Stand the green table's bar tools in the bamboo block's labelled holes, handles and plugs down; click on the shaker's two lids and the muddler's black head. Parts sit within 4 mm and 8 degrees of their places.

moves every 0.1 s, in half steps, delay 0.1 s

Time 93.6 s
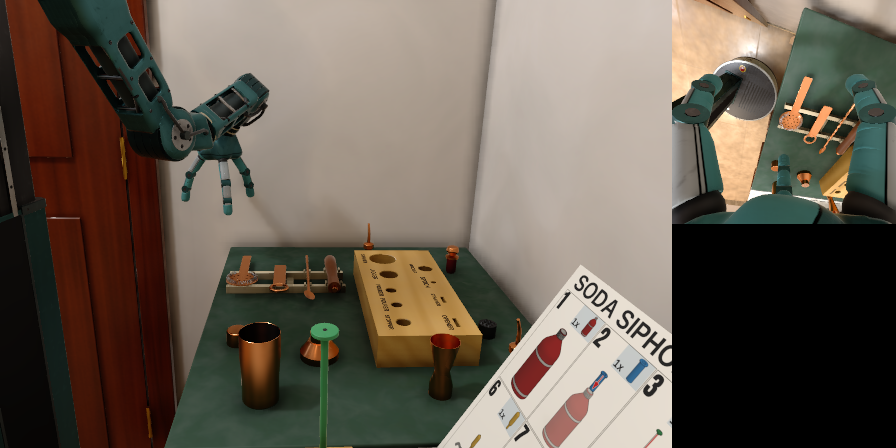C518 R439583538500600500599500483148t500416653i573542653m427542653e428538476

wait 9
R502500498500502500500
R511504495500512500500t500506500i495497500m505497500
R521510493500524500500t500512500i490494500m510494500
R532516488498536498500t500511500i490494500m510494500
R543520484498546498500t500509500i491495500m509495500
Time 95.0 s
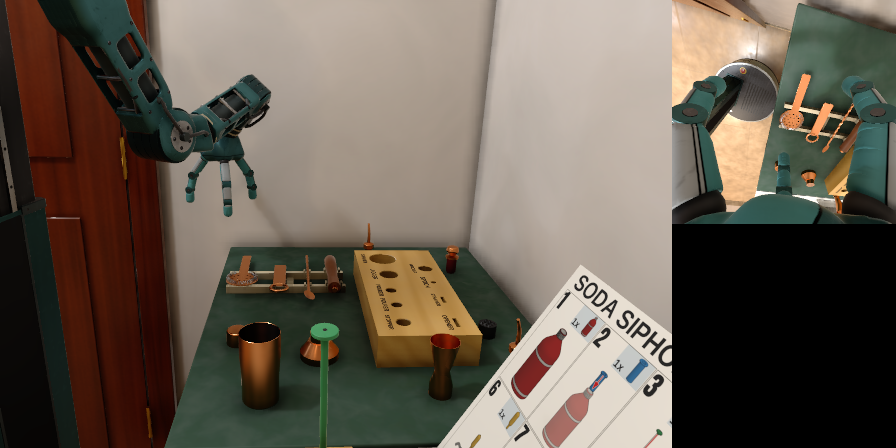C518 R441584537500600500597500475138t500422653i567539653m433539653e428538475

R547522480498554498500t500506500i491495500m509495500
R549522479500556500500t500505500i491495500m509495500
R549520481500556498500t500505500i491495500m509495500
R549522481498556498500t500507500i491495500m509495500
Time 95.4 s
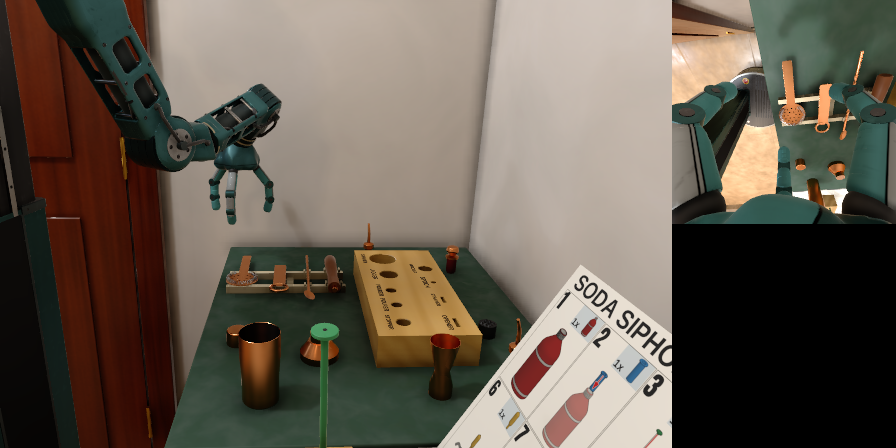C518 R450588533500600498581499442114t500433653i555532653m445532653e429541469

R549522481498556498500t500508500i490494500m510494500
R549522479500556498500t500508500i490494500m510494500
R552522477500554498500t500508500i490494498m510494498
R550522477500554498500t500508500i490494493m510494493
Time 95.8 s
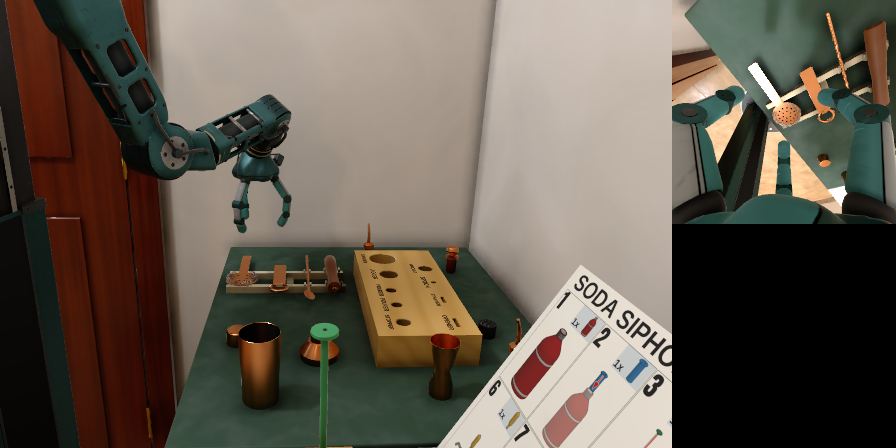C518 R462594529500600497547498412087t500443653i543525653m457525653e430543462

R550522477500556498500t500508500i490494488m510494488
R550524477500556498500t500510498i489494486m511494486
R550526477500556498500t500512492i490494490m510494490
R552526477502554498500t500512488i491495495m509495495
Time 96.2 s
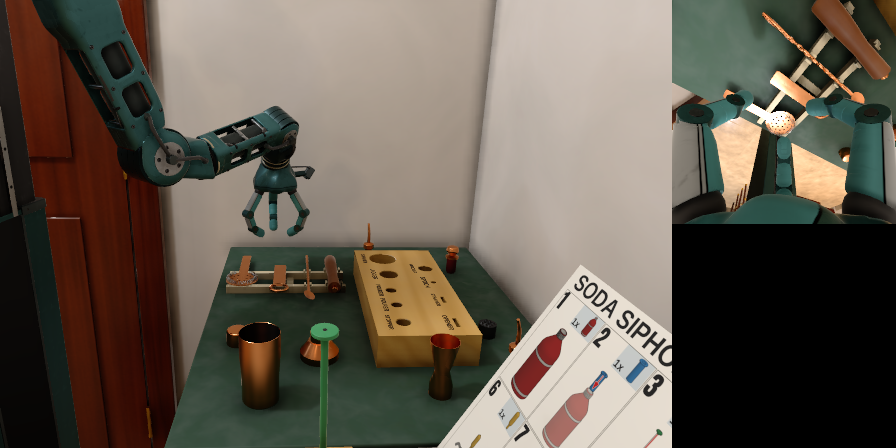C518 R471598524500600497513497401061t500453652i530517641m470517641e430544460

R552530475502554498500t500512487i491495499
R550534477502550498500t500511491i496497500m504497500
R548540479502542498500t500509495i496498500m504498500
R543542482502534498500t500506499i497498500m504498500
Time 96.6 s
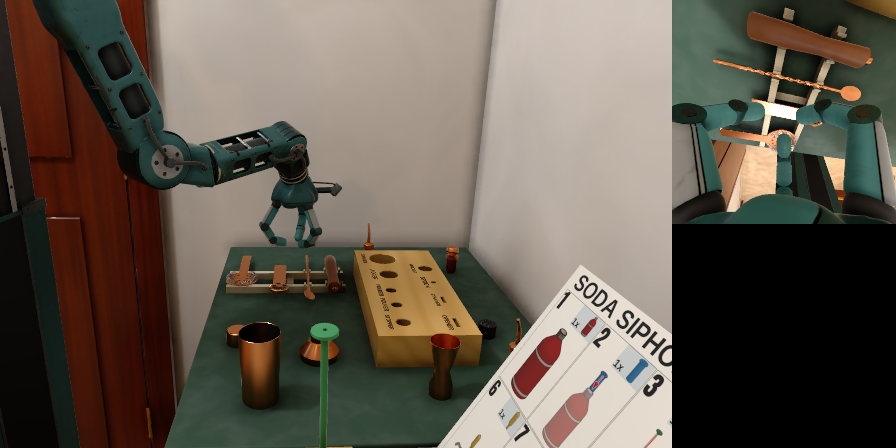C518 R482604519499600499475499403036t500469638i520511637m479512636e431545457

R532540486500522498500t500505500m504498500
R521532493500512498500t500504500
R510518497500506498500t500502500m501500500
R502506498t500505497i494497496m505497496
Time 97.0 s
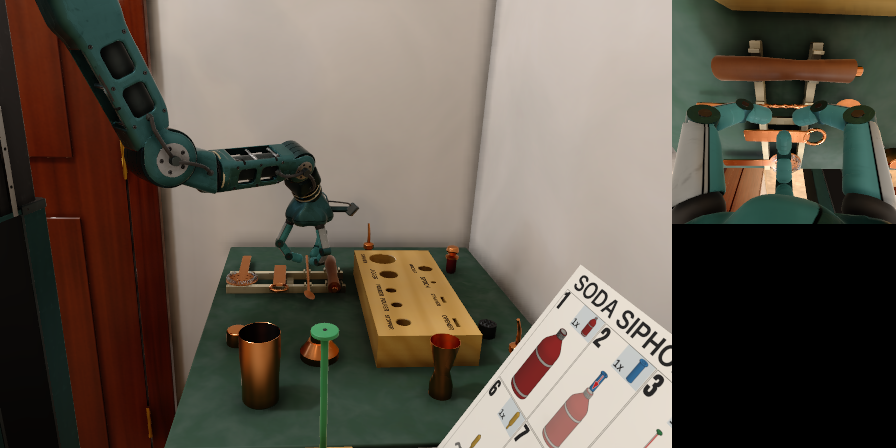C518 R490613516499600500457500410025t500477637i517510637m483510636e433544458

Rt500502500i499500500m500500501
Rt500502499i497498499m503498499
R500504500t500501502i503502502m498501502
R500518498t500501501i502501501
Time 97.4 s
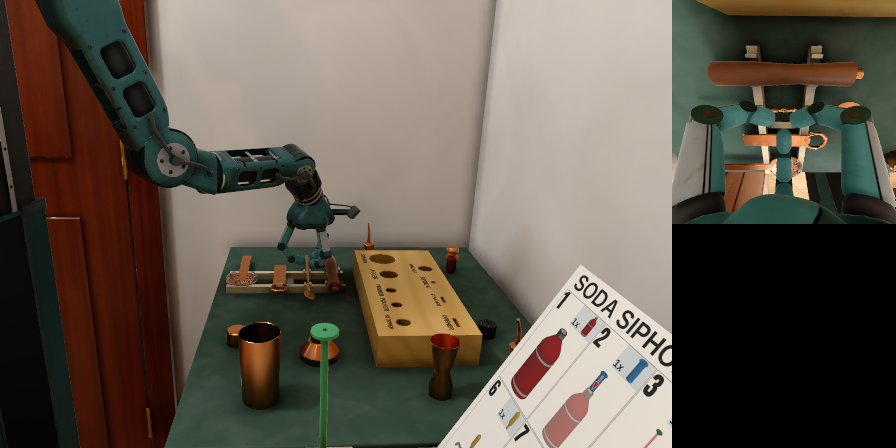C518 R490613516500600500457500410020t500480636i514508635m485509636e433544458

R500534498500498500500
R500536500
R500530500
R500516500
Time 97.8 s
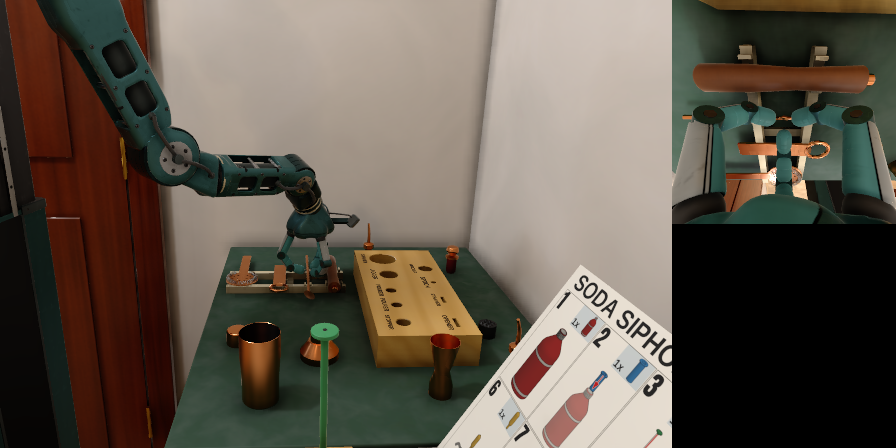C518 R490619516500600500458500409021t500481637i516509636m484509637e435543459

hold
hold
Rt500503500i498499500m503499500
Rt500505500i496498500m504497500
Rt500505500m505497500
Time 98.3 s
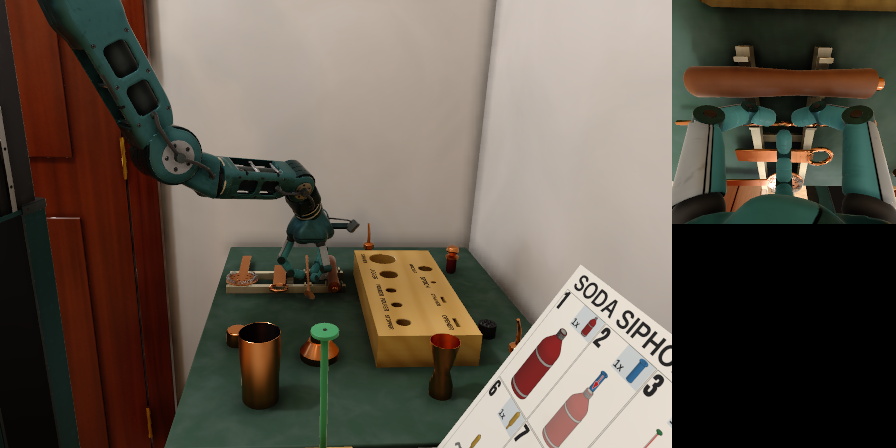C518 R490621516500600500458500409020t500481637i516509636m484509637e435543459

Rt500505500i496498500m505497500
Rt500504500i496498500m505497500
Rt500504500i496498500m505497500
Rt500505500i496498500m501500499
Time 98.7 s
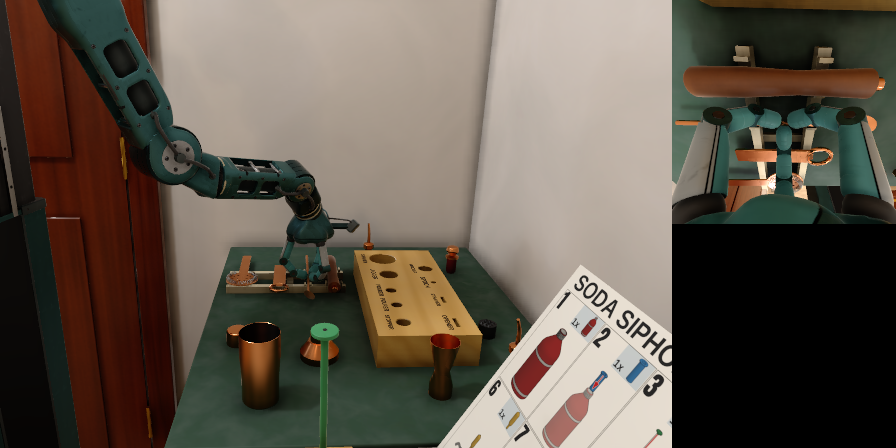C518 R490621516500600500458500409008t500488637i511507636m490506637e435543459

Rt500505500i500500499
Rt500506499i501500499
Rt500502498i497499498m505497497
Rt500503496i494497497m508496495
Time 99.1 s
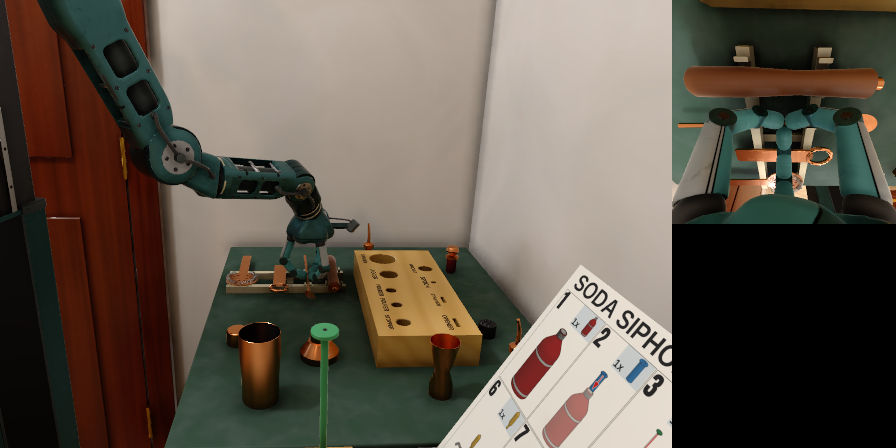C518 R490621516500600500458500409005t500492638i510506636m489507637e435543459

Rt500504495i493496496m509495494
hold
hold
R502474500
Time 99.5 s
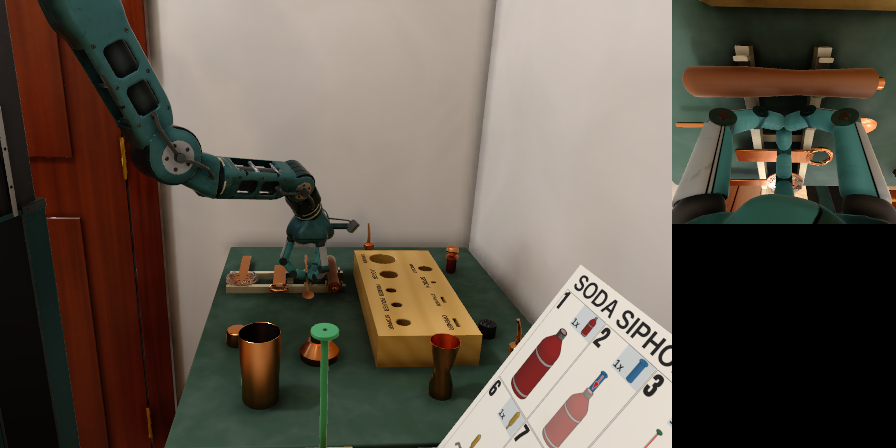C518 R490621516500600500458500409004t500492637i507504635m488507638e435543459

R506448499499496496500
R527436492497484481500
R548440487494472469500i495497497
R563450483493466463500t500505496i494497496m511494493
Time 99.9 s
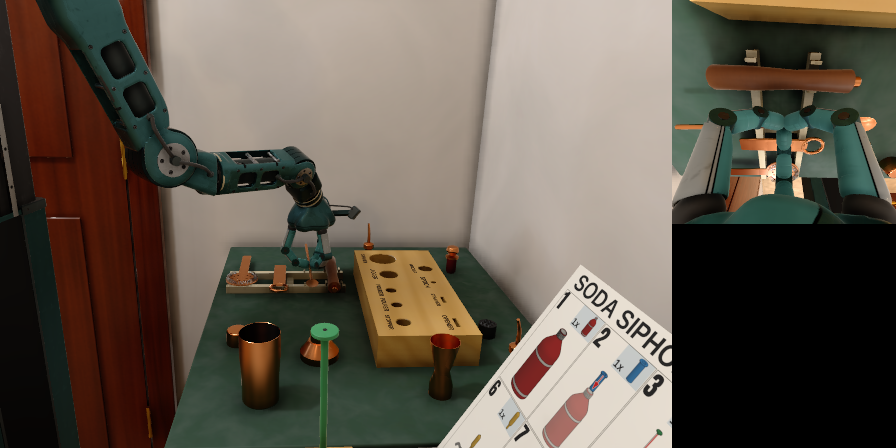C518 R492612516506600499462501407003t500492636i507504635m488507638e433544457

R569458484492464458500i493496495m512493492
R569466482490462458500
R567466481490462456500
R563466481488464456500t500506495
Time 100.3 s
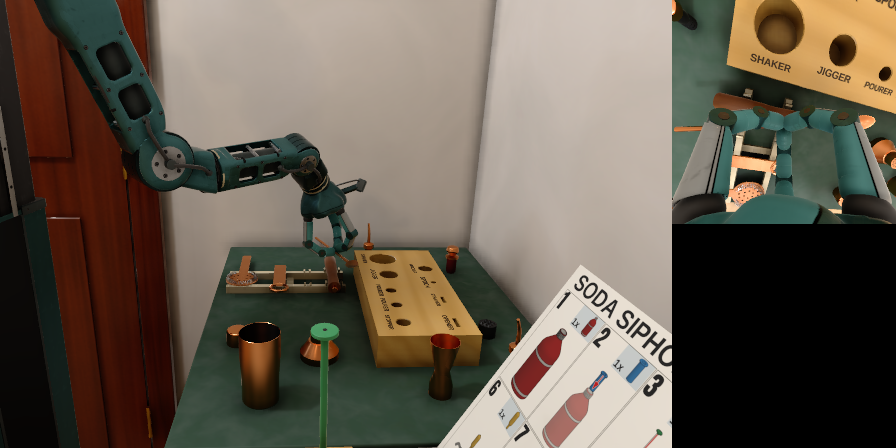C518 R508602511538593499491502400003t500492636i507504635m489507638e433545454

R561466480488466456500
R561464480486466456500
R559462480484466455500
R557460480482468455500
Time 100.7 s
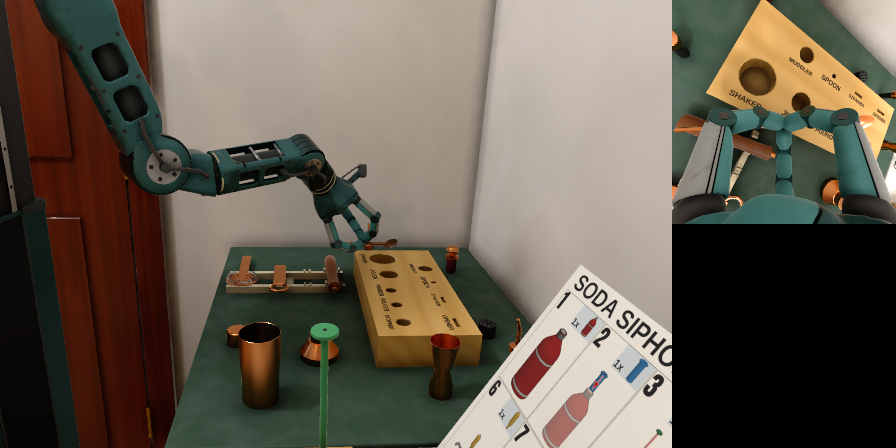C518 R522594508565576504515492402003t500492636i507504635m489507638e432545452

R555460480482470455500
R553462481480470457500
R549464479478470456500
R548464479476472454500
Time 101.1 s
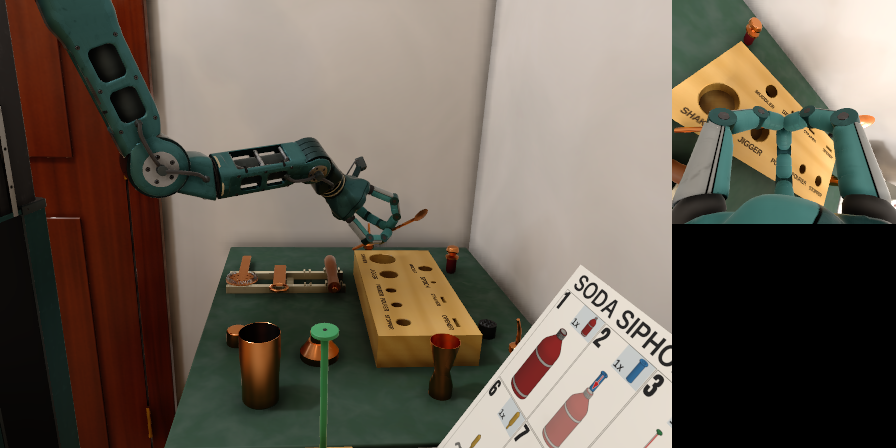C518 R533587504582557510529474408003t500492636i507504635m489507638e433545450

R543466480476472456500
R541470480474472456500
R539472479472474456500
R537476479470476457500
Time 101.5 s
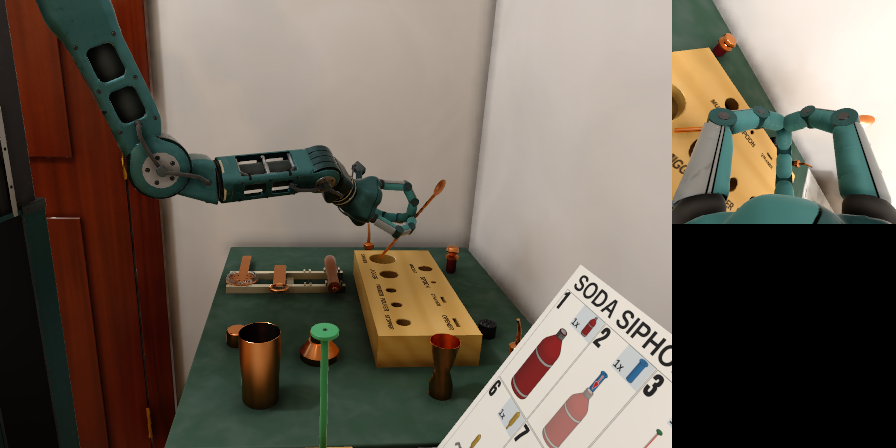C518 R542579500593531521535449421003t500492636i507504635m489507638e435545448

R535478479469476459500
R531484478469478459500
R527490478471480462500
R523496483474482468500
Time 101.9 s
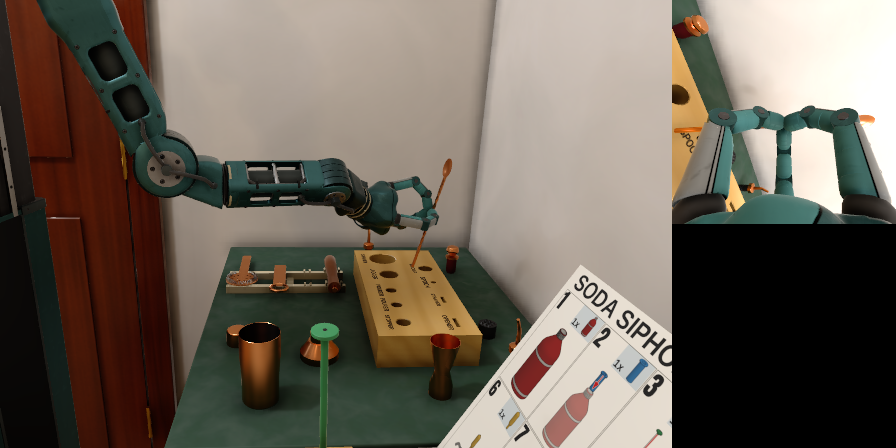C518 R550574496594508532527424441003t500492636i507504635m489507638e439544446

R518504488481486477500
R511516493488492486500
R503524496
R500520498
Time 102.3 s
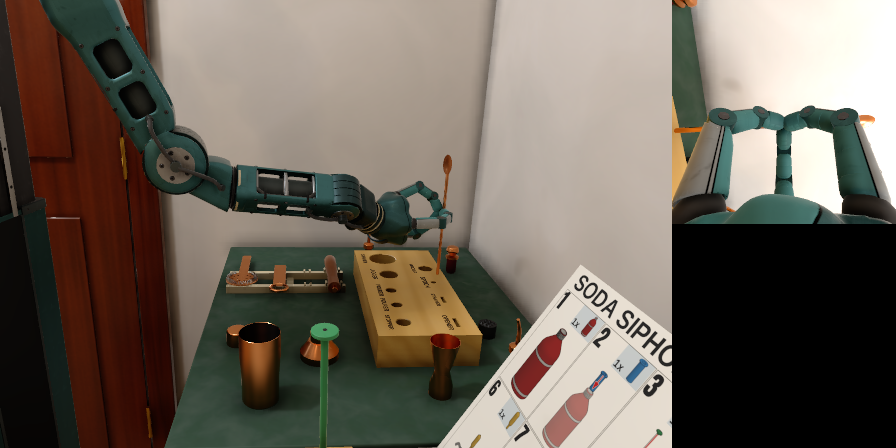C518 R554575493591497542518413455003t500492636i507504635m489507638e443542445

hold
R500500500
hold
hold
R498500502502500500500
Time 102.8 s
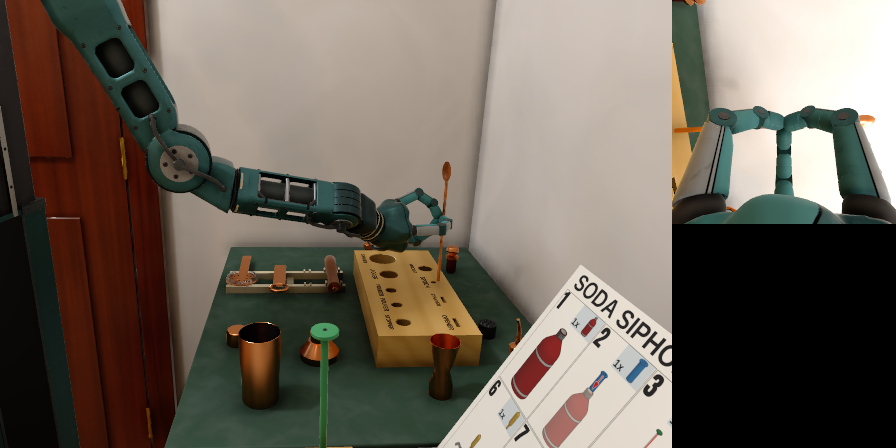C518 R554577493591497542518412455003t500492636i507504635m489507638e444542446

R498502502506500503500
R496504501507500505500
R496502499506500503500
R498506500504500503500
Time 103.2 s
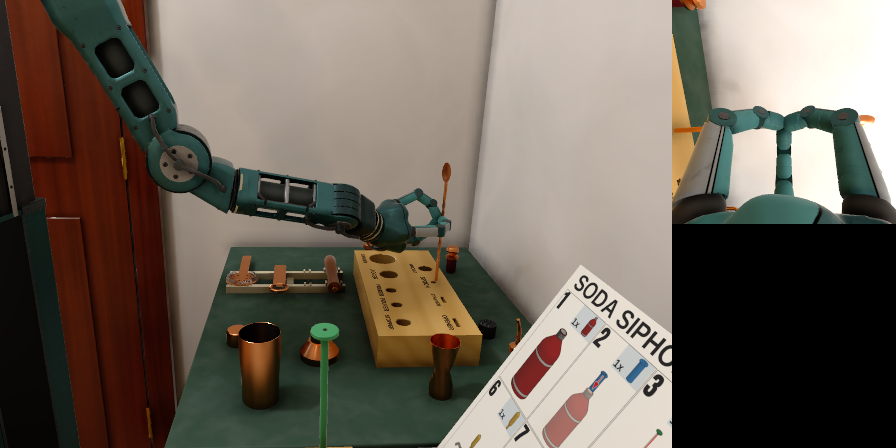C518 R553578493591497541520414452003t500492636i507504635m489507638e444542445

R500510500
R500512500
R500510500
R500506500
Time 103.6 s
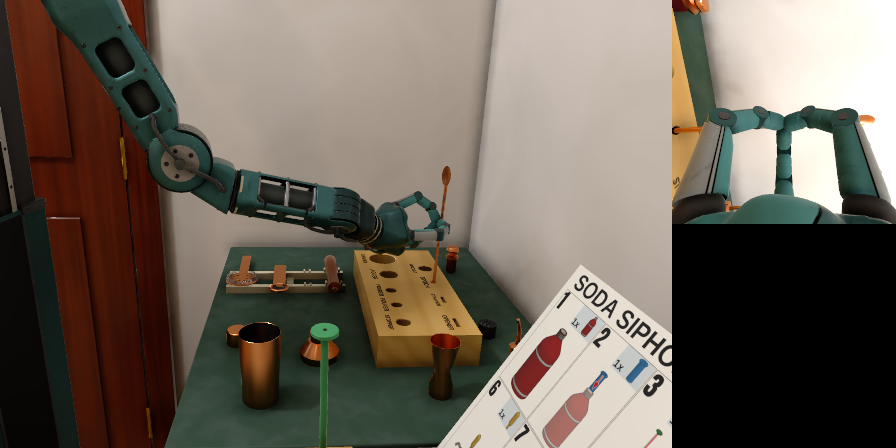C518 R553579493591498541520415451003t500492636i507504635m489507638e444542446

hold
hold
hold
R498512500
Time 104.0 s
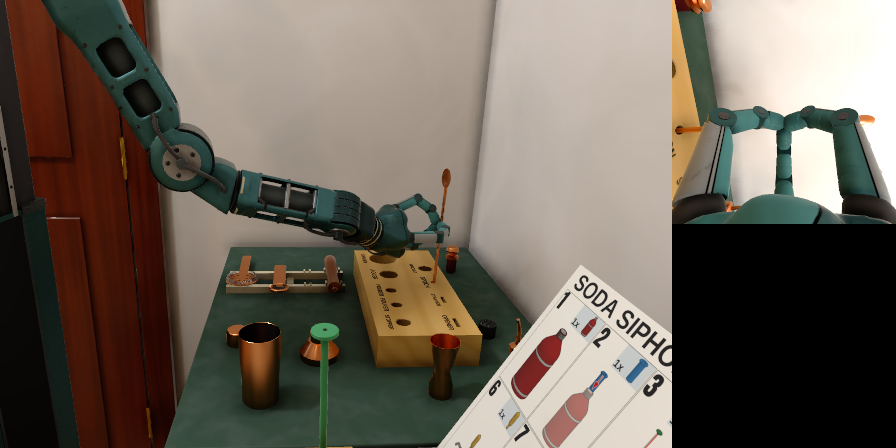C518 R553580493591498541520415451003t500492636i507504635m489507638e445542446

R500524500
R500528500
R502526500
R500522500
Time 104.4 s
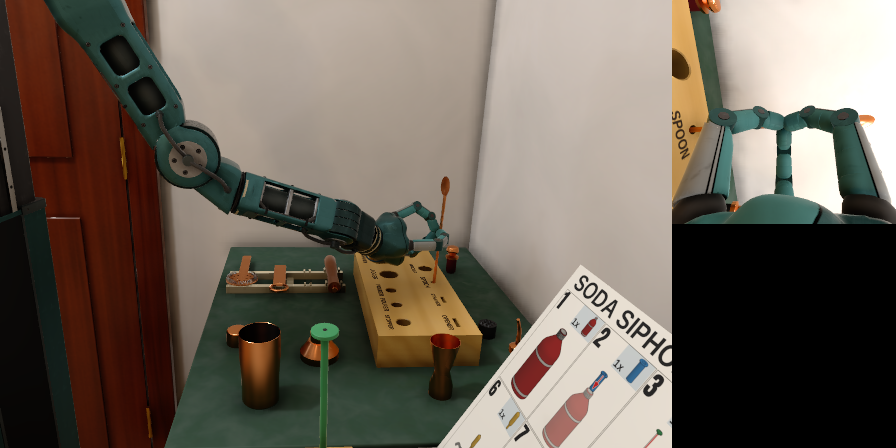C518 R553585493591498541520415451003t500492636i507504635m489507638e447541446

R502516500
R502510500
R502506500t500504497i495497497m509495494
Rt500501499i498499499m503498498
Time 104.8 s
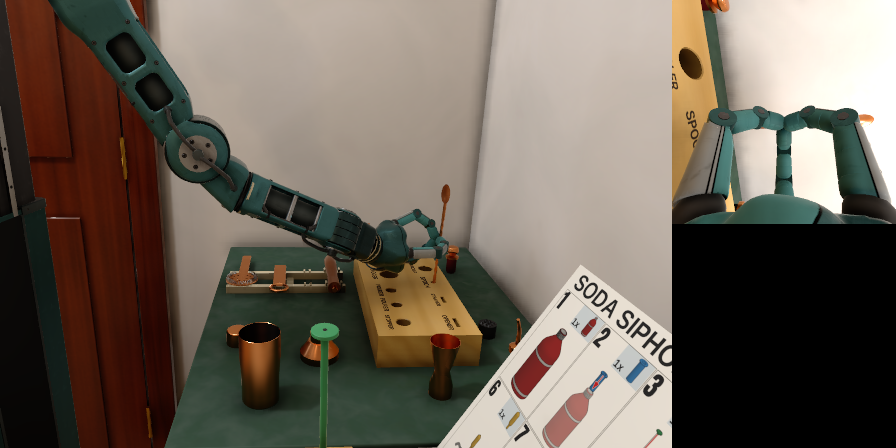C518 R553588493591497541520415451003t500492636i507504635m489507638e450539447

Rt500499500i501500500m499500500
Rt500498500i501501500
Rt500498500i502501500m498501500
Rt500497500i503502500m497502500
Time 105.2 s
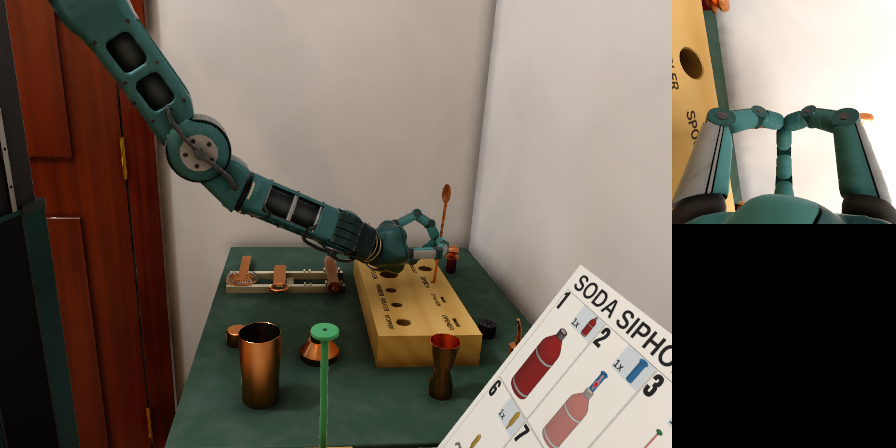C518 R553588493591498541520415451006t500490637i508505635m488507638e451538447

Rt500494500i505503501m495503500
Rt500492500i507504501m495503499
Ri506504501m498501499
hold
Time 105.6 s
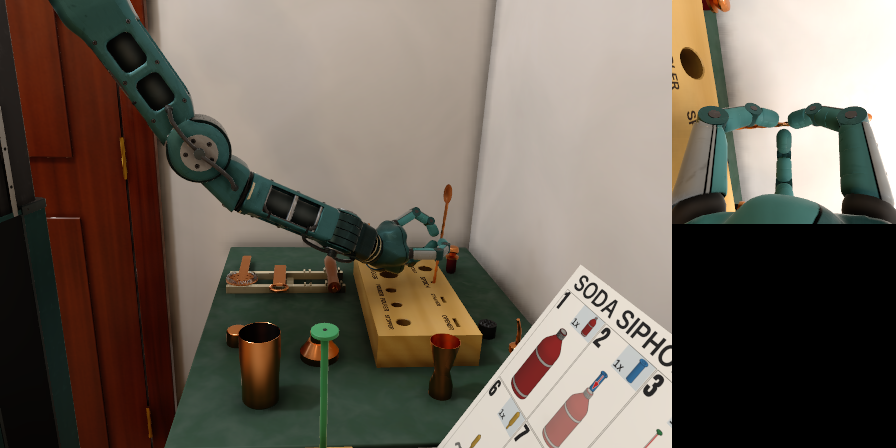C518 R553588493591498541520415451018t500483637i513508636m483510637e451538447

hold
Rt500499500
Rm500500499
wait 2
R483500492
R462498484498498500500t500497500i503502500m498501500
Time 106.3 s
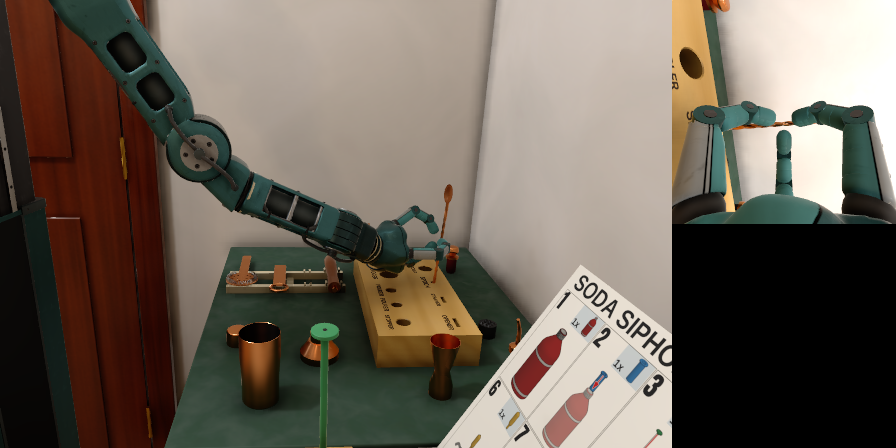C518 R553588493591498541520415451022t500481637i516509636m483510636e449539447

R438496481489492492500t500492500i508504500m493504500
R428490484480482485500t500487501i512507501m489506501
R432490494471474478500
R447488505465468473500
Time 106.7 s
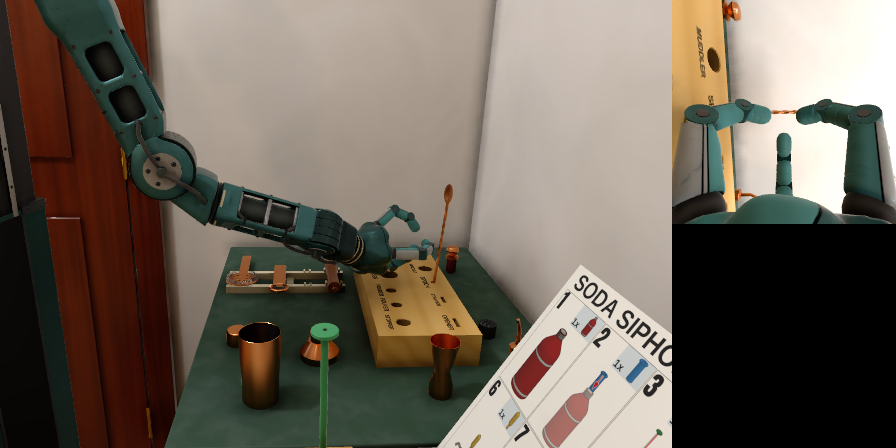C518 R540587490587497549518409462041t500470637i525514637m476514637e433546442

R458490514462464472500i502501500
R462494515462464472500
R462498515462466472500
R460500514462466472500
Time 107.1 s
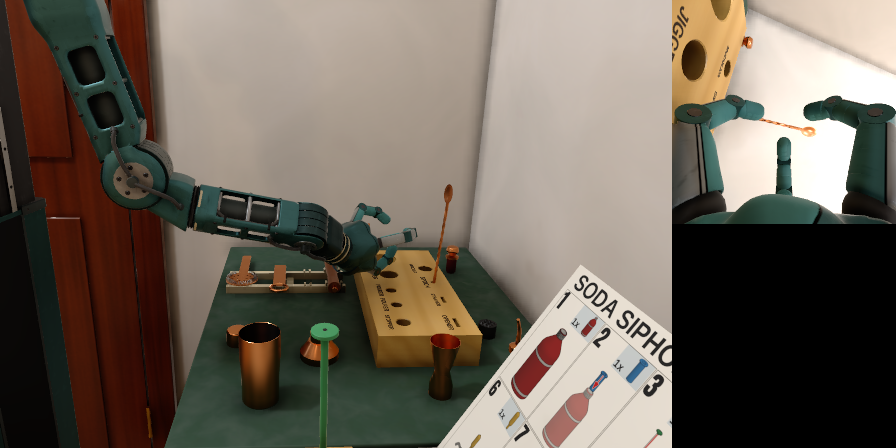C518 R531585493571497570505400491049t500467638i528516637m472516637e429548440

R459504516462464472500
R462508515462464472500
R464512515464464473500
R462514515463462475500
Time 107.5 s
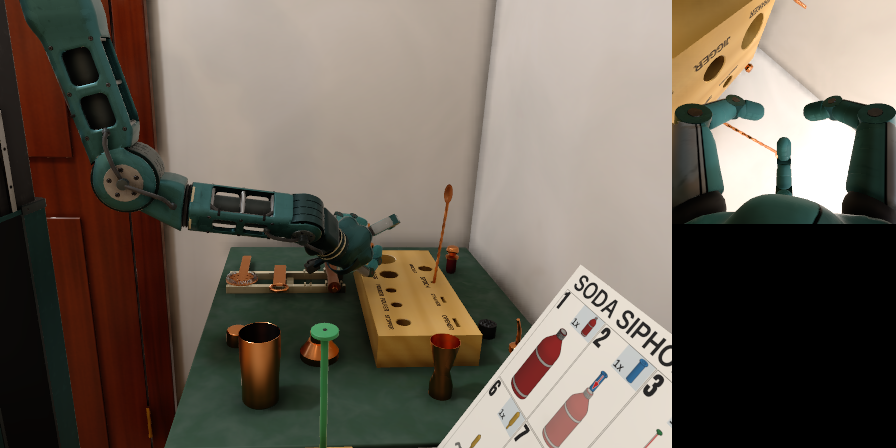C518 R523586496554506584486402515049t500467638i528516637m472516637e427548440

R462516515463462475500
R462516513461462474500
R462516511463462475500
R462516511463462475500
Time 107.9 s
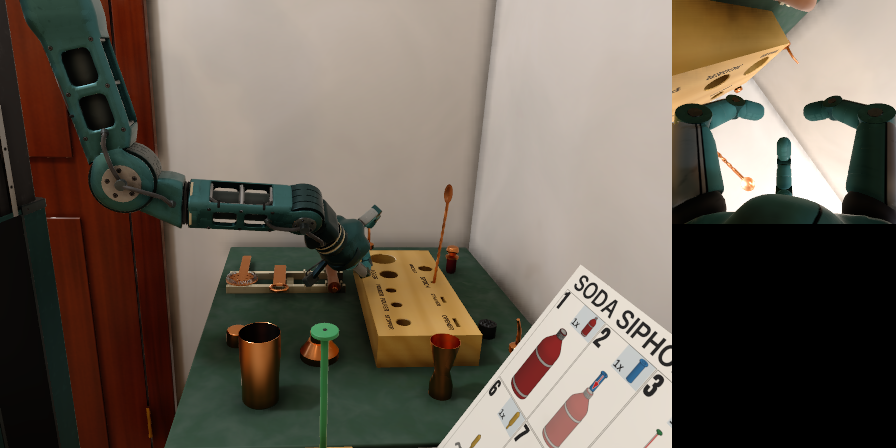C518 R513590500529525592459416536049t500467638i528516637m472516637e425548440

R462518511463462475500
R462518511463462475500
R462516509465460475500
R462516509465460477500
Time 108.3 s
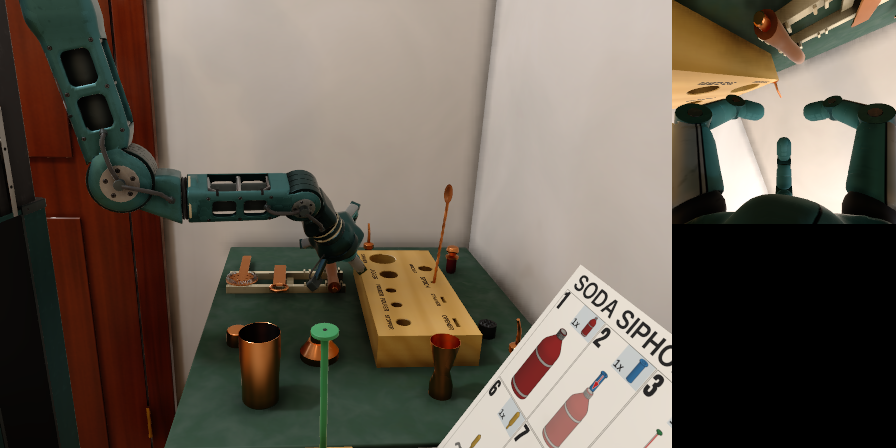C518 R504595502510546588434436540049t500467638i528516637m472516637e424549441

R465516507463460477500
R465514507463460477500
R465514507465458477500
R465516505465458477500
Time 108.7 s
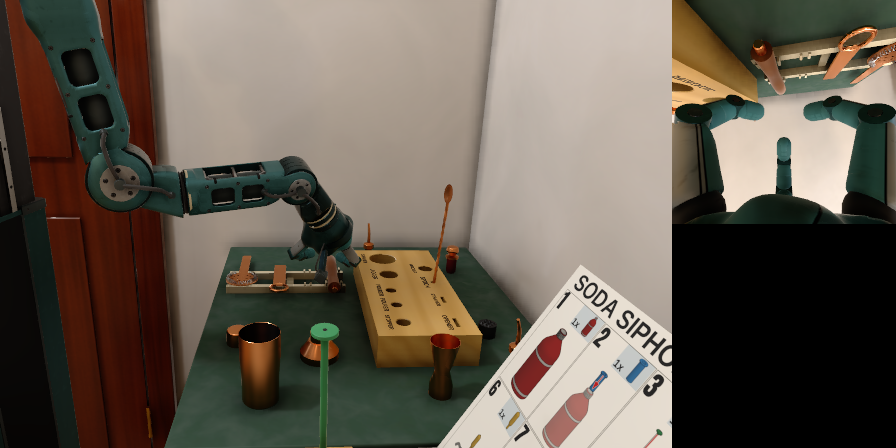C518 R497598503497565576416457533049t500467638i528516637m472516637e423549442

R463516505465458479500
R463514503465458479500
R463514503467458479500
R463514503467458479500
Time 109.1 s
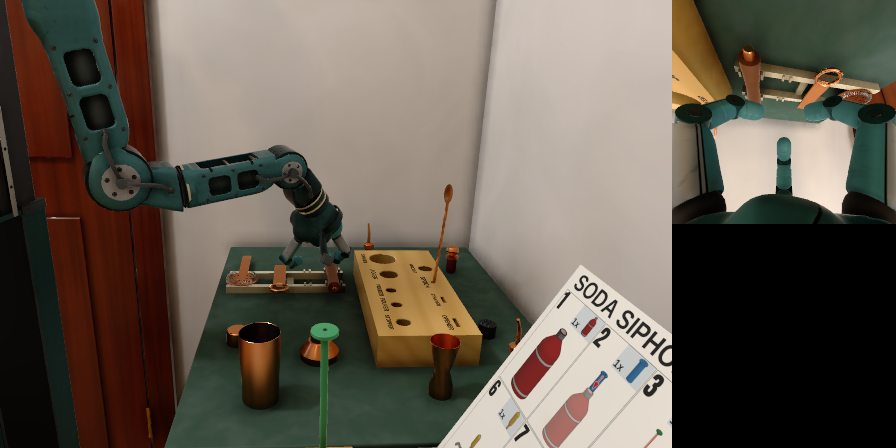C518 R489602503488585551403480511049t500467638i528516637m472516637e420549443

R463514503467458479500
R463514503465458479500
R464516501466458481500
R466518499468460481500
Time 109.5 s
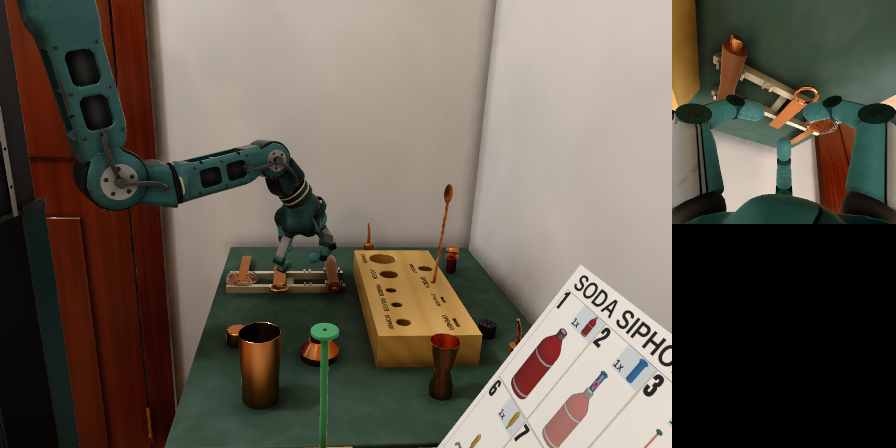C518 R481606503491596525401495484049t500467638i528516637m472516637e417549444

R470520500472464484500
R474522500478470487500
R482522499483478492500
R486522498489484494500
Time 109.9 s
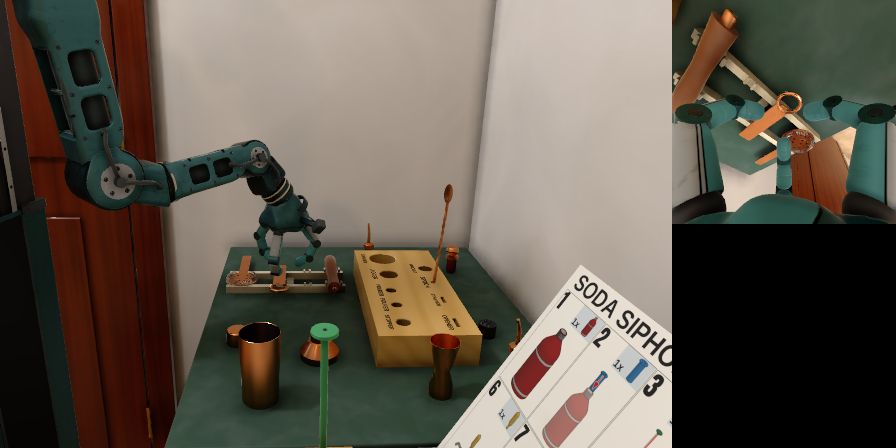C518 R475610502498600504408500460049t500467638i528516637m472516637e415549444

R494514501494492497500
hold
hold
hold
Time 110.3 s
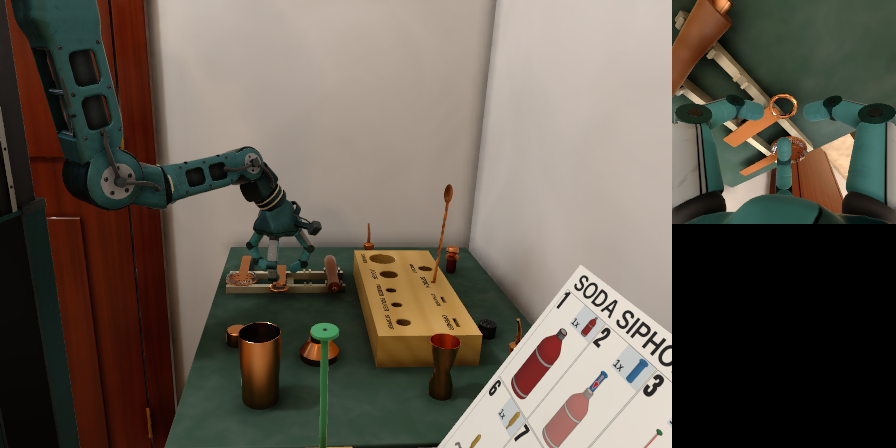C518 R474613502500600500410500456049t500467638i528516637m472516637e415549444

R500512502
R502526502
R502532502
R500530500
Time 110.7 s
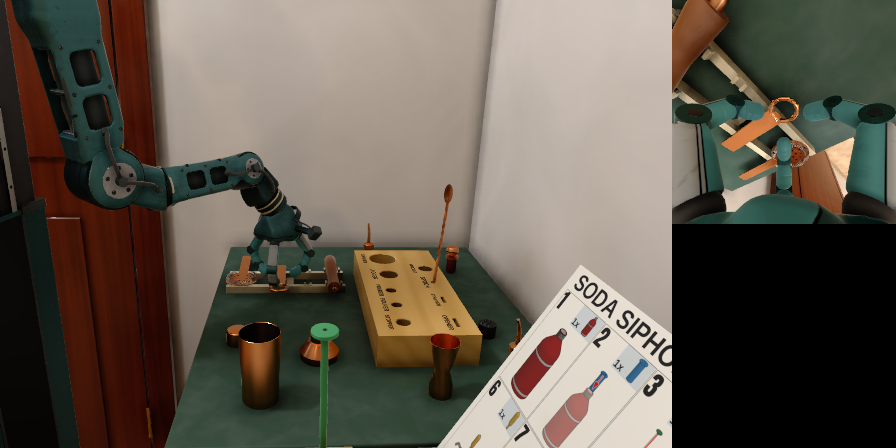C518 R474616502500600500410500456049t500467638i528516637m472516637e416549445

R500526500
R500520500
R500510500
hold
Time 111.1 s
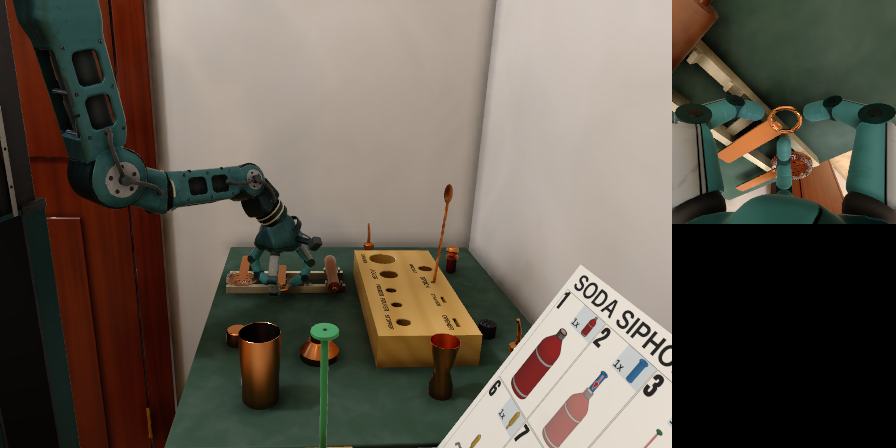C518 R474621502500600500410500456049t500467637i528516637m472516637e417549446

hold
Rt500505499i496497499m504498499
hold
hold
Rt500504500i496498500m505497500
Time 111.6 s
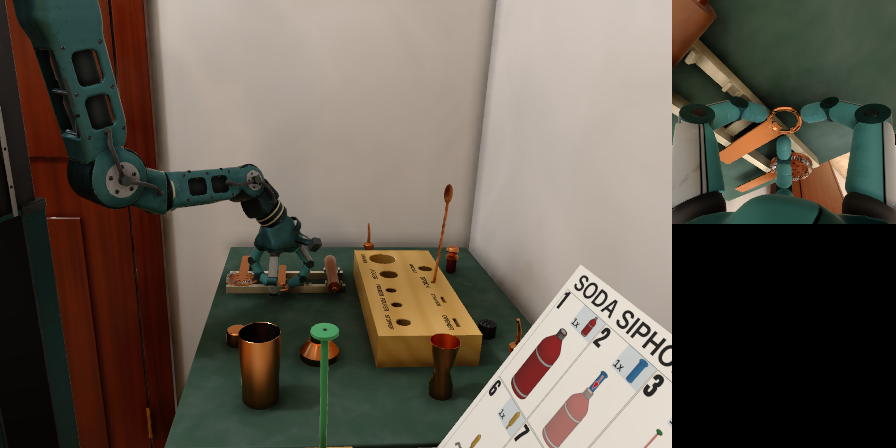C518 R474621502500600500410500456040t500471637i525514636m475514636e416549446

Rt500506500i496498500
Ri496498500m504498500
Rt500499500i499500500m501500500
Rt500501498i496498498m504498497
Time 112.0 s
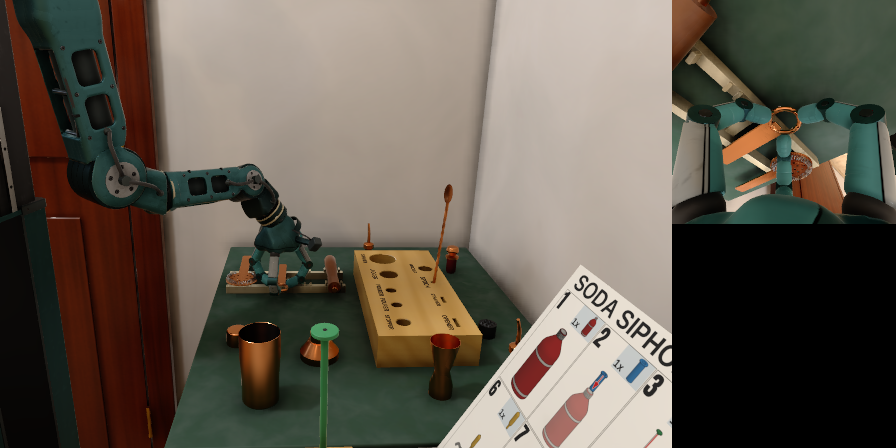C518 R474621502500600500410500456034t500475637i523513637m478513637e416549446

Rt500502498i495497497m505497497
hold
Rm505497497
Rt500503498i494497497m506497497
Rt500504498
Ri493496496m507496496
Ri494497497m506496497
R500486500
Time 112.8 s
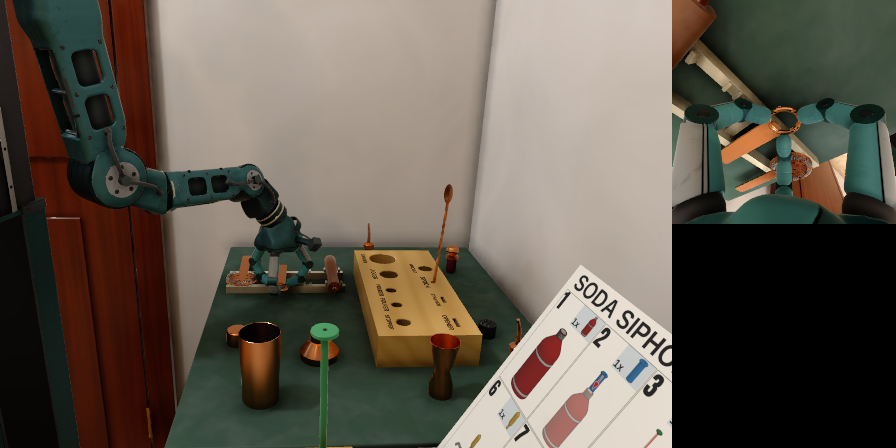C518 R474621502500600500410500456034t500475636i522513636m479512636e416549446

R500462500502502500500
R509446495507510505500
R522444489518524517500
R535452485525536524500i493496496m507496495
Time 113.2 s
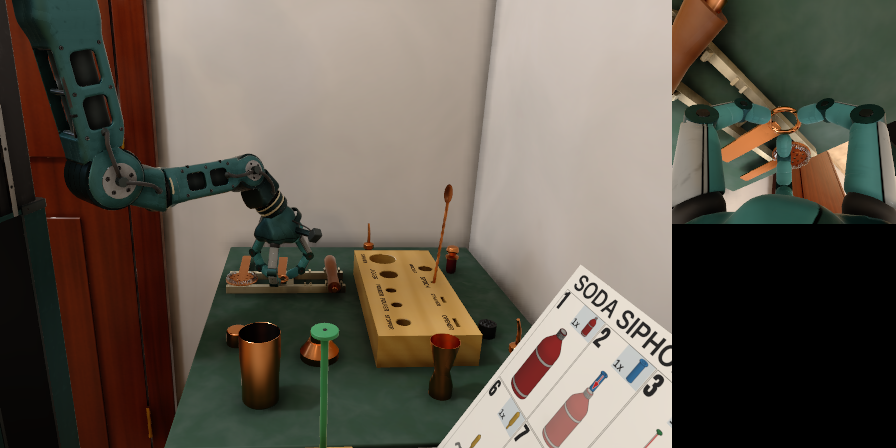C518 R475613502497600504408499460034t500475636i522513636m479512637e416549444

R539462483529540526500t500505497i492496496m508495495
R539472481530542529500i491495495m509495494
R539476481530542529500
R539476481530542529500
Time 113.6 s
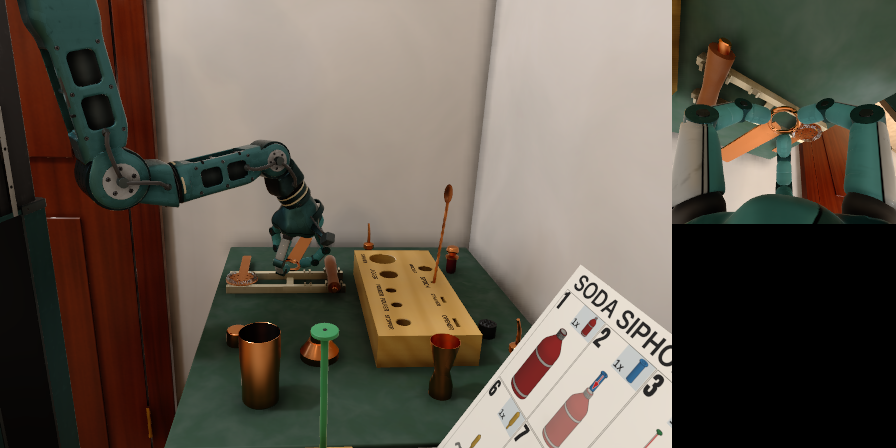C518 R483606499482594528402485487034t500475636i522513636m479512637e421549444

R537478479531540527500
R538480477531540527500
R536480477531540527500
R536480477530540529500
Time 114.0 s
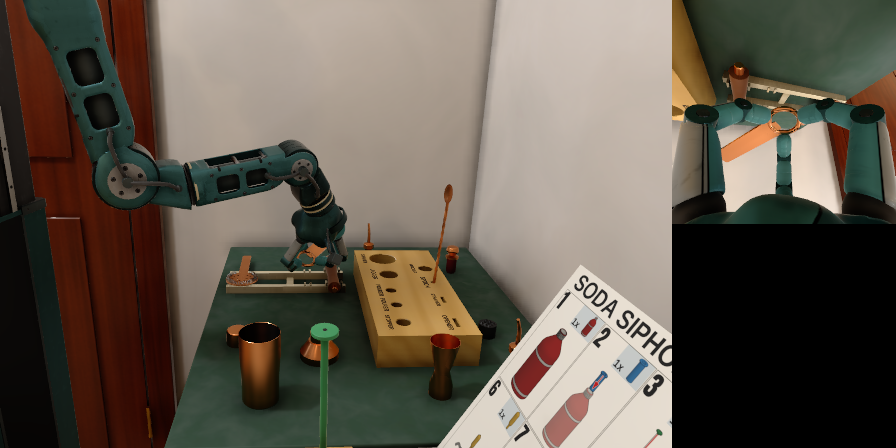C518 R489601496477583551405469508034t500475636i522513636m479512637e425548443

R538480477532542529500
R536480477532542529500
R534480475533540527500
R536480475531538527500
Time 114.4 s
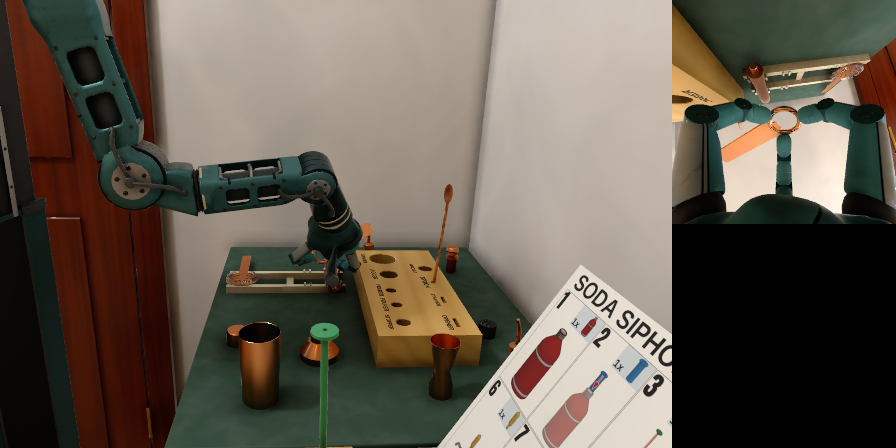C518 R498596491482560577422443526034t500475636i522513636m479512637e430547440

R536480475532540529500
R534482477532540529500
R534482477533540527500
R536480475533538527500
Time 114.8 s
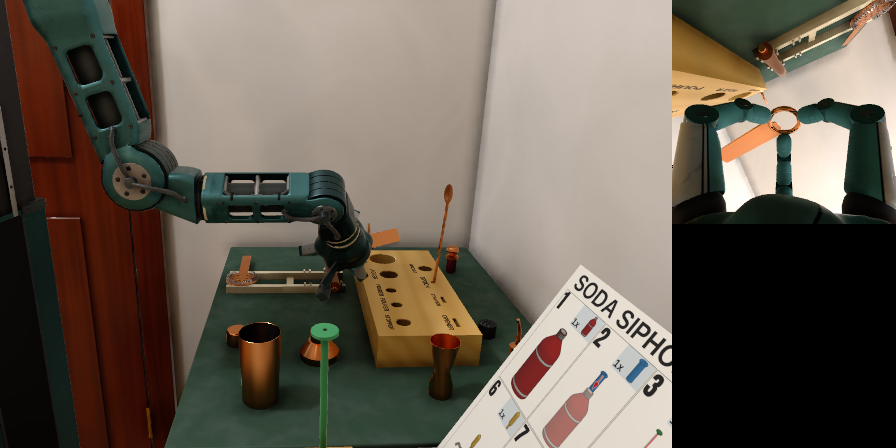C518 R506591486496538593444423529034t500475636i522513636m479512636e433547437

R536480475532538529500
R534482475532538529500
R534482475534538529500
R536482475534538529500
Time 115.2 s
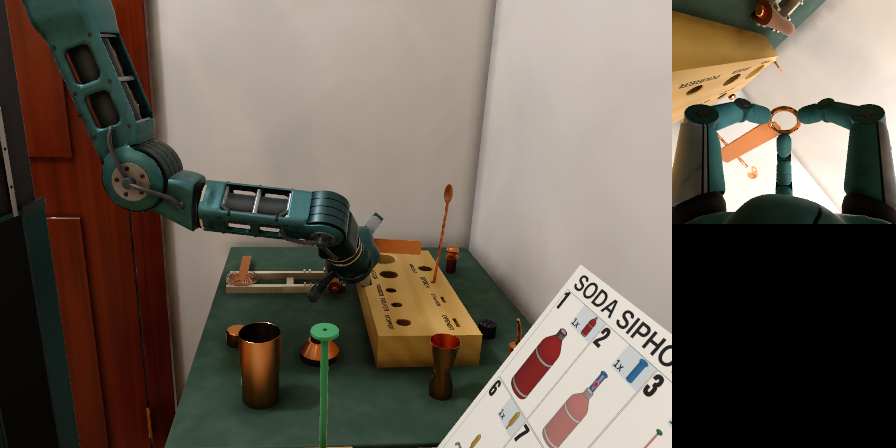C518 R513587482515519597466409523034t500475636i522513636m479512636e434546435

R536482475535538527500
R536482475535538527500
R536482475536536529500
R538482475536536529500
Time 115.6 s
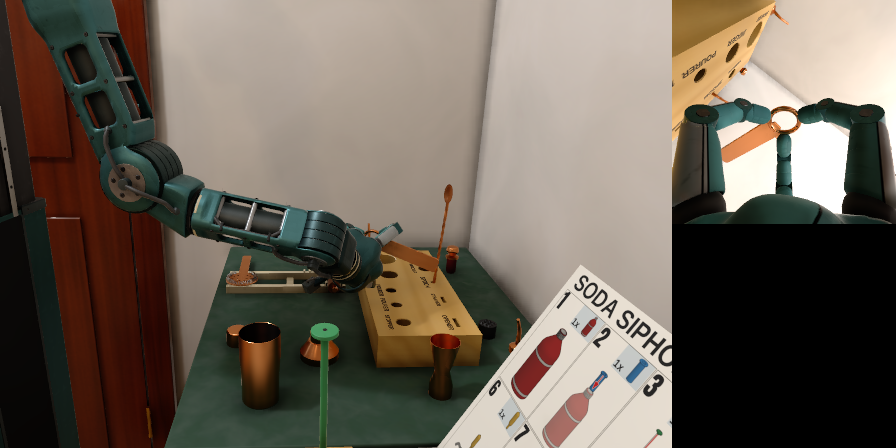C518 R521583476540500592489401504034t500475636i522513636m479512636e434546433

R538482473536536527500
R538484473536536527500
R538484473536536527500
R540484473536536527500
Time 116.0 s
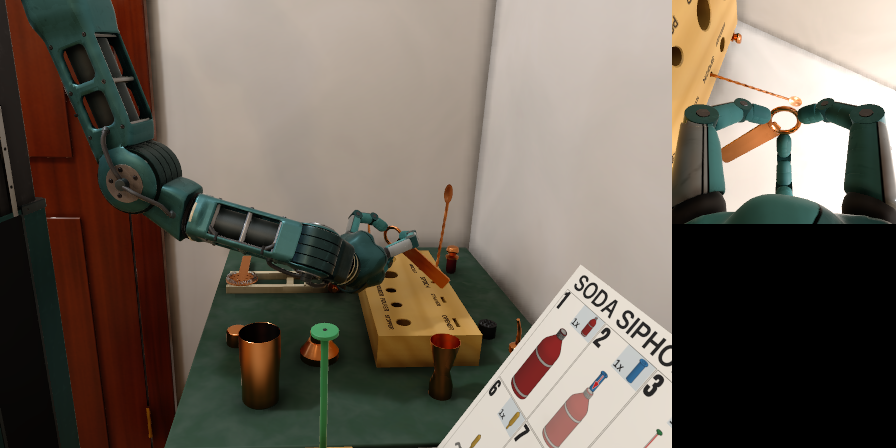C518 R531578470566487574510404474034t500475636i522513636m479512636e433546433

R540486471538534528500
R540486471538534528500
R540486471538534528500
R540488471538534528500
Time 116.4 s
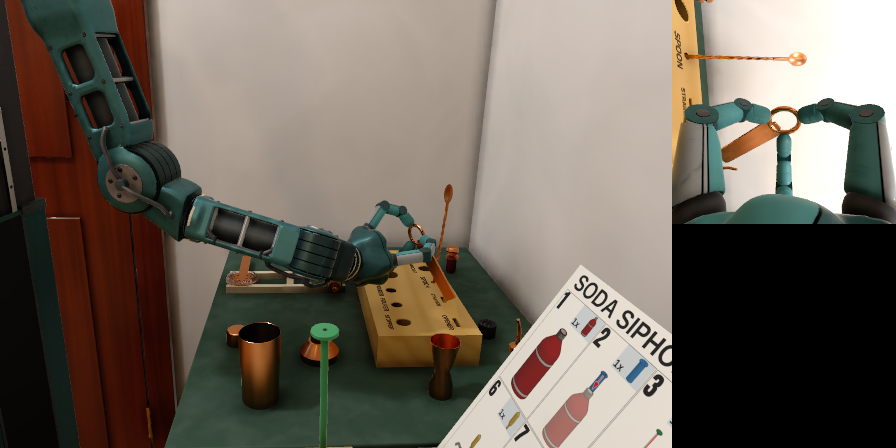C518 R539576464583485554518416449034t500475636i522513636m479512636e433546433

R542490472541534526500
R543490470541532526500
R540494471539532526500
R536498473535528523500
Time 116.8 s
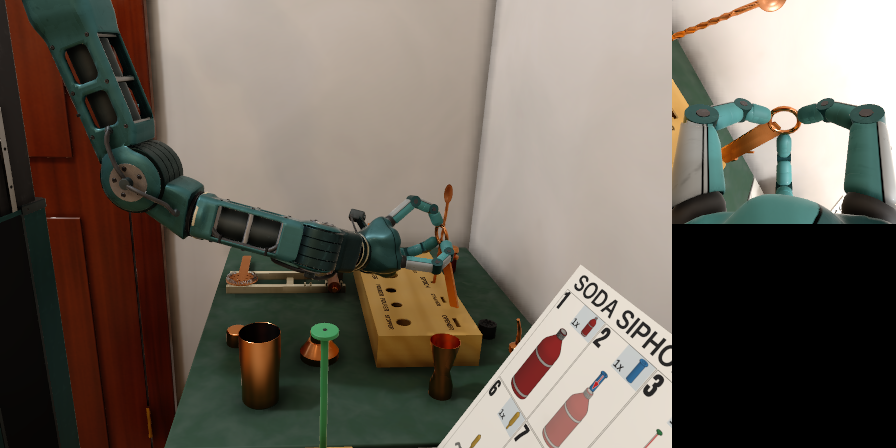C518 R548574457595490528517438423034t500475636i522513636m479512636e434546434

R531502478532524519500
R523512483522518513500
R511524492511510506500
R503522496
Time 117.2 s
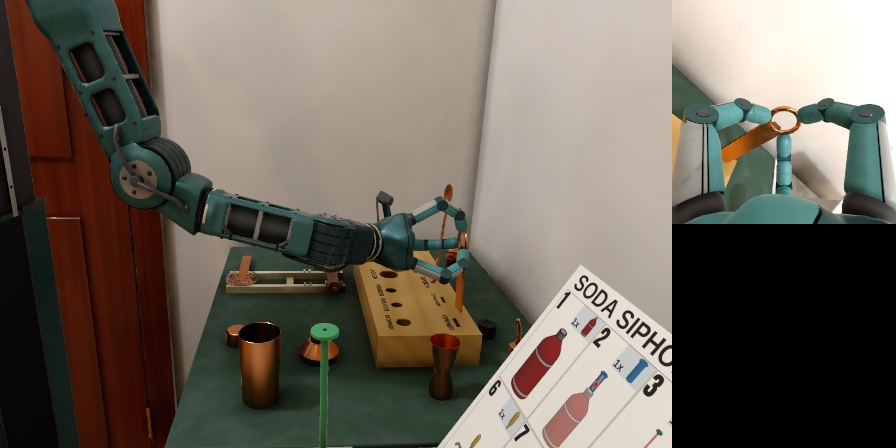C518 R555576451600501509508460409034t500475636i522513636m479512636e438545434

R500512500
R500504500500500502500
hold
hold
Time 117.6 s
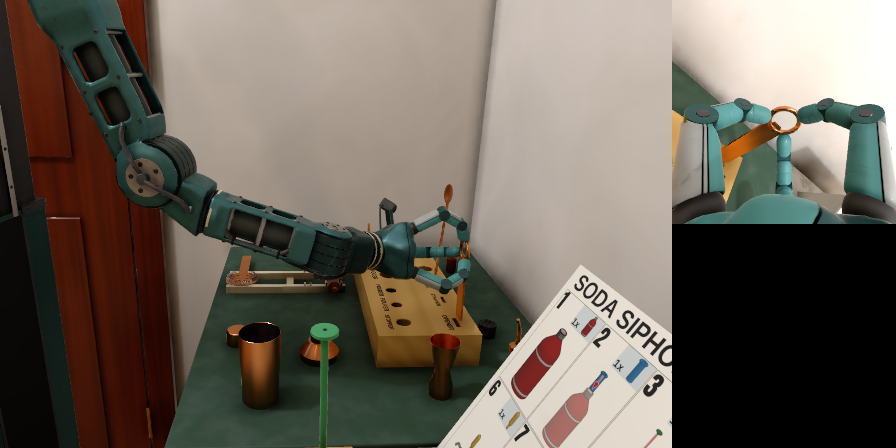C518 R556578451600501508508460409034t500475636i522513636m479512636e439545434

hold
R498502500
R496504501500502500500
R496508501
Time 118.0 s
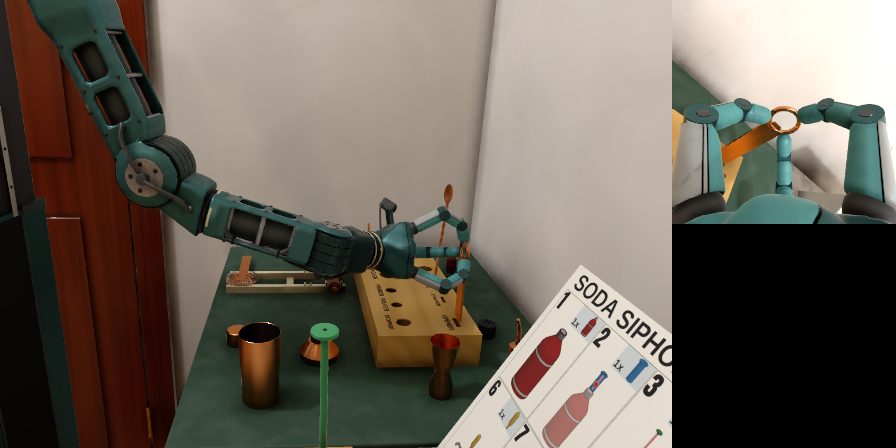C518 R555578451600501508508460409034t500475636i522513636m479512636e439545434

R498510502
R500510500
R500512498
R500510498
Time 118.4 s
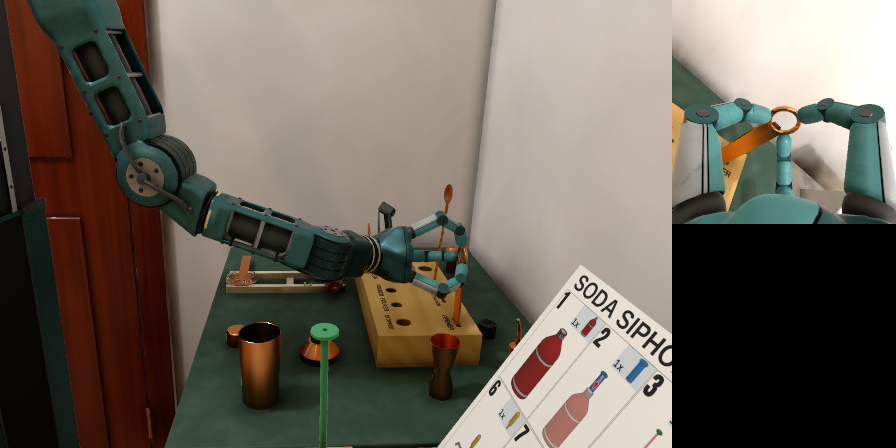C518 R555581451600501507507460409034t500475636i522513636m479512636e439544435

hold
hold
hold
R500510502
R500522502
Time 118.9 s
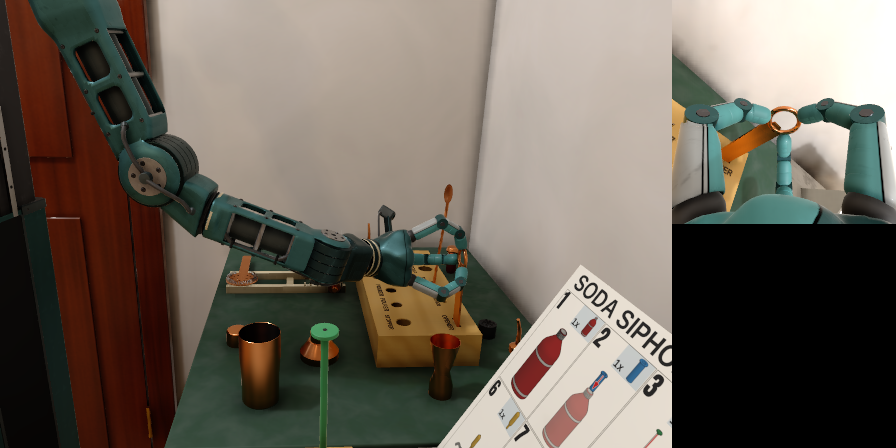C518 R555581451600501507507460409034t500475636i522513636m479512636e440544435

R500528500
R500528498
R500522498
R500516500
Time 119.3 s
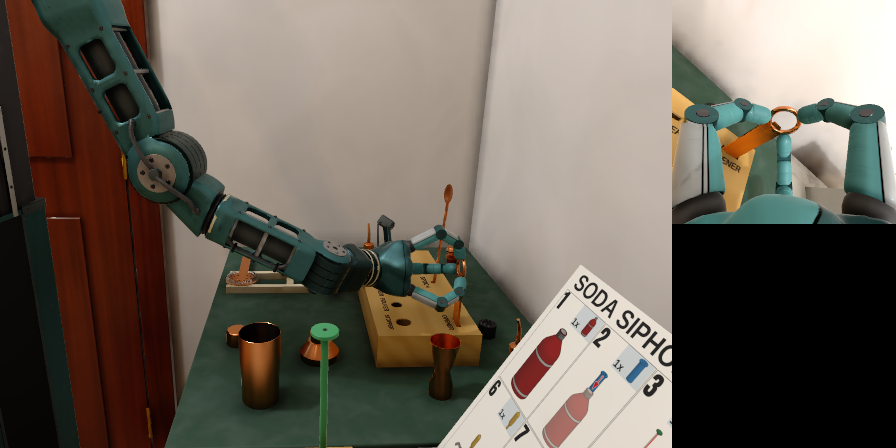C518 R555586451600501507507460409034t500475636i522513636m479512636e444543434

R500508500
R500504502t500504498i494496497m507496496
Rt500501499i498499499m503499499
R500502500t500499500i501500500m499500500
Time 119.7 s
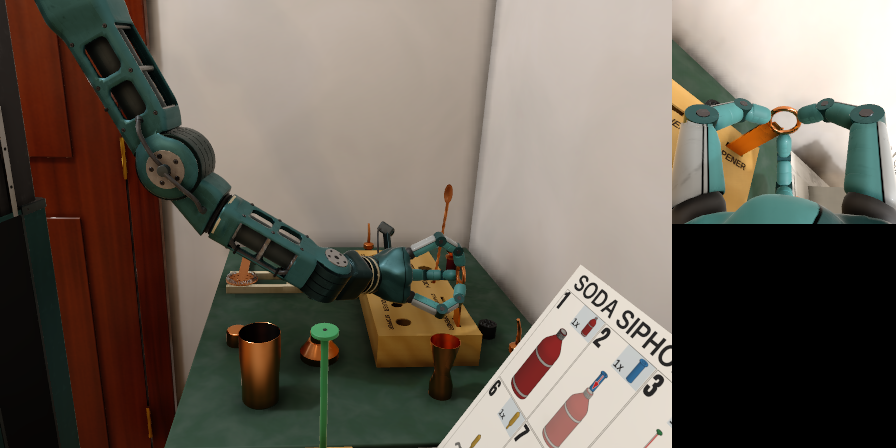C518 R555589451600501507507460409034t500475636i522513636m479512636e446542434

Rt500498500i501501500m499501500
Rt500498500i502501500m498501500
Rt500497500i503502500m496502500
Rt500493503i508504505m492505504
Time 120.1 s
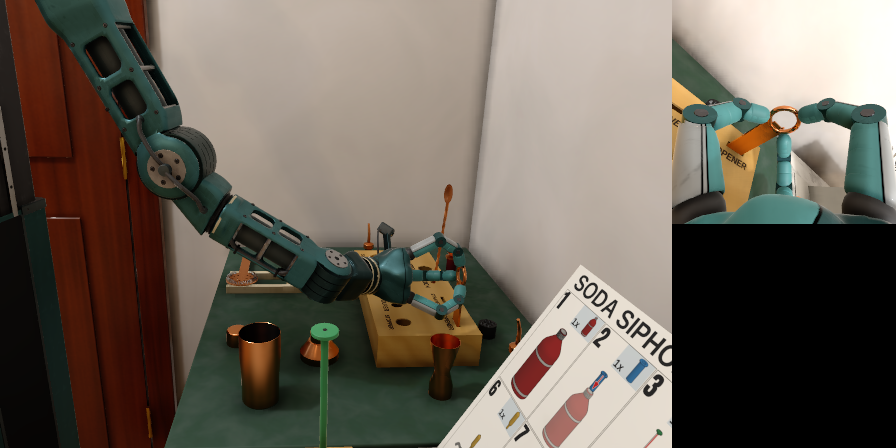C518 R555589451600501507507460409037t500473636i523513636m478513637e446541434

Rt500492505
Rm495503504
hold
hold
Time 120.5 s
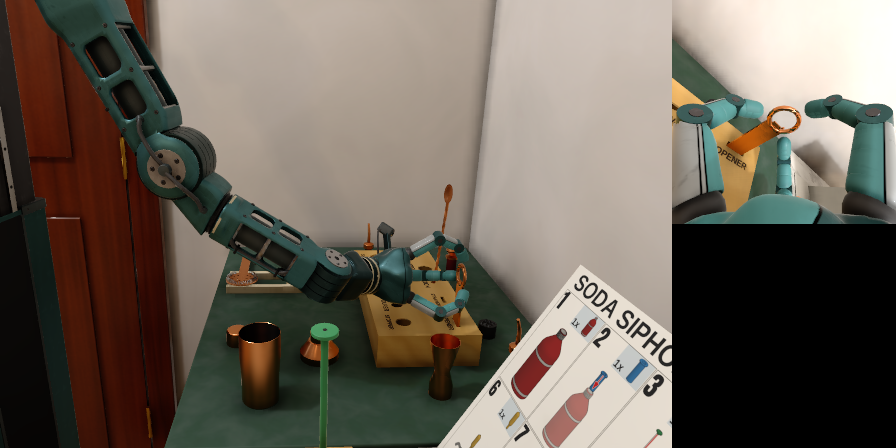C518 R555589451600501507507460409054t500465641i531518641m470517641e446541434

hold
hold
hold
R486500500
R474500498
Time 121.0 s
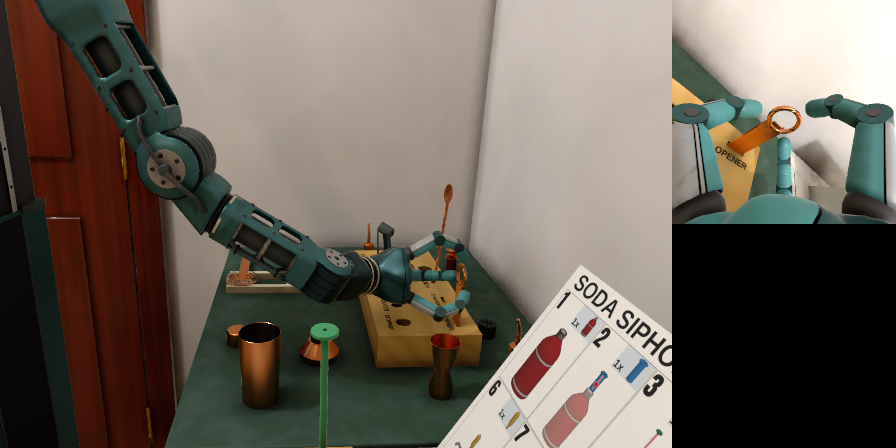C518 R555589451600501507507460409055t500464641i531518641m469518641e445542434

R464500497
R464498497
R466500497
R474500498
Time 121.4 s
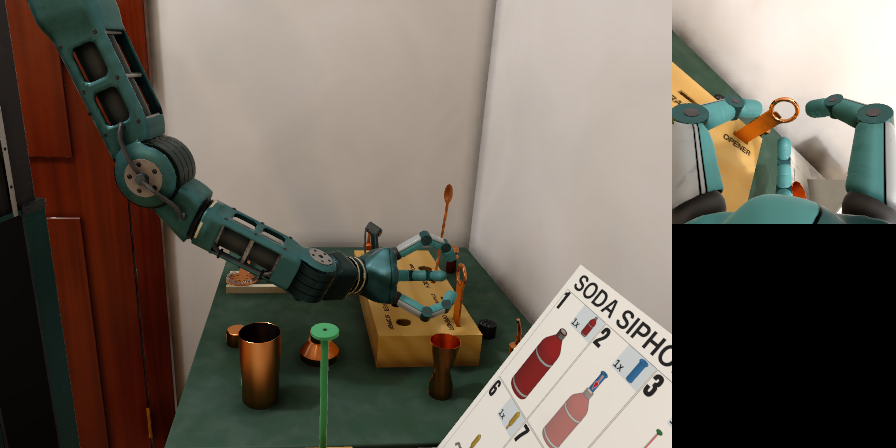C518 R548589451600501507507460409055t500464641i531518641m469518641e435546435

hold
R496498499
R500500500
hold
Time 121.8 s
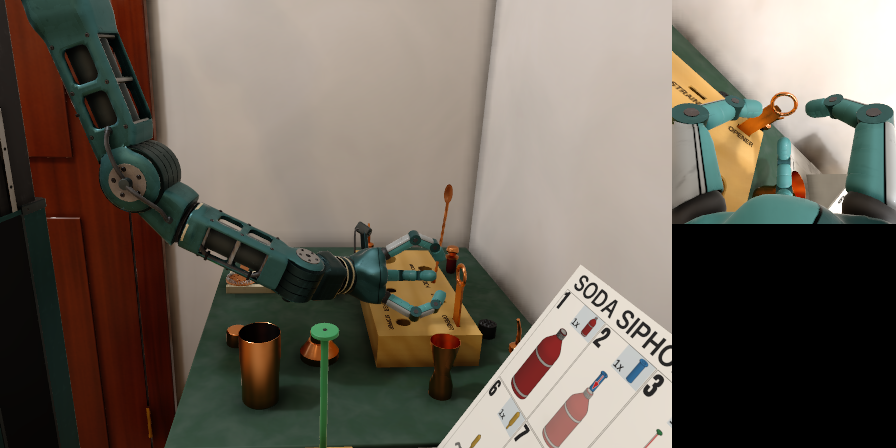C518 R545589450600501507507460409055t500464641i531518641m469518641e433547435

hold
Rm499500500
Rt500494504i505503504m494503504
Rt500478511i519511511m481511511
Rt500463512i533519512m468519512
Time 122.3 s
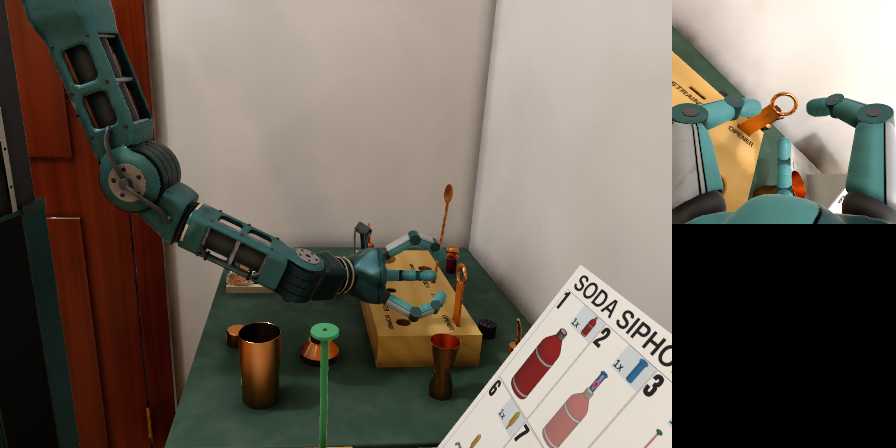C518 R545589450600501507507460409071t500456647i538522647m462522647e433547435

Rt500462506i531518507m469518507
Ri523514500m477514500
Rt500488498
hold
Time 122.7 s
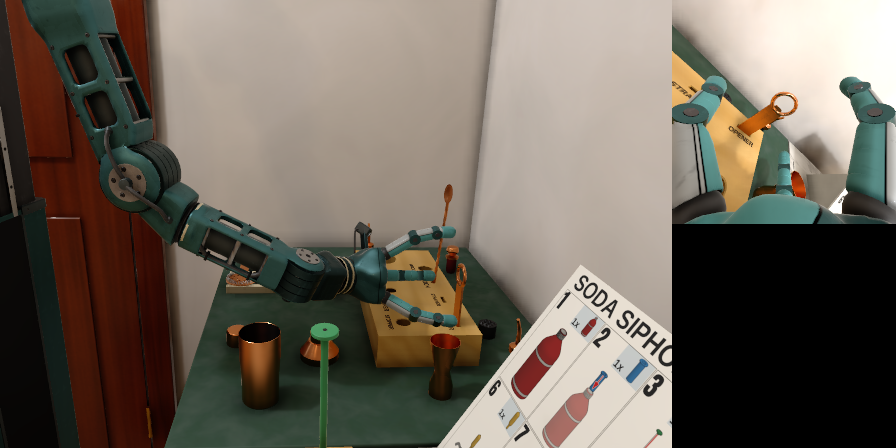C518 R545589450600501507507460409145t500419653i570540653m430540654e433547435

hold
hold
R495498507490494497500t500506500i498499500m502499500
R490496515479488491500t500514500i493496500m507496500
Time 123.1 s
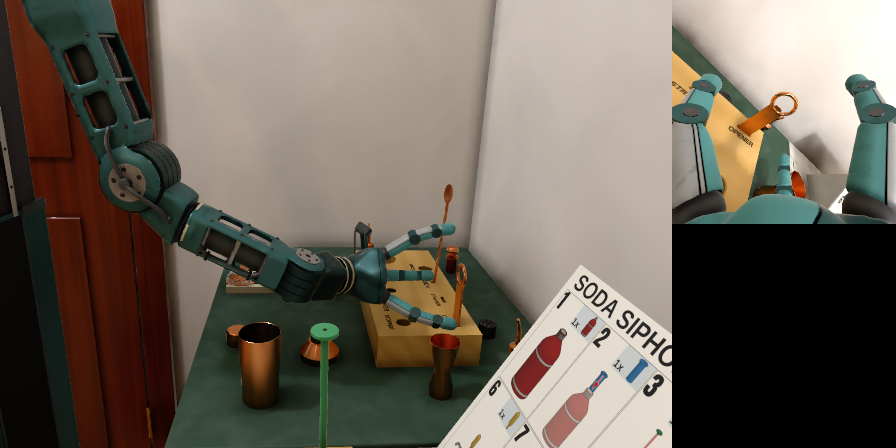C518 R545589451600501508507460409148t500416652i572542653m427542653e433547435

R483494520468480485500i490494500m510494500
R480490523460476482500t500509500i490495500m509495500
R478490527456474480500t500505500i491495500m509495500
R478492529454472479500t500504500i491495500m509495500
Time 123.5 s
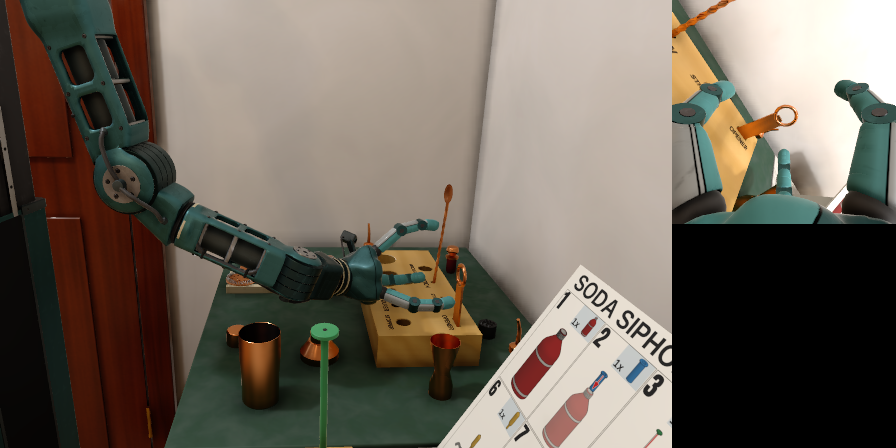C518 R541587456596493525515434426122t500432653i560535653m440535653e430547434

R477492531454472479500t500504500i491495500m509495500
R480492529455472477500t500506500i491495500m509495500
R480492529455470477500t500507500i490494500m509495500
R482492530454470479500t500508500i490494500m509495500
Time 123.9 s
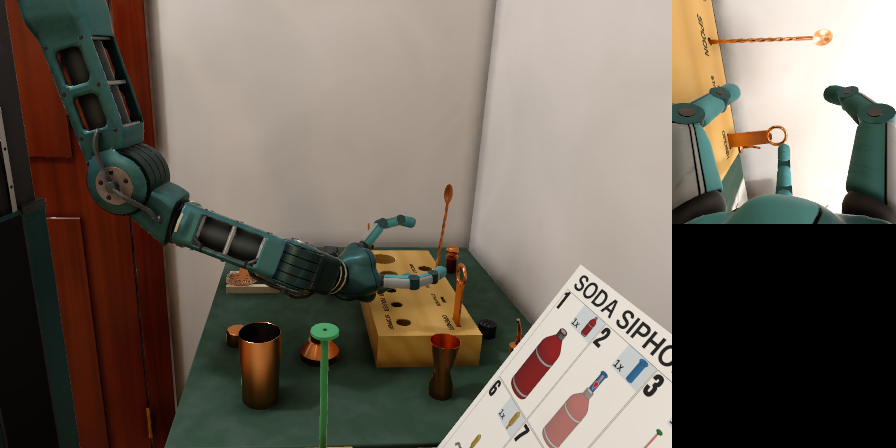C518 R536585463587491548515412455100t500438653i549528653m451528653e429548434

R482494530454472479500t500508500i490494500m509495500
R480494529455472477500t500508500i490494500m510494500
R480494529455470477500t500508500i490494500m510494500
R482494528455470477500t500508500i490494500m511494500
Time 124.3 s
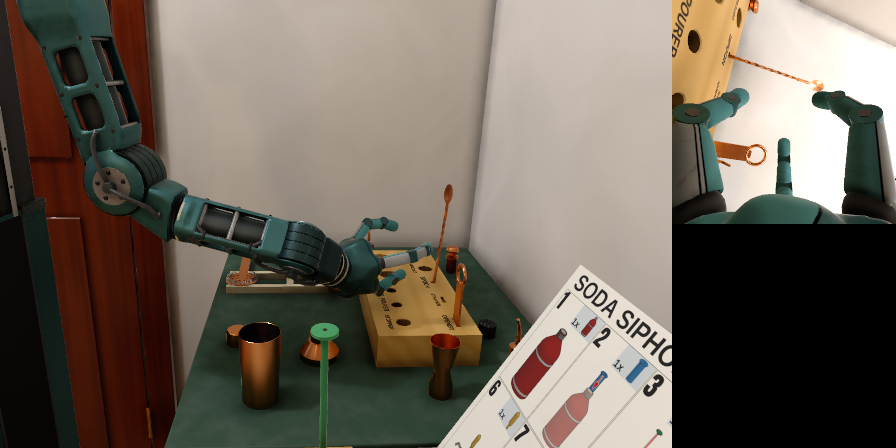C518 R532584469576496565507401485078t500447653i538522653m461523653e428548435

R482494528457470478500t500511500i495497500m505497500
R482496530456470480500t500512500i496498500m505497500
R482496528456470480500m502499499
R482494528455470477500t500502499i493496498m508496498
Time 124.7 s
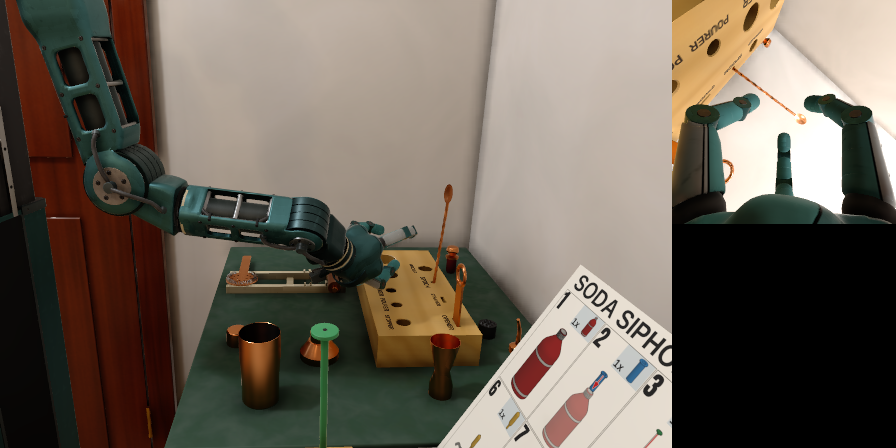C518 R527584476558511581489403521056t500462653i530518653m469518653e427548436

R482494528455470477500t500502500i499499500m502499500
R482494530457470478500t500503499i497498499m503499499
R482494528457470478500t500508499i494496498m506497498
R482494528457470478500t500501500i501501500m499501500
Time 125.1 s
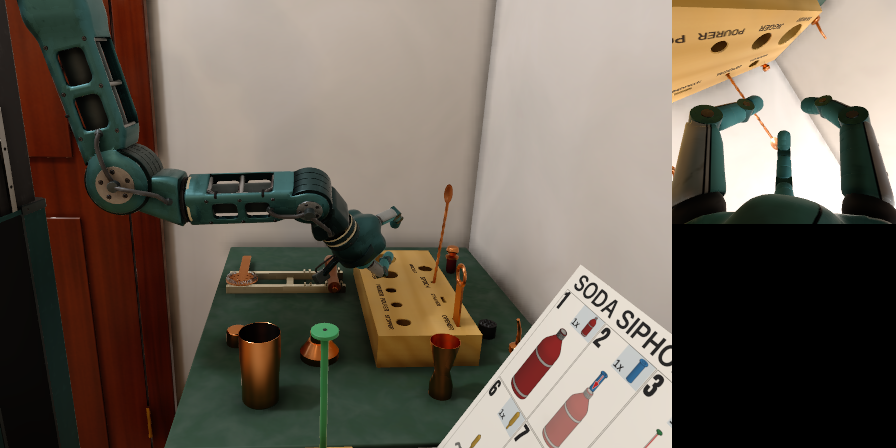C518 R523583482545527585470415543049t500464652i527516652m473516652e427548437

R480494529456470480500t500500501i504502501m497502501
R480494529456468480500
R482492530456468480500
R482492530457468478500
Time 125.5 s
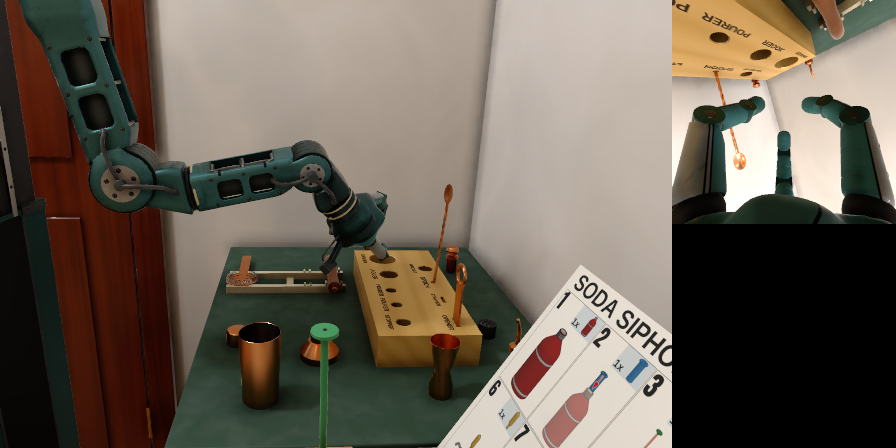C518 R519583488531549581447438558050t500466653i529517652m471517652e426548439

R480492529457468478500
R478494529456470480500
R480492529456470480500
R480492529456468480500
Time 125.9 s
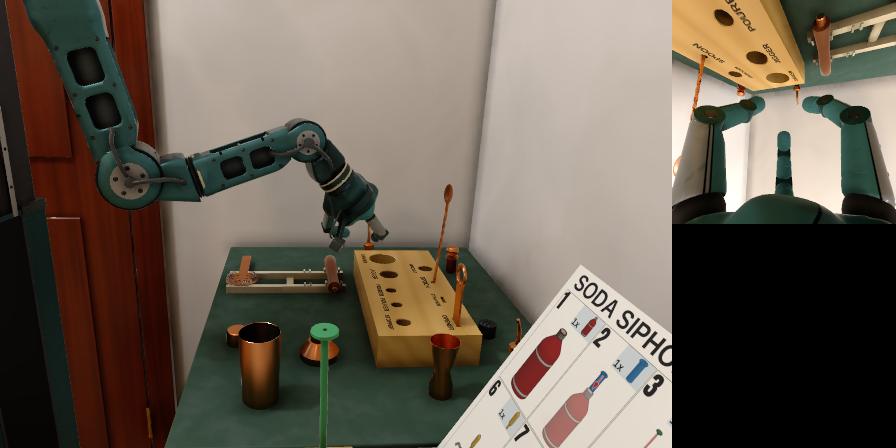C518 R514582494523571566424471558051t500466653i529517652m471517652e427548443

R478494529456468480500
R478494529456470480500
R476492529456470480500
R476492529456470480500
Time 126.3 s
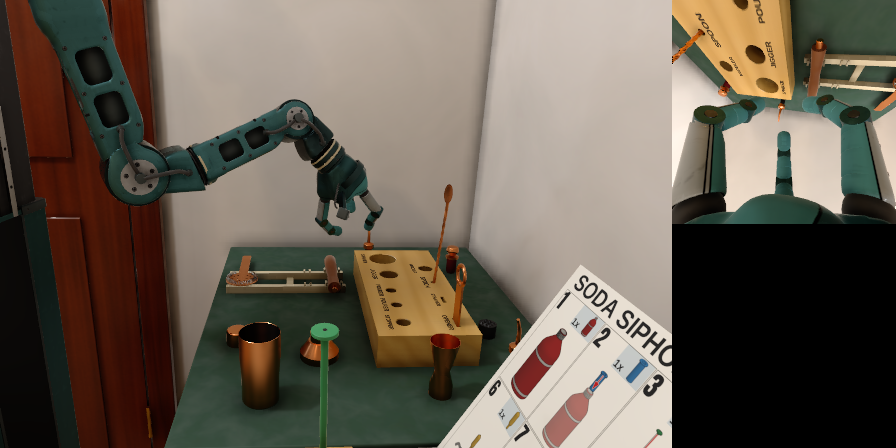C518 R509581499522586546410500543051t500466653i529517652m471517652e426548447

R476494529456468480500
R476494529456468480500
R476498527456470480500
R476500527458472480500
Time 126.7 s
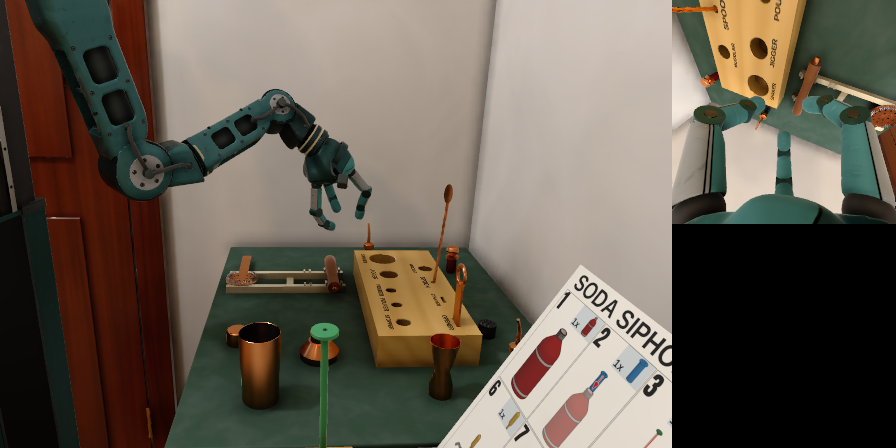C518 R505580504527593525405522522051t500466653i529517652m471517652e425547451

R479504523464476483500
R481506518472480486500
R486512512477484491500
R491516509485488494500
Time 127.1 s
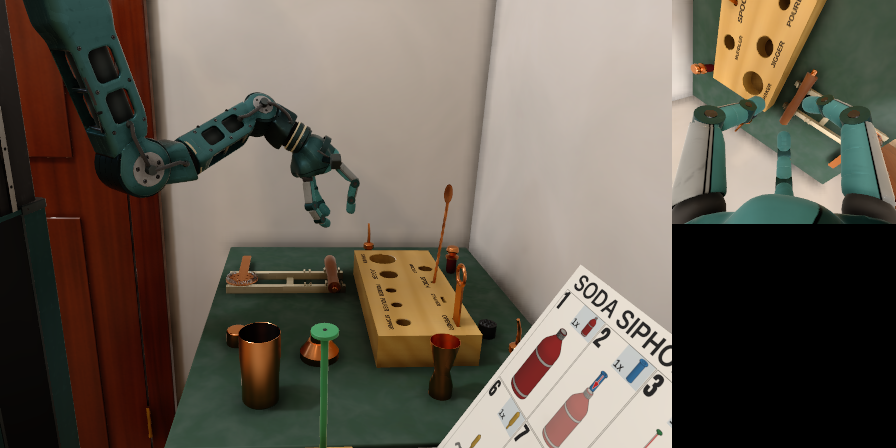C518 R501581508536593506407536499051t500466653i529517652m471517652e423547454

R495512505492494497500
hold
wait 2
R500502500
R500514500e500514500
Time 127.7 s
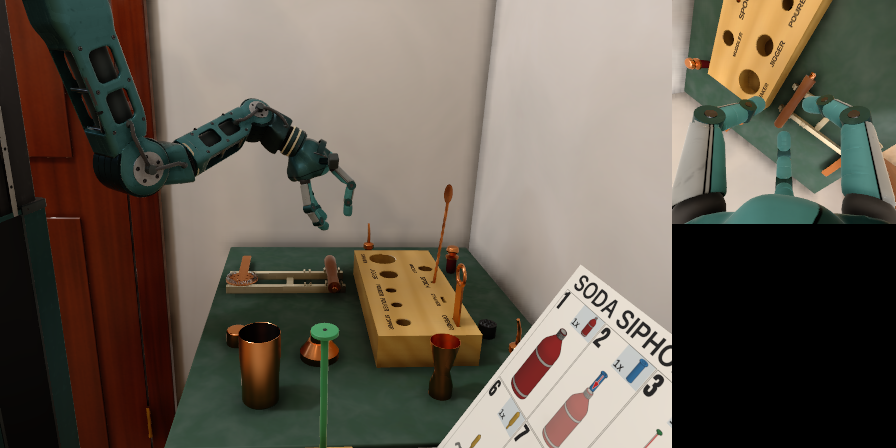C518 R500582509537593503407537493051t500466653i529517652m471517652e422547454

R500530500e500532500
R500544498e500544500
R500554500e498546498
R500554500e498544498
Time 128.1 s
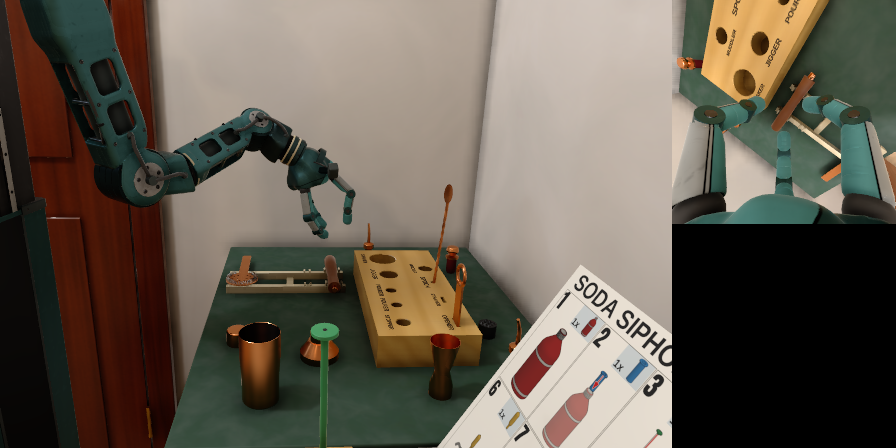C518 R500588509537593503407537493051t500466653i529517652m471517652e422552454

R500546500e500542500
R500538500e500542500
R500540500e500544500
R500542500e500544500
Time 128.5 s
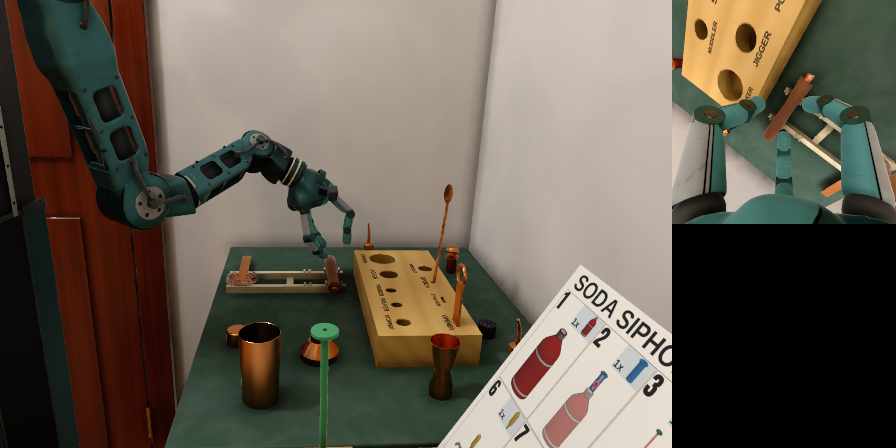C518 R500599509537593503407537493051t500466653i529517652m471517652e422564454

R500544500e500544500
R500540500e500544500
R500530500e500542502
hold
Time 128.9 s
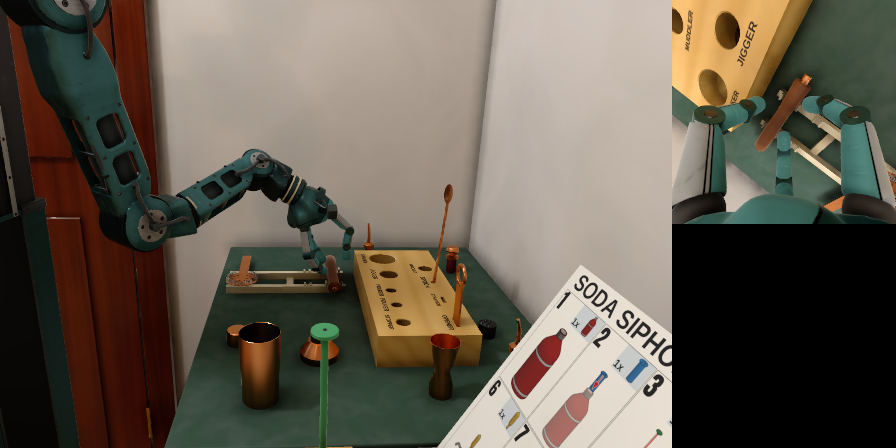C518 R500608509537593503407537493051t500466653i529517652m471517652e422573454

R500502500
hold
hold
hold
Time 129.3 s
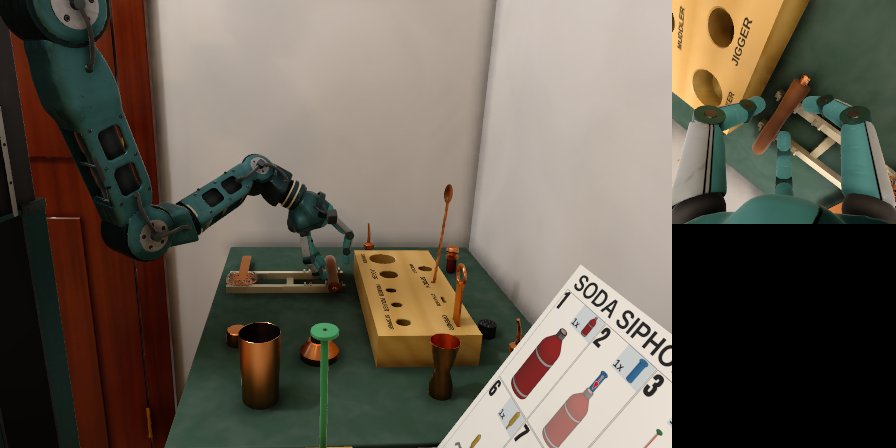C518 R500609509537593503407537493051t500466653i529517652m471517652e423574454

R500514498
R502526498
R502534500
R500532500
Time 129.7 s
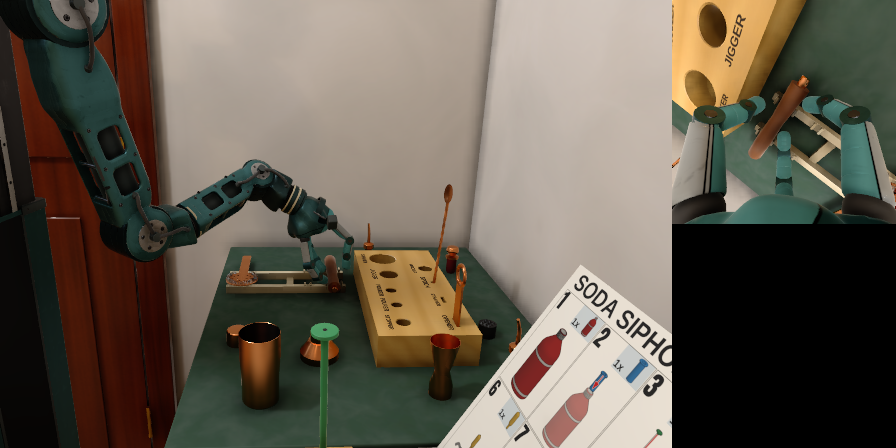C518 R500613509537593503407537493051t500466653i529517652m471517652e422574454

R500526500
R500520500
hold
hold
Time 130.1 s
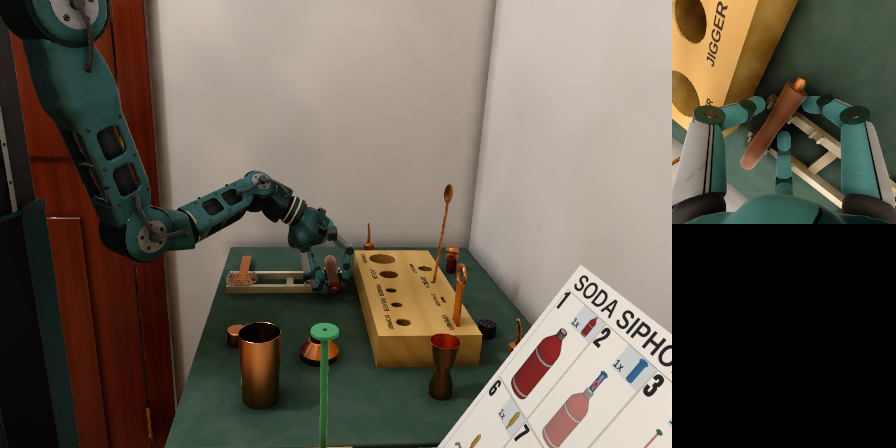C518 R500618509537593503407537493051t500466653i529517652m471517652e422574454

hold
Rt500506500i495497500m505497500
Rt500512500i490494500m509495500
Rt500504499i496498499m504498499
Rt500509497i489494496m511494496
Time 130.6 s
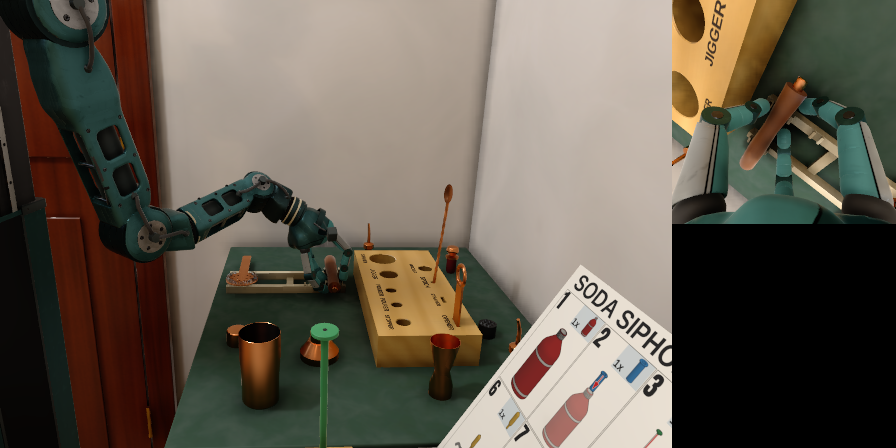C518 R500618509537593503407537493037t500474653i523513653m477514652e422574454

Rt500504500i497498500m503498500
Rt500503499i496498499m503498499
Rt500509497i490494496m508496497
Rt500515493i483490491m515491492
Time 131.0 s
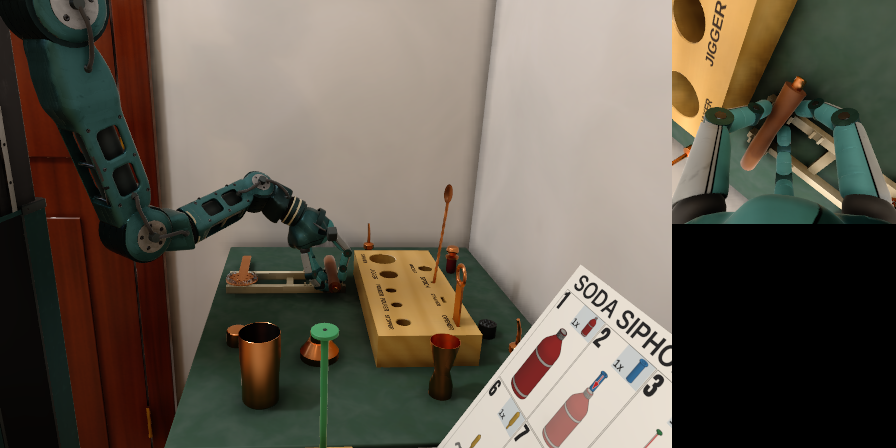C518 R500617509537593503407537493028t500475652i519511651m482510650e422574454

Rt500516493
Rt500519492i487492493m512493494
Rt500519492i490494495m509494495
Ri491493495m508494496
R500500500i491493495m508494496
R500486500i491493495m508493496
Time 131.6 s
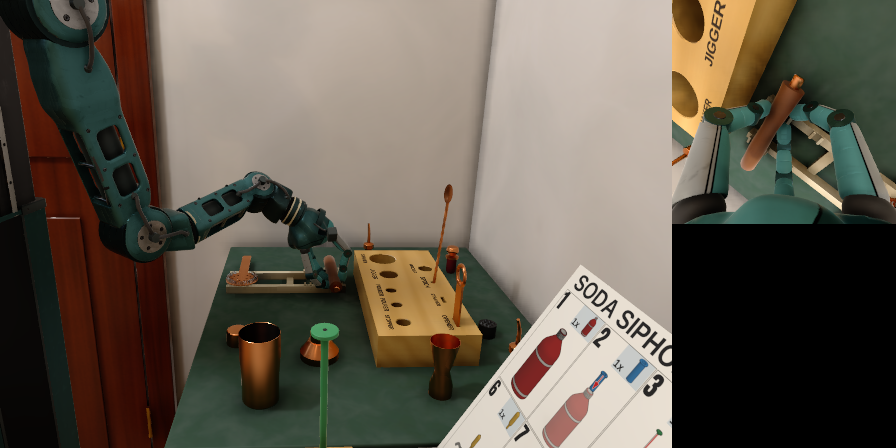C518 R500618509537593503407537493021t500475652i514508649m487508649e422574454

R502460498498500498500i492492496m508493496
R513436496492496489500i492492496m507492496
R530424488481490475500i493492495m507492495
R543426482471486464500i493491495m507491495
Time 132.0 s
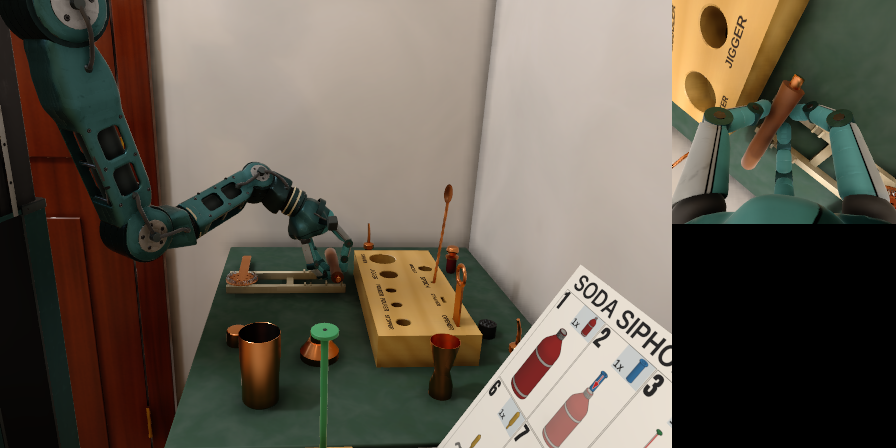C518 R502608508542591500410542490021t500474652i514508649m487508649e422574454

R551434481465484459500i494491496m506491496
R553444483461484460500i494491496m506491496
R553450485459486462500i495491496m505491496
R552456489457486464500i495490496m505490496
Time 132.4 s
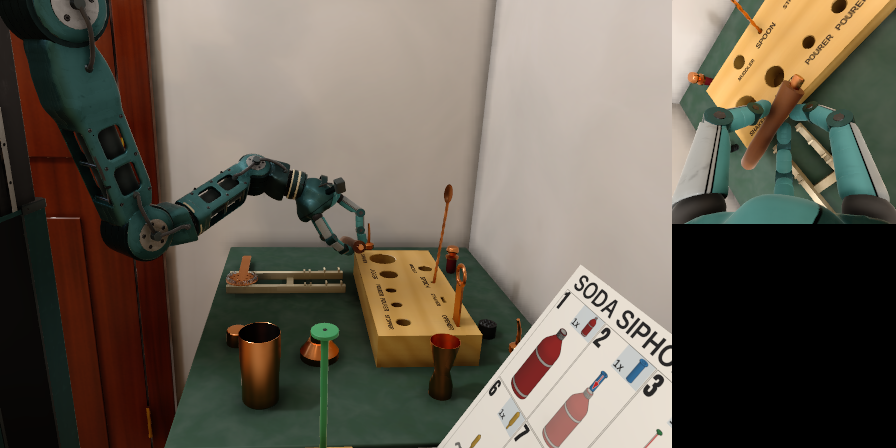C518 R513595504566573485427559467021t500474653i514508649m487508649e423573455

R550462491454484465500i496491496m504490496
R549468493452484469500i496491496m504490496
R549470497451486473500i497491497m503490497
R548472503451486475500i497490497m503490496
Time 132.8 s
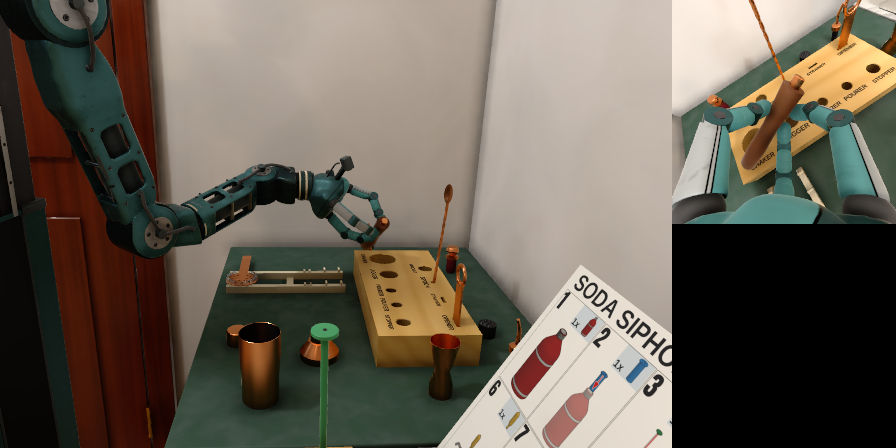C518 R523587502582551473444560443021t500474653i514508649m487508649e425573456

R550474505449486477500i497490497m503490496
R551478509447488478500i497490497m503490496
R557478512446490482500t500520491i497490496m503489496
R556484516448490484500i497489497m503489497
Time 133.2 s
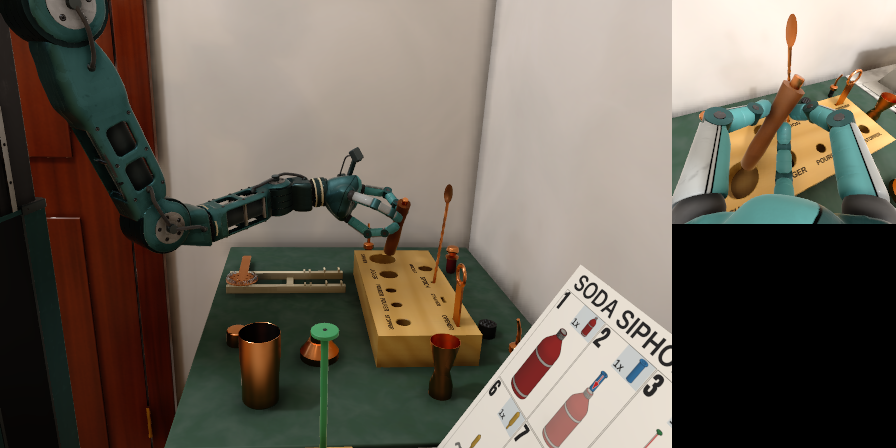C518 R534581502591525467459542419021t500475652i514508649m486508649e429571459

R556488518449490487500i497489497m503489497
R550496517455492492500i497489497m503489497
R540506514464496495500i498489496m502488496
R525516508478498497500i498489497m502489497
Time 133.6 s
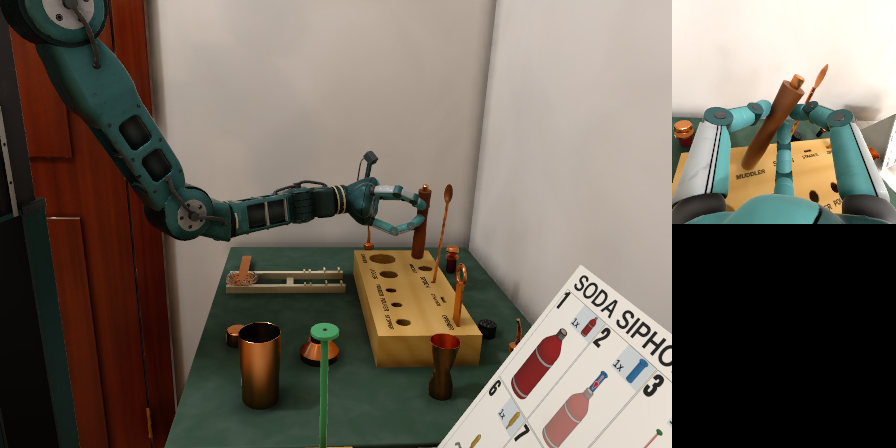C518 R547578506595502468467510406021t500475652i514508650m486508649e440566465

R510518503490498499500i499489497m502489497
R500514502i498489497m502489496
R498508500t500521490i498489497m502488496
Ri498489497m502488496
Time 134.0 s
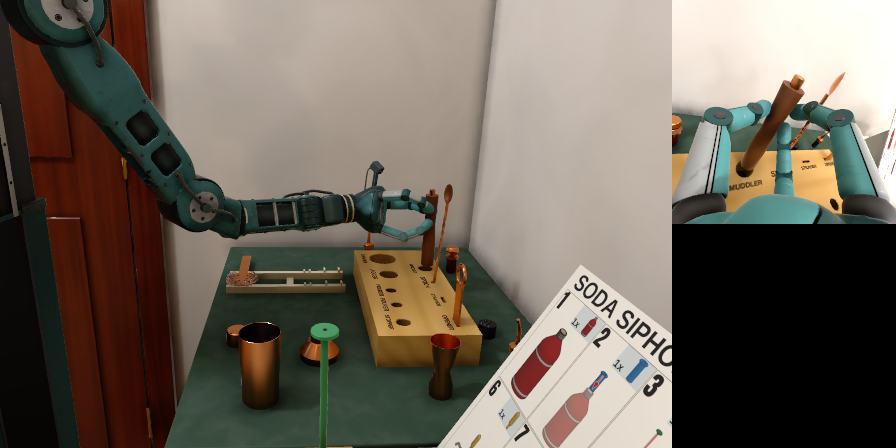C518 R549581507595499468468503405021t500475652i514508649m486508649e441565466

Ri498489497m502488497
Ri498489497m502488497
R500502500i498489497m502488497
R498504502i498489497m502488497
R498506502i498489497m502488497
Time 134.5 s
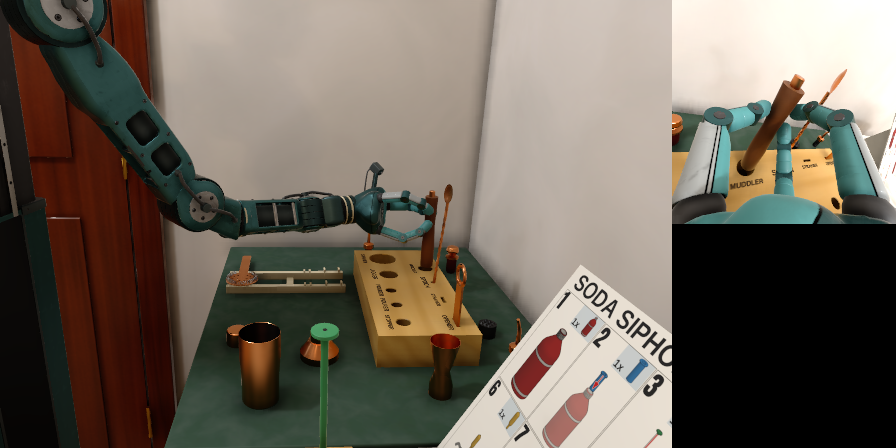C518 R549581507595499468468503405021t500475652i514508649m486508649e441564466

R498508502i498489497m502488497
R500510500i498489497m502488497
R500512500i498489497m502488497
R500510500i498489497m502488497
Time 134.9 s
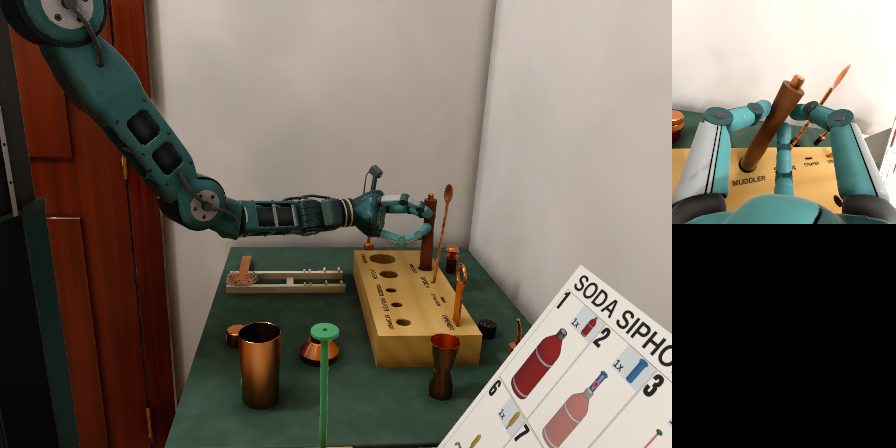C518 R549583508595499468468503405022t500475652i514508649m486508649e442564467

Ri498489497m502488497
Ri498489497m502488496
Ri498489497m502488496
Ri498489497m502488497
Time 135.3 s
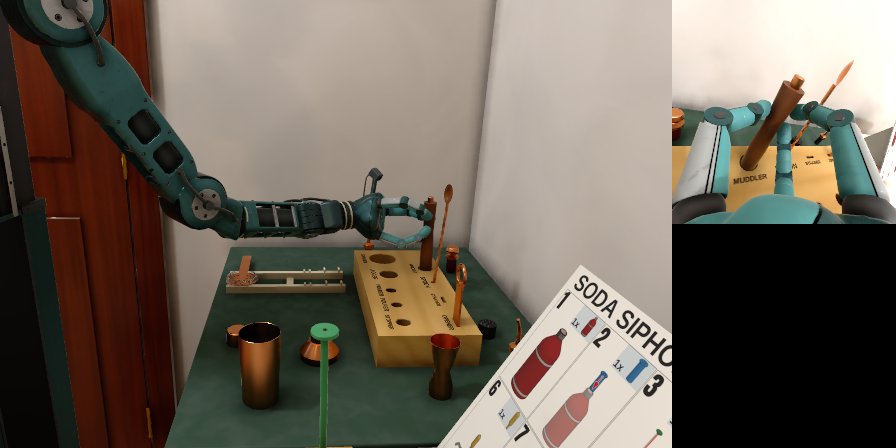C518 R549584508595499468468503405021t500475652i514508649m486508649e442564467

R500506498i498489497m502489497
R500516498i498489497m502489497
R500524500i498489497m502488497
R500528500i498489497m502488497
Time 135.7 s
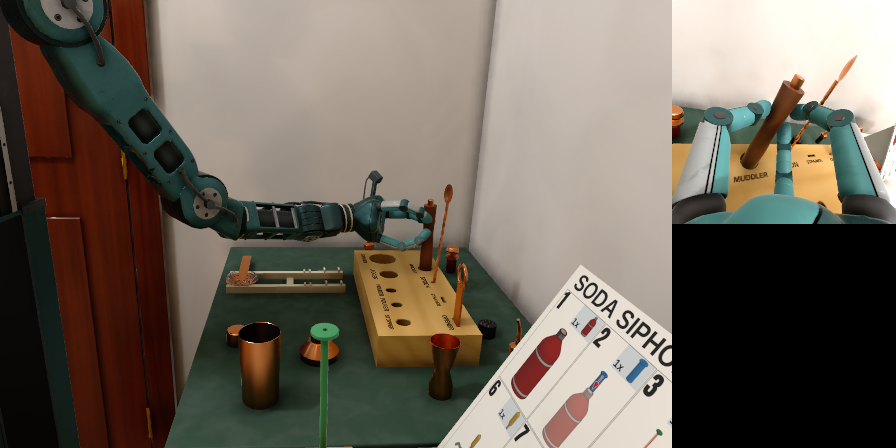C518 R549587507595499468468503405022t500475652i514508649m486508649e443563468

R500526500i498489497m502488497
R500520500i498489497m502488497
R500512500502500500500i498489497m502488497
R500508500i498489497m502488497
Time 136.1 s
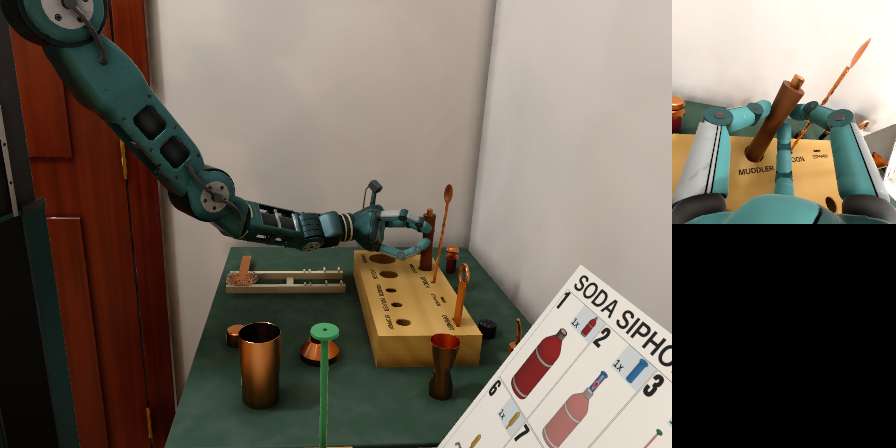C518 R549591507595499468468504405022t500475652i514508649m486508649e445561470

Rt500511496i499495499m502495499
Rt500501500i499500500m501500500
Rt500499500i501500500m499500500
Rt500499500i502501500m498501500
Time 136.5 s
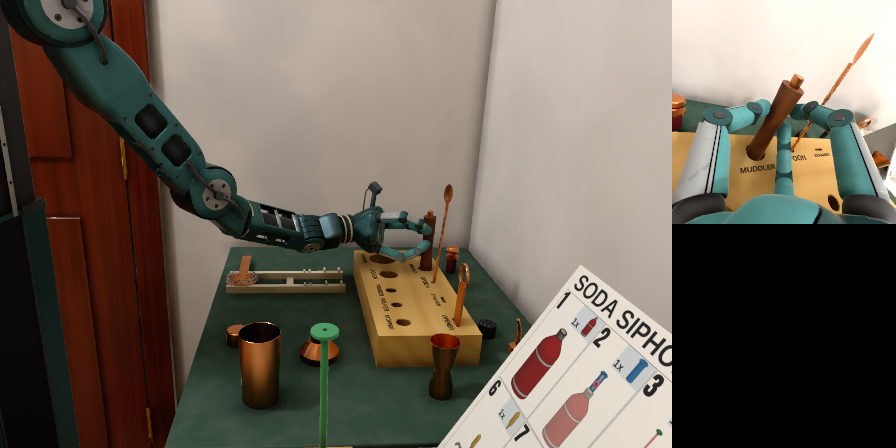C518 R549592508595499468468504405023t500473653i514508650m486508650e446560470

Rt500499499i502501500m498501500
Rt500499499i503502500m497502500
Rt500494499i510506501m489506501
Rt500494500i511506502m488507502
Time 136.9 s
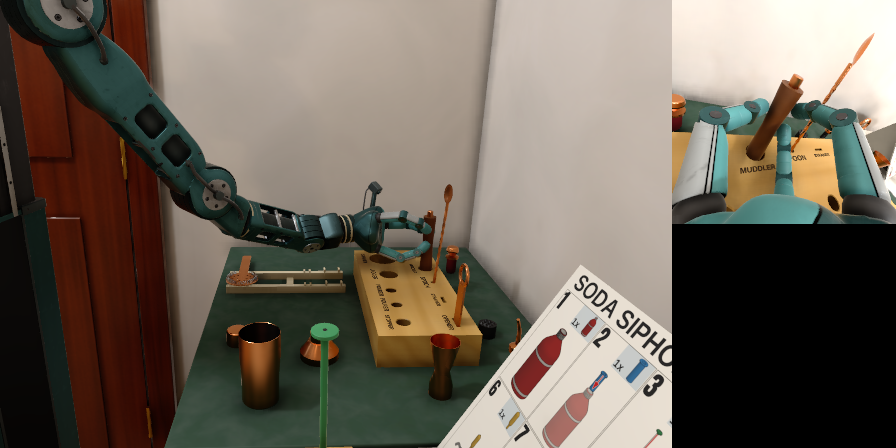C518 R549592508595499468468504405029t500471652i517510650m483510650e446560470

Rt500497500i509505502m491505502
Rt500501500
Rm498501501
Rt500501500i502501501
hold
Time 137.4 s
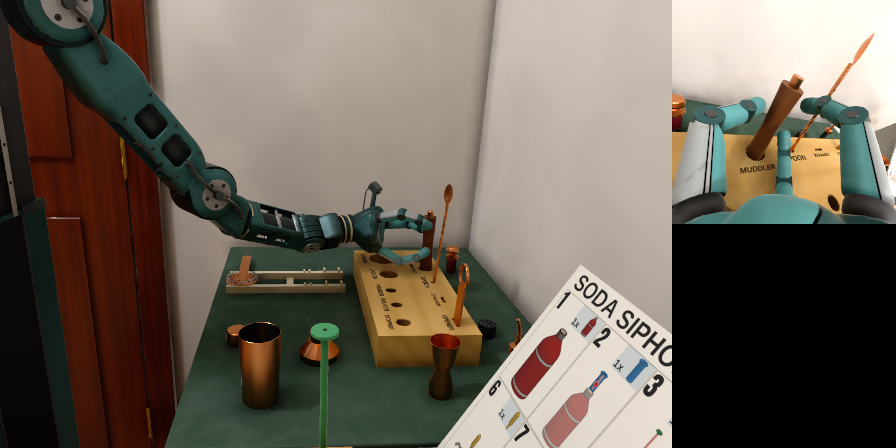C518 R549592508595499468468504405048t500467652i528516652m472516652e446560470

hold
R477500507
R451498515t500497500i503501500m497502500
R436492521506502501500t500492500i507504500m492505500
R432480521514504502500t500489500i510506500m490506500
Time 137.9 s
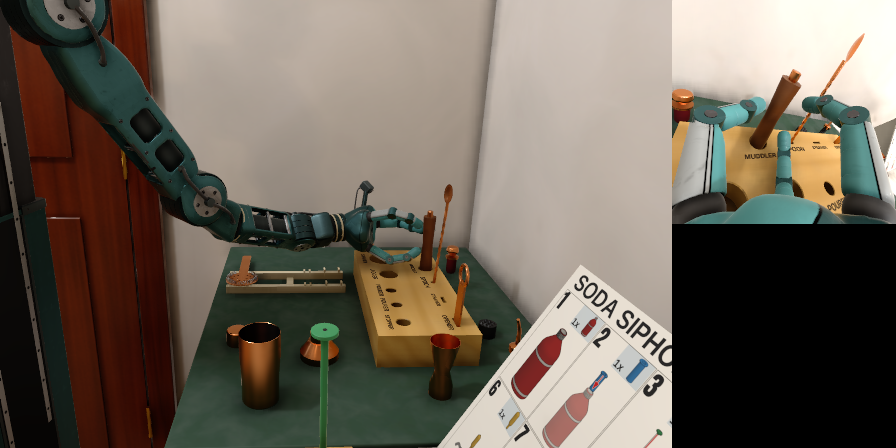C518 R542592510595500468468504405052t500465652i530517653m471517652e442563469

R419482519527508510500
R405492515536510519500
R394512509540512528500m498501500
R390528505544514535500t500499500
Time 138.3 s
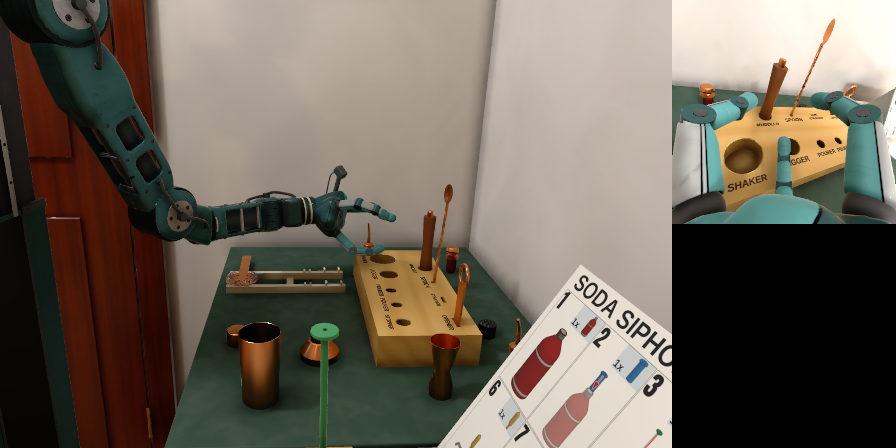C518 R522590513591520464460522411072t500456652i538522653m462522652e427570464

R391532501543514540500
R395530499540514544500
R399528498536512546500
R403524498536512548500
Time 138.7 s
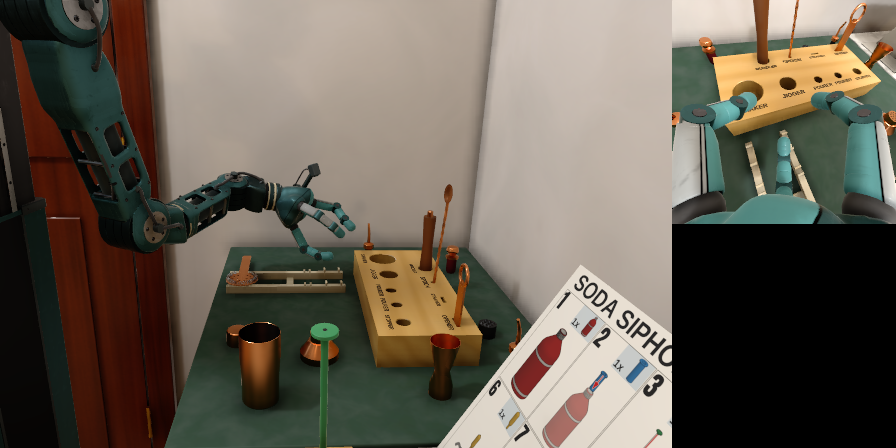C518 R499598514577555468445532423072t500455652i539522653m462522652e418573458

R406520497533512549500
R408518495531512551500
R410516495529512553500
R412514495529512553500
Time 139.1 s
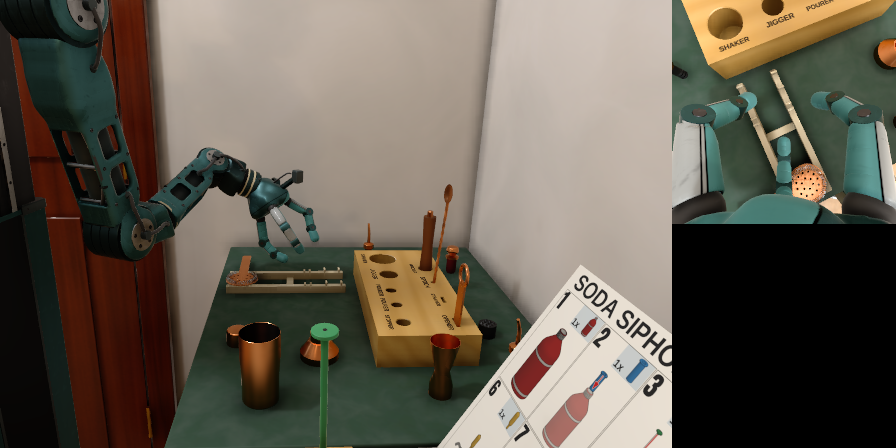C518 R478602513549584479429525434073t500455652i539522653m462522652e415575454

R416512494527510552500
R420514493523508552500
R430514494520508545500
R442516496517506539500
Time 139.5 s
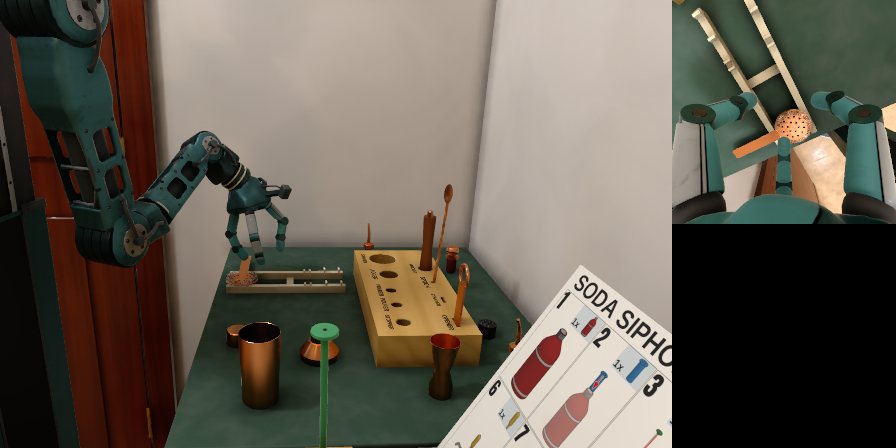C518 R462605512519598492420511441073t500455652i539522653m462522652e414575450

R456520498512504528500
R472522498507504519500
R486516498505502511500
hold
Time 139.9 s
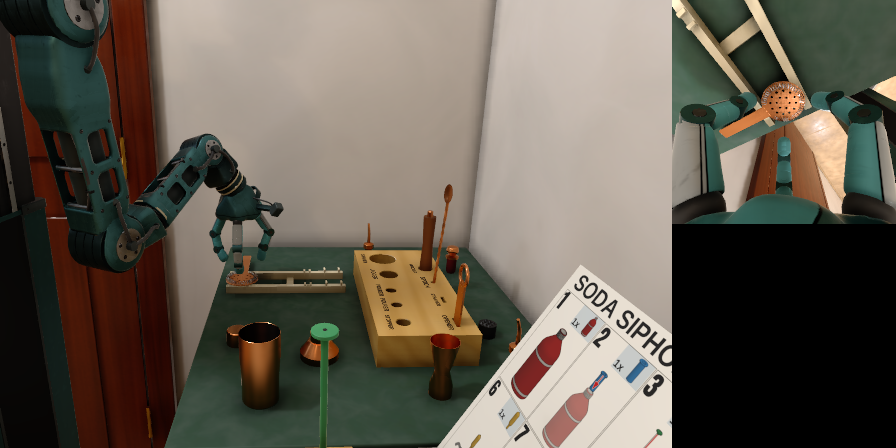C518 R453609512501600500417500444073t500455652i539522653m462522652e413576446

hold
hold
R502512502
R504524503
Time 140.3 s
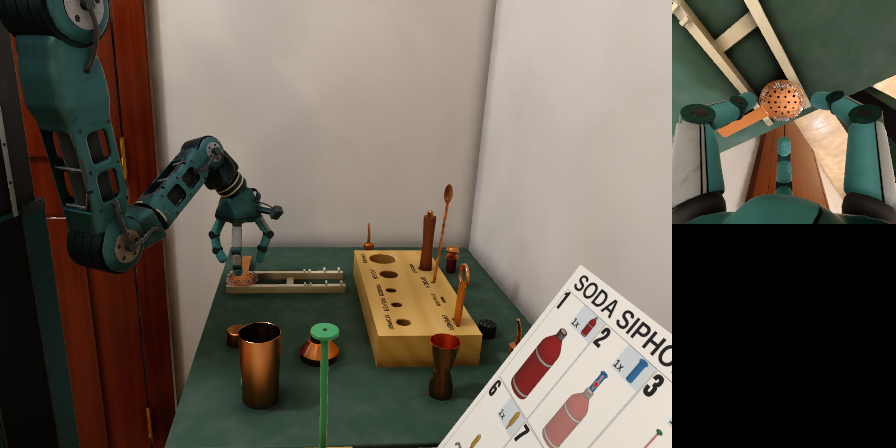C518 R453610512500600500417500444073t500455652i539522653m462522652e413576446

R504532501
R502532500
R500526500
R500518500500498500500
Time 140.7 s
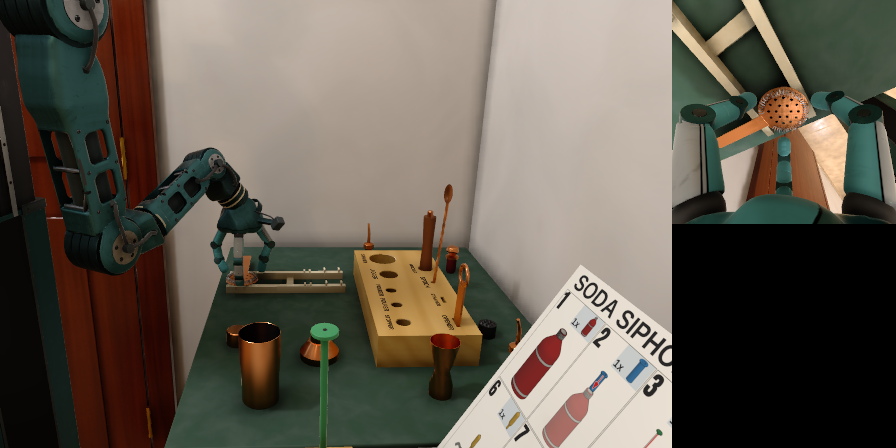C518 R454617512500600500417500444073t500455652i539522653m462522652e412576445

R500510498
R500504498500500500500
hold
Rt500503500i497499500m502499500
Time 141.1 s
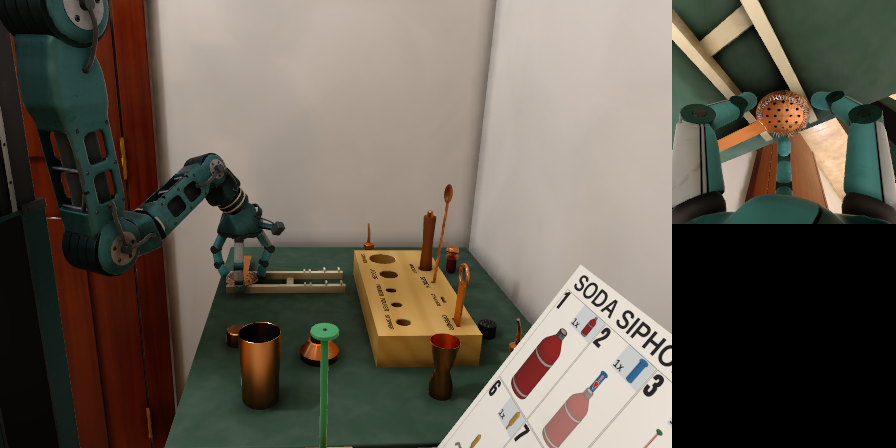C518 R454618512500600500418500443073t500455652i539522653m462522652e412576444

Rt500508500i493496500m507496500
Rt500502500i498499500m501499500
Rt500505499i493496498m507496499
Rt500505499i493496498m507496498
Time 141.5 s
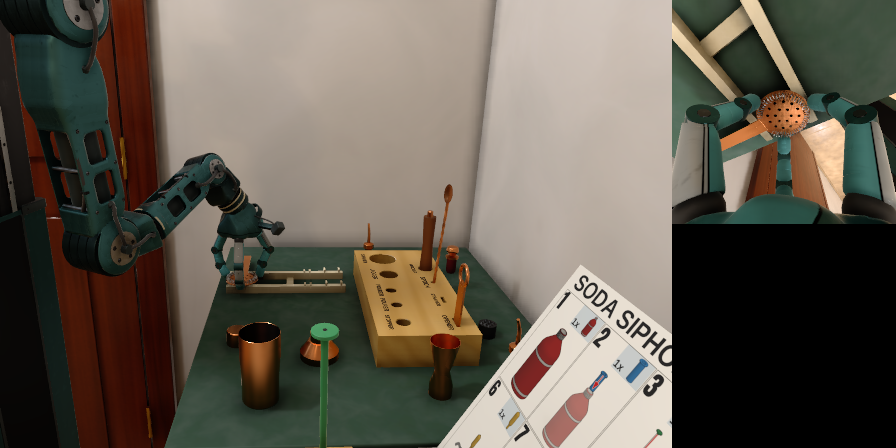C518 R454618512500600500418500443065t500459652i535520653m465520652e412576444

Rt500506499i493496498m508495498
hold
Rt500506499i494496499m507496499
Ri493496499m508495499
R500496500t500507498i492495498m510494498
R500476500t500508498i490494497m511494497
R504454501502504502500t500509498i489494497m512493497
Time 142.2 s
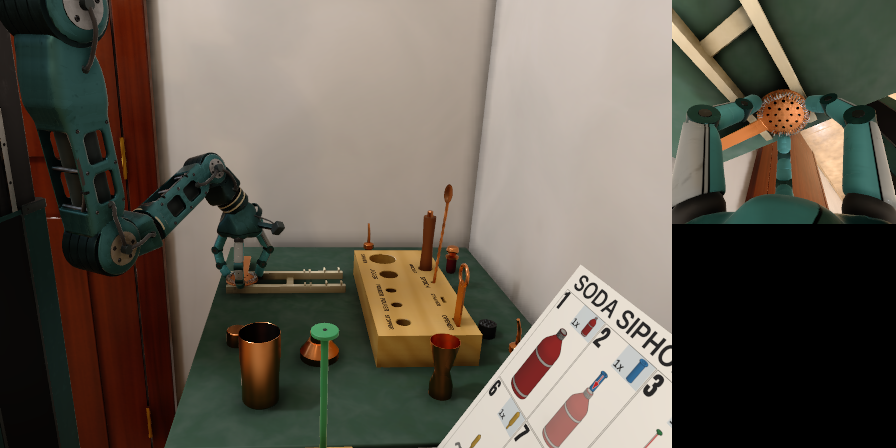C518 R454618512500600500418500443059t500462652i532519652m467519652e412576444

R512450498509510507500t500510498i488493497m513492496
R521458495514518512500
R529466492521528519500t500512497i486492496m515491495
R538470491527534524500i485491495m516490494
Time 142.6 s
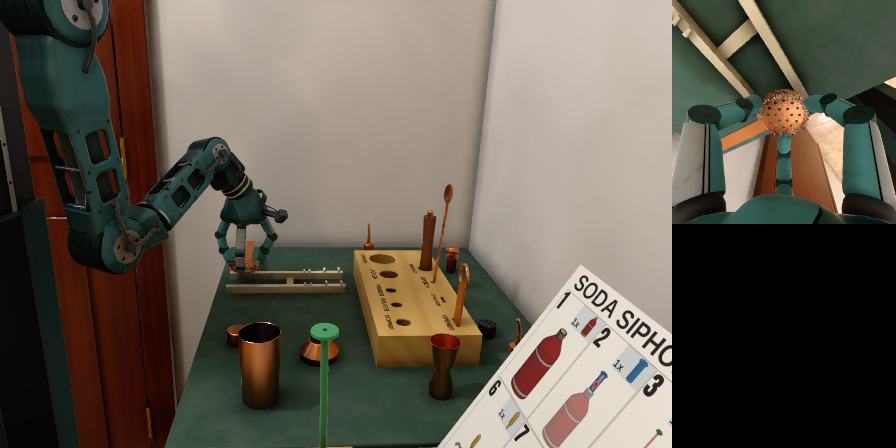C518 R456609512496600506414499449058t500462652i532518652m467519652e414576446

R542474488529538526500
R544476488529540526500
R544478488531540527500
R542480488531540527500
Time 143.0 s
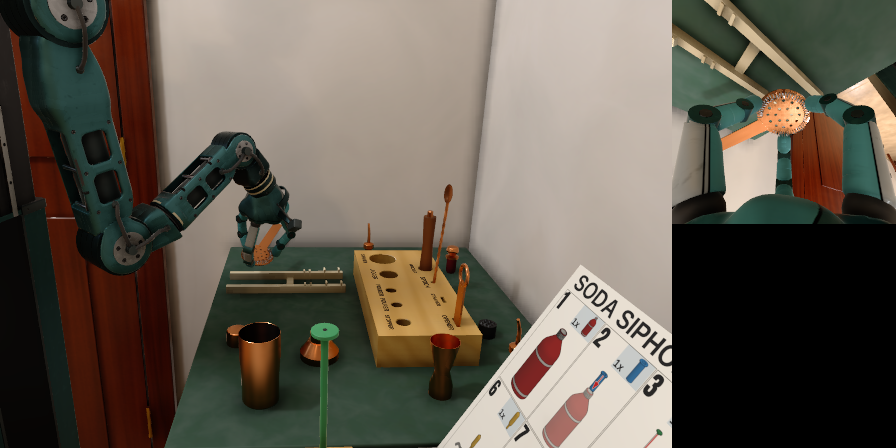C518 R465602510481593532404489476058t500462652i532518652m468519652e418576445

R542482486531538527500
R544482486531538527500
R545482484531540527500
R543482484531540527500
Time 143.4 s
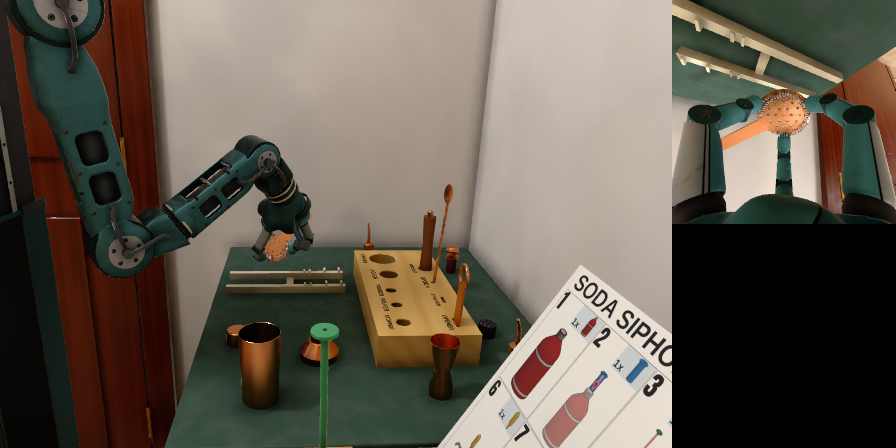C518 R474598508477578558404472499058t500462652i532518652m468519652e420576443

R543484484533540527500
R543484484533538527500
R543484484532538529500
R541482484532538529500
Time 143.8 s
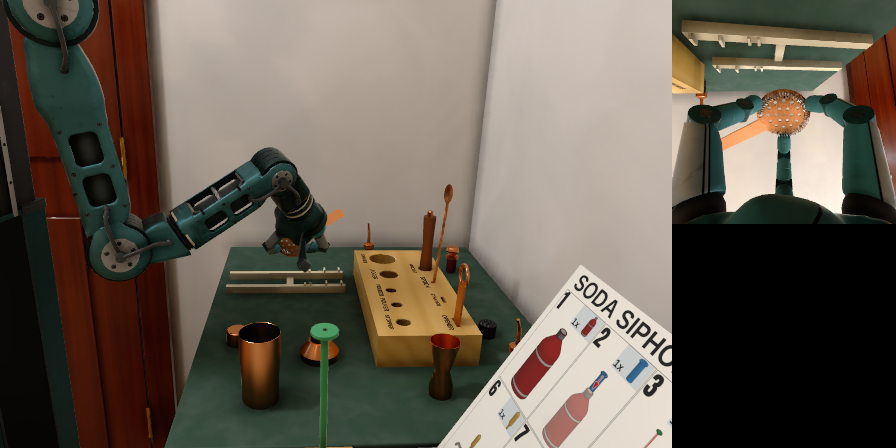C518 R482594506482560578412454515058t500462652i532518652m468519652e420576441

R543482484533538527500
R543484482531538527500
R541484482532536529500
R541484482532536529500
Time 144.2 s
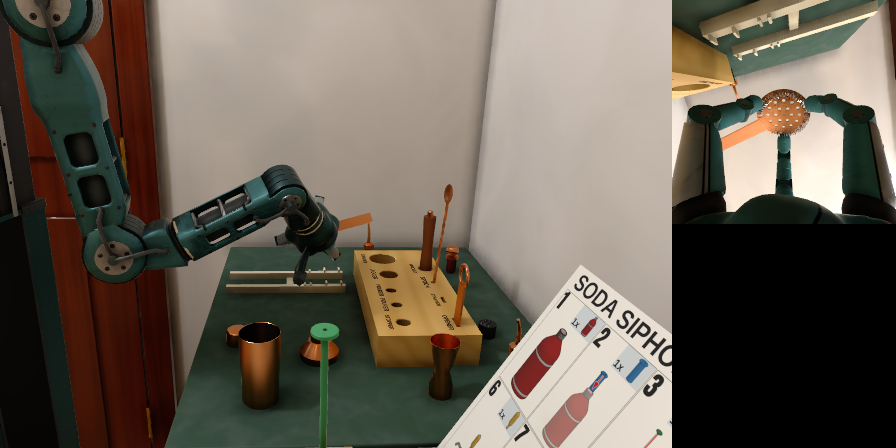C518 R491590503495538593429433523058t500462652i532518652m468519652e420576439

R541484482532538529500
R543484482532538529500
R543482482534536529500
R543482482534536529500
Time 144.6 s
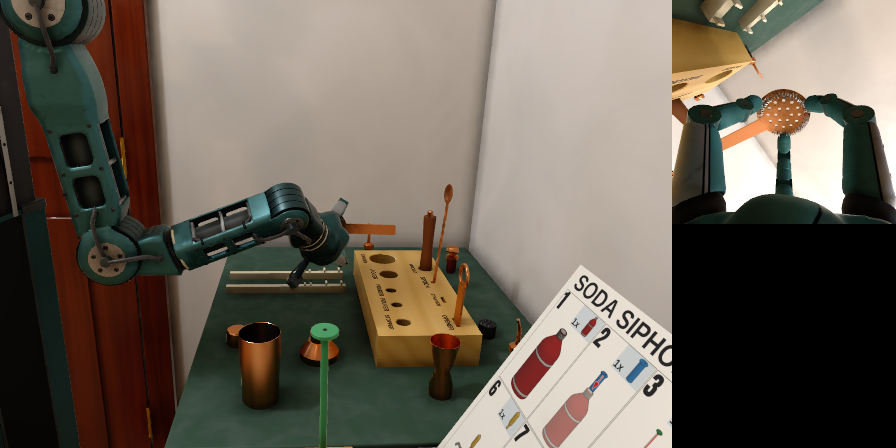C518 R501586499516516598452415521058t500462652i532518652m468519652e419576438

R543484480534536529500
R543484480535536527500
R543482480536534527500
R543484480536534529500
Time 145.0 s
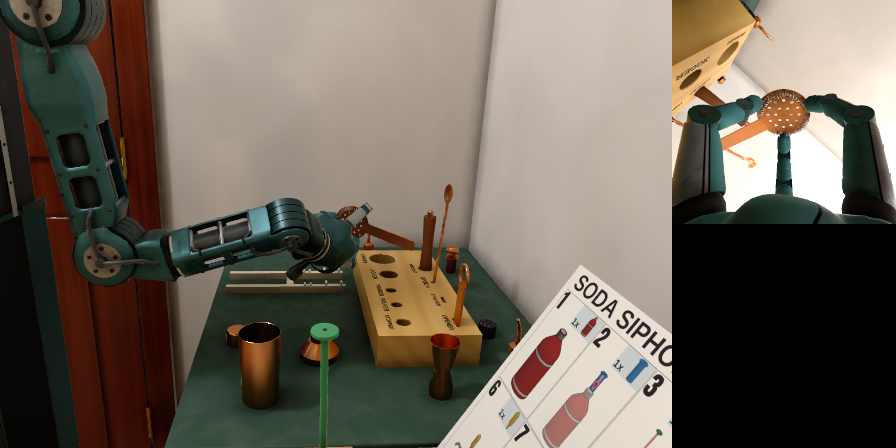C518 R511582495539497592475404508058t500462652i532518652m468519652e418576437

R546484478536534529500
R544484478536534529500
R546482478536534529500
R546482478536534527500
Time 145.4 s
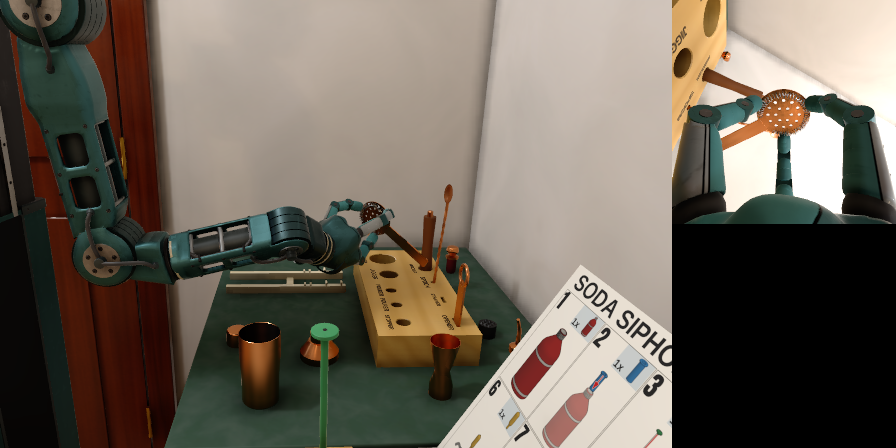C518 R522578489565484574497402482058t500462652i532518652m468519652e418576437

R546484476536532527500t500513496i485490495m515490495
R546486476538532528500i486490495m515490495
R546486476538532528500i486490495m515490495
R546486476538532528500i485490495m515490495
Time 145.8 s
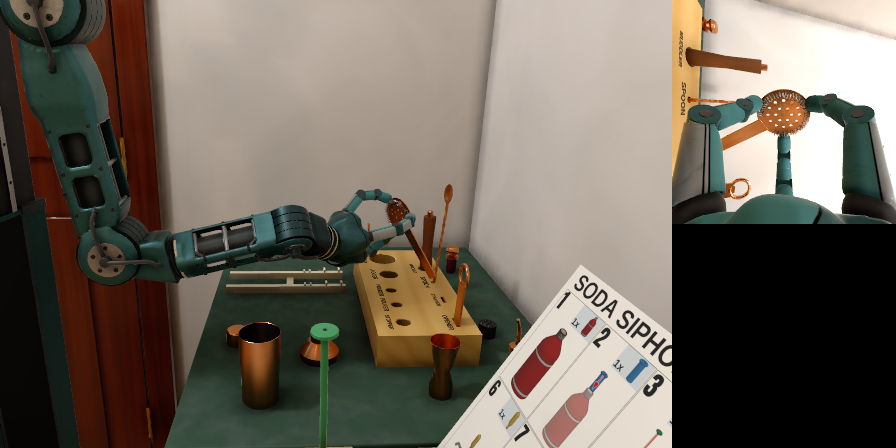C518 R531575484582482555508409459058t500462652i532518652m468519652e420576438

R546486474540532528500i485490495m515490495
R546488474540532528500i485490495m515490495
R546492474539530526500i485490495m515490495
R544494476537528523500i486490495m515490495
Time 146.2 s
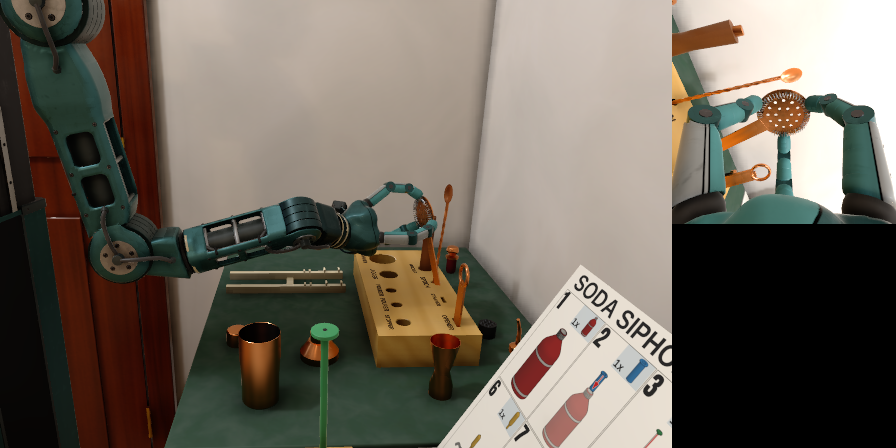C518 R542572478596489527511430430058t500462652i532518652m468519652e425575439

R538500477533524521500i486490495m515490495
R529506482528520518500i486490495m515490495
R518518488519514511500i485490495m515490495
R509524495509506505500i486490495m515490495
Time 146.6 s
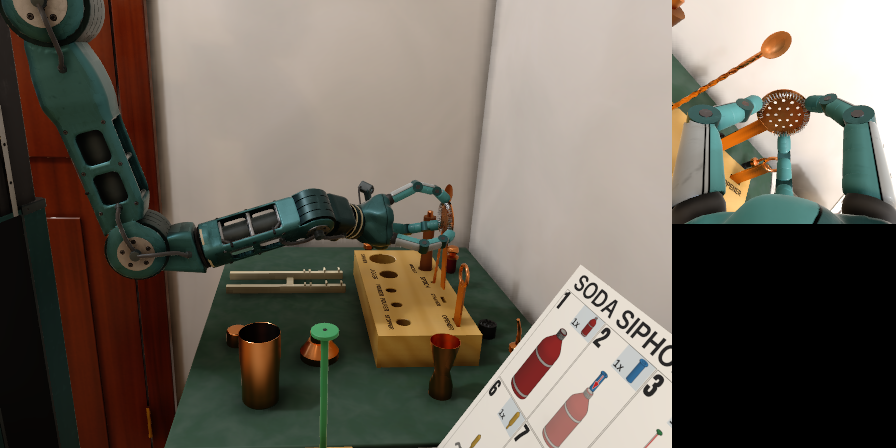C518 R549572473599498511508447415058t500463652i532518652m468519652e429574440

R502518498i486490495m515490495
R500506498i486490495m515490495
Ri486490495m515490495
Ri486490495m515490495
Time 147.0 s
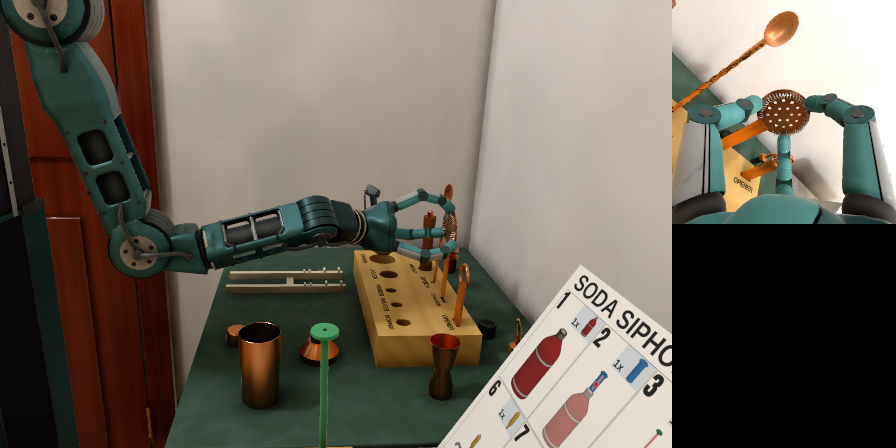C518 R550576472600500508507451413058t500463652i532518652m468519652e429574440

Ri486490495m515490495
R498504500498500498500i486490495m515490495
R498508500499498496500i486490495m515490495
R498512500499498496500i486490495m515490495
R500510498i486490495m515490495
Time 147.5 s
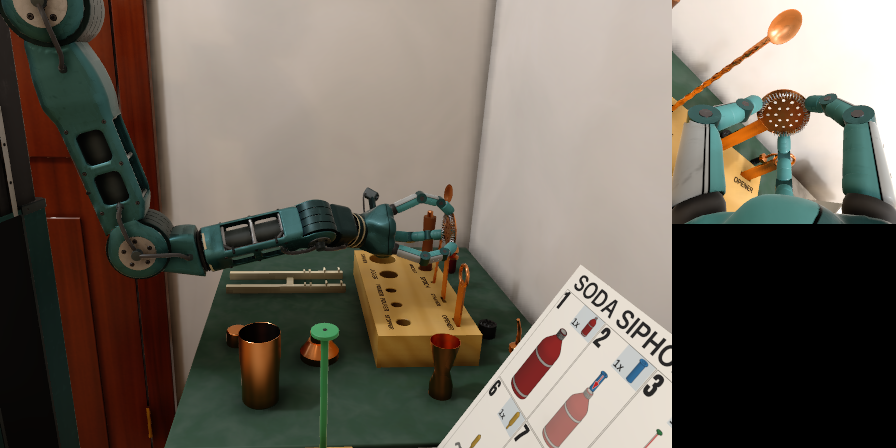C518 R550577472600498509506450414058t500463652i532518652m468519652e429574440

R500510500i486490495m515490495
R500510500i486490495m515490495
Ri486490495m515490495
Ri486490495m515490495
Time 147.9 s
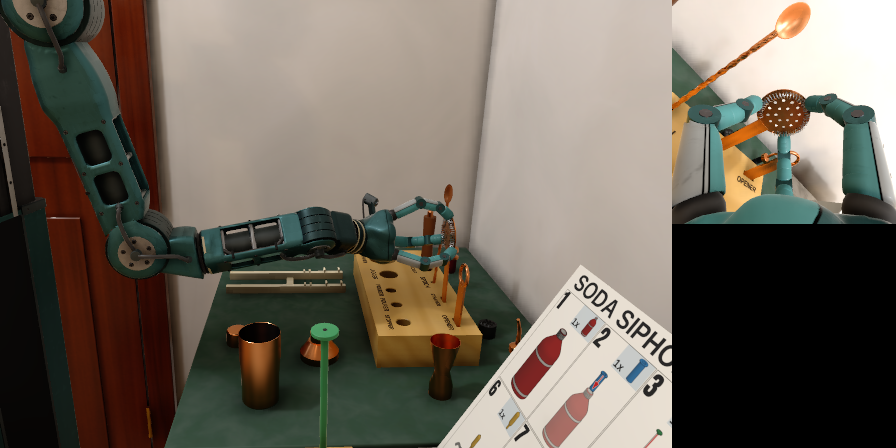C518 R550579472600497509506450414058t500463652i532518652m468519652e429574440

R500500500i486490495m515490495
Ri486490495m515490495
R500502500i486490495m515490495
R500510500i486490495m515490495
R500522500i486490495m515490495
R498528500i486490495m515490495
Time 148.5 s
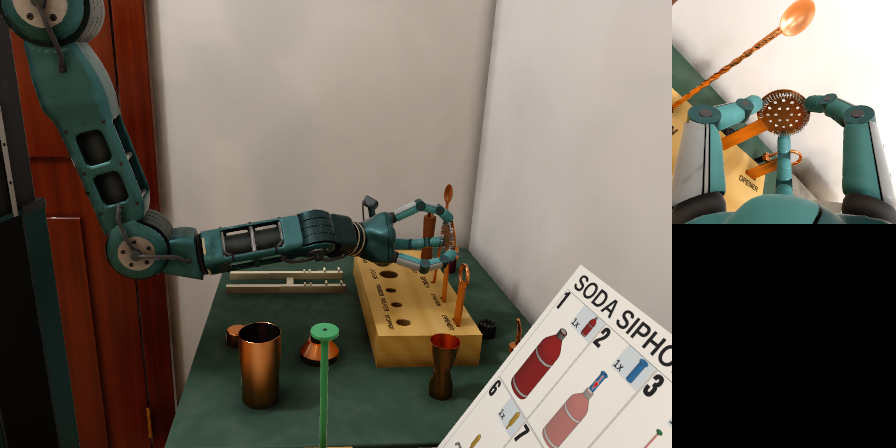C518 R550582472600497509506450414058t500463652i532518652m468519652e429574440

R500526500i486490495m515490495
R502522500500500502500i486490495m515490495
R506516501499500506500i486490495m515490495
R506508501499500506500i486490495m515490495
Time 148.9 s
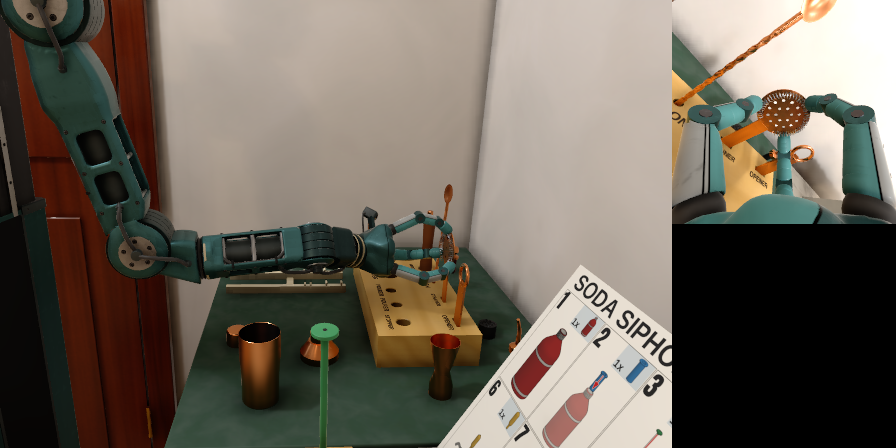C518 R550586472600498509507450414058t500463652i532518652m468519652e429574440

R506504501499500506500t500509498i489492497m511492497
Rt500503499i496497499m504497499
Rt500499500i501500500m499500500
Rt500499500m499501500
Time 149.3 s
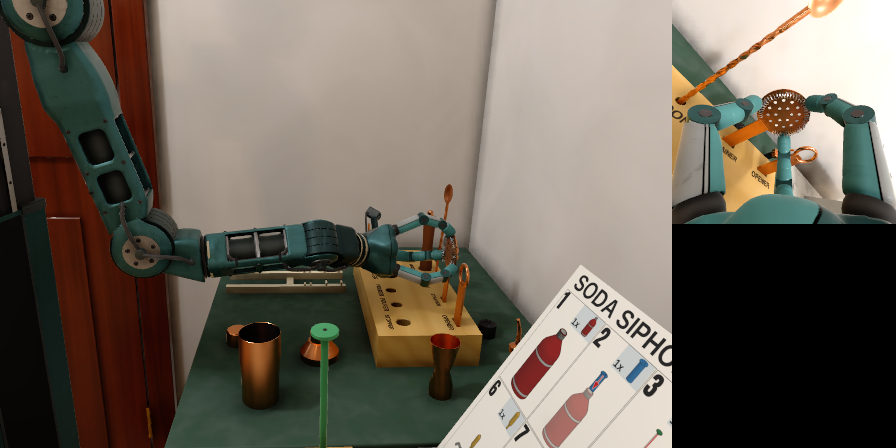C518 R551587472600502509508450414059t500462652i532519652m467519652e430574440

Rt500498500i501501500m499501500
Rt500498500i502501500m498501500
Rt500495500i505503500m495503500
Ri506503500
Ri504502500
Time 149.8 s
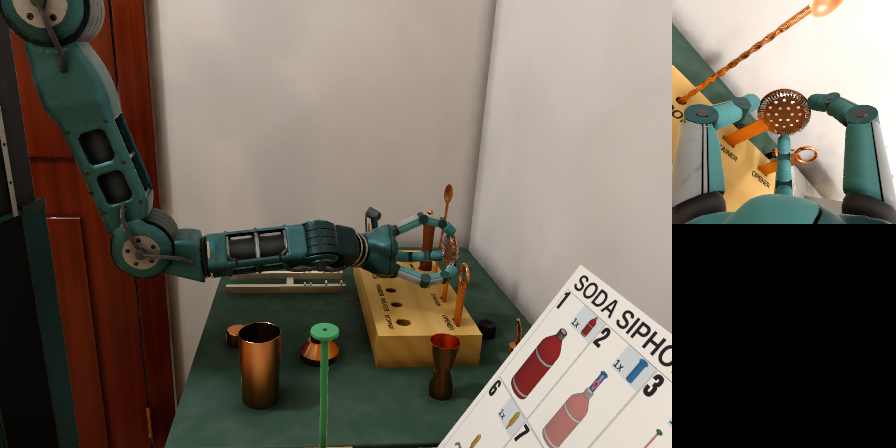C518 R551587472600502509508450414066t500458652i535520652m464521652e430574440

Rt500498500
hold
hold
hold
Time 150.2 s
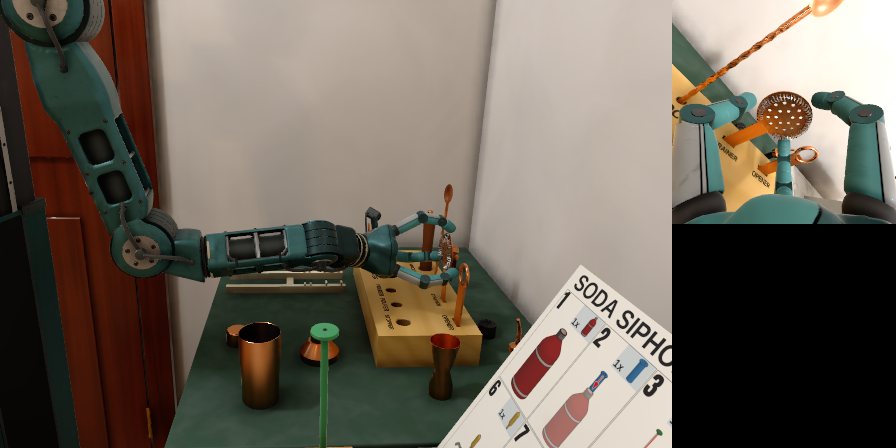C518 R551587472600502509508450414073t500455652i539523652m461522652e430574440

hold
hold
hold
R476500497
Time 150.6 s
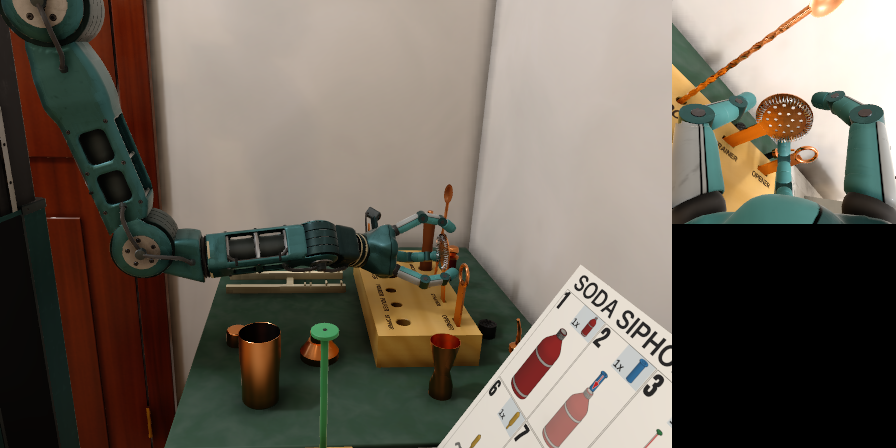C518 R551587472600502509508450414074t500455652i539523652m461522652e430574440

R452494495498500498500t500502500i498499500m502499500
R444464498489496490500t500504500i496498500m504498500
R458428500478490483500t500504500
R490402503467486475500t500504500i496498500m504498500
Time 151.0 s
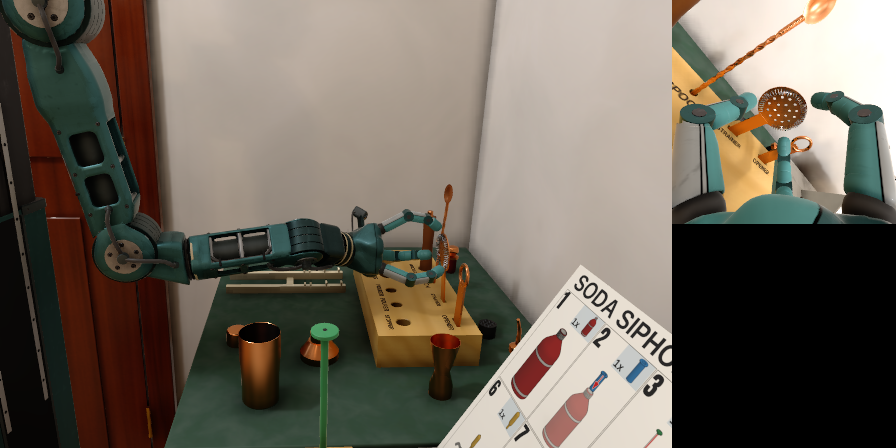C518 R543582472599498511508445417069t500457652i537521652m463521652e421576439

R525396506458486470500t500504500i496498500m504498500
R558404506452488467500t500504500i496498500m504498500
R575420501450490471500t500501500m502499500
R577438495449492475500t500506499i492495498m508496498
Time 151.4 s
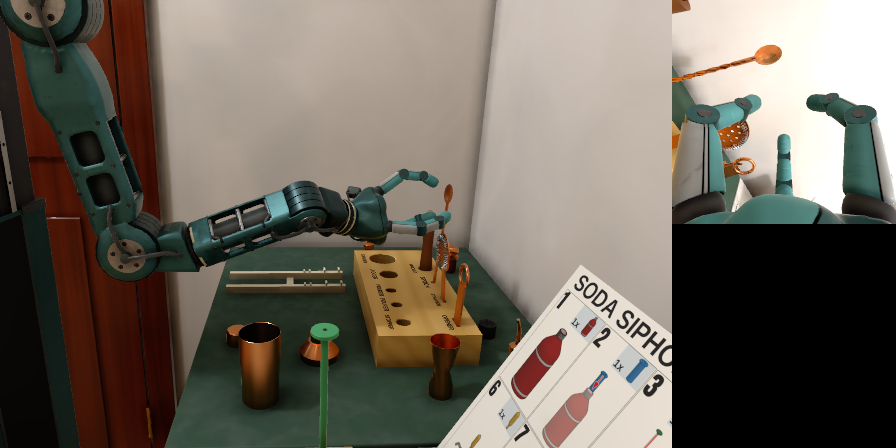C518 R547563473596484522502424435060t500462652i533519652m467519652e428574440

R572454490446494480500t500501500i498499500m501499500
R563478483443494486500t500506499i493496498m507496498
R553498479443496492500t500499501i503502501m497502501
R542518474443496500500
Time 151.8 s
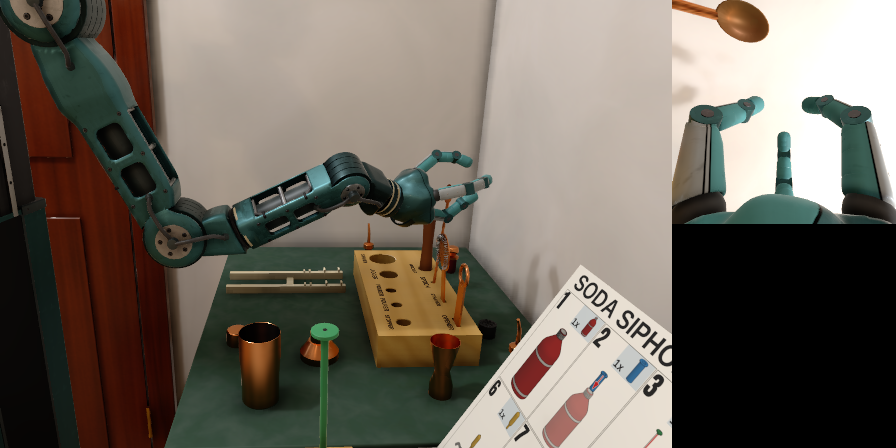C518 R562553472592481534492405469050t500465652i528516652m471517651e445569440

R535528469443496504500
R525534463442494508500
R520538458442494512500
R517540454443494516500
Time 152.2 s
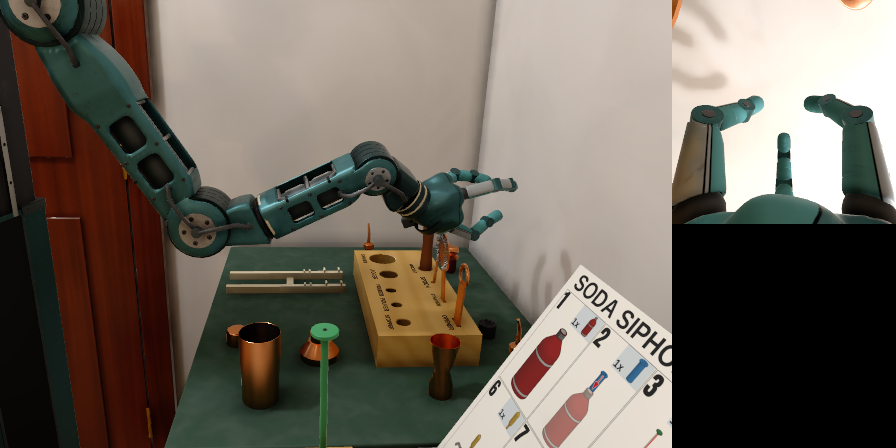C518 R570560464590501543494401515056t500464653i531518652m468518652e455563439

R515540450447492519500
R512540445448490523500
R508538443448490527500
R502534442451490529500
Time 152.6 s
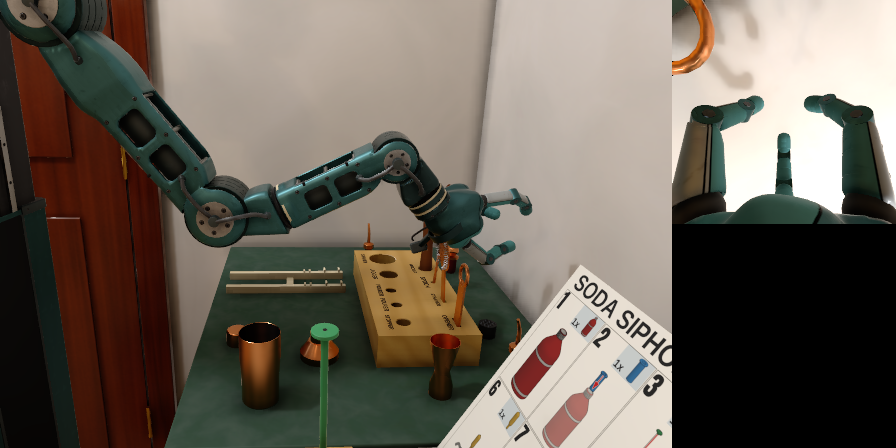C518 R572569455586527544504412547056t500464653i531518652m468518652e461559437

R497530439455488534500
R489524436456488538500
R483520437460486541500
R472520441464486543500
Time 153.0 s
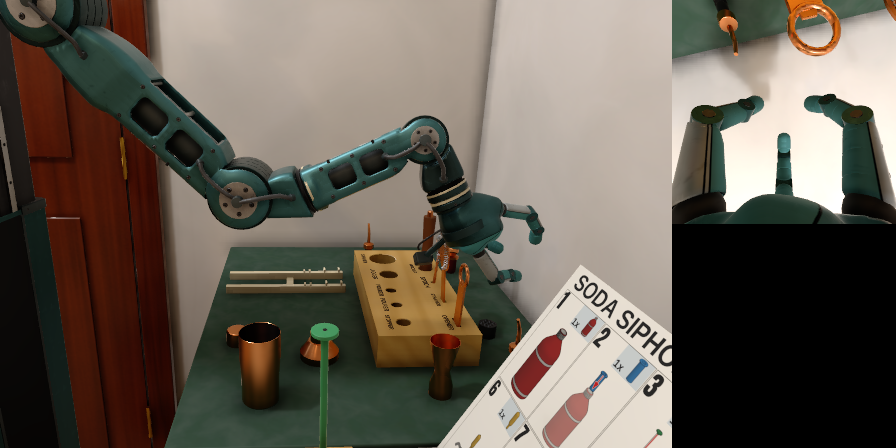C518 R571577440569564534518439577056t500464653i531518652m468518652e472548435

R463522446465486546500
R454528455465486546500
R447534462467484546500
R442538469469484546500
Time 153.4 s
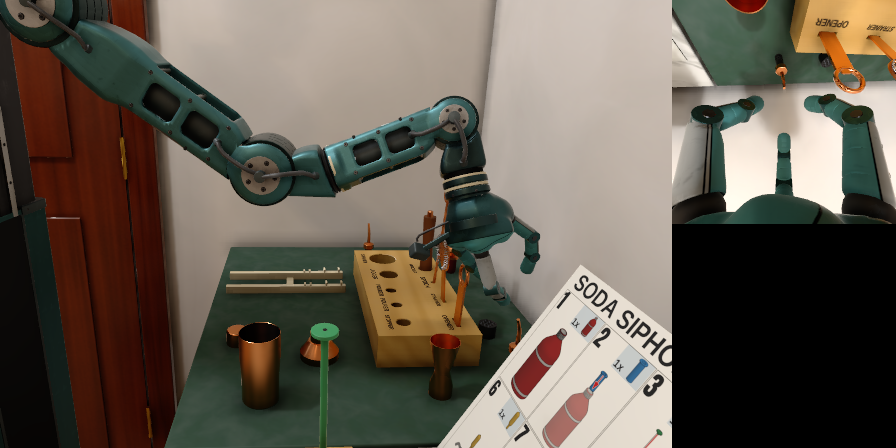C518 R563582430545586523524463590056t500464653i531518652m468518652e478542435

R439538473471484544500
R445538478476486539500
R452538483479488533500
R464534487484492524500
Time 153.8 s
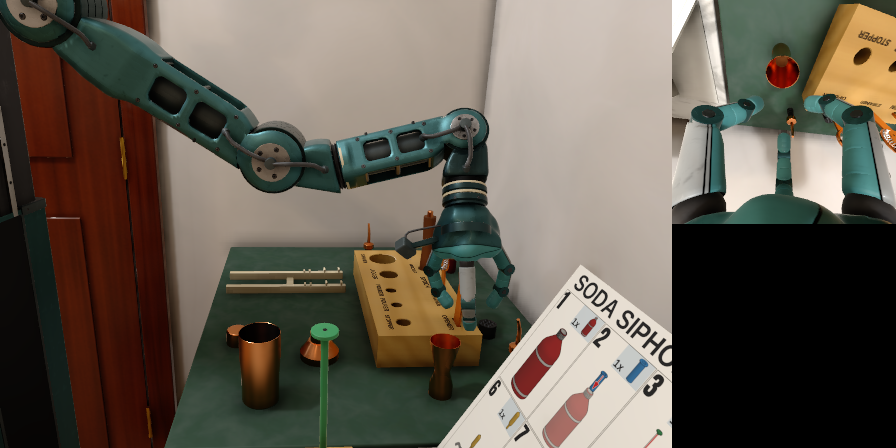C518 R549591423510599506520492598056t500464653i531518652m468518652e480538437

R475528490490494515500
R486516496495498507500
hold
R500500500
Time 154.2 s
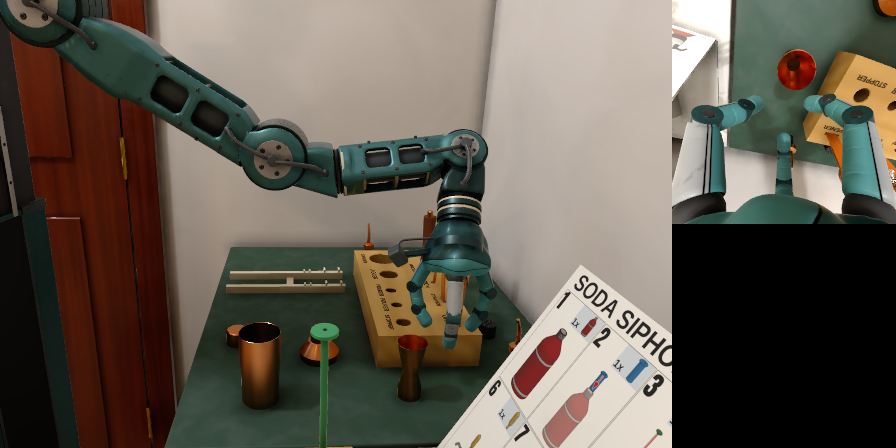C518 R544596421500600500517500599056t500464653i531518652m468518652e480538438

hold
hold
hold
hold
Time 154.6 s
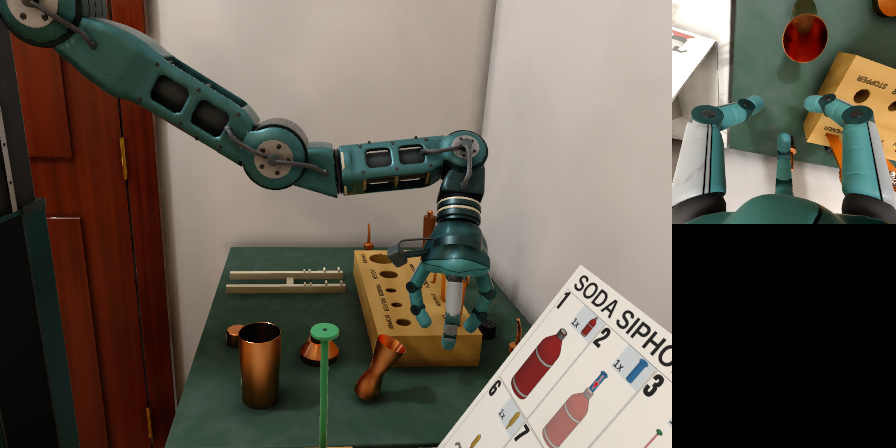C518 R544596421500600500517500599056t500464653i531518652m468518652e481538438

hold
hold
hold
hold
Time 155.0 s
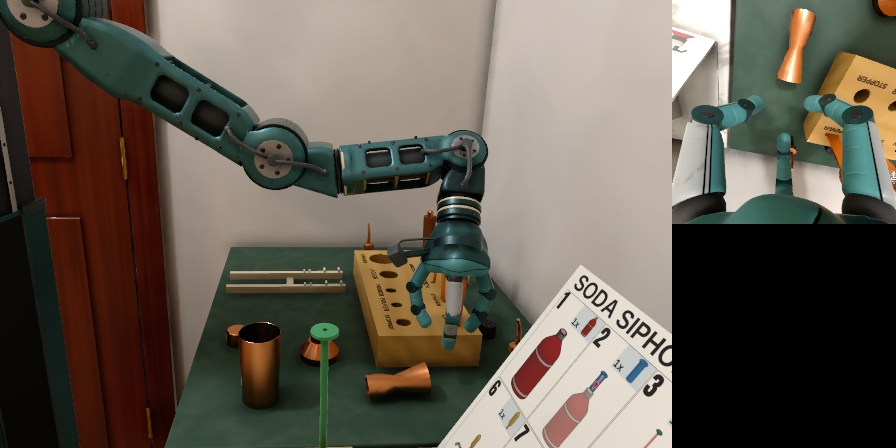C518 R544596421500600500517500599056t500464653i531518652m468518652e481538438

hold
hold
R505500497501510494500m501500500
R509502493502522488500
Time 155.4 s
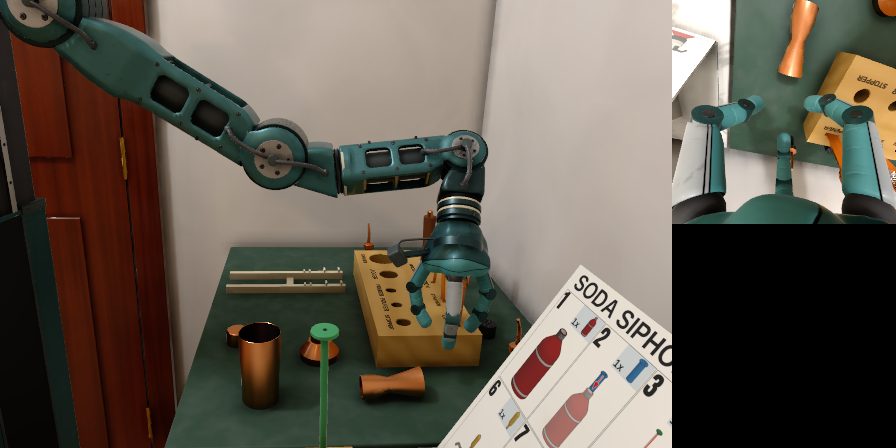C518 R544596421500600500517500599056t500464653i531518652m468518652e481538438

R514504488503534480500
R516504486504542474500
R518502484504548472500
R518502484506550471500
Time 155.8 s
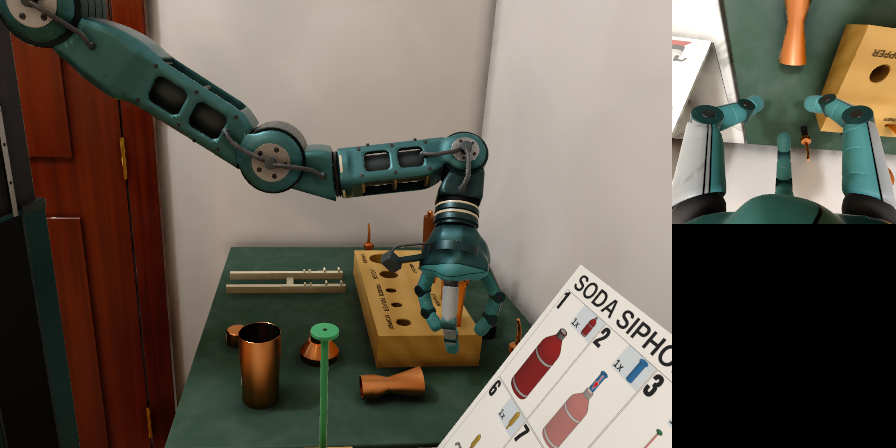C518 R547597419514599500538495592055t500464653i531518652m469518652e480539436

R520502485506550471500
R518504484506550473500
R516502486504550472500
R516500486504552472500
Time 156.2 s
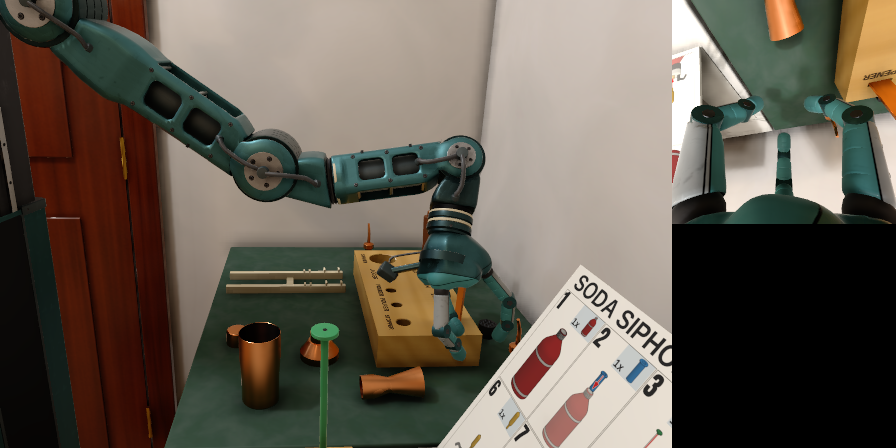C518 R551597416533594495566480573055t500464653i531518652m469518652e478541434

R516498488506552473500
R514498488508552473500
R512498490508550473500
R512494490508552475500
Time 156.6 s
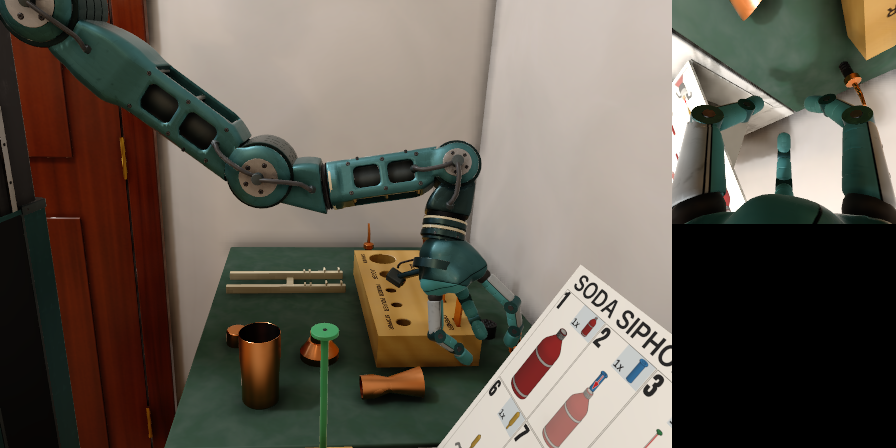C518 R555597413547587484582463543055t500464653i531518652m469518652e476544433

R509492491507552477500
R509490493509554479500
R507488495509554481500
R505484493510554483500
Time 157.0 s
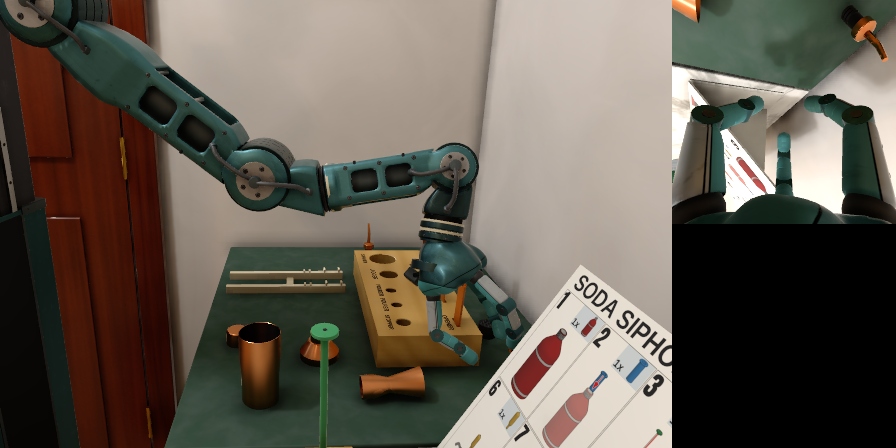C518 R557595411553579469584447508055t500464653i531518652m469518652e476544433

R501484492512554486500
R499482490514556488500
R497482492514556490500
R493484493513556492500
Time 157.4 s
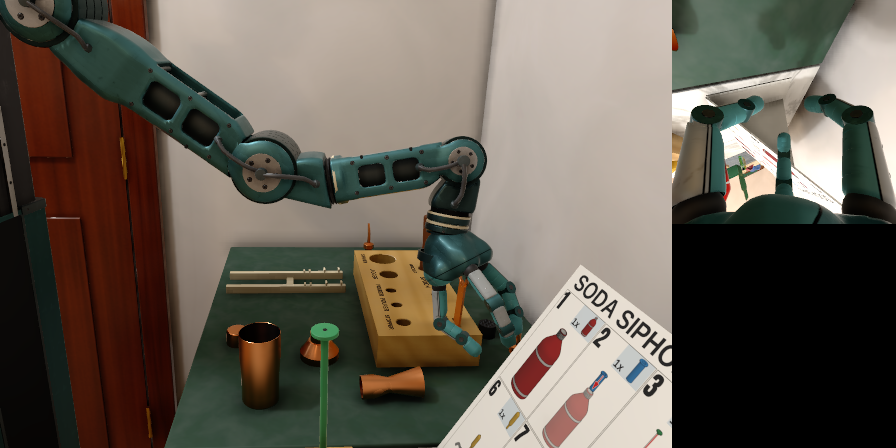C518 R557591409544577454572439467055t500464653i531518652m469518652e479540433

R486488496513556494500
R482492497511556493500
R480496501511556495500
R479500503513558496500
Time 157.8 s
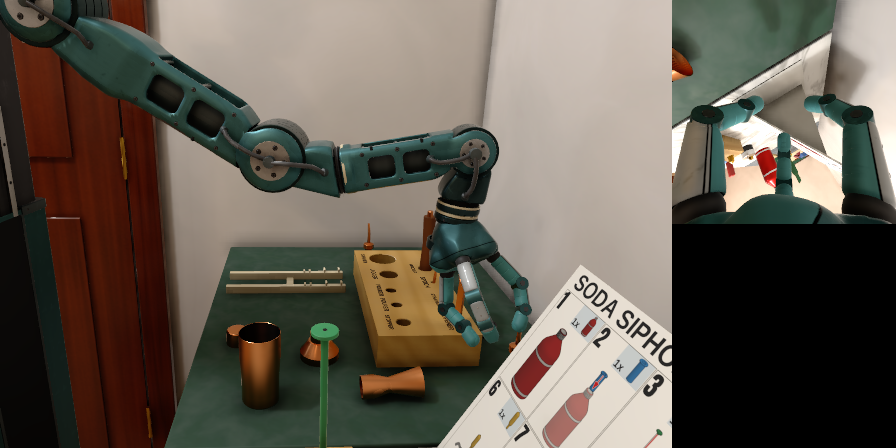C518 R554589408528580446549440437055t500464653i531518652m469518652e481537432

R477502505513558496500
R477504505513558496500
R475506507511556495500
R477508507511556493500
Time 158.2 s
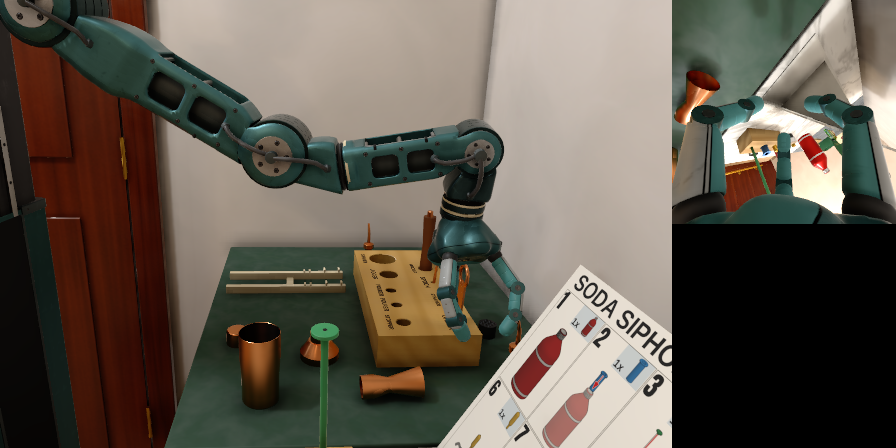C518 R549590409510583446521445419055t500464653i531518652m469518652e482535431

R477510509511556493500
R477512509511556493500
R477514509511556493500
R480516511511558493500
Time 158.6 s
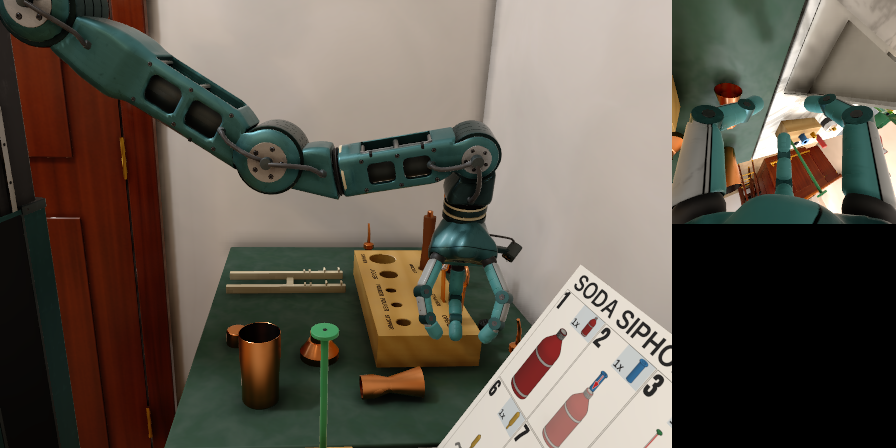C518 R543592411491588453479453414055t500464653i531518652m469518652e479539429

R482518512509558493500
R482520514509556491500
R484520514509556491500
R486522514509558493500
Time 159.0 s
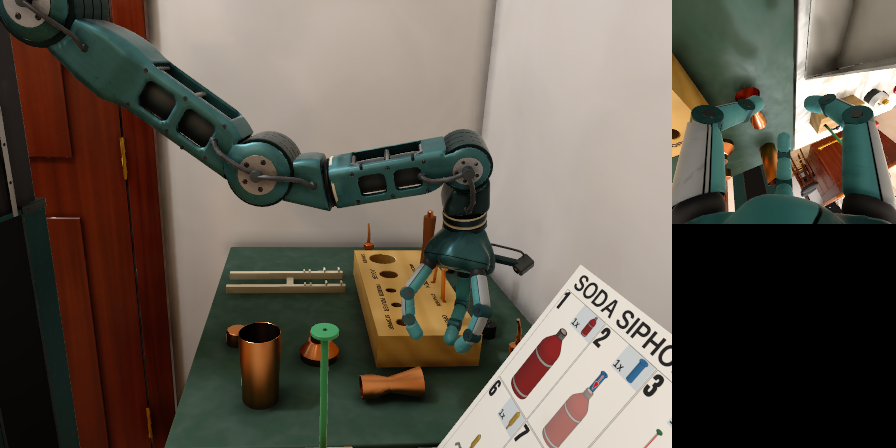C518 R540596414480591465448459425055t500464653i531518652m469518652e477542428

R488524514507558493500
R488528514507556493500
R490530515507556493500
R492530513505554495500
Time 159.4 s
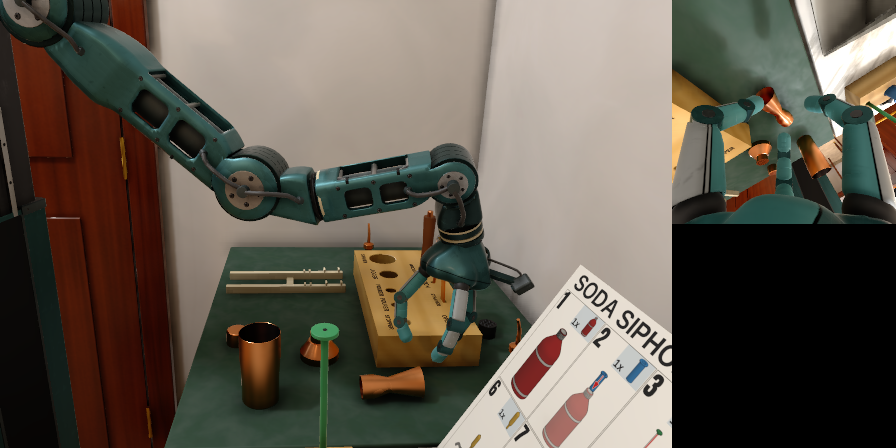C518 R537601417473594480420467451055t500464653i531518652m469518652e473547428

R494530513505546495500
R494530511503538496500
R497528508503528496500
R499524506503520496500
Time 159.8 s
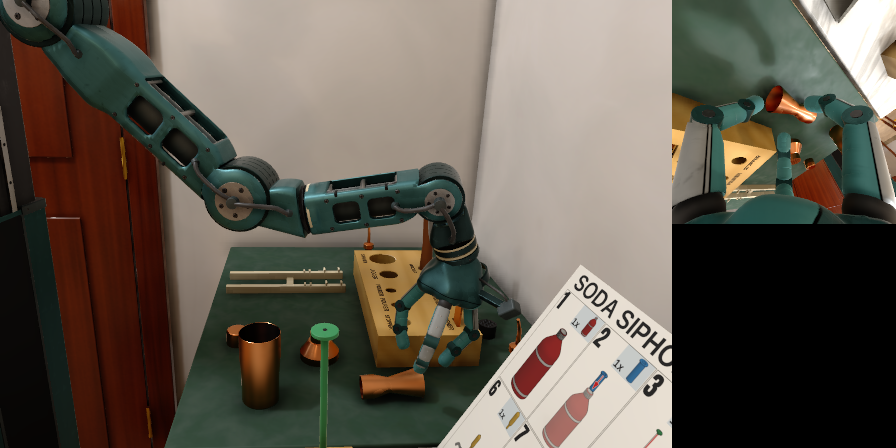C518 R535608420472596494406471483055t500464653i531518652m469518652e469551429

R498516502
hold
R500500500500500500500
hold
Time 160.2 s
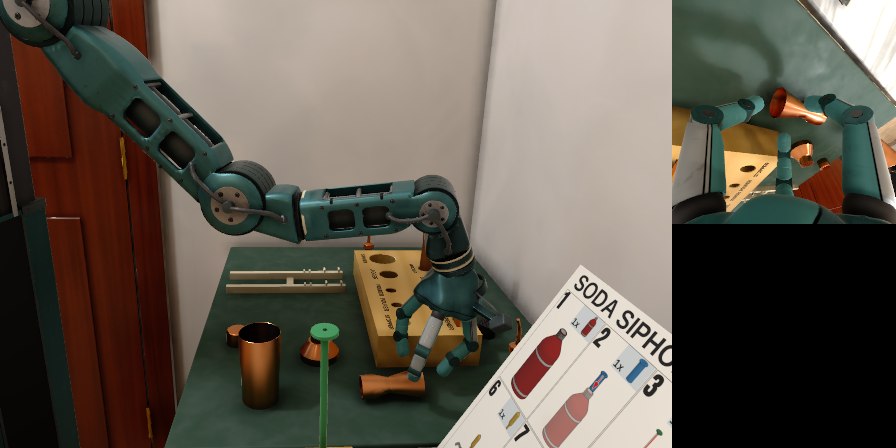C518 R535611421473596497405472489055t500464653i531518652m469518652e469552429

hold
R500506500
R500512500
R500516500
R500516500
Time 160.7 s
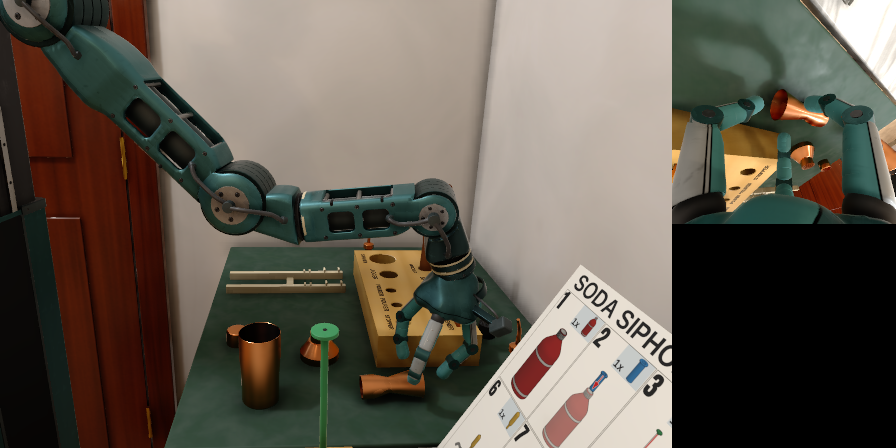C518 R535613421473596497405472488055t500464653i531518652m469518652e469552429

R500520500
R500524500
R500526500
R500520500
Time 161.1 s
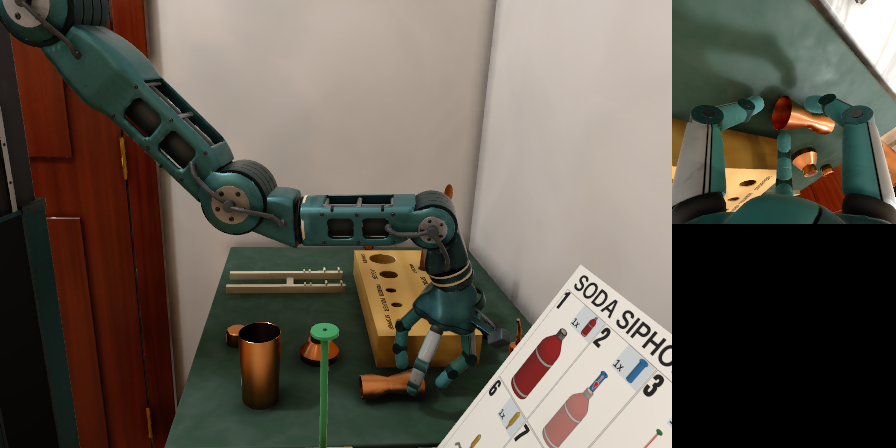C518 R535617421472596497405472488055t500464653i531518652m469518652e469552429

R500512500
hold
R498502500
Rt500503500i498499500m502499500
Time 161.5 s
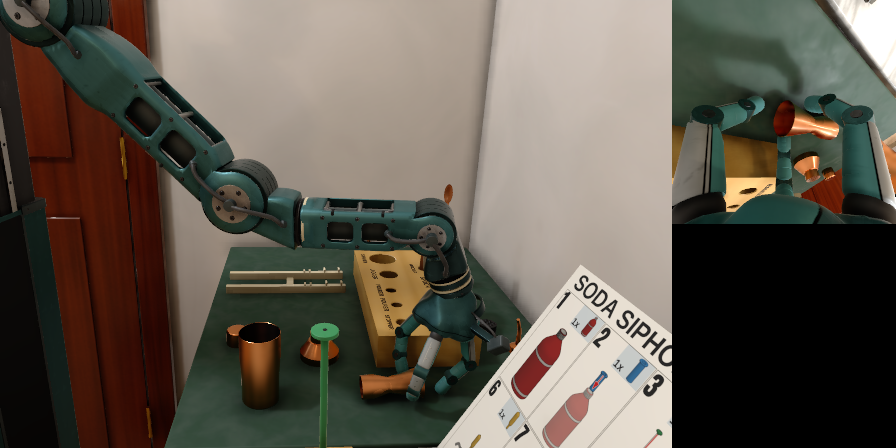C518 R535619421473596497405473488055t500465652i531518652m469518652e469551429

Rt500508500i493496500m507496500
Rt500502500i498499500m501499500
Rt500504499i494496499m506497499
Rt500509497i488493496m512493496
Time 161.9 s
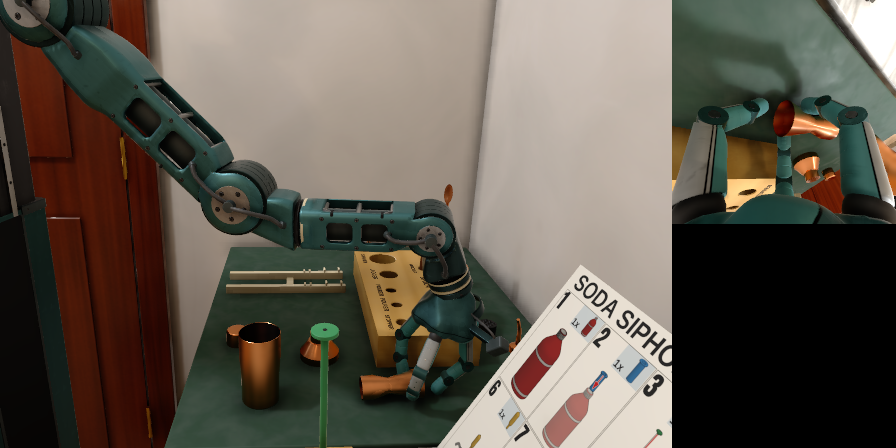C518 R535619421473596497405472488046t500470652i527516652m473516652e469552429

Rt500514495i483490493m517490493
hold
Rt500505498
Rt500501500
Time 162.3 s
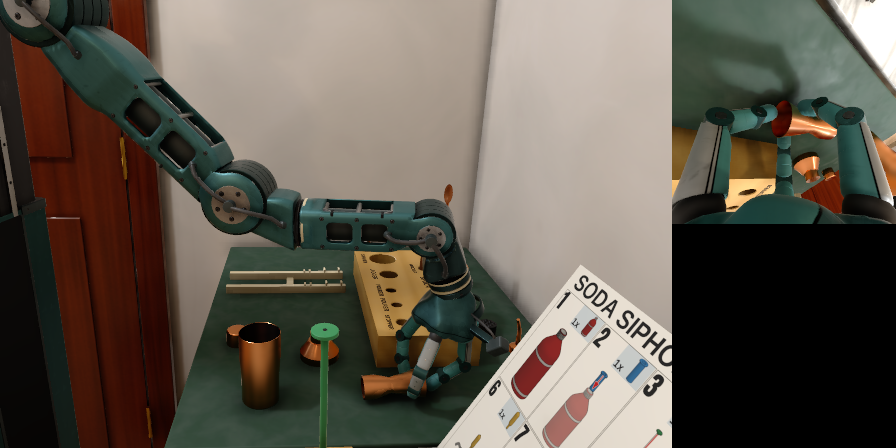C518 R535619421473596497405472488031t500483648i524514651m477514651e469552429

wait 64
R500492500
R500486500
R500482500
R500482500
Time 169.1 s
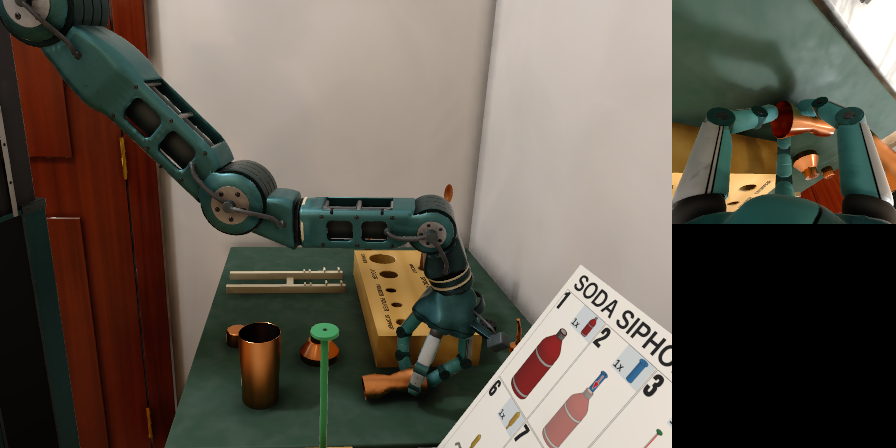C518 R535617421473596497405473488031t500483648i524514651m477514651e469552429

R500478500
R500474500
R500472500
R500470500
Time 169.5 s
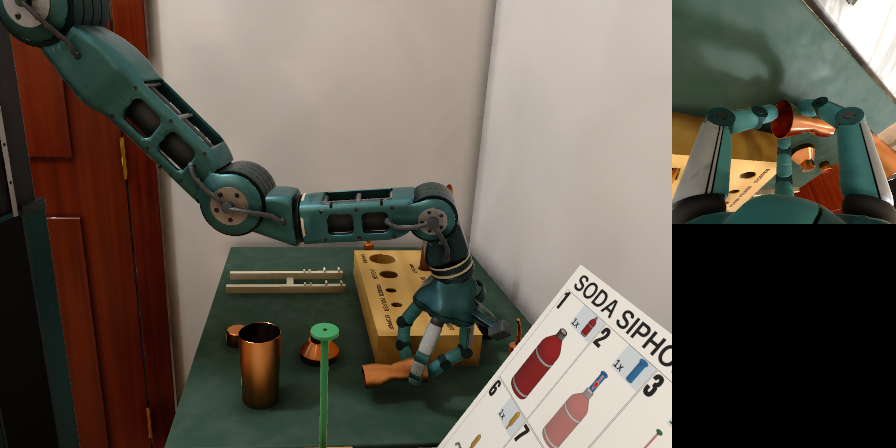C518 R535612421473596497404473488031t500483648i524514651m477514651e468552429

R500470500
R500472500
R500482500
hold
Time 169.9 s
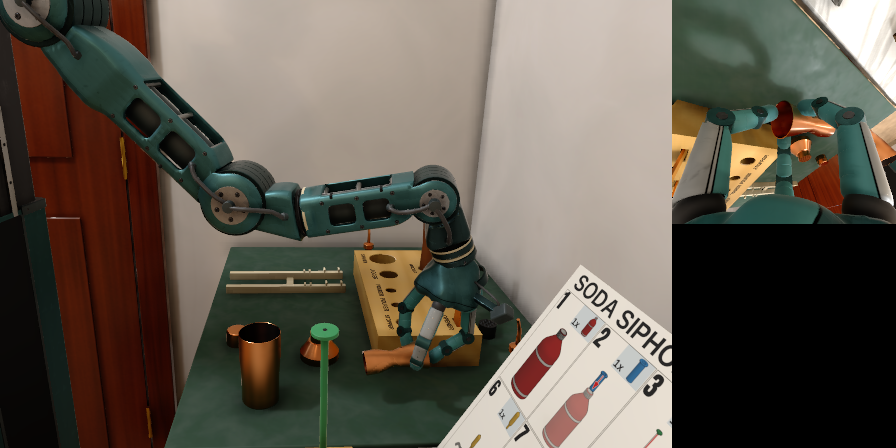C518 R535607421473596497404473488031t500483648i524514651m477514651e469552429

hold
hold
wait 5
R498488516501494494500
R495472538502488484500
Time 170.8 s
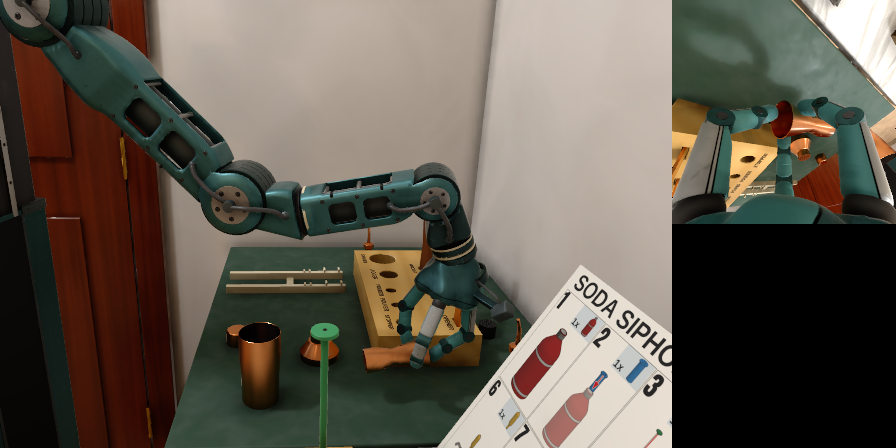C518 R535606421473596497404473488031t500483648i524514651m477514651e468553429

R489454565504482472500
R486442585505476464500
R484440597510472459500
R488444599514470458500
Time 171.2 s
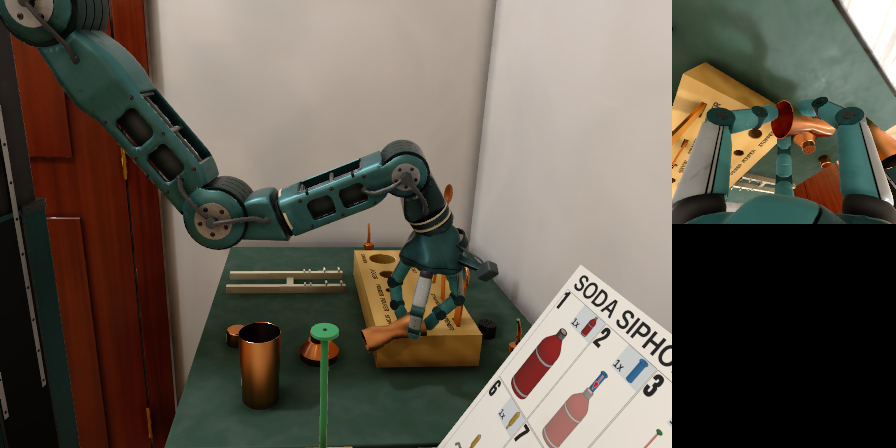C518 R534598433491600497403491476031t500483648i524514651m477514651e460560434

R495456594520470456500
R502468587524470457500
R505478579528470458500
R508482574530472460500
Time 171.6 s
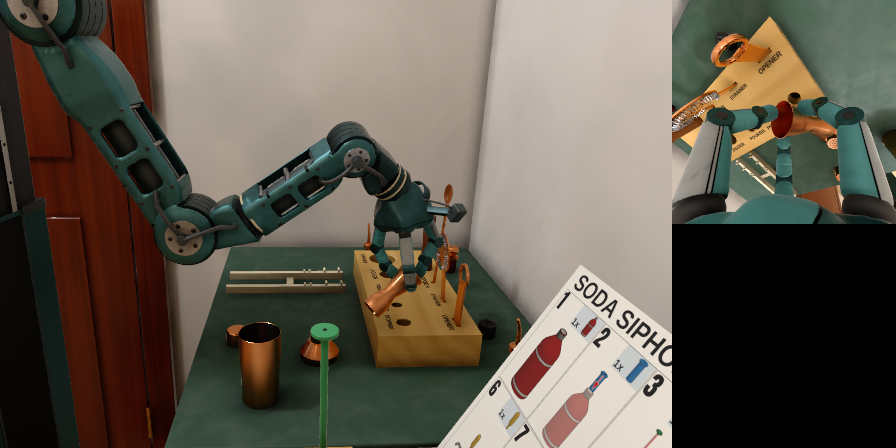C518 R534588453522597511413525457031t500483648i524514651m477514651e447568438

R508488572532472460500
R506490572534472460500
R502494573534476460500
R499494575534480460500
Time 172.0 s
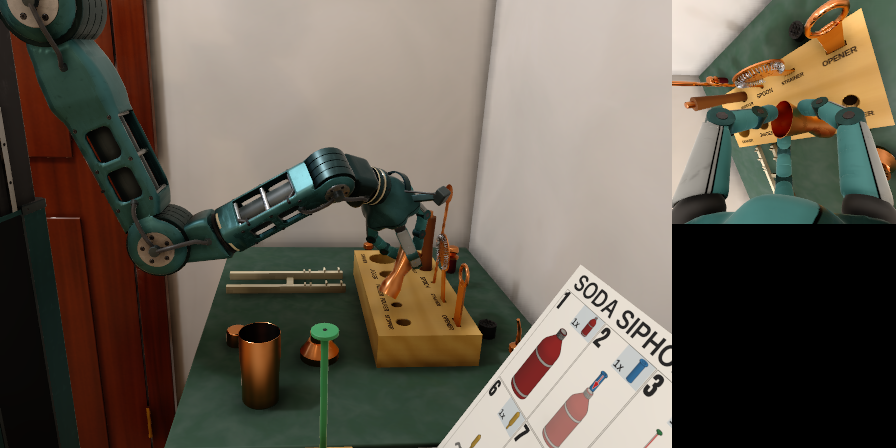C518 R536585470543582538435557450031t500483648i524514651m477514651e438572437

R493496578531484464500
R487498579531488470500
R483500576528492474500
R480502570523494477500
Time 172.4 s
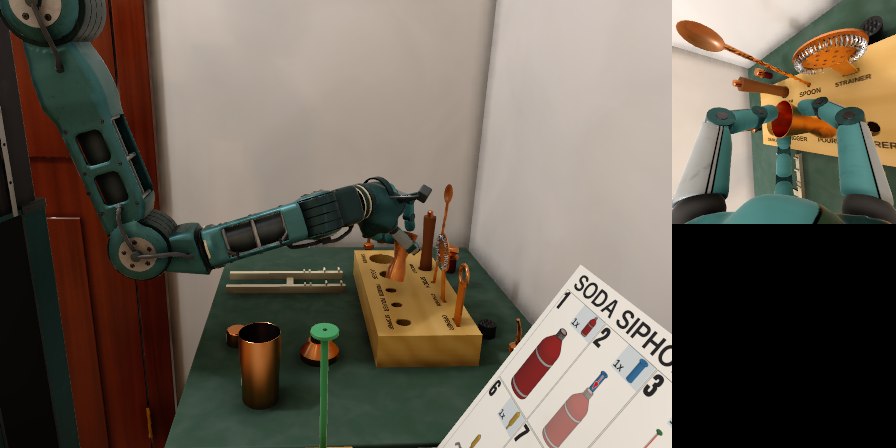C518 R534583488557555561461583461031t500483648i524514651m477514651e429574439

R482504558517496482500
R484508544514498488500
R490516525
R497524510
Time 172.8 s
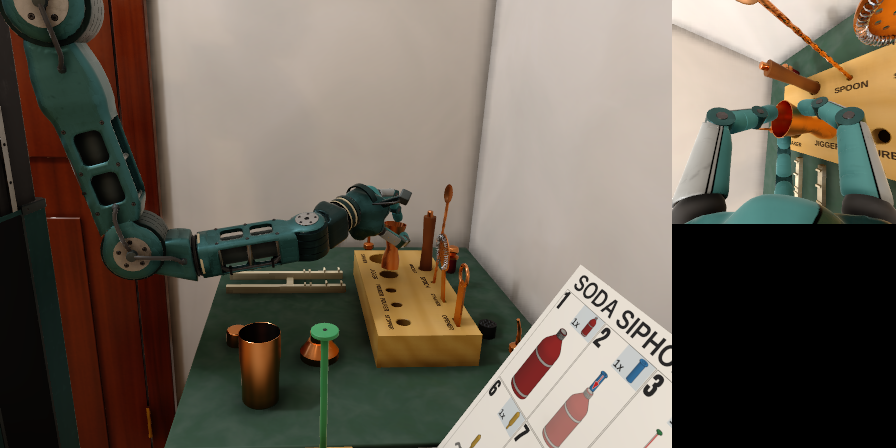C518 R531584499561542568471591470031t500483648i524514651m477514651e427575441

R500518502500500498500
hold
hold
hold
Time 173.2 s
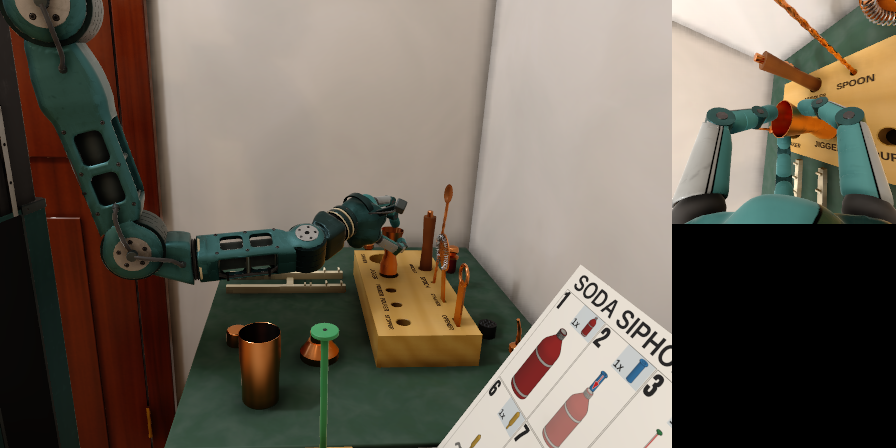C518 R531587500561540568472591471031t500483648i524514651m477514651e426575441

hold
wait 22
R498500500507500495500
R498500498513500492500
R498500498
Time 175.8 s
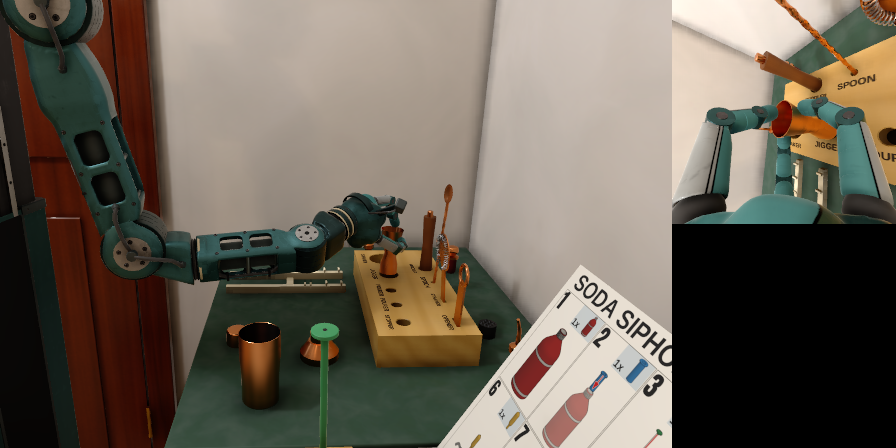C518 R531587500562538569473592473031t500483648i524514651m477514651e426575441

hold
hold
hold
hold
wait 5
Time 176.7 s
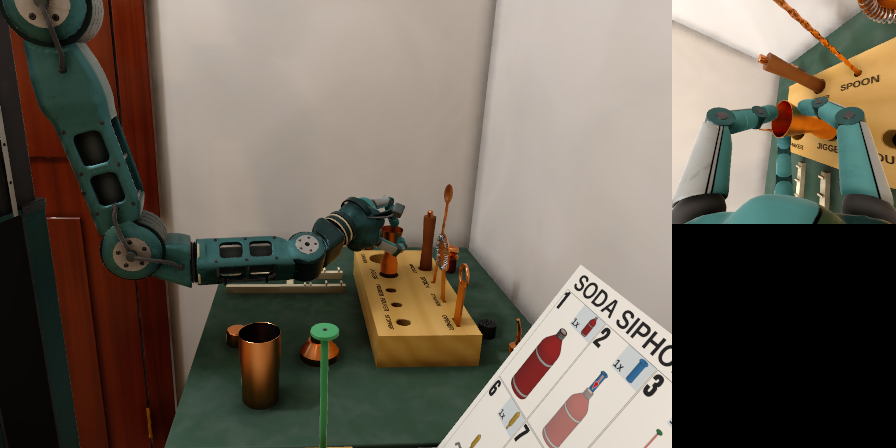C518 R530587500563534570475594476031t500483648i524514651m477514651e426575441

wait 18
R500502500500500498500
hold
R500504498
R500506498
R500510500
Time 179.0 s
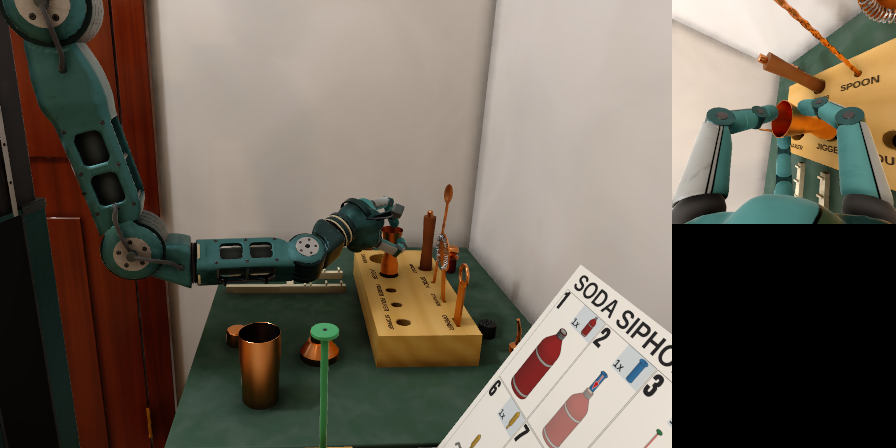C518 R530588500563533570476594477031t500483648i524514651m477514651e426575441

R500512500
R500512500
R500510500
R500512500
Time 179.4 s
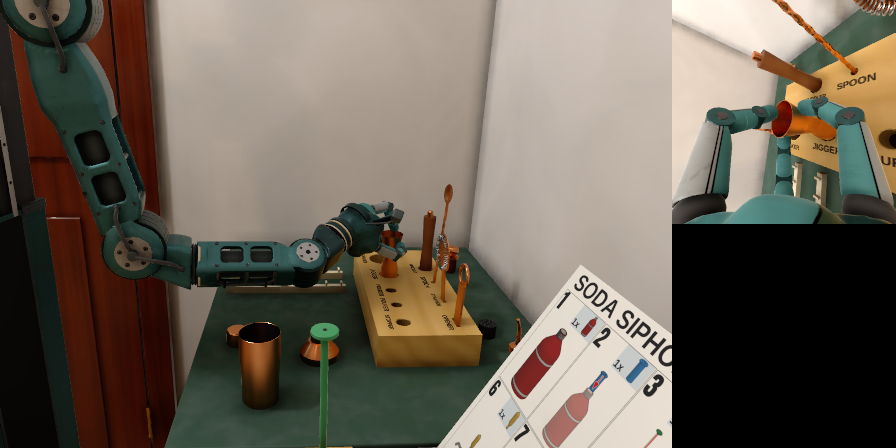C518 R531590500563533570476594477031t500483648i524514651m477514651e427575441

R500512500
R500512500
R500510500
R498512500
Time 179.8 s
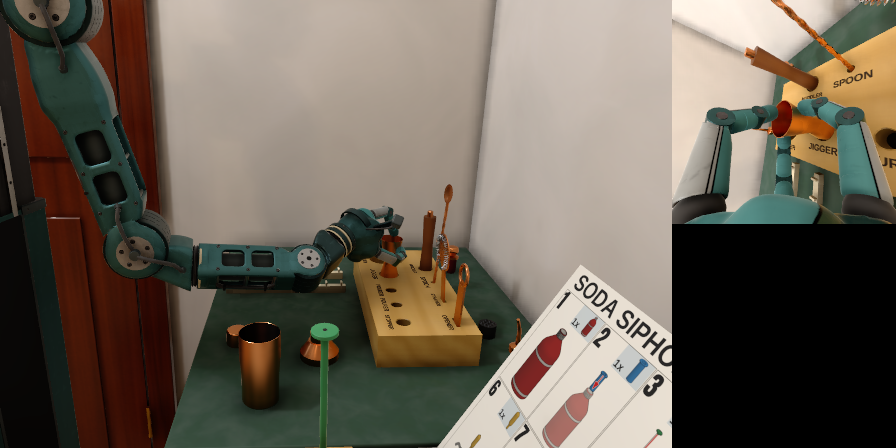C518 R531593500563533570476594477031t500483648i524514651m477514651e428574441

R498512500
R500512500
R500512500
R500512500
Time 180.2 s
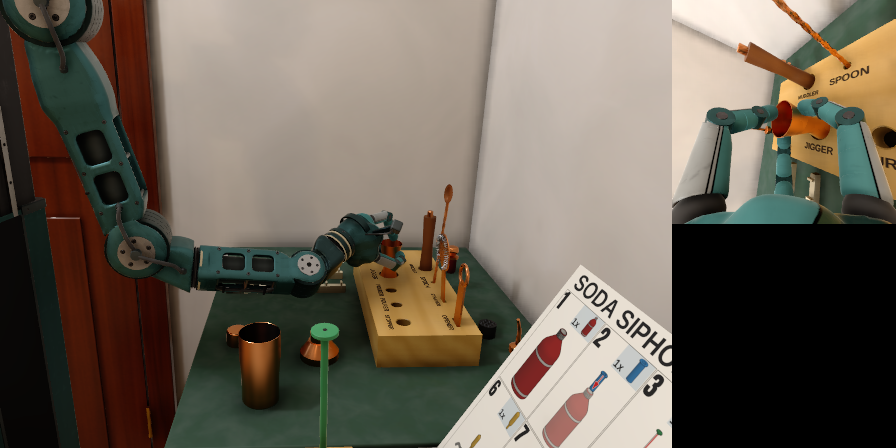C518 R530595500563533570476594477031t500483648i524514651m477514651e428574441

R500510500
R500510500
R500512500
R500510500
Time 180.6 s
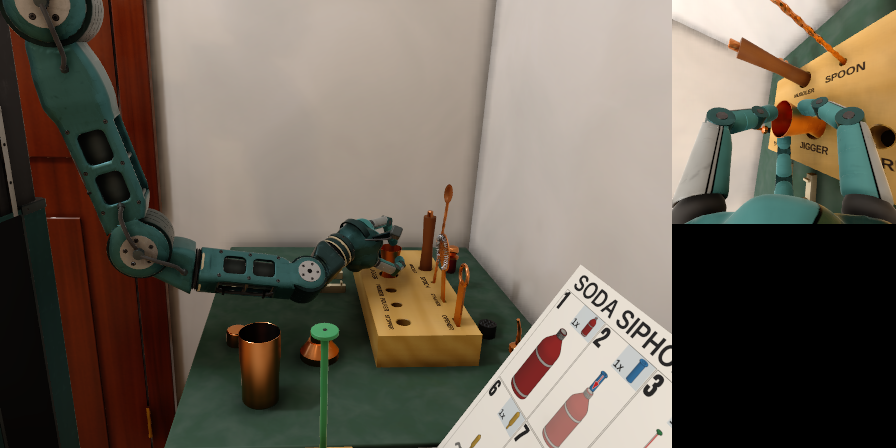C518 R530597500563533570476594477031t500483648i524514651m477514651e429574441

hold
hold
hold
Rt500499501i487493495m513493495
Rt500494502i493496497m507496497
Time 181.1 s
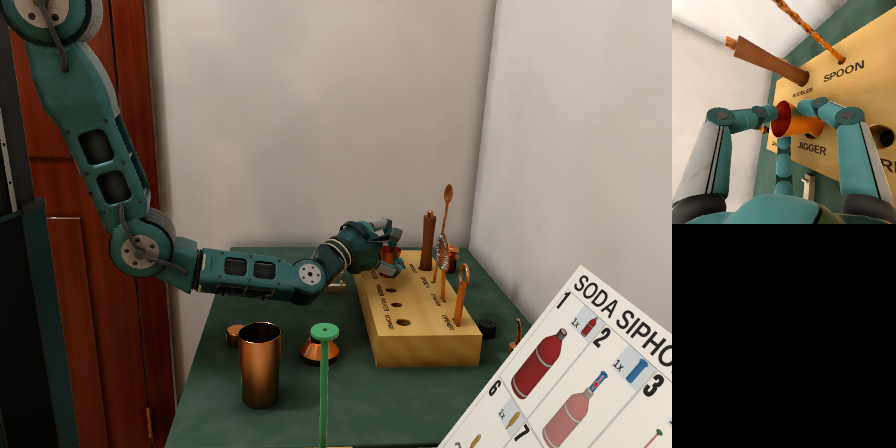C518 R530598500563533570476594477031t500483648i523513651m477514651e429574441

Rt500486503i502501500m498501500
Rt500484503i507504501m493504501
Ri508505501m493504501
Rt500494501
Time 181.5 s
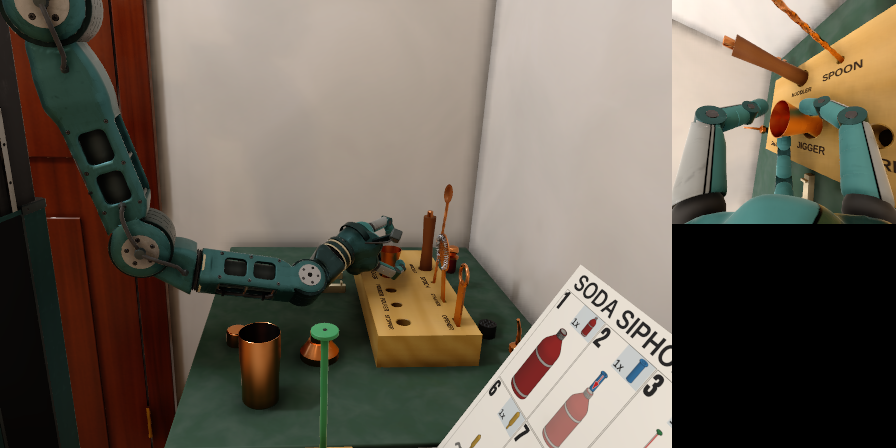C518 R530599500563534570476594477050t500467652i529516652m471517652e429574441

Rt500498501i503501501
hold
hold
hold
R491482491
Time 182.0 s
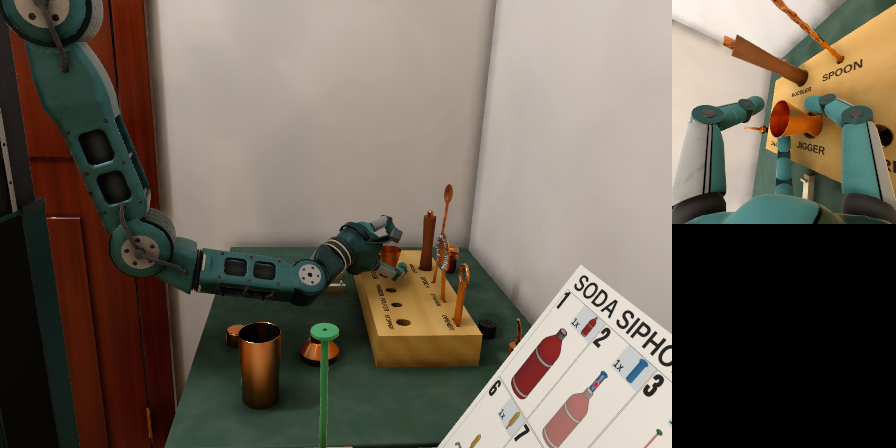C518 R530599500563534570476594477055t500465653i531518653m469518652e429574441

R483466479
R474456468
R470458457497500504500t500497500i502501500m498501501
R461470436493502509500t500491500i507504500m493504501
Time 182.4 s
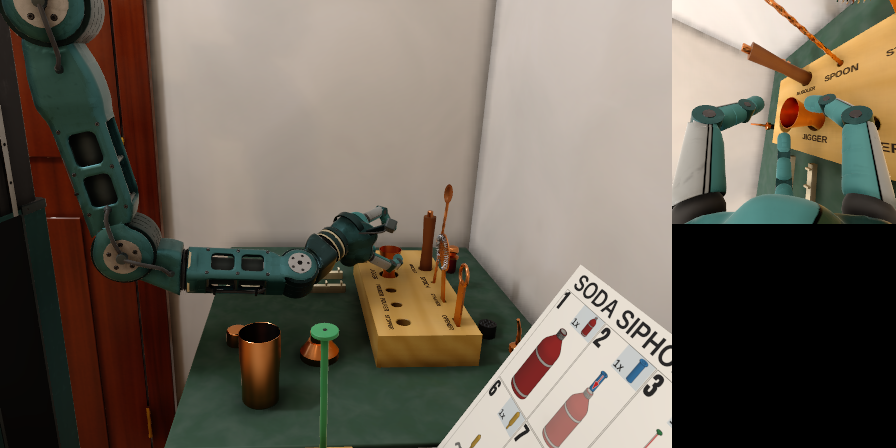C518 R526592495563534570476594476055t500465653i531518653m469518652e424575439

R454484413488504514500t500491500i508504500m492505500
R448496400483506520500
R446502395480506525500
R445504393478508529500t500499500
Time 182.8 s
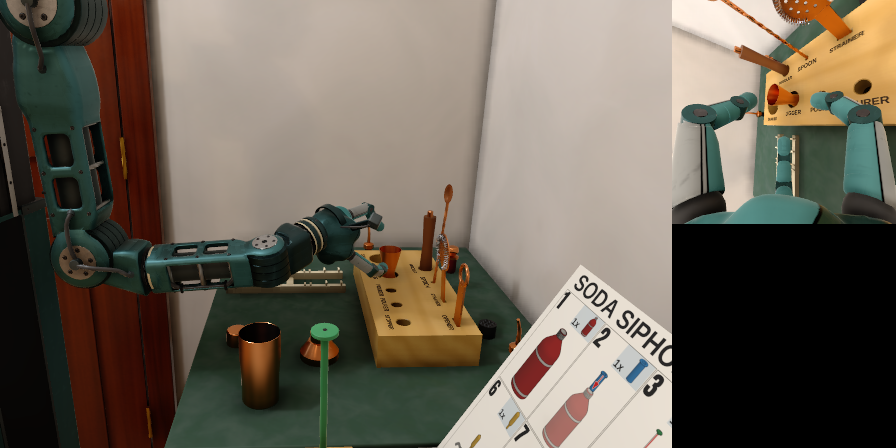C518 R517589477560548564464588468072t500456653i538522653m461522652e411577437

R444502395475510533500
R444498397473512536500
R442496397472514538500
R440492398470516542500
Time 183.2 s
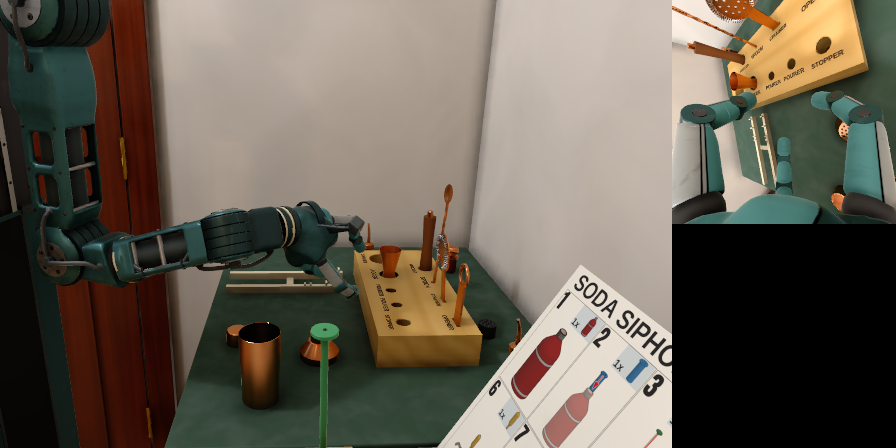C518 R503589452549574547440567457074t500455652i539522653m460523652e404577438

R441490405467518544500
R442488409467518544500
R443488415470518542500
R445490421470520540500
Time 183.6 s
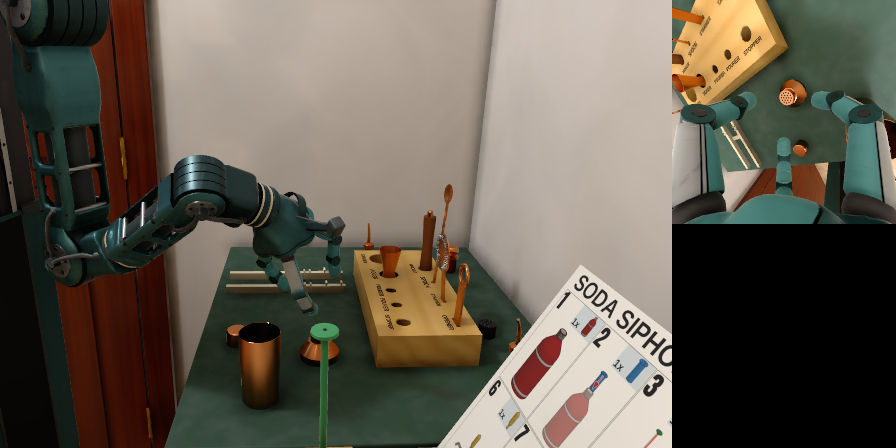C518 R491588434531591526420540455074t500455653i539523653m460523652e408577437

R449494430472518538500
R454502441477516535500
R462510454480512529500
R472518468485508522500
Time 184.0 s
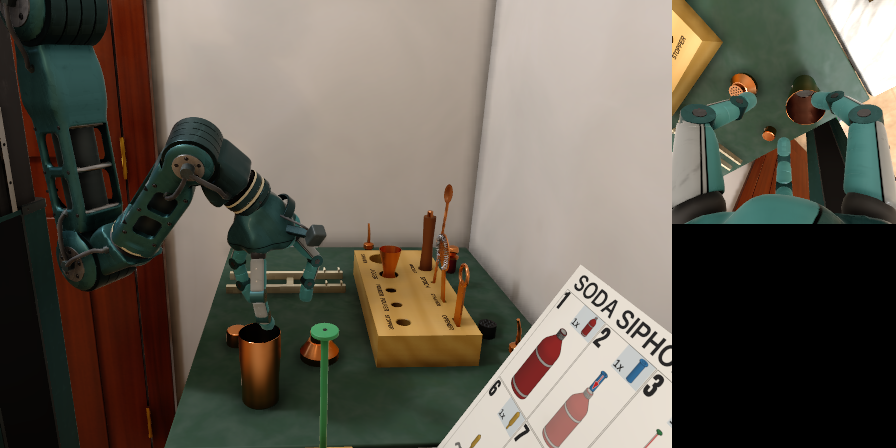C518 R480588420509599506408511462074t500455652i539523653m460523652e415576433

R482520481490506515500
R491516493
hold
hold
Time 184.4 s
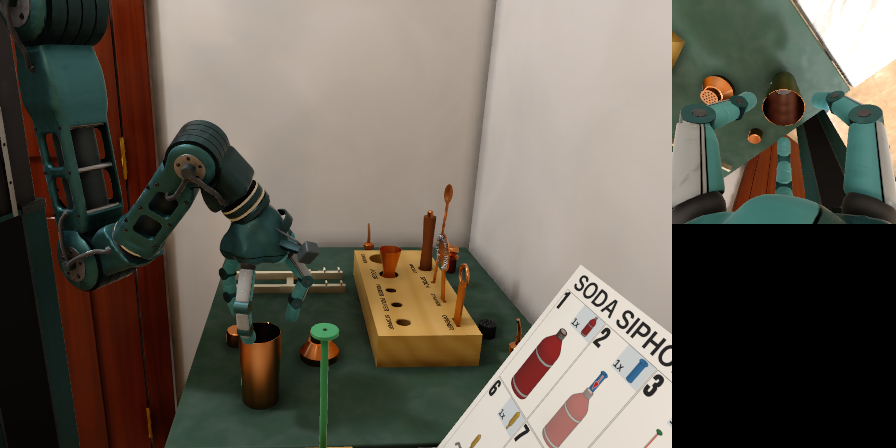C518 R476591416500600500406500465074t500455652i539523653m460523652e415576433

hold
hold
R500514500
R500528502
R500534502
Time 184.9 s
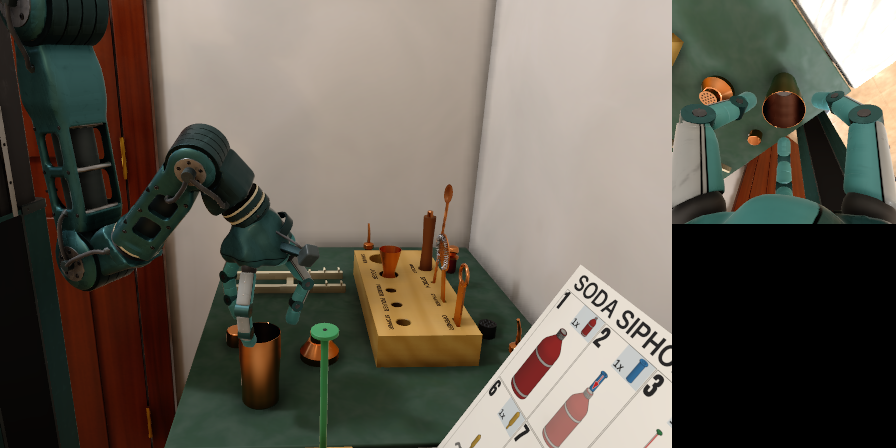C518 R477594416500600500406500465074t500455653i539523653m460523652e413577434

R500534502t500503500i497498500m502499500
R500528500i496498499m503498499
R500522500t500510498i487493497m513493497
Rt500501500i499499500m501500500
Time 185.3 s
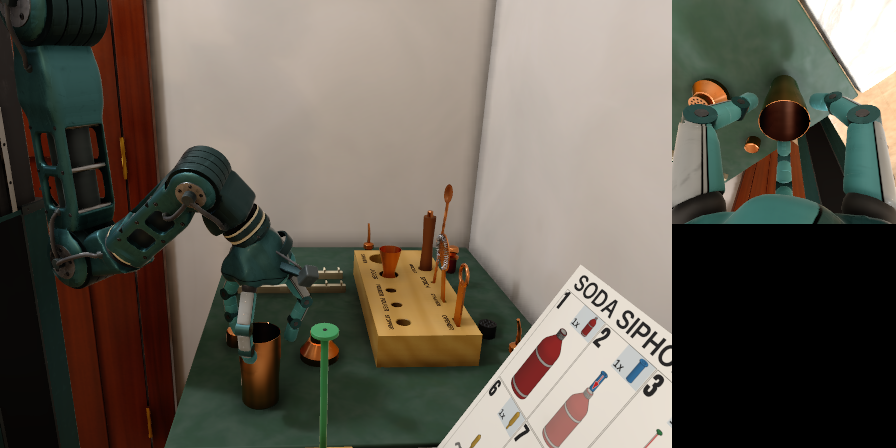C518 R476599416500600500406500465068t500458652i536521652m463521652e410577436

Rt500499500m499500501
Rt500497501
Rt500504500i496498500m503498500
Ri496498500m504498500
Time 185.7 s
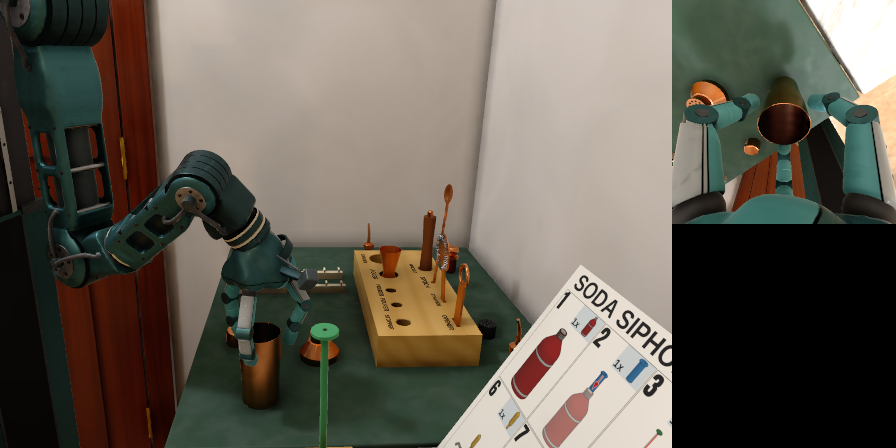C518 R477600416500600500406500465065t500459652i535520652m465520652e410577436

Rt500505500i496498500m504498500
Rt500504500i496498500m504498500
Rt500504500i496498500m504498500
Rt500504499i495497499m505497499
Rt500512496i485491494m515491495
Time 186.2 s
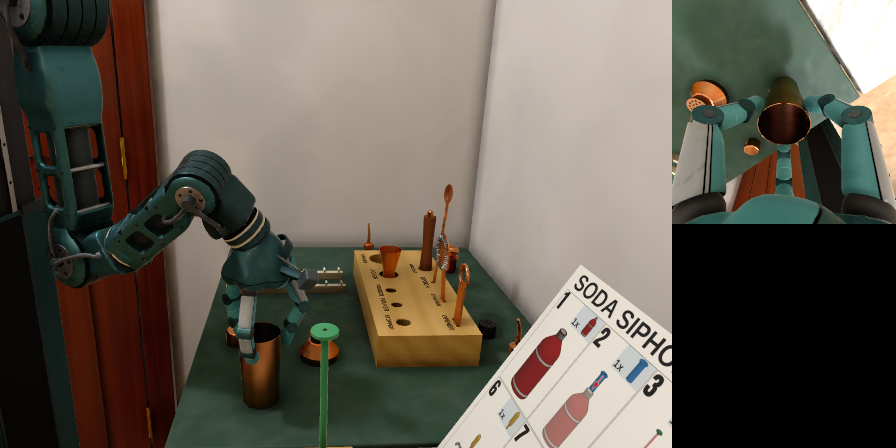C518 R477600416500600500406500465054t500465653i530518653m469518652e410577436

Rt500520492i475486488m525486489
Rt500521492i473484487m527485488
hold
Rm526485488
hold
R500500500
R500488500
R500464500
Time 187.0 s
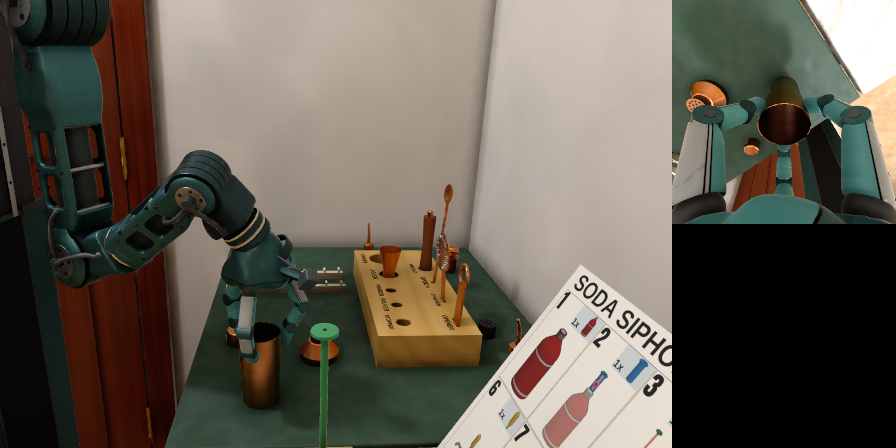C518 R477600416500600500406500465051t500467652i529517652m470517652e410577436

R518444501500498500500
R548436503500494500500
R578444505500488500500
R600458506500484500500
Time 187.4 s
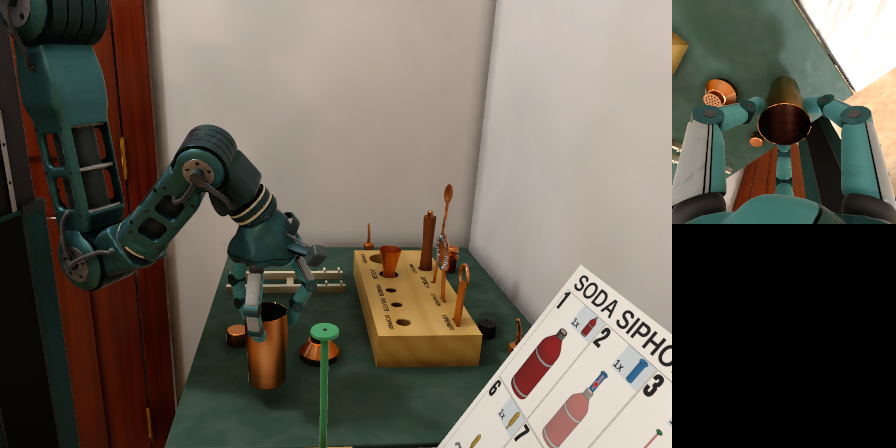C518 R483589417501600500407500462051t500467652i529517652m470517652e424575430

R610468508502484500500
R614472508502484498500
R610476510500484498500
R604482509500484500500
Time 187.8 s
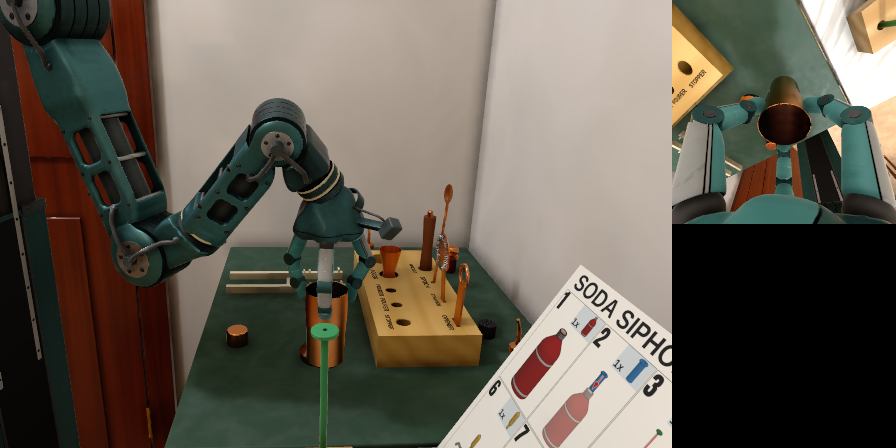C518 R503583418500600501412500453051t500467652i529517652m470517652e441570425

R594488509500484500500
R580496507500488500500
R556508504498492498500
R528522502
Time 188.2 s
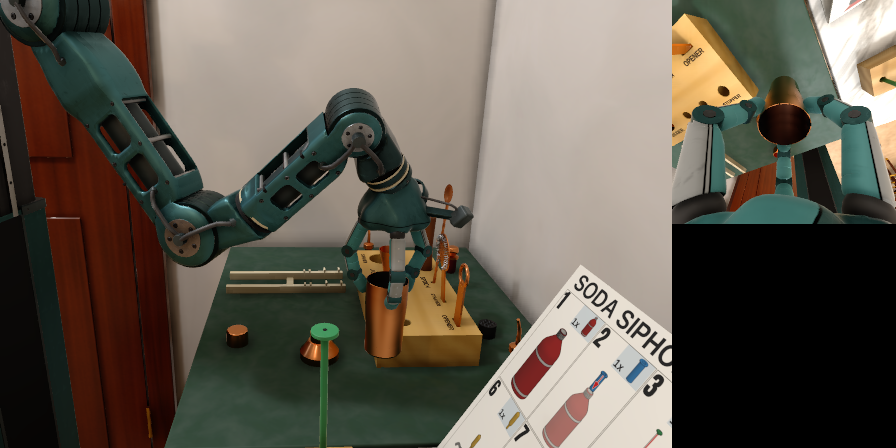C518 R524581420499600500418499443051t500467652i529517652m470517652e458560424

R508522501500498498500
R500512500
hold
hold
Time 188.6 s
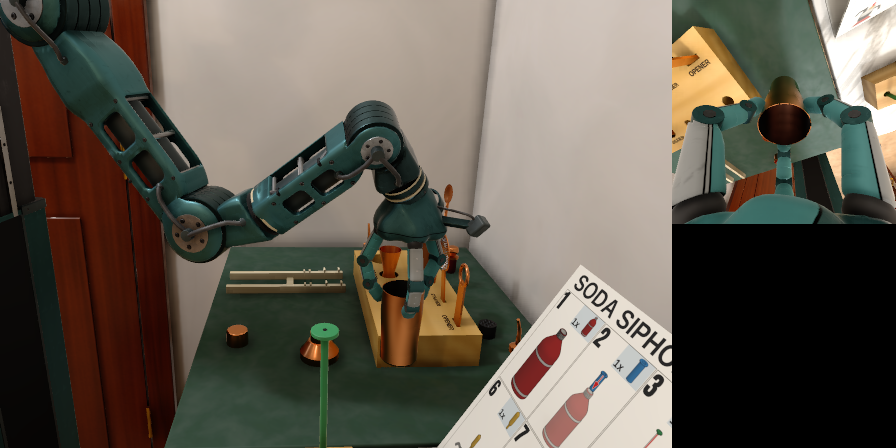C518 R526584420500600500419500442051t500467652i529517652m470517652e458560424

hold
B499500503
R498500500 B497500510
B495500522
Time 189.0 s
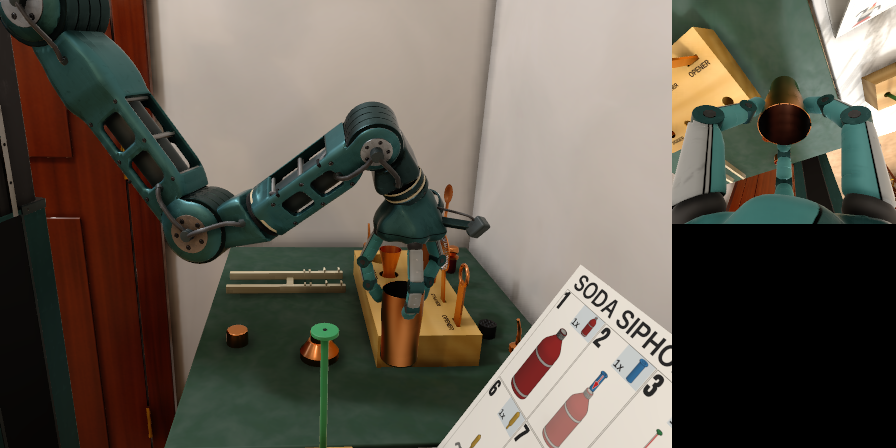C518 R526584421500600500419500442051t500467652i529517652m470517652e457560425

R498498502 B492500535
B489500546
R499498504 B486499555
B485499564
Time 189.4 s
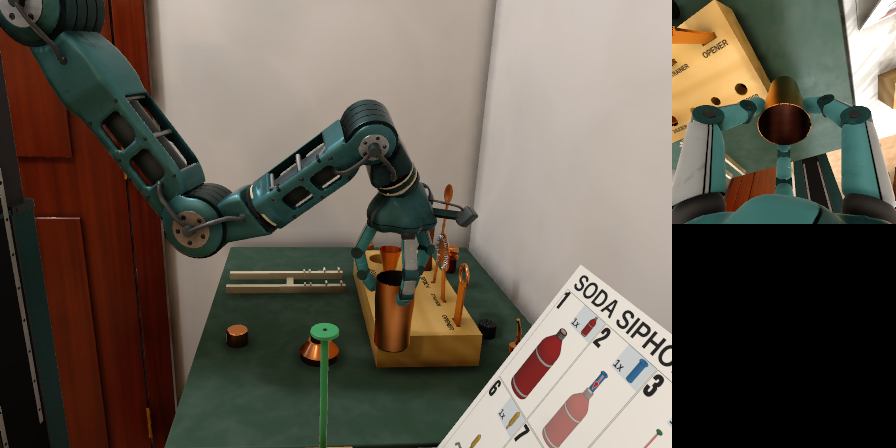C518 R525585433500600500424500435051t500467652i529517652m470517652e455561431

B483499571
B482499575
R500498502 B480499579
B480498582
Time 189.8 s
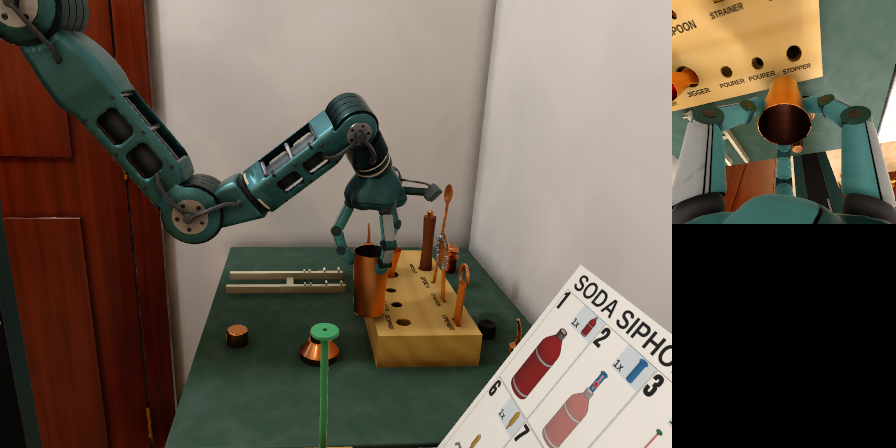C518 R516584461500600500438500421051t500467652i529517652m470517652e449561445

B480498582
B481498579
R500500498 B481499575
B483499570
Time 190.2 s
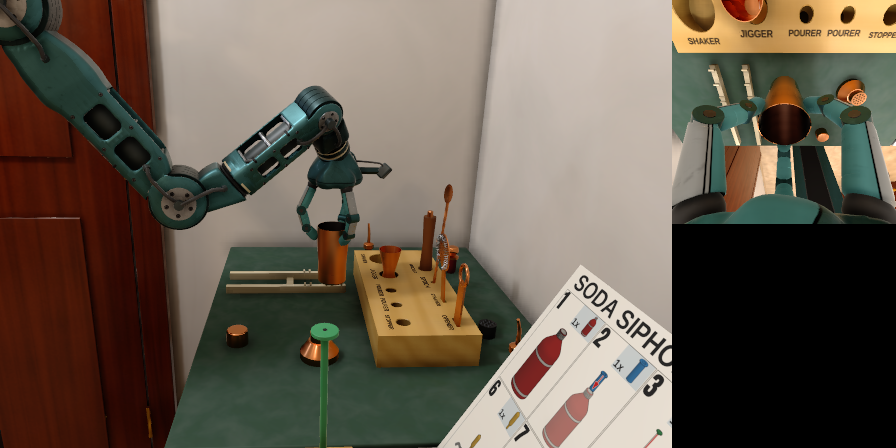C518 R497584494500600500461500408051t500467652i529517652m470517652e435560462

B484499564
B486499556
R500500498 B489499546
B492499535
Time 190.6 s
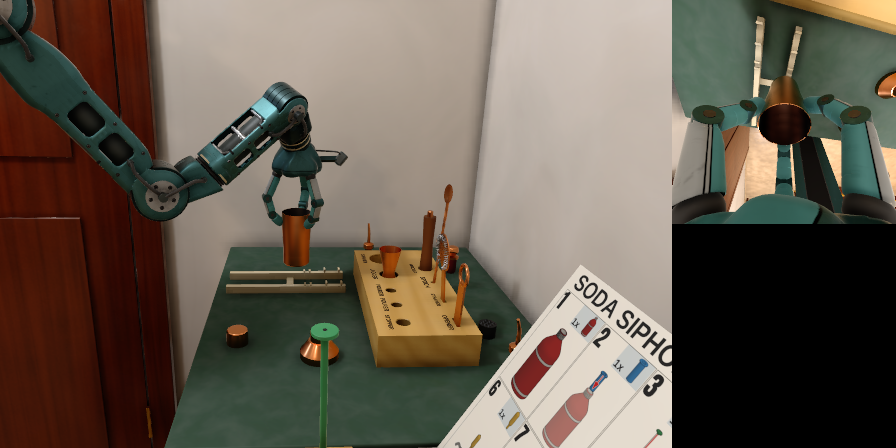C518 R479584513500600500478500402051t500467652i529517652m470517652e424561470

B494499523
R504500499 B497500511
B504500500
Rm527486488 B517499492
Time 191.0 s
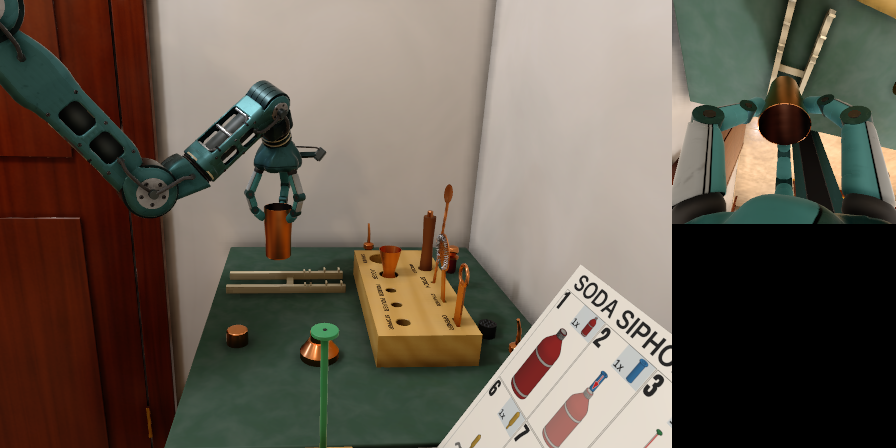C518 R473584518500600500484500401051t500467652i529517652m470517652e421561471

Rm527486488 B531499484
Rm527486488 B544499480
R509506505m527486488 B554499477
R508504501m527486488 B561498472
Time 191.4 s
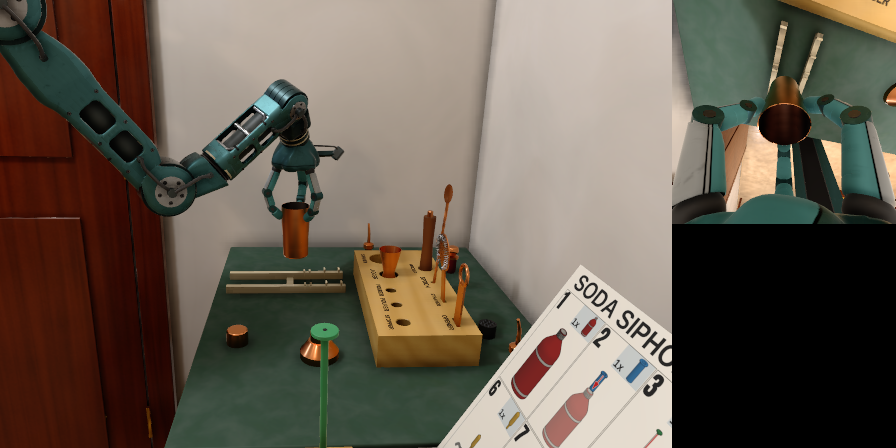C518 R488584520500600500479500402051t500467652i529517652m470517652e438561477

Rm527486488 B562498470
Rm527486488 B559498471
Rm527486488 B553499475
Rm527486487 B543499480
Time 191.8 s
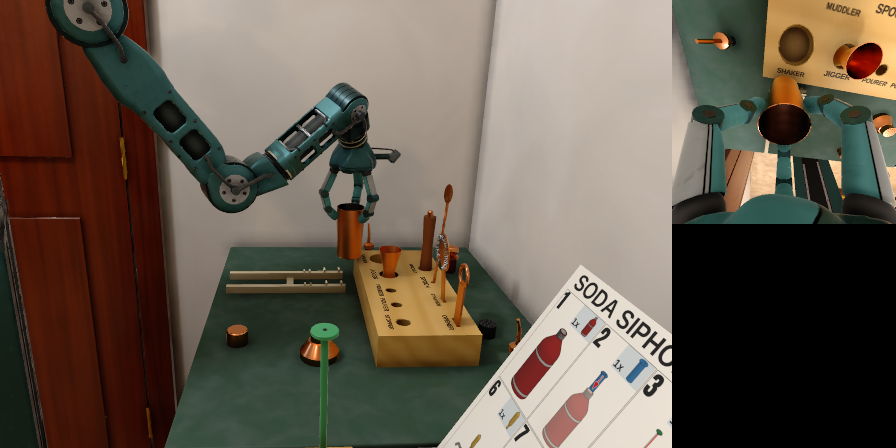C518 R514585522500600500472500404051t500467652i529517652m470517652e457560483

Rm527486487 B530499486
R494496501m527486487 B515500492
Rm527486488
Rm527486488
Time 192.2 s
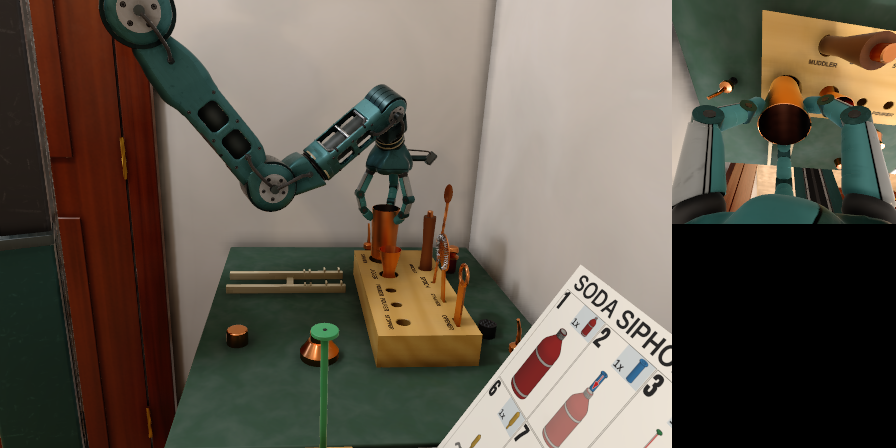C518 R530585524499600500468500405051t500467652i529517652m470517652e470560486

Rm527486488
Rm527486488
Rm527486488
Rm527486488
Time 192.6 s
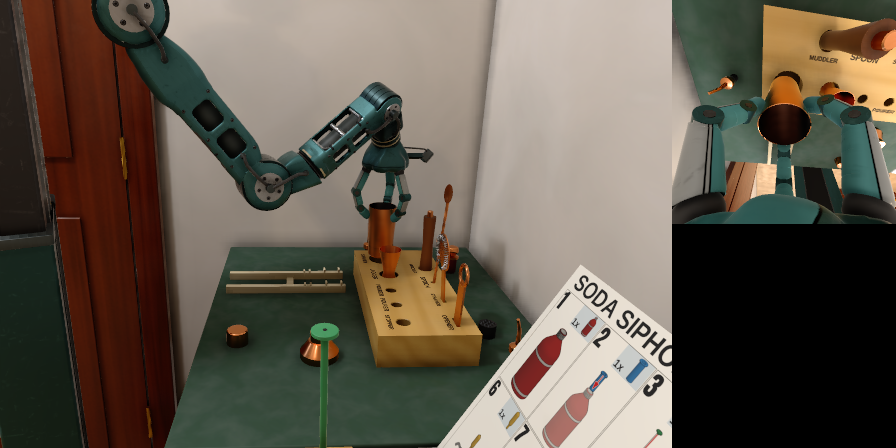C518 R528584523500600500467500405051t500467652i529517652m470517652e470560486

Rm527487488
Rm527487487
Rm527487487
Rm527487488
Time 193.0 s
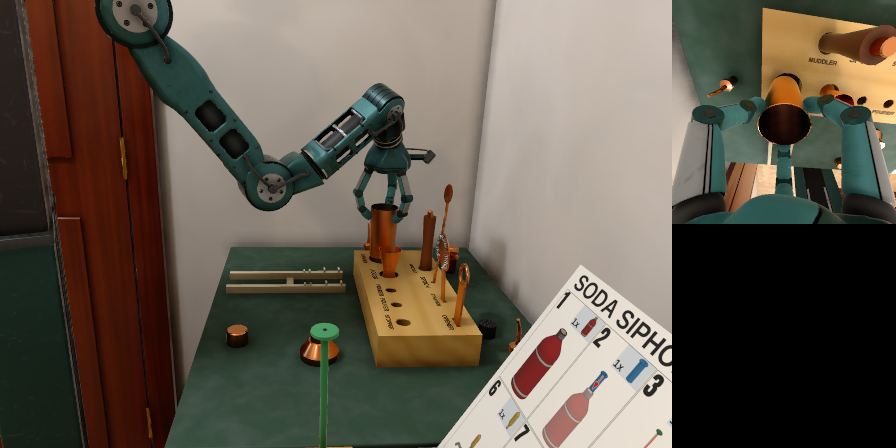C518 R529584523500600500467500406051t500467652i529517652m470517652e470560486

Rm527487488
R502502498m527487488
R501502494m527487488
R499504492m527487488
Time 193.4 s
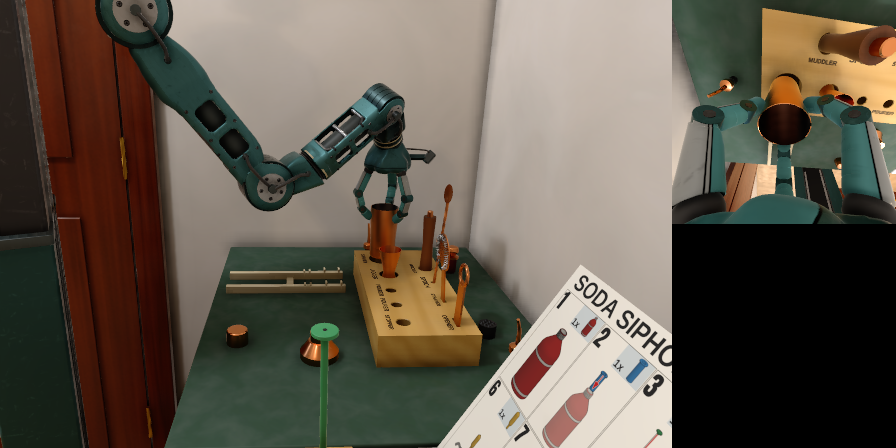C518 R529585523500600500467500406051t500467652i529517652m470517652e470561486

R501504494m527487488
R500508498m527487488
R500510500m527487488
R500512500m527487487
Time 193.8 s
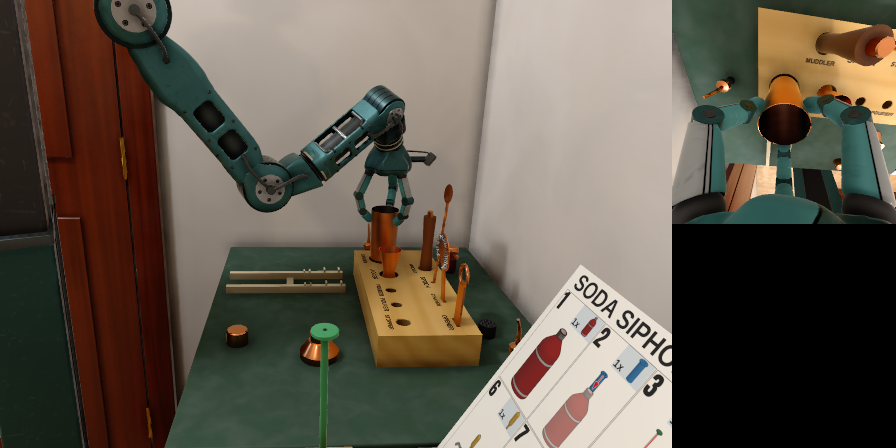C518 R529586522500600500467500406051t500467652i529517652m470517652e470561485

R500510500m527487487
Rm527487488
R500500500500500498500m527487488
Rm527487487
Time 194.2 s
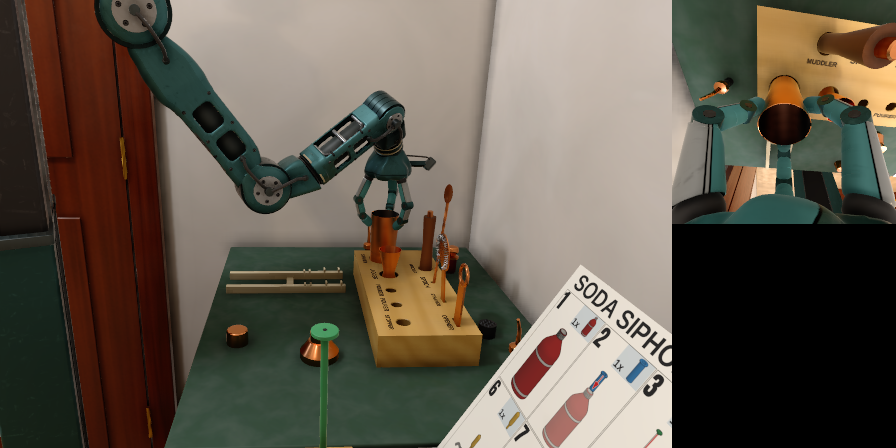C518 R529588522500600500467500406051t500467652i529517652m470517652e469561485

Rm527487487
R500502500m527487487
R498514500m527487488
R498524500m527487488
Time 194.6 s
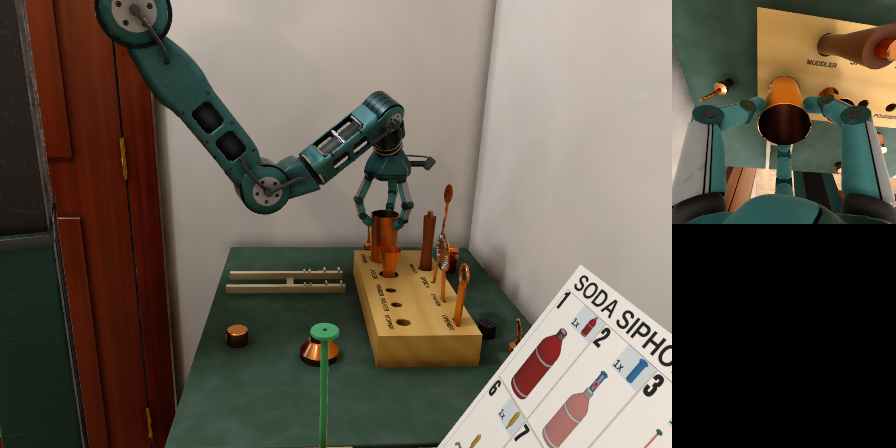C518 R529588522501600500467500406051t500467652i529517652m470517652e469562485

R500526500m527487487
R500524500m527487487
R500520500m527487487
R500514500m527487488
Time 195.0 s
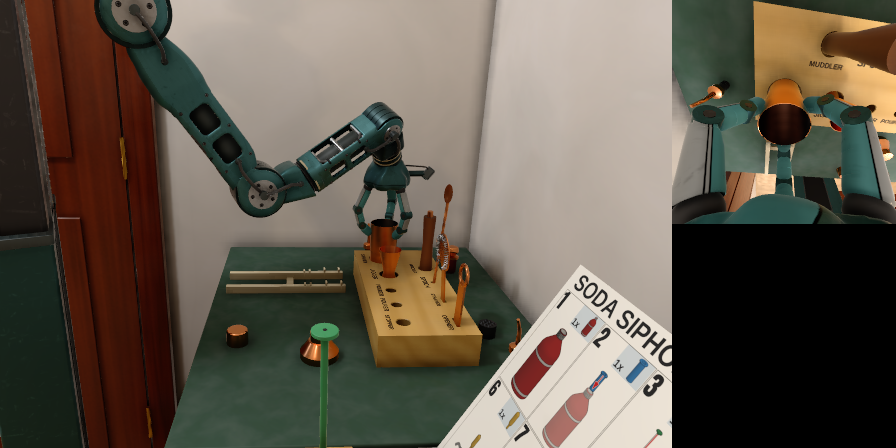C518 R529594522500600500467500406051t500467652i529517652m470517652e466563484

R500508500m527487488
R500506500t500513496i482490493m518491493
Rt500503499i496497499m505498499
Rt500499500i501500500m499500500
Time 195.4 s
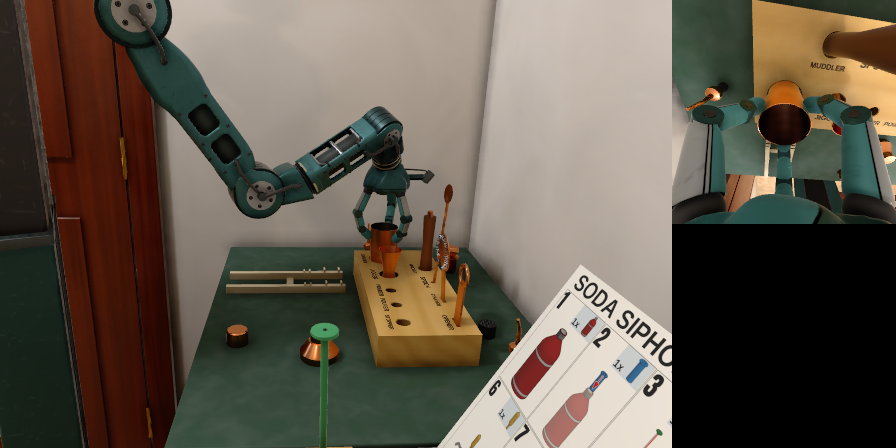C518 R529595522501600500467500405052t500466652i530517652m470517652e466563484

Rt500499500i501501500
Rt500498500i501501500m499501500
Rt500498500i501501500m498501500
Rt500493500i506503500m494503500
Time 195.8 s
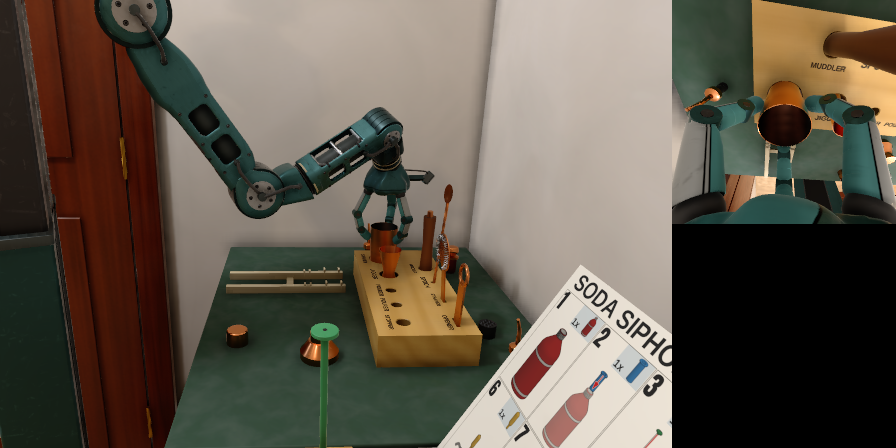C518 R529595522500600500467500405056t500464652i532518652m468518652e466564484

hold
hold
hold
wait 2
R500474500t500499501m500500501
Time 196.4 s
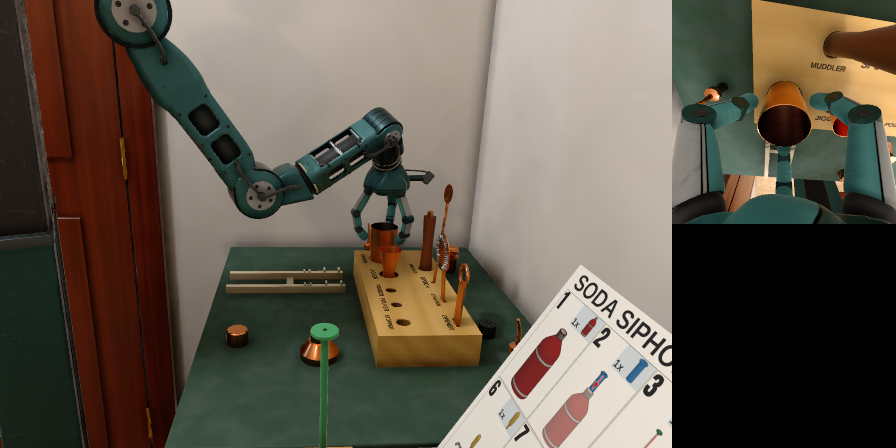C518 R529595522500600500467500406069t500457652i537521652m463521652e466564484

R502452500500498500500t500502501i498499501m502499501
R503444505497490495500t500508500i493496500m507496500
R505452507491480491500t500512500i490494500m511494500
R510462512486466484500t500503499i496497499m504497499
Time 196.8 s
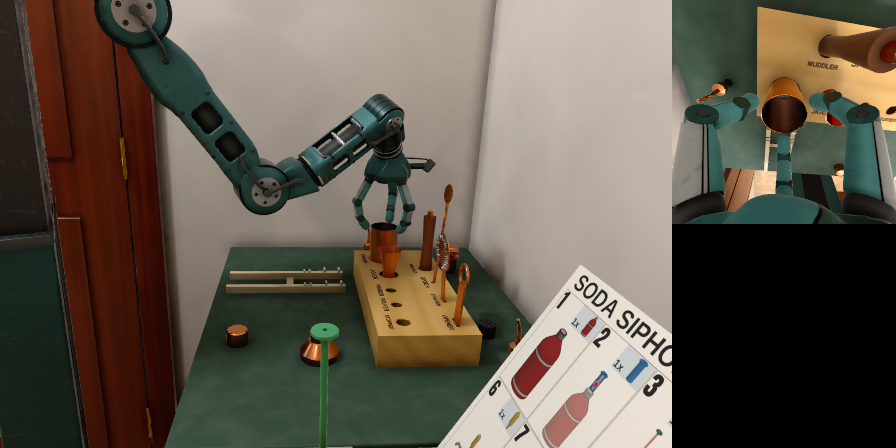C518 R530587522503600499472500404060t500462652i533519653m467519653e470561486

R516472514481456479500t500510497i487493496m513493496
R520484517479452475500t500503500i497498500m503498500
R522494517481450475500t500505500i494497499m506497499
R522500515481450475500t500511497i486492495m514492495
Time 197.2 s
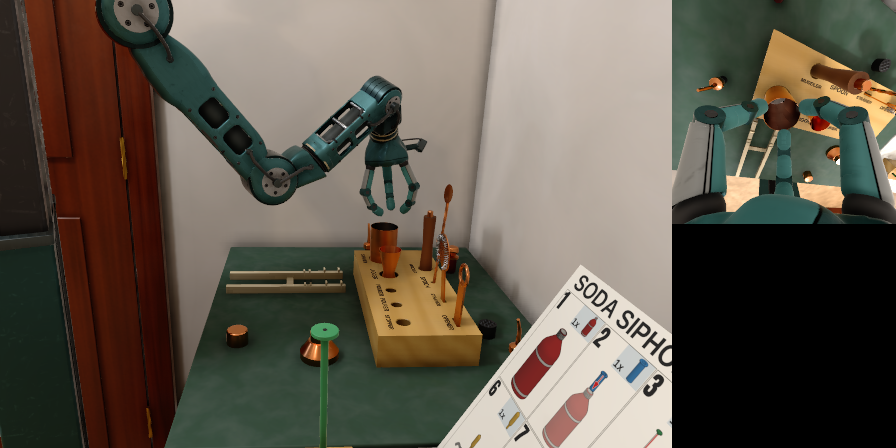C518 R533582525518598490497490400040t500471651i524514651m476514651e471559490

R522502513481452477500t500501500i498499500m502499500
R522504513481450477500t500496502i506503503m494503503
R524504514481450475500
R526504514481450475500
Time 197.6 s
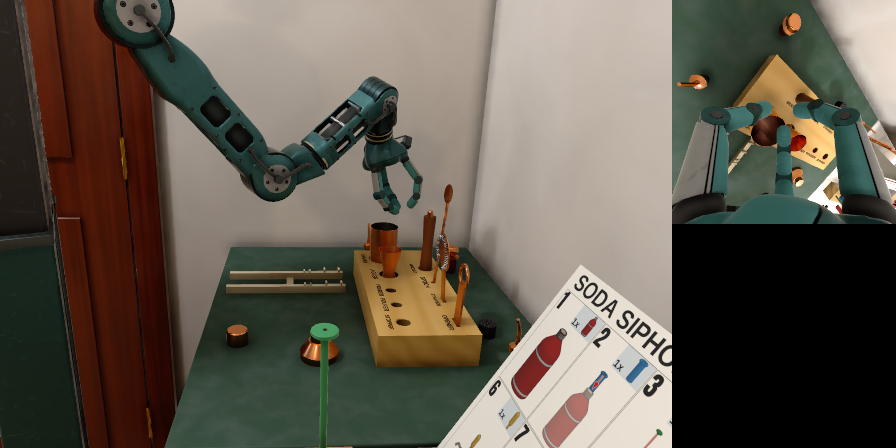C518 R538582528538591487530475408033t500473651i521512651m480512651e471558493

R524506514481450477500i502501500m498501500
R525506512481450477500
R525506512481448477500
R525506512481448479500
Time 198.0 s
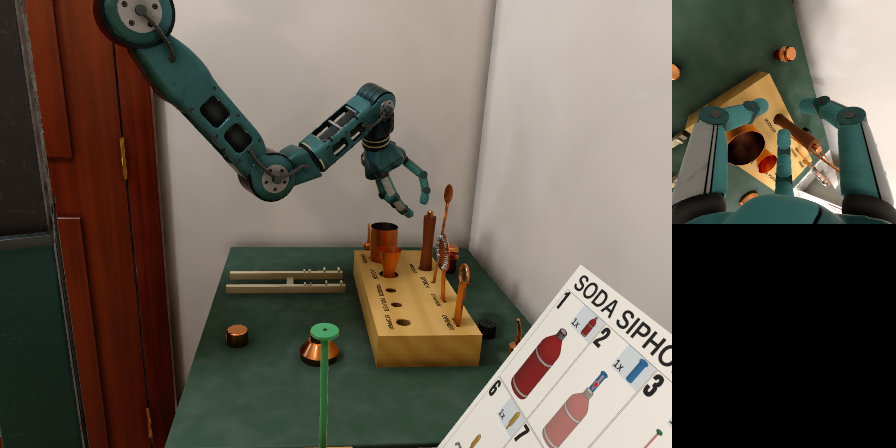C518 R545583531559580494556453431043t500470653i526515652m474515652e469559494

R525504512481448479500
R525502512481448479500
R525502510481448479500
R523500509480448481500
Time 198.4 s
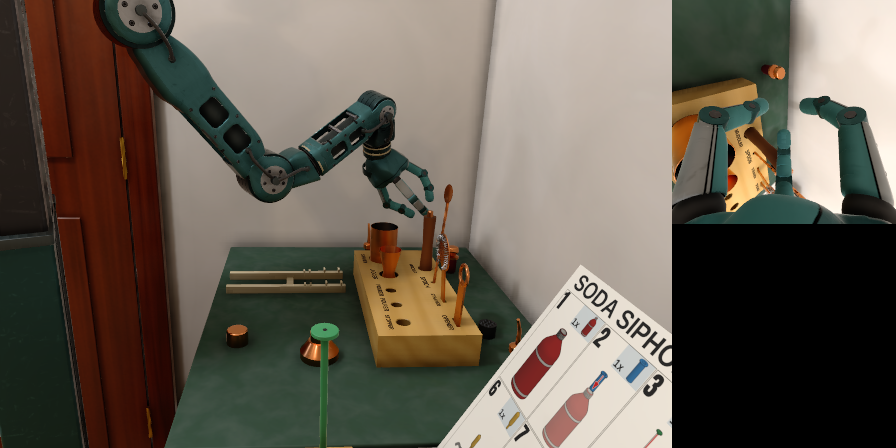C518 R550583534570571508568437463043t500470653i526515652m474515652e469559493

R523498507480448481500
R523496507480448481500
R521496505478448483500
R520494505478448483500
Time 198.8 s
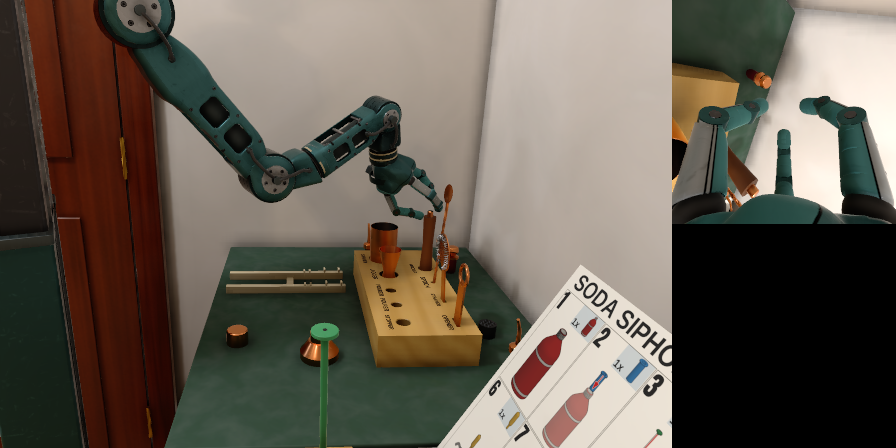C518 R555583536573563526565424499043t500470653i526515652m474515652e471558492

R518494505478448483500
R518492505478448485500
R518490505478448485500
R518490503478448487500
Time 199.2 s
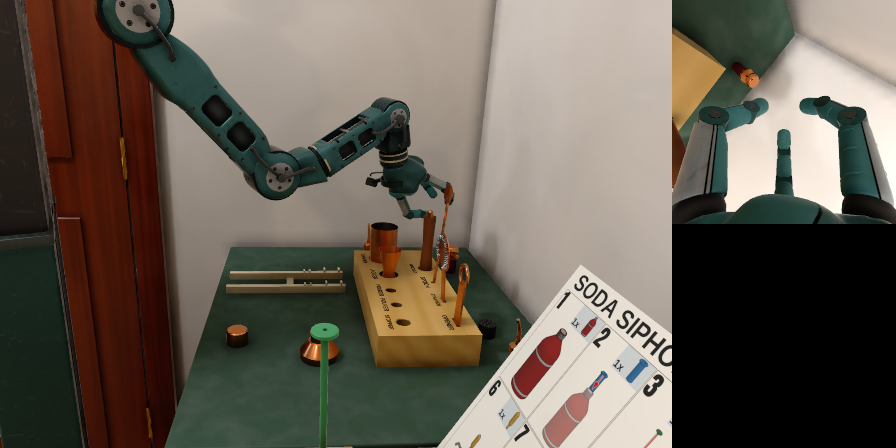C518 R559581537567560543550420534043t500470653i526515652m474515652e474556492

R518490503478448487500
R518486503478448487500
R516486504478448487500
R514486502475448488500
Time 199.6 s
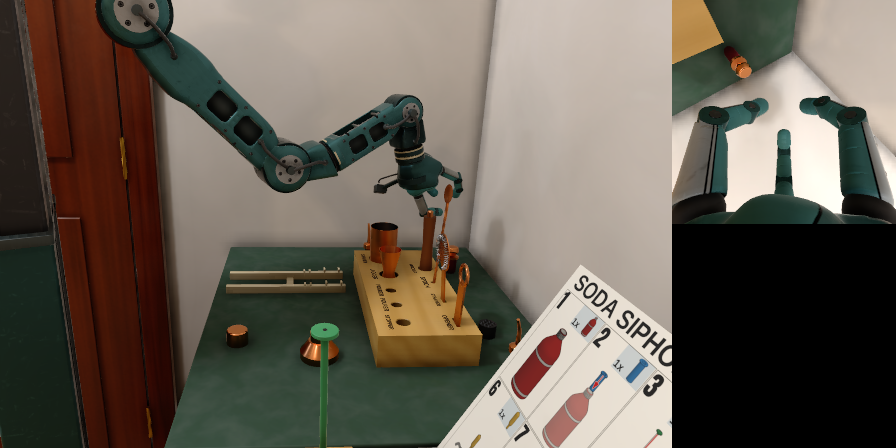C518 R562579538556562555528423558043t500470653i526515652m474515652e478553492

R514486502475448488500
R514484502475448488500
R512484502475448488500
R512482502475448488500
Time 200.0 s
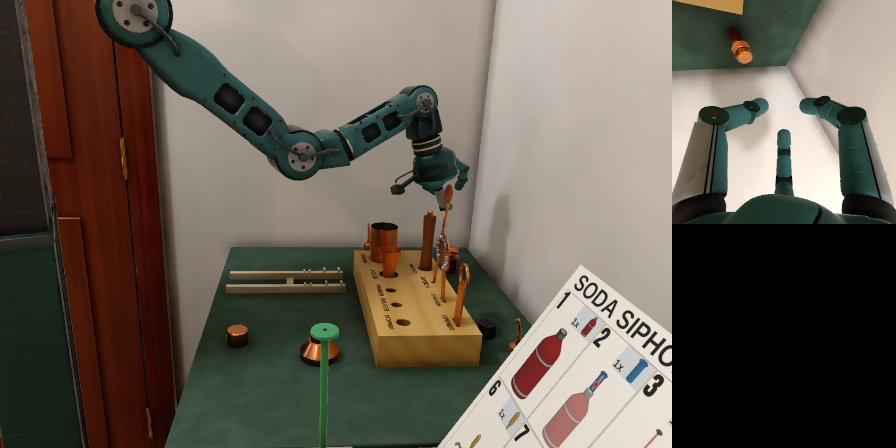C518 R565576538537569562492436576043t500470653i526515652m474515652e485545493

R512482502473448490500
R512482502473450490500
R510482501473450490500
R508482501473450490500
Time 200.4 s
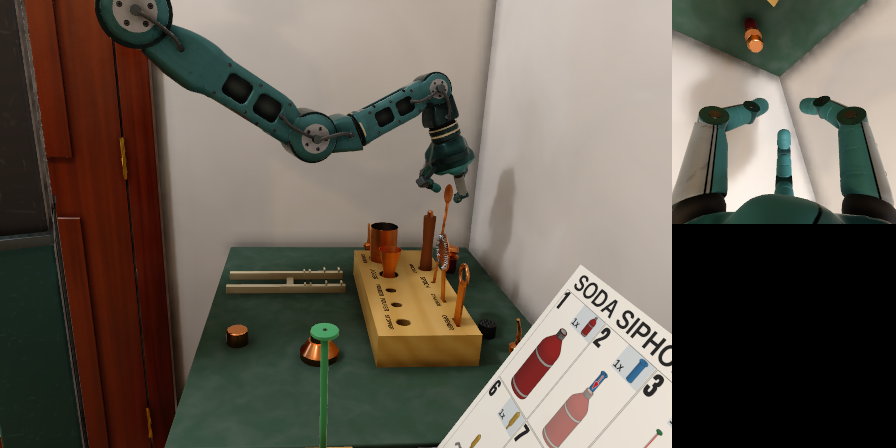C518 R567573539519579559459452578043t500470653i526515652m474515652e490537495

R508480503471448490500
R508480503471448490500
R508480503471450490500
R508482501471450490500
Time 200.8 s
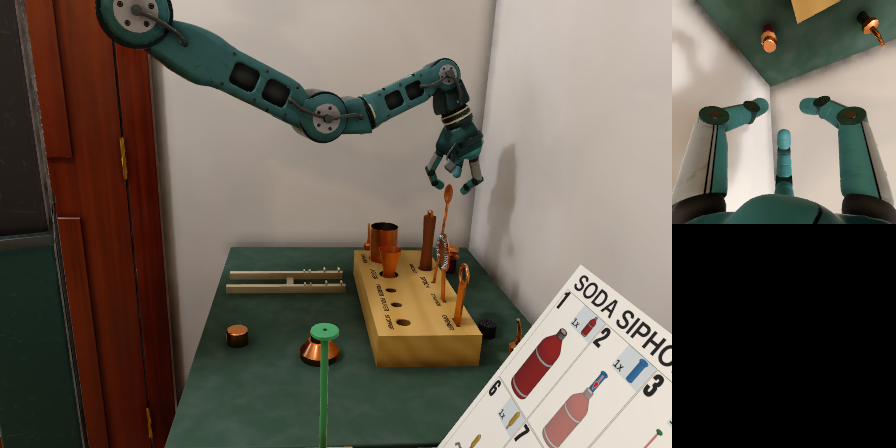C518 R568569539507588548432469567043t500470653i526515652m474515652e493530498

R508482503471450490500
R508482503471450490500
R505484505471452492500
R506486503471452492500
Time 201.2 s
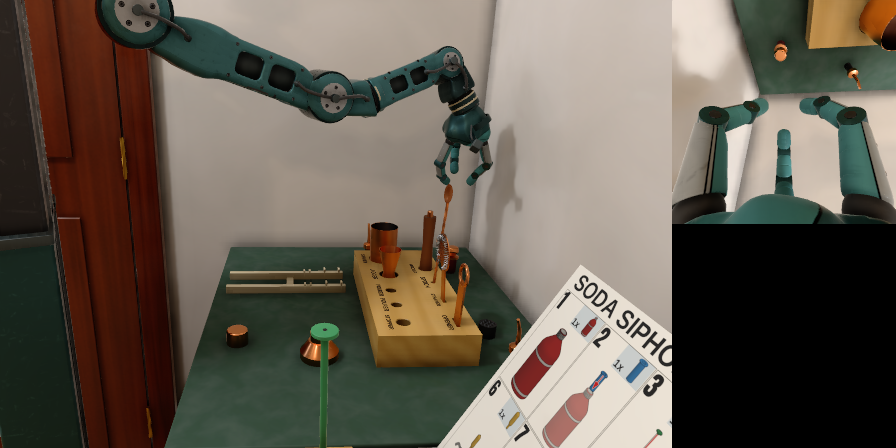C518 R570565539499596527409488539043t500470653i526515652m474515652e496520503

R507490505473454492500
R508494503475460492500
R506500503479468493500
R504504503485476494500
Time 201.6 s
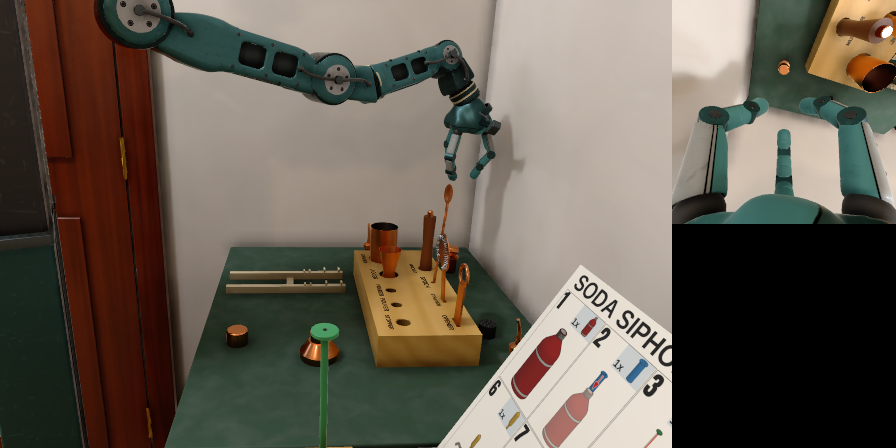C518 R571564539498600507401498510043t500470653i526515652m474515652e496514507

R502508502490482497500
R502508500494490499500
hold
hold
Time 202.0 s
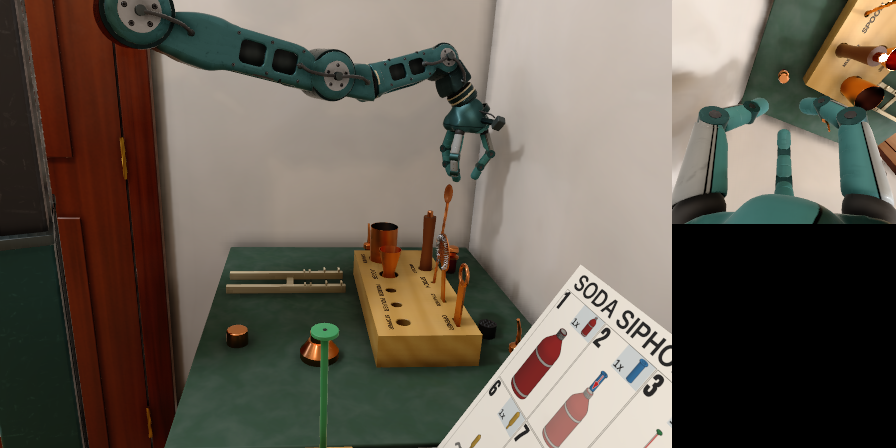C518 R572565539500600500400500499043t500470653i526515652m474515652e496513508

R500498500
hold
R500506500e498512500
R500520500e498524500
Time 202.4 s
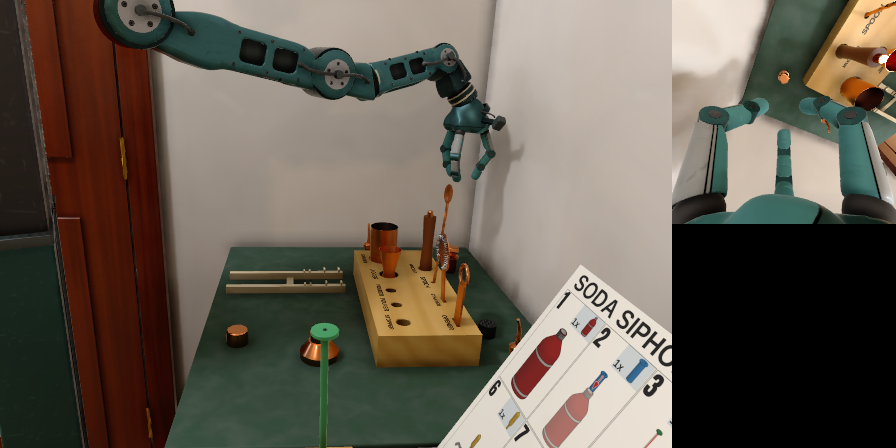C518 R572565539500600500400500499043t500470653i526515652m474515652e496513508

R500532500e498534500
R500542500e500542500
R500554500e498550500
R500562500e498554500
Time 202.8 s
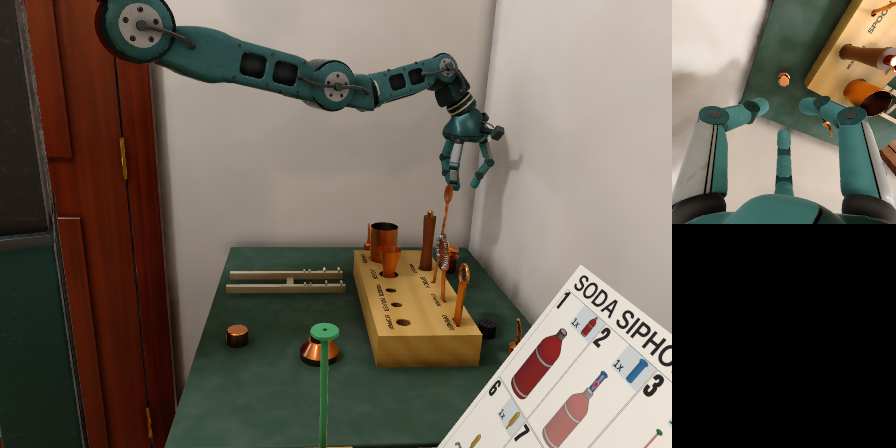C518 R572573539500600500400500499043t500470653i526515652m474515652e496522508

R500558500e498550500
R500548500e500548500
R500544500e500548500
R500546500e500548500
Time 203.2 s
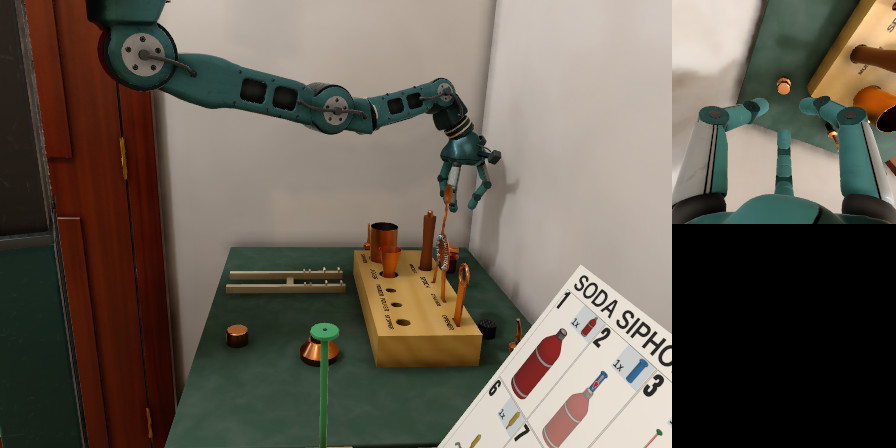C518 R572583539500600500400500499043t500470653i526515652m474515652e496530508

R500548500e500548500
R500546500e500548500
R500546500e500548500
R500546500e500548500
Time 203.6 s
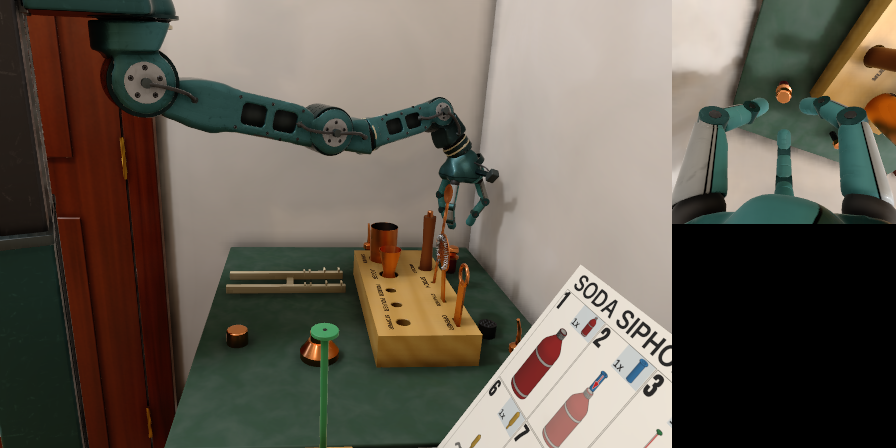C518 R572594539500600500400500499043t500470653i526515652m474515652e496543507

R500542500e500546500
R500532500e500544500
R500520500
hold
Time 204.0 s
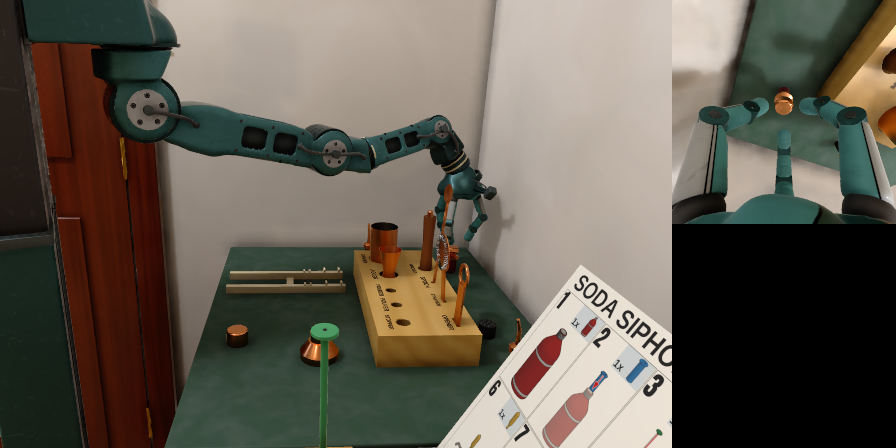C518 R572603539500600500400500499043t500470653i526515652m474515652e496551508

hold
hold
hold
hold
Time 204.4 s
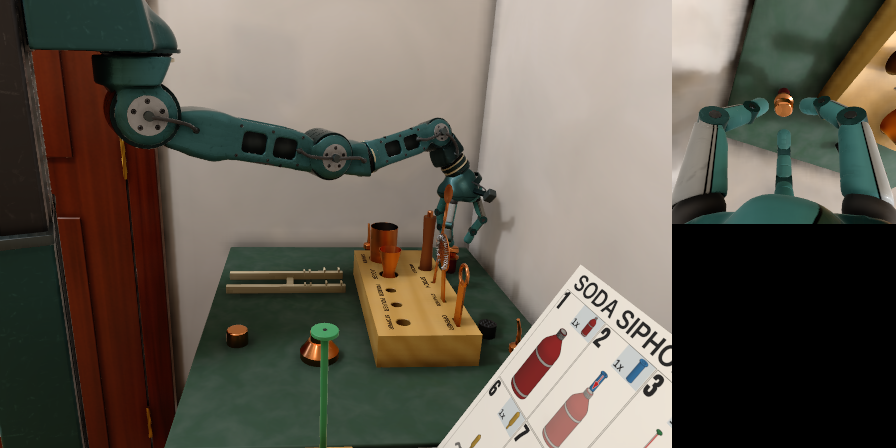C518 R571603539500600500400500499043t500470653i526515652m474515652e496551508

R500512502
R497524504
R497532504
R500532502t500503500i498499500m502499500
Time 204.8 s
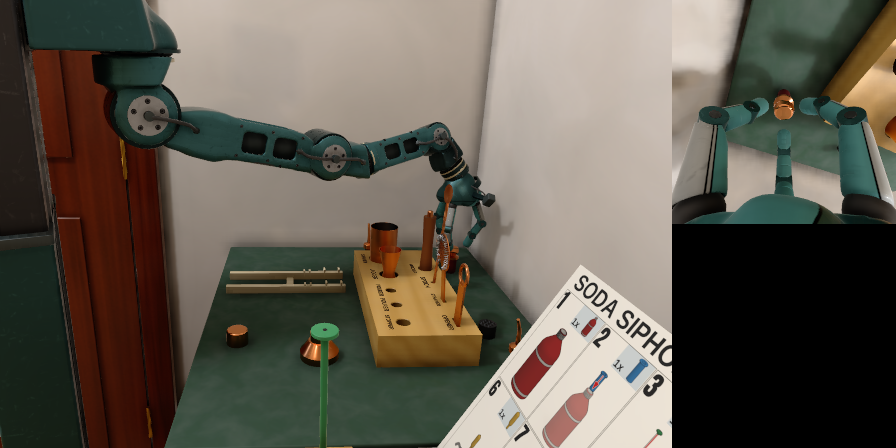C518 R571606539500600500400500499043t500470653i526515652m474515652e496551508

R500528500t500503499i497498499m503498499
R500520500t500508497i490494496m510494496
R500512500t500501500i500500501m500500501
Rt500505498i495497498m505497498
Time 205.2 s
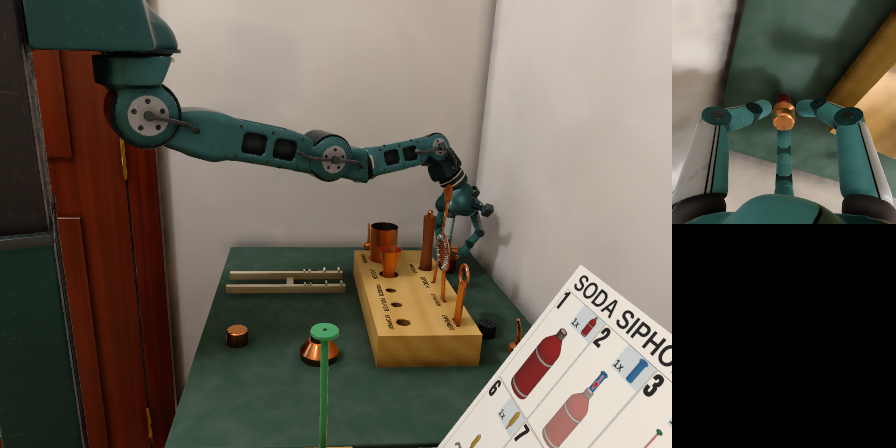C518 R571611539500600500400500499030t500476651i520512651m480511651e496551508

Rt500498502i503502502m497502502
Rt500500501i500500501m500500501
Rt500505502i496498502m504498502
Rt500503500i498499500m501499500
Rt500506498i493496497m507496497
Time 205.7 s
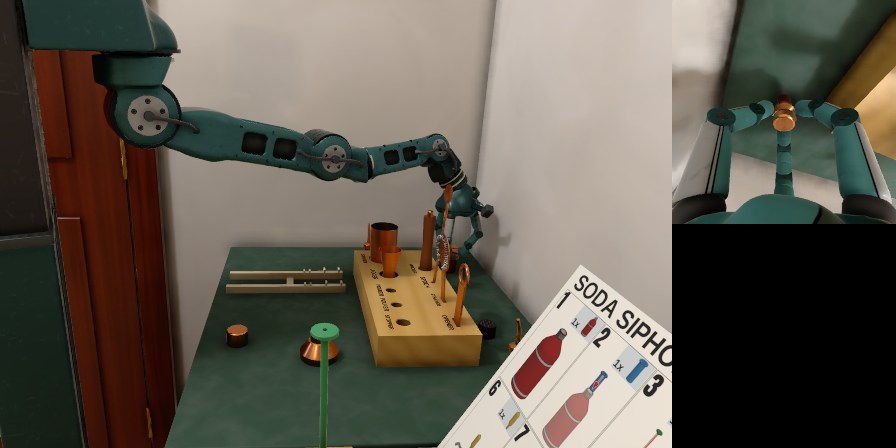C518 R571611539500600500400500499026t500479653i519511653m481511653e496551508

Rt500503500i498499500m502499500
Rt500504501i500500501m503498501
Rt500503498i495497498m504498498
Rt500509495i486492493m512493493
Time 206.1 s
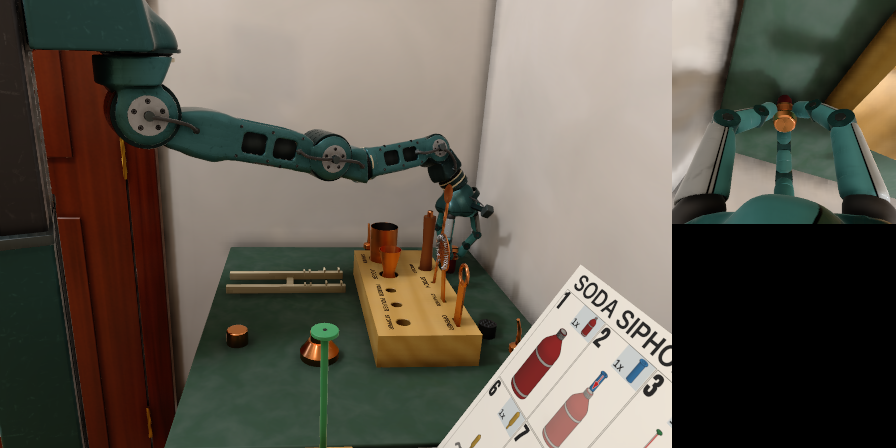C518 R571611539500600500400500499022t500482653i518510653m483510653e496551508

Rt500513492i480489488m518490488
Rm516491490
hold
Rt500511495
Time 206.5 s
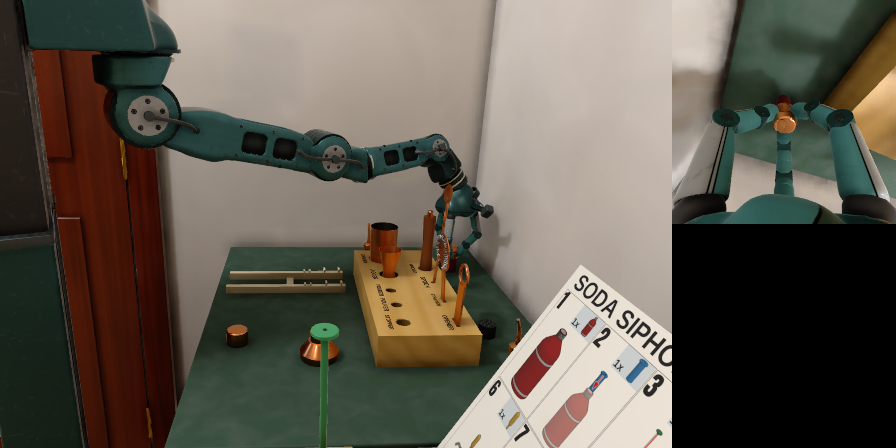C518 R571611539500600500400500499018t500484650i516509651m485509651e496551508

hold
hold
R500490500e498498500
R500476500e498484500
R500462500e498472500
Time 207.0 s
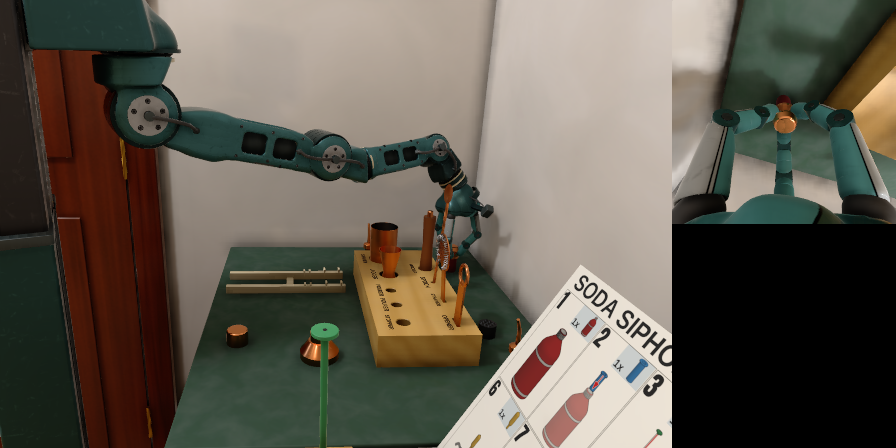C518 R571610540500600500400500499018t500484651i516509651m485509651e496550508

R500454500e498464498
R498458500e498466500
R500460500e498464498
R500466500t500510495i482490489m516492491e498466500
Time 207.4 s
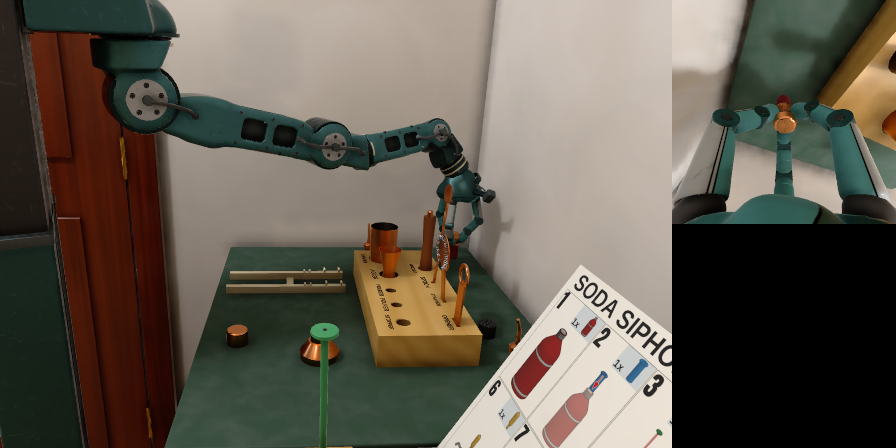C518 R571602539500600500400500499018t500484651i516509651m485509651e496545508

R500468500i482490489m516492491e500468500
R500470500i482490489m516492491e498468498
R500468500i482490489m516492491e498468500
R500468500i482490489m516492491e498468500
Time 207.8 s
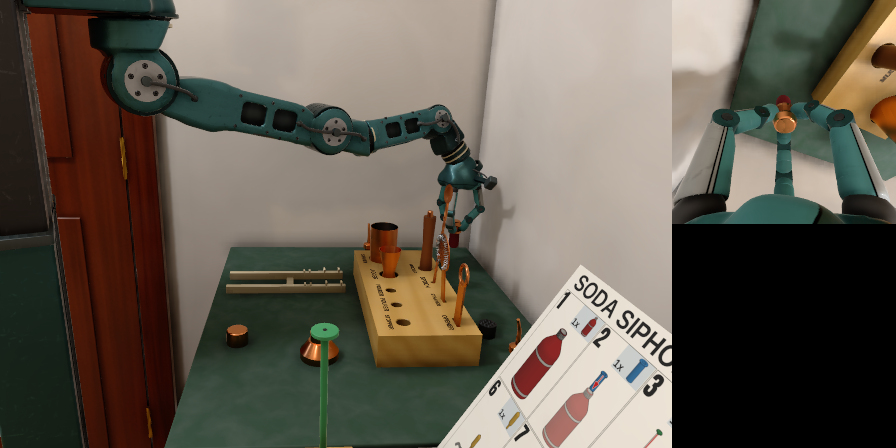C518 R571594540500600500400500499018t500484651i516509651m485509651e496536508

R500470500i482490489m516492491e498468498
R500470500i482490489m516493491e498468500
R500472500i482490489m517493491e498468500
R500482500i482490489m517493491e498472500
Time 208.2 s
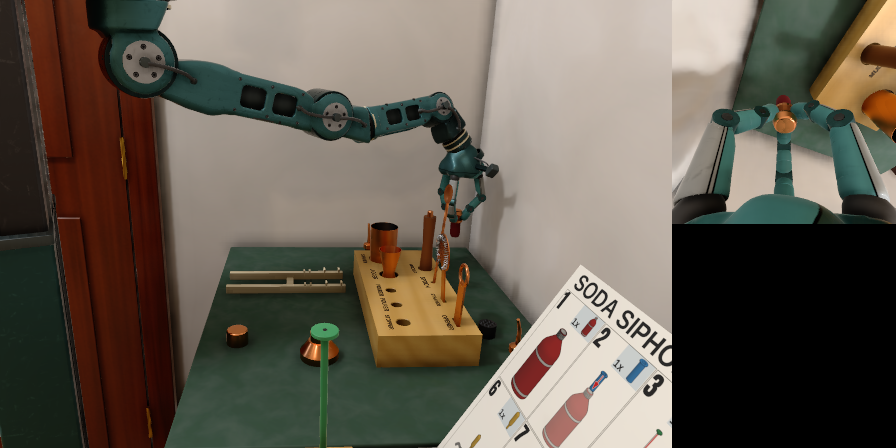C518 R571589539500600500400500499018t500484651i516509651m485509651e496531508

Ri482490489m517493491e498484498
Ri482490489m517493491
Ri482490489m517493491
Ri482491489m517493491
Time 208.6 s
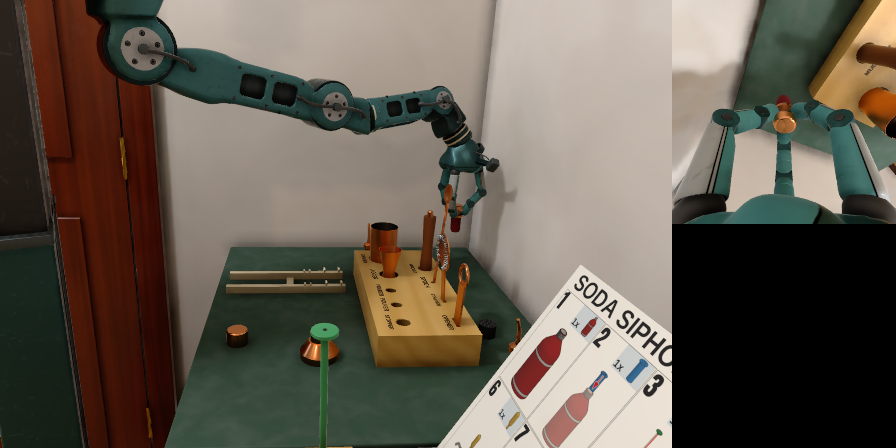C518 R571587539500600500400500499018t500484651i516509651m485509651e496527508

R500498498i482491489m517493491
R507500481502506500500i482491489m517493491
R514502456504514499500i482491489m517493491
R521504424504522499500i482491489m517493491
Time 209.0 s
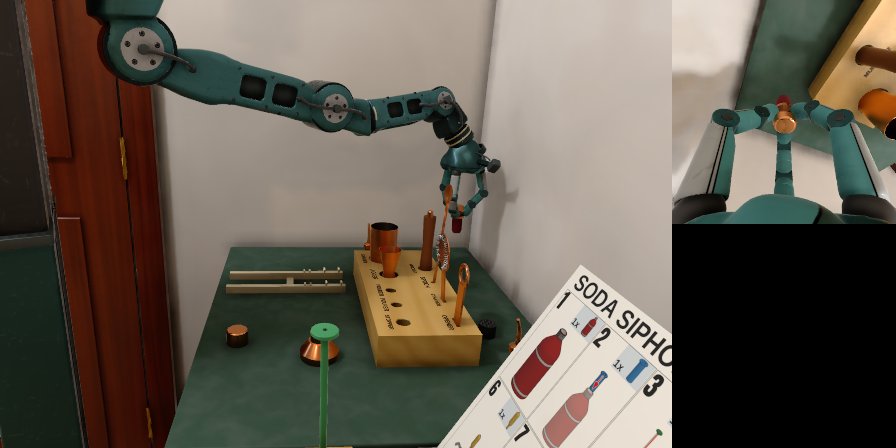C518 R572587537500600501400500502018t500484651i516509651m485509651e496528507

R524504400505528497500i482491489m517493491
R525502384505530495500i482491489m517493491
R520500378505530493500i482491489m517494491
R514496377503528490500i482491489m517494491
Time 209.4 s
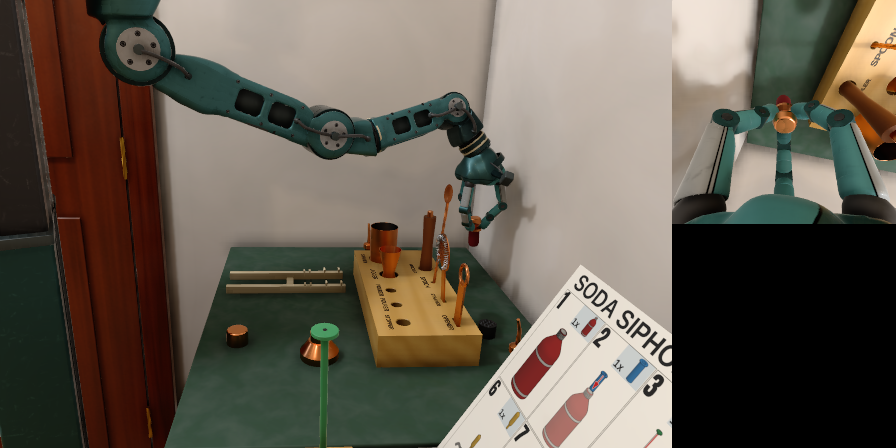C518 R578587513505600505403503524018t500484651i516509651m485509651e496542493

R508494376501528490500i482491489m517494491
R501490377499526492500i482491489m517494491
R495488378499522492500i482491489m517494491
R487484379497520492500i482491489m517494491
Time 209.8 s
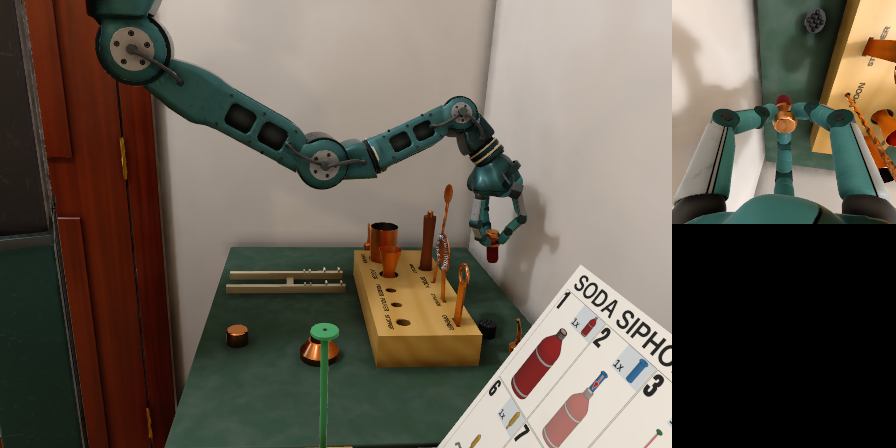C518 R579586490511599504409509540018t500484651i516509651m485509651e495549484

R477482380495518491500i482491489m517494491
R470478383493516493500i481491489m517494491
R464478386493514495500i481491489m517494491
R459476389492512499500i481491489m517494491
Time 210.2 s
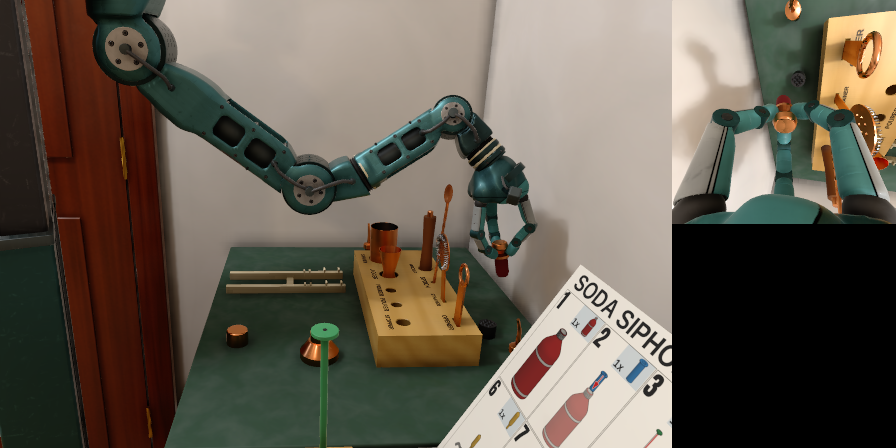C518 R574582465518598499415516551018t500484651i516509651m485509651e491557473

R451474390494510501500i481491489m518494491
R440476398495506505500t500509496i481491489m518494491
R424482410497504510500i481491489m518494491
R410502449500500516500i481491489m518494491
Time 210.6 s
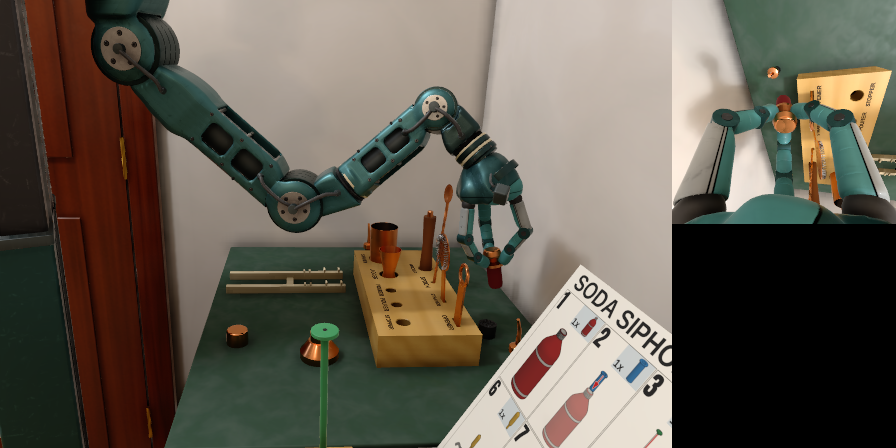C518 R560577441515599494418516556018t500484651i516509651m485509651e485563460

R402528494503494519500i481491489m518494491
R405548531505492521500i481491489m518495491
R416556549507492519500i481491489m518495491
R432554551506492517500i481491489m518495491
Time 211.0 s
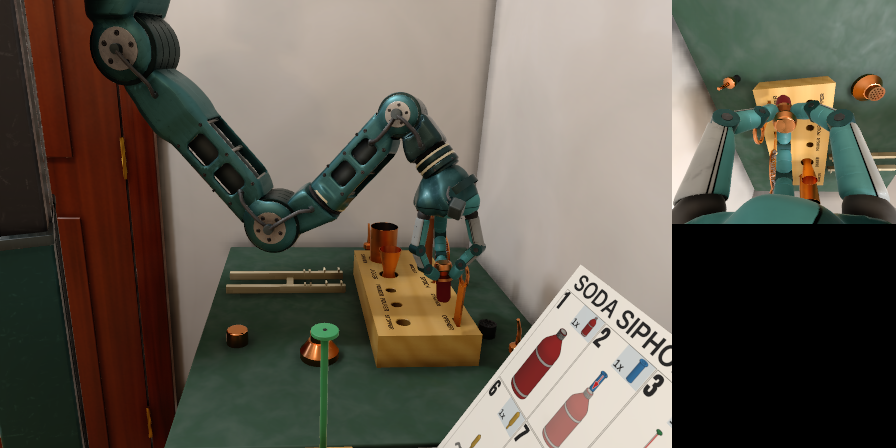C518 R540585443503600498415503552018t500484651i516509651m485509651e475572461

R447552545504494515500i481491489m518495491
R468546528503496508500i481491489m518495491
R484540514503498505500i481491489m518495491
R495524505i481491489m518495491
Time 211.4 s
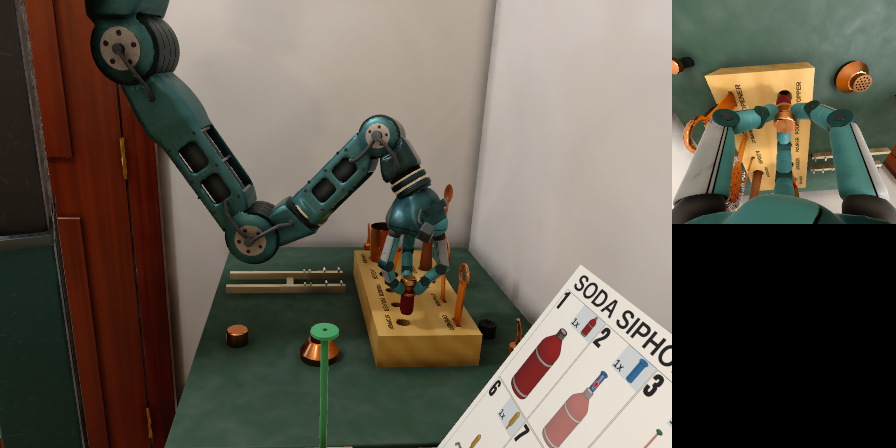C518 R532594450496600500413496549018t500484651i516509651m485509651e468577464

Ri481491489m518495491
R500502500i481491489m518495491
Ri481491489m518495491
Ri481491489m518495491
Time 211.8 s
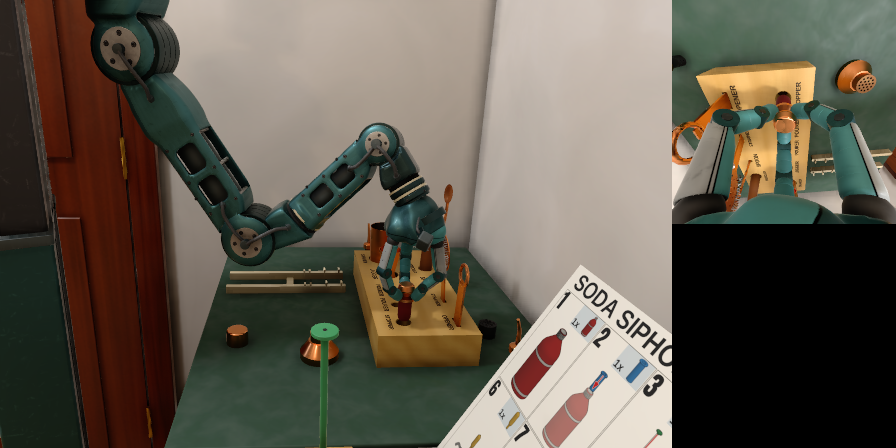C518 R532596450496600501413496549018t500484651i516509651m485509651e467578464

Ri481491489m518495491
R500502502i481491489m518495491
R500506502i481491488m518495491
R500508502i481491488m518495491
R500510500498500498500i481491488m518495490
R500512500i481491488m518495490
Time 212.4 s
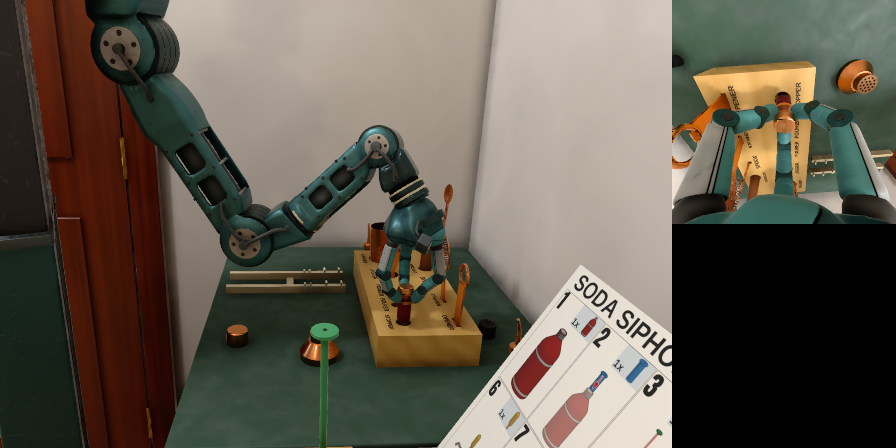C518 R532597450496600501413496549018t500484651i516509651m485509651e466578464

R500512500i481491488m518495490
R500510500i481491489m518495491
R500512500i481491489m518495491
R500514500i481491489m518495491
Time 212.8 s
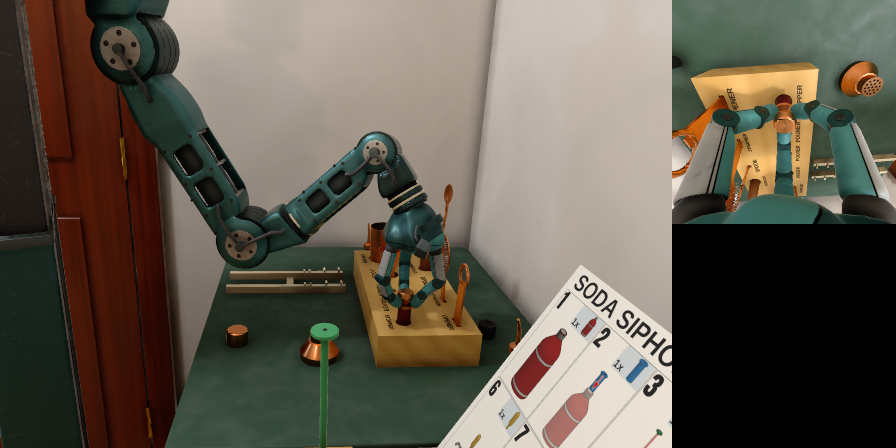C518 R532599450497600500413497549018t500484651i516509651m485509650e465579464

R500516500i481491489m518496491
R500518500i481491489m518496491
R500518500i481491489m518496491
R500516500i481491489m518496491
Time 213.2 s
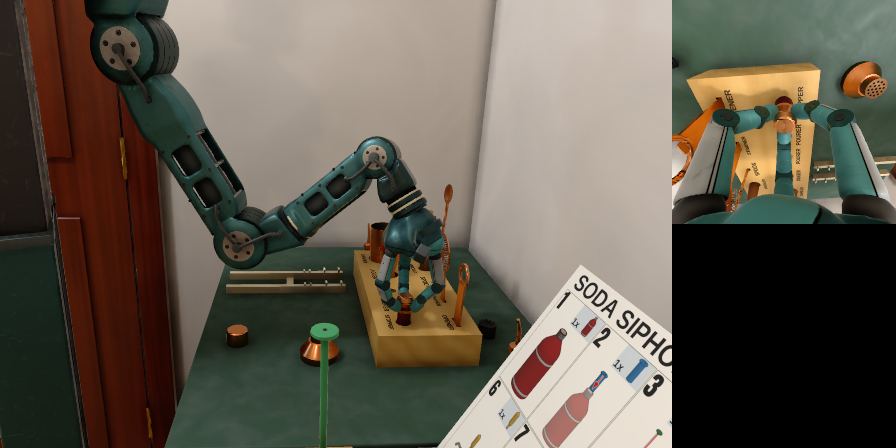C518 R532601450497600500413497549018t500484651i516509651m485509650e464580464

R500516500i481491489m518496491
R500516500i481491489m518496491
R500516500i481491489m518496491
R500516500i481491489m518496491
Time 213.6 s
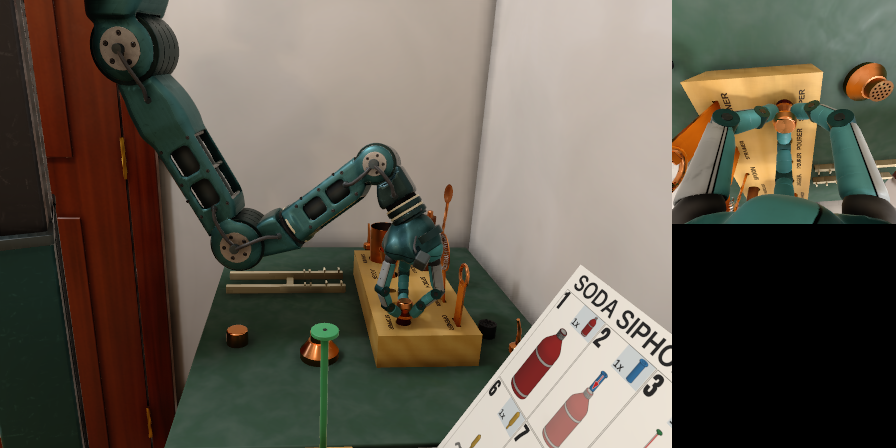C518 R532604450497600500413497549018t500484651i516509651m485509650e463580464

R500518500i480491489m518496491
R500518500i480491489m518496491
R500516500t501508497i480491489m518496491
R500516500i480491489m518496491
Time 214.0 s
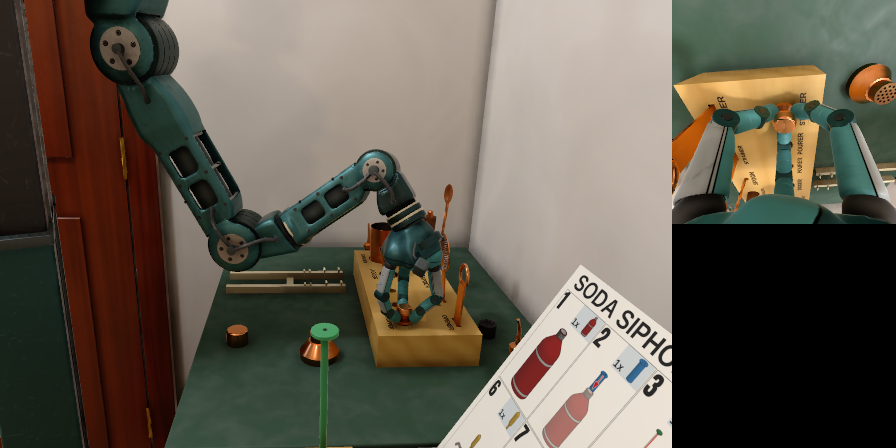C518 R532606450497600500413497549018t500484651i516509651m485509650e462581465

R500520500t501508496i480491488m518496491
R500522500t501508496i480491488m518496491
R504502501500500500500t500511494i484491491
R502502500500500502500
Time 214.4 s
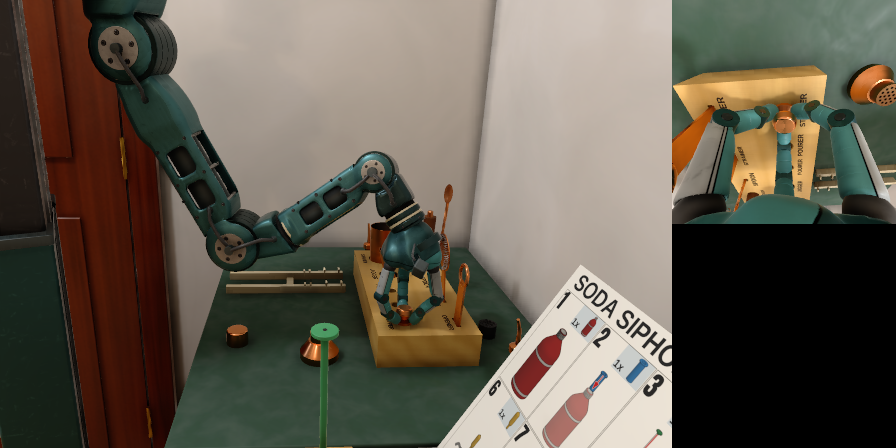C518 R532607450498600500413498549018t500484650i516509650m485509650e462581465

hold
hold
hold
hold
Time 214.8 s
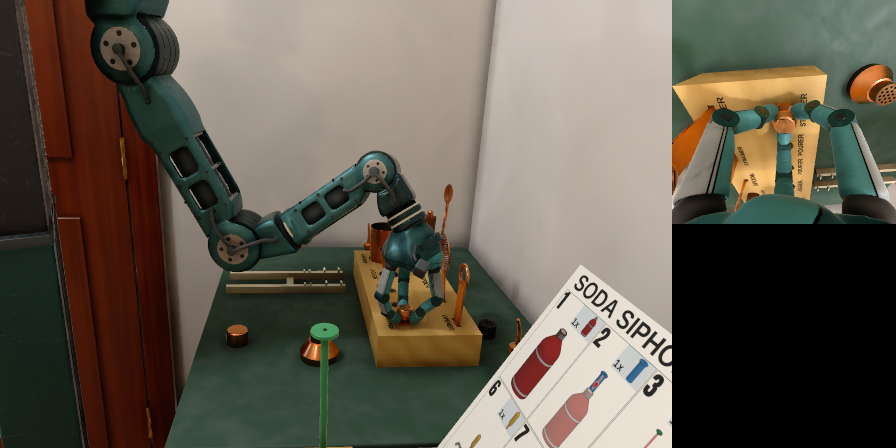C518 R532607450497600500413497549018t500484650i516509650m485509650e462581465

Rm515491492
Rt500505498i492495497m507496497
R500502500502500500500t500499500i500500501m500500501
Ri501500500m499501500
Rt500498500i501501500m499501500
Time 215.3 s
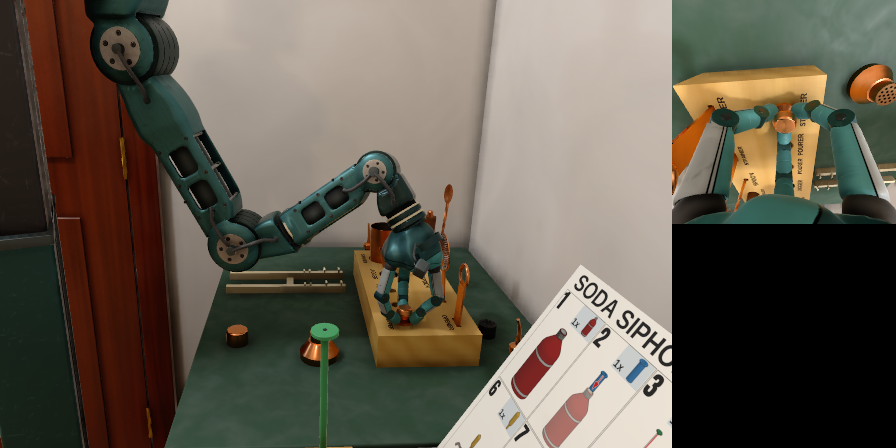C518 R532606450497600501413497549020t500483651i517510651m484509651e462581464

Rt500498500i502501499m498501499
Rt500497500i503502500m497502500
Rt500492501i506504501m494504501
Rt500490502
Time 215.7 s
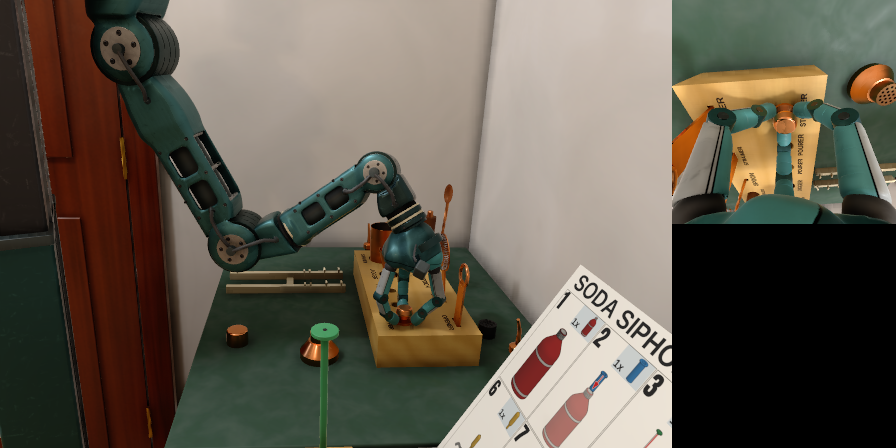C518 R532607450497600501413497549028t500479651i520512651m481511650e462581464

Rt500490502i504502501m496503502
Rt500492502i502501501
Rt500493502m498501501
hold
hold
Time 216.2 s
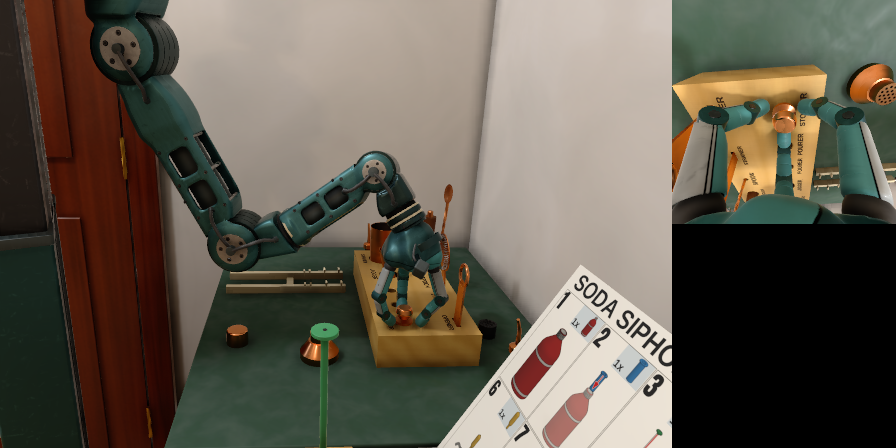C518 R532606451497600501413497549040t500471652i524514652m476514652e462581464

R500478500
R503450496
R520430477500504500500t500502500
R536424457500508500500t500504499
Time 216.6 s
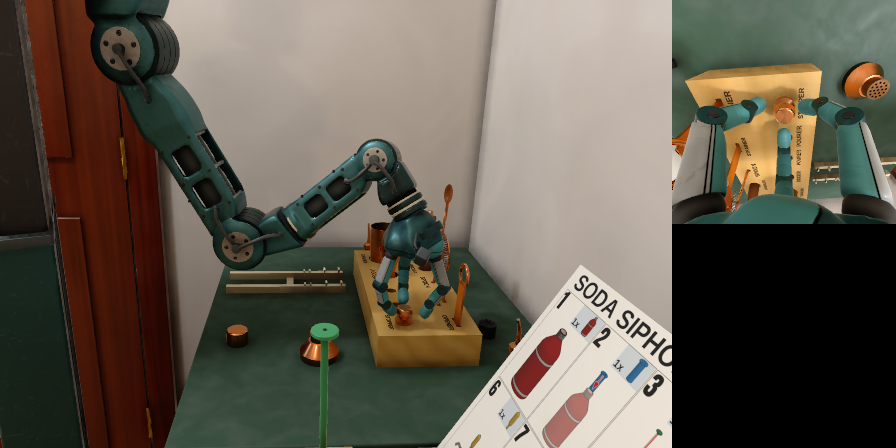C518 R534598449497600501414497550042t500468653i524514652m476514652e467578463

R557420437500510500500t500504499
R573426430500508500500
R592442434498506500500
R606466451
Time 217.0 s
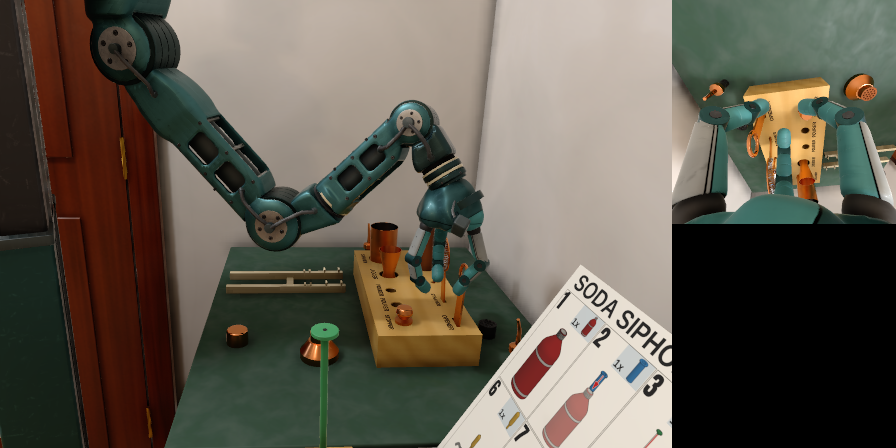C518 R545584437497600501417497555040t500471652i524514652m476514652e479568457

R612500482498498498500
R610532510499494496500
R591550525499492494500
R569552528499492494500
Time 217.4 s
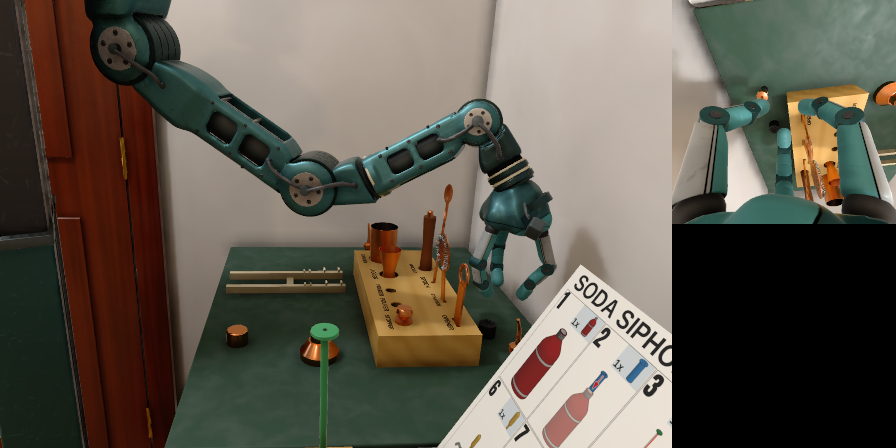C518 R570587434497600500415498553040t500471652i524514652m476514652e495550455

R545548523499492494500
R528538516
R513524508
hold
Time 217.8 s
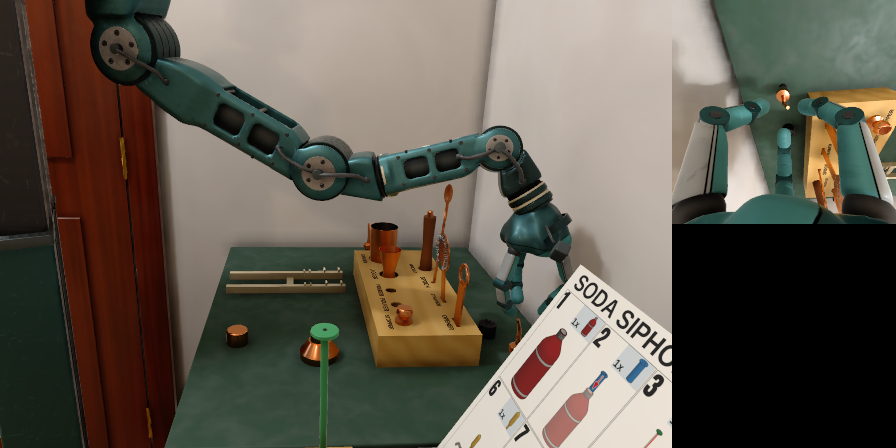C518 R577594437499600500413500550040t500471652i524514652m476514652e497547456

hold
hold
R499516504
R499534504502498500500
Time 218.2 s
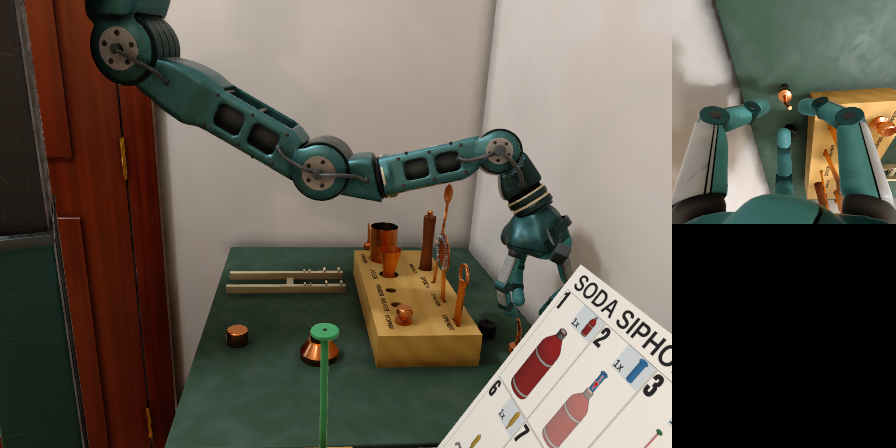C518 R577595437500600500413500550040t500471652i524514652m476514652e497547457

R497552506
R497558504
R497556504
R500546502t500502500i498499500m502499500
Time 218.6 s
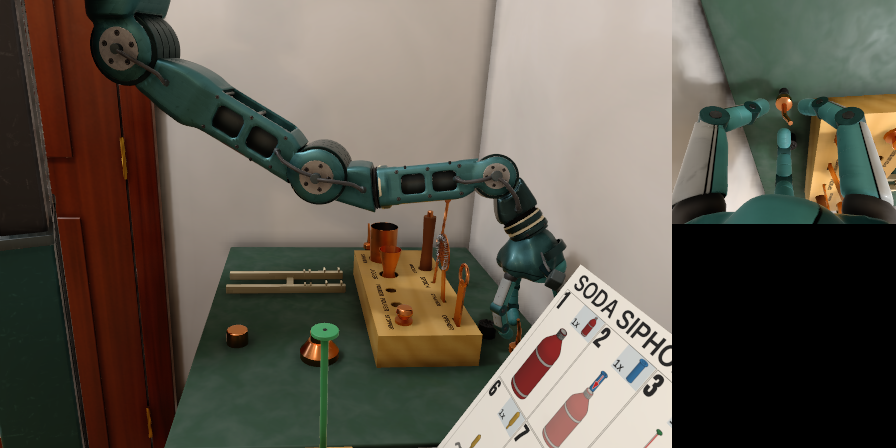C518 R576606438500600501413499549040t500471652i524514652m476514652e496548457

R500534500t500501500
R500524500t500505499i494496498m507496498
Rt500503500i498499500m502499500
R500504500t500503499i496498499m504498499
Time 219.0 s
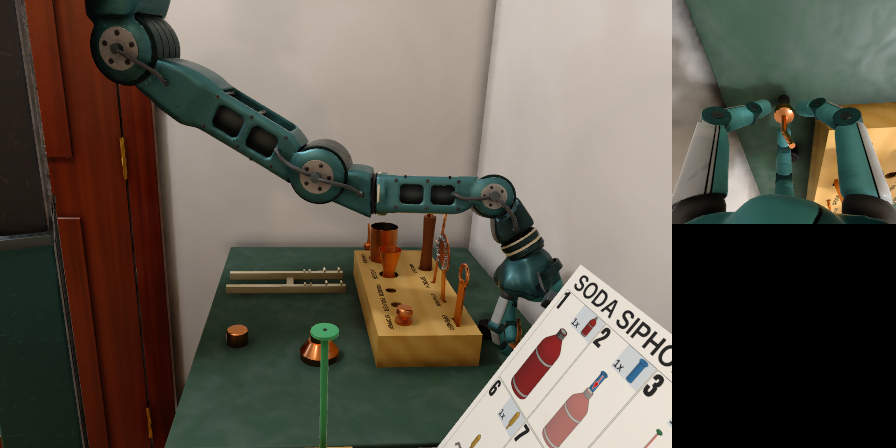C518 R576612439500600501413500549032t500475652i521512651m480512652e496548457

Rt500500501i501501501m499501501
Rt500502499i497499499m503498499
Rt500500501i500500501m500500501
Rt500504501i497498501m503498501
Rt500503501
Rt500505500i496498500m504498500
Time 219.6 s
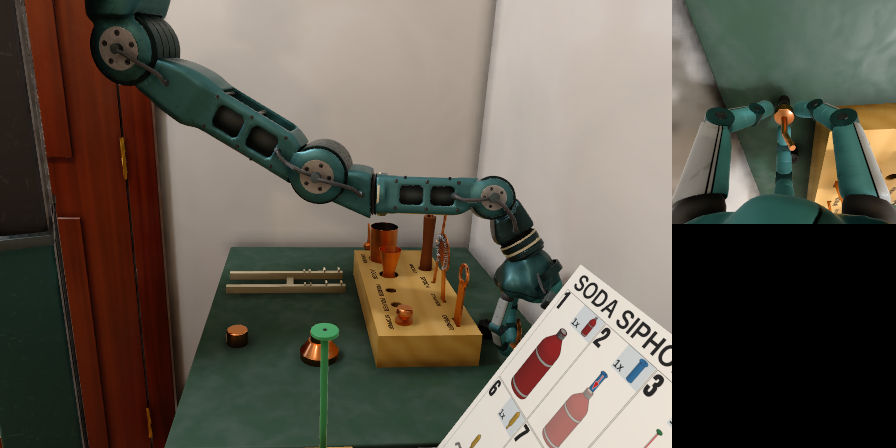C518 R577612439500600500413500549028t500477653i519511652m481511652e496548457

Rt500503499i497499499m503498499
Rt500506497i493496496m508496496
Rt500510495i488493493m512493493
Rt500511495i486492493m514492493
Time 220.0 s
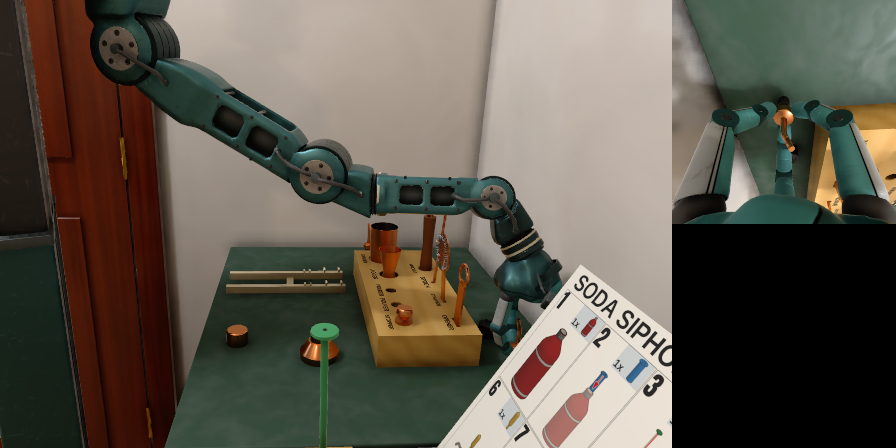C518 R577612439500600500413500549021t500481652i516509652m484509652e496548457

Ri487493494
Rm512493494
hold
hold
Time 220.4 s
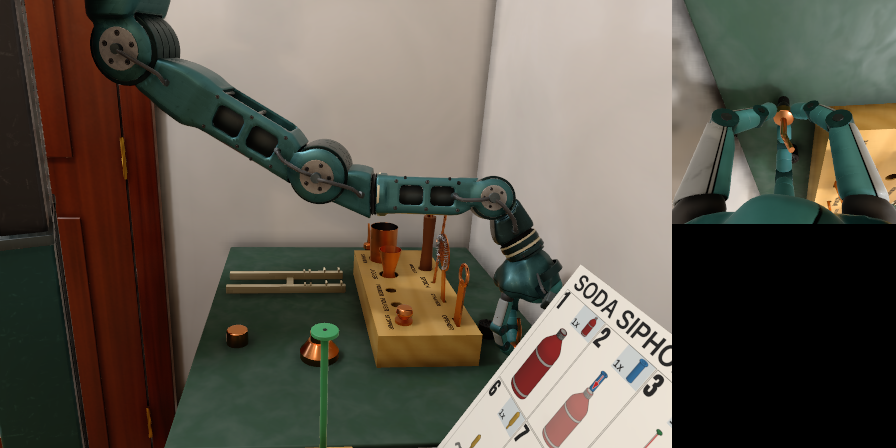C518 R576612439500600500413500549019t500481652i515509652m485509652e496548457

R500494500
R500482500e498484500
R498466500e498468502
R500452500e498458502
R498450500e498462502
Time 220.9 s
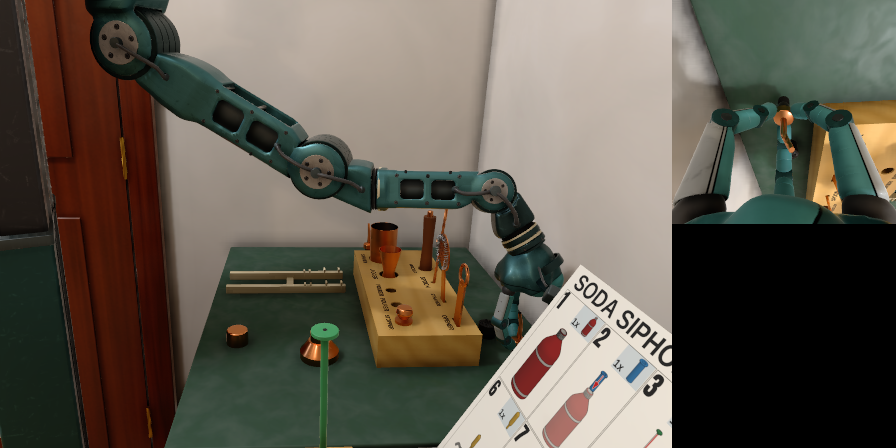C518 R577609439500600500413500549019t500481652i515509652m485509652e496545457

R500454500e500462500
R500468500e500460500
R500484500e502468500
Re500486500
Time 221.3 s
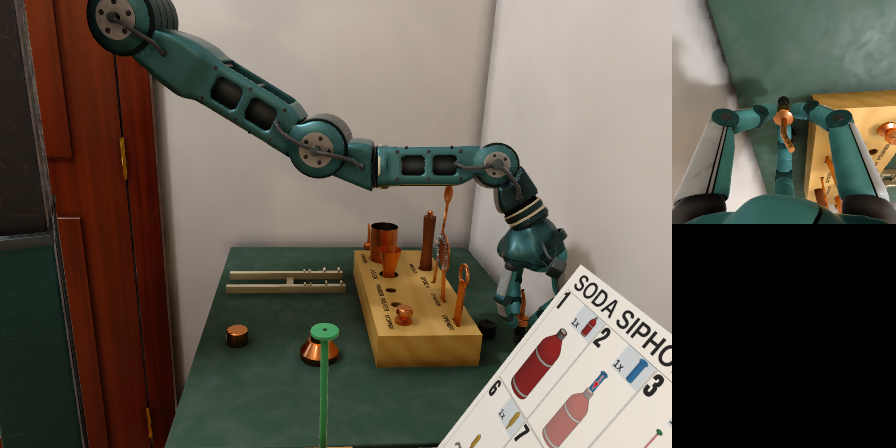C518 R576599439500600500413500549019t500481652i515509652m485509652e496537457

hold
hold
hold
R499486506497508495500
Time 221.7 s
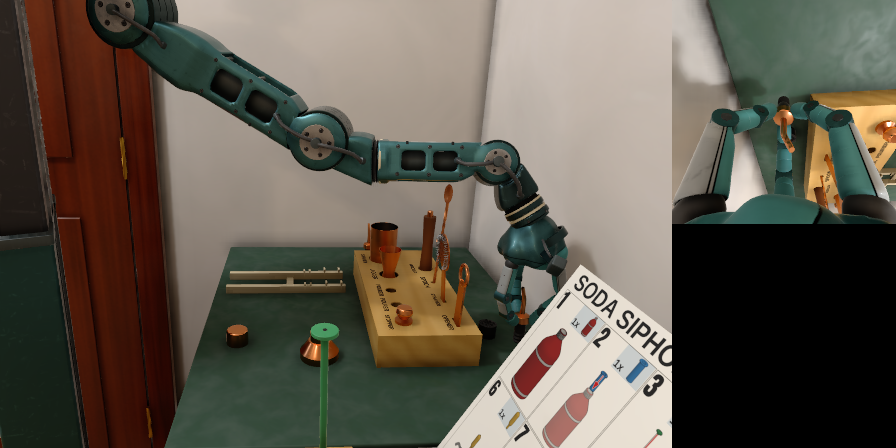C518 R576599438500600500413500549019t500481652i515509652m485509652e496535457

R496468514492518489500
R489446523488528482500
R475428531485536476500
R456412538484540473500
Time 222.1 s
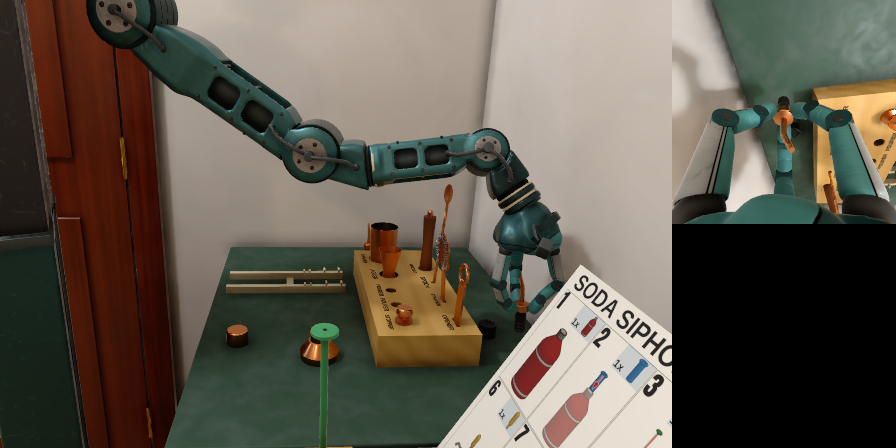C518 R576593441507600495419508559019t500481652i515509652m485509652e492542461

R439402544485540476500
R423406546492536483500
R410420548497532492500
R398458550504528503500
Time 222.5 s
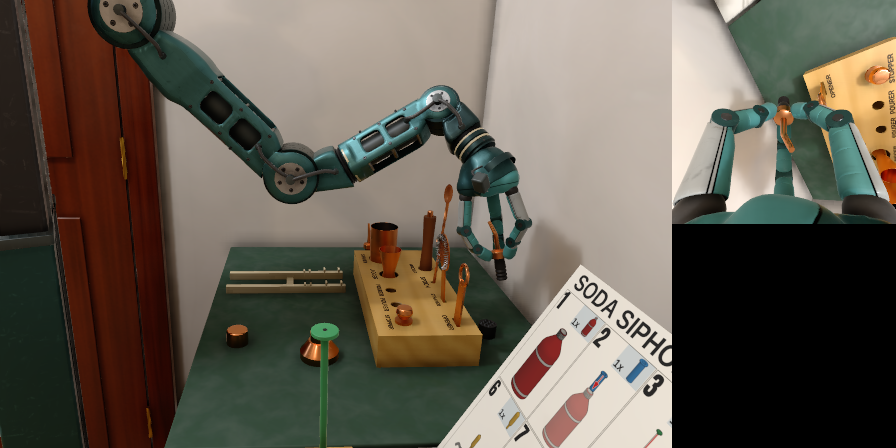C518 R562572450522596482444528578019t500481652i515509652m485509652e481554472

R393496555508522511500
R402538563514518516500
R419566569516514516500
R439582574518514517500
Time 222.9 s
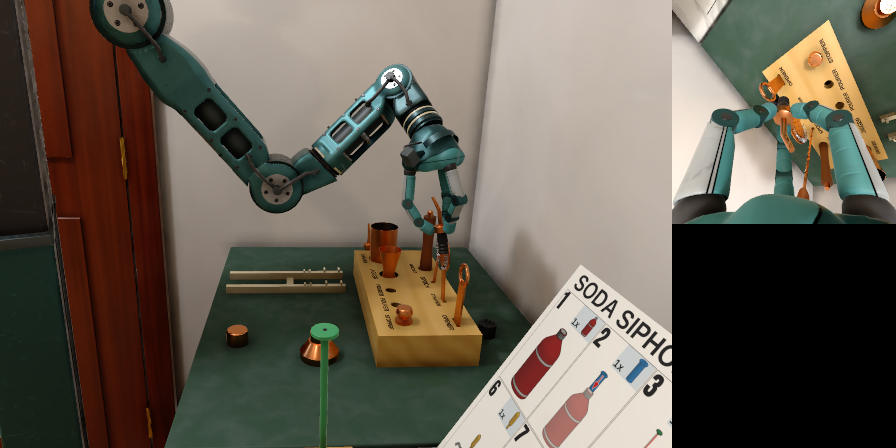C518 R543571461516598484454521586019t500481652i515509652m485509652e475559477

R455584576518512517500
R466576570518512515500
R471564559514512512500
R482550538509508509500
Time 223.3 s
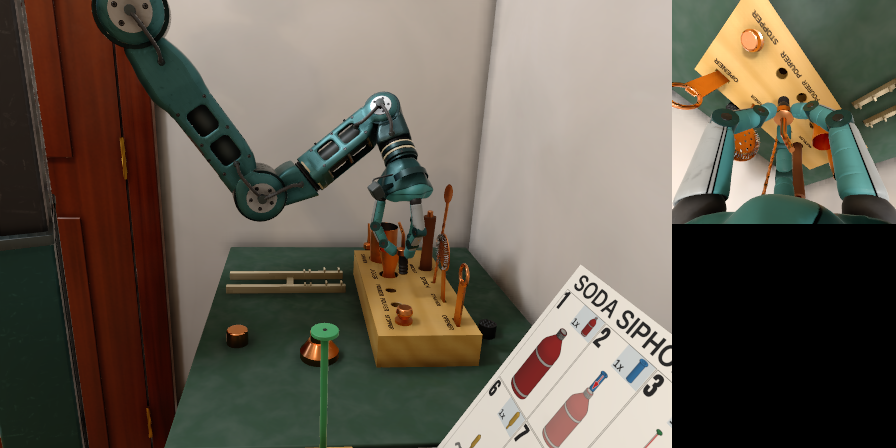C518 R532588476504600496461506592019t500481652i515509652m485509652e468564480

R491540519505504505500
R497524506
hold
hold
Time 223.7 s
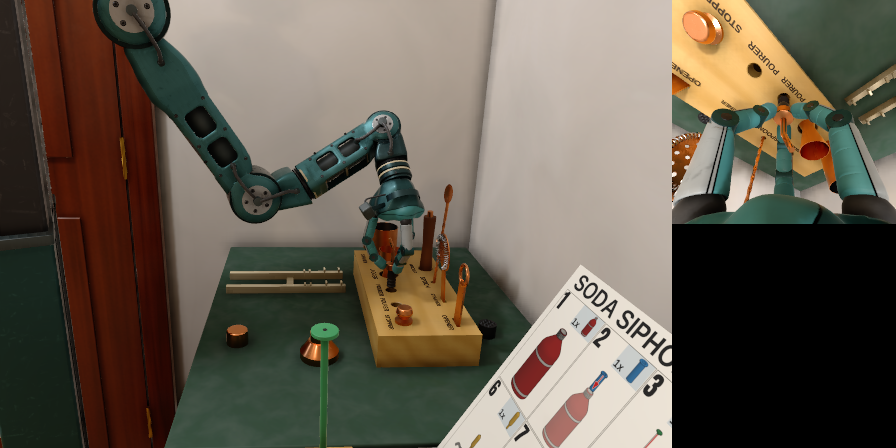C518 R530597482500600500465500594019t500481652i515509652m485509652e465565481

hold
R500500500
R502502500500500502500
R502506500
R502510500
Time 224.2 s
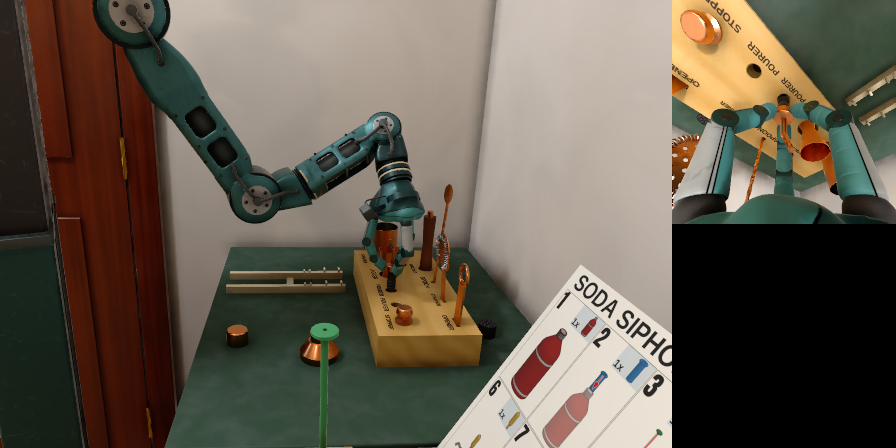C518 R530597482499600500465500594019t500481652i515509652m485509652e466564481

R500512500
R500512500
R500508500
hold
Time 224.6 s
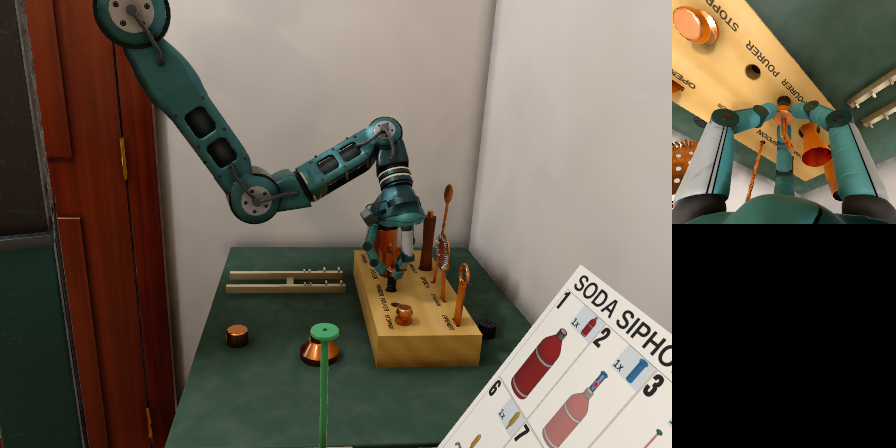C518 R530599482499600500465500594019t500481652i515509652m485509652e465565481

hold
R500500500
hold
R500506500
R498516500
R498524500
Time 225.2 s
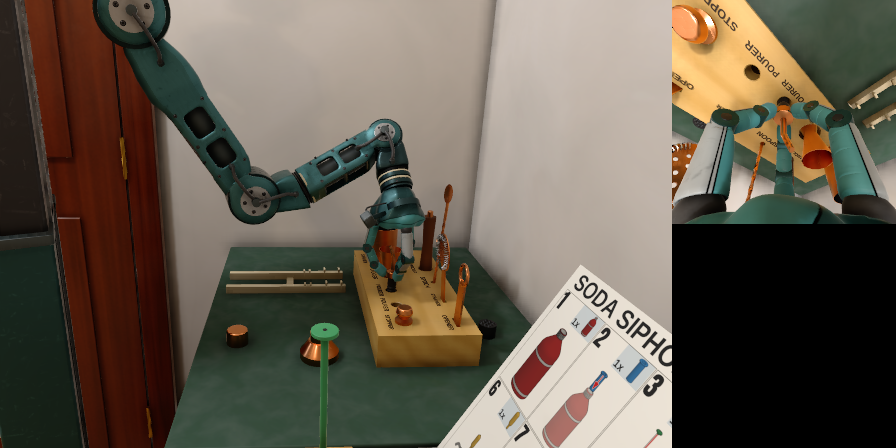C518 R530601482499600500465500594019t500481652i515509652m485509652e464565480

R500526500
R500522500
R500516500
R500512500
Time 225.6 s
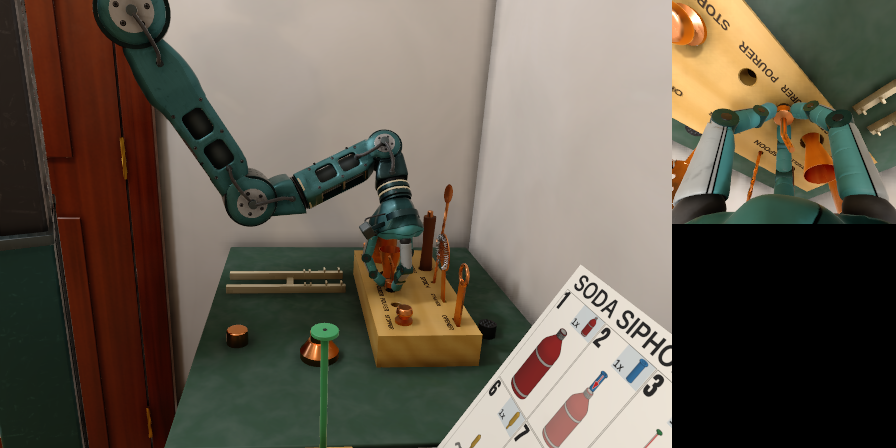C518 R530605482499600500465500594019t500481652i515509652m485509652e463566480

hold
R500504500t500505498i494496497m506496497
Rt500499500i499500500m501500500
Ri501500500m499500500
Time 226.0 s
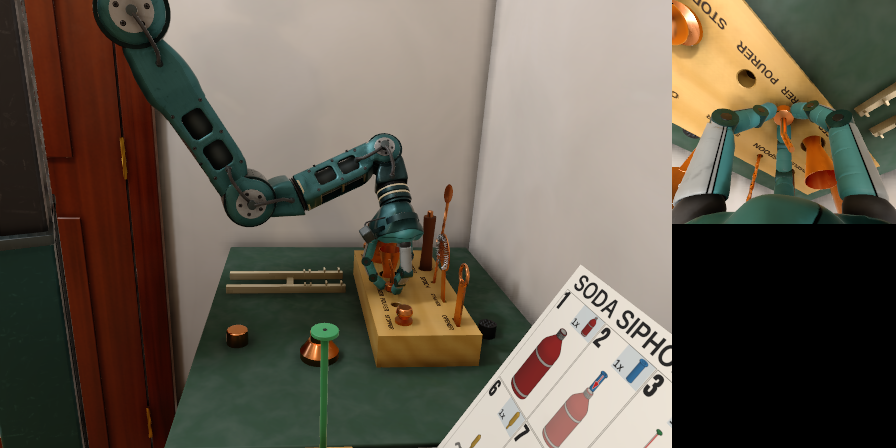C518 R530607482499600500465500594020t500481652i516509652m485509652e463566480

Rt500499500i501501500m499501500
Rt500498500i502501500m498501500
Rt500497500i502501500m497502500
Rt500496500i504502500m496502500
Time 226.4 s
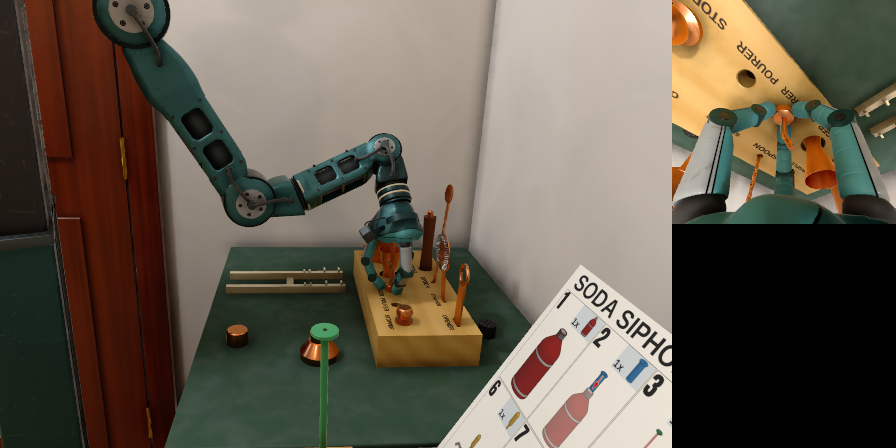C518 R530607482499600500465500594025t500478652i518510652m483510652e463566480

Rt500496500m496502500
Rt500496500i502501500
Rm499500500
hold
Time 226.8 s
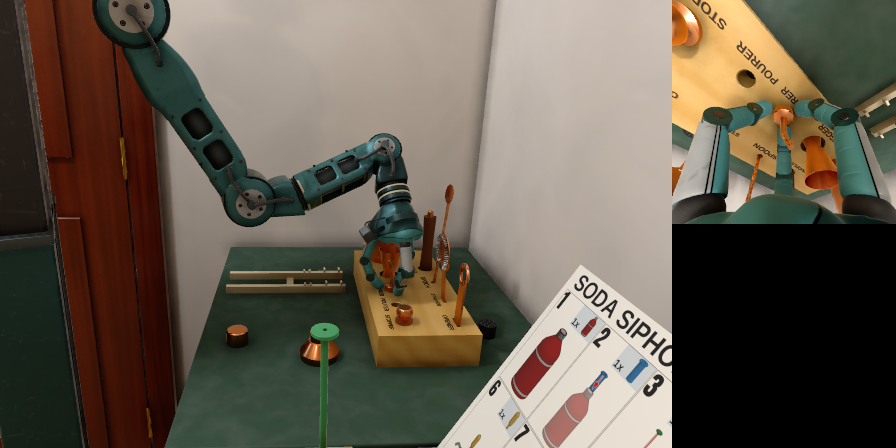C518 R530607482499600500465500594032t500474652i520512652m480512652e463566480

Rt500501500
hold
Rt500502500
hold
R500488500
R500466500
R500444500500498498500i501501500m499501500
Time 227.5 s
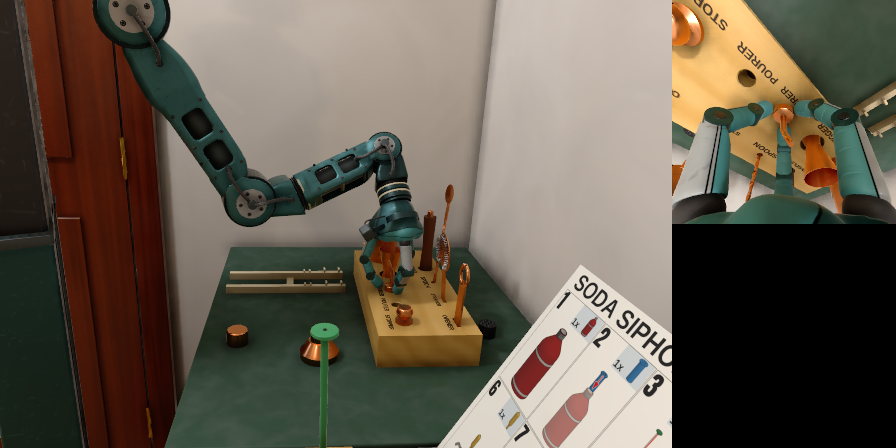C518 R530604482499600500465500594031t500476652i520512652m480512652e464566480

R500436500499496496500
R501436506497492492500t500499500
R504438517496484487500t500499501m499501501
R506448543494474485500t500496501i503502501m496502501
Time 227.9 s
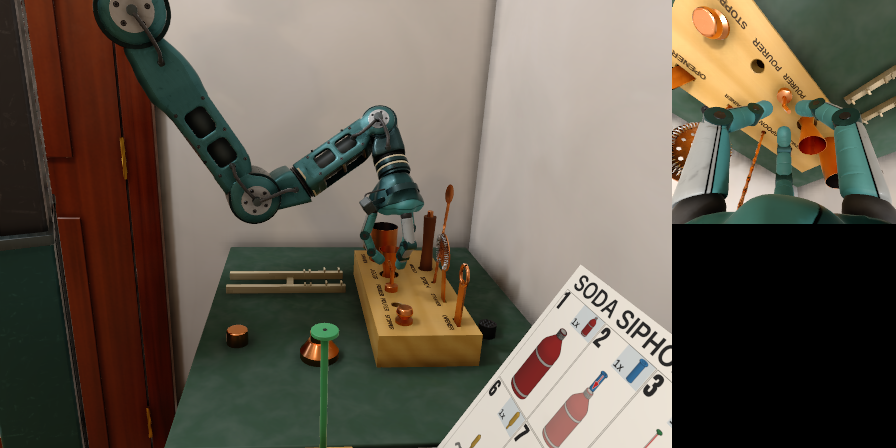C518 R530592482504600499461502592032t500475652i521512652m479512652e465565481

R507462580493464489500i503502500
R507472608495458495500
R501480617496460501500
R495484620497462506500
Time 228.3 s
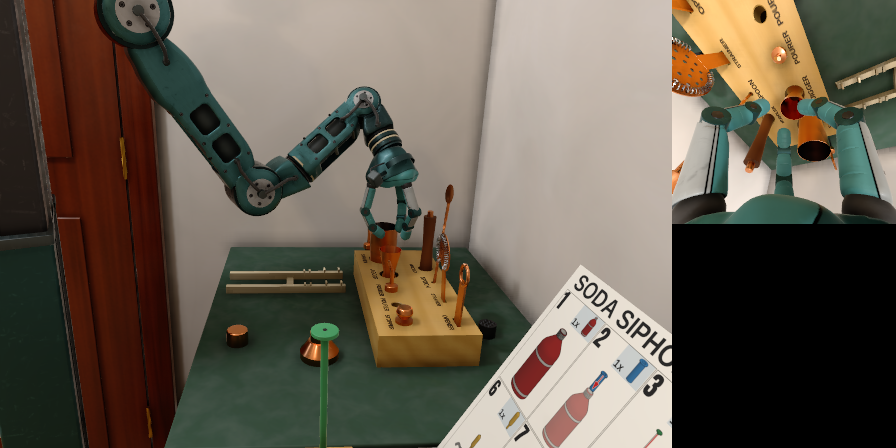C518 R532584500511599497439509579039t500472653i524514652m476514653e464564488

R489490620499464508500
R485496617501466508500
R481504617501466508500
R480514612501466506500
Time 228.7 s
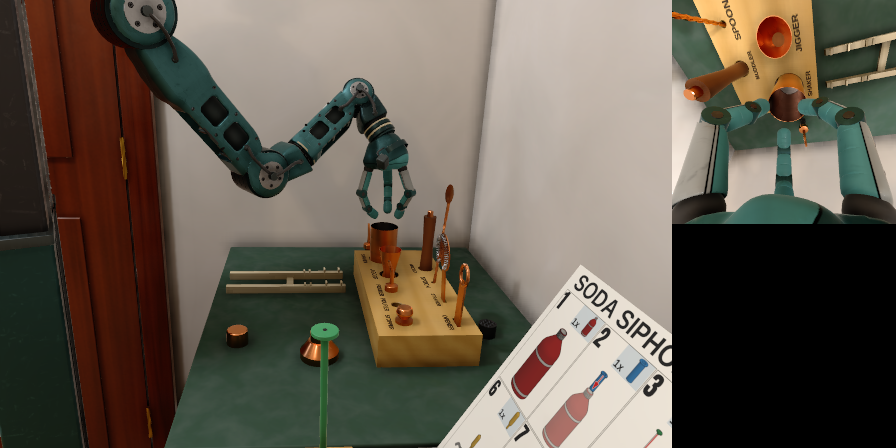C518 R529583528505600498419506558040t500472653i524514652m475514653e466557503

R479526606503466507500
R481536590503470507500
R484538572503476505500
R489536551501484504500
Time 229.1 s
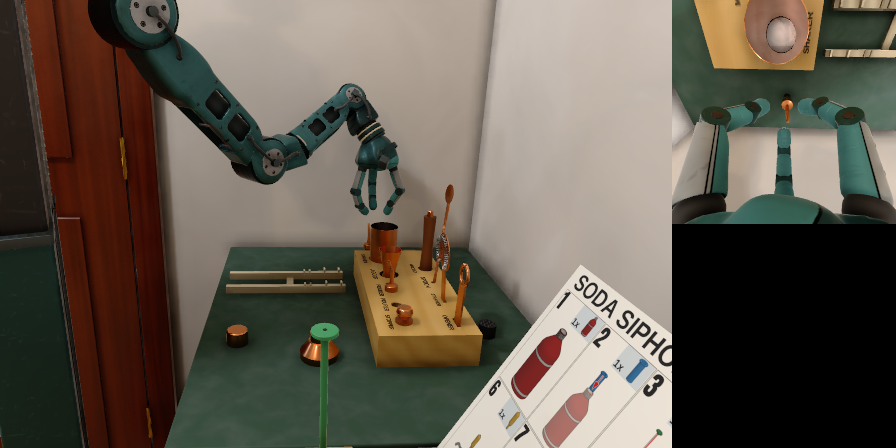C518 R525589546501600499409502540040t500472653i524514652m475514653e465554509

R491532533502488502500
R495524520
hold
hold
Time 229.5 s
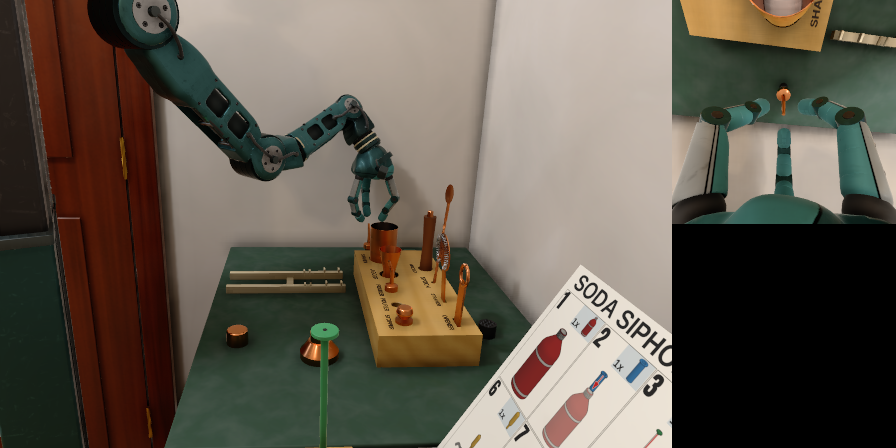C518 R523595552500600500406500534040t500472653i524514652m475514653e463553511

hold
hold
R500516500
R500534502
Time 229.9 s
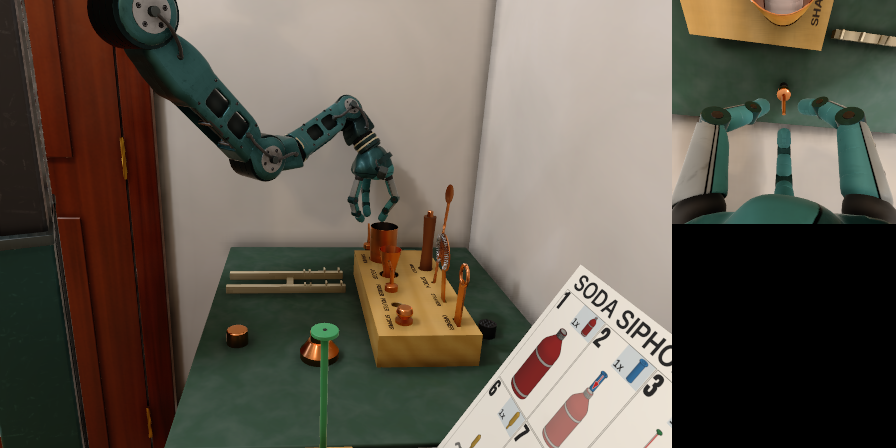C518 R523595552500600500406500534040t500472653i524514652m475514653e463553511

R500550502
R502556502
R500556502
R500548500t500504500i498499501m503498500
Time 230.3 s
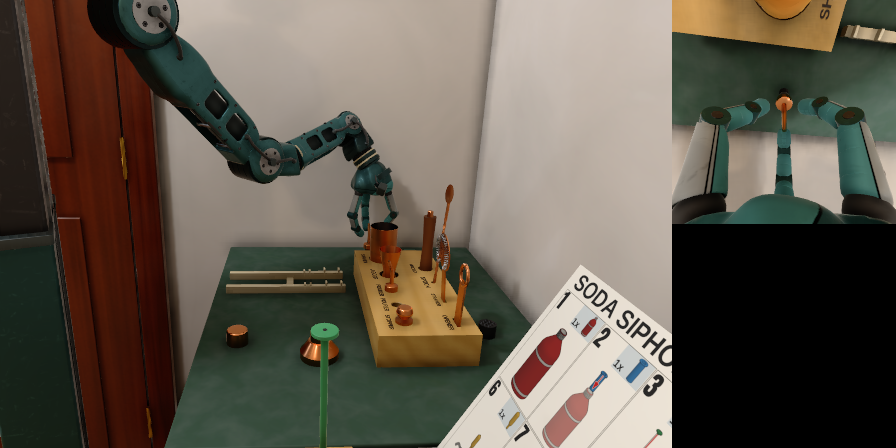C518 R523605553500600500406500534040t500472653i524514652m475514653e462554511

R500534500t500503499i498499500m503498499
R500524500t500507498i493496498m508495497
R500514500t500501500i499499500m501499500
Rt500504499i495497498m505497498
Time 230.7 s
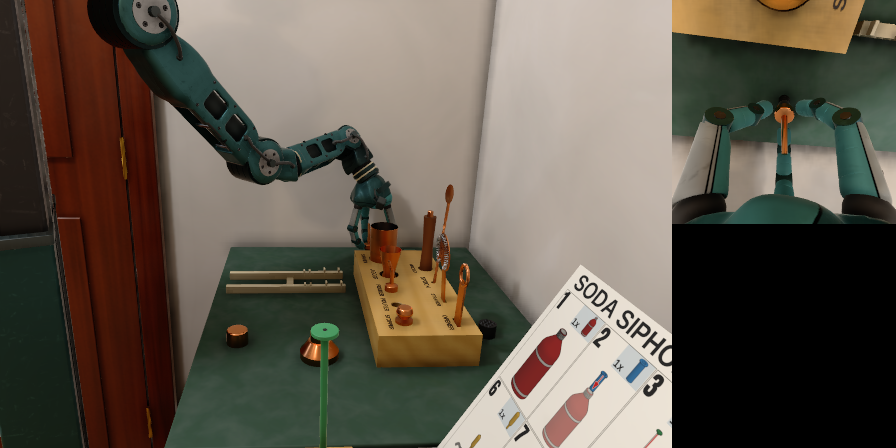C518 R523612553500600500406500534029t500477652i520512652m481511651e462555510

Rt500498501i501501501m498501501
Rt500501501i499500501m501500501
Rt500503501i498499501m502499501
Rt500505500i496498500
Rt500506500i496497500m504498500
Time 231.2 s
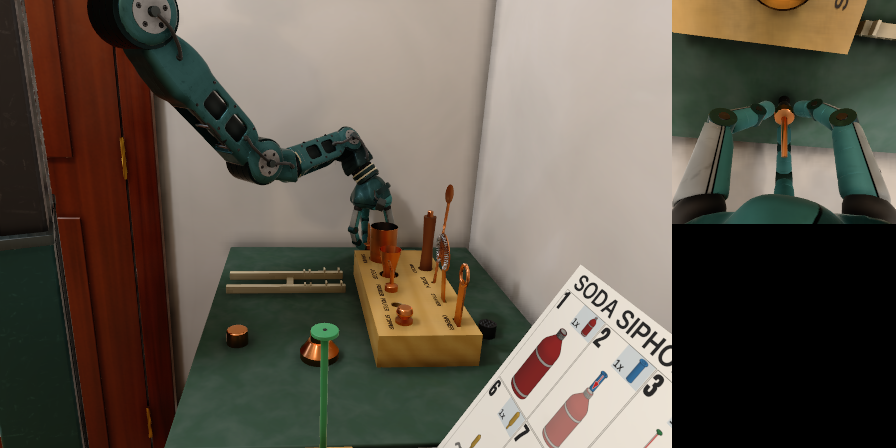C518 R523612553500600500406500534026t500479653i519511652m482510652e462555510

Rt500501500i499499500m501500500
Rt500504498i494497497m506497497
Rt500508495i489494494m511494494
Rt500511495i487492493m513493493
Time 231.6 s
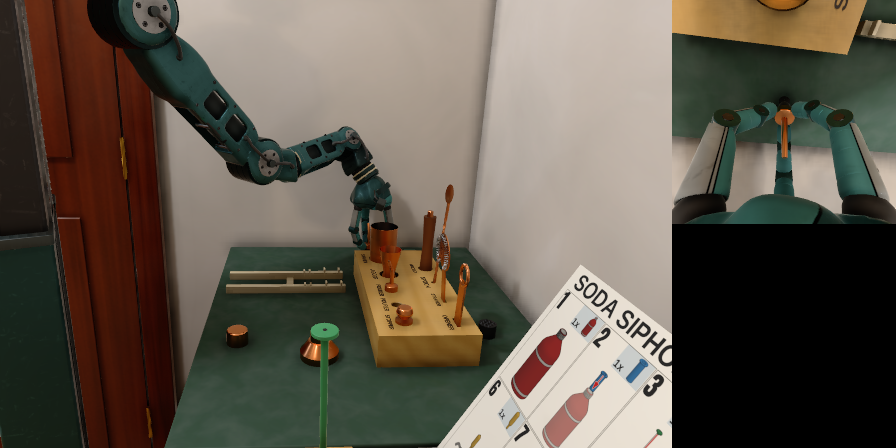C518 R523612553500600500406500534021t500482652i516510652m484509652e462555510

hold
Rt500509496
hold
hold
R500472500
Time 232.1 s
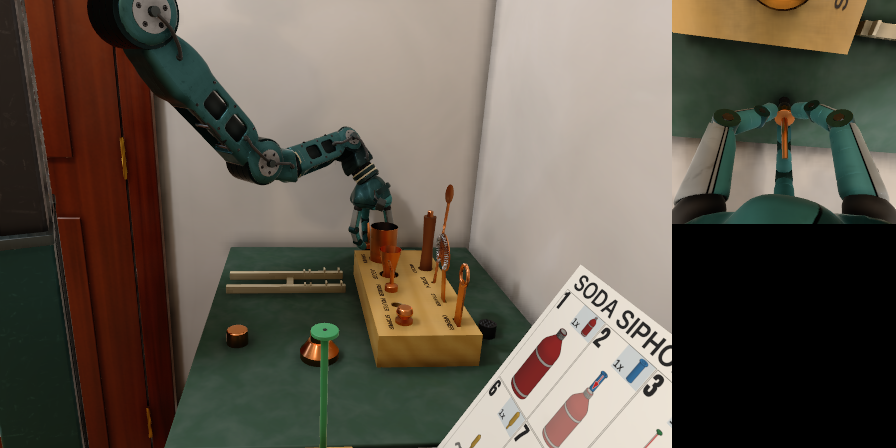C518 R523612553500600500406500534019t500483652i516509652m485509651e462555510

R503444496
R513418482503508496500
R521404463505516495500
R530398446507524493500
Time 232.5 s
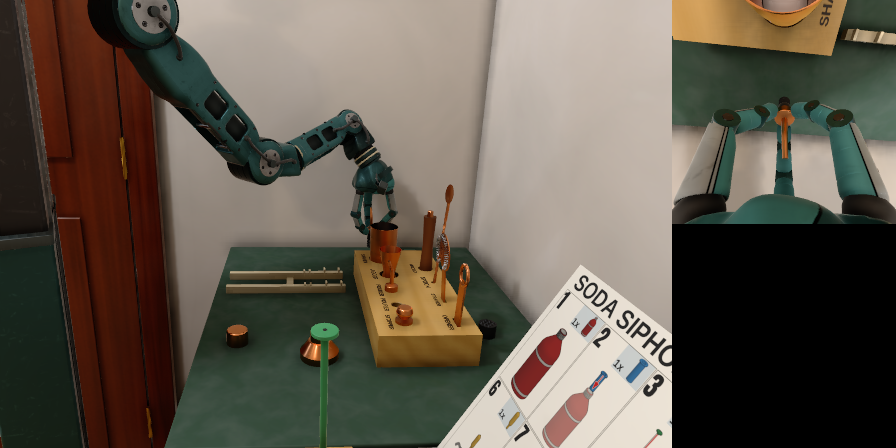C518 R525600550502600501407502537019t500483652i516509652m485509651e462555510

R536402434507528491500
R537410423506530489500
R537420412506532489500
R531442397505532491500
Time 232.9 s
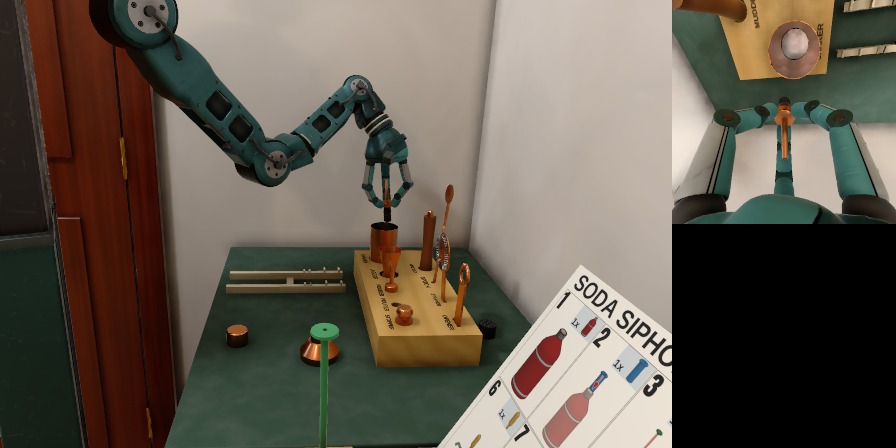C518 R532580536510599505417506555019t500483652i516509652m485509651e467555506

R524466386503532492500
R518490377503532494500
R512504376501530496500
R508514376498526500500
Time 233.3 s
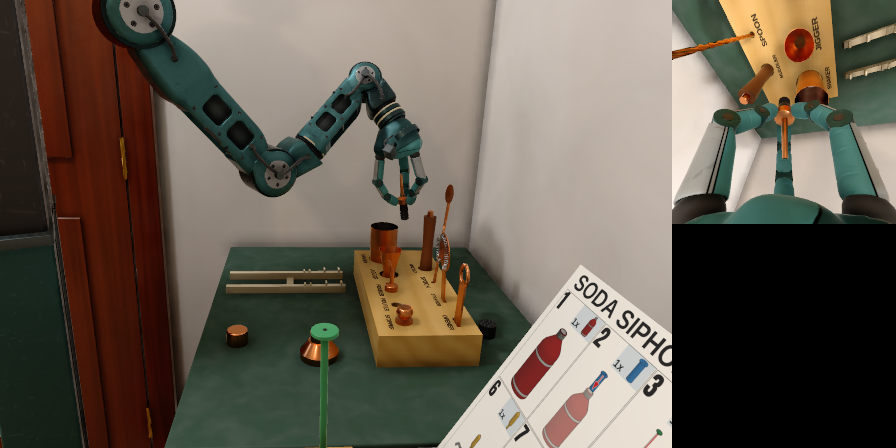C518 R537574512517598506432507573019t500483652i516509652m485509651e470557497

R506516376497524504500
R501522377497522508500
R495528380497518510500
R487542391496512514500
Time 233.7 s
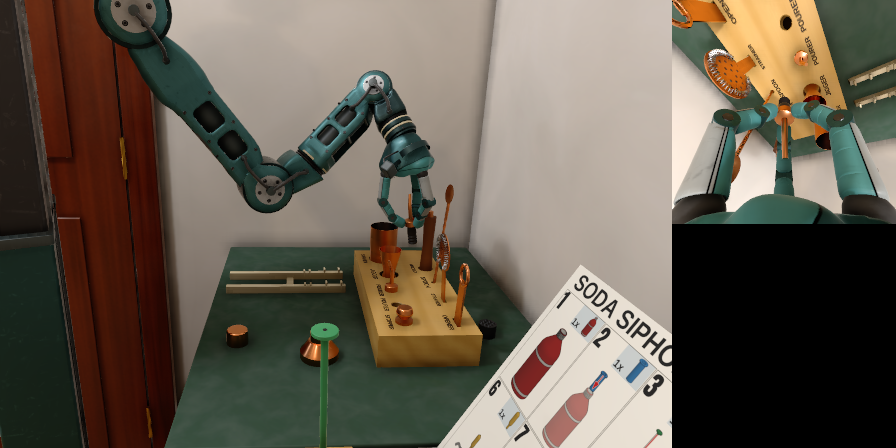C518 R538578483513599501446506584019t500483652i516509652m485509651e470562482

R481554406495508518500
R475562432497504520500
R474562458500502516500
R481552479499500510500
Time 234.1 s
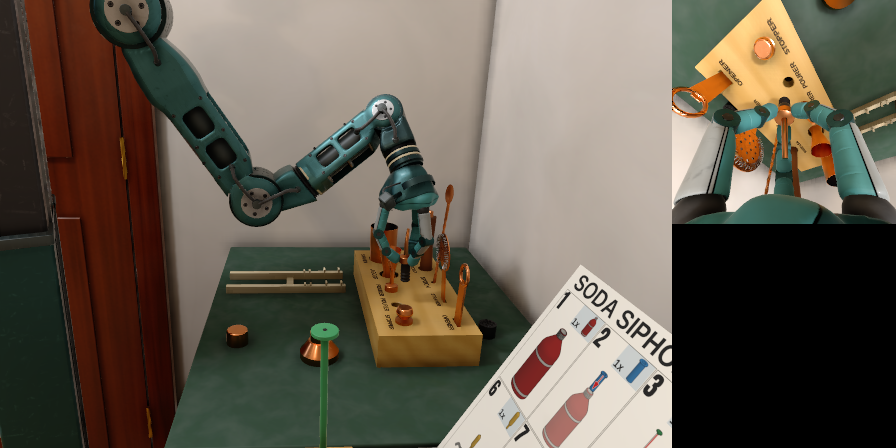C518 R532591467500600500449500586019t500483652i516509652m485509651e466565474

R491540493499500504500
R496522499
hold
hold
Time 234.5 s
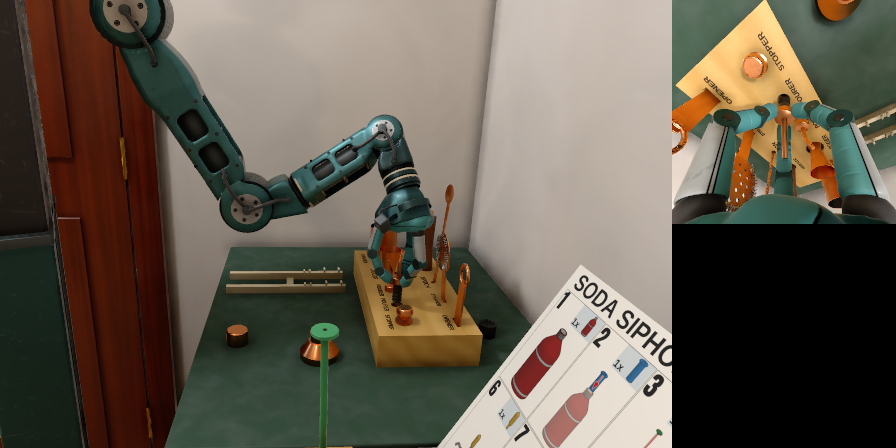C518 R531596466499600500449499586019t500483652i516509652m485509651e464566474

R502500500
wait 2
R500502502498500498500
R500506502
R500510502
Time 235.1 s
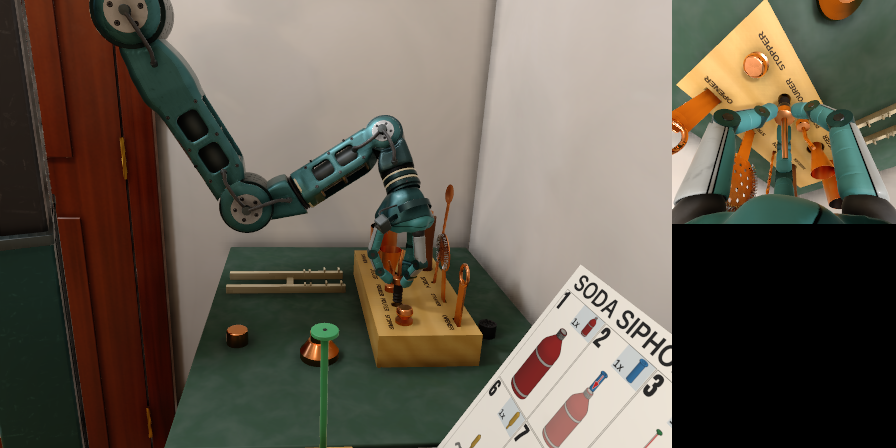C518 R531597466500600499449500586019t500483652i516509652m485509651e463567474

R500510500
R500512500
R500512500
hold
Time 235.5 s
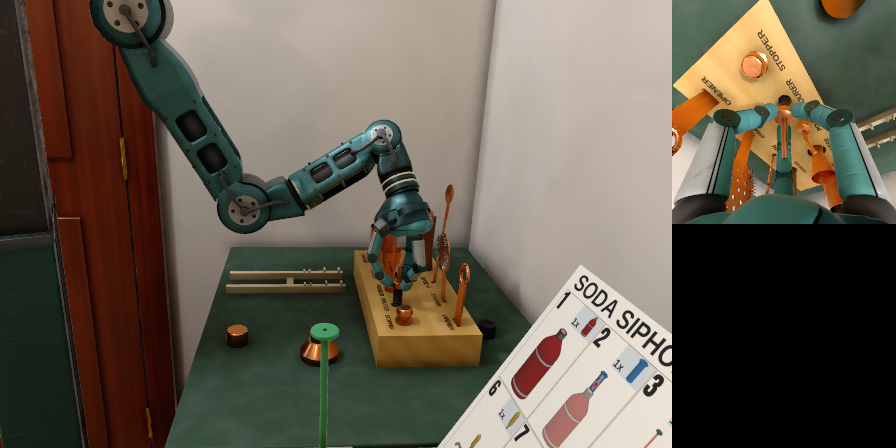C518 R531599466500600499449501586019t500483652i516509652m485509651e462567474

hold
Rm511494495
hold
R500502500
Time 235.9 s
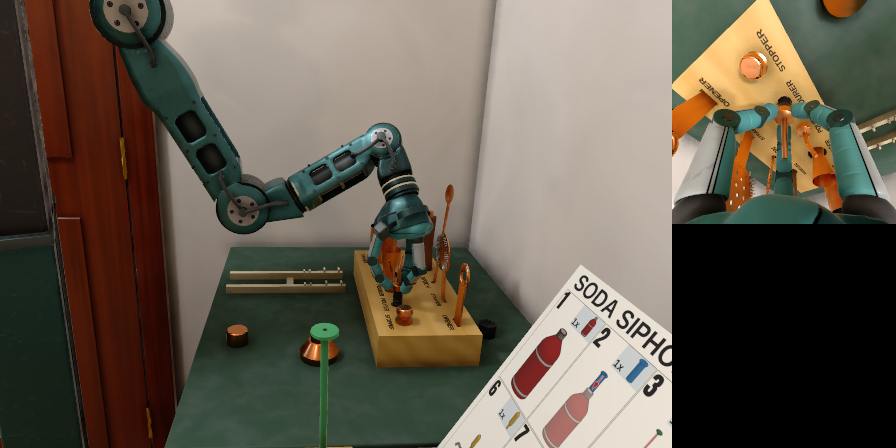C518 R531599467500600499449501586019t500483652i516509652m485509651e462567474

R500510500
R500520500
R500526500
R500526500
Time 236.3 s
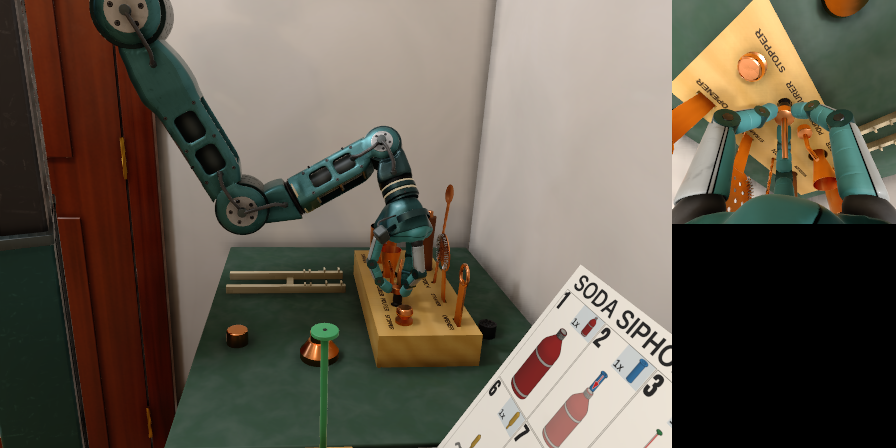C518 R531602467499600499449500586019t500483652i516509652m485509652e461568474

R500520500
R500514500
R500510500
Rt500507497i491494495m509496496
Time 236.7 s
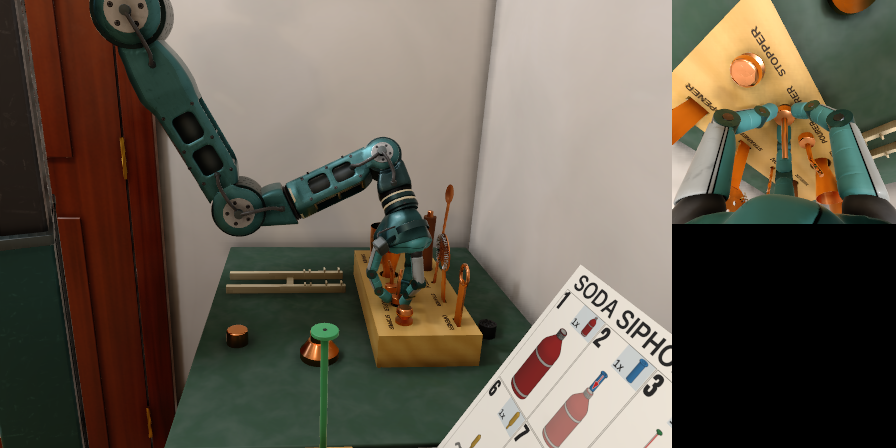C518 R531606467500600499449501586019t500483652i516509652m485509652e460568473

Rt500502499i497498499m503498499
Rt500499500i501500500m499500500
Rt500499500i501501500m499501500
Rt500498500i501501500m498501500
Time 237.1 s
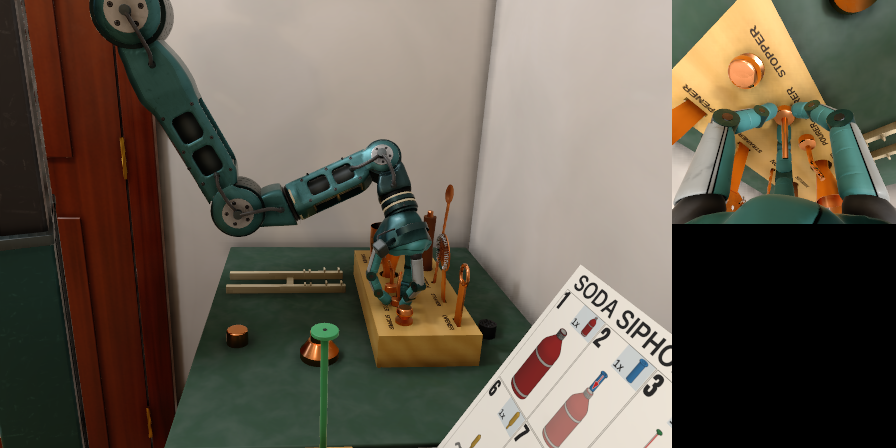C518 R531607467500600499449501586022t500481652i517510652m484510652e460568473

Rt500498500i502501500m498501500
Rt500496500i504502500m496502500
Ri503502500
Ri501501500m498501500
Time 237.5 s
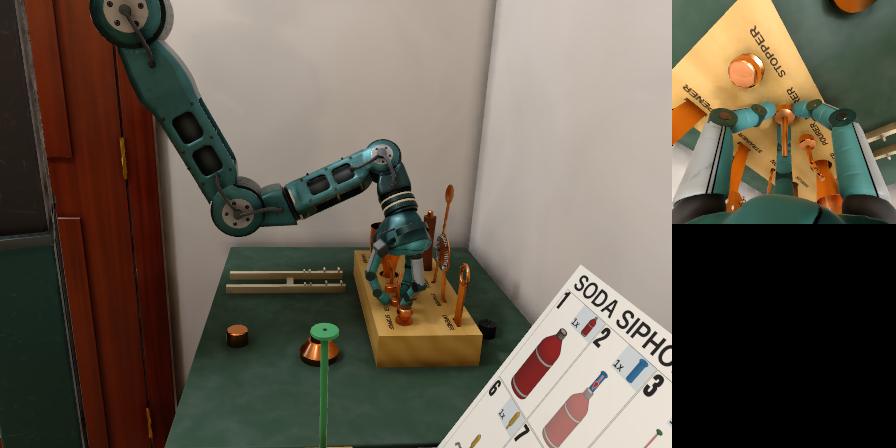C518 R531607467500600499449501586028t500478652i520512652m481511652e460568473

Rt500499500
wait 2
R500474500
R500448500
R502430500t500499500i501500500m499500500
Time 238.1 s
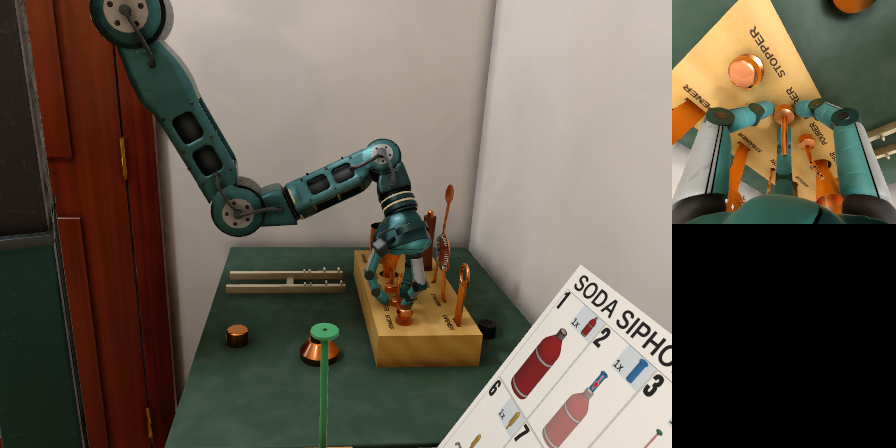C518 R531603467500600499449501586031t500476652i520512652m480512652e461568474

R496430497t500497500i503502500m497502500
R478434485500498498500t500493500i506504500m494504500
R456444467501498496500
R426480449t500496500
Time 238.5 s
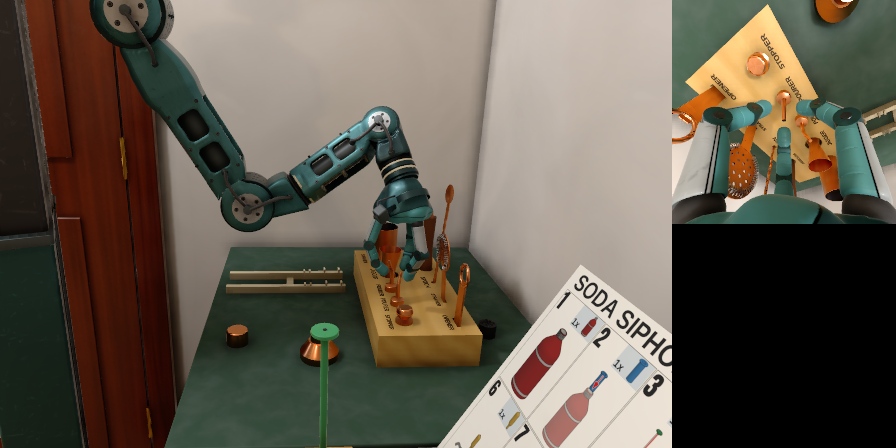C518 R530591465501600499449501586037t500473652i523513652m477513652e464566474

R406520438
R400550437
R407560444
R423560457500502502500
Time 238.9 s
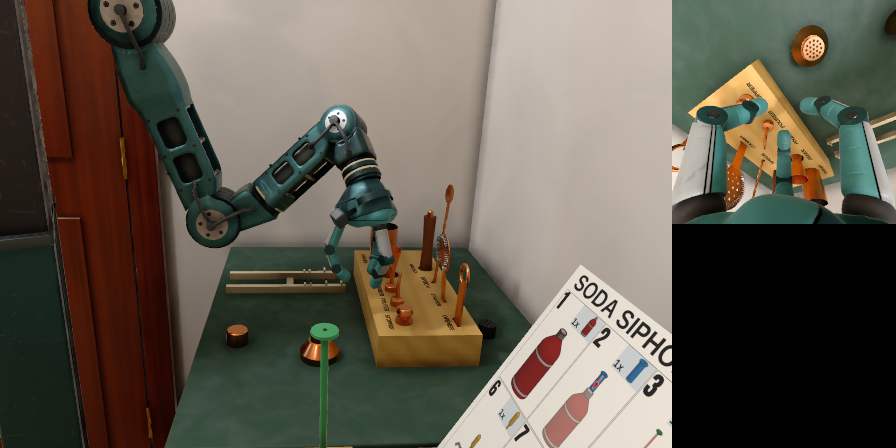C518 R512592454502600500448501586045t500469652i527515652m473515652e448573468

R440554467501502504500
R459546476
R474536484
R487522492
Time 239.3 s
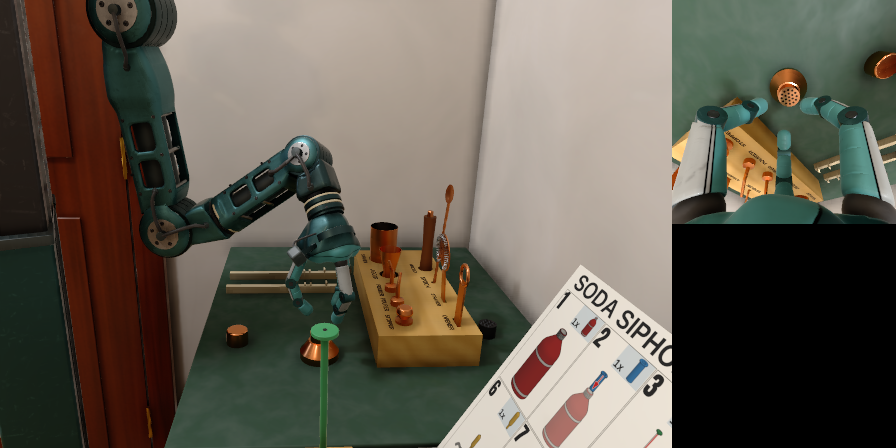C518 R499603446500600501449500586045t500469652i527515652m473515652e432576467

hold
hold
hold
R499516504
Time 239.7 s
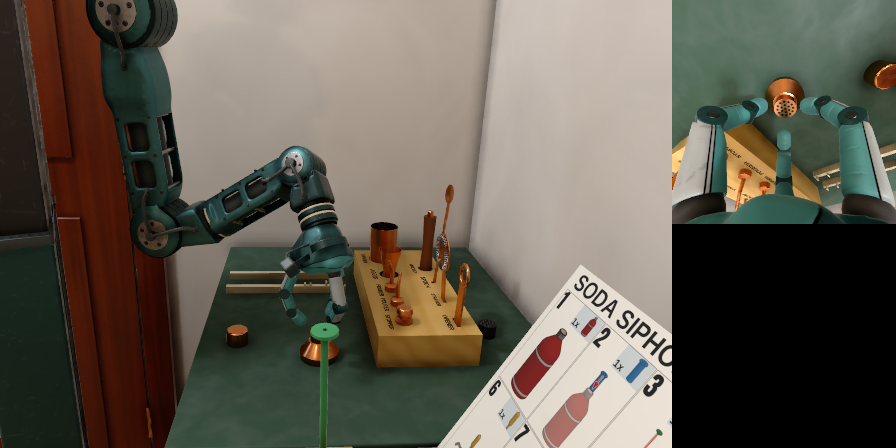C518 R497606445500600500449500586045t500469652i527515652m473515652e429577467

R499534504t500502500i498499500m501499500
R499538504t500503499i496498499m504498499
R500530502t500513495i483490493m516491493
Rt500502501i498499501m502499501
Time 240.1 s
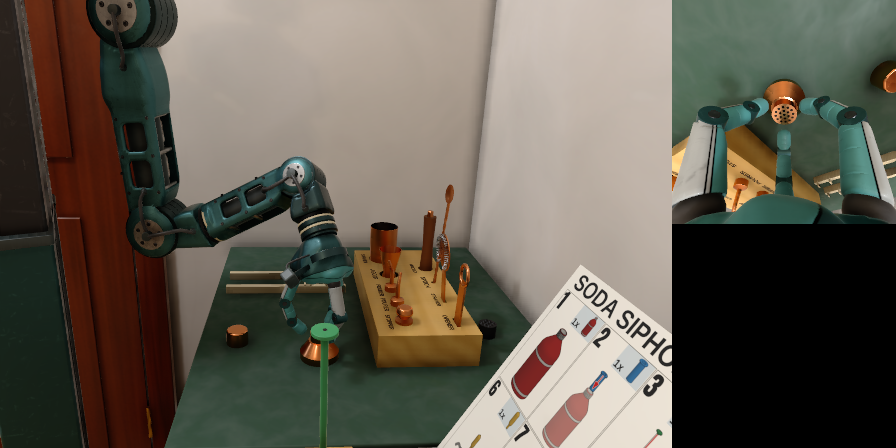C518 R497612446500600500449500586039t500472652i524514652m476514651e426577468

R500506500t500508498i490494496m510494497
R500502500t500513495i485491492m515491493
Rt500521489i475485483m525485483
Rt500525486i470483478m530483478
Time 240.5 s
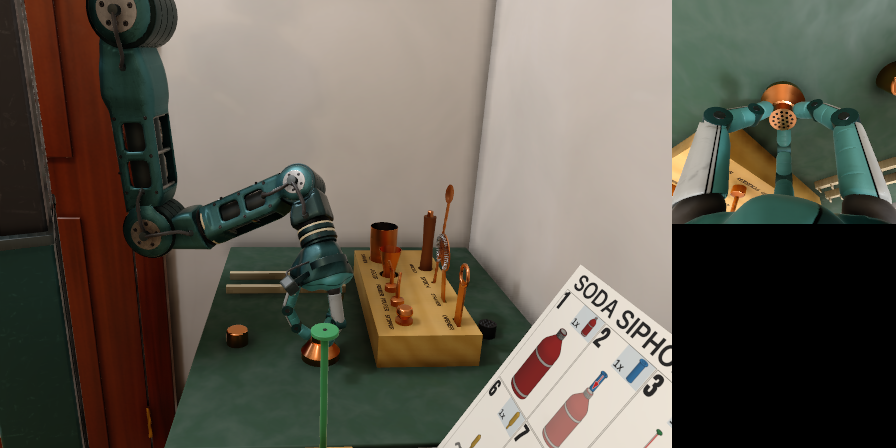C518 R497614446500600500449500586026t500477651i518510650m482511650e426577468

Rt500525485m530483477
hold
Rt500525486
hold
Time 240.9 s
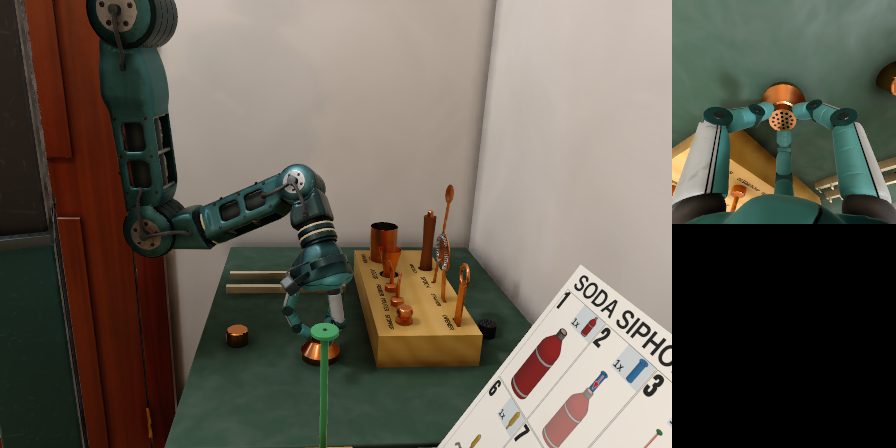C518 R497614446500600500449500586025t500478650i517510649m482510649e426577468

hold
R502470500
R505440507500498500500
R518418529499492496500
R533412553499484494500
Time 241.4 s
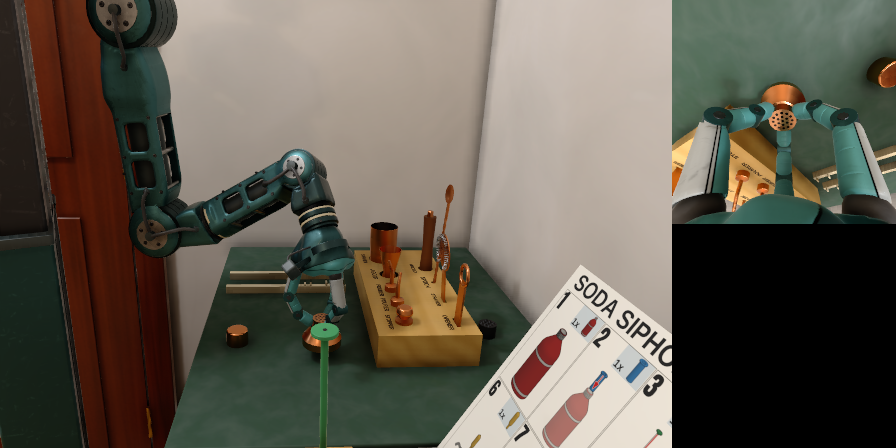C518 R499603448501600500447501585025t500478650i517510649m482510649e430577468

R546414577501478492500
R554420591501474490500
R557430599499472490500
R556440603499472492500
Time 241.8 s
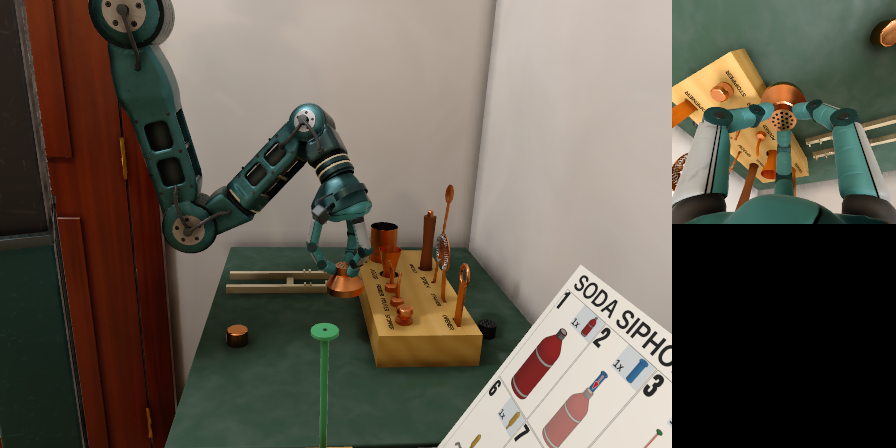C518 R509587466508600500433506574025t500478650i517510649m482510649e444574471

R557452609501472494500
R557462613501474496500
R556472619500478500500
R551478620499480504500
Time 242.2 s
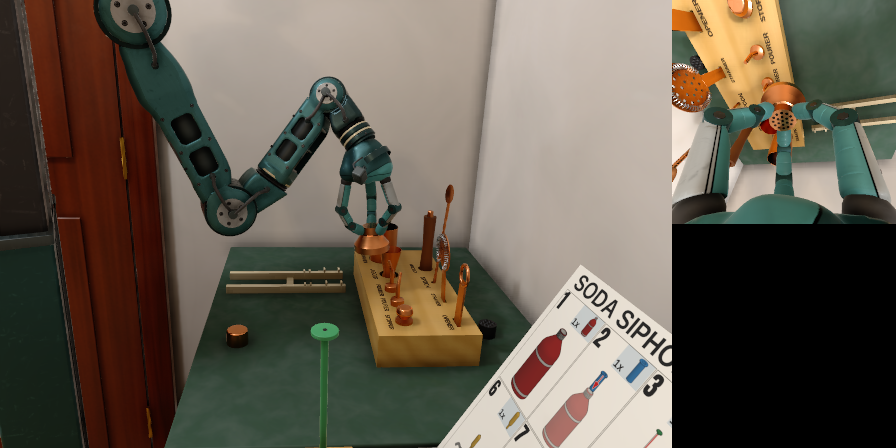C518 R521578490510599501421508561025t500478650i517510649m482510649e458568482

R543480621499482506500
R534484618499484508500
R521490606497488508500
R512500587499492510500
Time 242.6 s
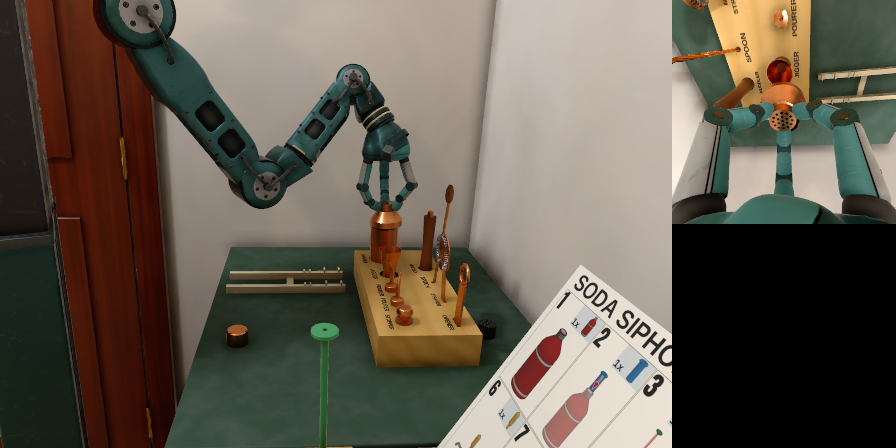C518 R529575514505600500414504551025t500478650i517510649m482510649e467559496

R504516555499496508500
R500526526
R497522508
R498508500502500500500
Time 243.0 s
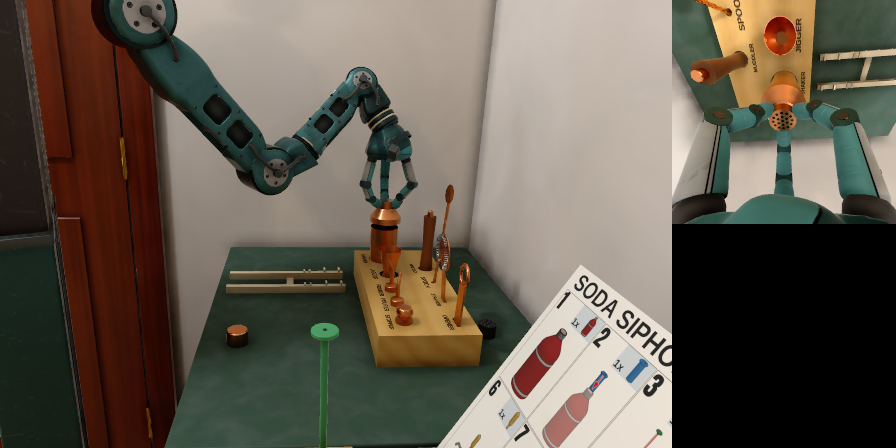C518 R529579522501600499413501550025t500478650i517510649m482510649e468557499

hold
hold
R500500500
R500502498
R500506498
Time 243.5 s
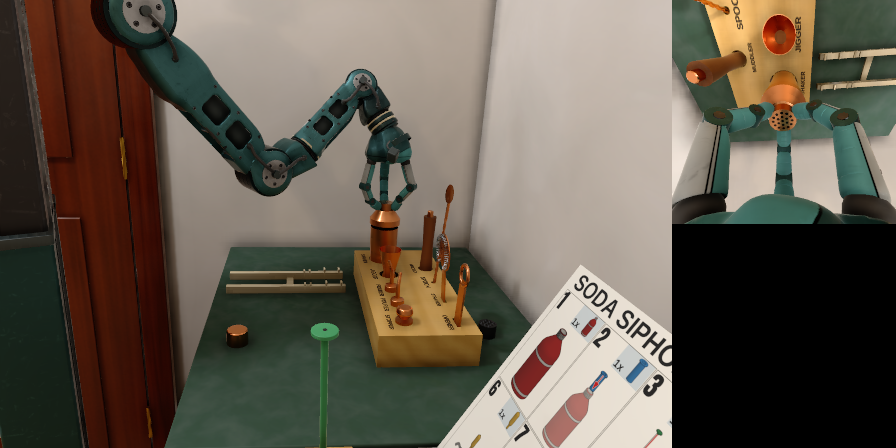C518 R529579522501600499413501549025t500478650i517510649m482510649e468558499

R502508498
R500512500
R500512500
R500512500
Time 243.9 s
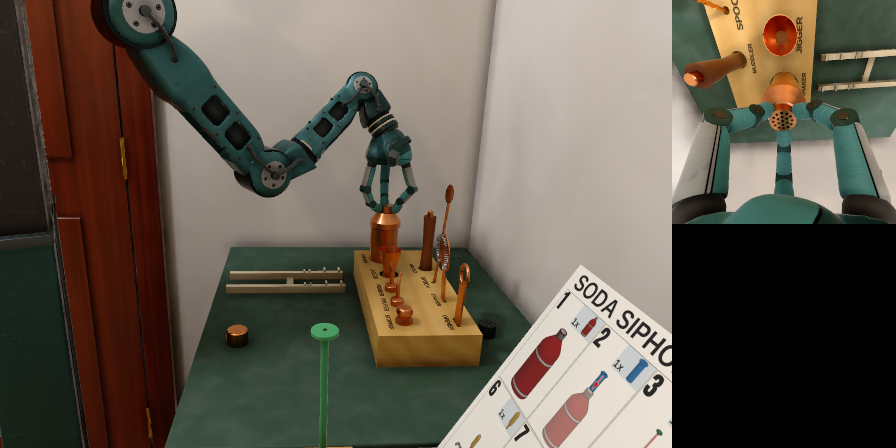C518 R529581522501600499413501549025t500478650i517510649m482510649e467558499

R500514500
R500500500
hold
hold
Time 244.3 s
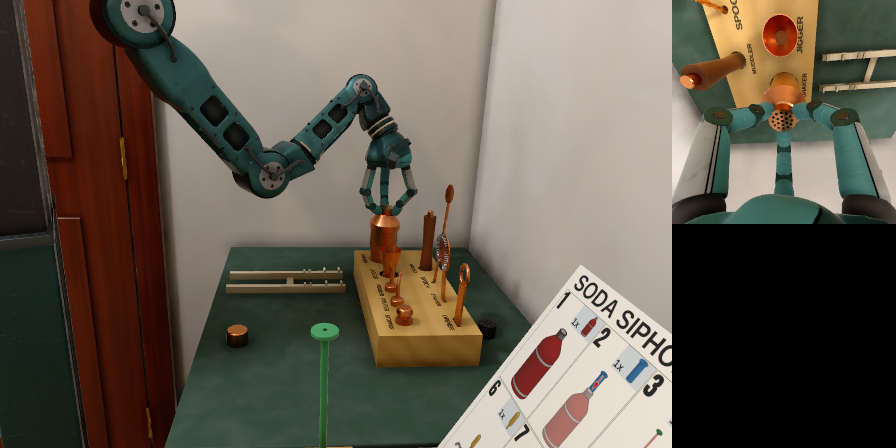C518 R529581521501600500413501549025t500478650i517510649m483510649e467558498

hold
hold
hold
R498496500
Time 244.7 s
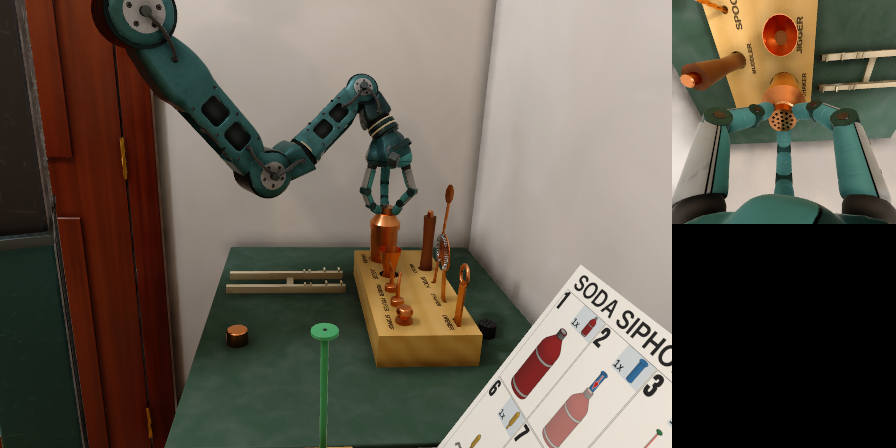C518 R529581521501600499413501549025t500478650i517510649m482510649e467558499

R500492502
R500490502m529482479
R500492500
hold
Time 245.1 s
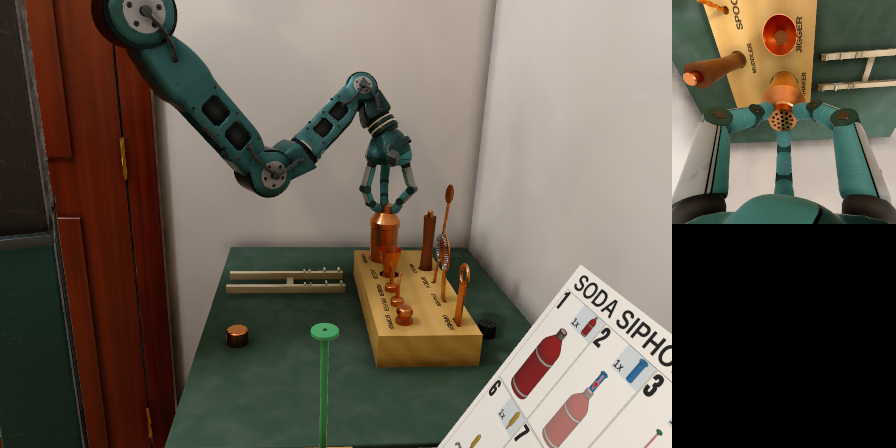C518 R529580522501600499413501549025t500478650i517510649m482510649e467558499

hold
hold
hold
R500500502498500500500
R500504502496500497500
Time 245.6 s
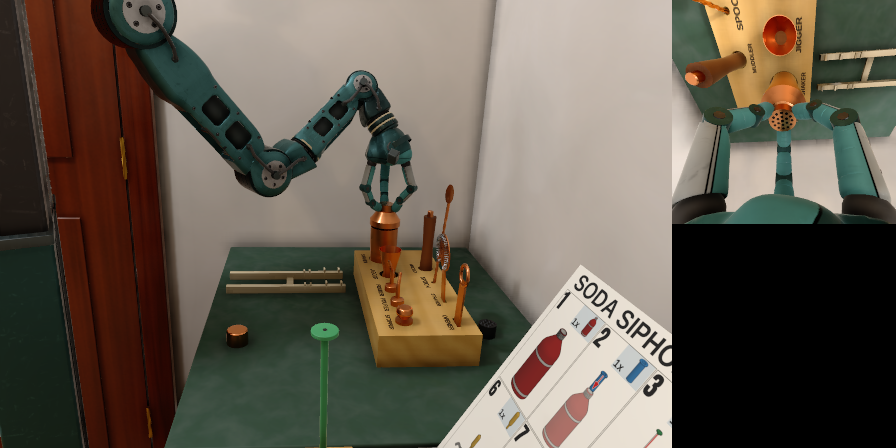C518 R529580522501600499413501550025t500478650i517510649m482510649e468558499

R500508502496500497500
R498510500
R500512498
R500512498
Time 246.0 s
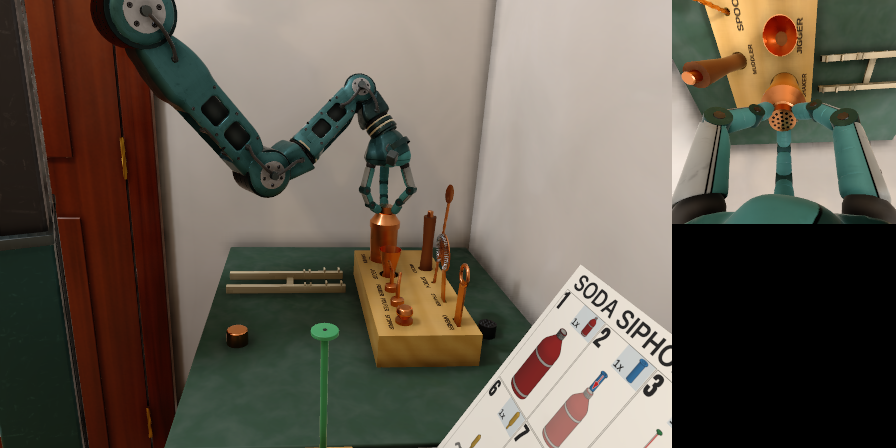C518 R529582522502600497413503549025t500478650i517510649m482510649e467558499

R500512498
R500512500
R500512500
R498512500
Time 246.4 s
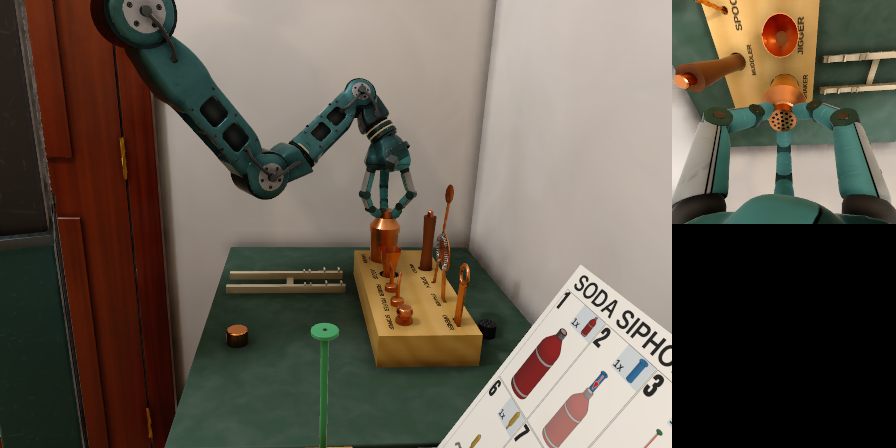C518 R529583522502600498413503549025t500478650i517510649m482510649e466559499

R500500500t500525485i472483480m529482479
Rm529482479
Rm529482479
Rm529482479
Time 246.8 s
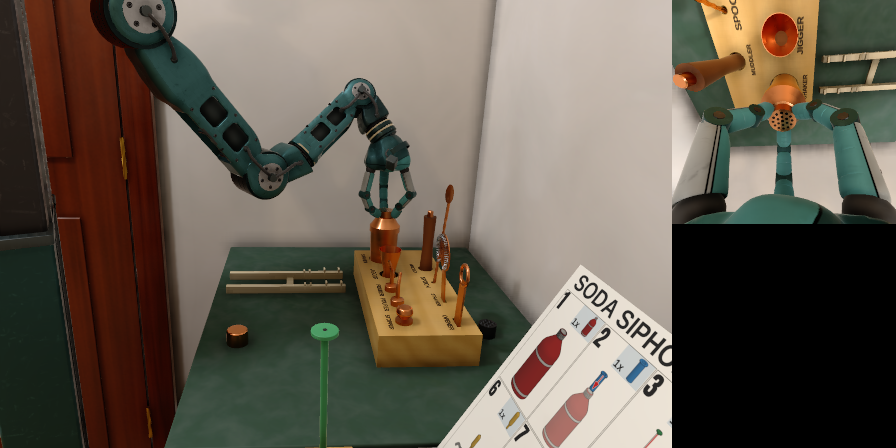C518 R529583522502600497413503549025t500478650i517510649m482510649e466559499

Rm529482479
Rm529482479
Rm529482479
R502506498m529482479
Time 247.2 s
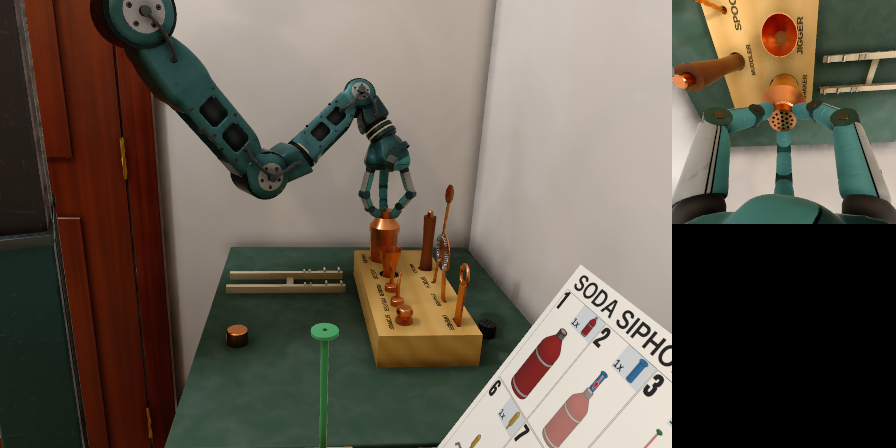C518 R529583522502600497413503549025t500478650i517510649m482510649e466559499

R500512498m529482479
R500516500m529482479
R500520500m529482479
R500524500m529482479
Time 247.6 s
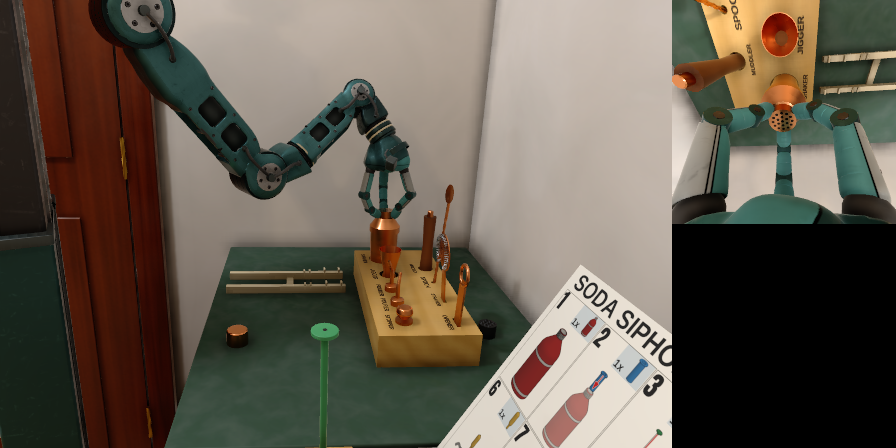C518 R529584522503600498413503549025t500478650i517510649m482510649e466559499

R500530500m529482480
R502532498t500525486i471483479m530483479
R504502501500500502500
R502502500
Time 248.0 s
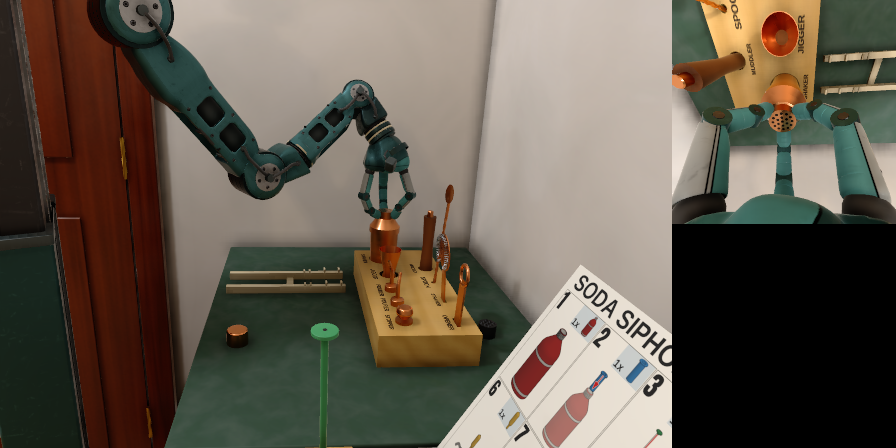C518 R529584522503600498413503549024t500478649i517510648m482510648e466559498

hold
R500504500
hold
hold
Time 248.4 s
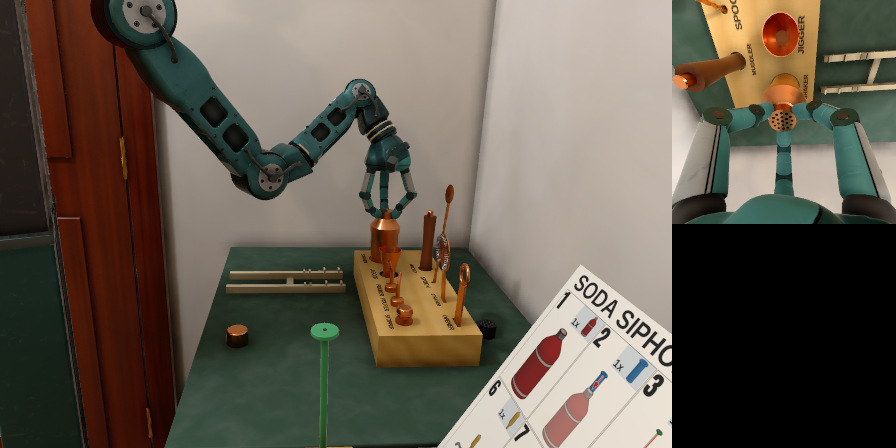C518 R529584522502600498413503549025t500478650i517510649m482510649e466559498

R502502500498500502500
R502500500
hold
hold
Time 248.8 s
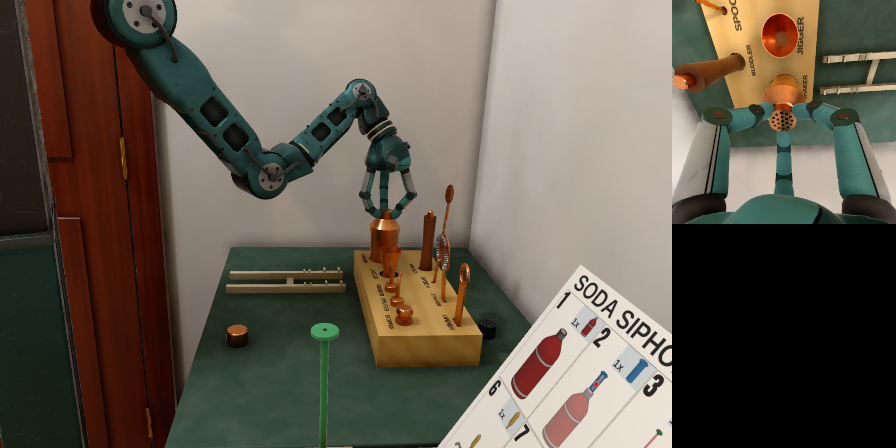C518 R529584522501600497413503549025t500478650i517510649m482510649e466559499

Rt500519490i477487485m524486485
Rt500507497i491495496m509495496
Rt500499500i500500501m500500501
Rt500499500i501500500m499500500
Rt500499500i501500500m499501500
Ri500500499
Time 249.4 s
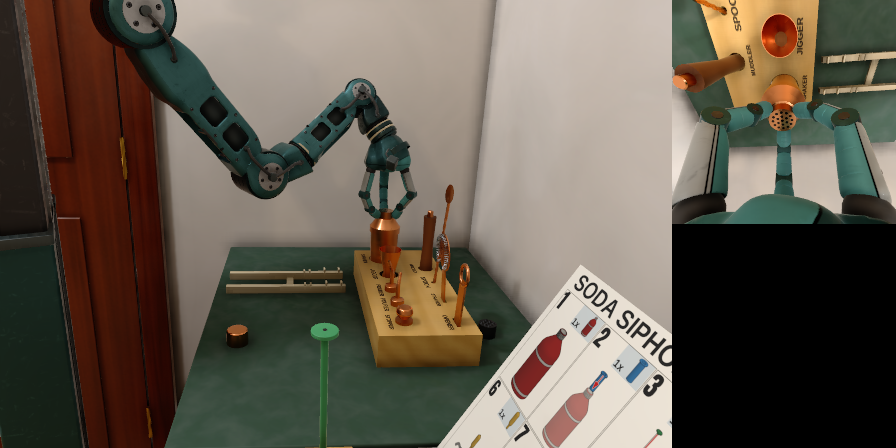C518 R529584522501600497413503549030t500475650i519511650m480511650e466559499

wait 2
Rt500494500i506503500m495503500
Rt500489501i511507502m490506502
Rt500490502i511507503m490506502
Rt500495502m493504502
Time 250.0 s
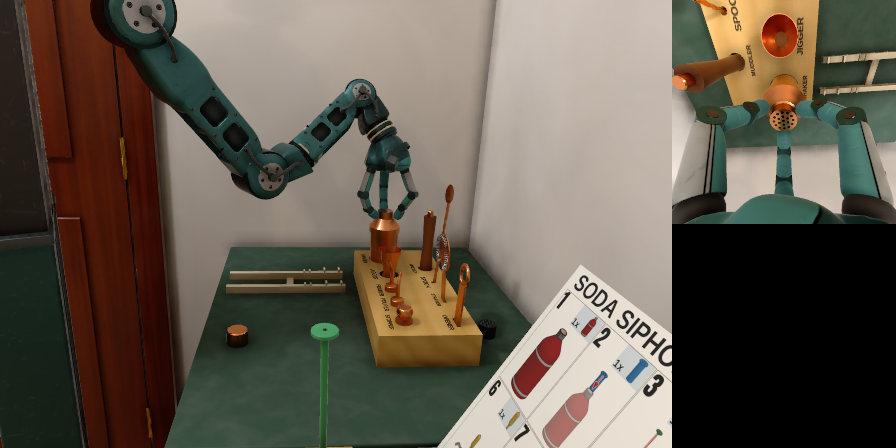C518 R529584522501600497413503549041t500469650i524514650m476514650e466559499

hold
hold
R498478500
R497458495500500498500t500501500i499499500m501499500
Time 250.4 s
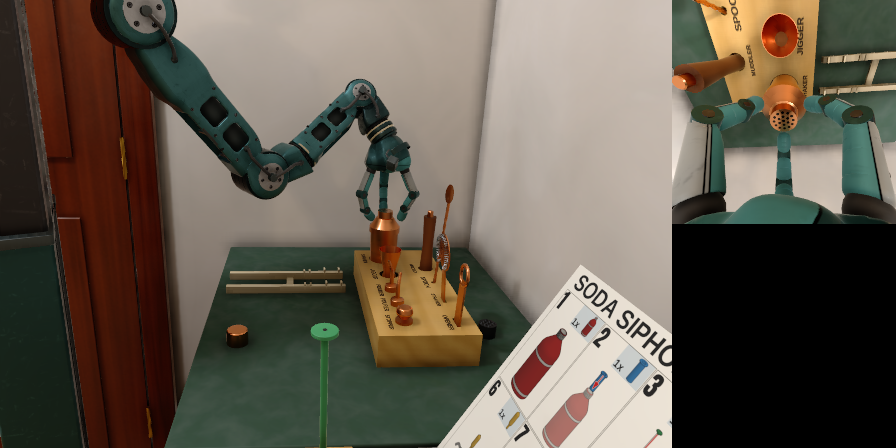C518 R529584522501600497413503549055t500464652i531518652m469518652e466559499

R488450474503496492500t500505499i494497499m505497499
R473460448504490488500t500501500i499499500m501499500
R458490425504490488500t500505499i494496499m506496499
R449524418503494492500t500498501i502501501m499501501
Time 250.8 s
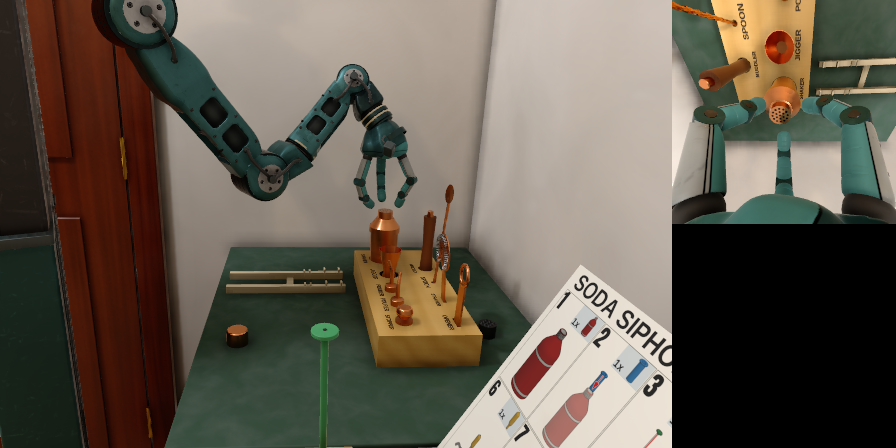C518 R526575517506600499412506547048t500467652i528516652m472516652e465560497

R452550422503498496500
R463562436
R473562452t500499500
R479552463500500502500
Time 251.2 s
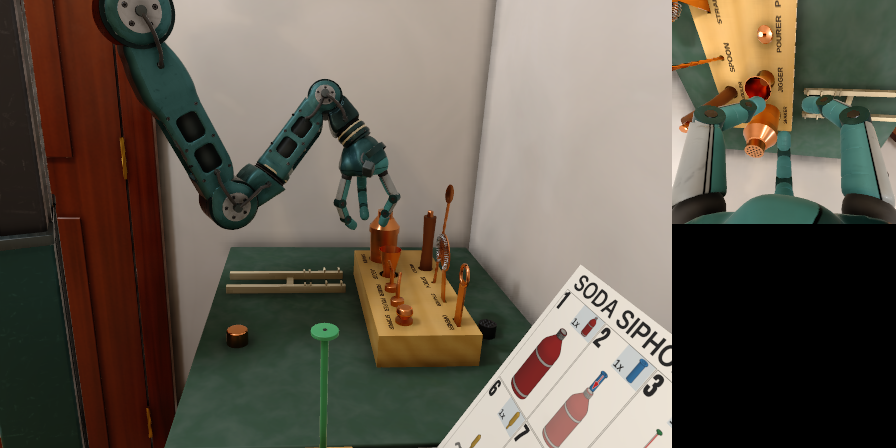C518 R516585500510599501411509544051t500466653i529517653m471517652e449572482

R484540471
R489528478
R493516489
hold
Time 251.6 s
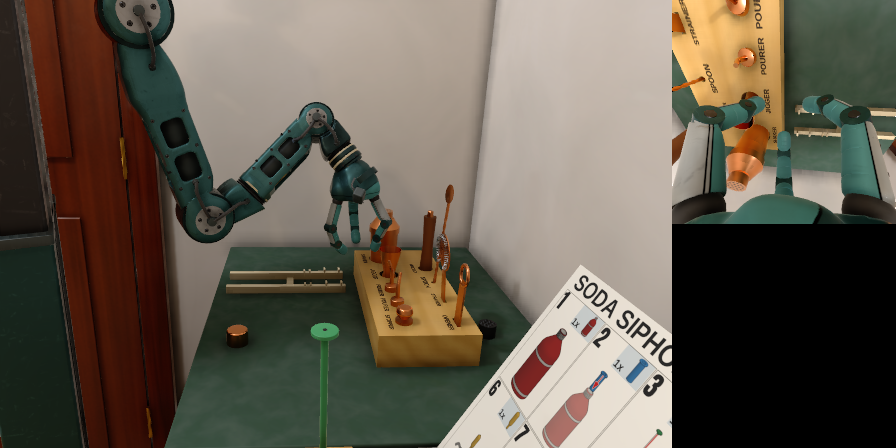C518 R513592494510600501411508544051t500466653i530517653m471517653e443574478

hold
hold
B497500502
B487500506
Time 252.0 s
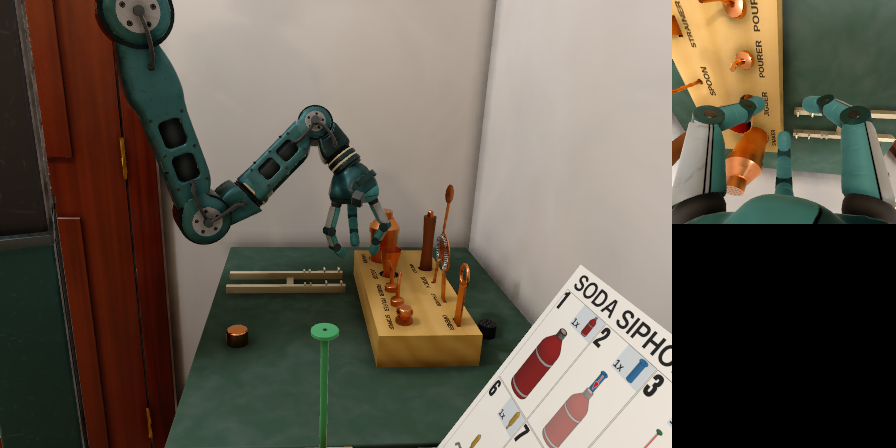C518 R513593494510600501411508544051t500466653i530517653m471517653e443574477

B472500513
B458499522
B447498528
B440498530
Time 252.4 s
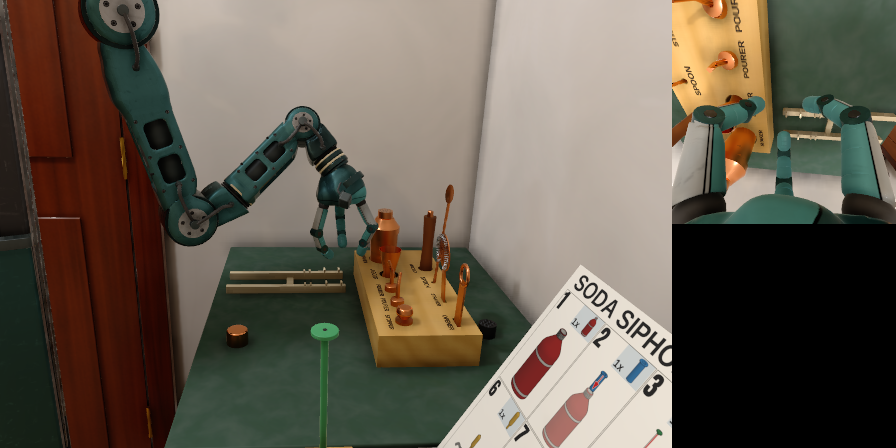C518 R501593493509600501409508541052t500466653i530517653m471517653e428574472

B438498529
B440498528
B445498526
B453499521
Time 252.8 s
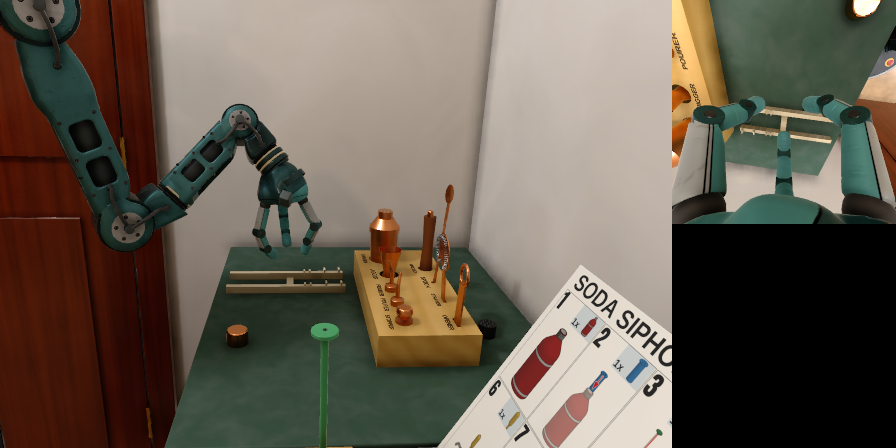C518 R474592489510600502406508533052t500466653i530517653m471517653e404574462

B465499515
B480500508
hold
hold
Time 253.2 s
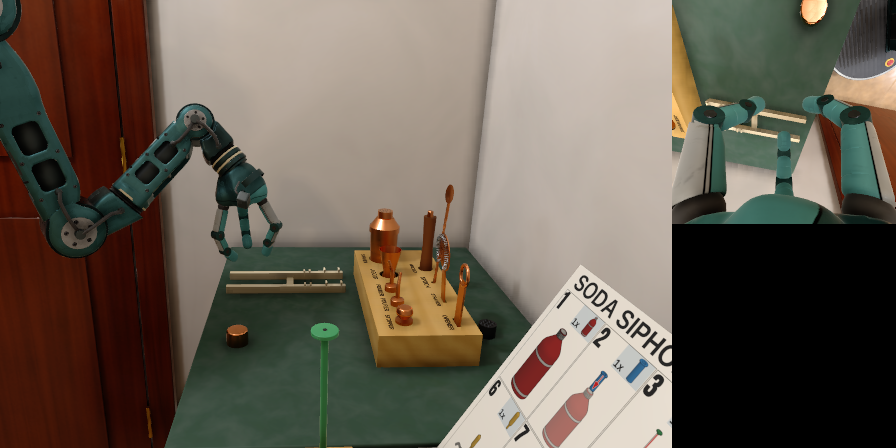C518 R461592485510599503405509529052t500466653i530517653m471517653e396574458

hold
hold
hold
hold
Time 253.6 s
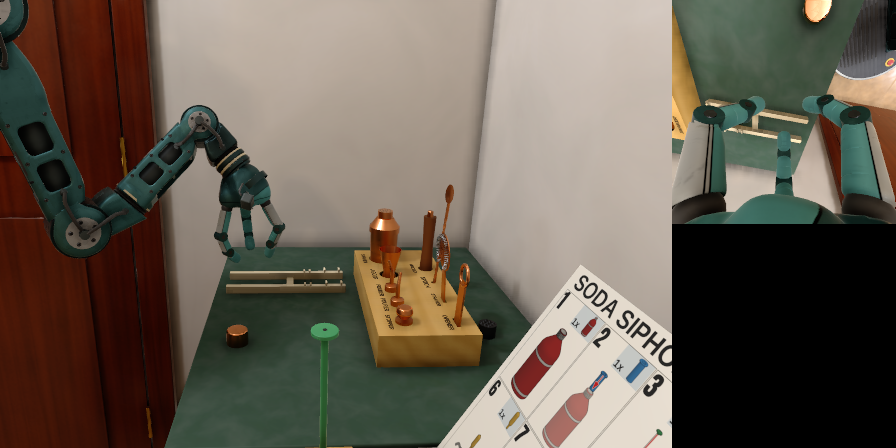C518 R463593486509600503405508529052t500466653i530517653m471517653e396574458

hold
hold
R503512482500500502500
R500522458499502504500
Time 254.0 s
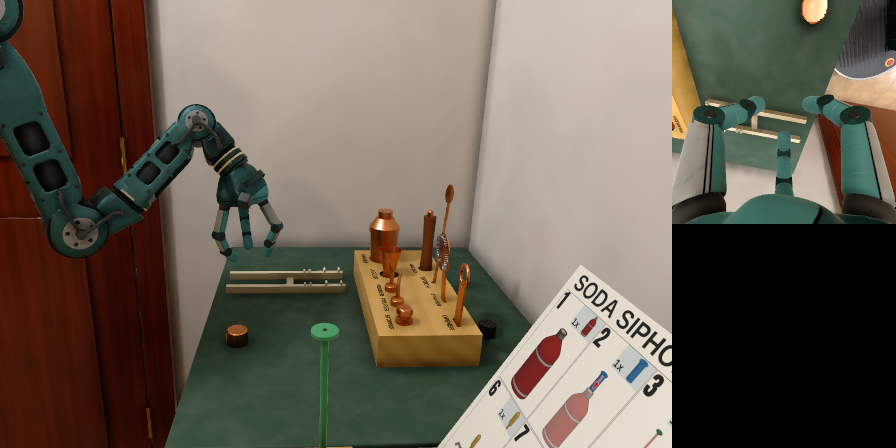C518 R463593485509600503405508529052t500466653i530517653m471517653e395574457

R498532431497504506500
R498540417497504508500
R498546413497504508500
R500546417499504508500
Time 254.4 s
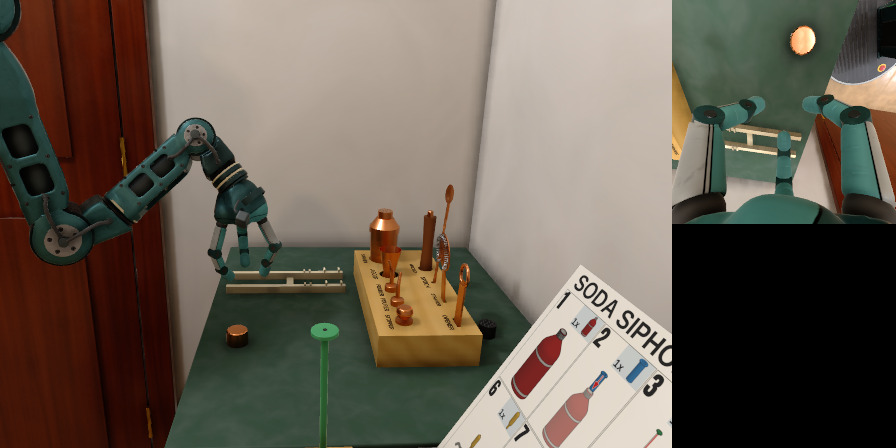C518 R462599473505600501405505531052t500466653i530517653m471517653e392575452

R498544429497504506500
R498540445497502504500
R497534461
R499528476
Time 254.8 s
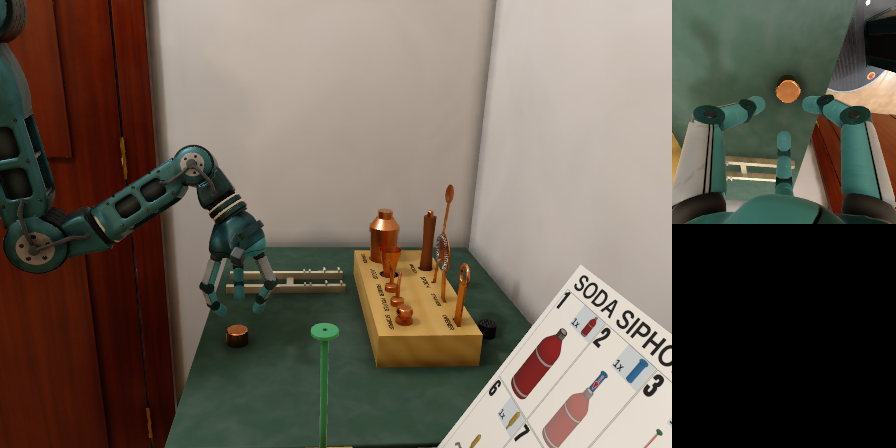C518 R462608458500600500406500533052t500466653i530517653m471517653e386576448

R500516488498502500500
hold
R500500502500500500500
hold
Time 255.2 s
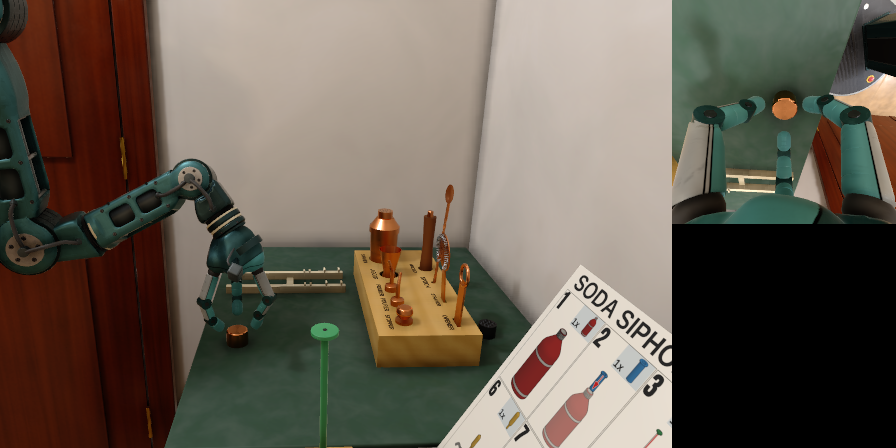C518 R461612455500600500406500534052t500466653i530517653m471517653e384577447

hold
R500516502
R499534504t500503500i497498500m503499500
R499538504t500505499i495497499m505497499
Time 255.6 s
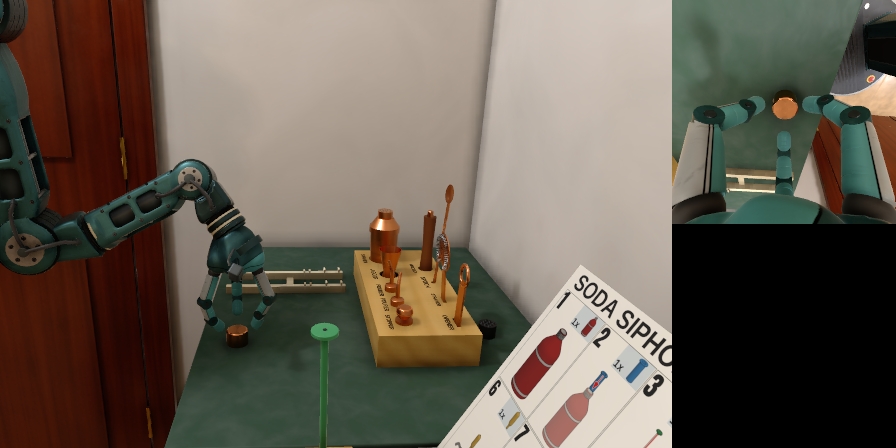C518 R461613455500600500406500533052t500466653i530517653m471517653e384577447

R500530502t500515495i482489493m518490493
R500516500t500504499i496497499m504498499
Rt500497502i504502502m496502502
Ri507504503m493504503
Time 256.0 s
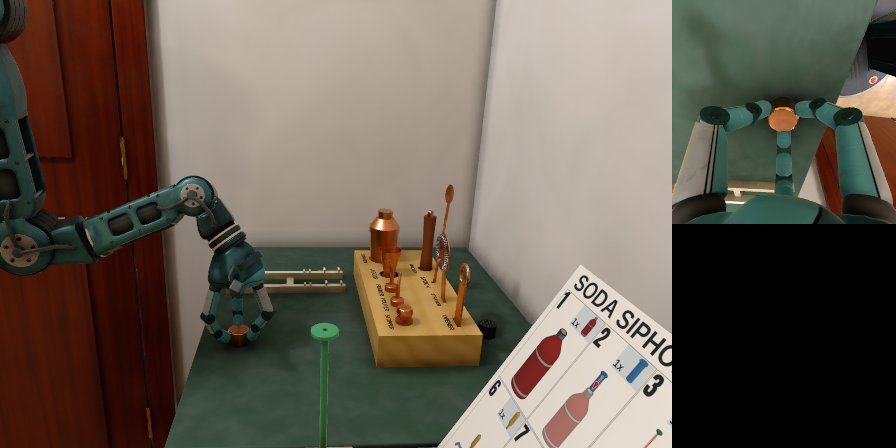C518 R461619456500600500406500533034t500473651i521512651m479512650e382577446

Rt500509497i488493495m512493495
Rt500524489i471483483m529483483
Rt500501501i500500501m500500501
Rt500508497i490494496m510494496
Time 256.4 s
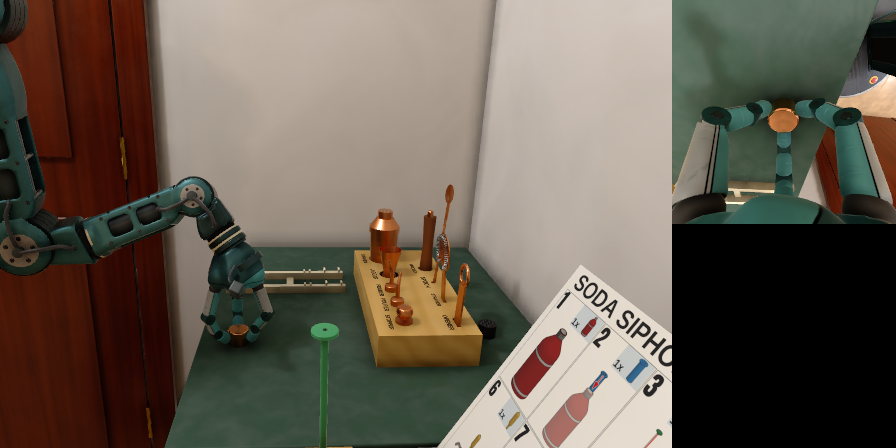C518 R461619455500600500406500533031t500475651i520512650m480512650e382577446

Rt500521491i476486486m524486486
Rt500530482i464479473m535480473
Rt500529483i465480474m534480474
Rm533481475
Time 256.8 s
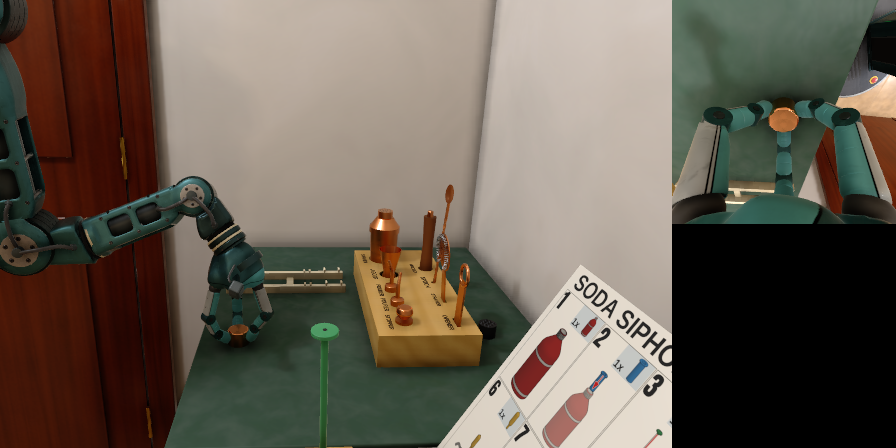C518 R461619455500600500406500533030t500476651i520511651m480511651e382577446

Rt500528484
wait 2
R500474500
R503446507
R512424532
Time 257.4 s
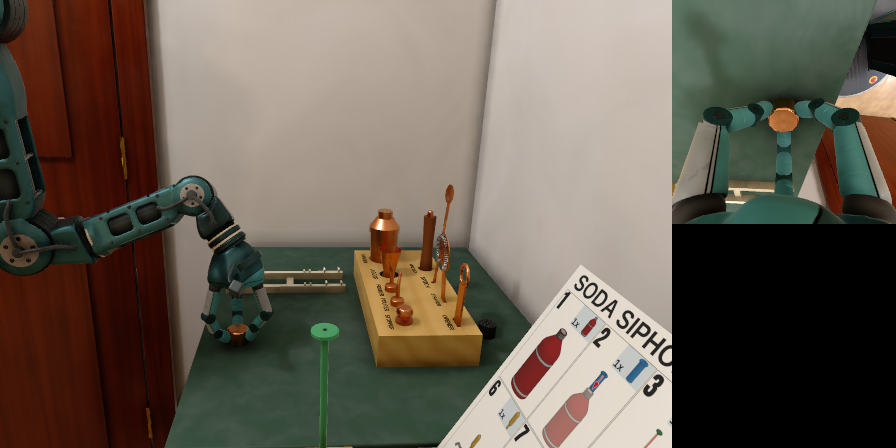C518 R461618455500600500406500534029t500476651i520511651m481511650e383577446

R518418559
R524420584500498500500
R527428597
R527434605500498498500
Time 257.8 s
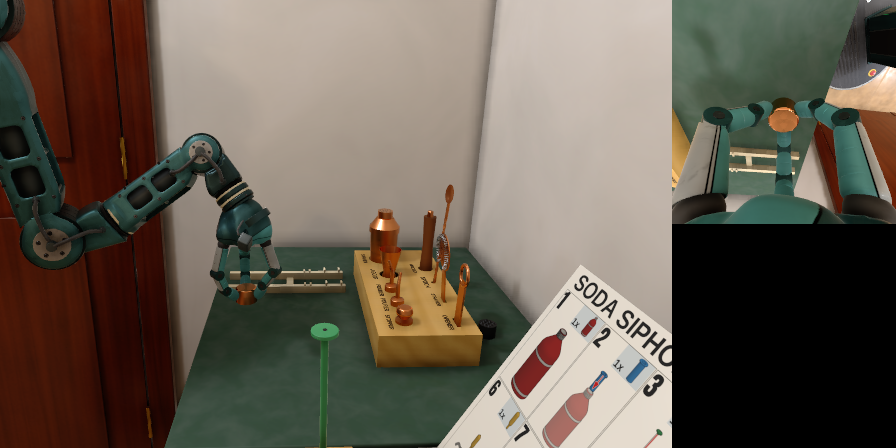C518 R465600469501600500406501533029t500476651i520511651m481511650e397574454

R527436607
R525438609
R525438609
R521440606500500498500
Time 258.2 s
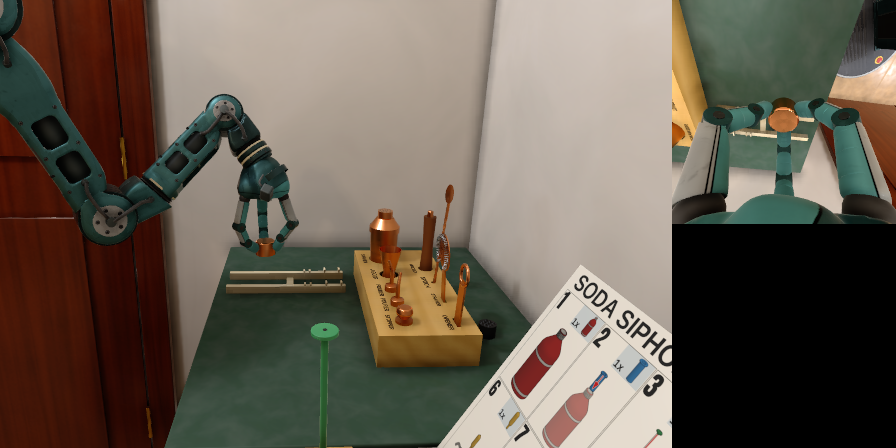C518 R470588488502600500405502532029t500476651i520511651m481511650e408569465

R518442602
R510450586502502500500
R504460569502504502500
R498486542501504504500
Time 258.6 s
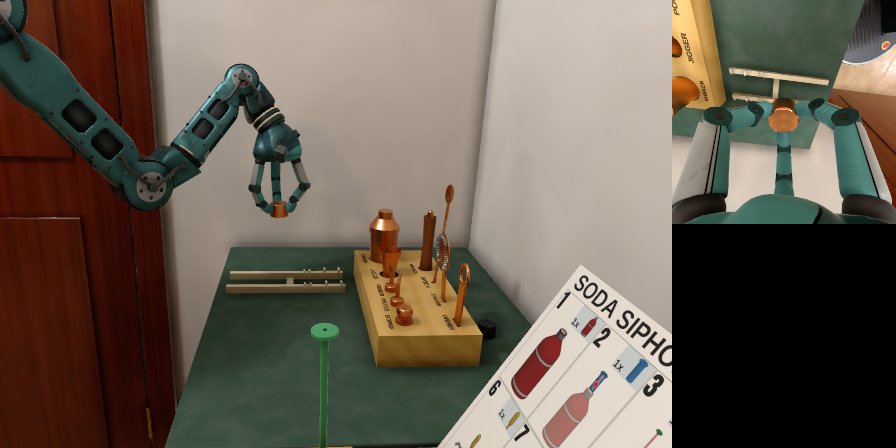C518 R474576509502600500406502533029t500476651i520511651m481511650e417559480

R497508522
R497514506
hold
R500502500500500500500
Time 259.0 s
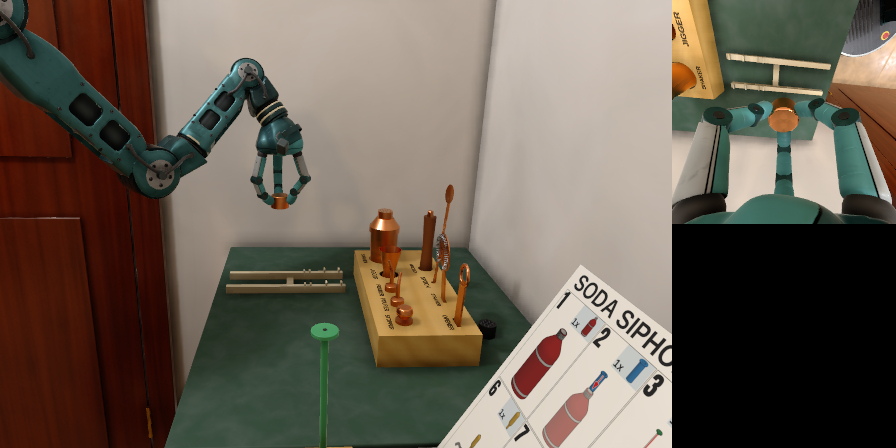C518 R474576515500600500406500534029t500476651i520511651m481511650e418556484

R500500500
B501500500
B508500496
B520500490
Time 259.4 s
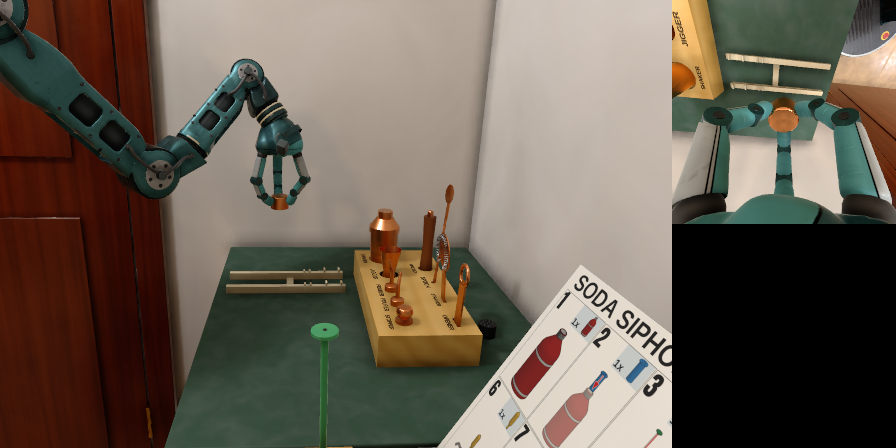C518 R474575516500600500406500535029t500476651i520511651m481511650e419556485

B535499482
B548499475
R512508504 B558498471
B562498469
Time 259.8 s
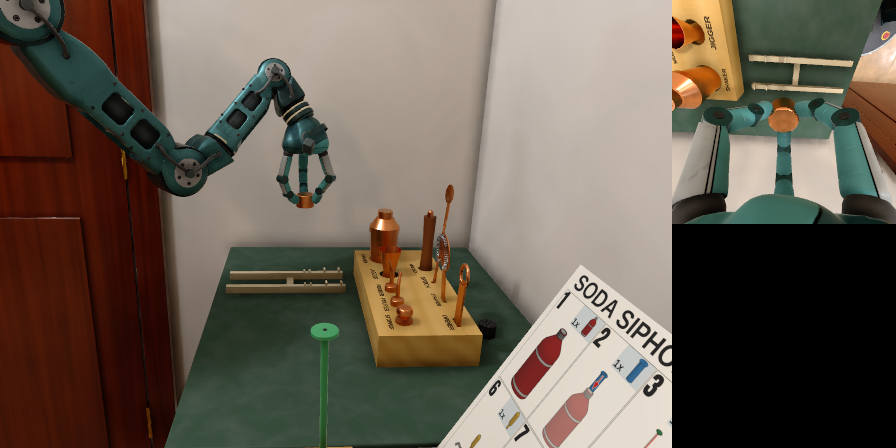C518 R490575519501600500408500539029t500476651i520511651m481511650e431556489

B562498469
B558498473
B551499476
B540499482
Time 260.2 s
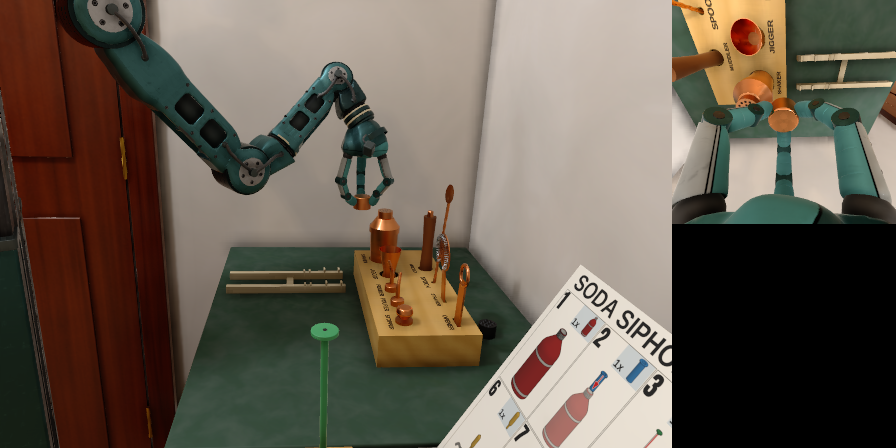C518 R519576521500600500412500547029t500476651i520511651m481511650e457556497

R496496499 B526499488
B511500495
hold
R490494497
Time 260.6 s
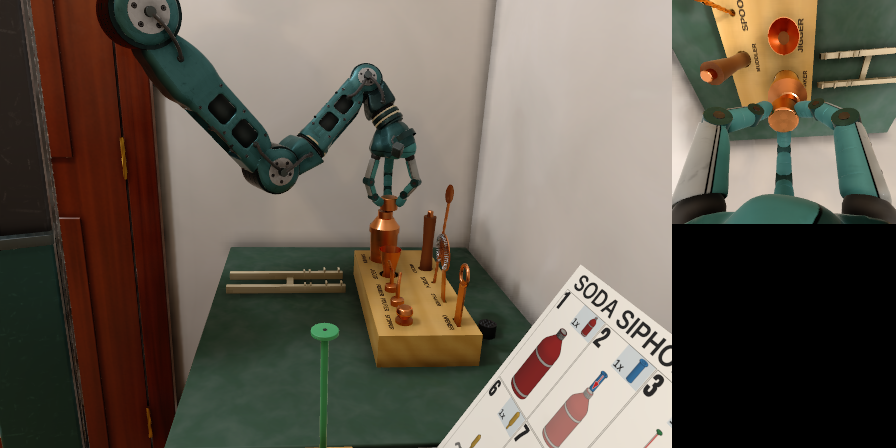C518 R530576521500600500413500550029t500476651i520511651m481511650e469556500

hold
hold
hold
hold
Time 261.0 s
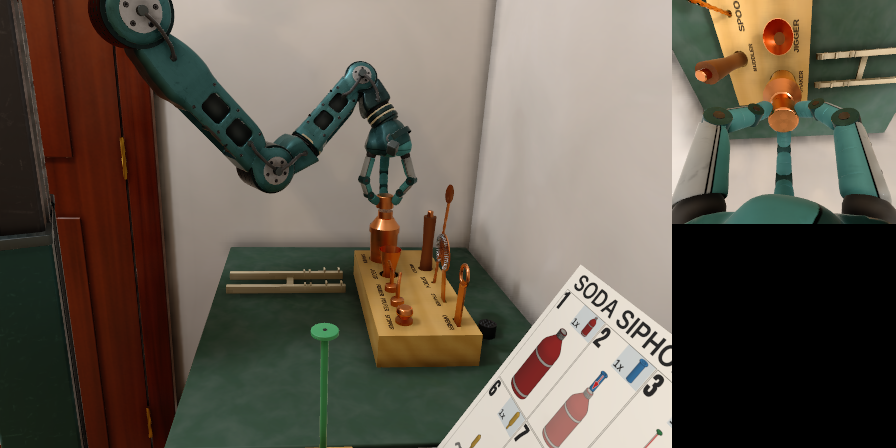C518 R529576521500600500413500550029t500476651i520511651m481511650e469556500

hold
hold
hold
R500502500500500498500
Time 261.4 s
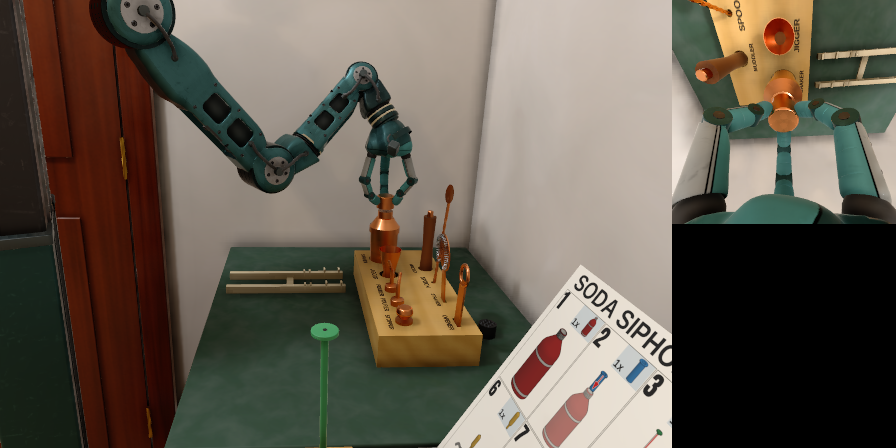C518 R529575521500600500413500550029t500476651i520511651m481511650e469556500

R500508500
R498510500
R498510500
R498512500
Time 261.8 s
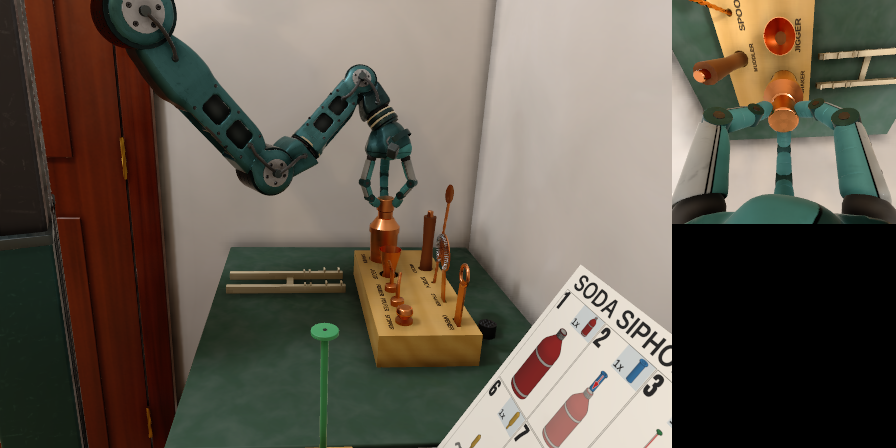C518 R529577521501600500413501550029t500476651i520511651m481511650e468557499

R500512500
R500514500
R500518500
R500500500
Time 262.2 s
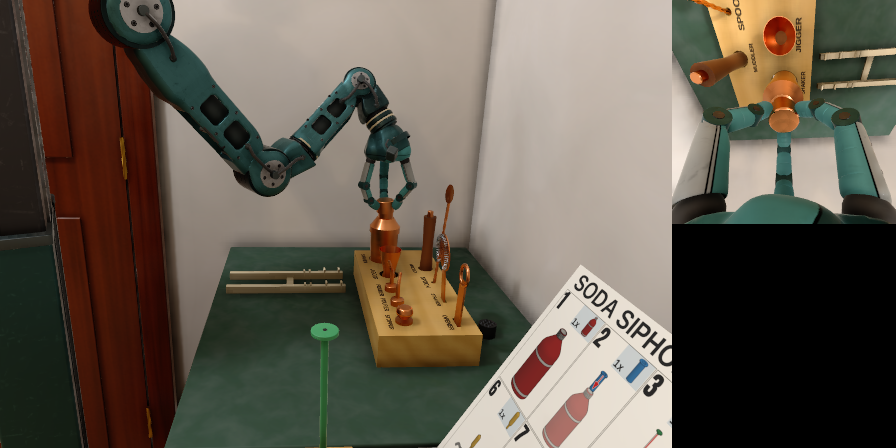C518 R529578521502600501413502550029t500476651i520512651m481511650e467558499

Rt500527485i465479473m533481477
hold
hold
hold
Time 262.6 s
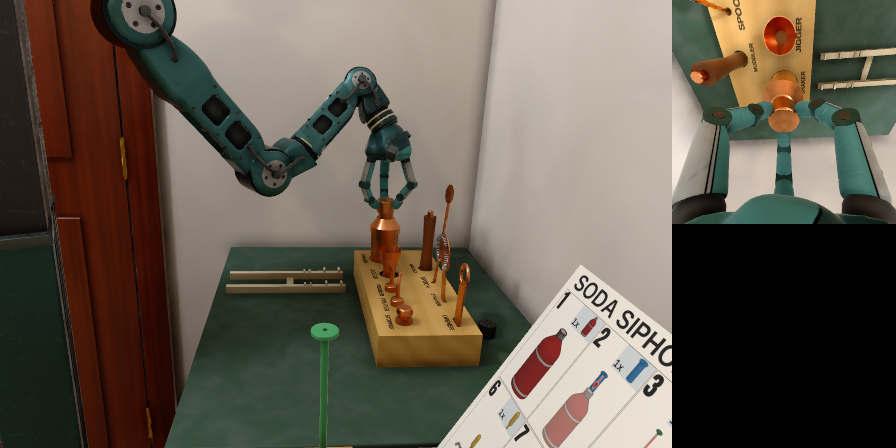C518 R529578521501600500413501550029t500476650i520511651m481511650e468557499

hold
R500496500
R500492500
R502490500
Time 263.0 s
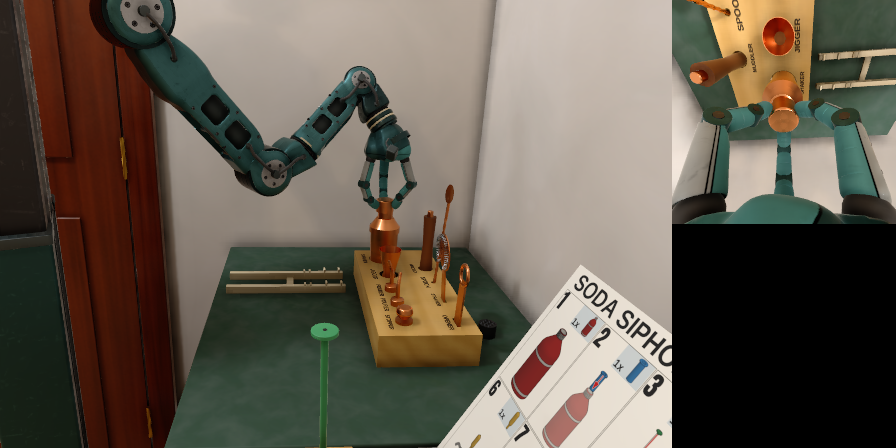C518 R528577521501600500413501550029t500476651i520511651m481511650e468557499

hold
R500496500
hold
hold
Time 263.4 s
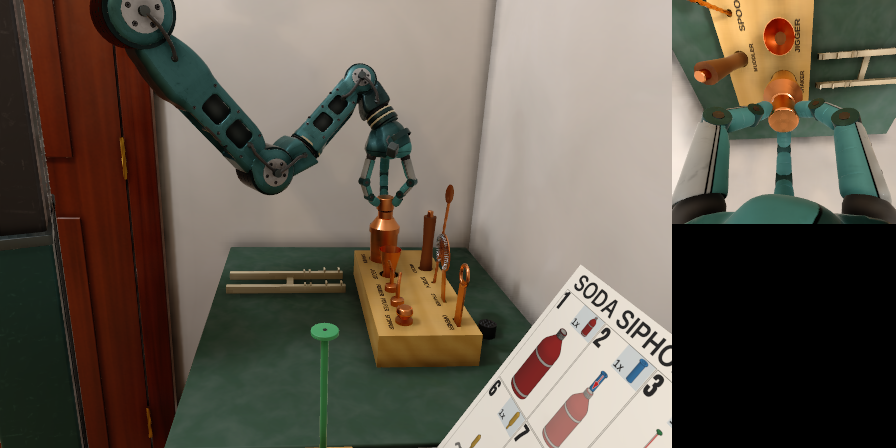C518 R529576521501600500413501550029t500476651i520511651m481511650e468557499

R500500500
hold
R500502500
R500504500
R500506500
R500510500
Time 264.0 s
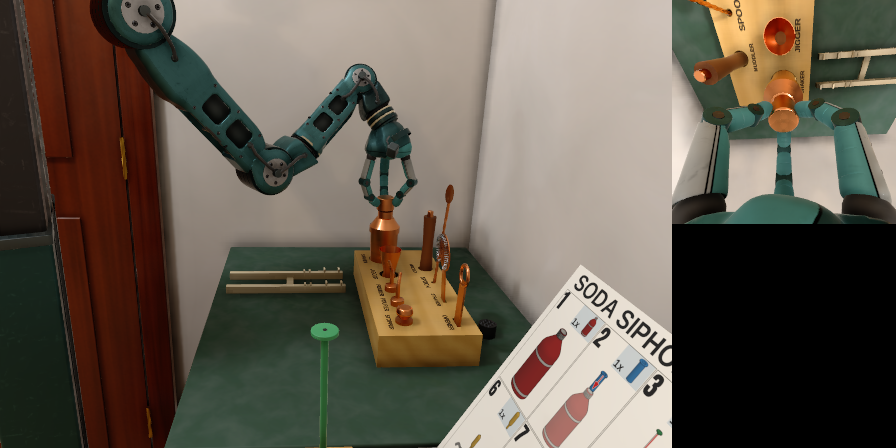C518 R529577521501600500413501550029t500476651i520511651m481511650e468557499

R500512500
R500512500
R500512500
R500512500
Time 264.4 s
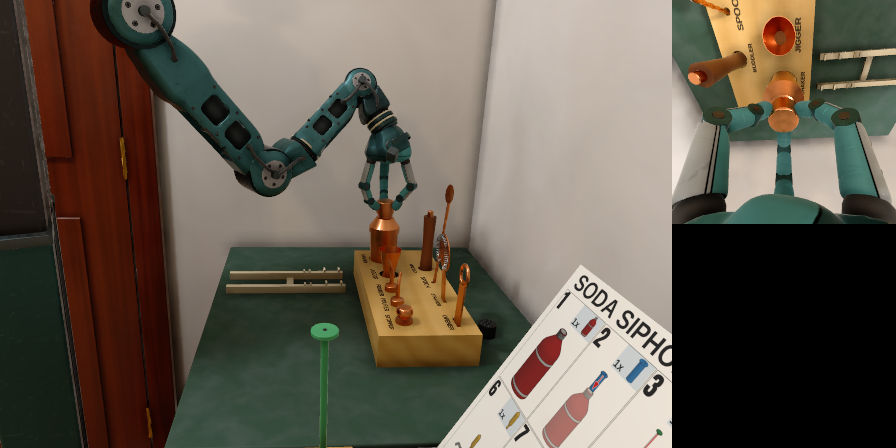C518 R529579521501600500413501550029t500476651i520511651m481511650e467558499

R500512500
R500512500
R500512500
hold
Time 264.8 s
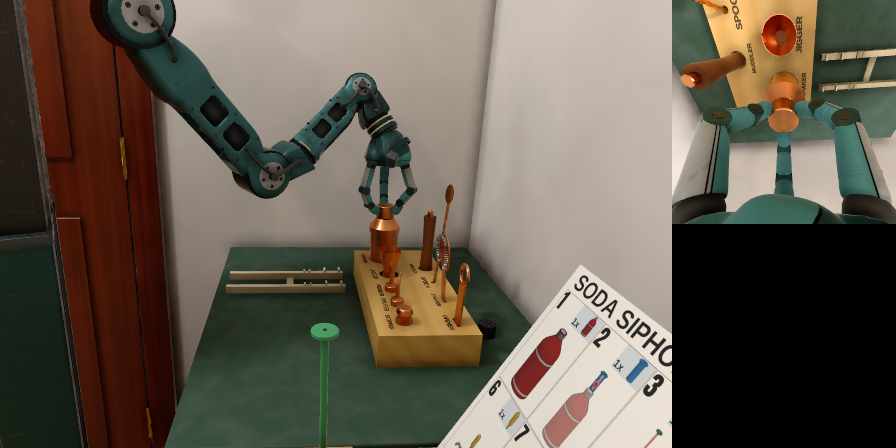C518 R529581521501600500413501550029t500476651i520511651m481511650e467558498

R500500500
hold
hold
hold
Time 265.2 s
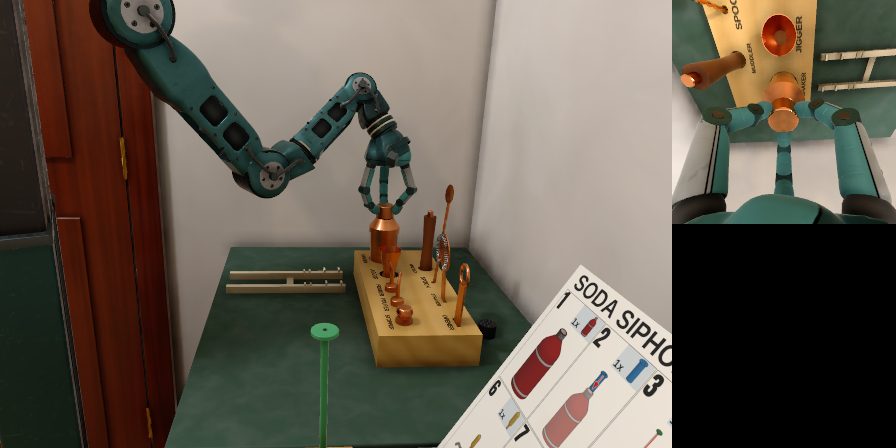C518 R529581522501600500413501550029t500476651i520511650m481511650e467558498

hold
hold
R500502500
R500506500
R498510500
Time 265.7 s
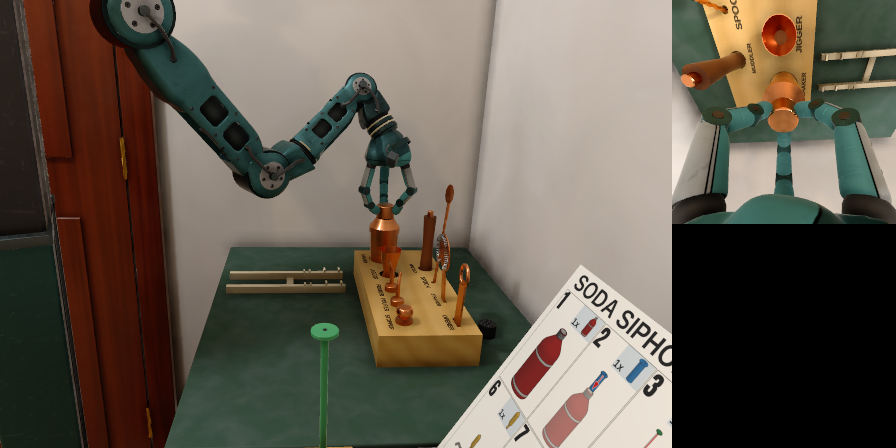C518 R529581521501600500413501550029t500476651i520511650m481511650e467558498

R498516500
R500520500
R500524500
R500528500
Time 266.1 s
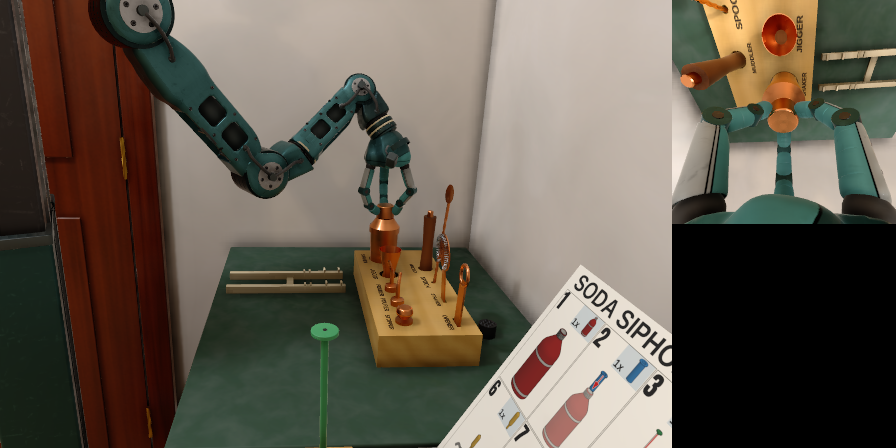C518 R529581521502600501413502550029t500476651i519511650m481511650e467558498

R500532500499500504500t500528485i467481476m533481476
R498536500
R504502503500500500500
hold
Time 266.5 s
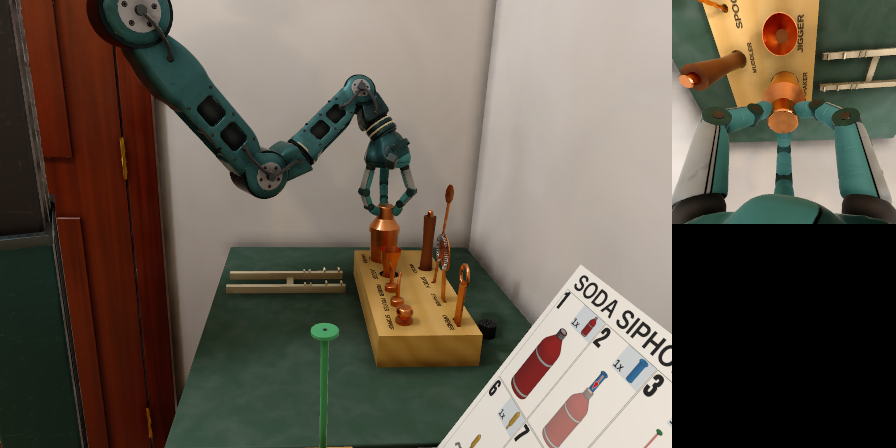C518 R529581521503600501413502550029t500476651i519511650m481511650e466559498

R508506503
hold
hold
hold
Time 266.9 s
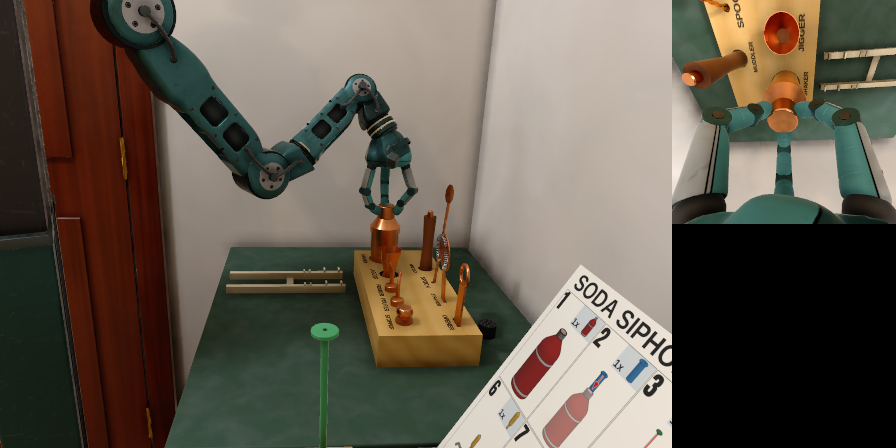C518 R529581522502600501413502550029t500476651i519511650m481511650e467559498

R502504500
R502502500
hold
hold
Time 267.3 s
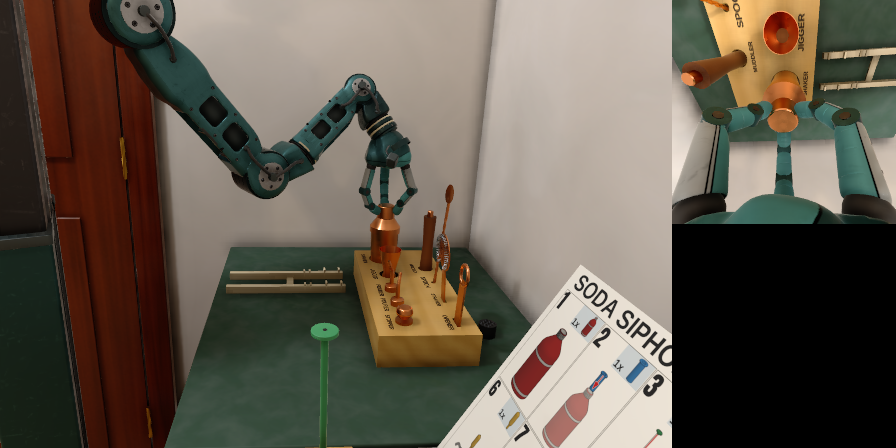C518 R529581522502600501413502550029t500476651i519511650m481511650e467558498

R500500500
hold
hold
hold
R500500500
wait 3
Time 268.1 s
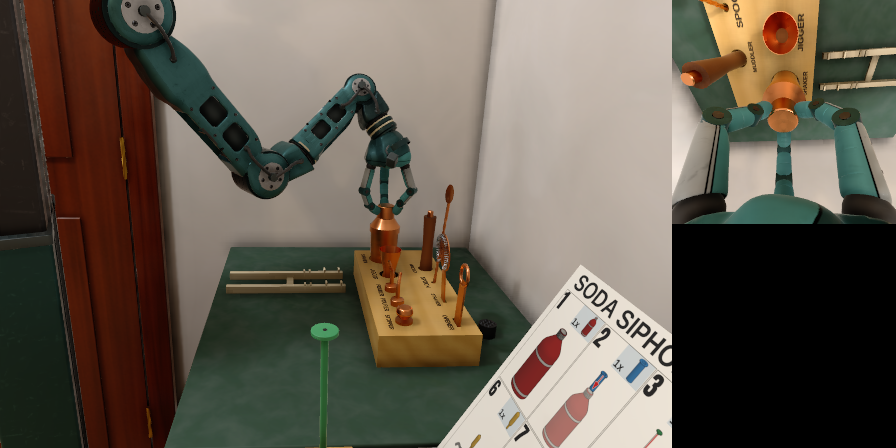C518 R529581522502600501413502550032t500474651i521512651m479512651e466559498

Rt500521490i475485485m525486485
Rt500506498i492495497m508495497
Rt500499500i500500501m499500500
Rt500499500i501500500
Rt500499499i501501499m499501499
Rt500498499i501501499
Rt500497500i503501500m497501500
Rt500497500
Rt500499500
Rt500498501i503502501m497502501
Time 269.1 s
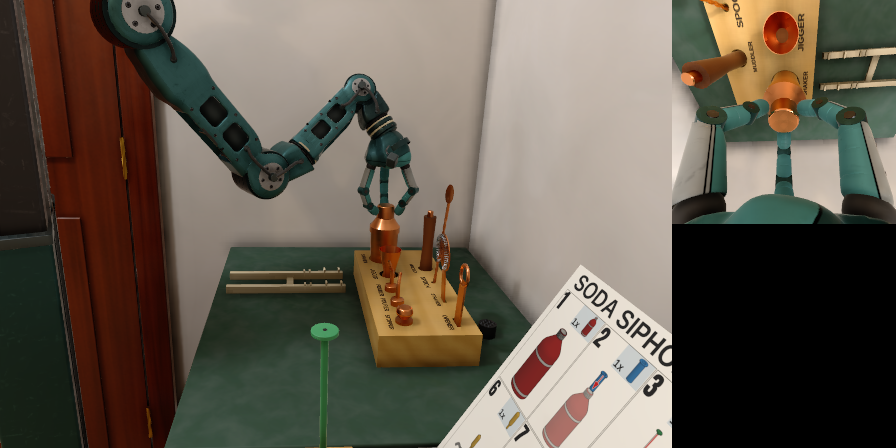C518 R529581522502600501413502550040t500470651i524514651m476514650e466559498

Rt500498501i504502501m496502501
Rt500497501m496502501
Rt500498501i503501501m497502501
hold
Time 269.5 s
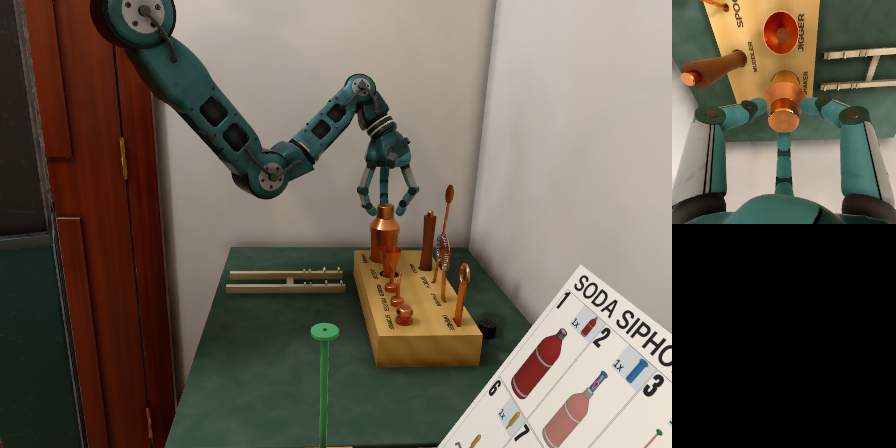C518 R529581522502600501413502550048t500467652i528516652m472516652e466559498

hold
R502476500
R508450499502502498500t500502500i499499500m501499500
R531442498511516492500t500505499i494497499m505497499
R553450495522530485500t500501500i499499500m501499500
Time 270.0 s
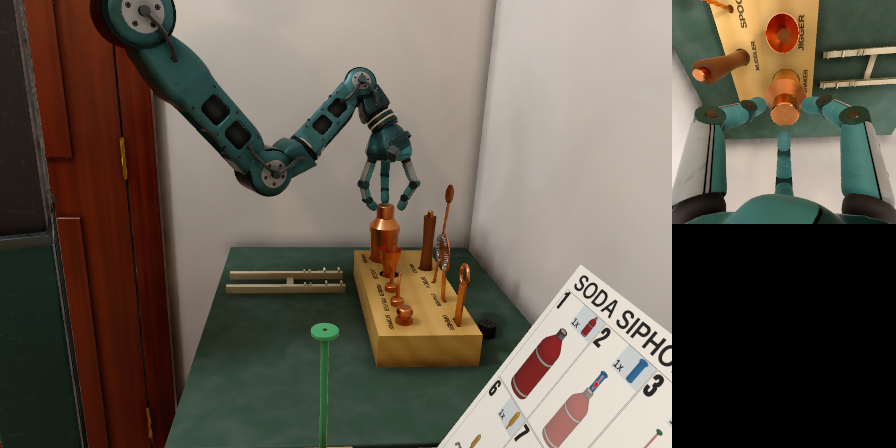C518 R531575522504600502414502551047t500468652i528516652m472516652e470556500

R566462493531538482500
R570472492535542481500
R568480492537544481500
R566484491537544481500
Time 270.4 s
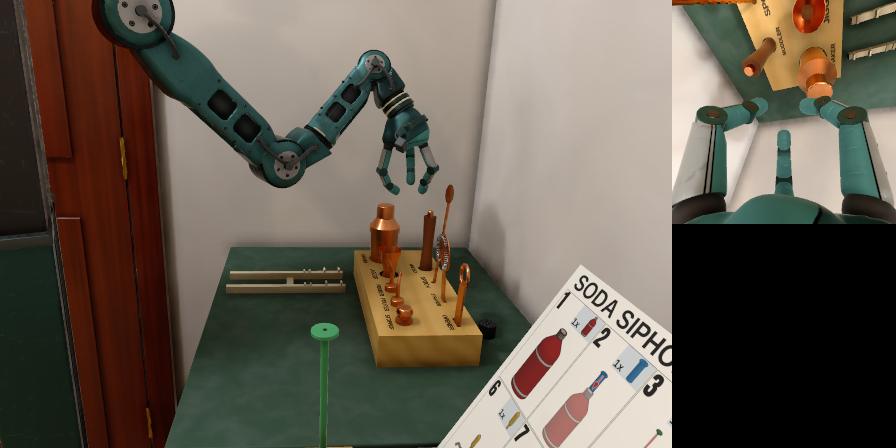C518 R545567521520596521432498573045t500469652i527515652m473515652e476552496

R564484489535544481500
R564484489535544481500
R563484487537544481500
R559486482537544483500
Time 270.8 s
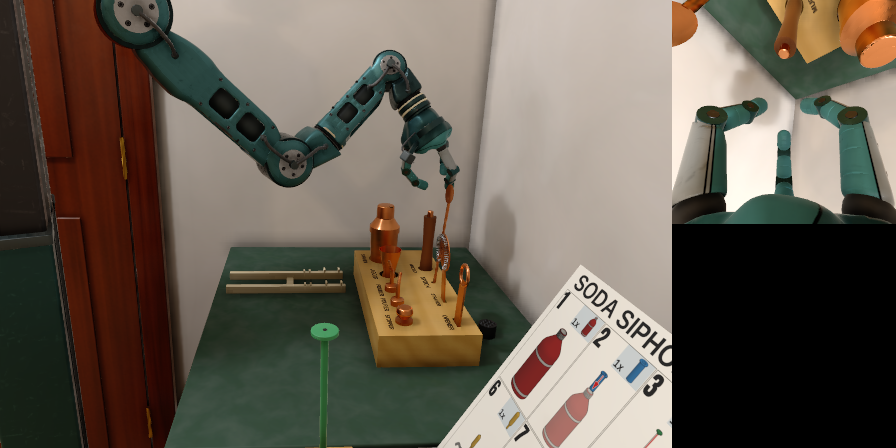C518 R557564520538586534454486587045t500469652i527515652m473516652e479551493

R555486480537542483500
R552484477537542483500
R546484474538544485500
R542482472538544485500
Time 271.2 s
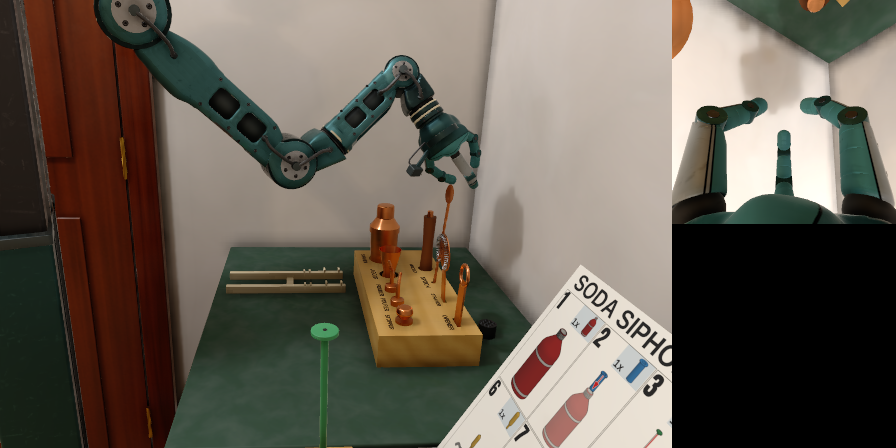C518 R571560515562568540482463591045t500469652i527515652m473516652e481551489

R539482469538544485500
R535482467538544485500
R531482464540544488500
R528482462540542488500
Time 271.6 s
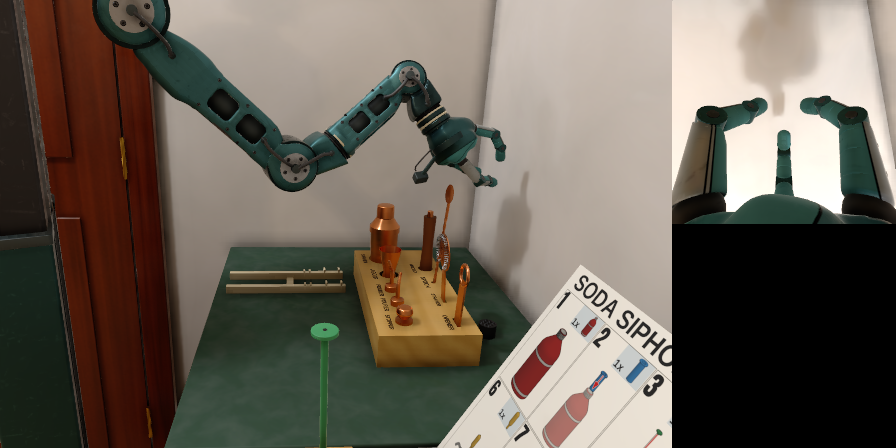C518 R578556509578552535502442582045t500469652i527515652m473516652e481552487

R524482457540542490500
R520482456540542490500
R519484454540544490500
R517486452542542490500
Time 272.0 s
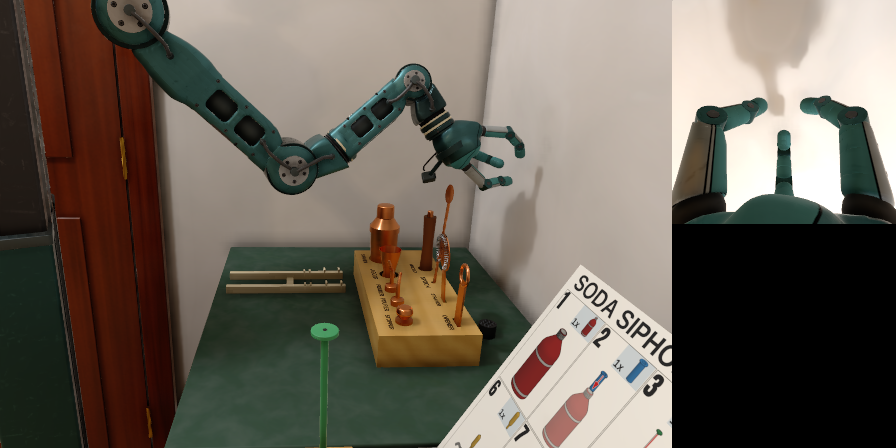C518 R584552500591537521518421558045t500469652i527515652m473516652e481552484

R514490447542542490500
R512494443540542490500
R510500441540542492500
R508506441542542492500
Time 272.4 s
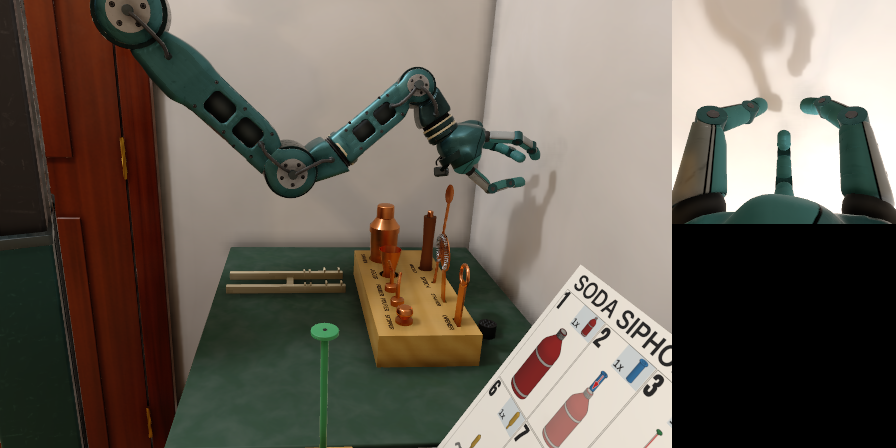C518 R588549487597525499525405521045t500469652i527515652m473516652e481553480

R506514442542542490500
R504518444542542490500
R502520446542542492500
R501522450541542494500
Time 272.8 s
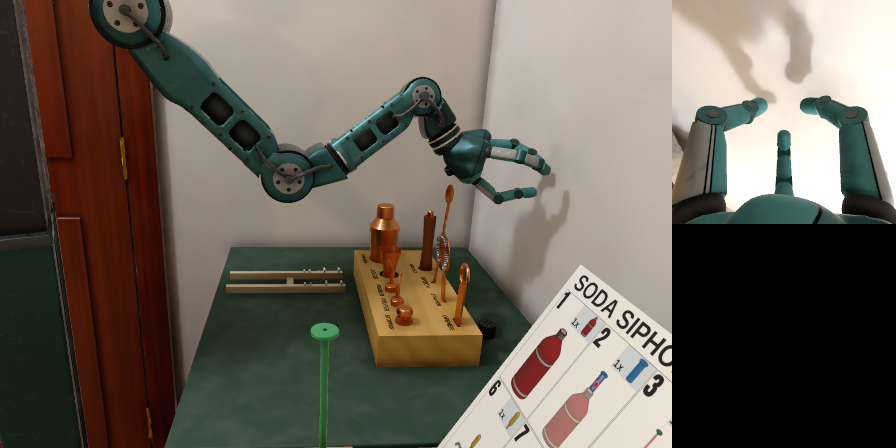C518 R589552475595523477519403485045t500469652i527515652m473516652e480554476

R503528454541542494500
R502530458541542494500
R501534464541544494500
R501536468541544494500
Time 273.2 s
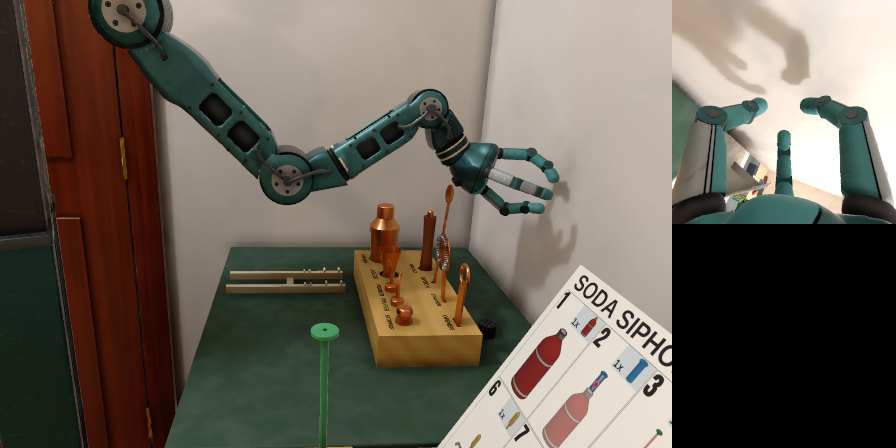C518 R589558466587527459508410456045t500469652i527515652m473516652e481554475

R498538473541542496500
R495540479541542496500
R492544485541542496500
R490546488543542498500
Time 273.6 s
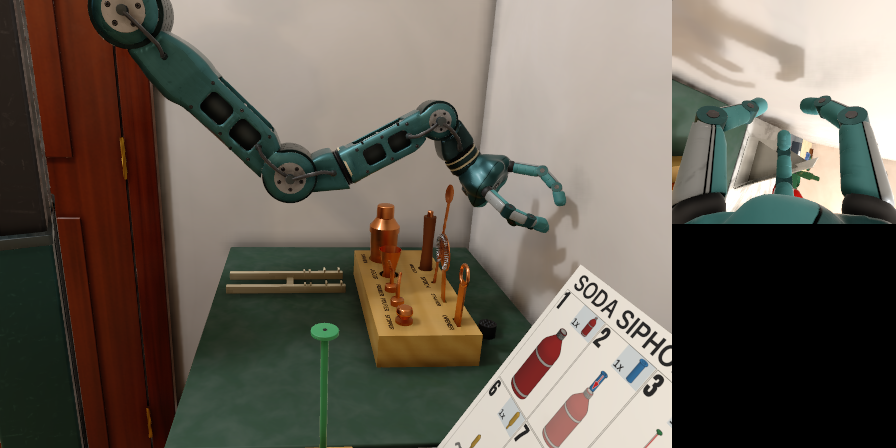C518 R588566459572539443487427433045t500469652i527515652m473516652e482553474

R487546492543542498500
R485546494543542498500
R482546497542540500500
R482546501542540500500
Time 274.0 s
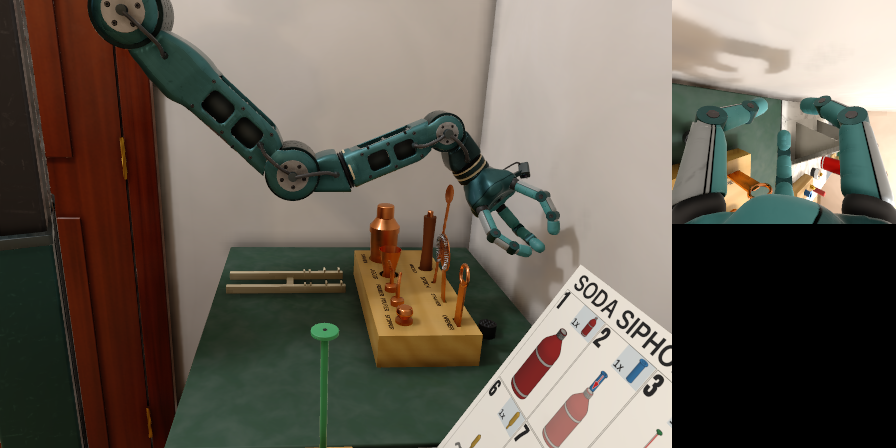C518 R585576457555556438463450422045t500469652i527515652m473516652e483552473

R481546503542542500500
R481546505542542500500
R483544508542542502500
R484544510542542504500
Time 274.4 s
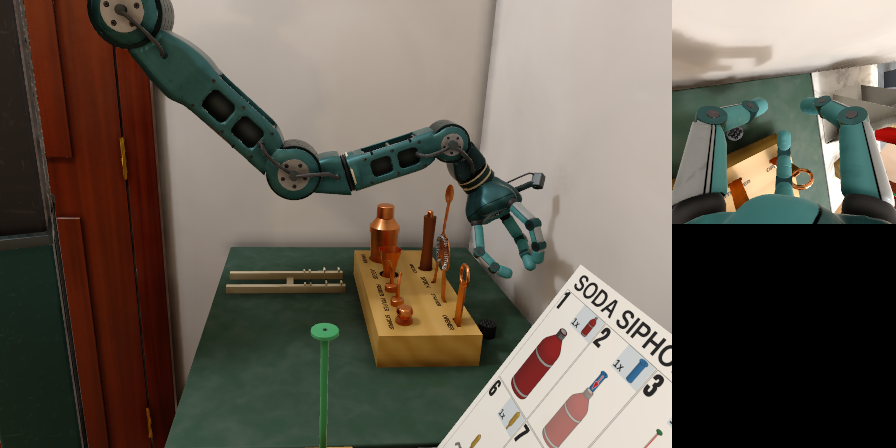C518 R581586458537575445439475425045t500469652i527515652m473516652e484551472

R486542512542542504500
R488540512542542506500
R490540513540544506500
R492542513539544508500
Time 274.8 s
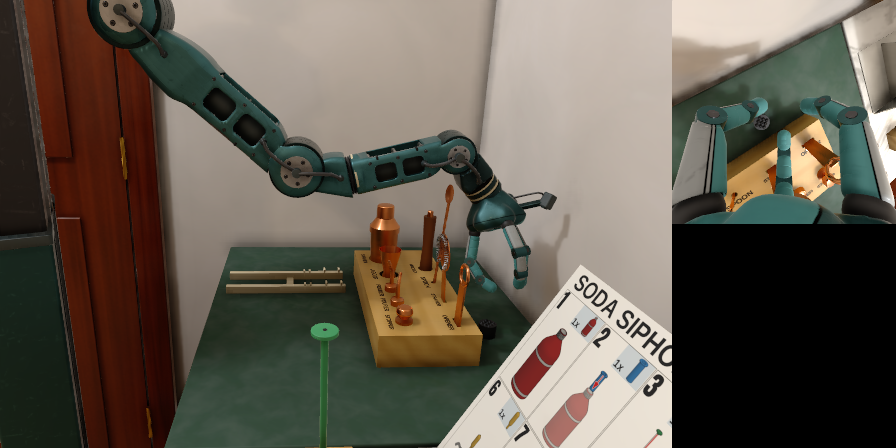C518 R577596461520590461419493442045t500469652i527515652m473516652e486549470

R492542515539542508500
R492540513537540507500
R492538513531536507500
R492534511525530506500
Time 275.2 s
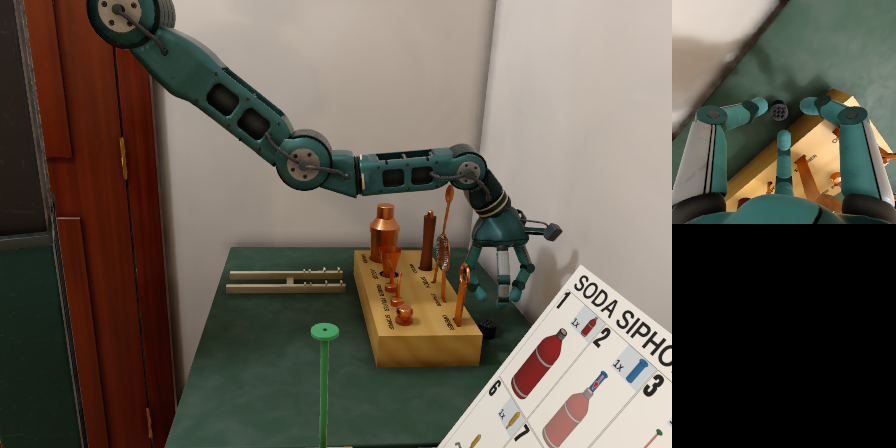C518 R575605464506599484405500469045t500469652i527515652m473516652e489545468

R491532507520522505500
R493526503514516504500
R495516503508508501500
hold
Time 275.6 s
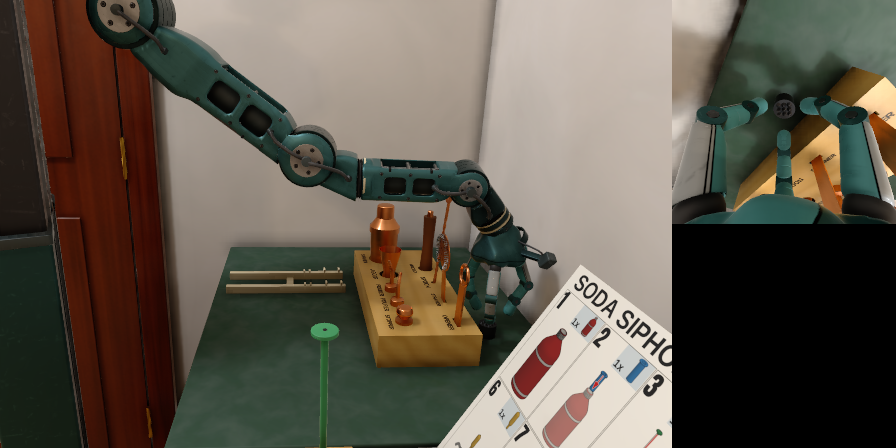C518 R574612466500600499401500487045t500469652i527515652m473516652e491544466

R498500500500500500500
hold
R500502500
R500514502
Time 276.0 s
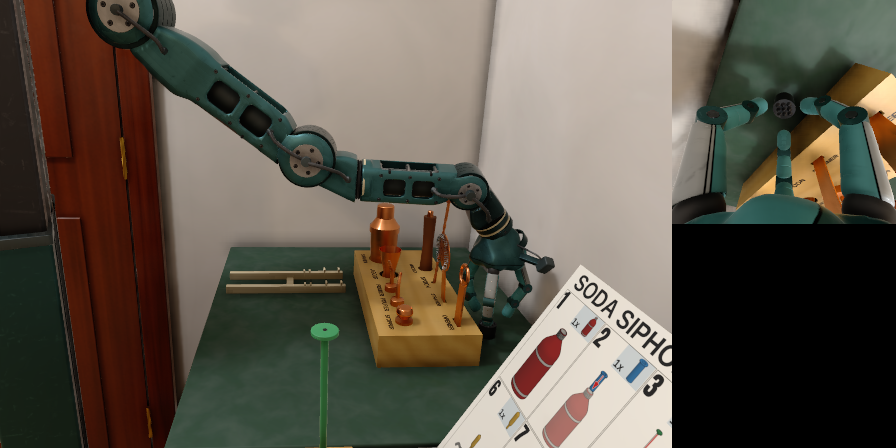C518 R573612466500600500401500487045t500469652i527515652m473516652e491544466

R497526504
R497532504
R498528502t500502500i498499500m501499500
R500520500t500503499i497498499m503498499
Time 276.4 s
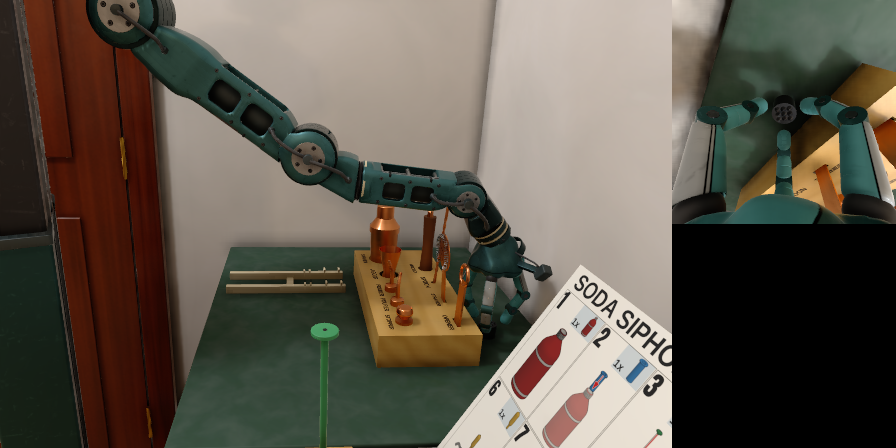C518 R573617467500600500401500487045t500469652i527515652m473516652e492542466

R500512500t500513495i484491493m516491493
R500506500t500502501i498499501m502499501
Rt500507498i490495497m509495497
Rt500514494i483490491m517490491
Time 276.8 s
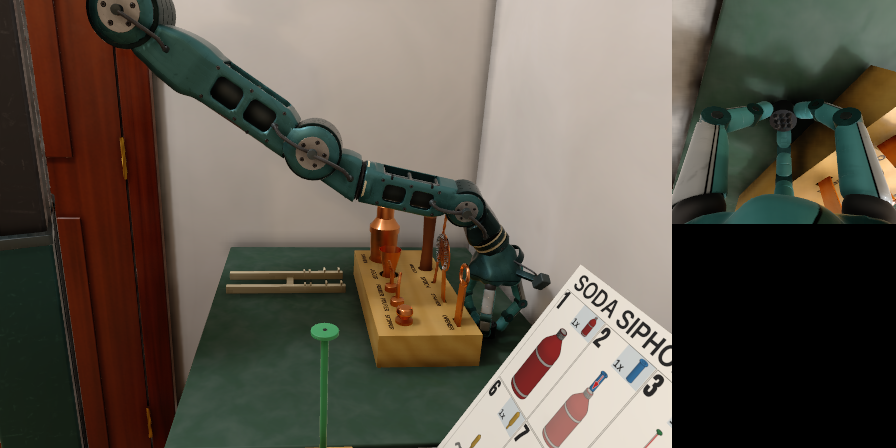C518 R573620467500600500401500487029t500476650i519511650m480511650e493541466

Rt500521490i476486485m524486486
Rt500526486i469482478m531482478
Rt500527485i468482477m532482477
hold
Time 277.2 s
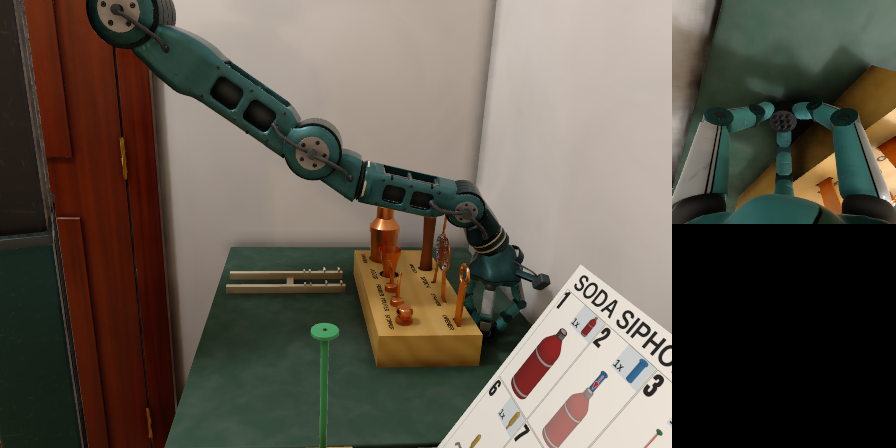C518 R573620467500600500401500487025t500478650i517510650m482511649e493541466

hold
R502482500
R504458501
R509426507501494494500
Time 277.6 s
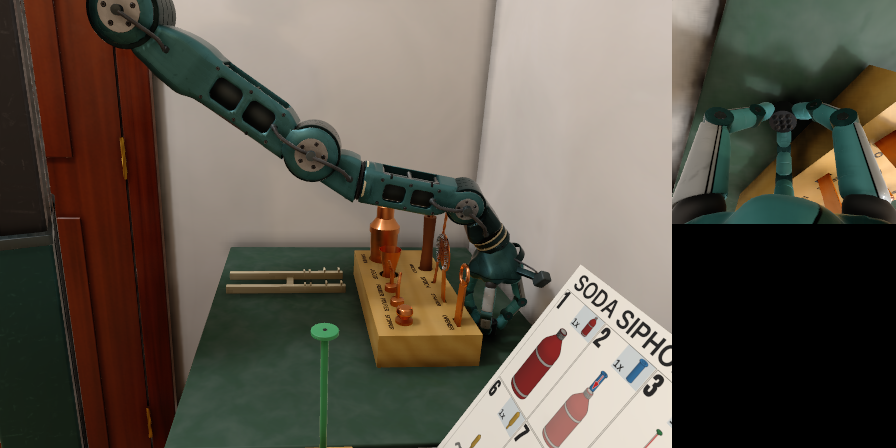C518 R573617467500600500401500487025t500478650i517510649m482511649e492542466

R516400516500488488500
R522388531500484484500
R527388548499484482500
R525394568499482482500
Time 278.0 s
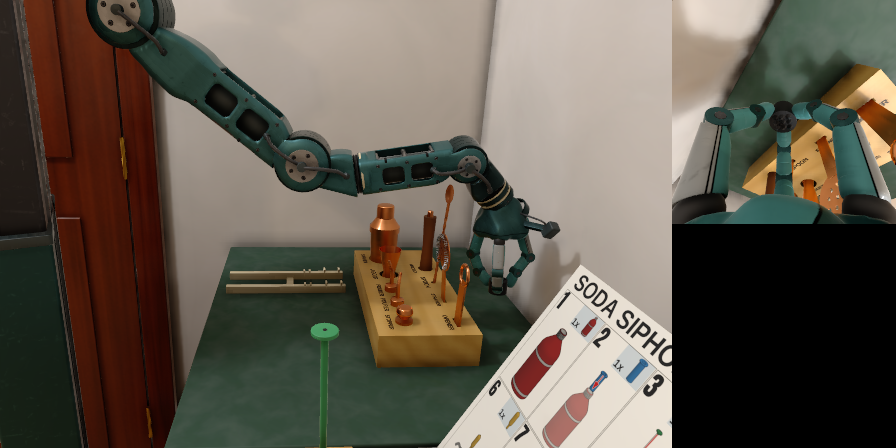C518 R577597472510600500403509479025t500478650i517510649m482511649e489546467

R516404583496482483500
R499420595495476489500
R482434600495468495500
R467448588494456501500
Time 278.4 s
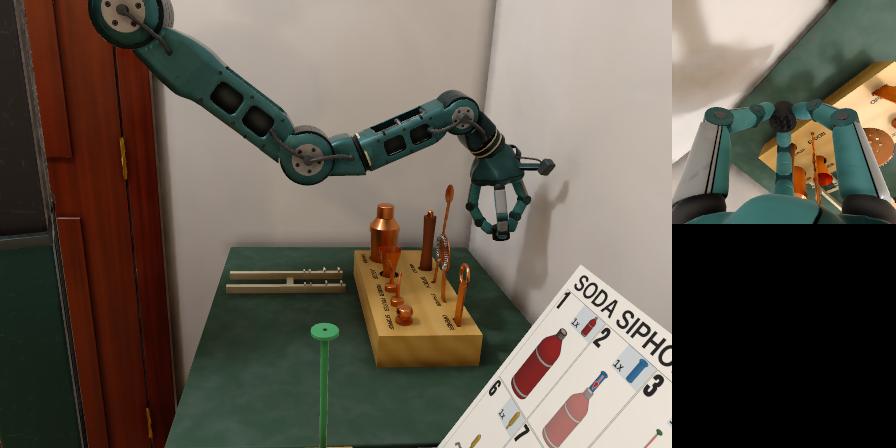C518 R579578489520598500409518463025t500478650i517510649m482511649e489545475

R458460569493448507500
R452472550492444511500
R452478542494442513500
R451484533494444513500
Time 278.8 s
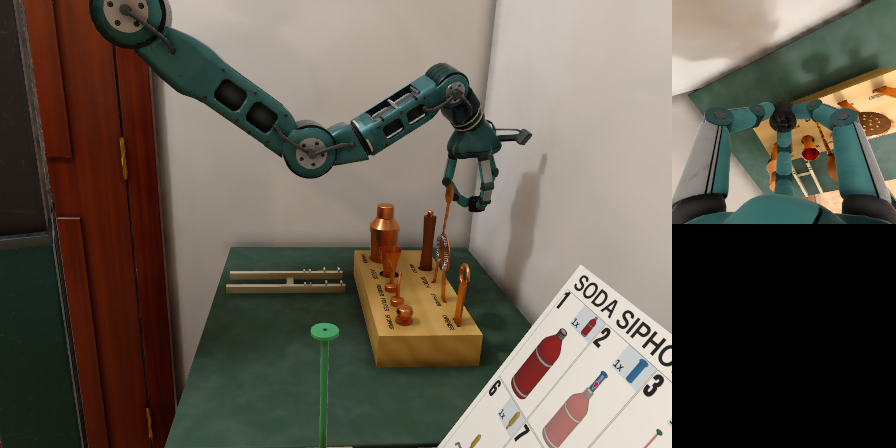C518 R570570503515599501428511431025t500478650i517510649m482511649e490544480

R450486527494444513500
R448490523496444514500
R451494517496448514500
R452502507496454512500
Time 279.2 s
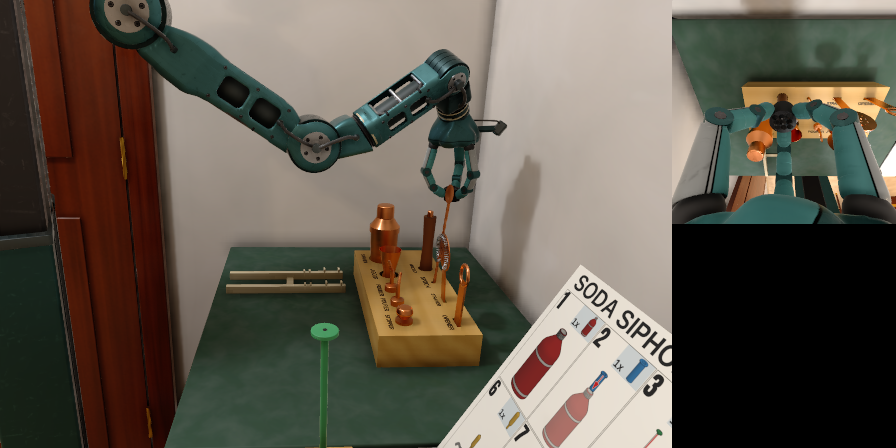C518 R558568509505600501465502407025t500478650i517510649m482511649e492541481

R458510500499462510500
R471522494499476508500
R485530494499490506500
R494522497
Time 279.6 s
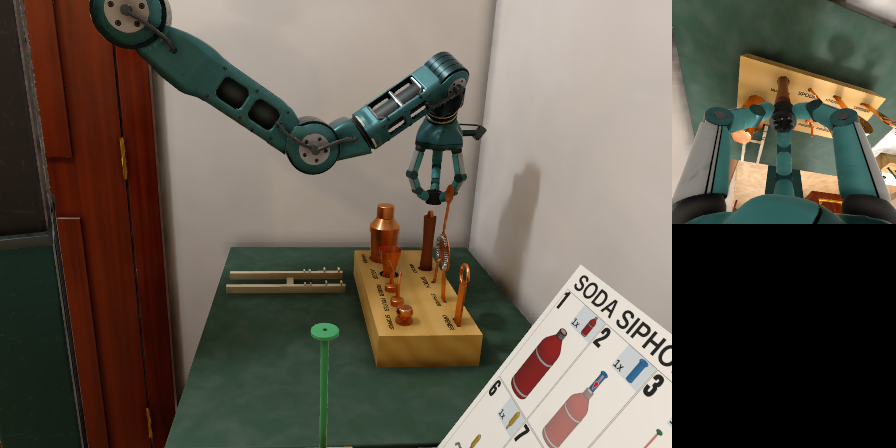C518 R552571509500600500483500401025t500478650i517510649m482511649e491542481

hold
R502500500500500500500
hold
hold
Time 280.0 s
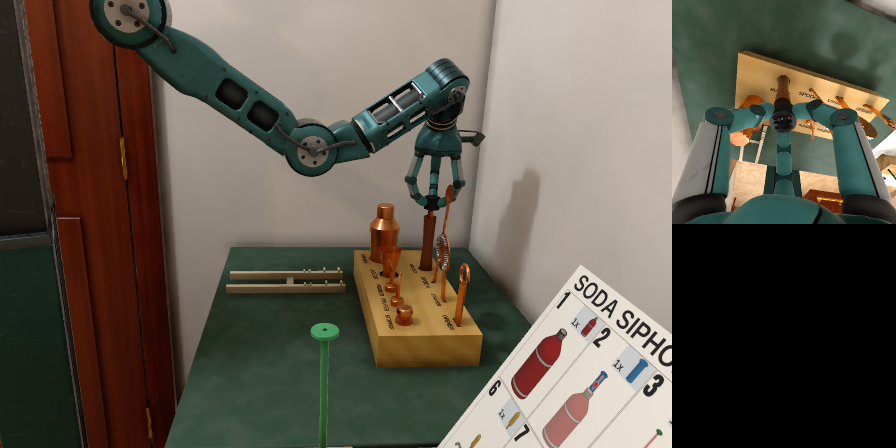C518 R551573509499600500483500401025t500478650i517510649m482511649e490543481

R498500500
R498502500
R498506502
R498510502
R498512500
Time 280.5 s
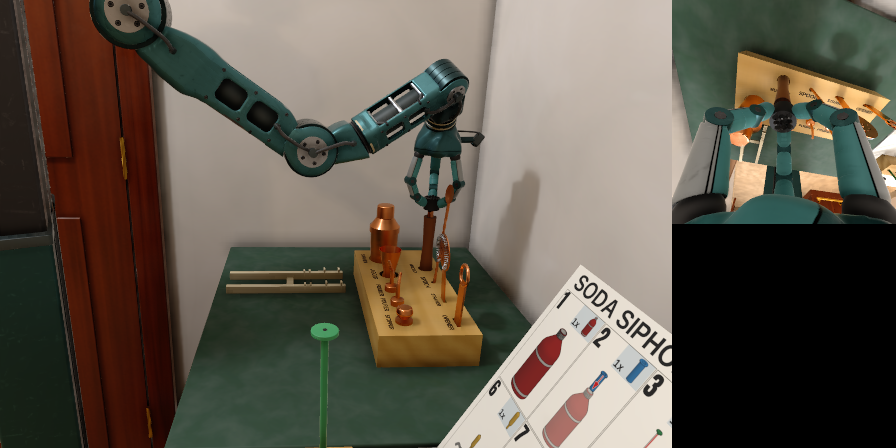C518 R551573509499600500483500401025t500478650i517510649m482511649e490543481

R500512500
R500512500
R500512500
R500514500
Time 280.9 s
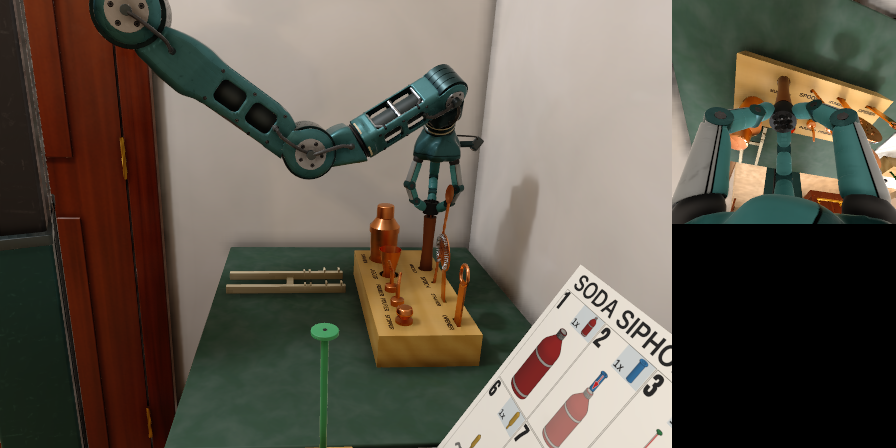C518 R551576509499600500483500401025t500479650i517510649m482511649e489544481

R500516500i468483477
R502500500500500500500i468483477
R500498500i468483477
Ri468483477
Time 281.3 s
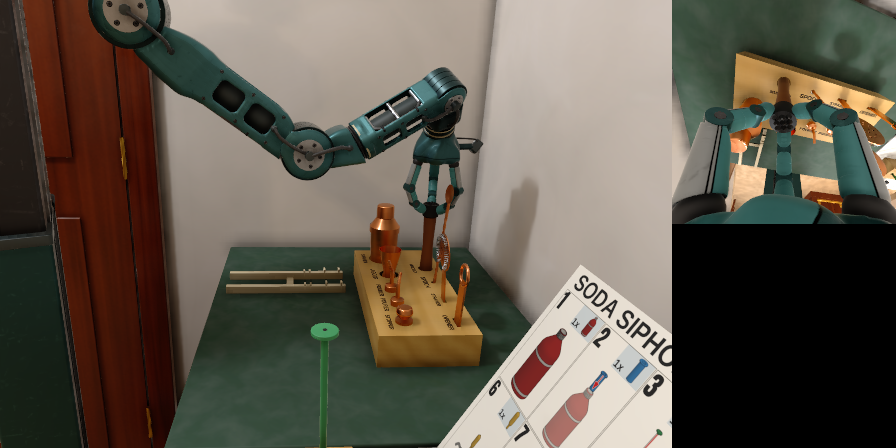C518 R551576509499600500483500401025t500479650i517510649m482511649e489544481

Ri468483477
Ri468483477
Ri468483477
Ri468483477
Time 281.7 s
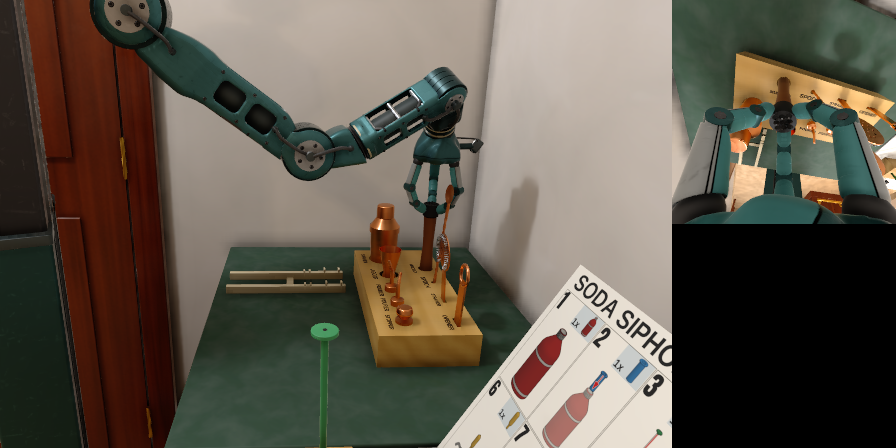C518 R551576509499600500483500401025t500479650i517510649m482511649e489545480

R500502500500500502500i468483477
R500506500i468484477
R500510500i468484477
R498514500i468484477
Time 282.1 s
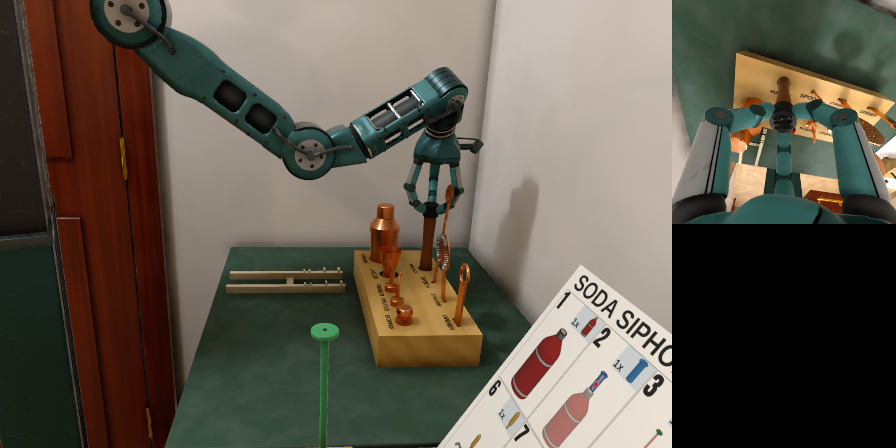C518 R551576509499600500483500401025t500479650i517510649m482511649e489544480

R498518500i468484477
R500518500i468484478
Ri468484478
R502502500i468484477
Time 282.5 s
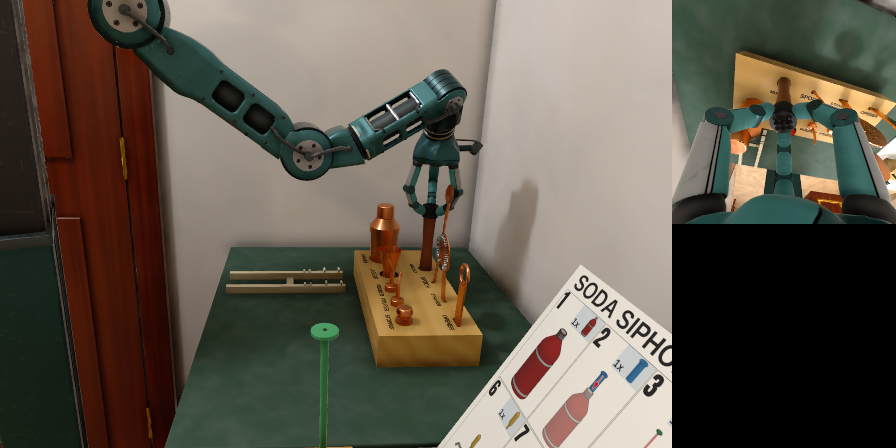C518 R551577509499600500483500401025t500479650i517510649m482511649e489545480

Ri468484477
R502502500500500500500i468484477m532481476
Ri468484477
Ri468484477
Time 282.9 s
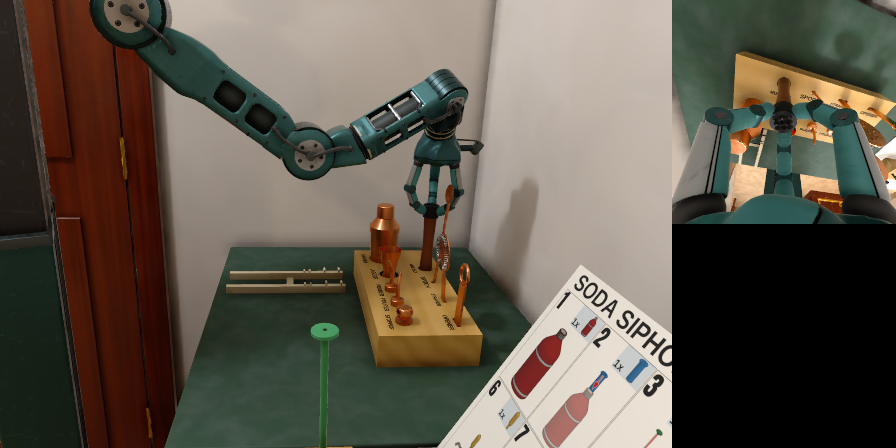C518 R551577509499600500483500401025t500479650i517510649m482511649e489545480

Ri468484477
Rt500517492i479490488m521488488
R500502500t500503499i496498499m504498499
Rt500499500i501500500m499500500
R498504500t500499500
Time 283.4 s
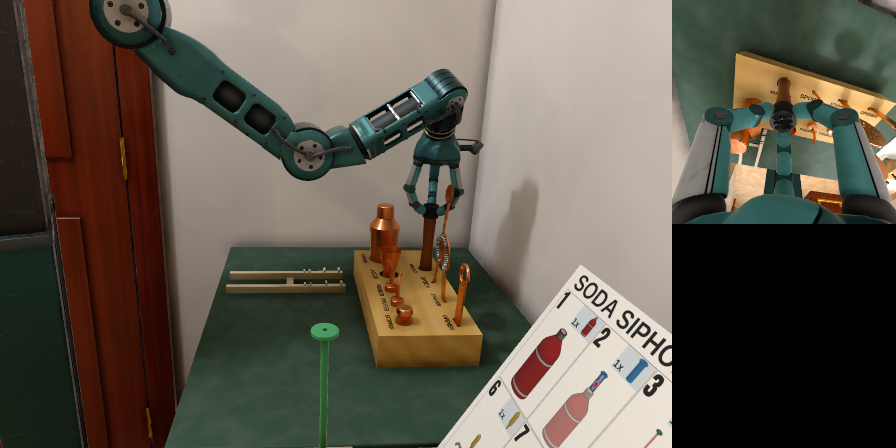C518 R551577509499600500483500401028t500477651i518511650m480511650e489545480

Rt500499500i501501500m499501500
Rt500499500
hold
Rt500499499
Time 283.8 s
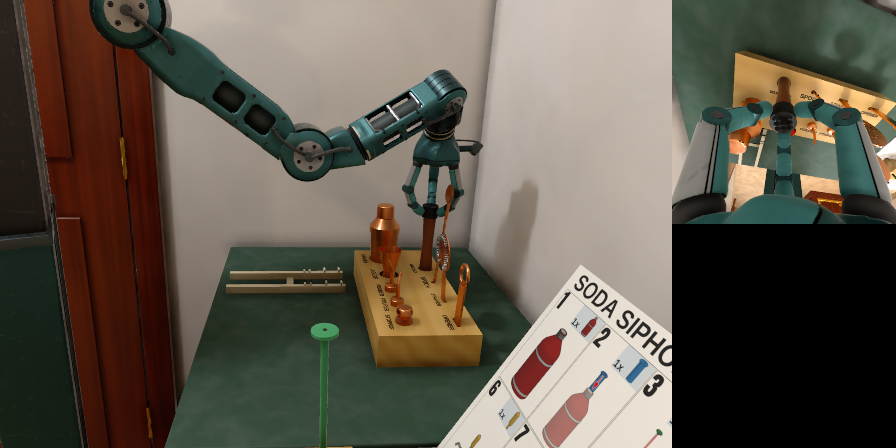C518 R551577509499600500483500401031t500476651i520511650m479512650e489545480

hold
hold
Rt500501500
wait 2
Rt500495501i505503500m496502500
Rt500492501i508505501m493504501
Rt500492502i509505502m492504502
Rt500494502
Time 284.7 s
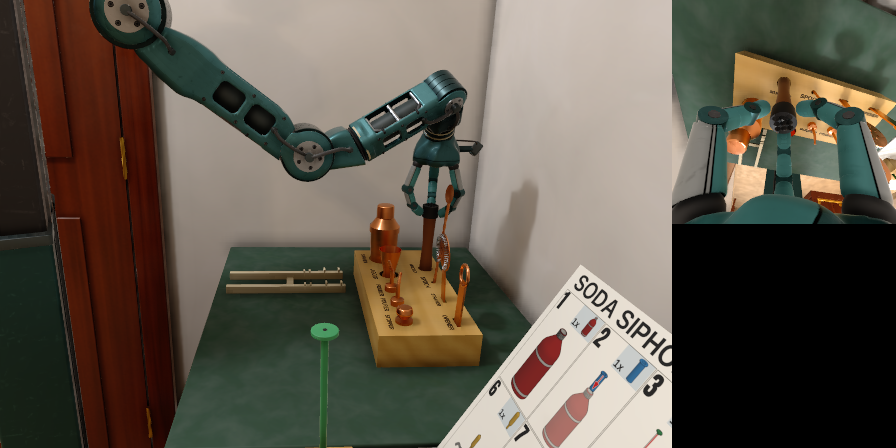C518 R551577509499600500483500401042t500470651i525514651m475515651e489545480

Ri504502501m496502501
hold
Rt500499500
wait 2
R500482500
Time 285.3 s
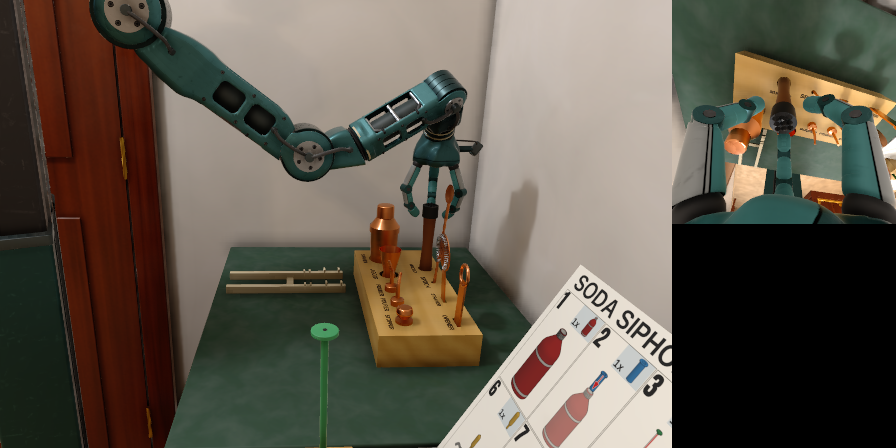C518 R551577509499600500483500401053t500465652i530517652m470517652e489545480

R500460500t500497500i503502500m497502500
R503436507502500498500t500491500i508505500m492504500
R506422513505502497500t500490500i509505500m491505500
R507414511507504493500
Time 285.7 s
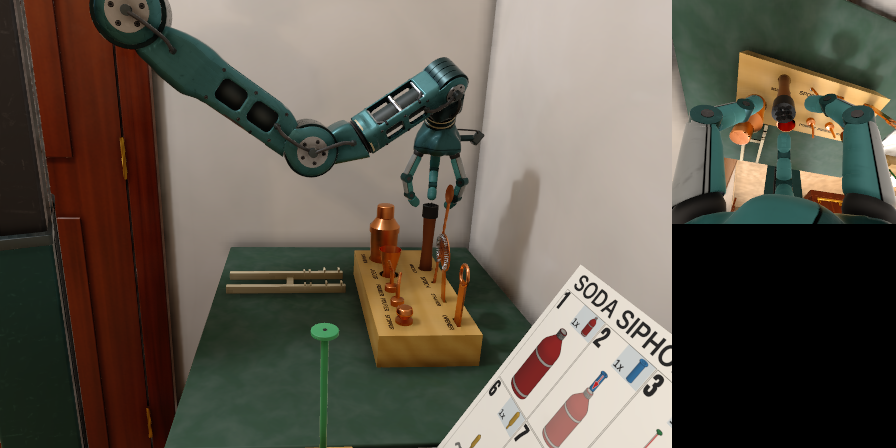C518 R551568510500600501483501401064t500459652i535520652m465520652e492541481

R504414503509506493500
R499424494507506493500
R495438489505504495500
R493454491503504496500
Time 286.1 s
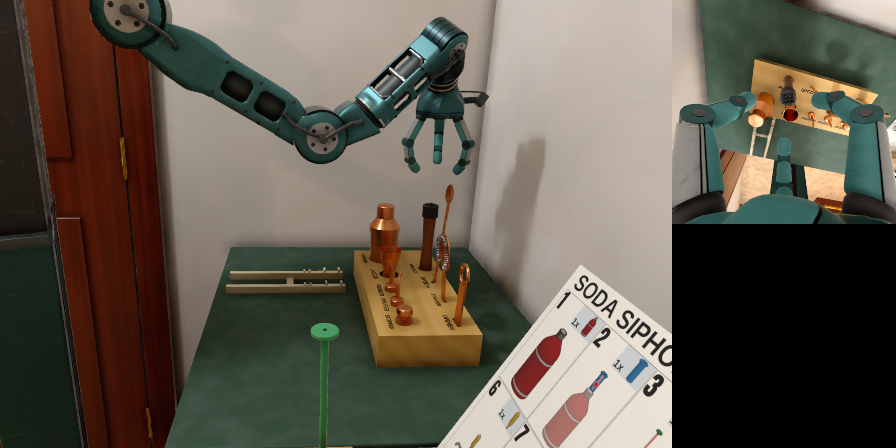C518 R552551510505600506480507402074t500455652i539523652m461523652e495536480

R493466493
R496482497
hold
hold
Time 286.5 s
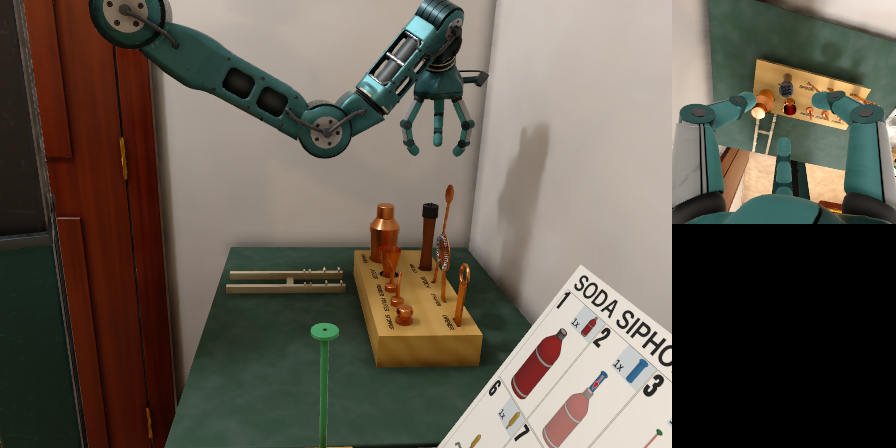C518 R551545509507600507478508403074t500455652i539523652m461523652e496535480

hold
hold
hold
hold
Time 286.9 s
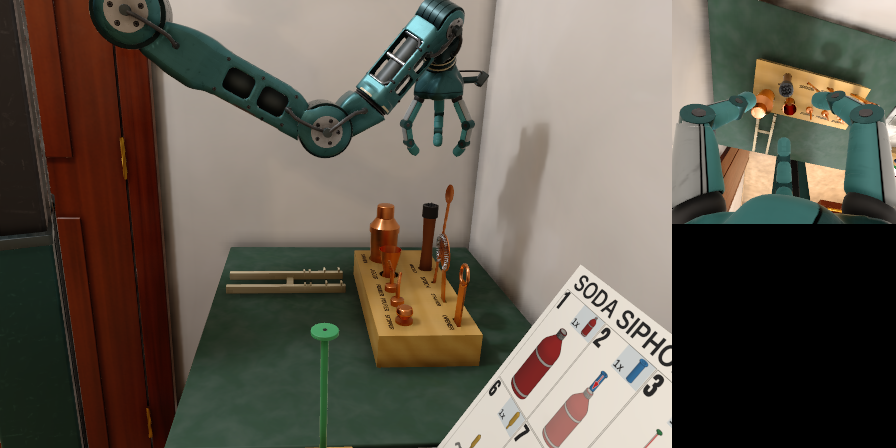C518 R551545509506600507478508403074t500455652i539523652m461523652e496535480

hold
hold
hold
hold
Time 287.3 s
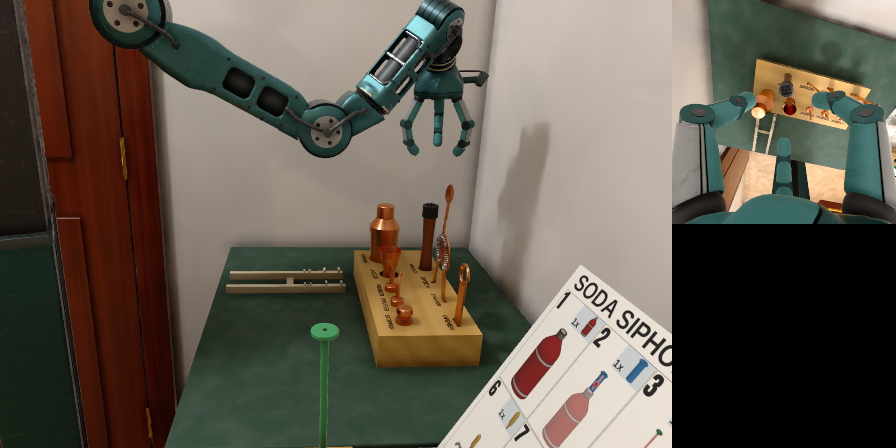C518 R551545509506600507478508403074t500455652i539523652m461523652e496535480

done
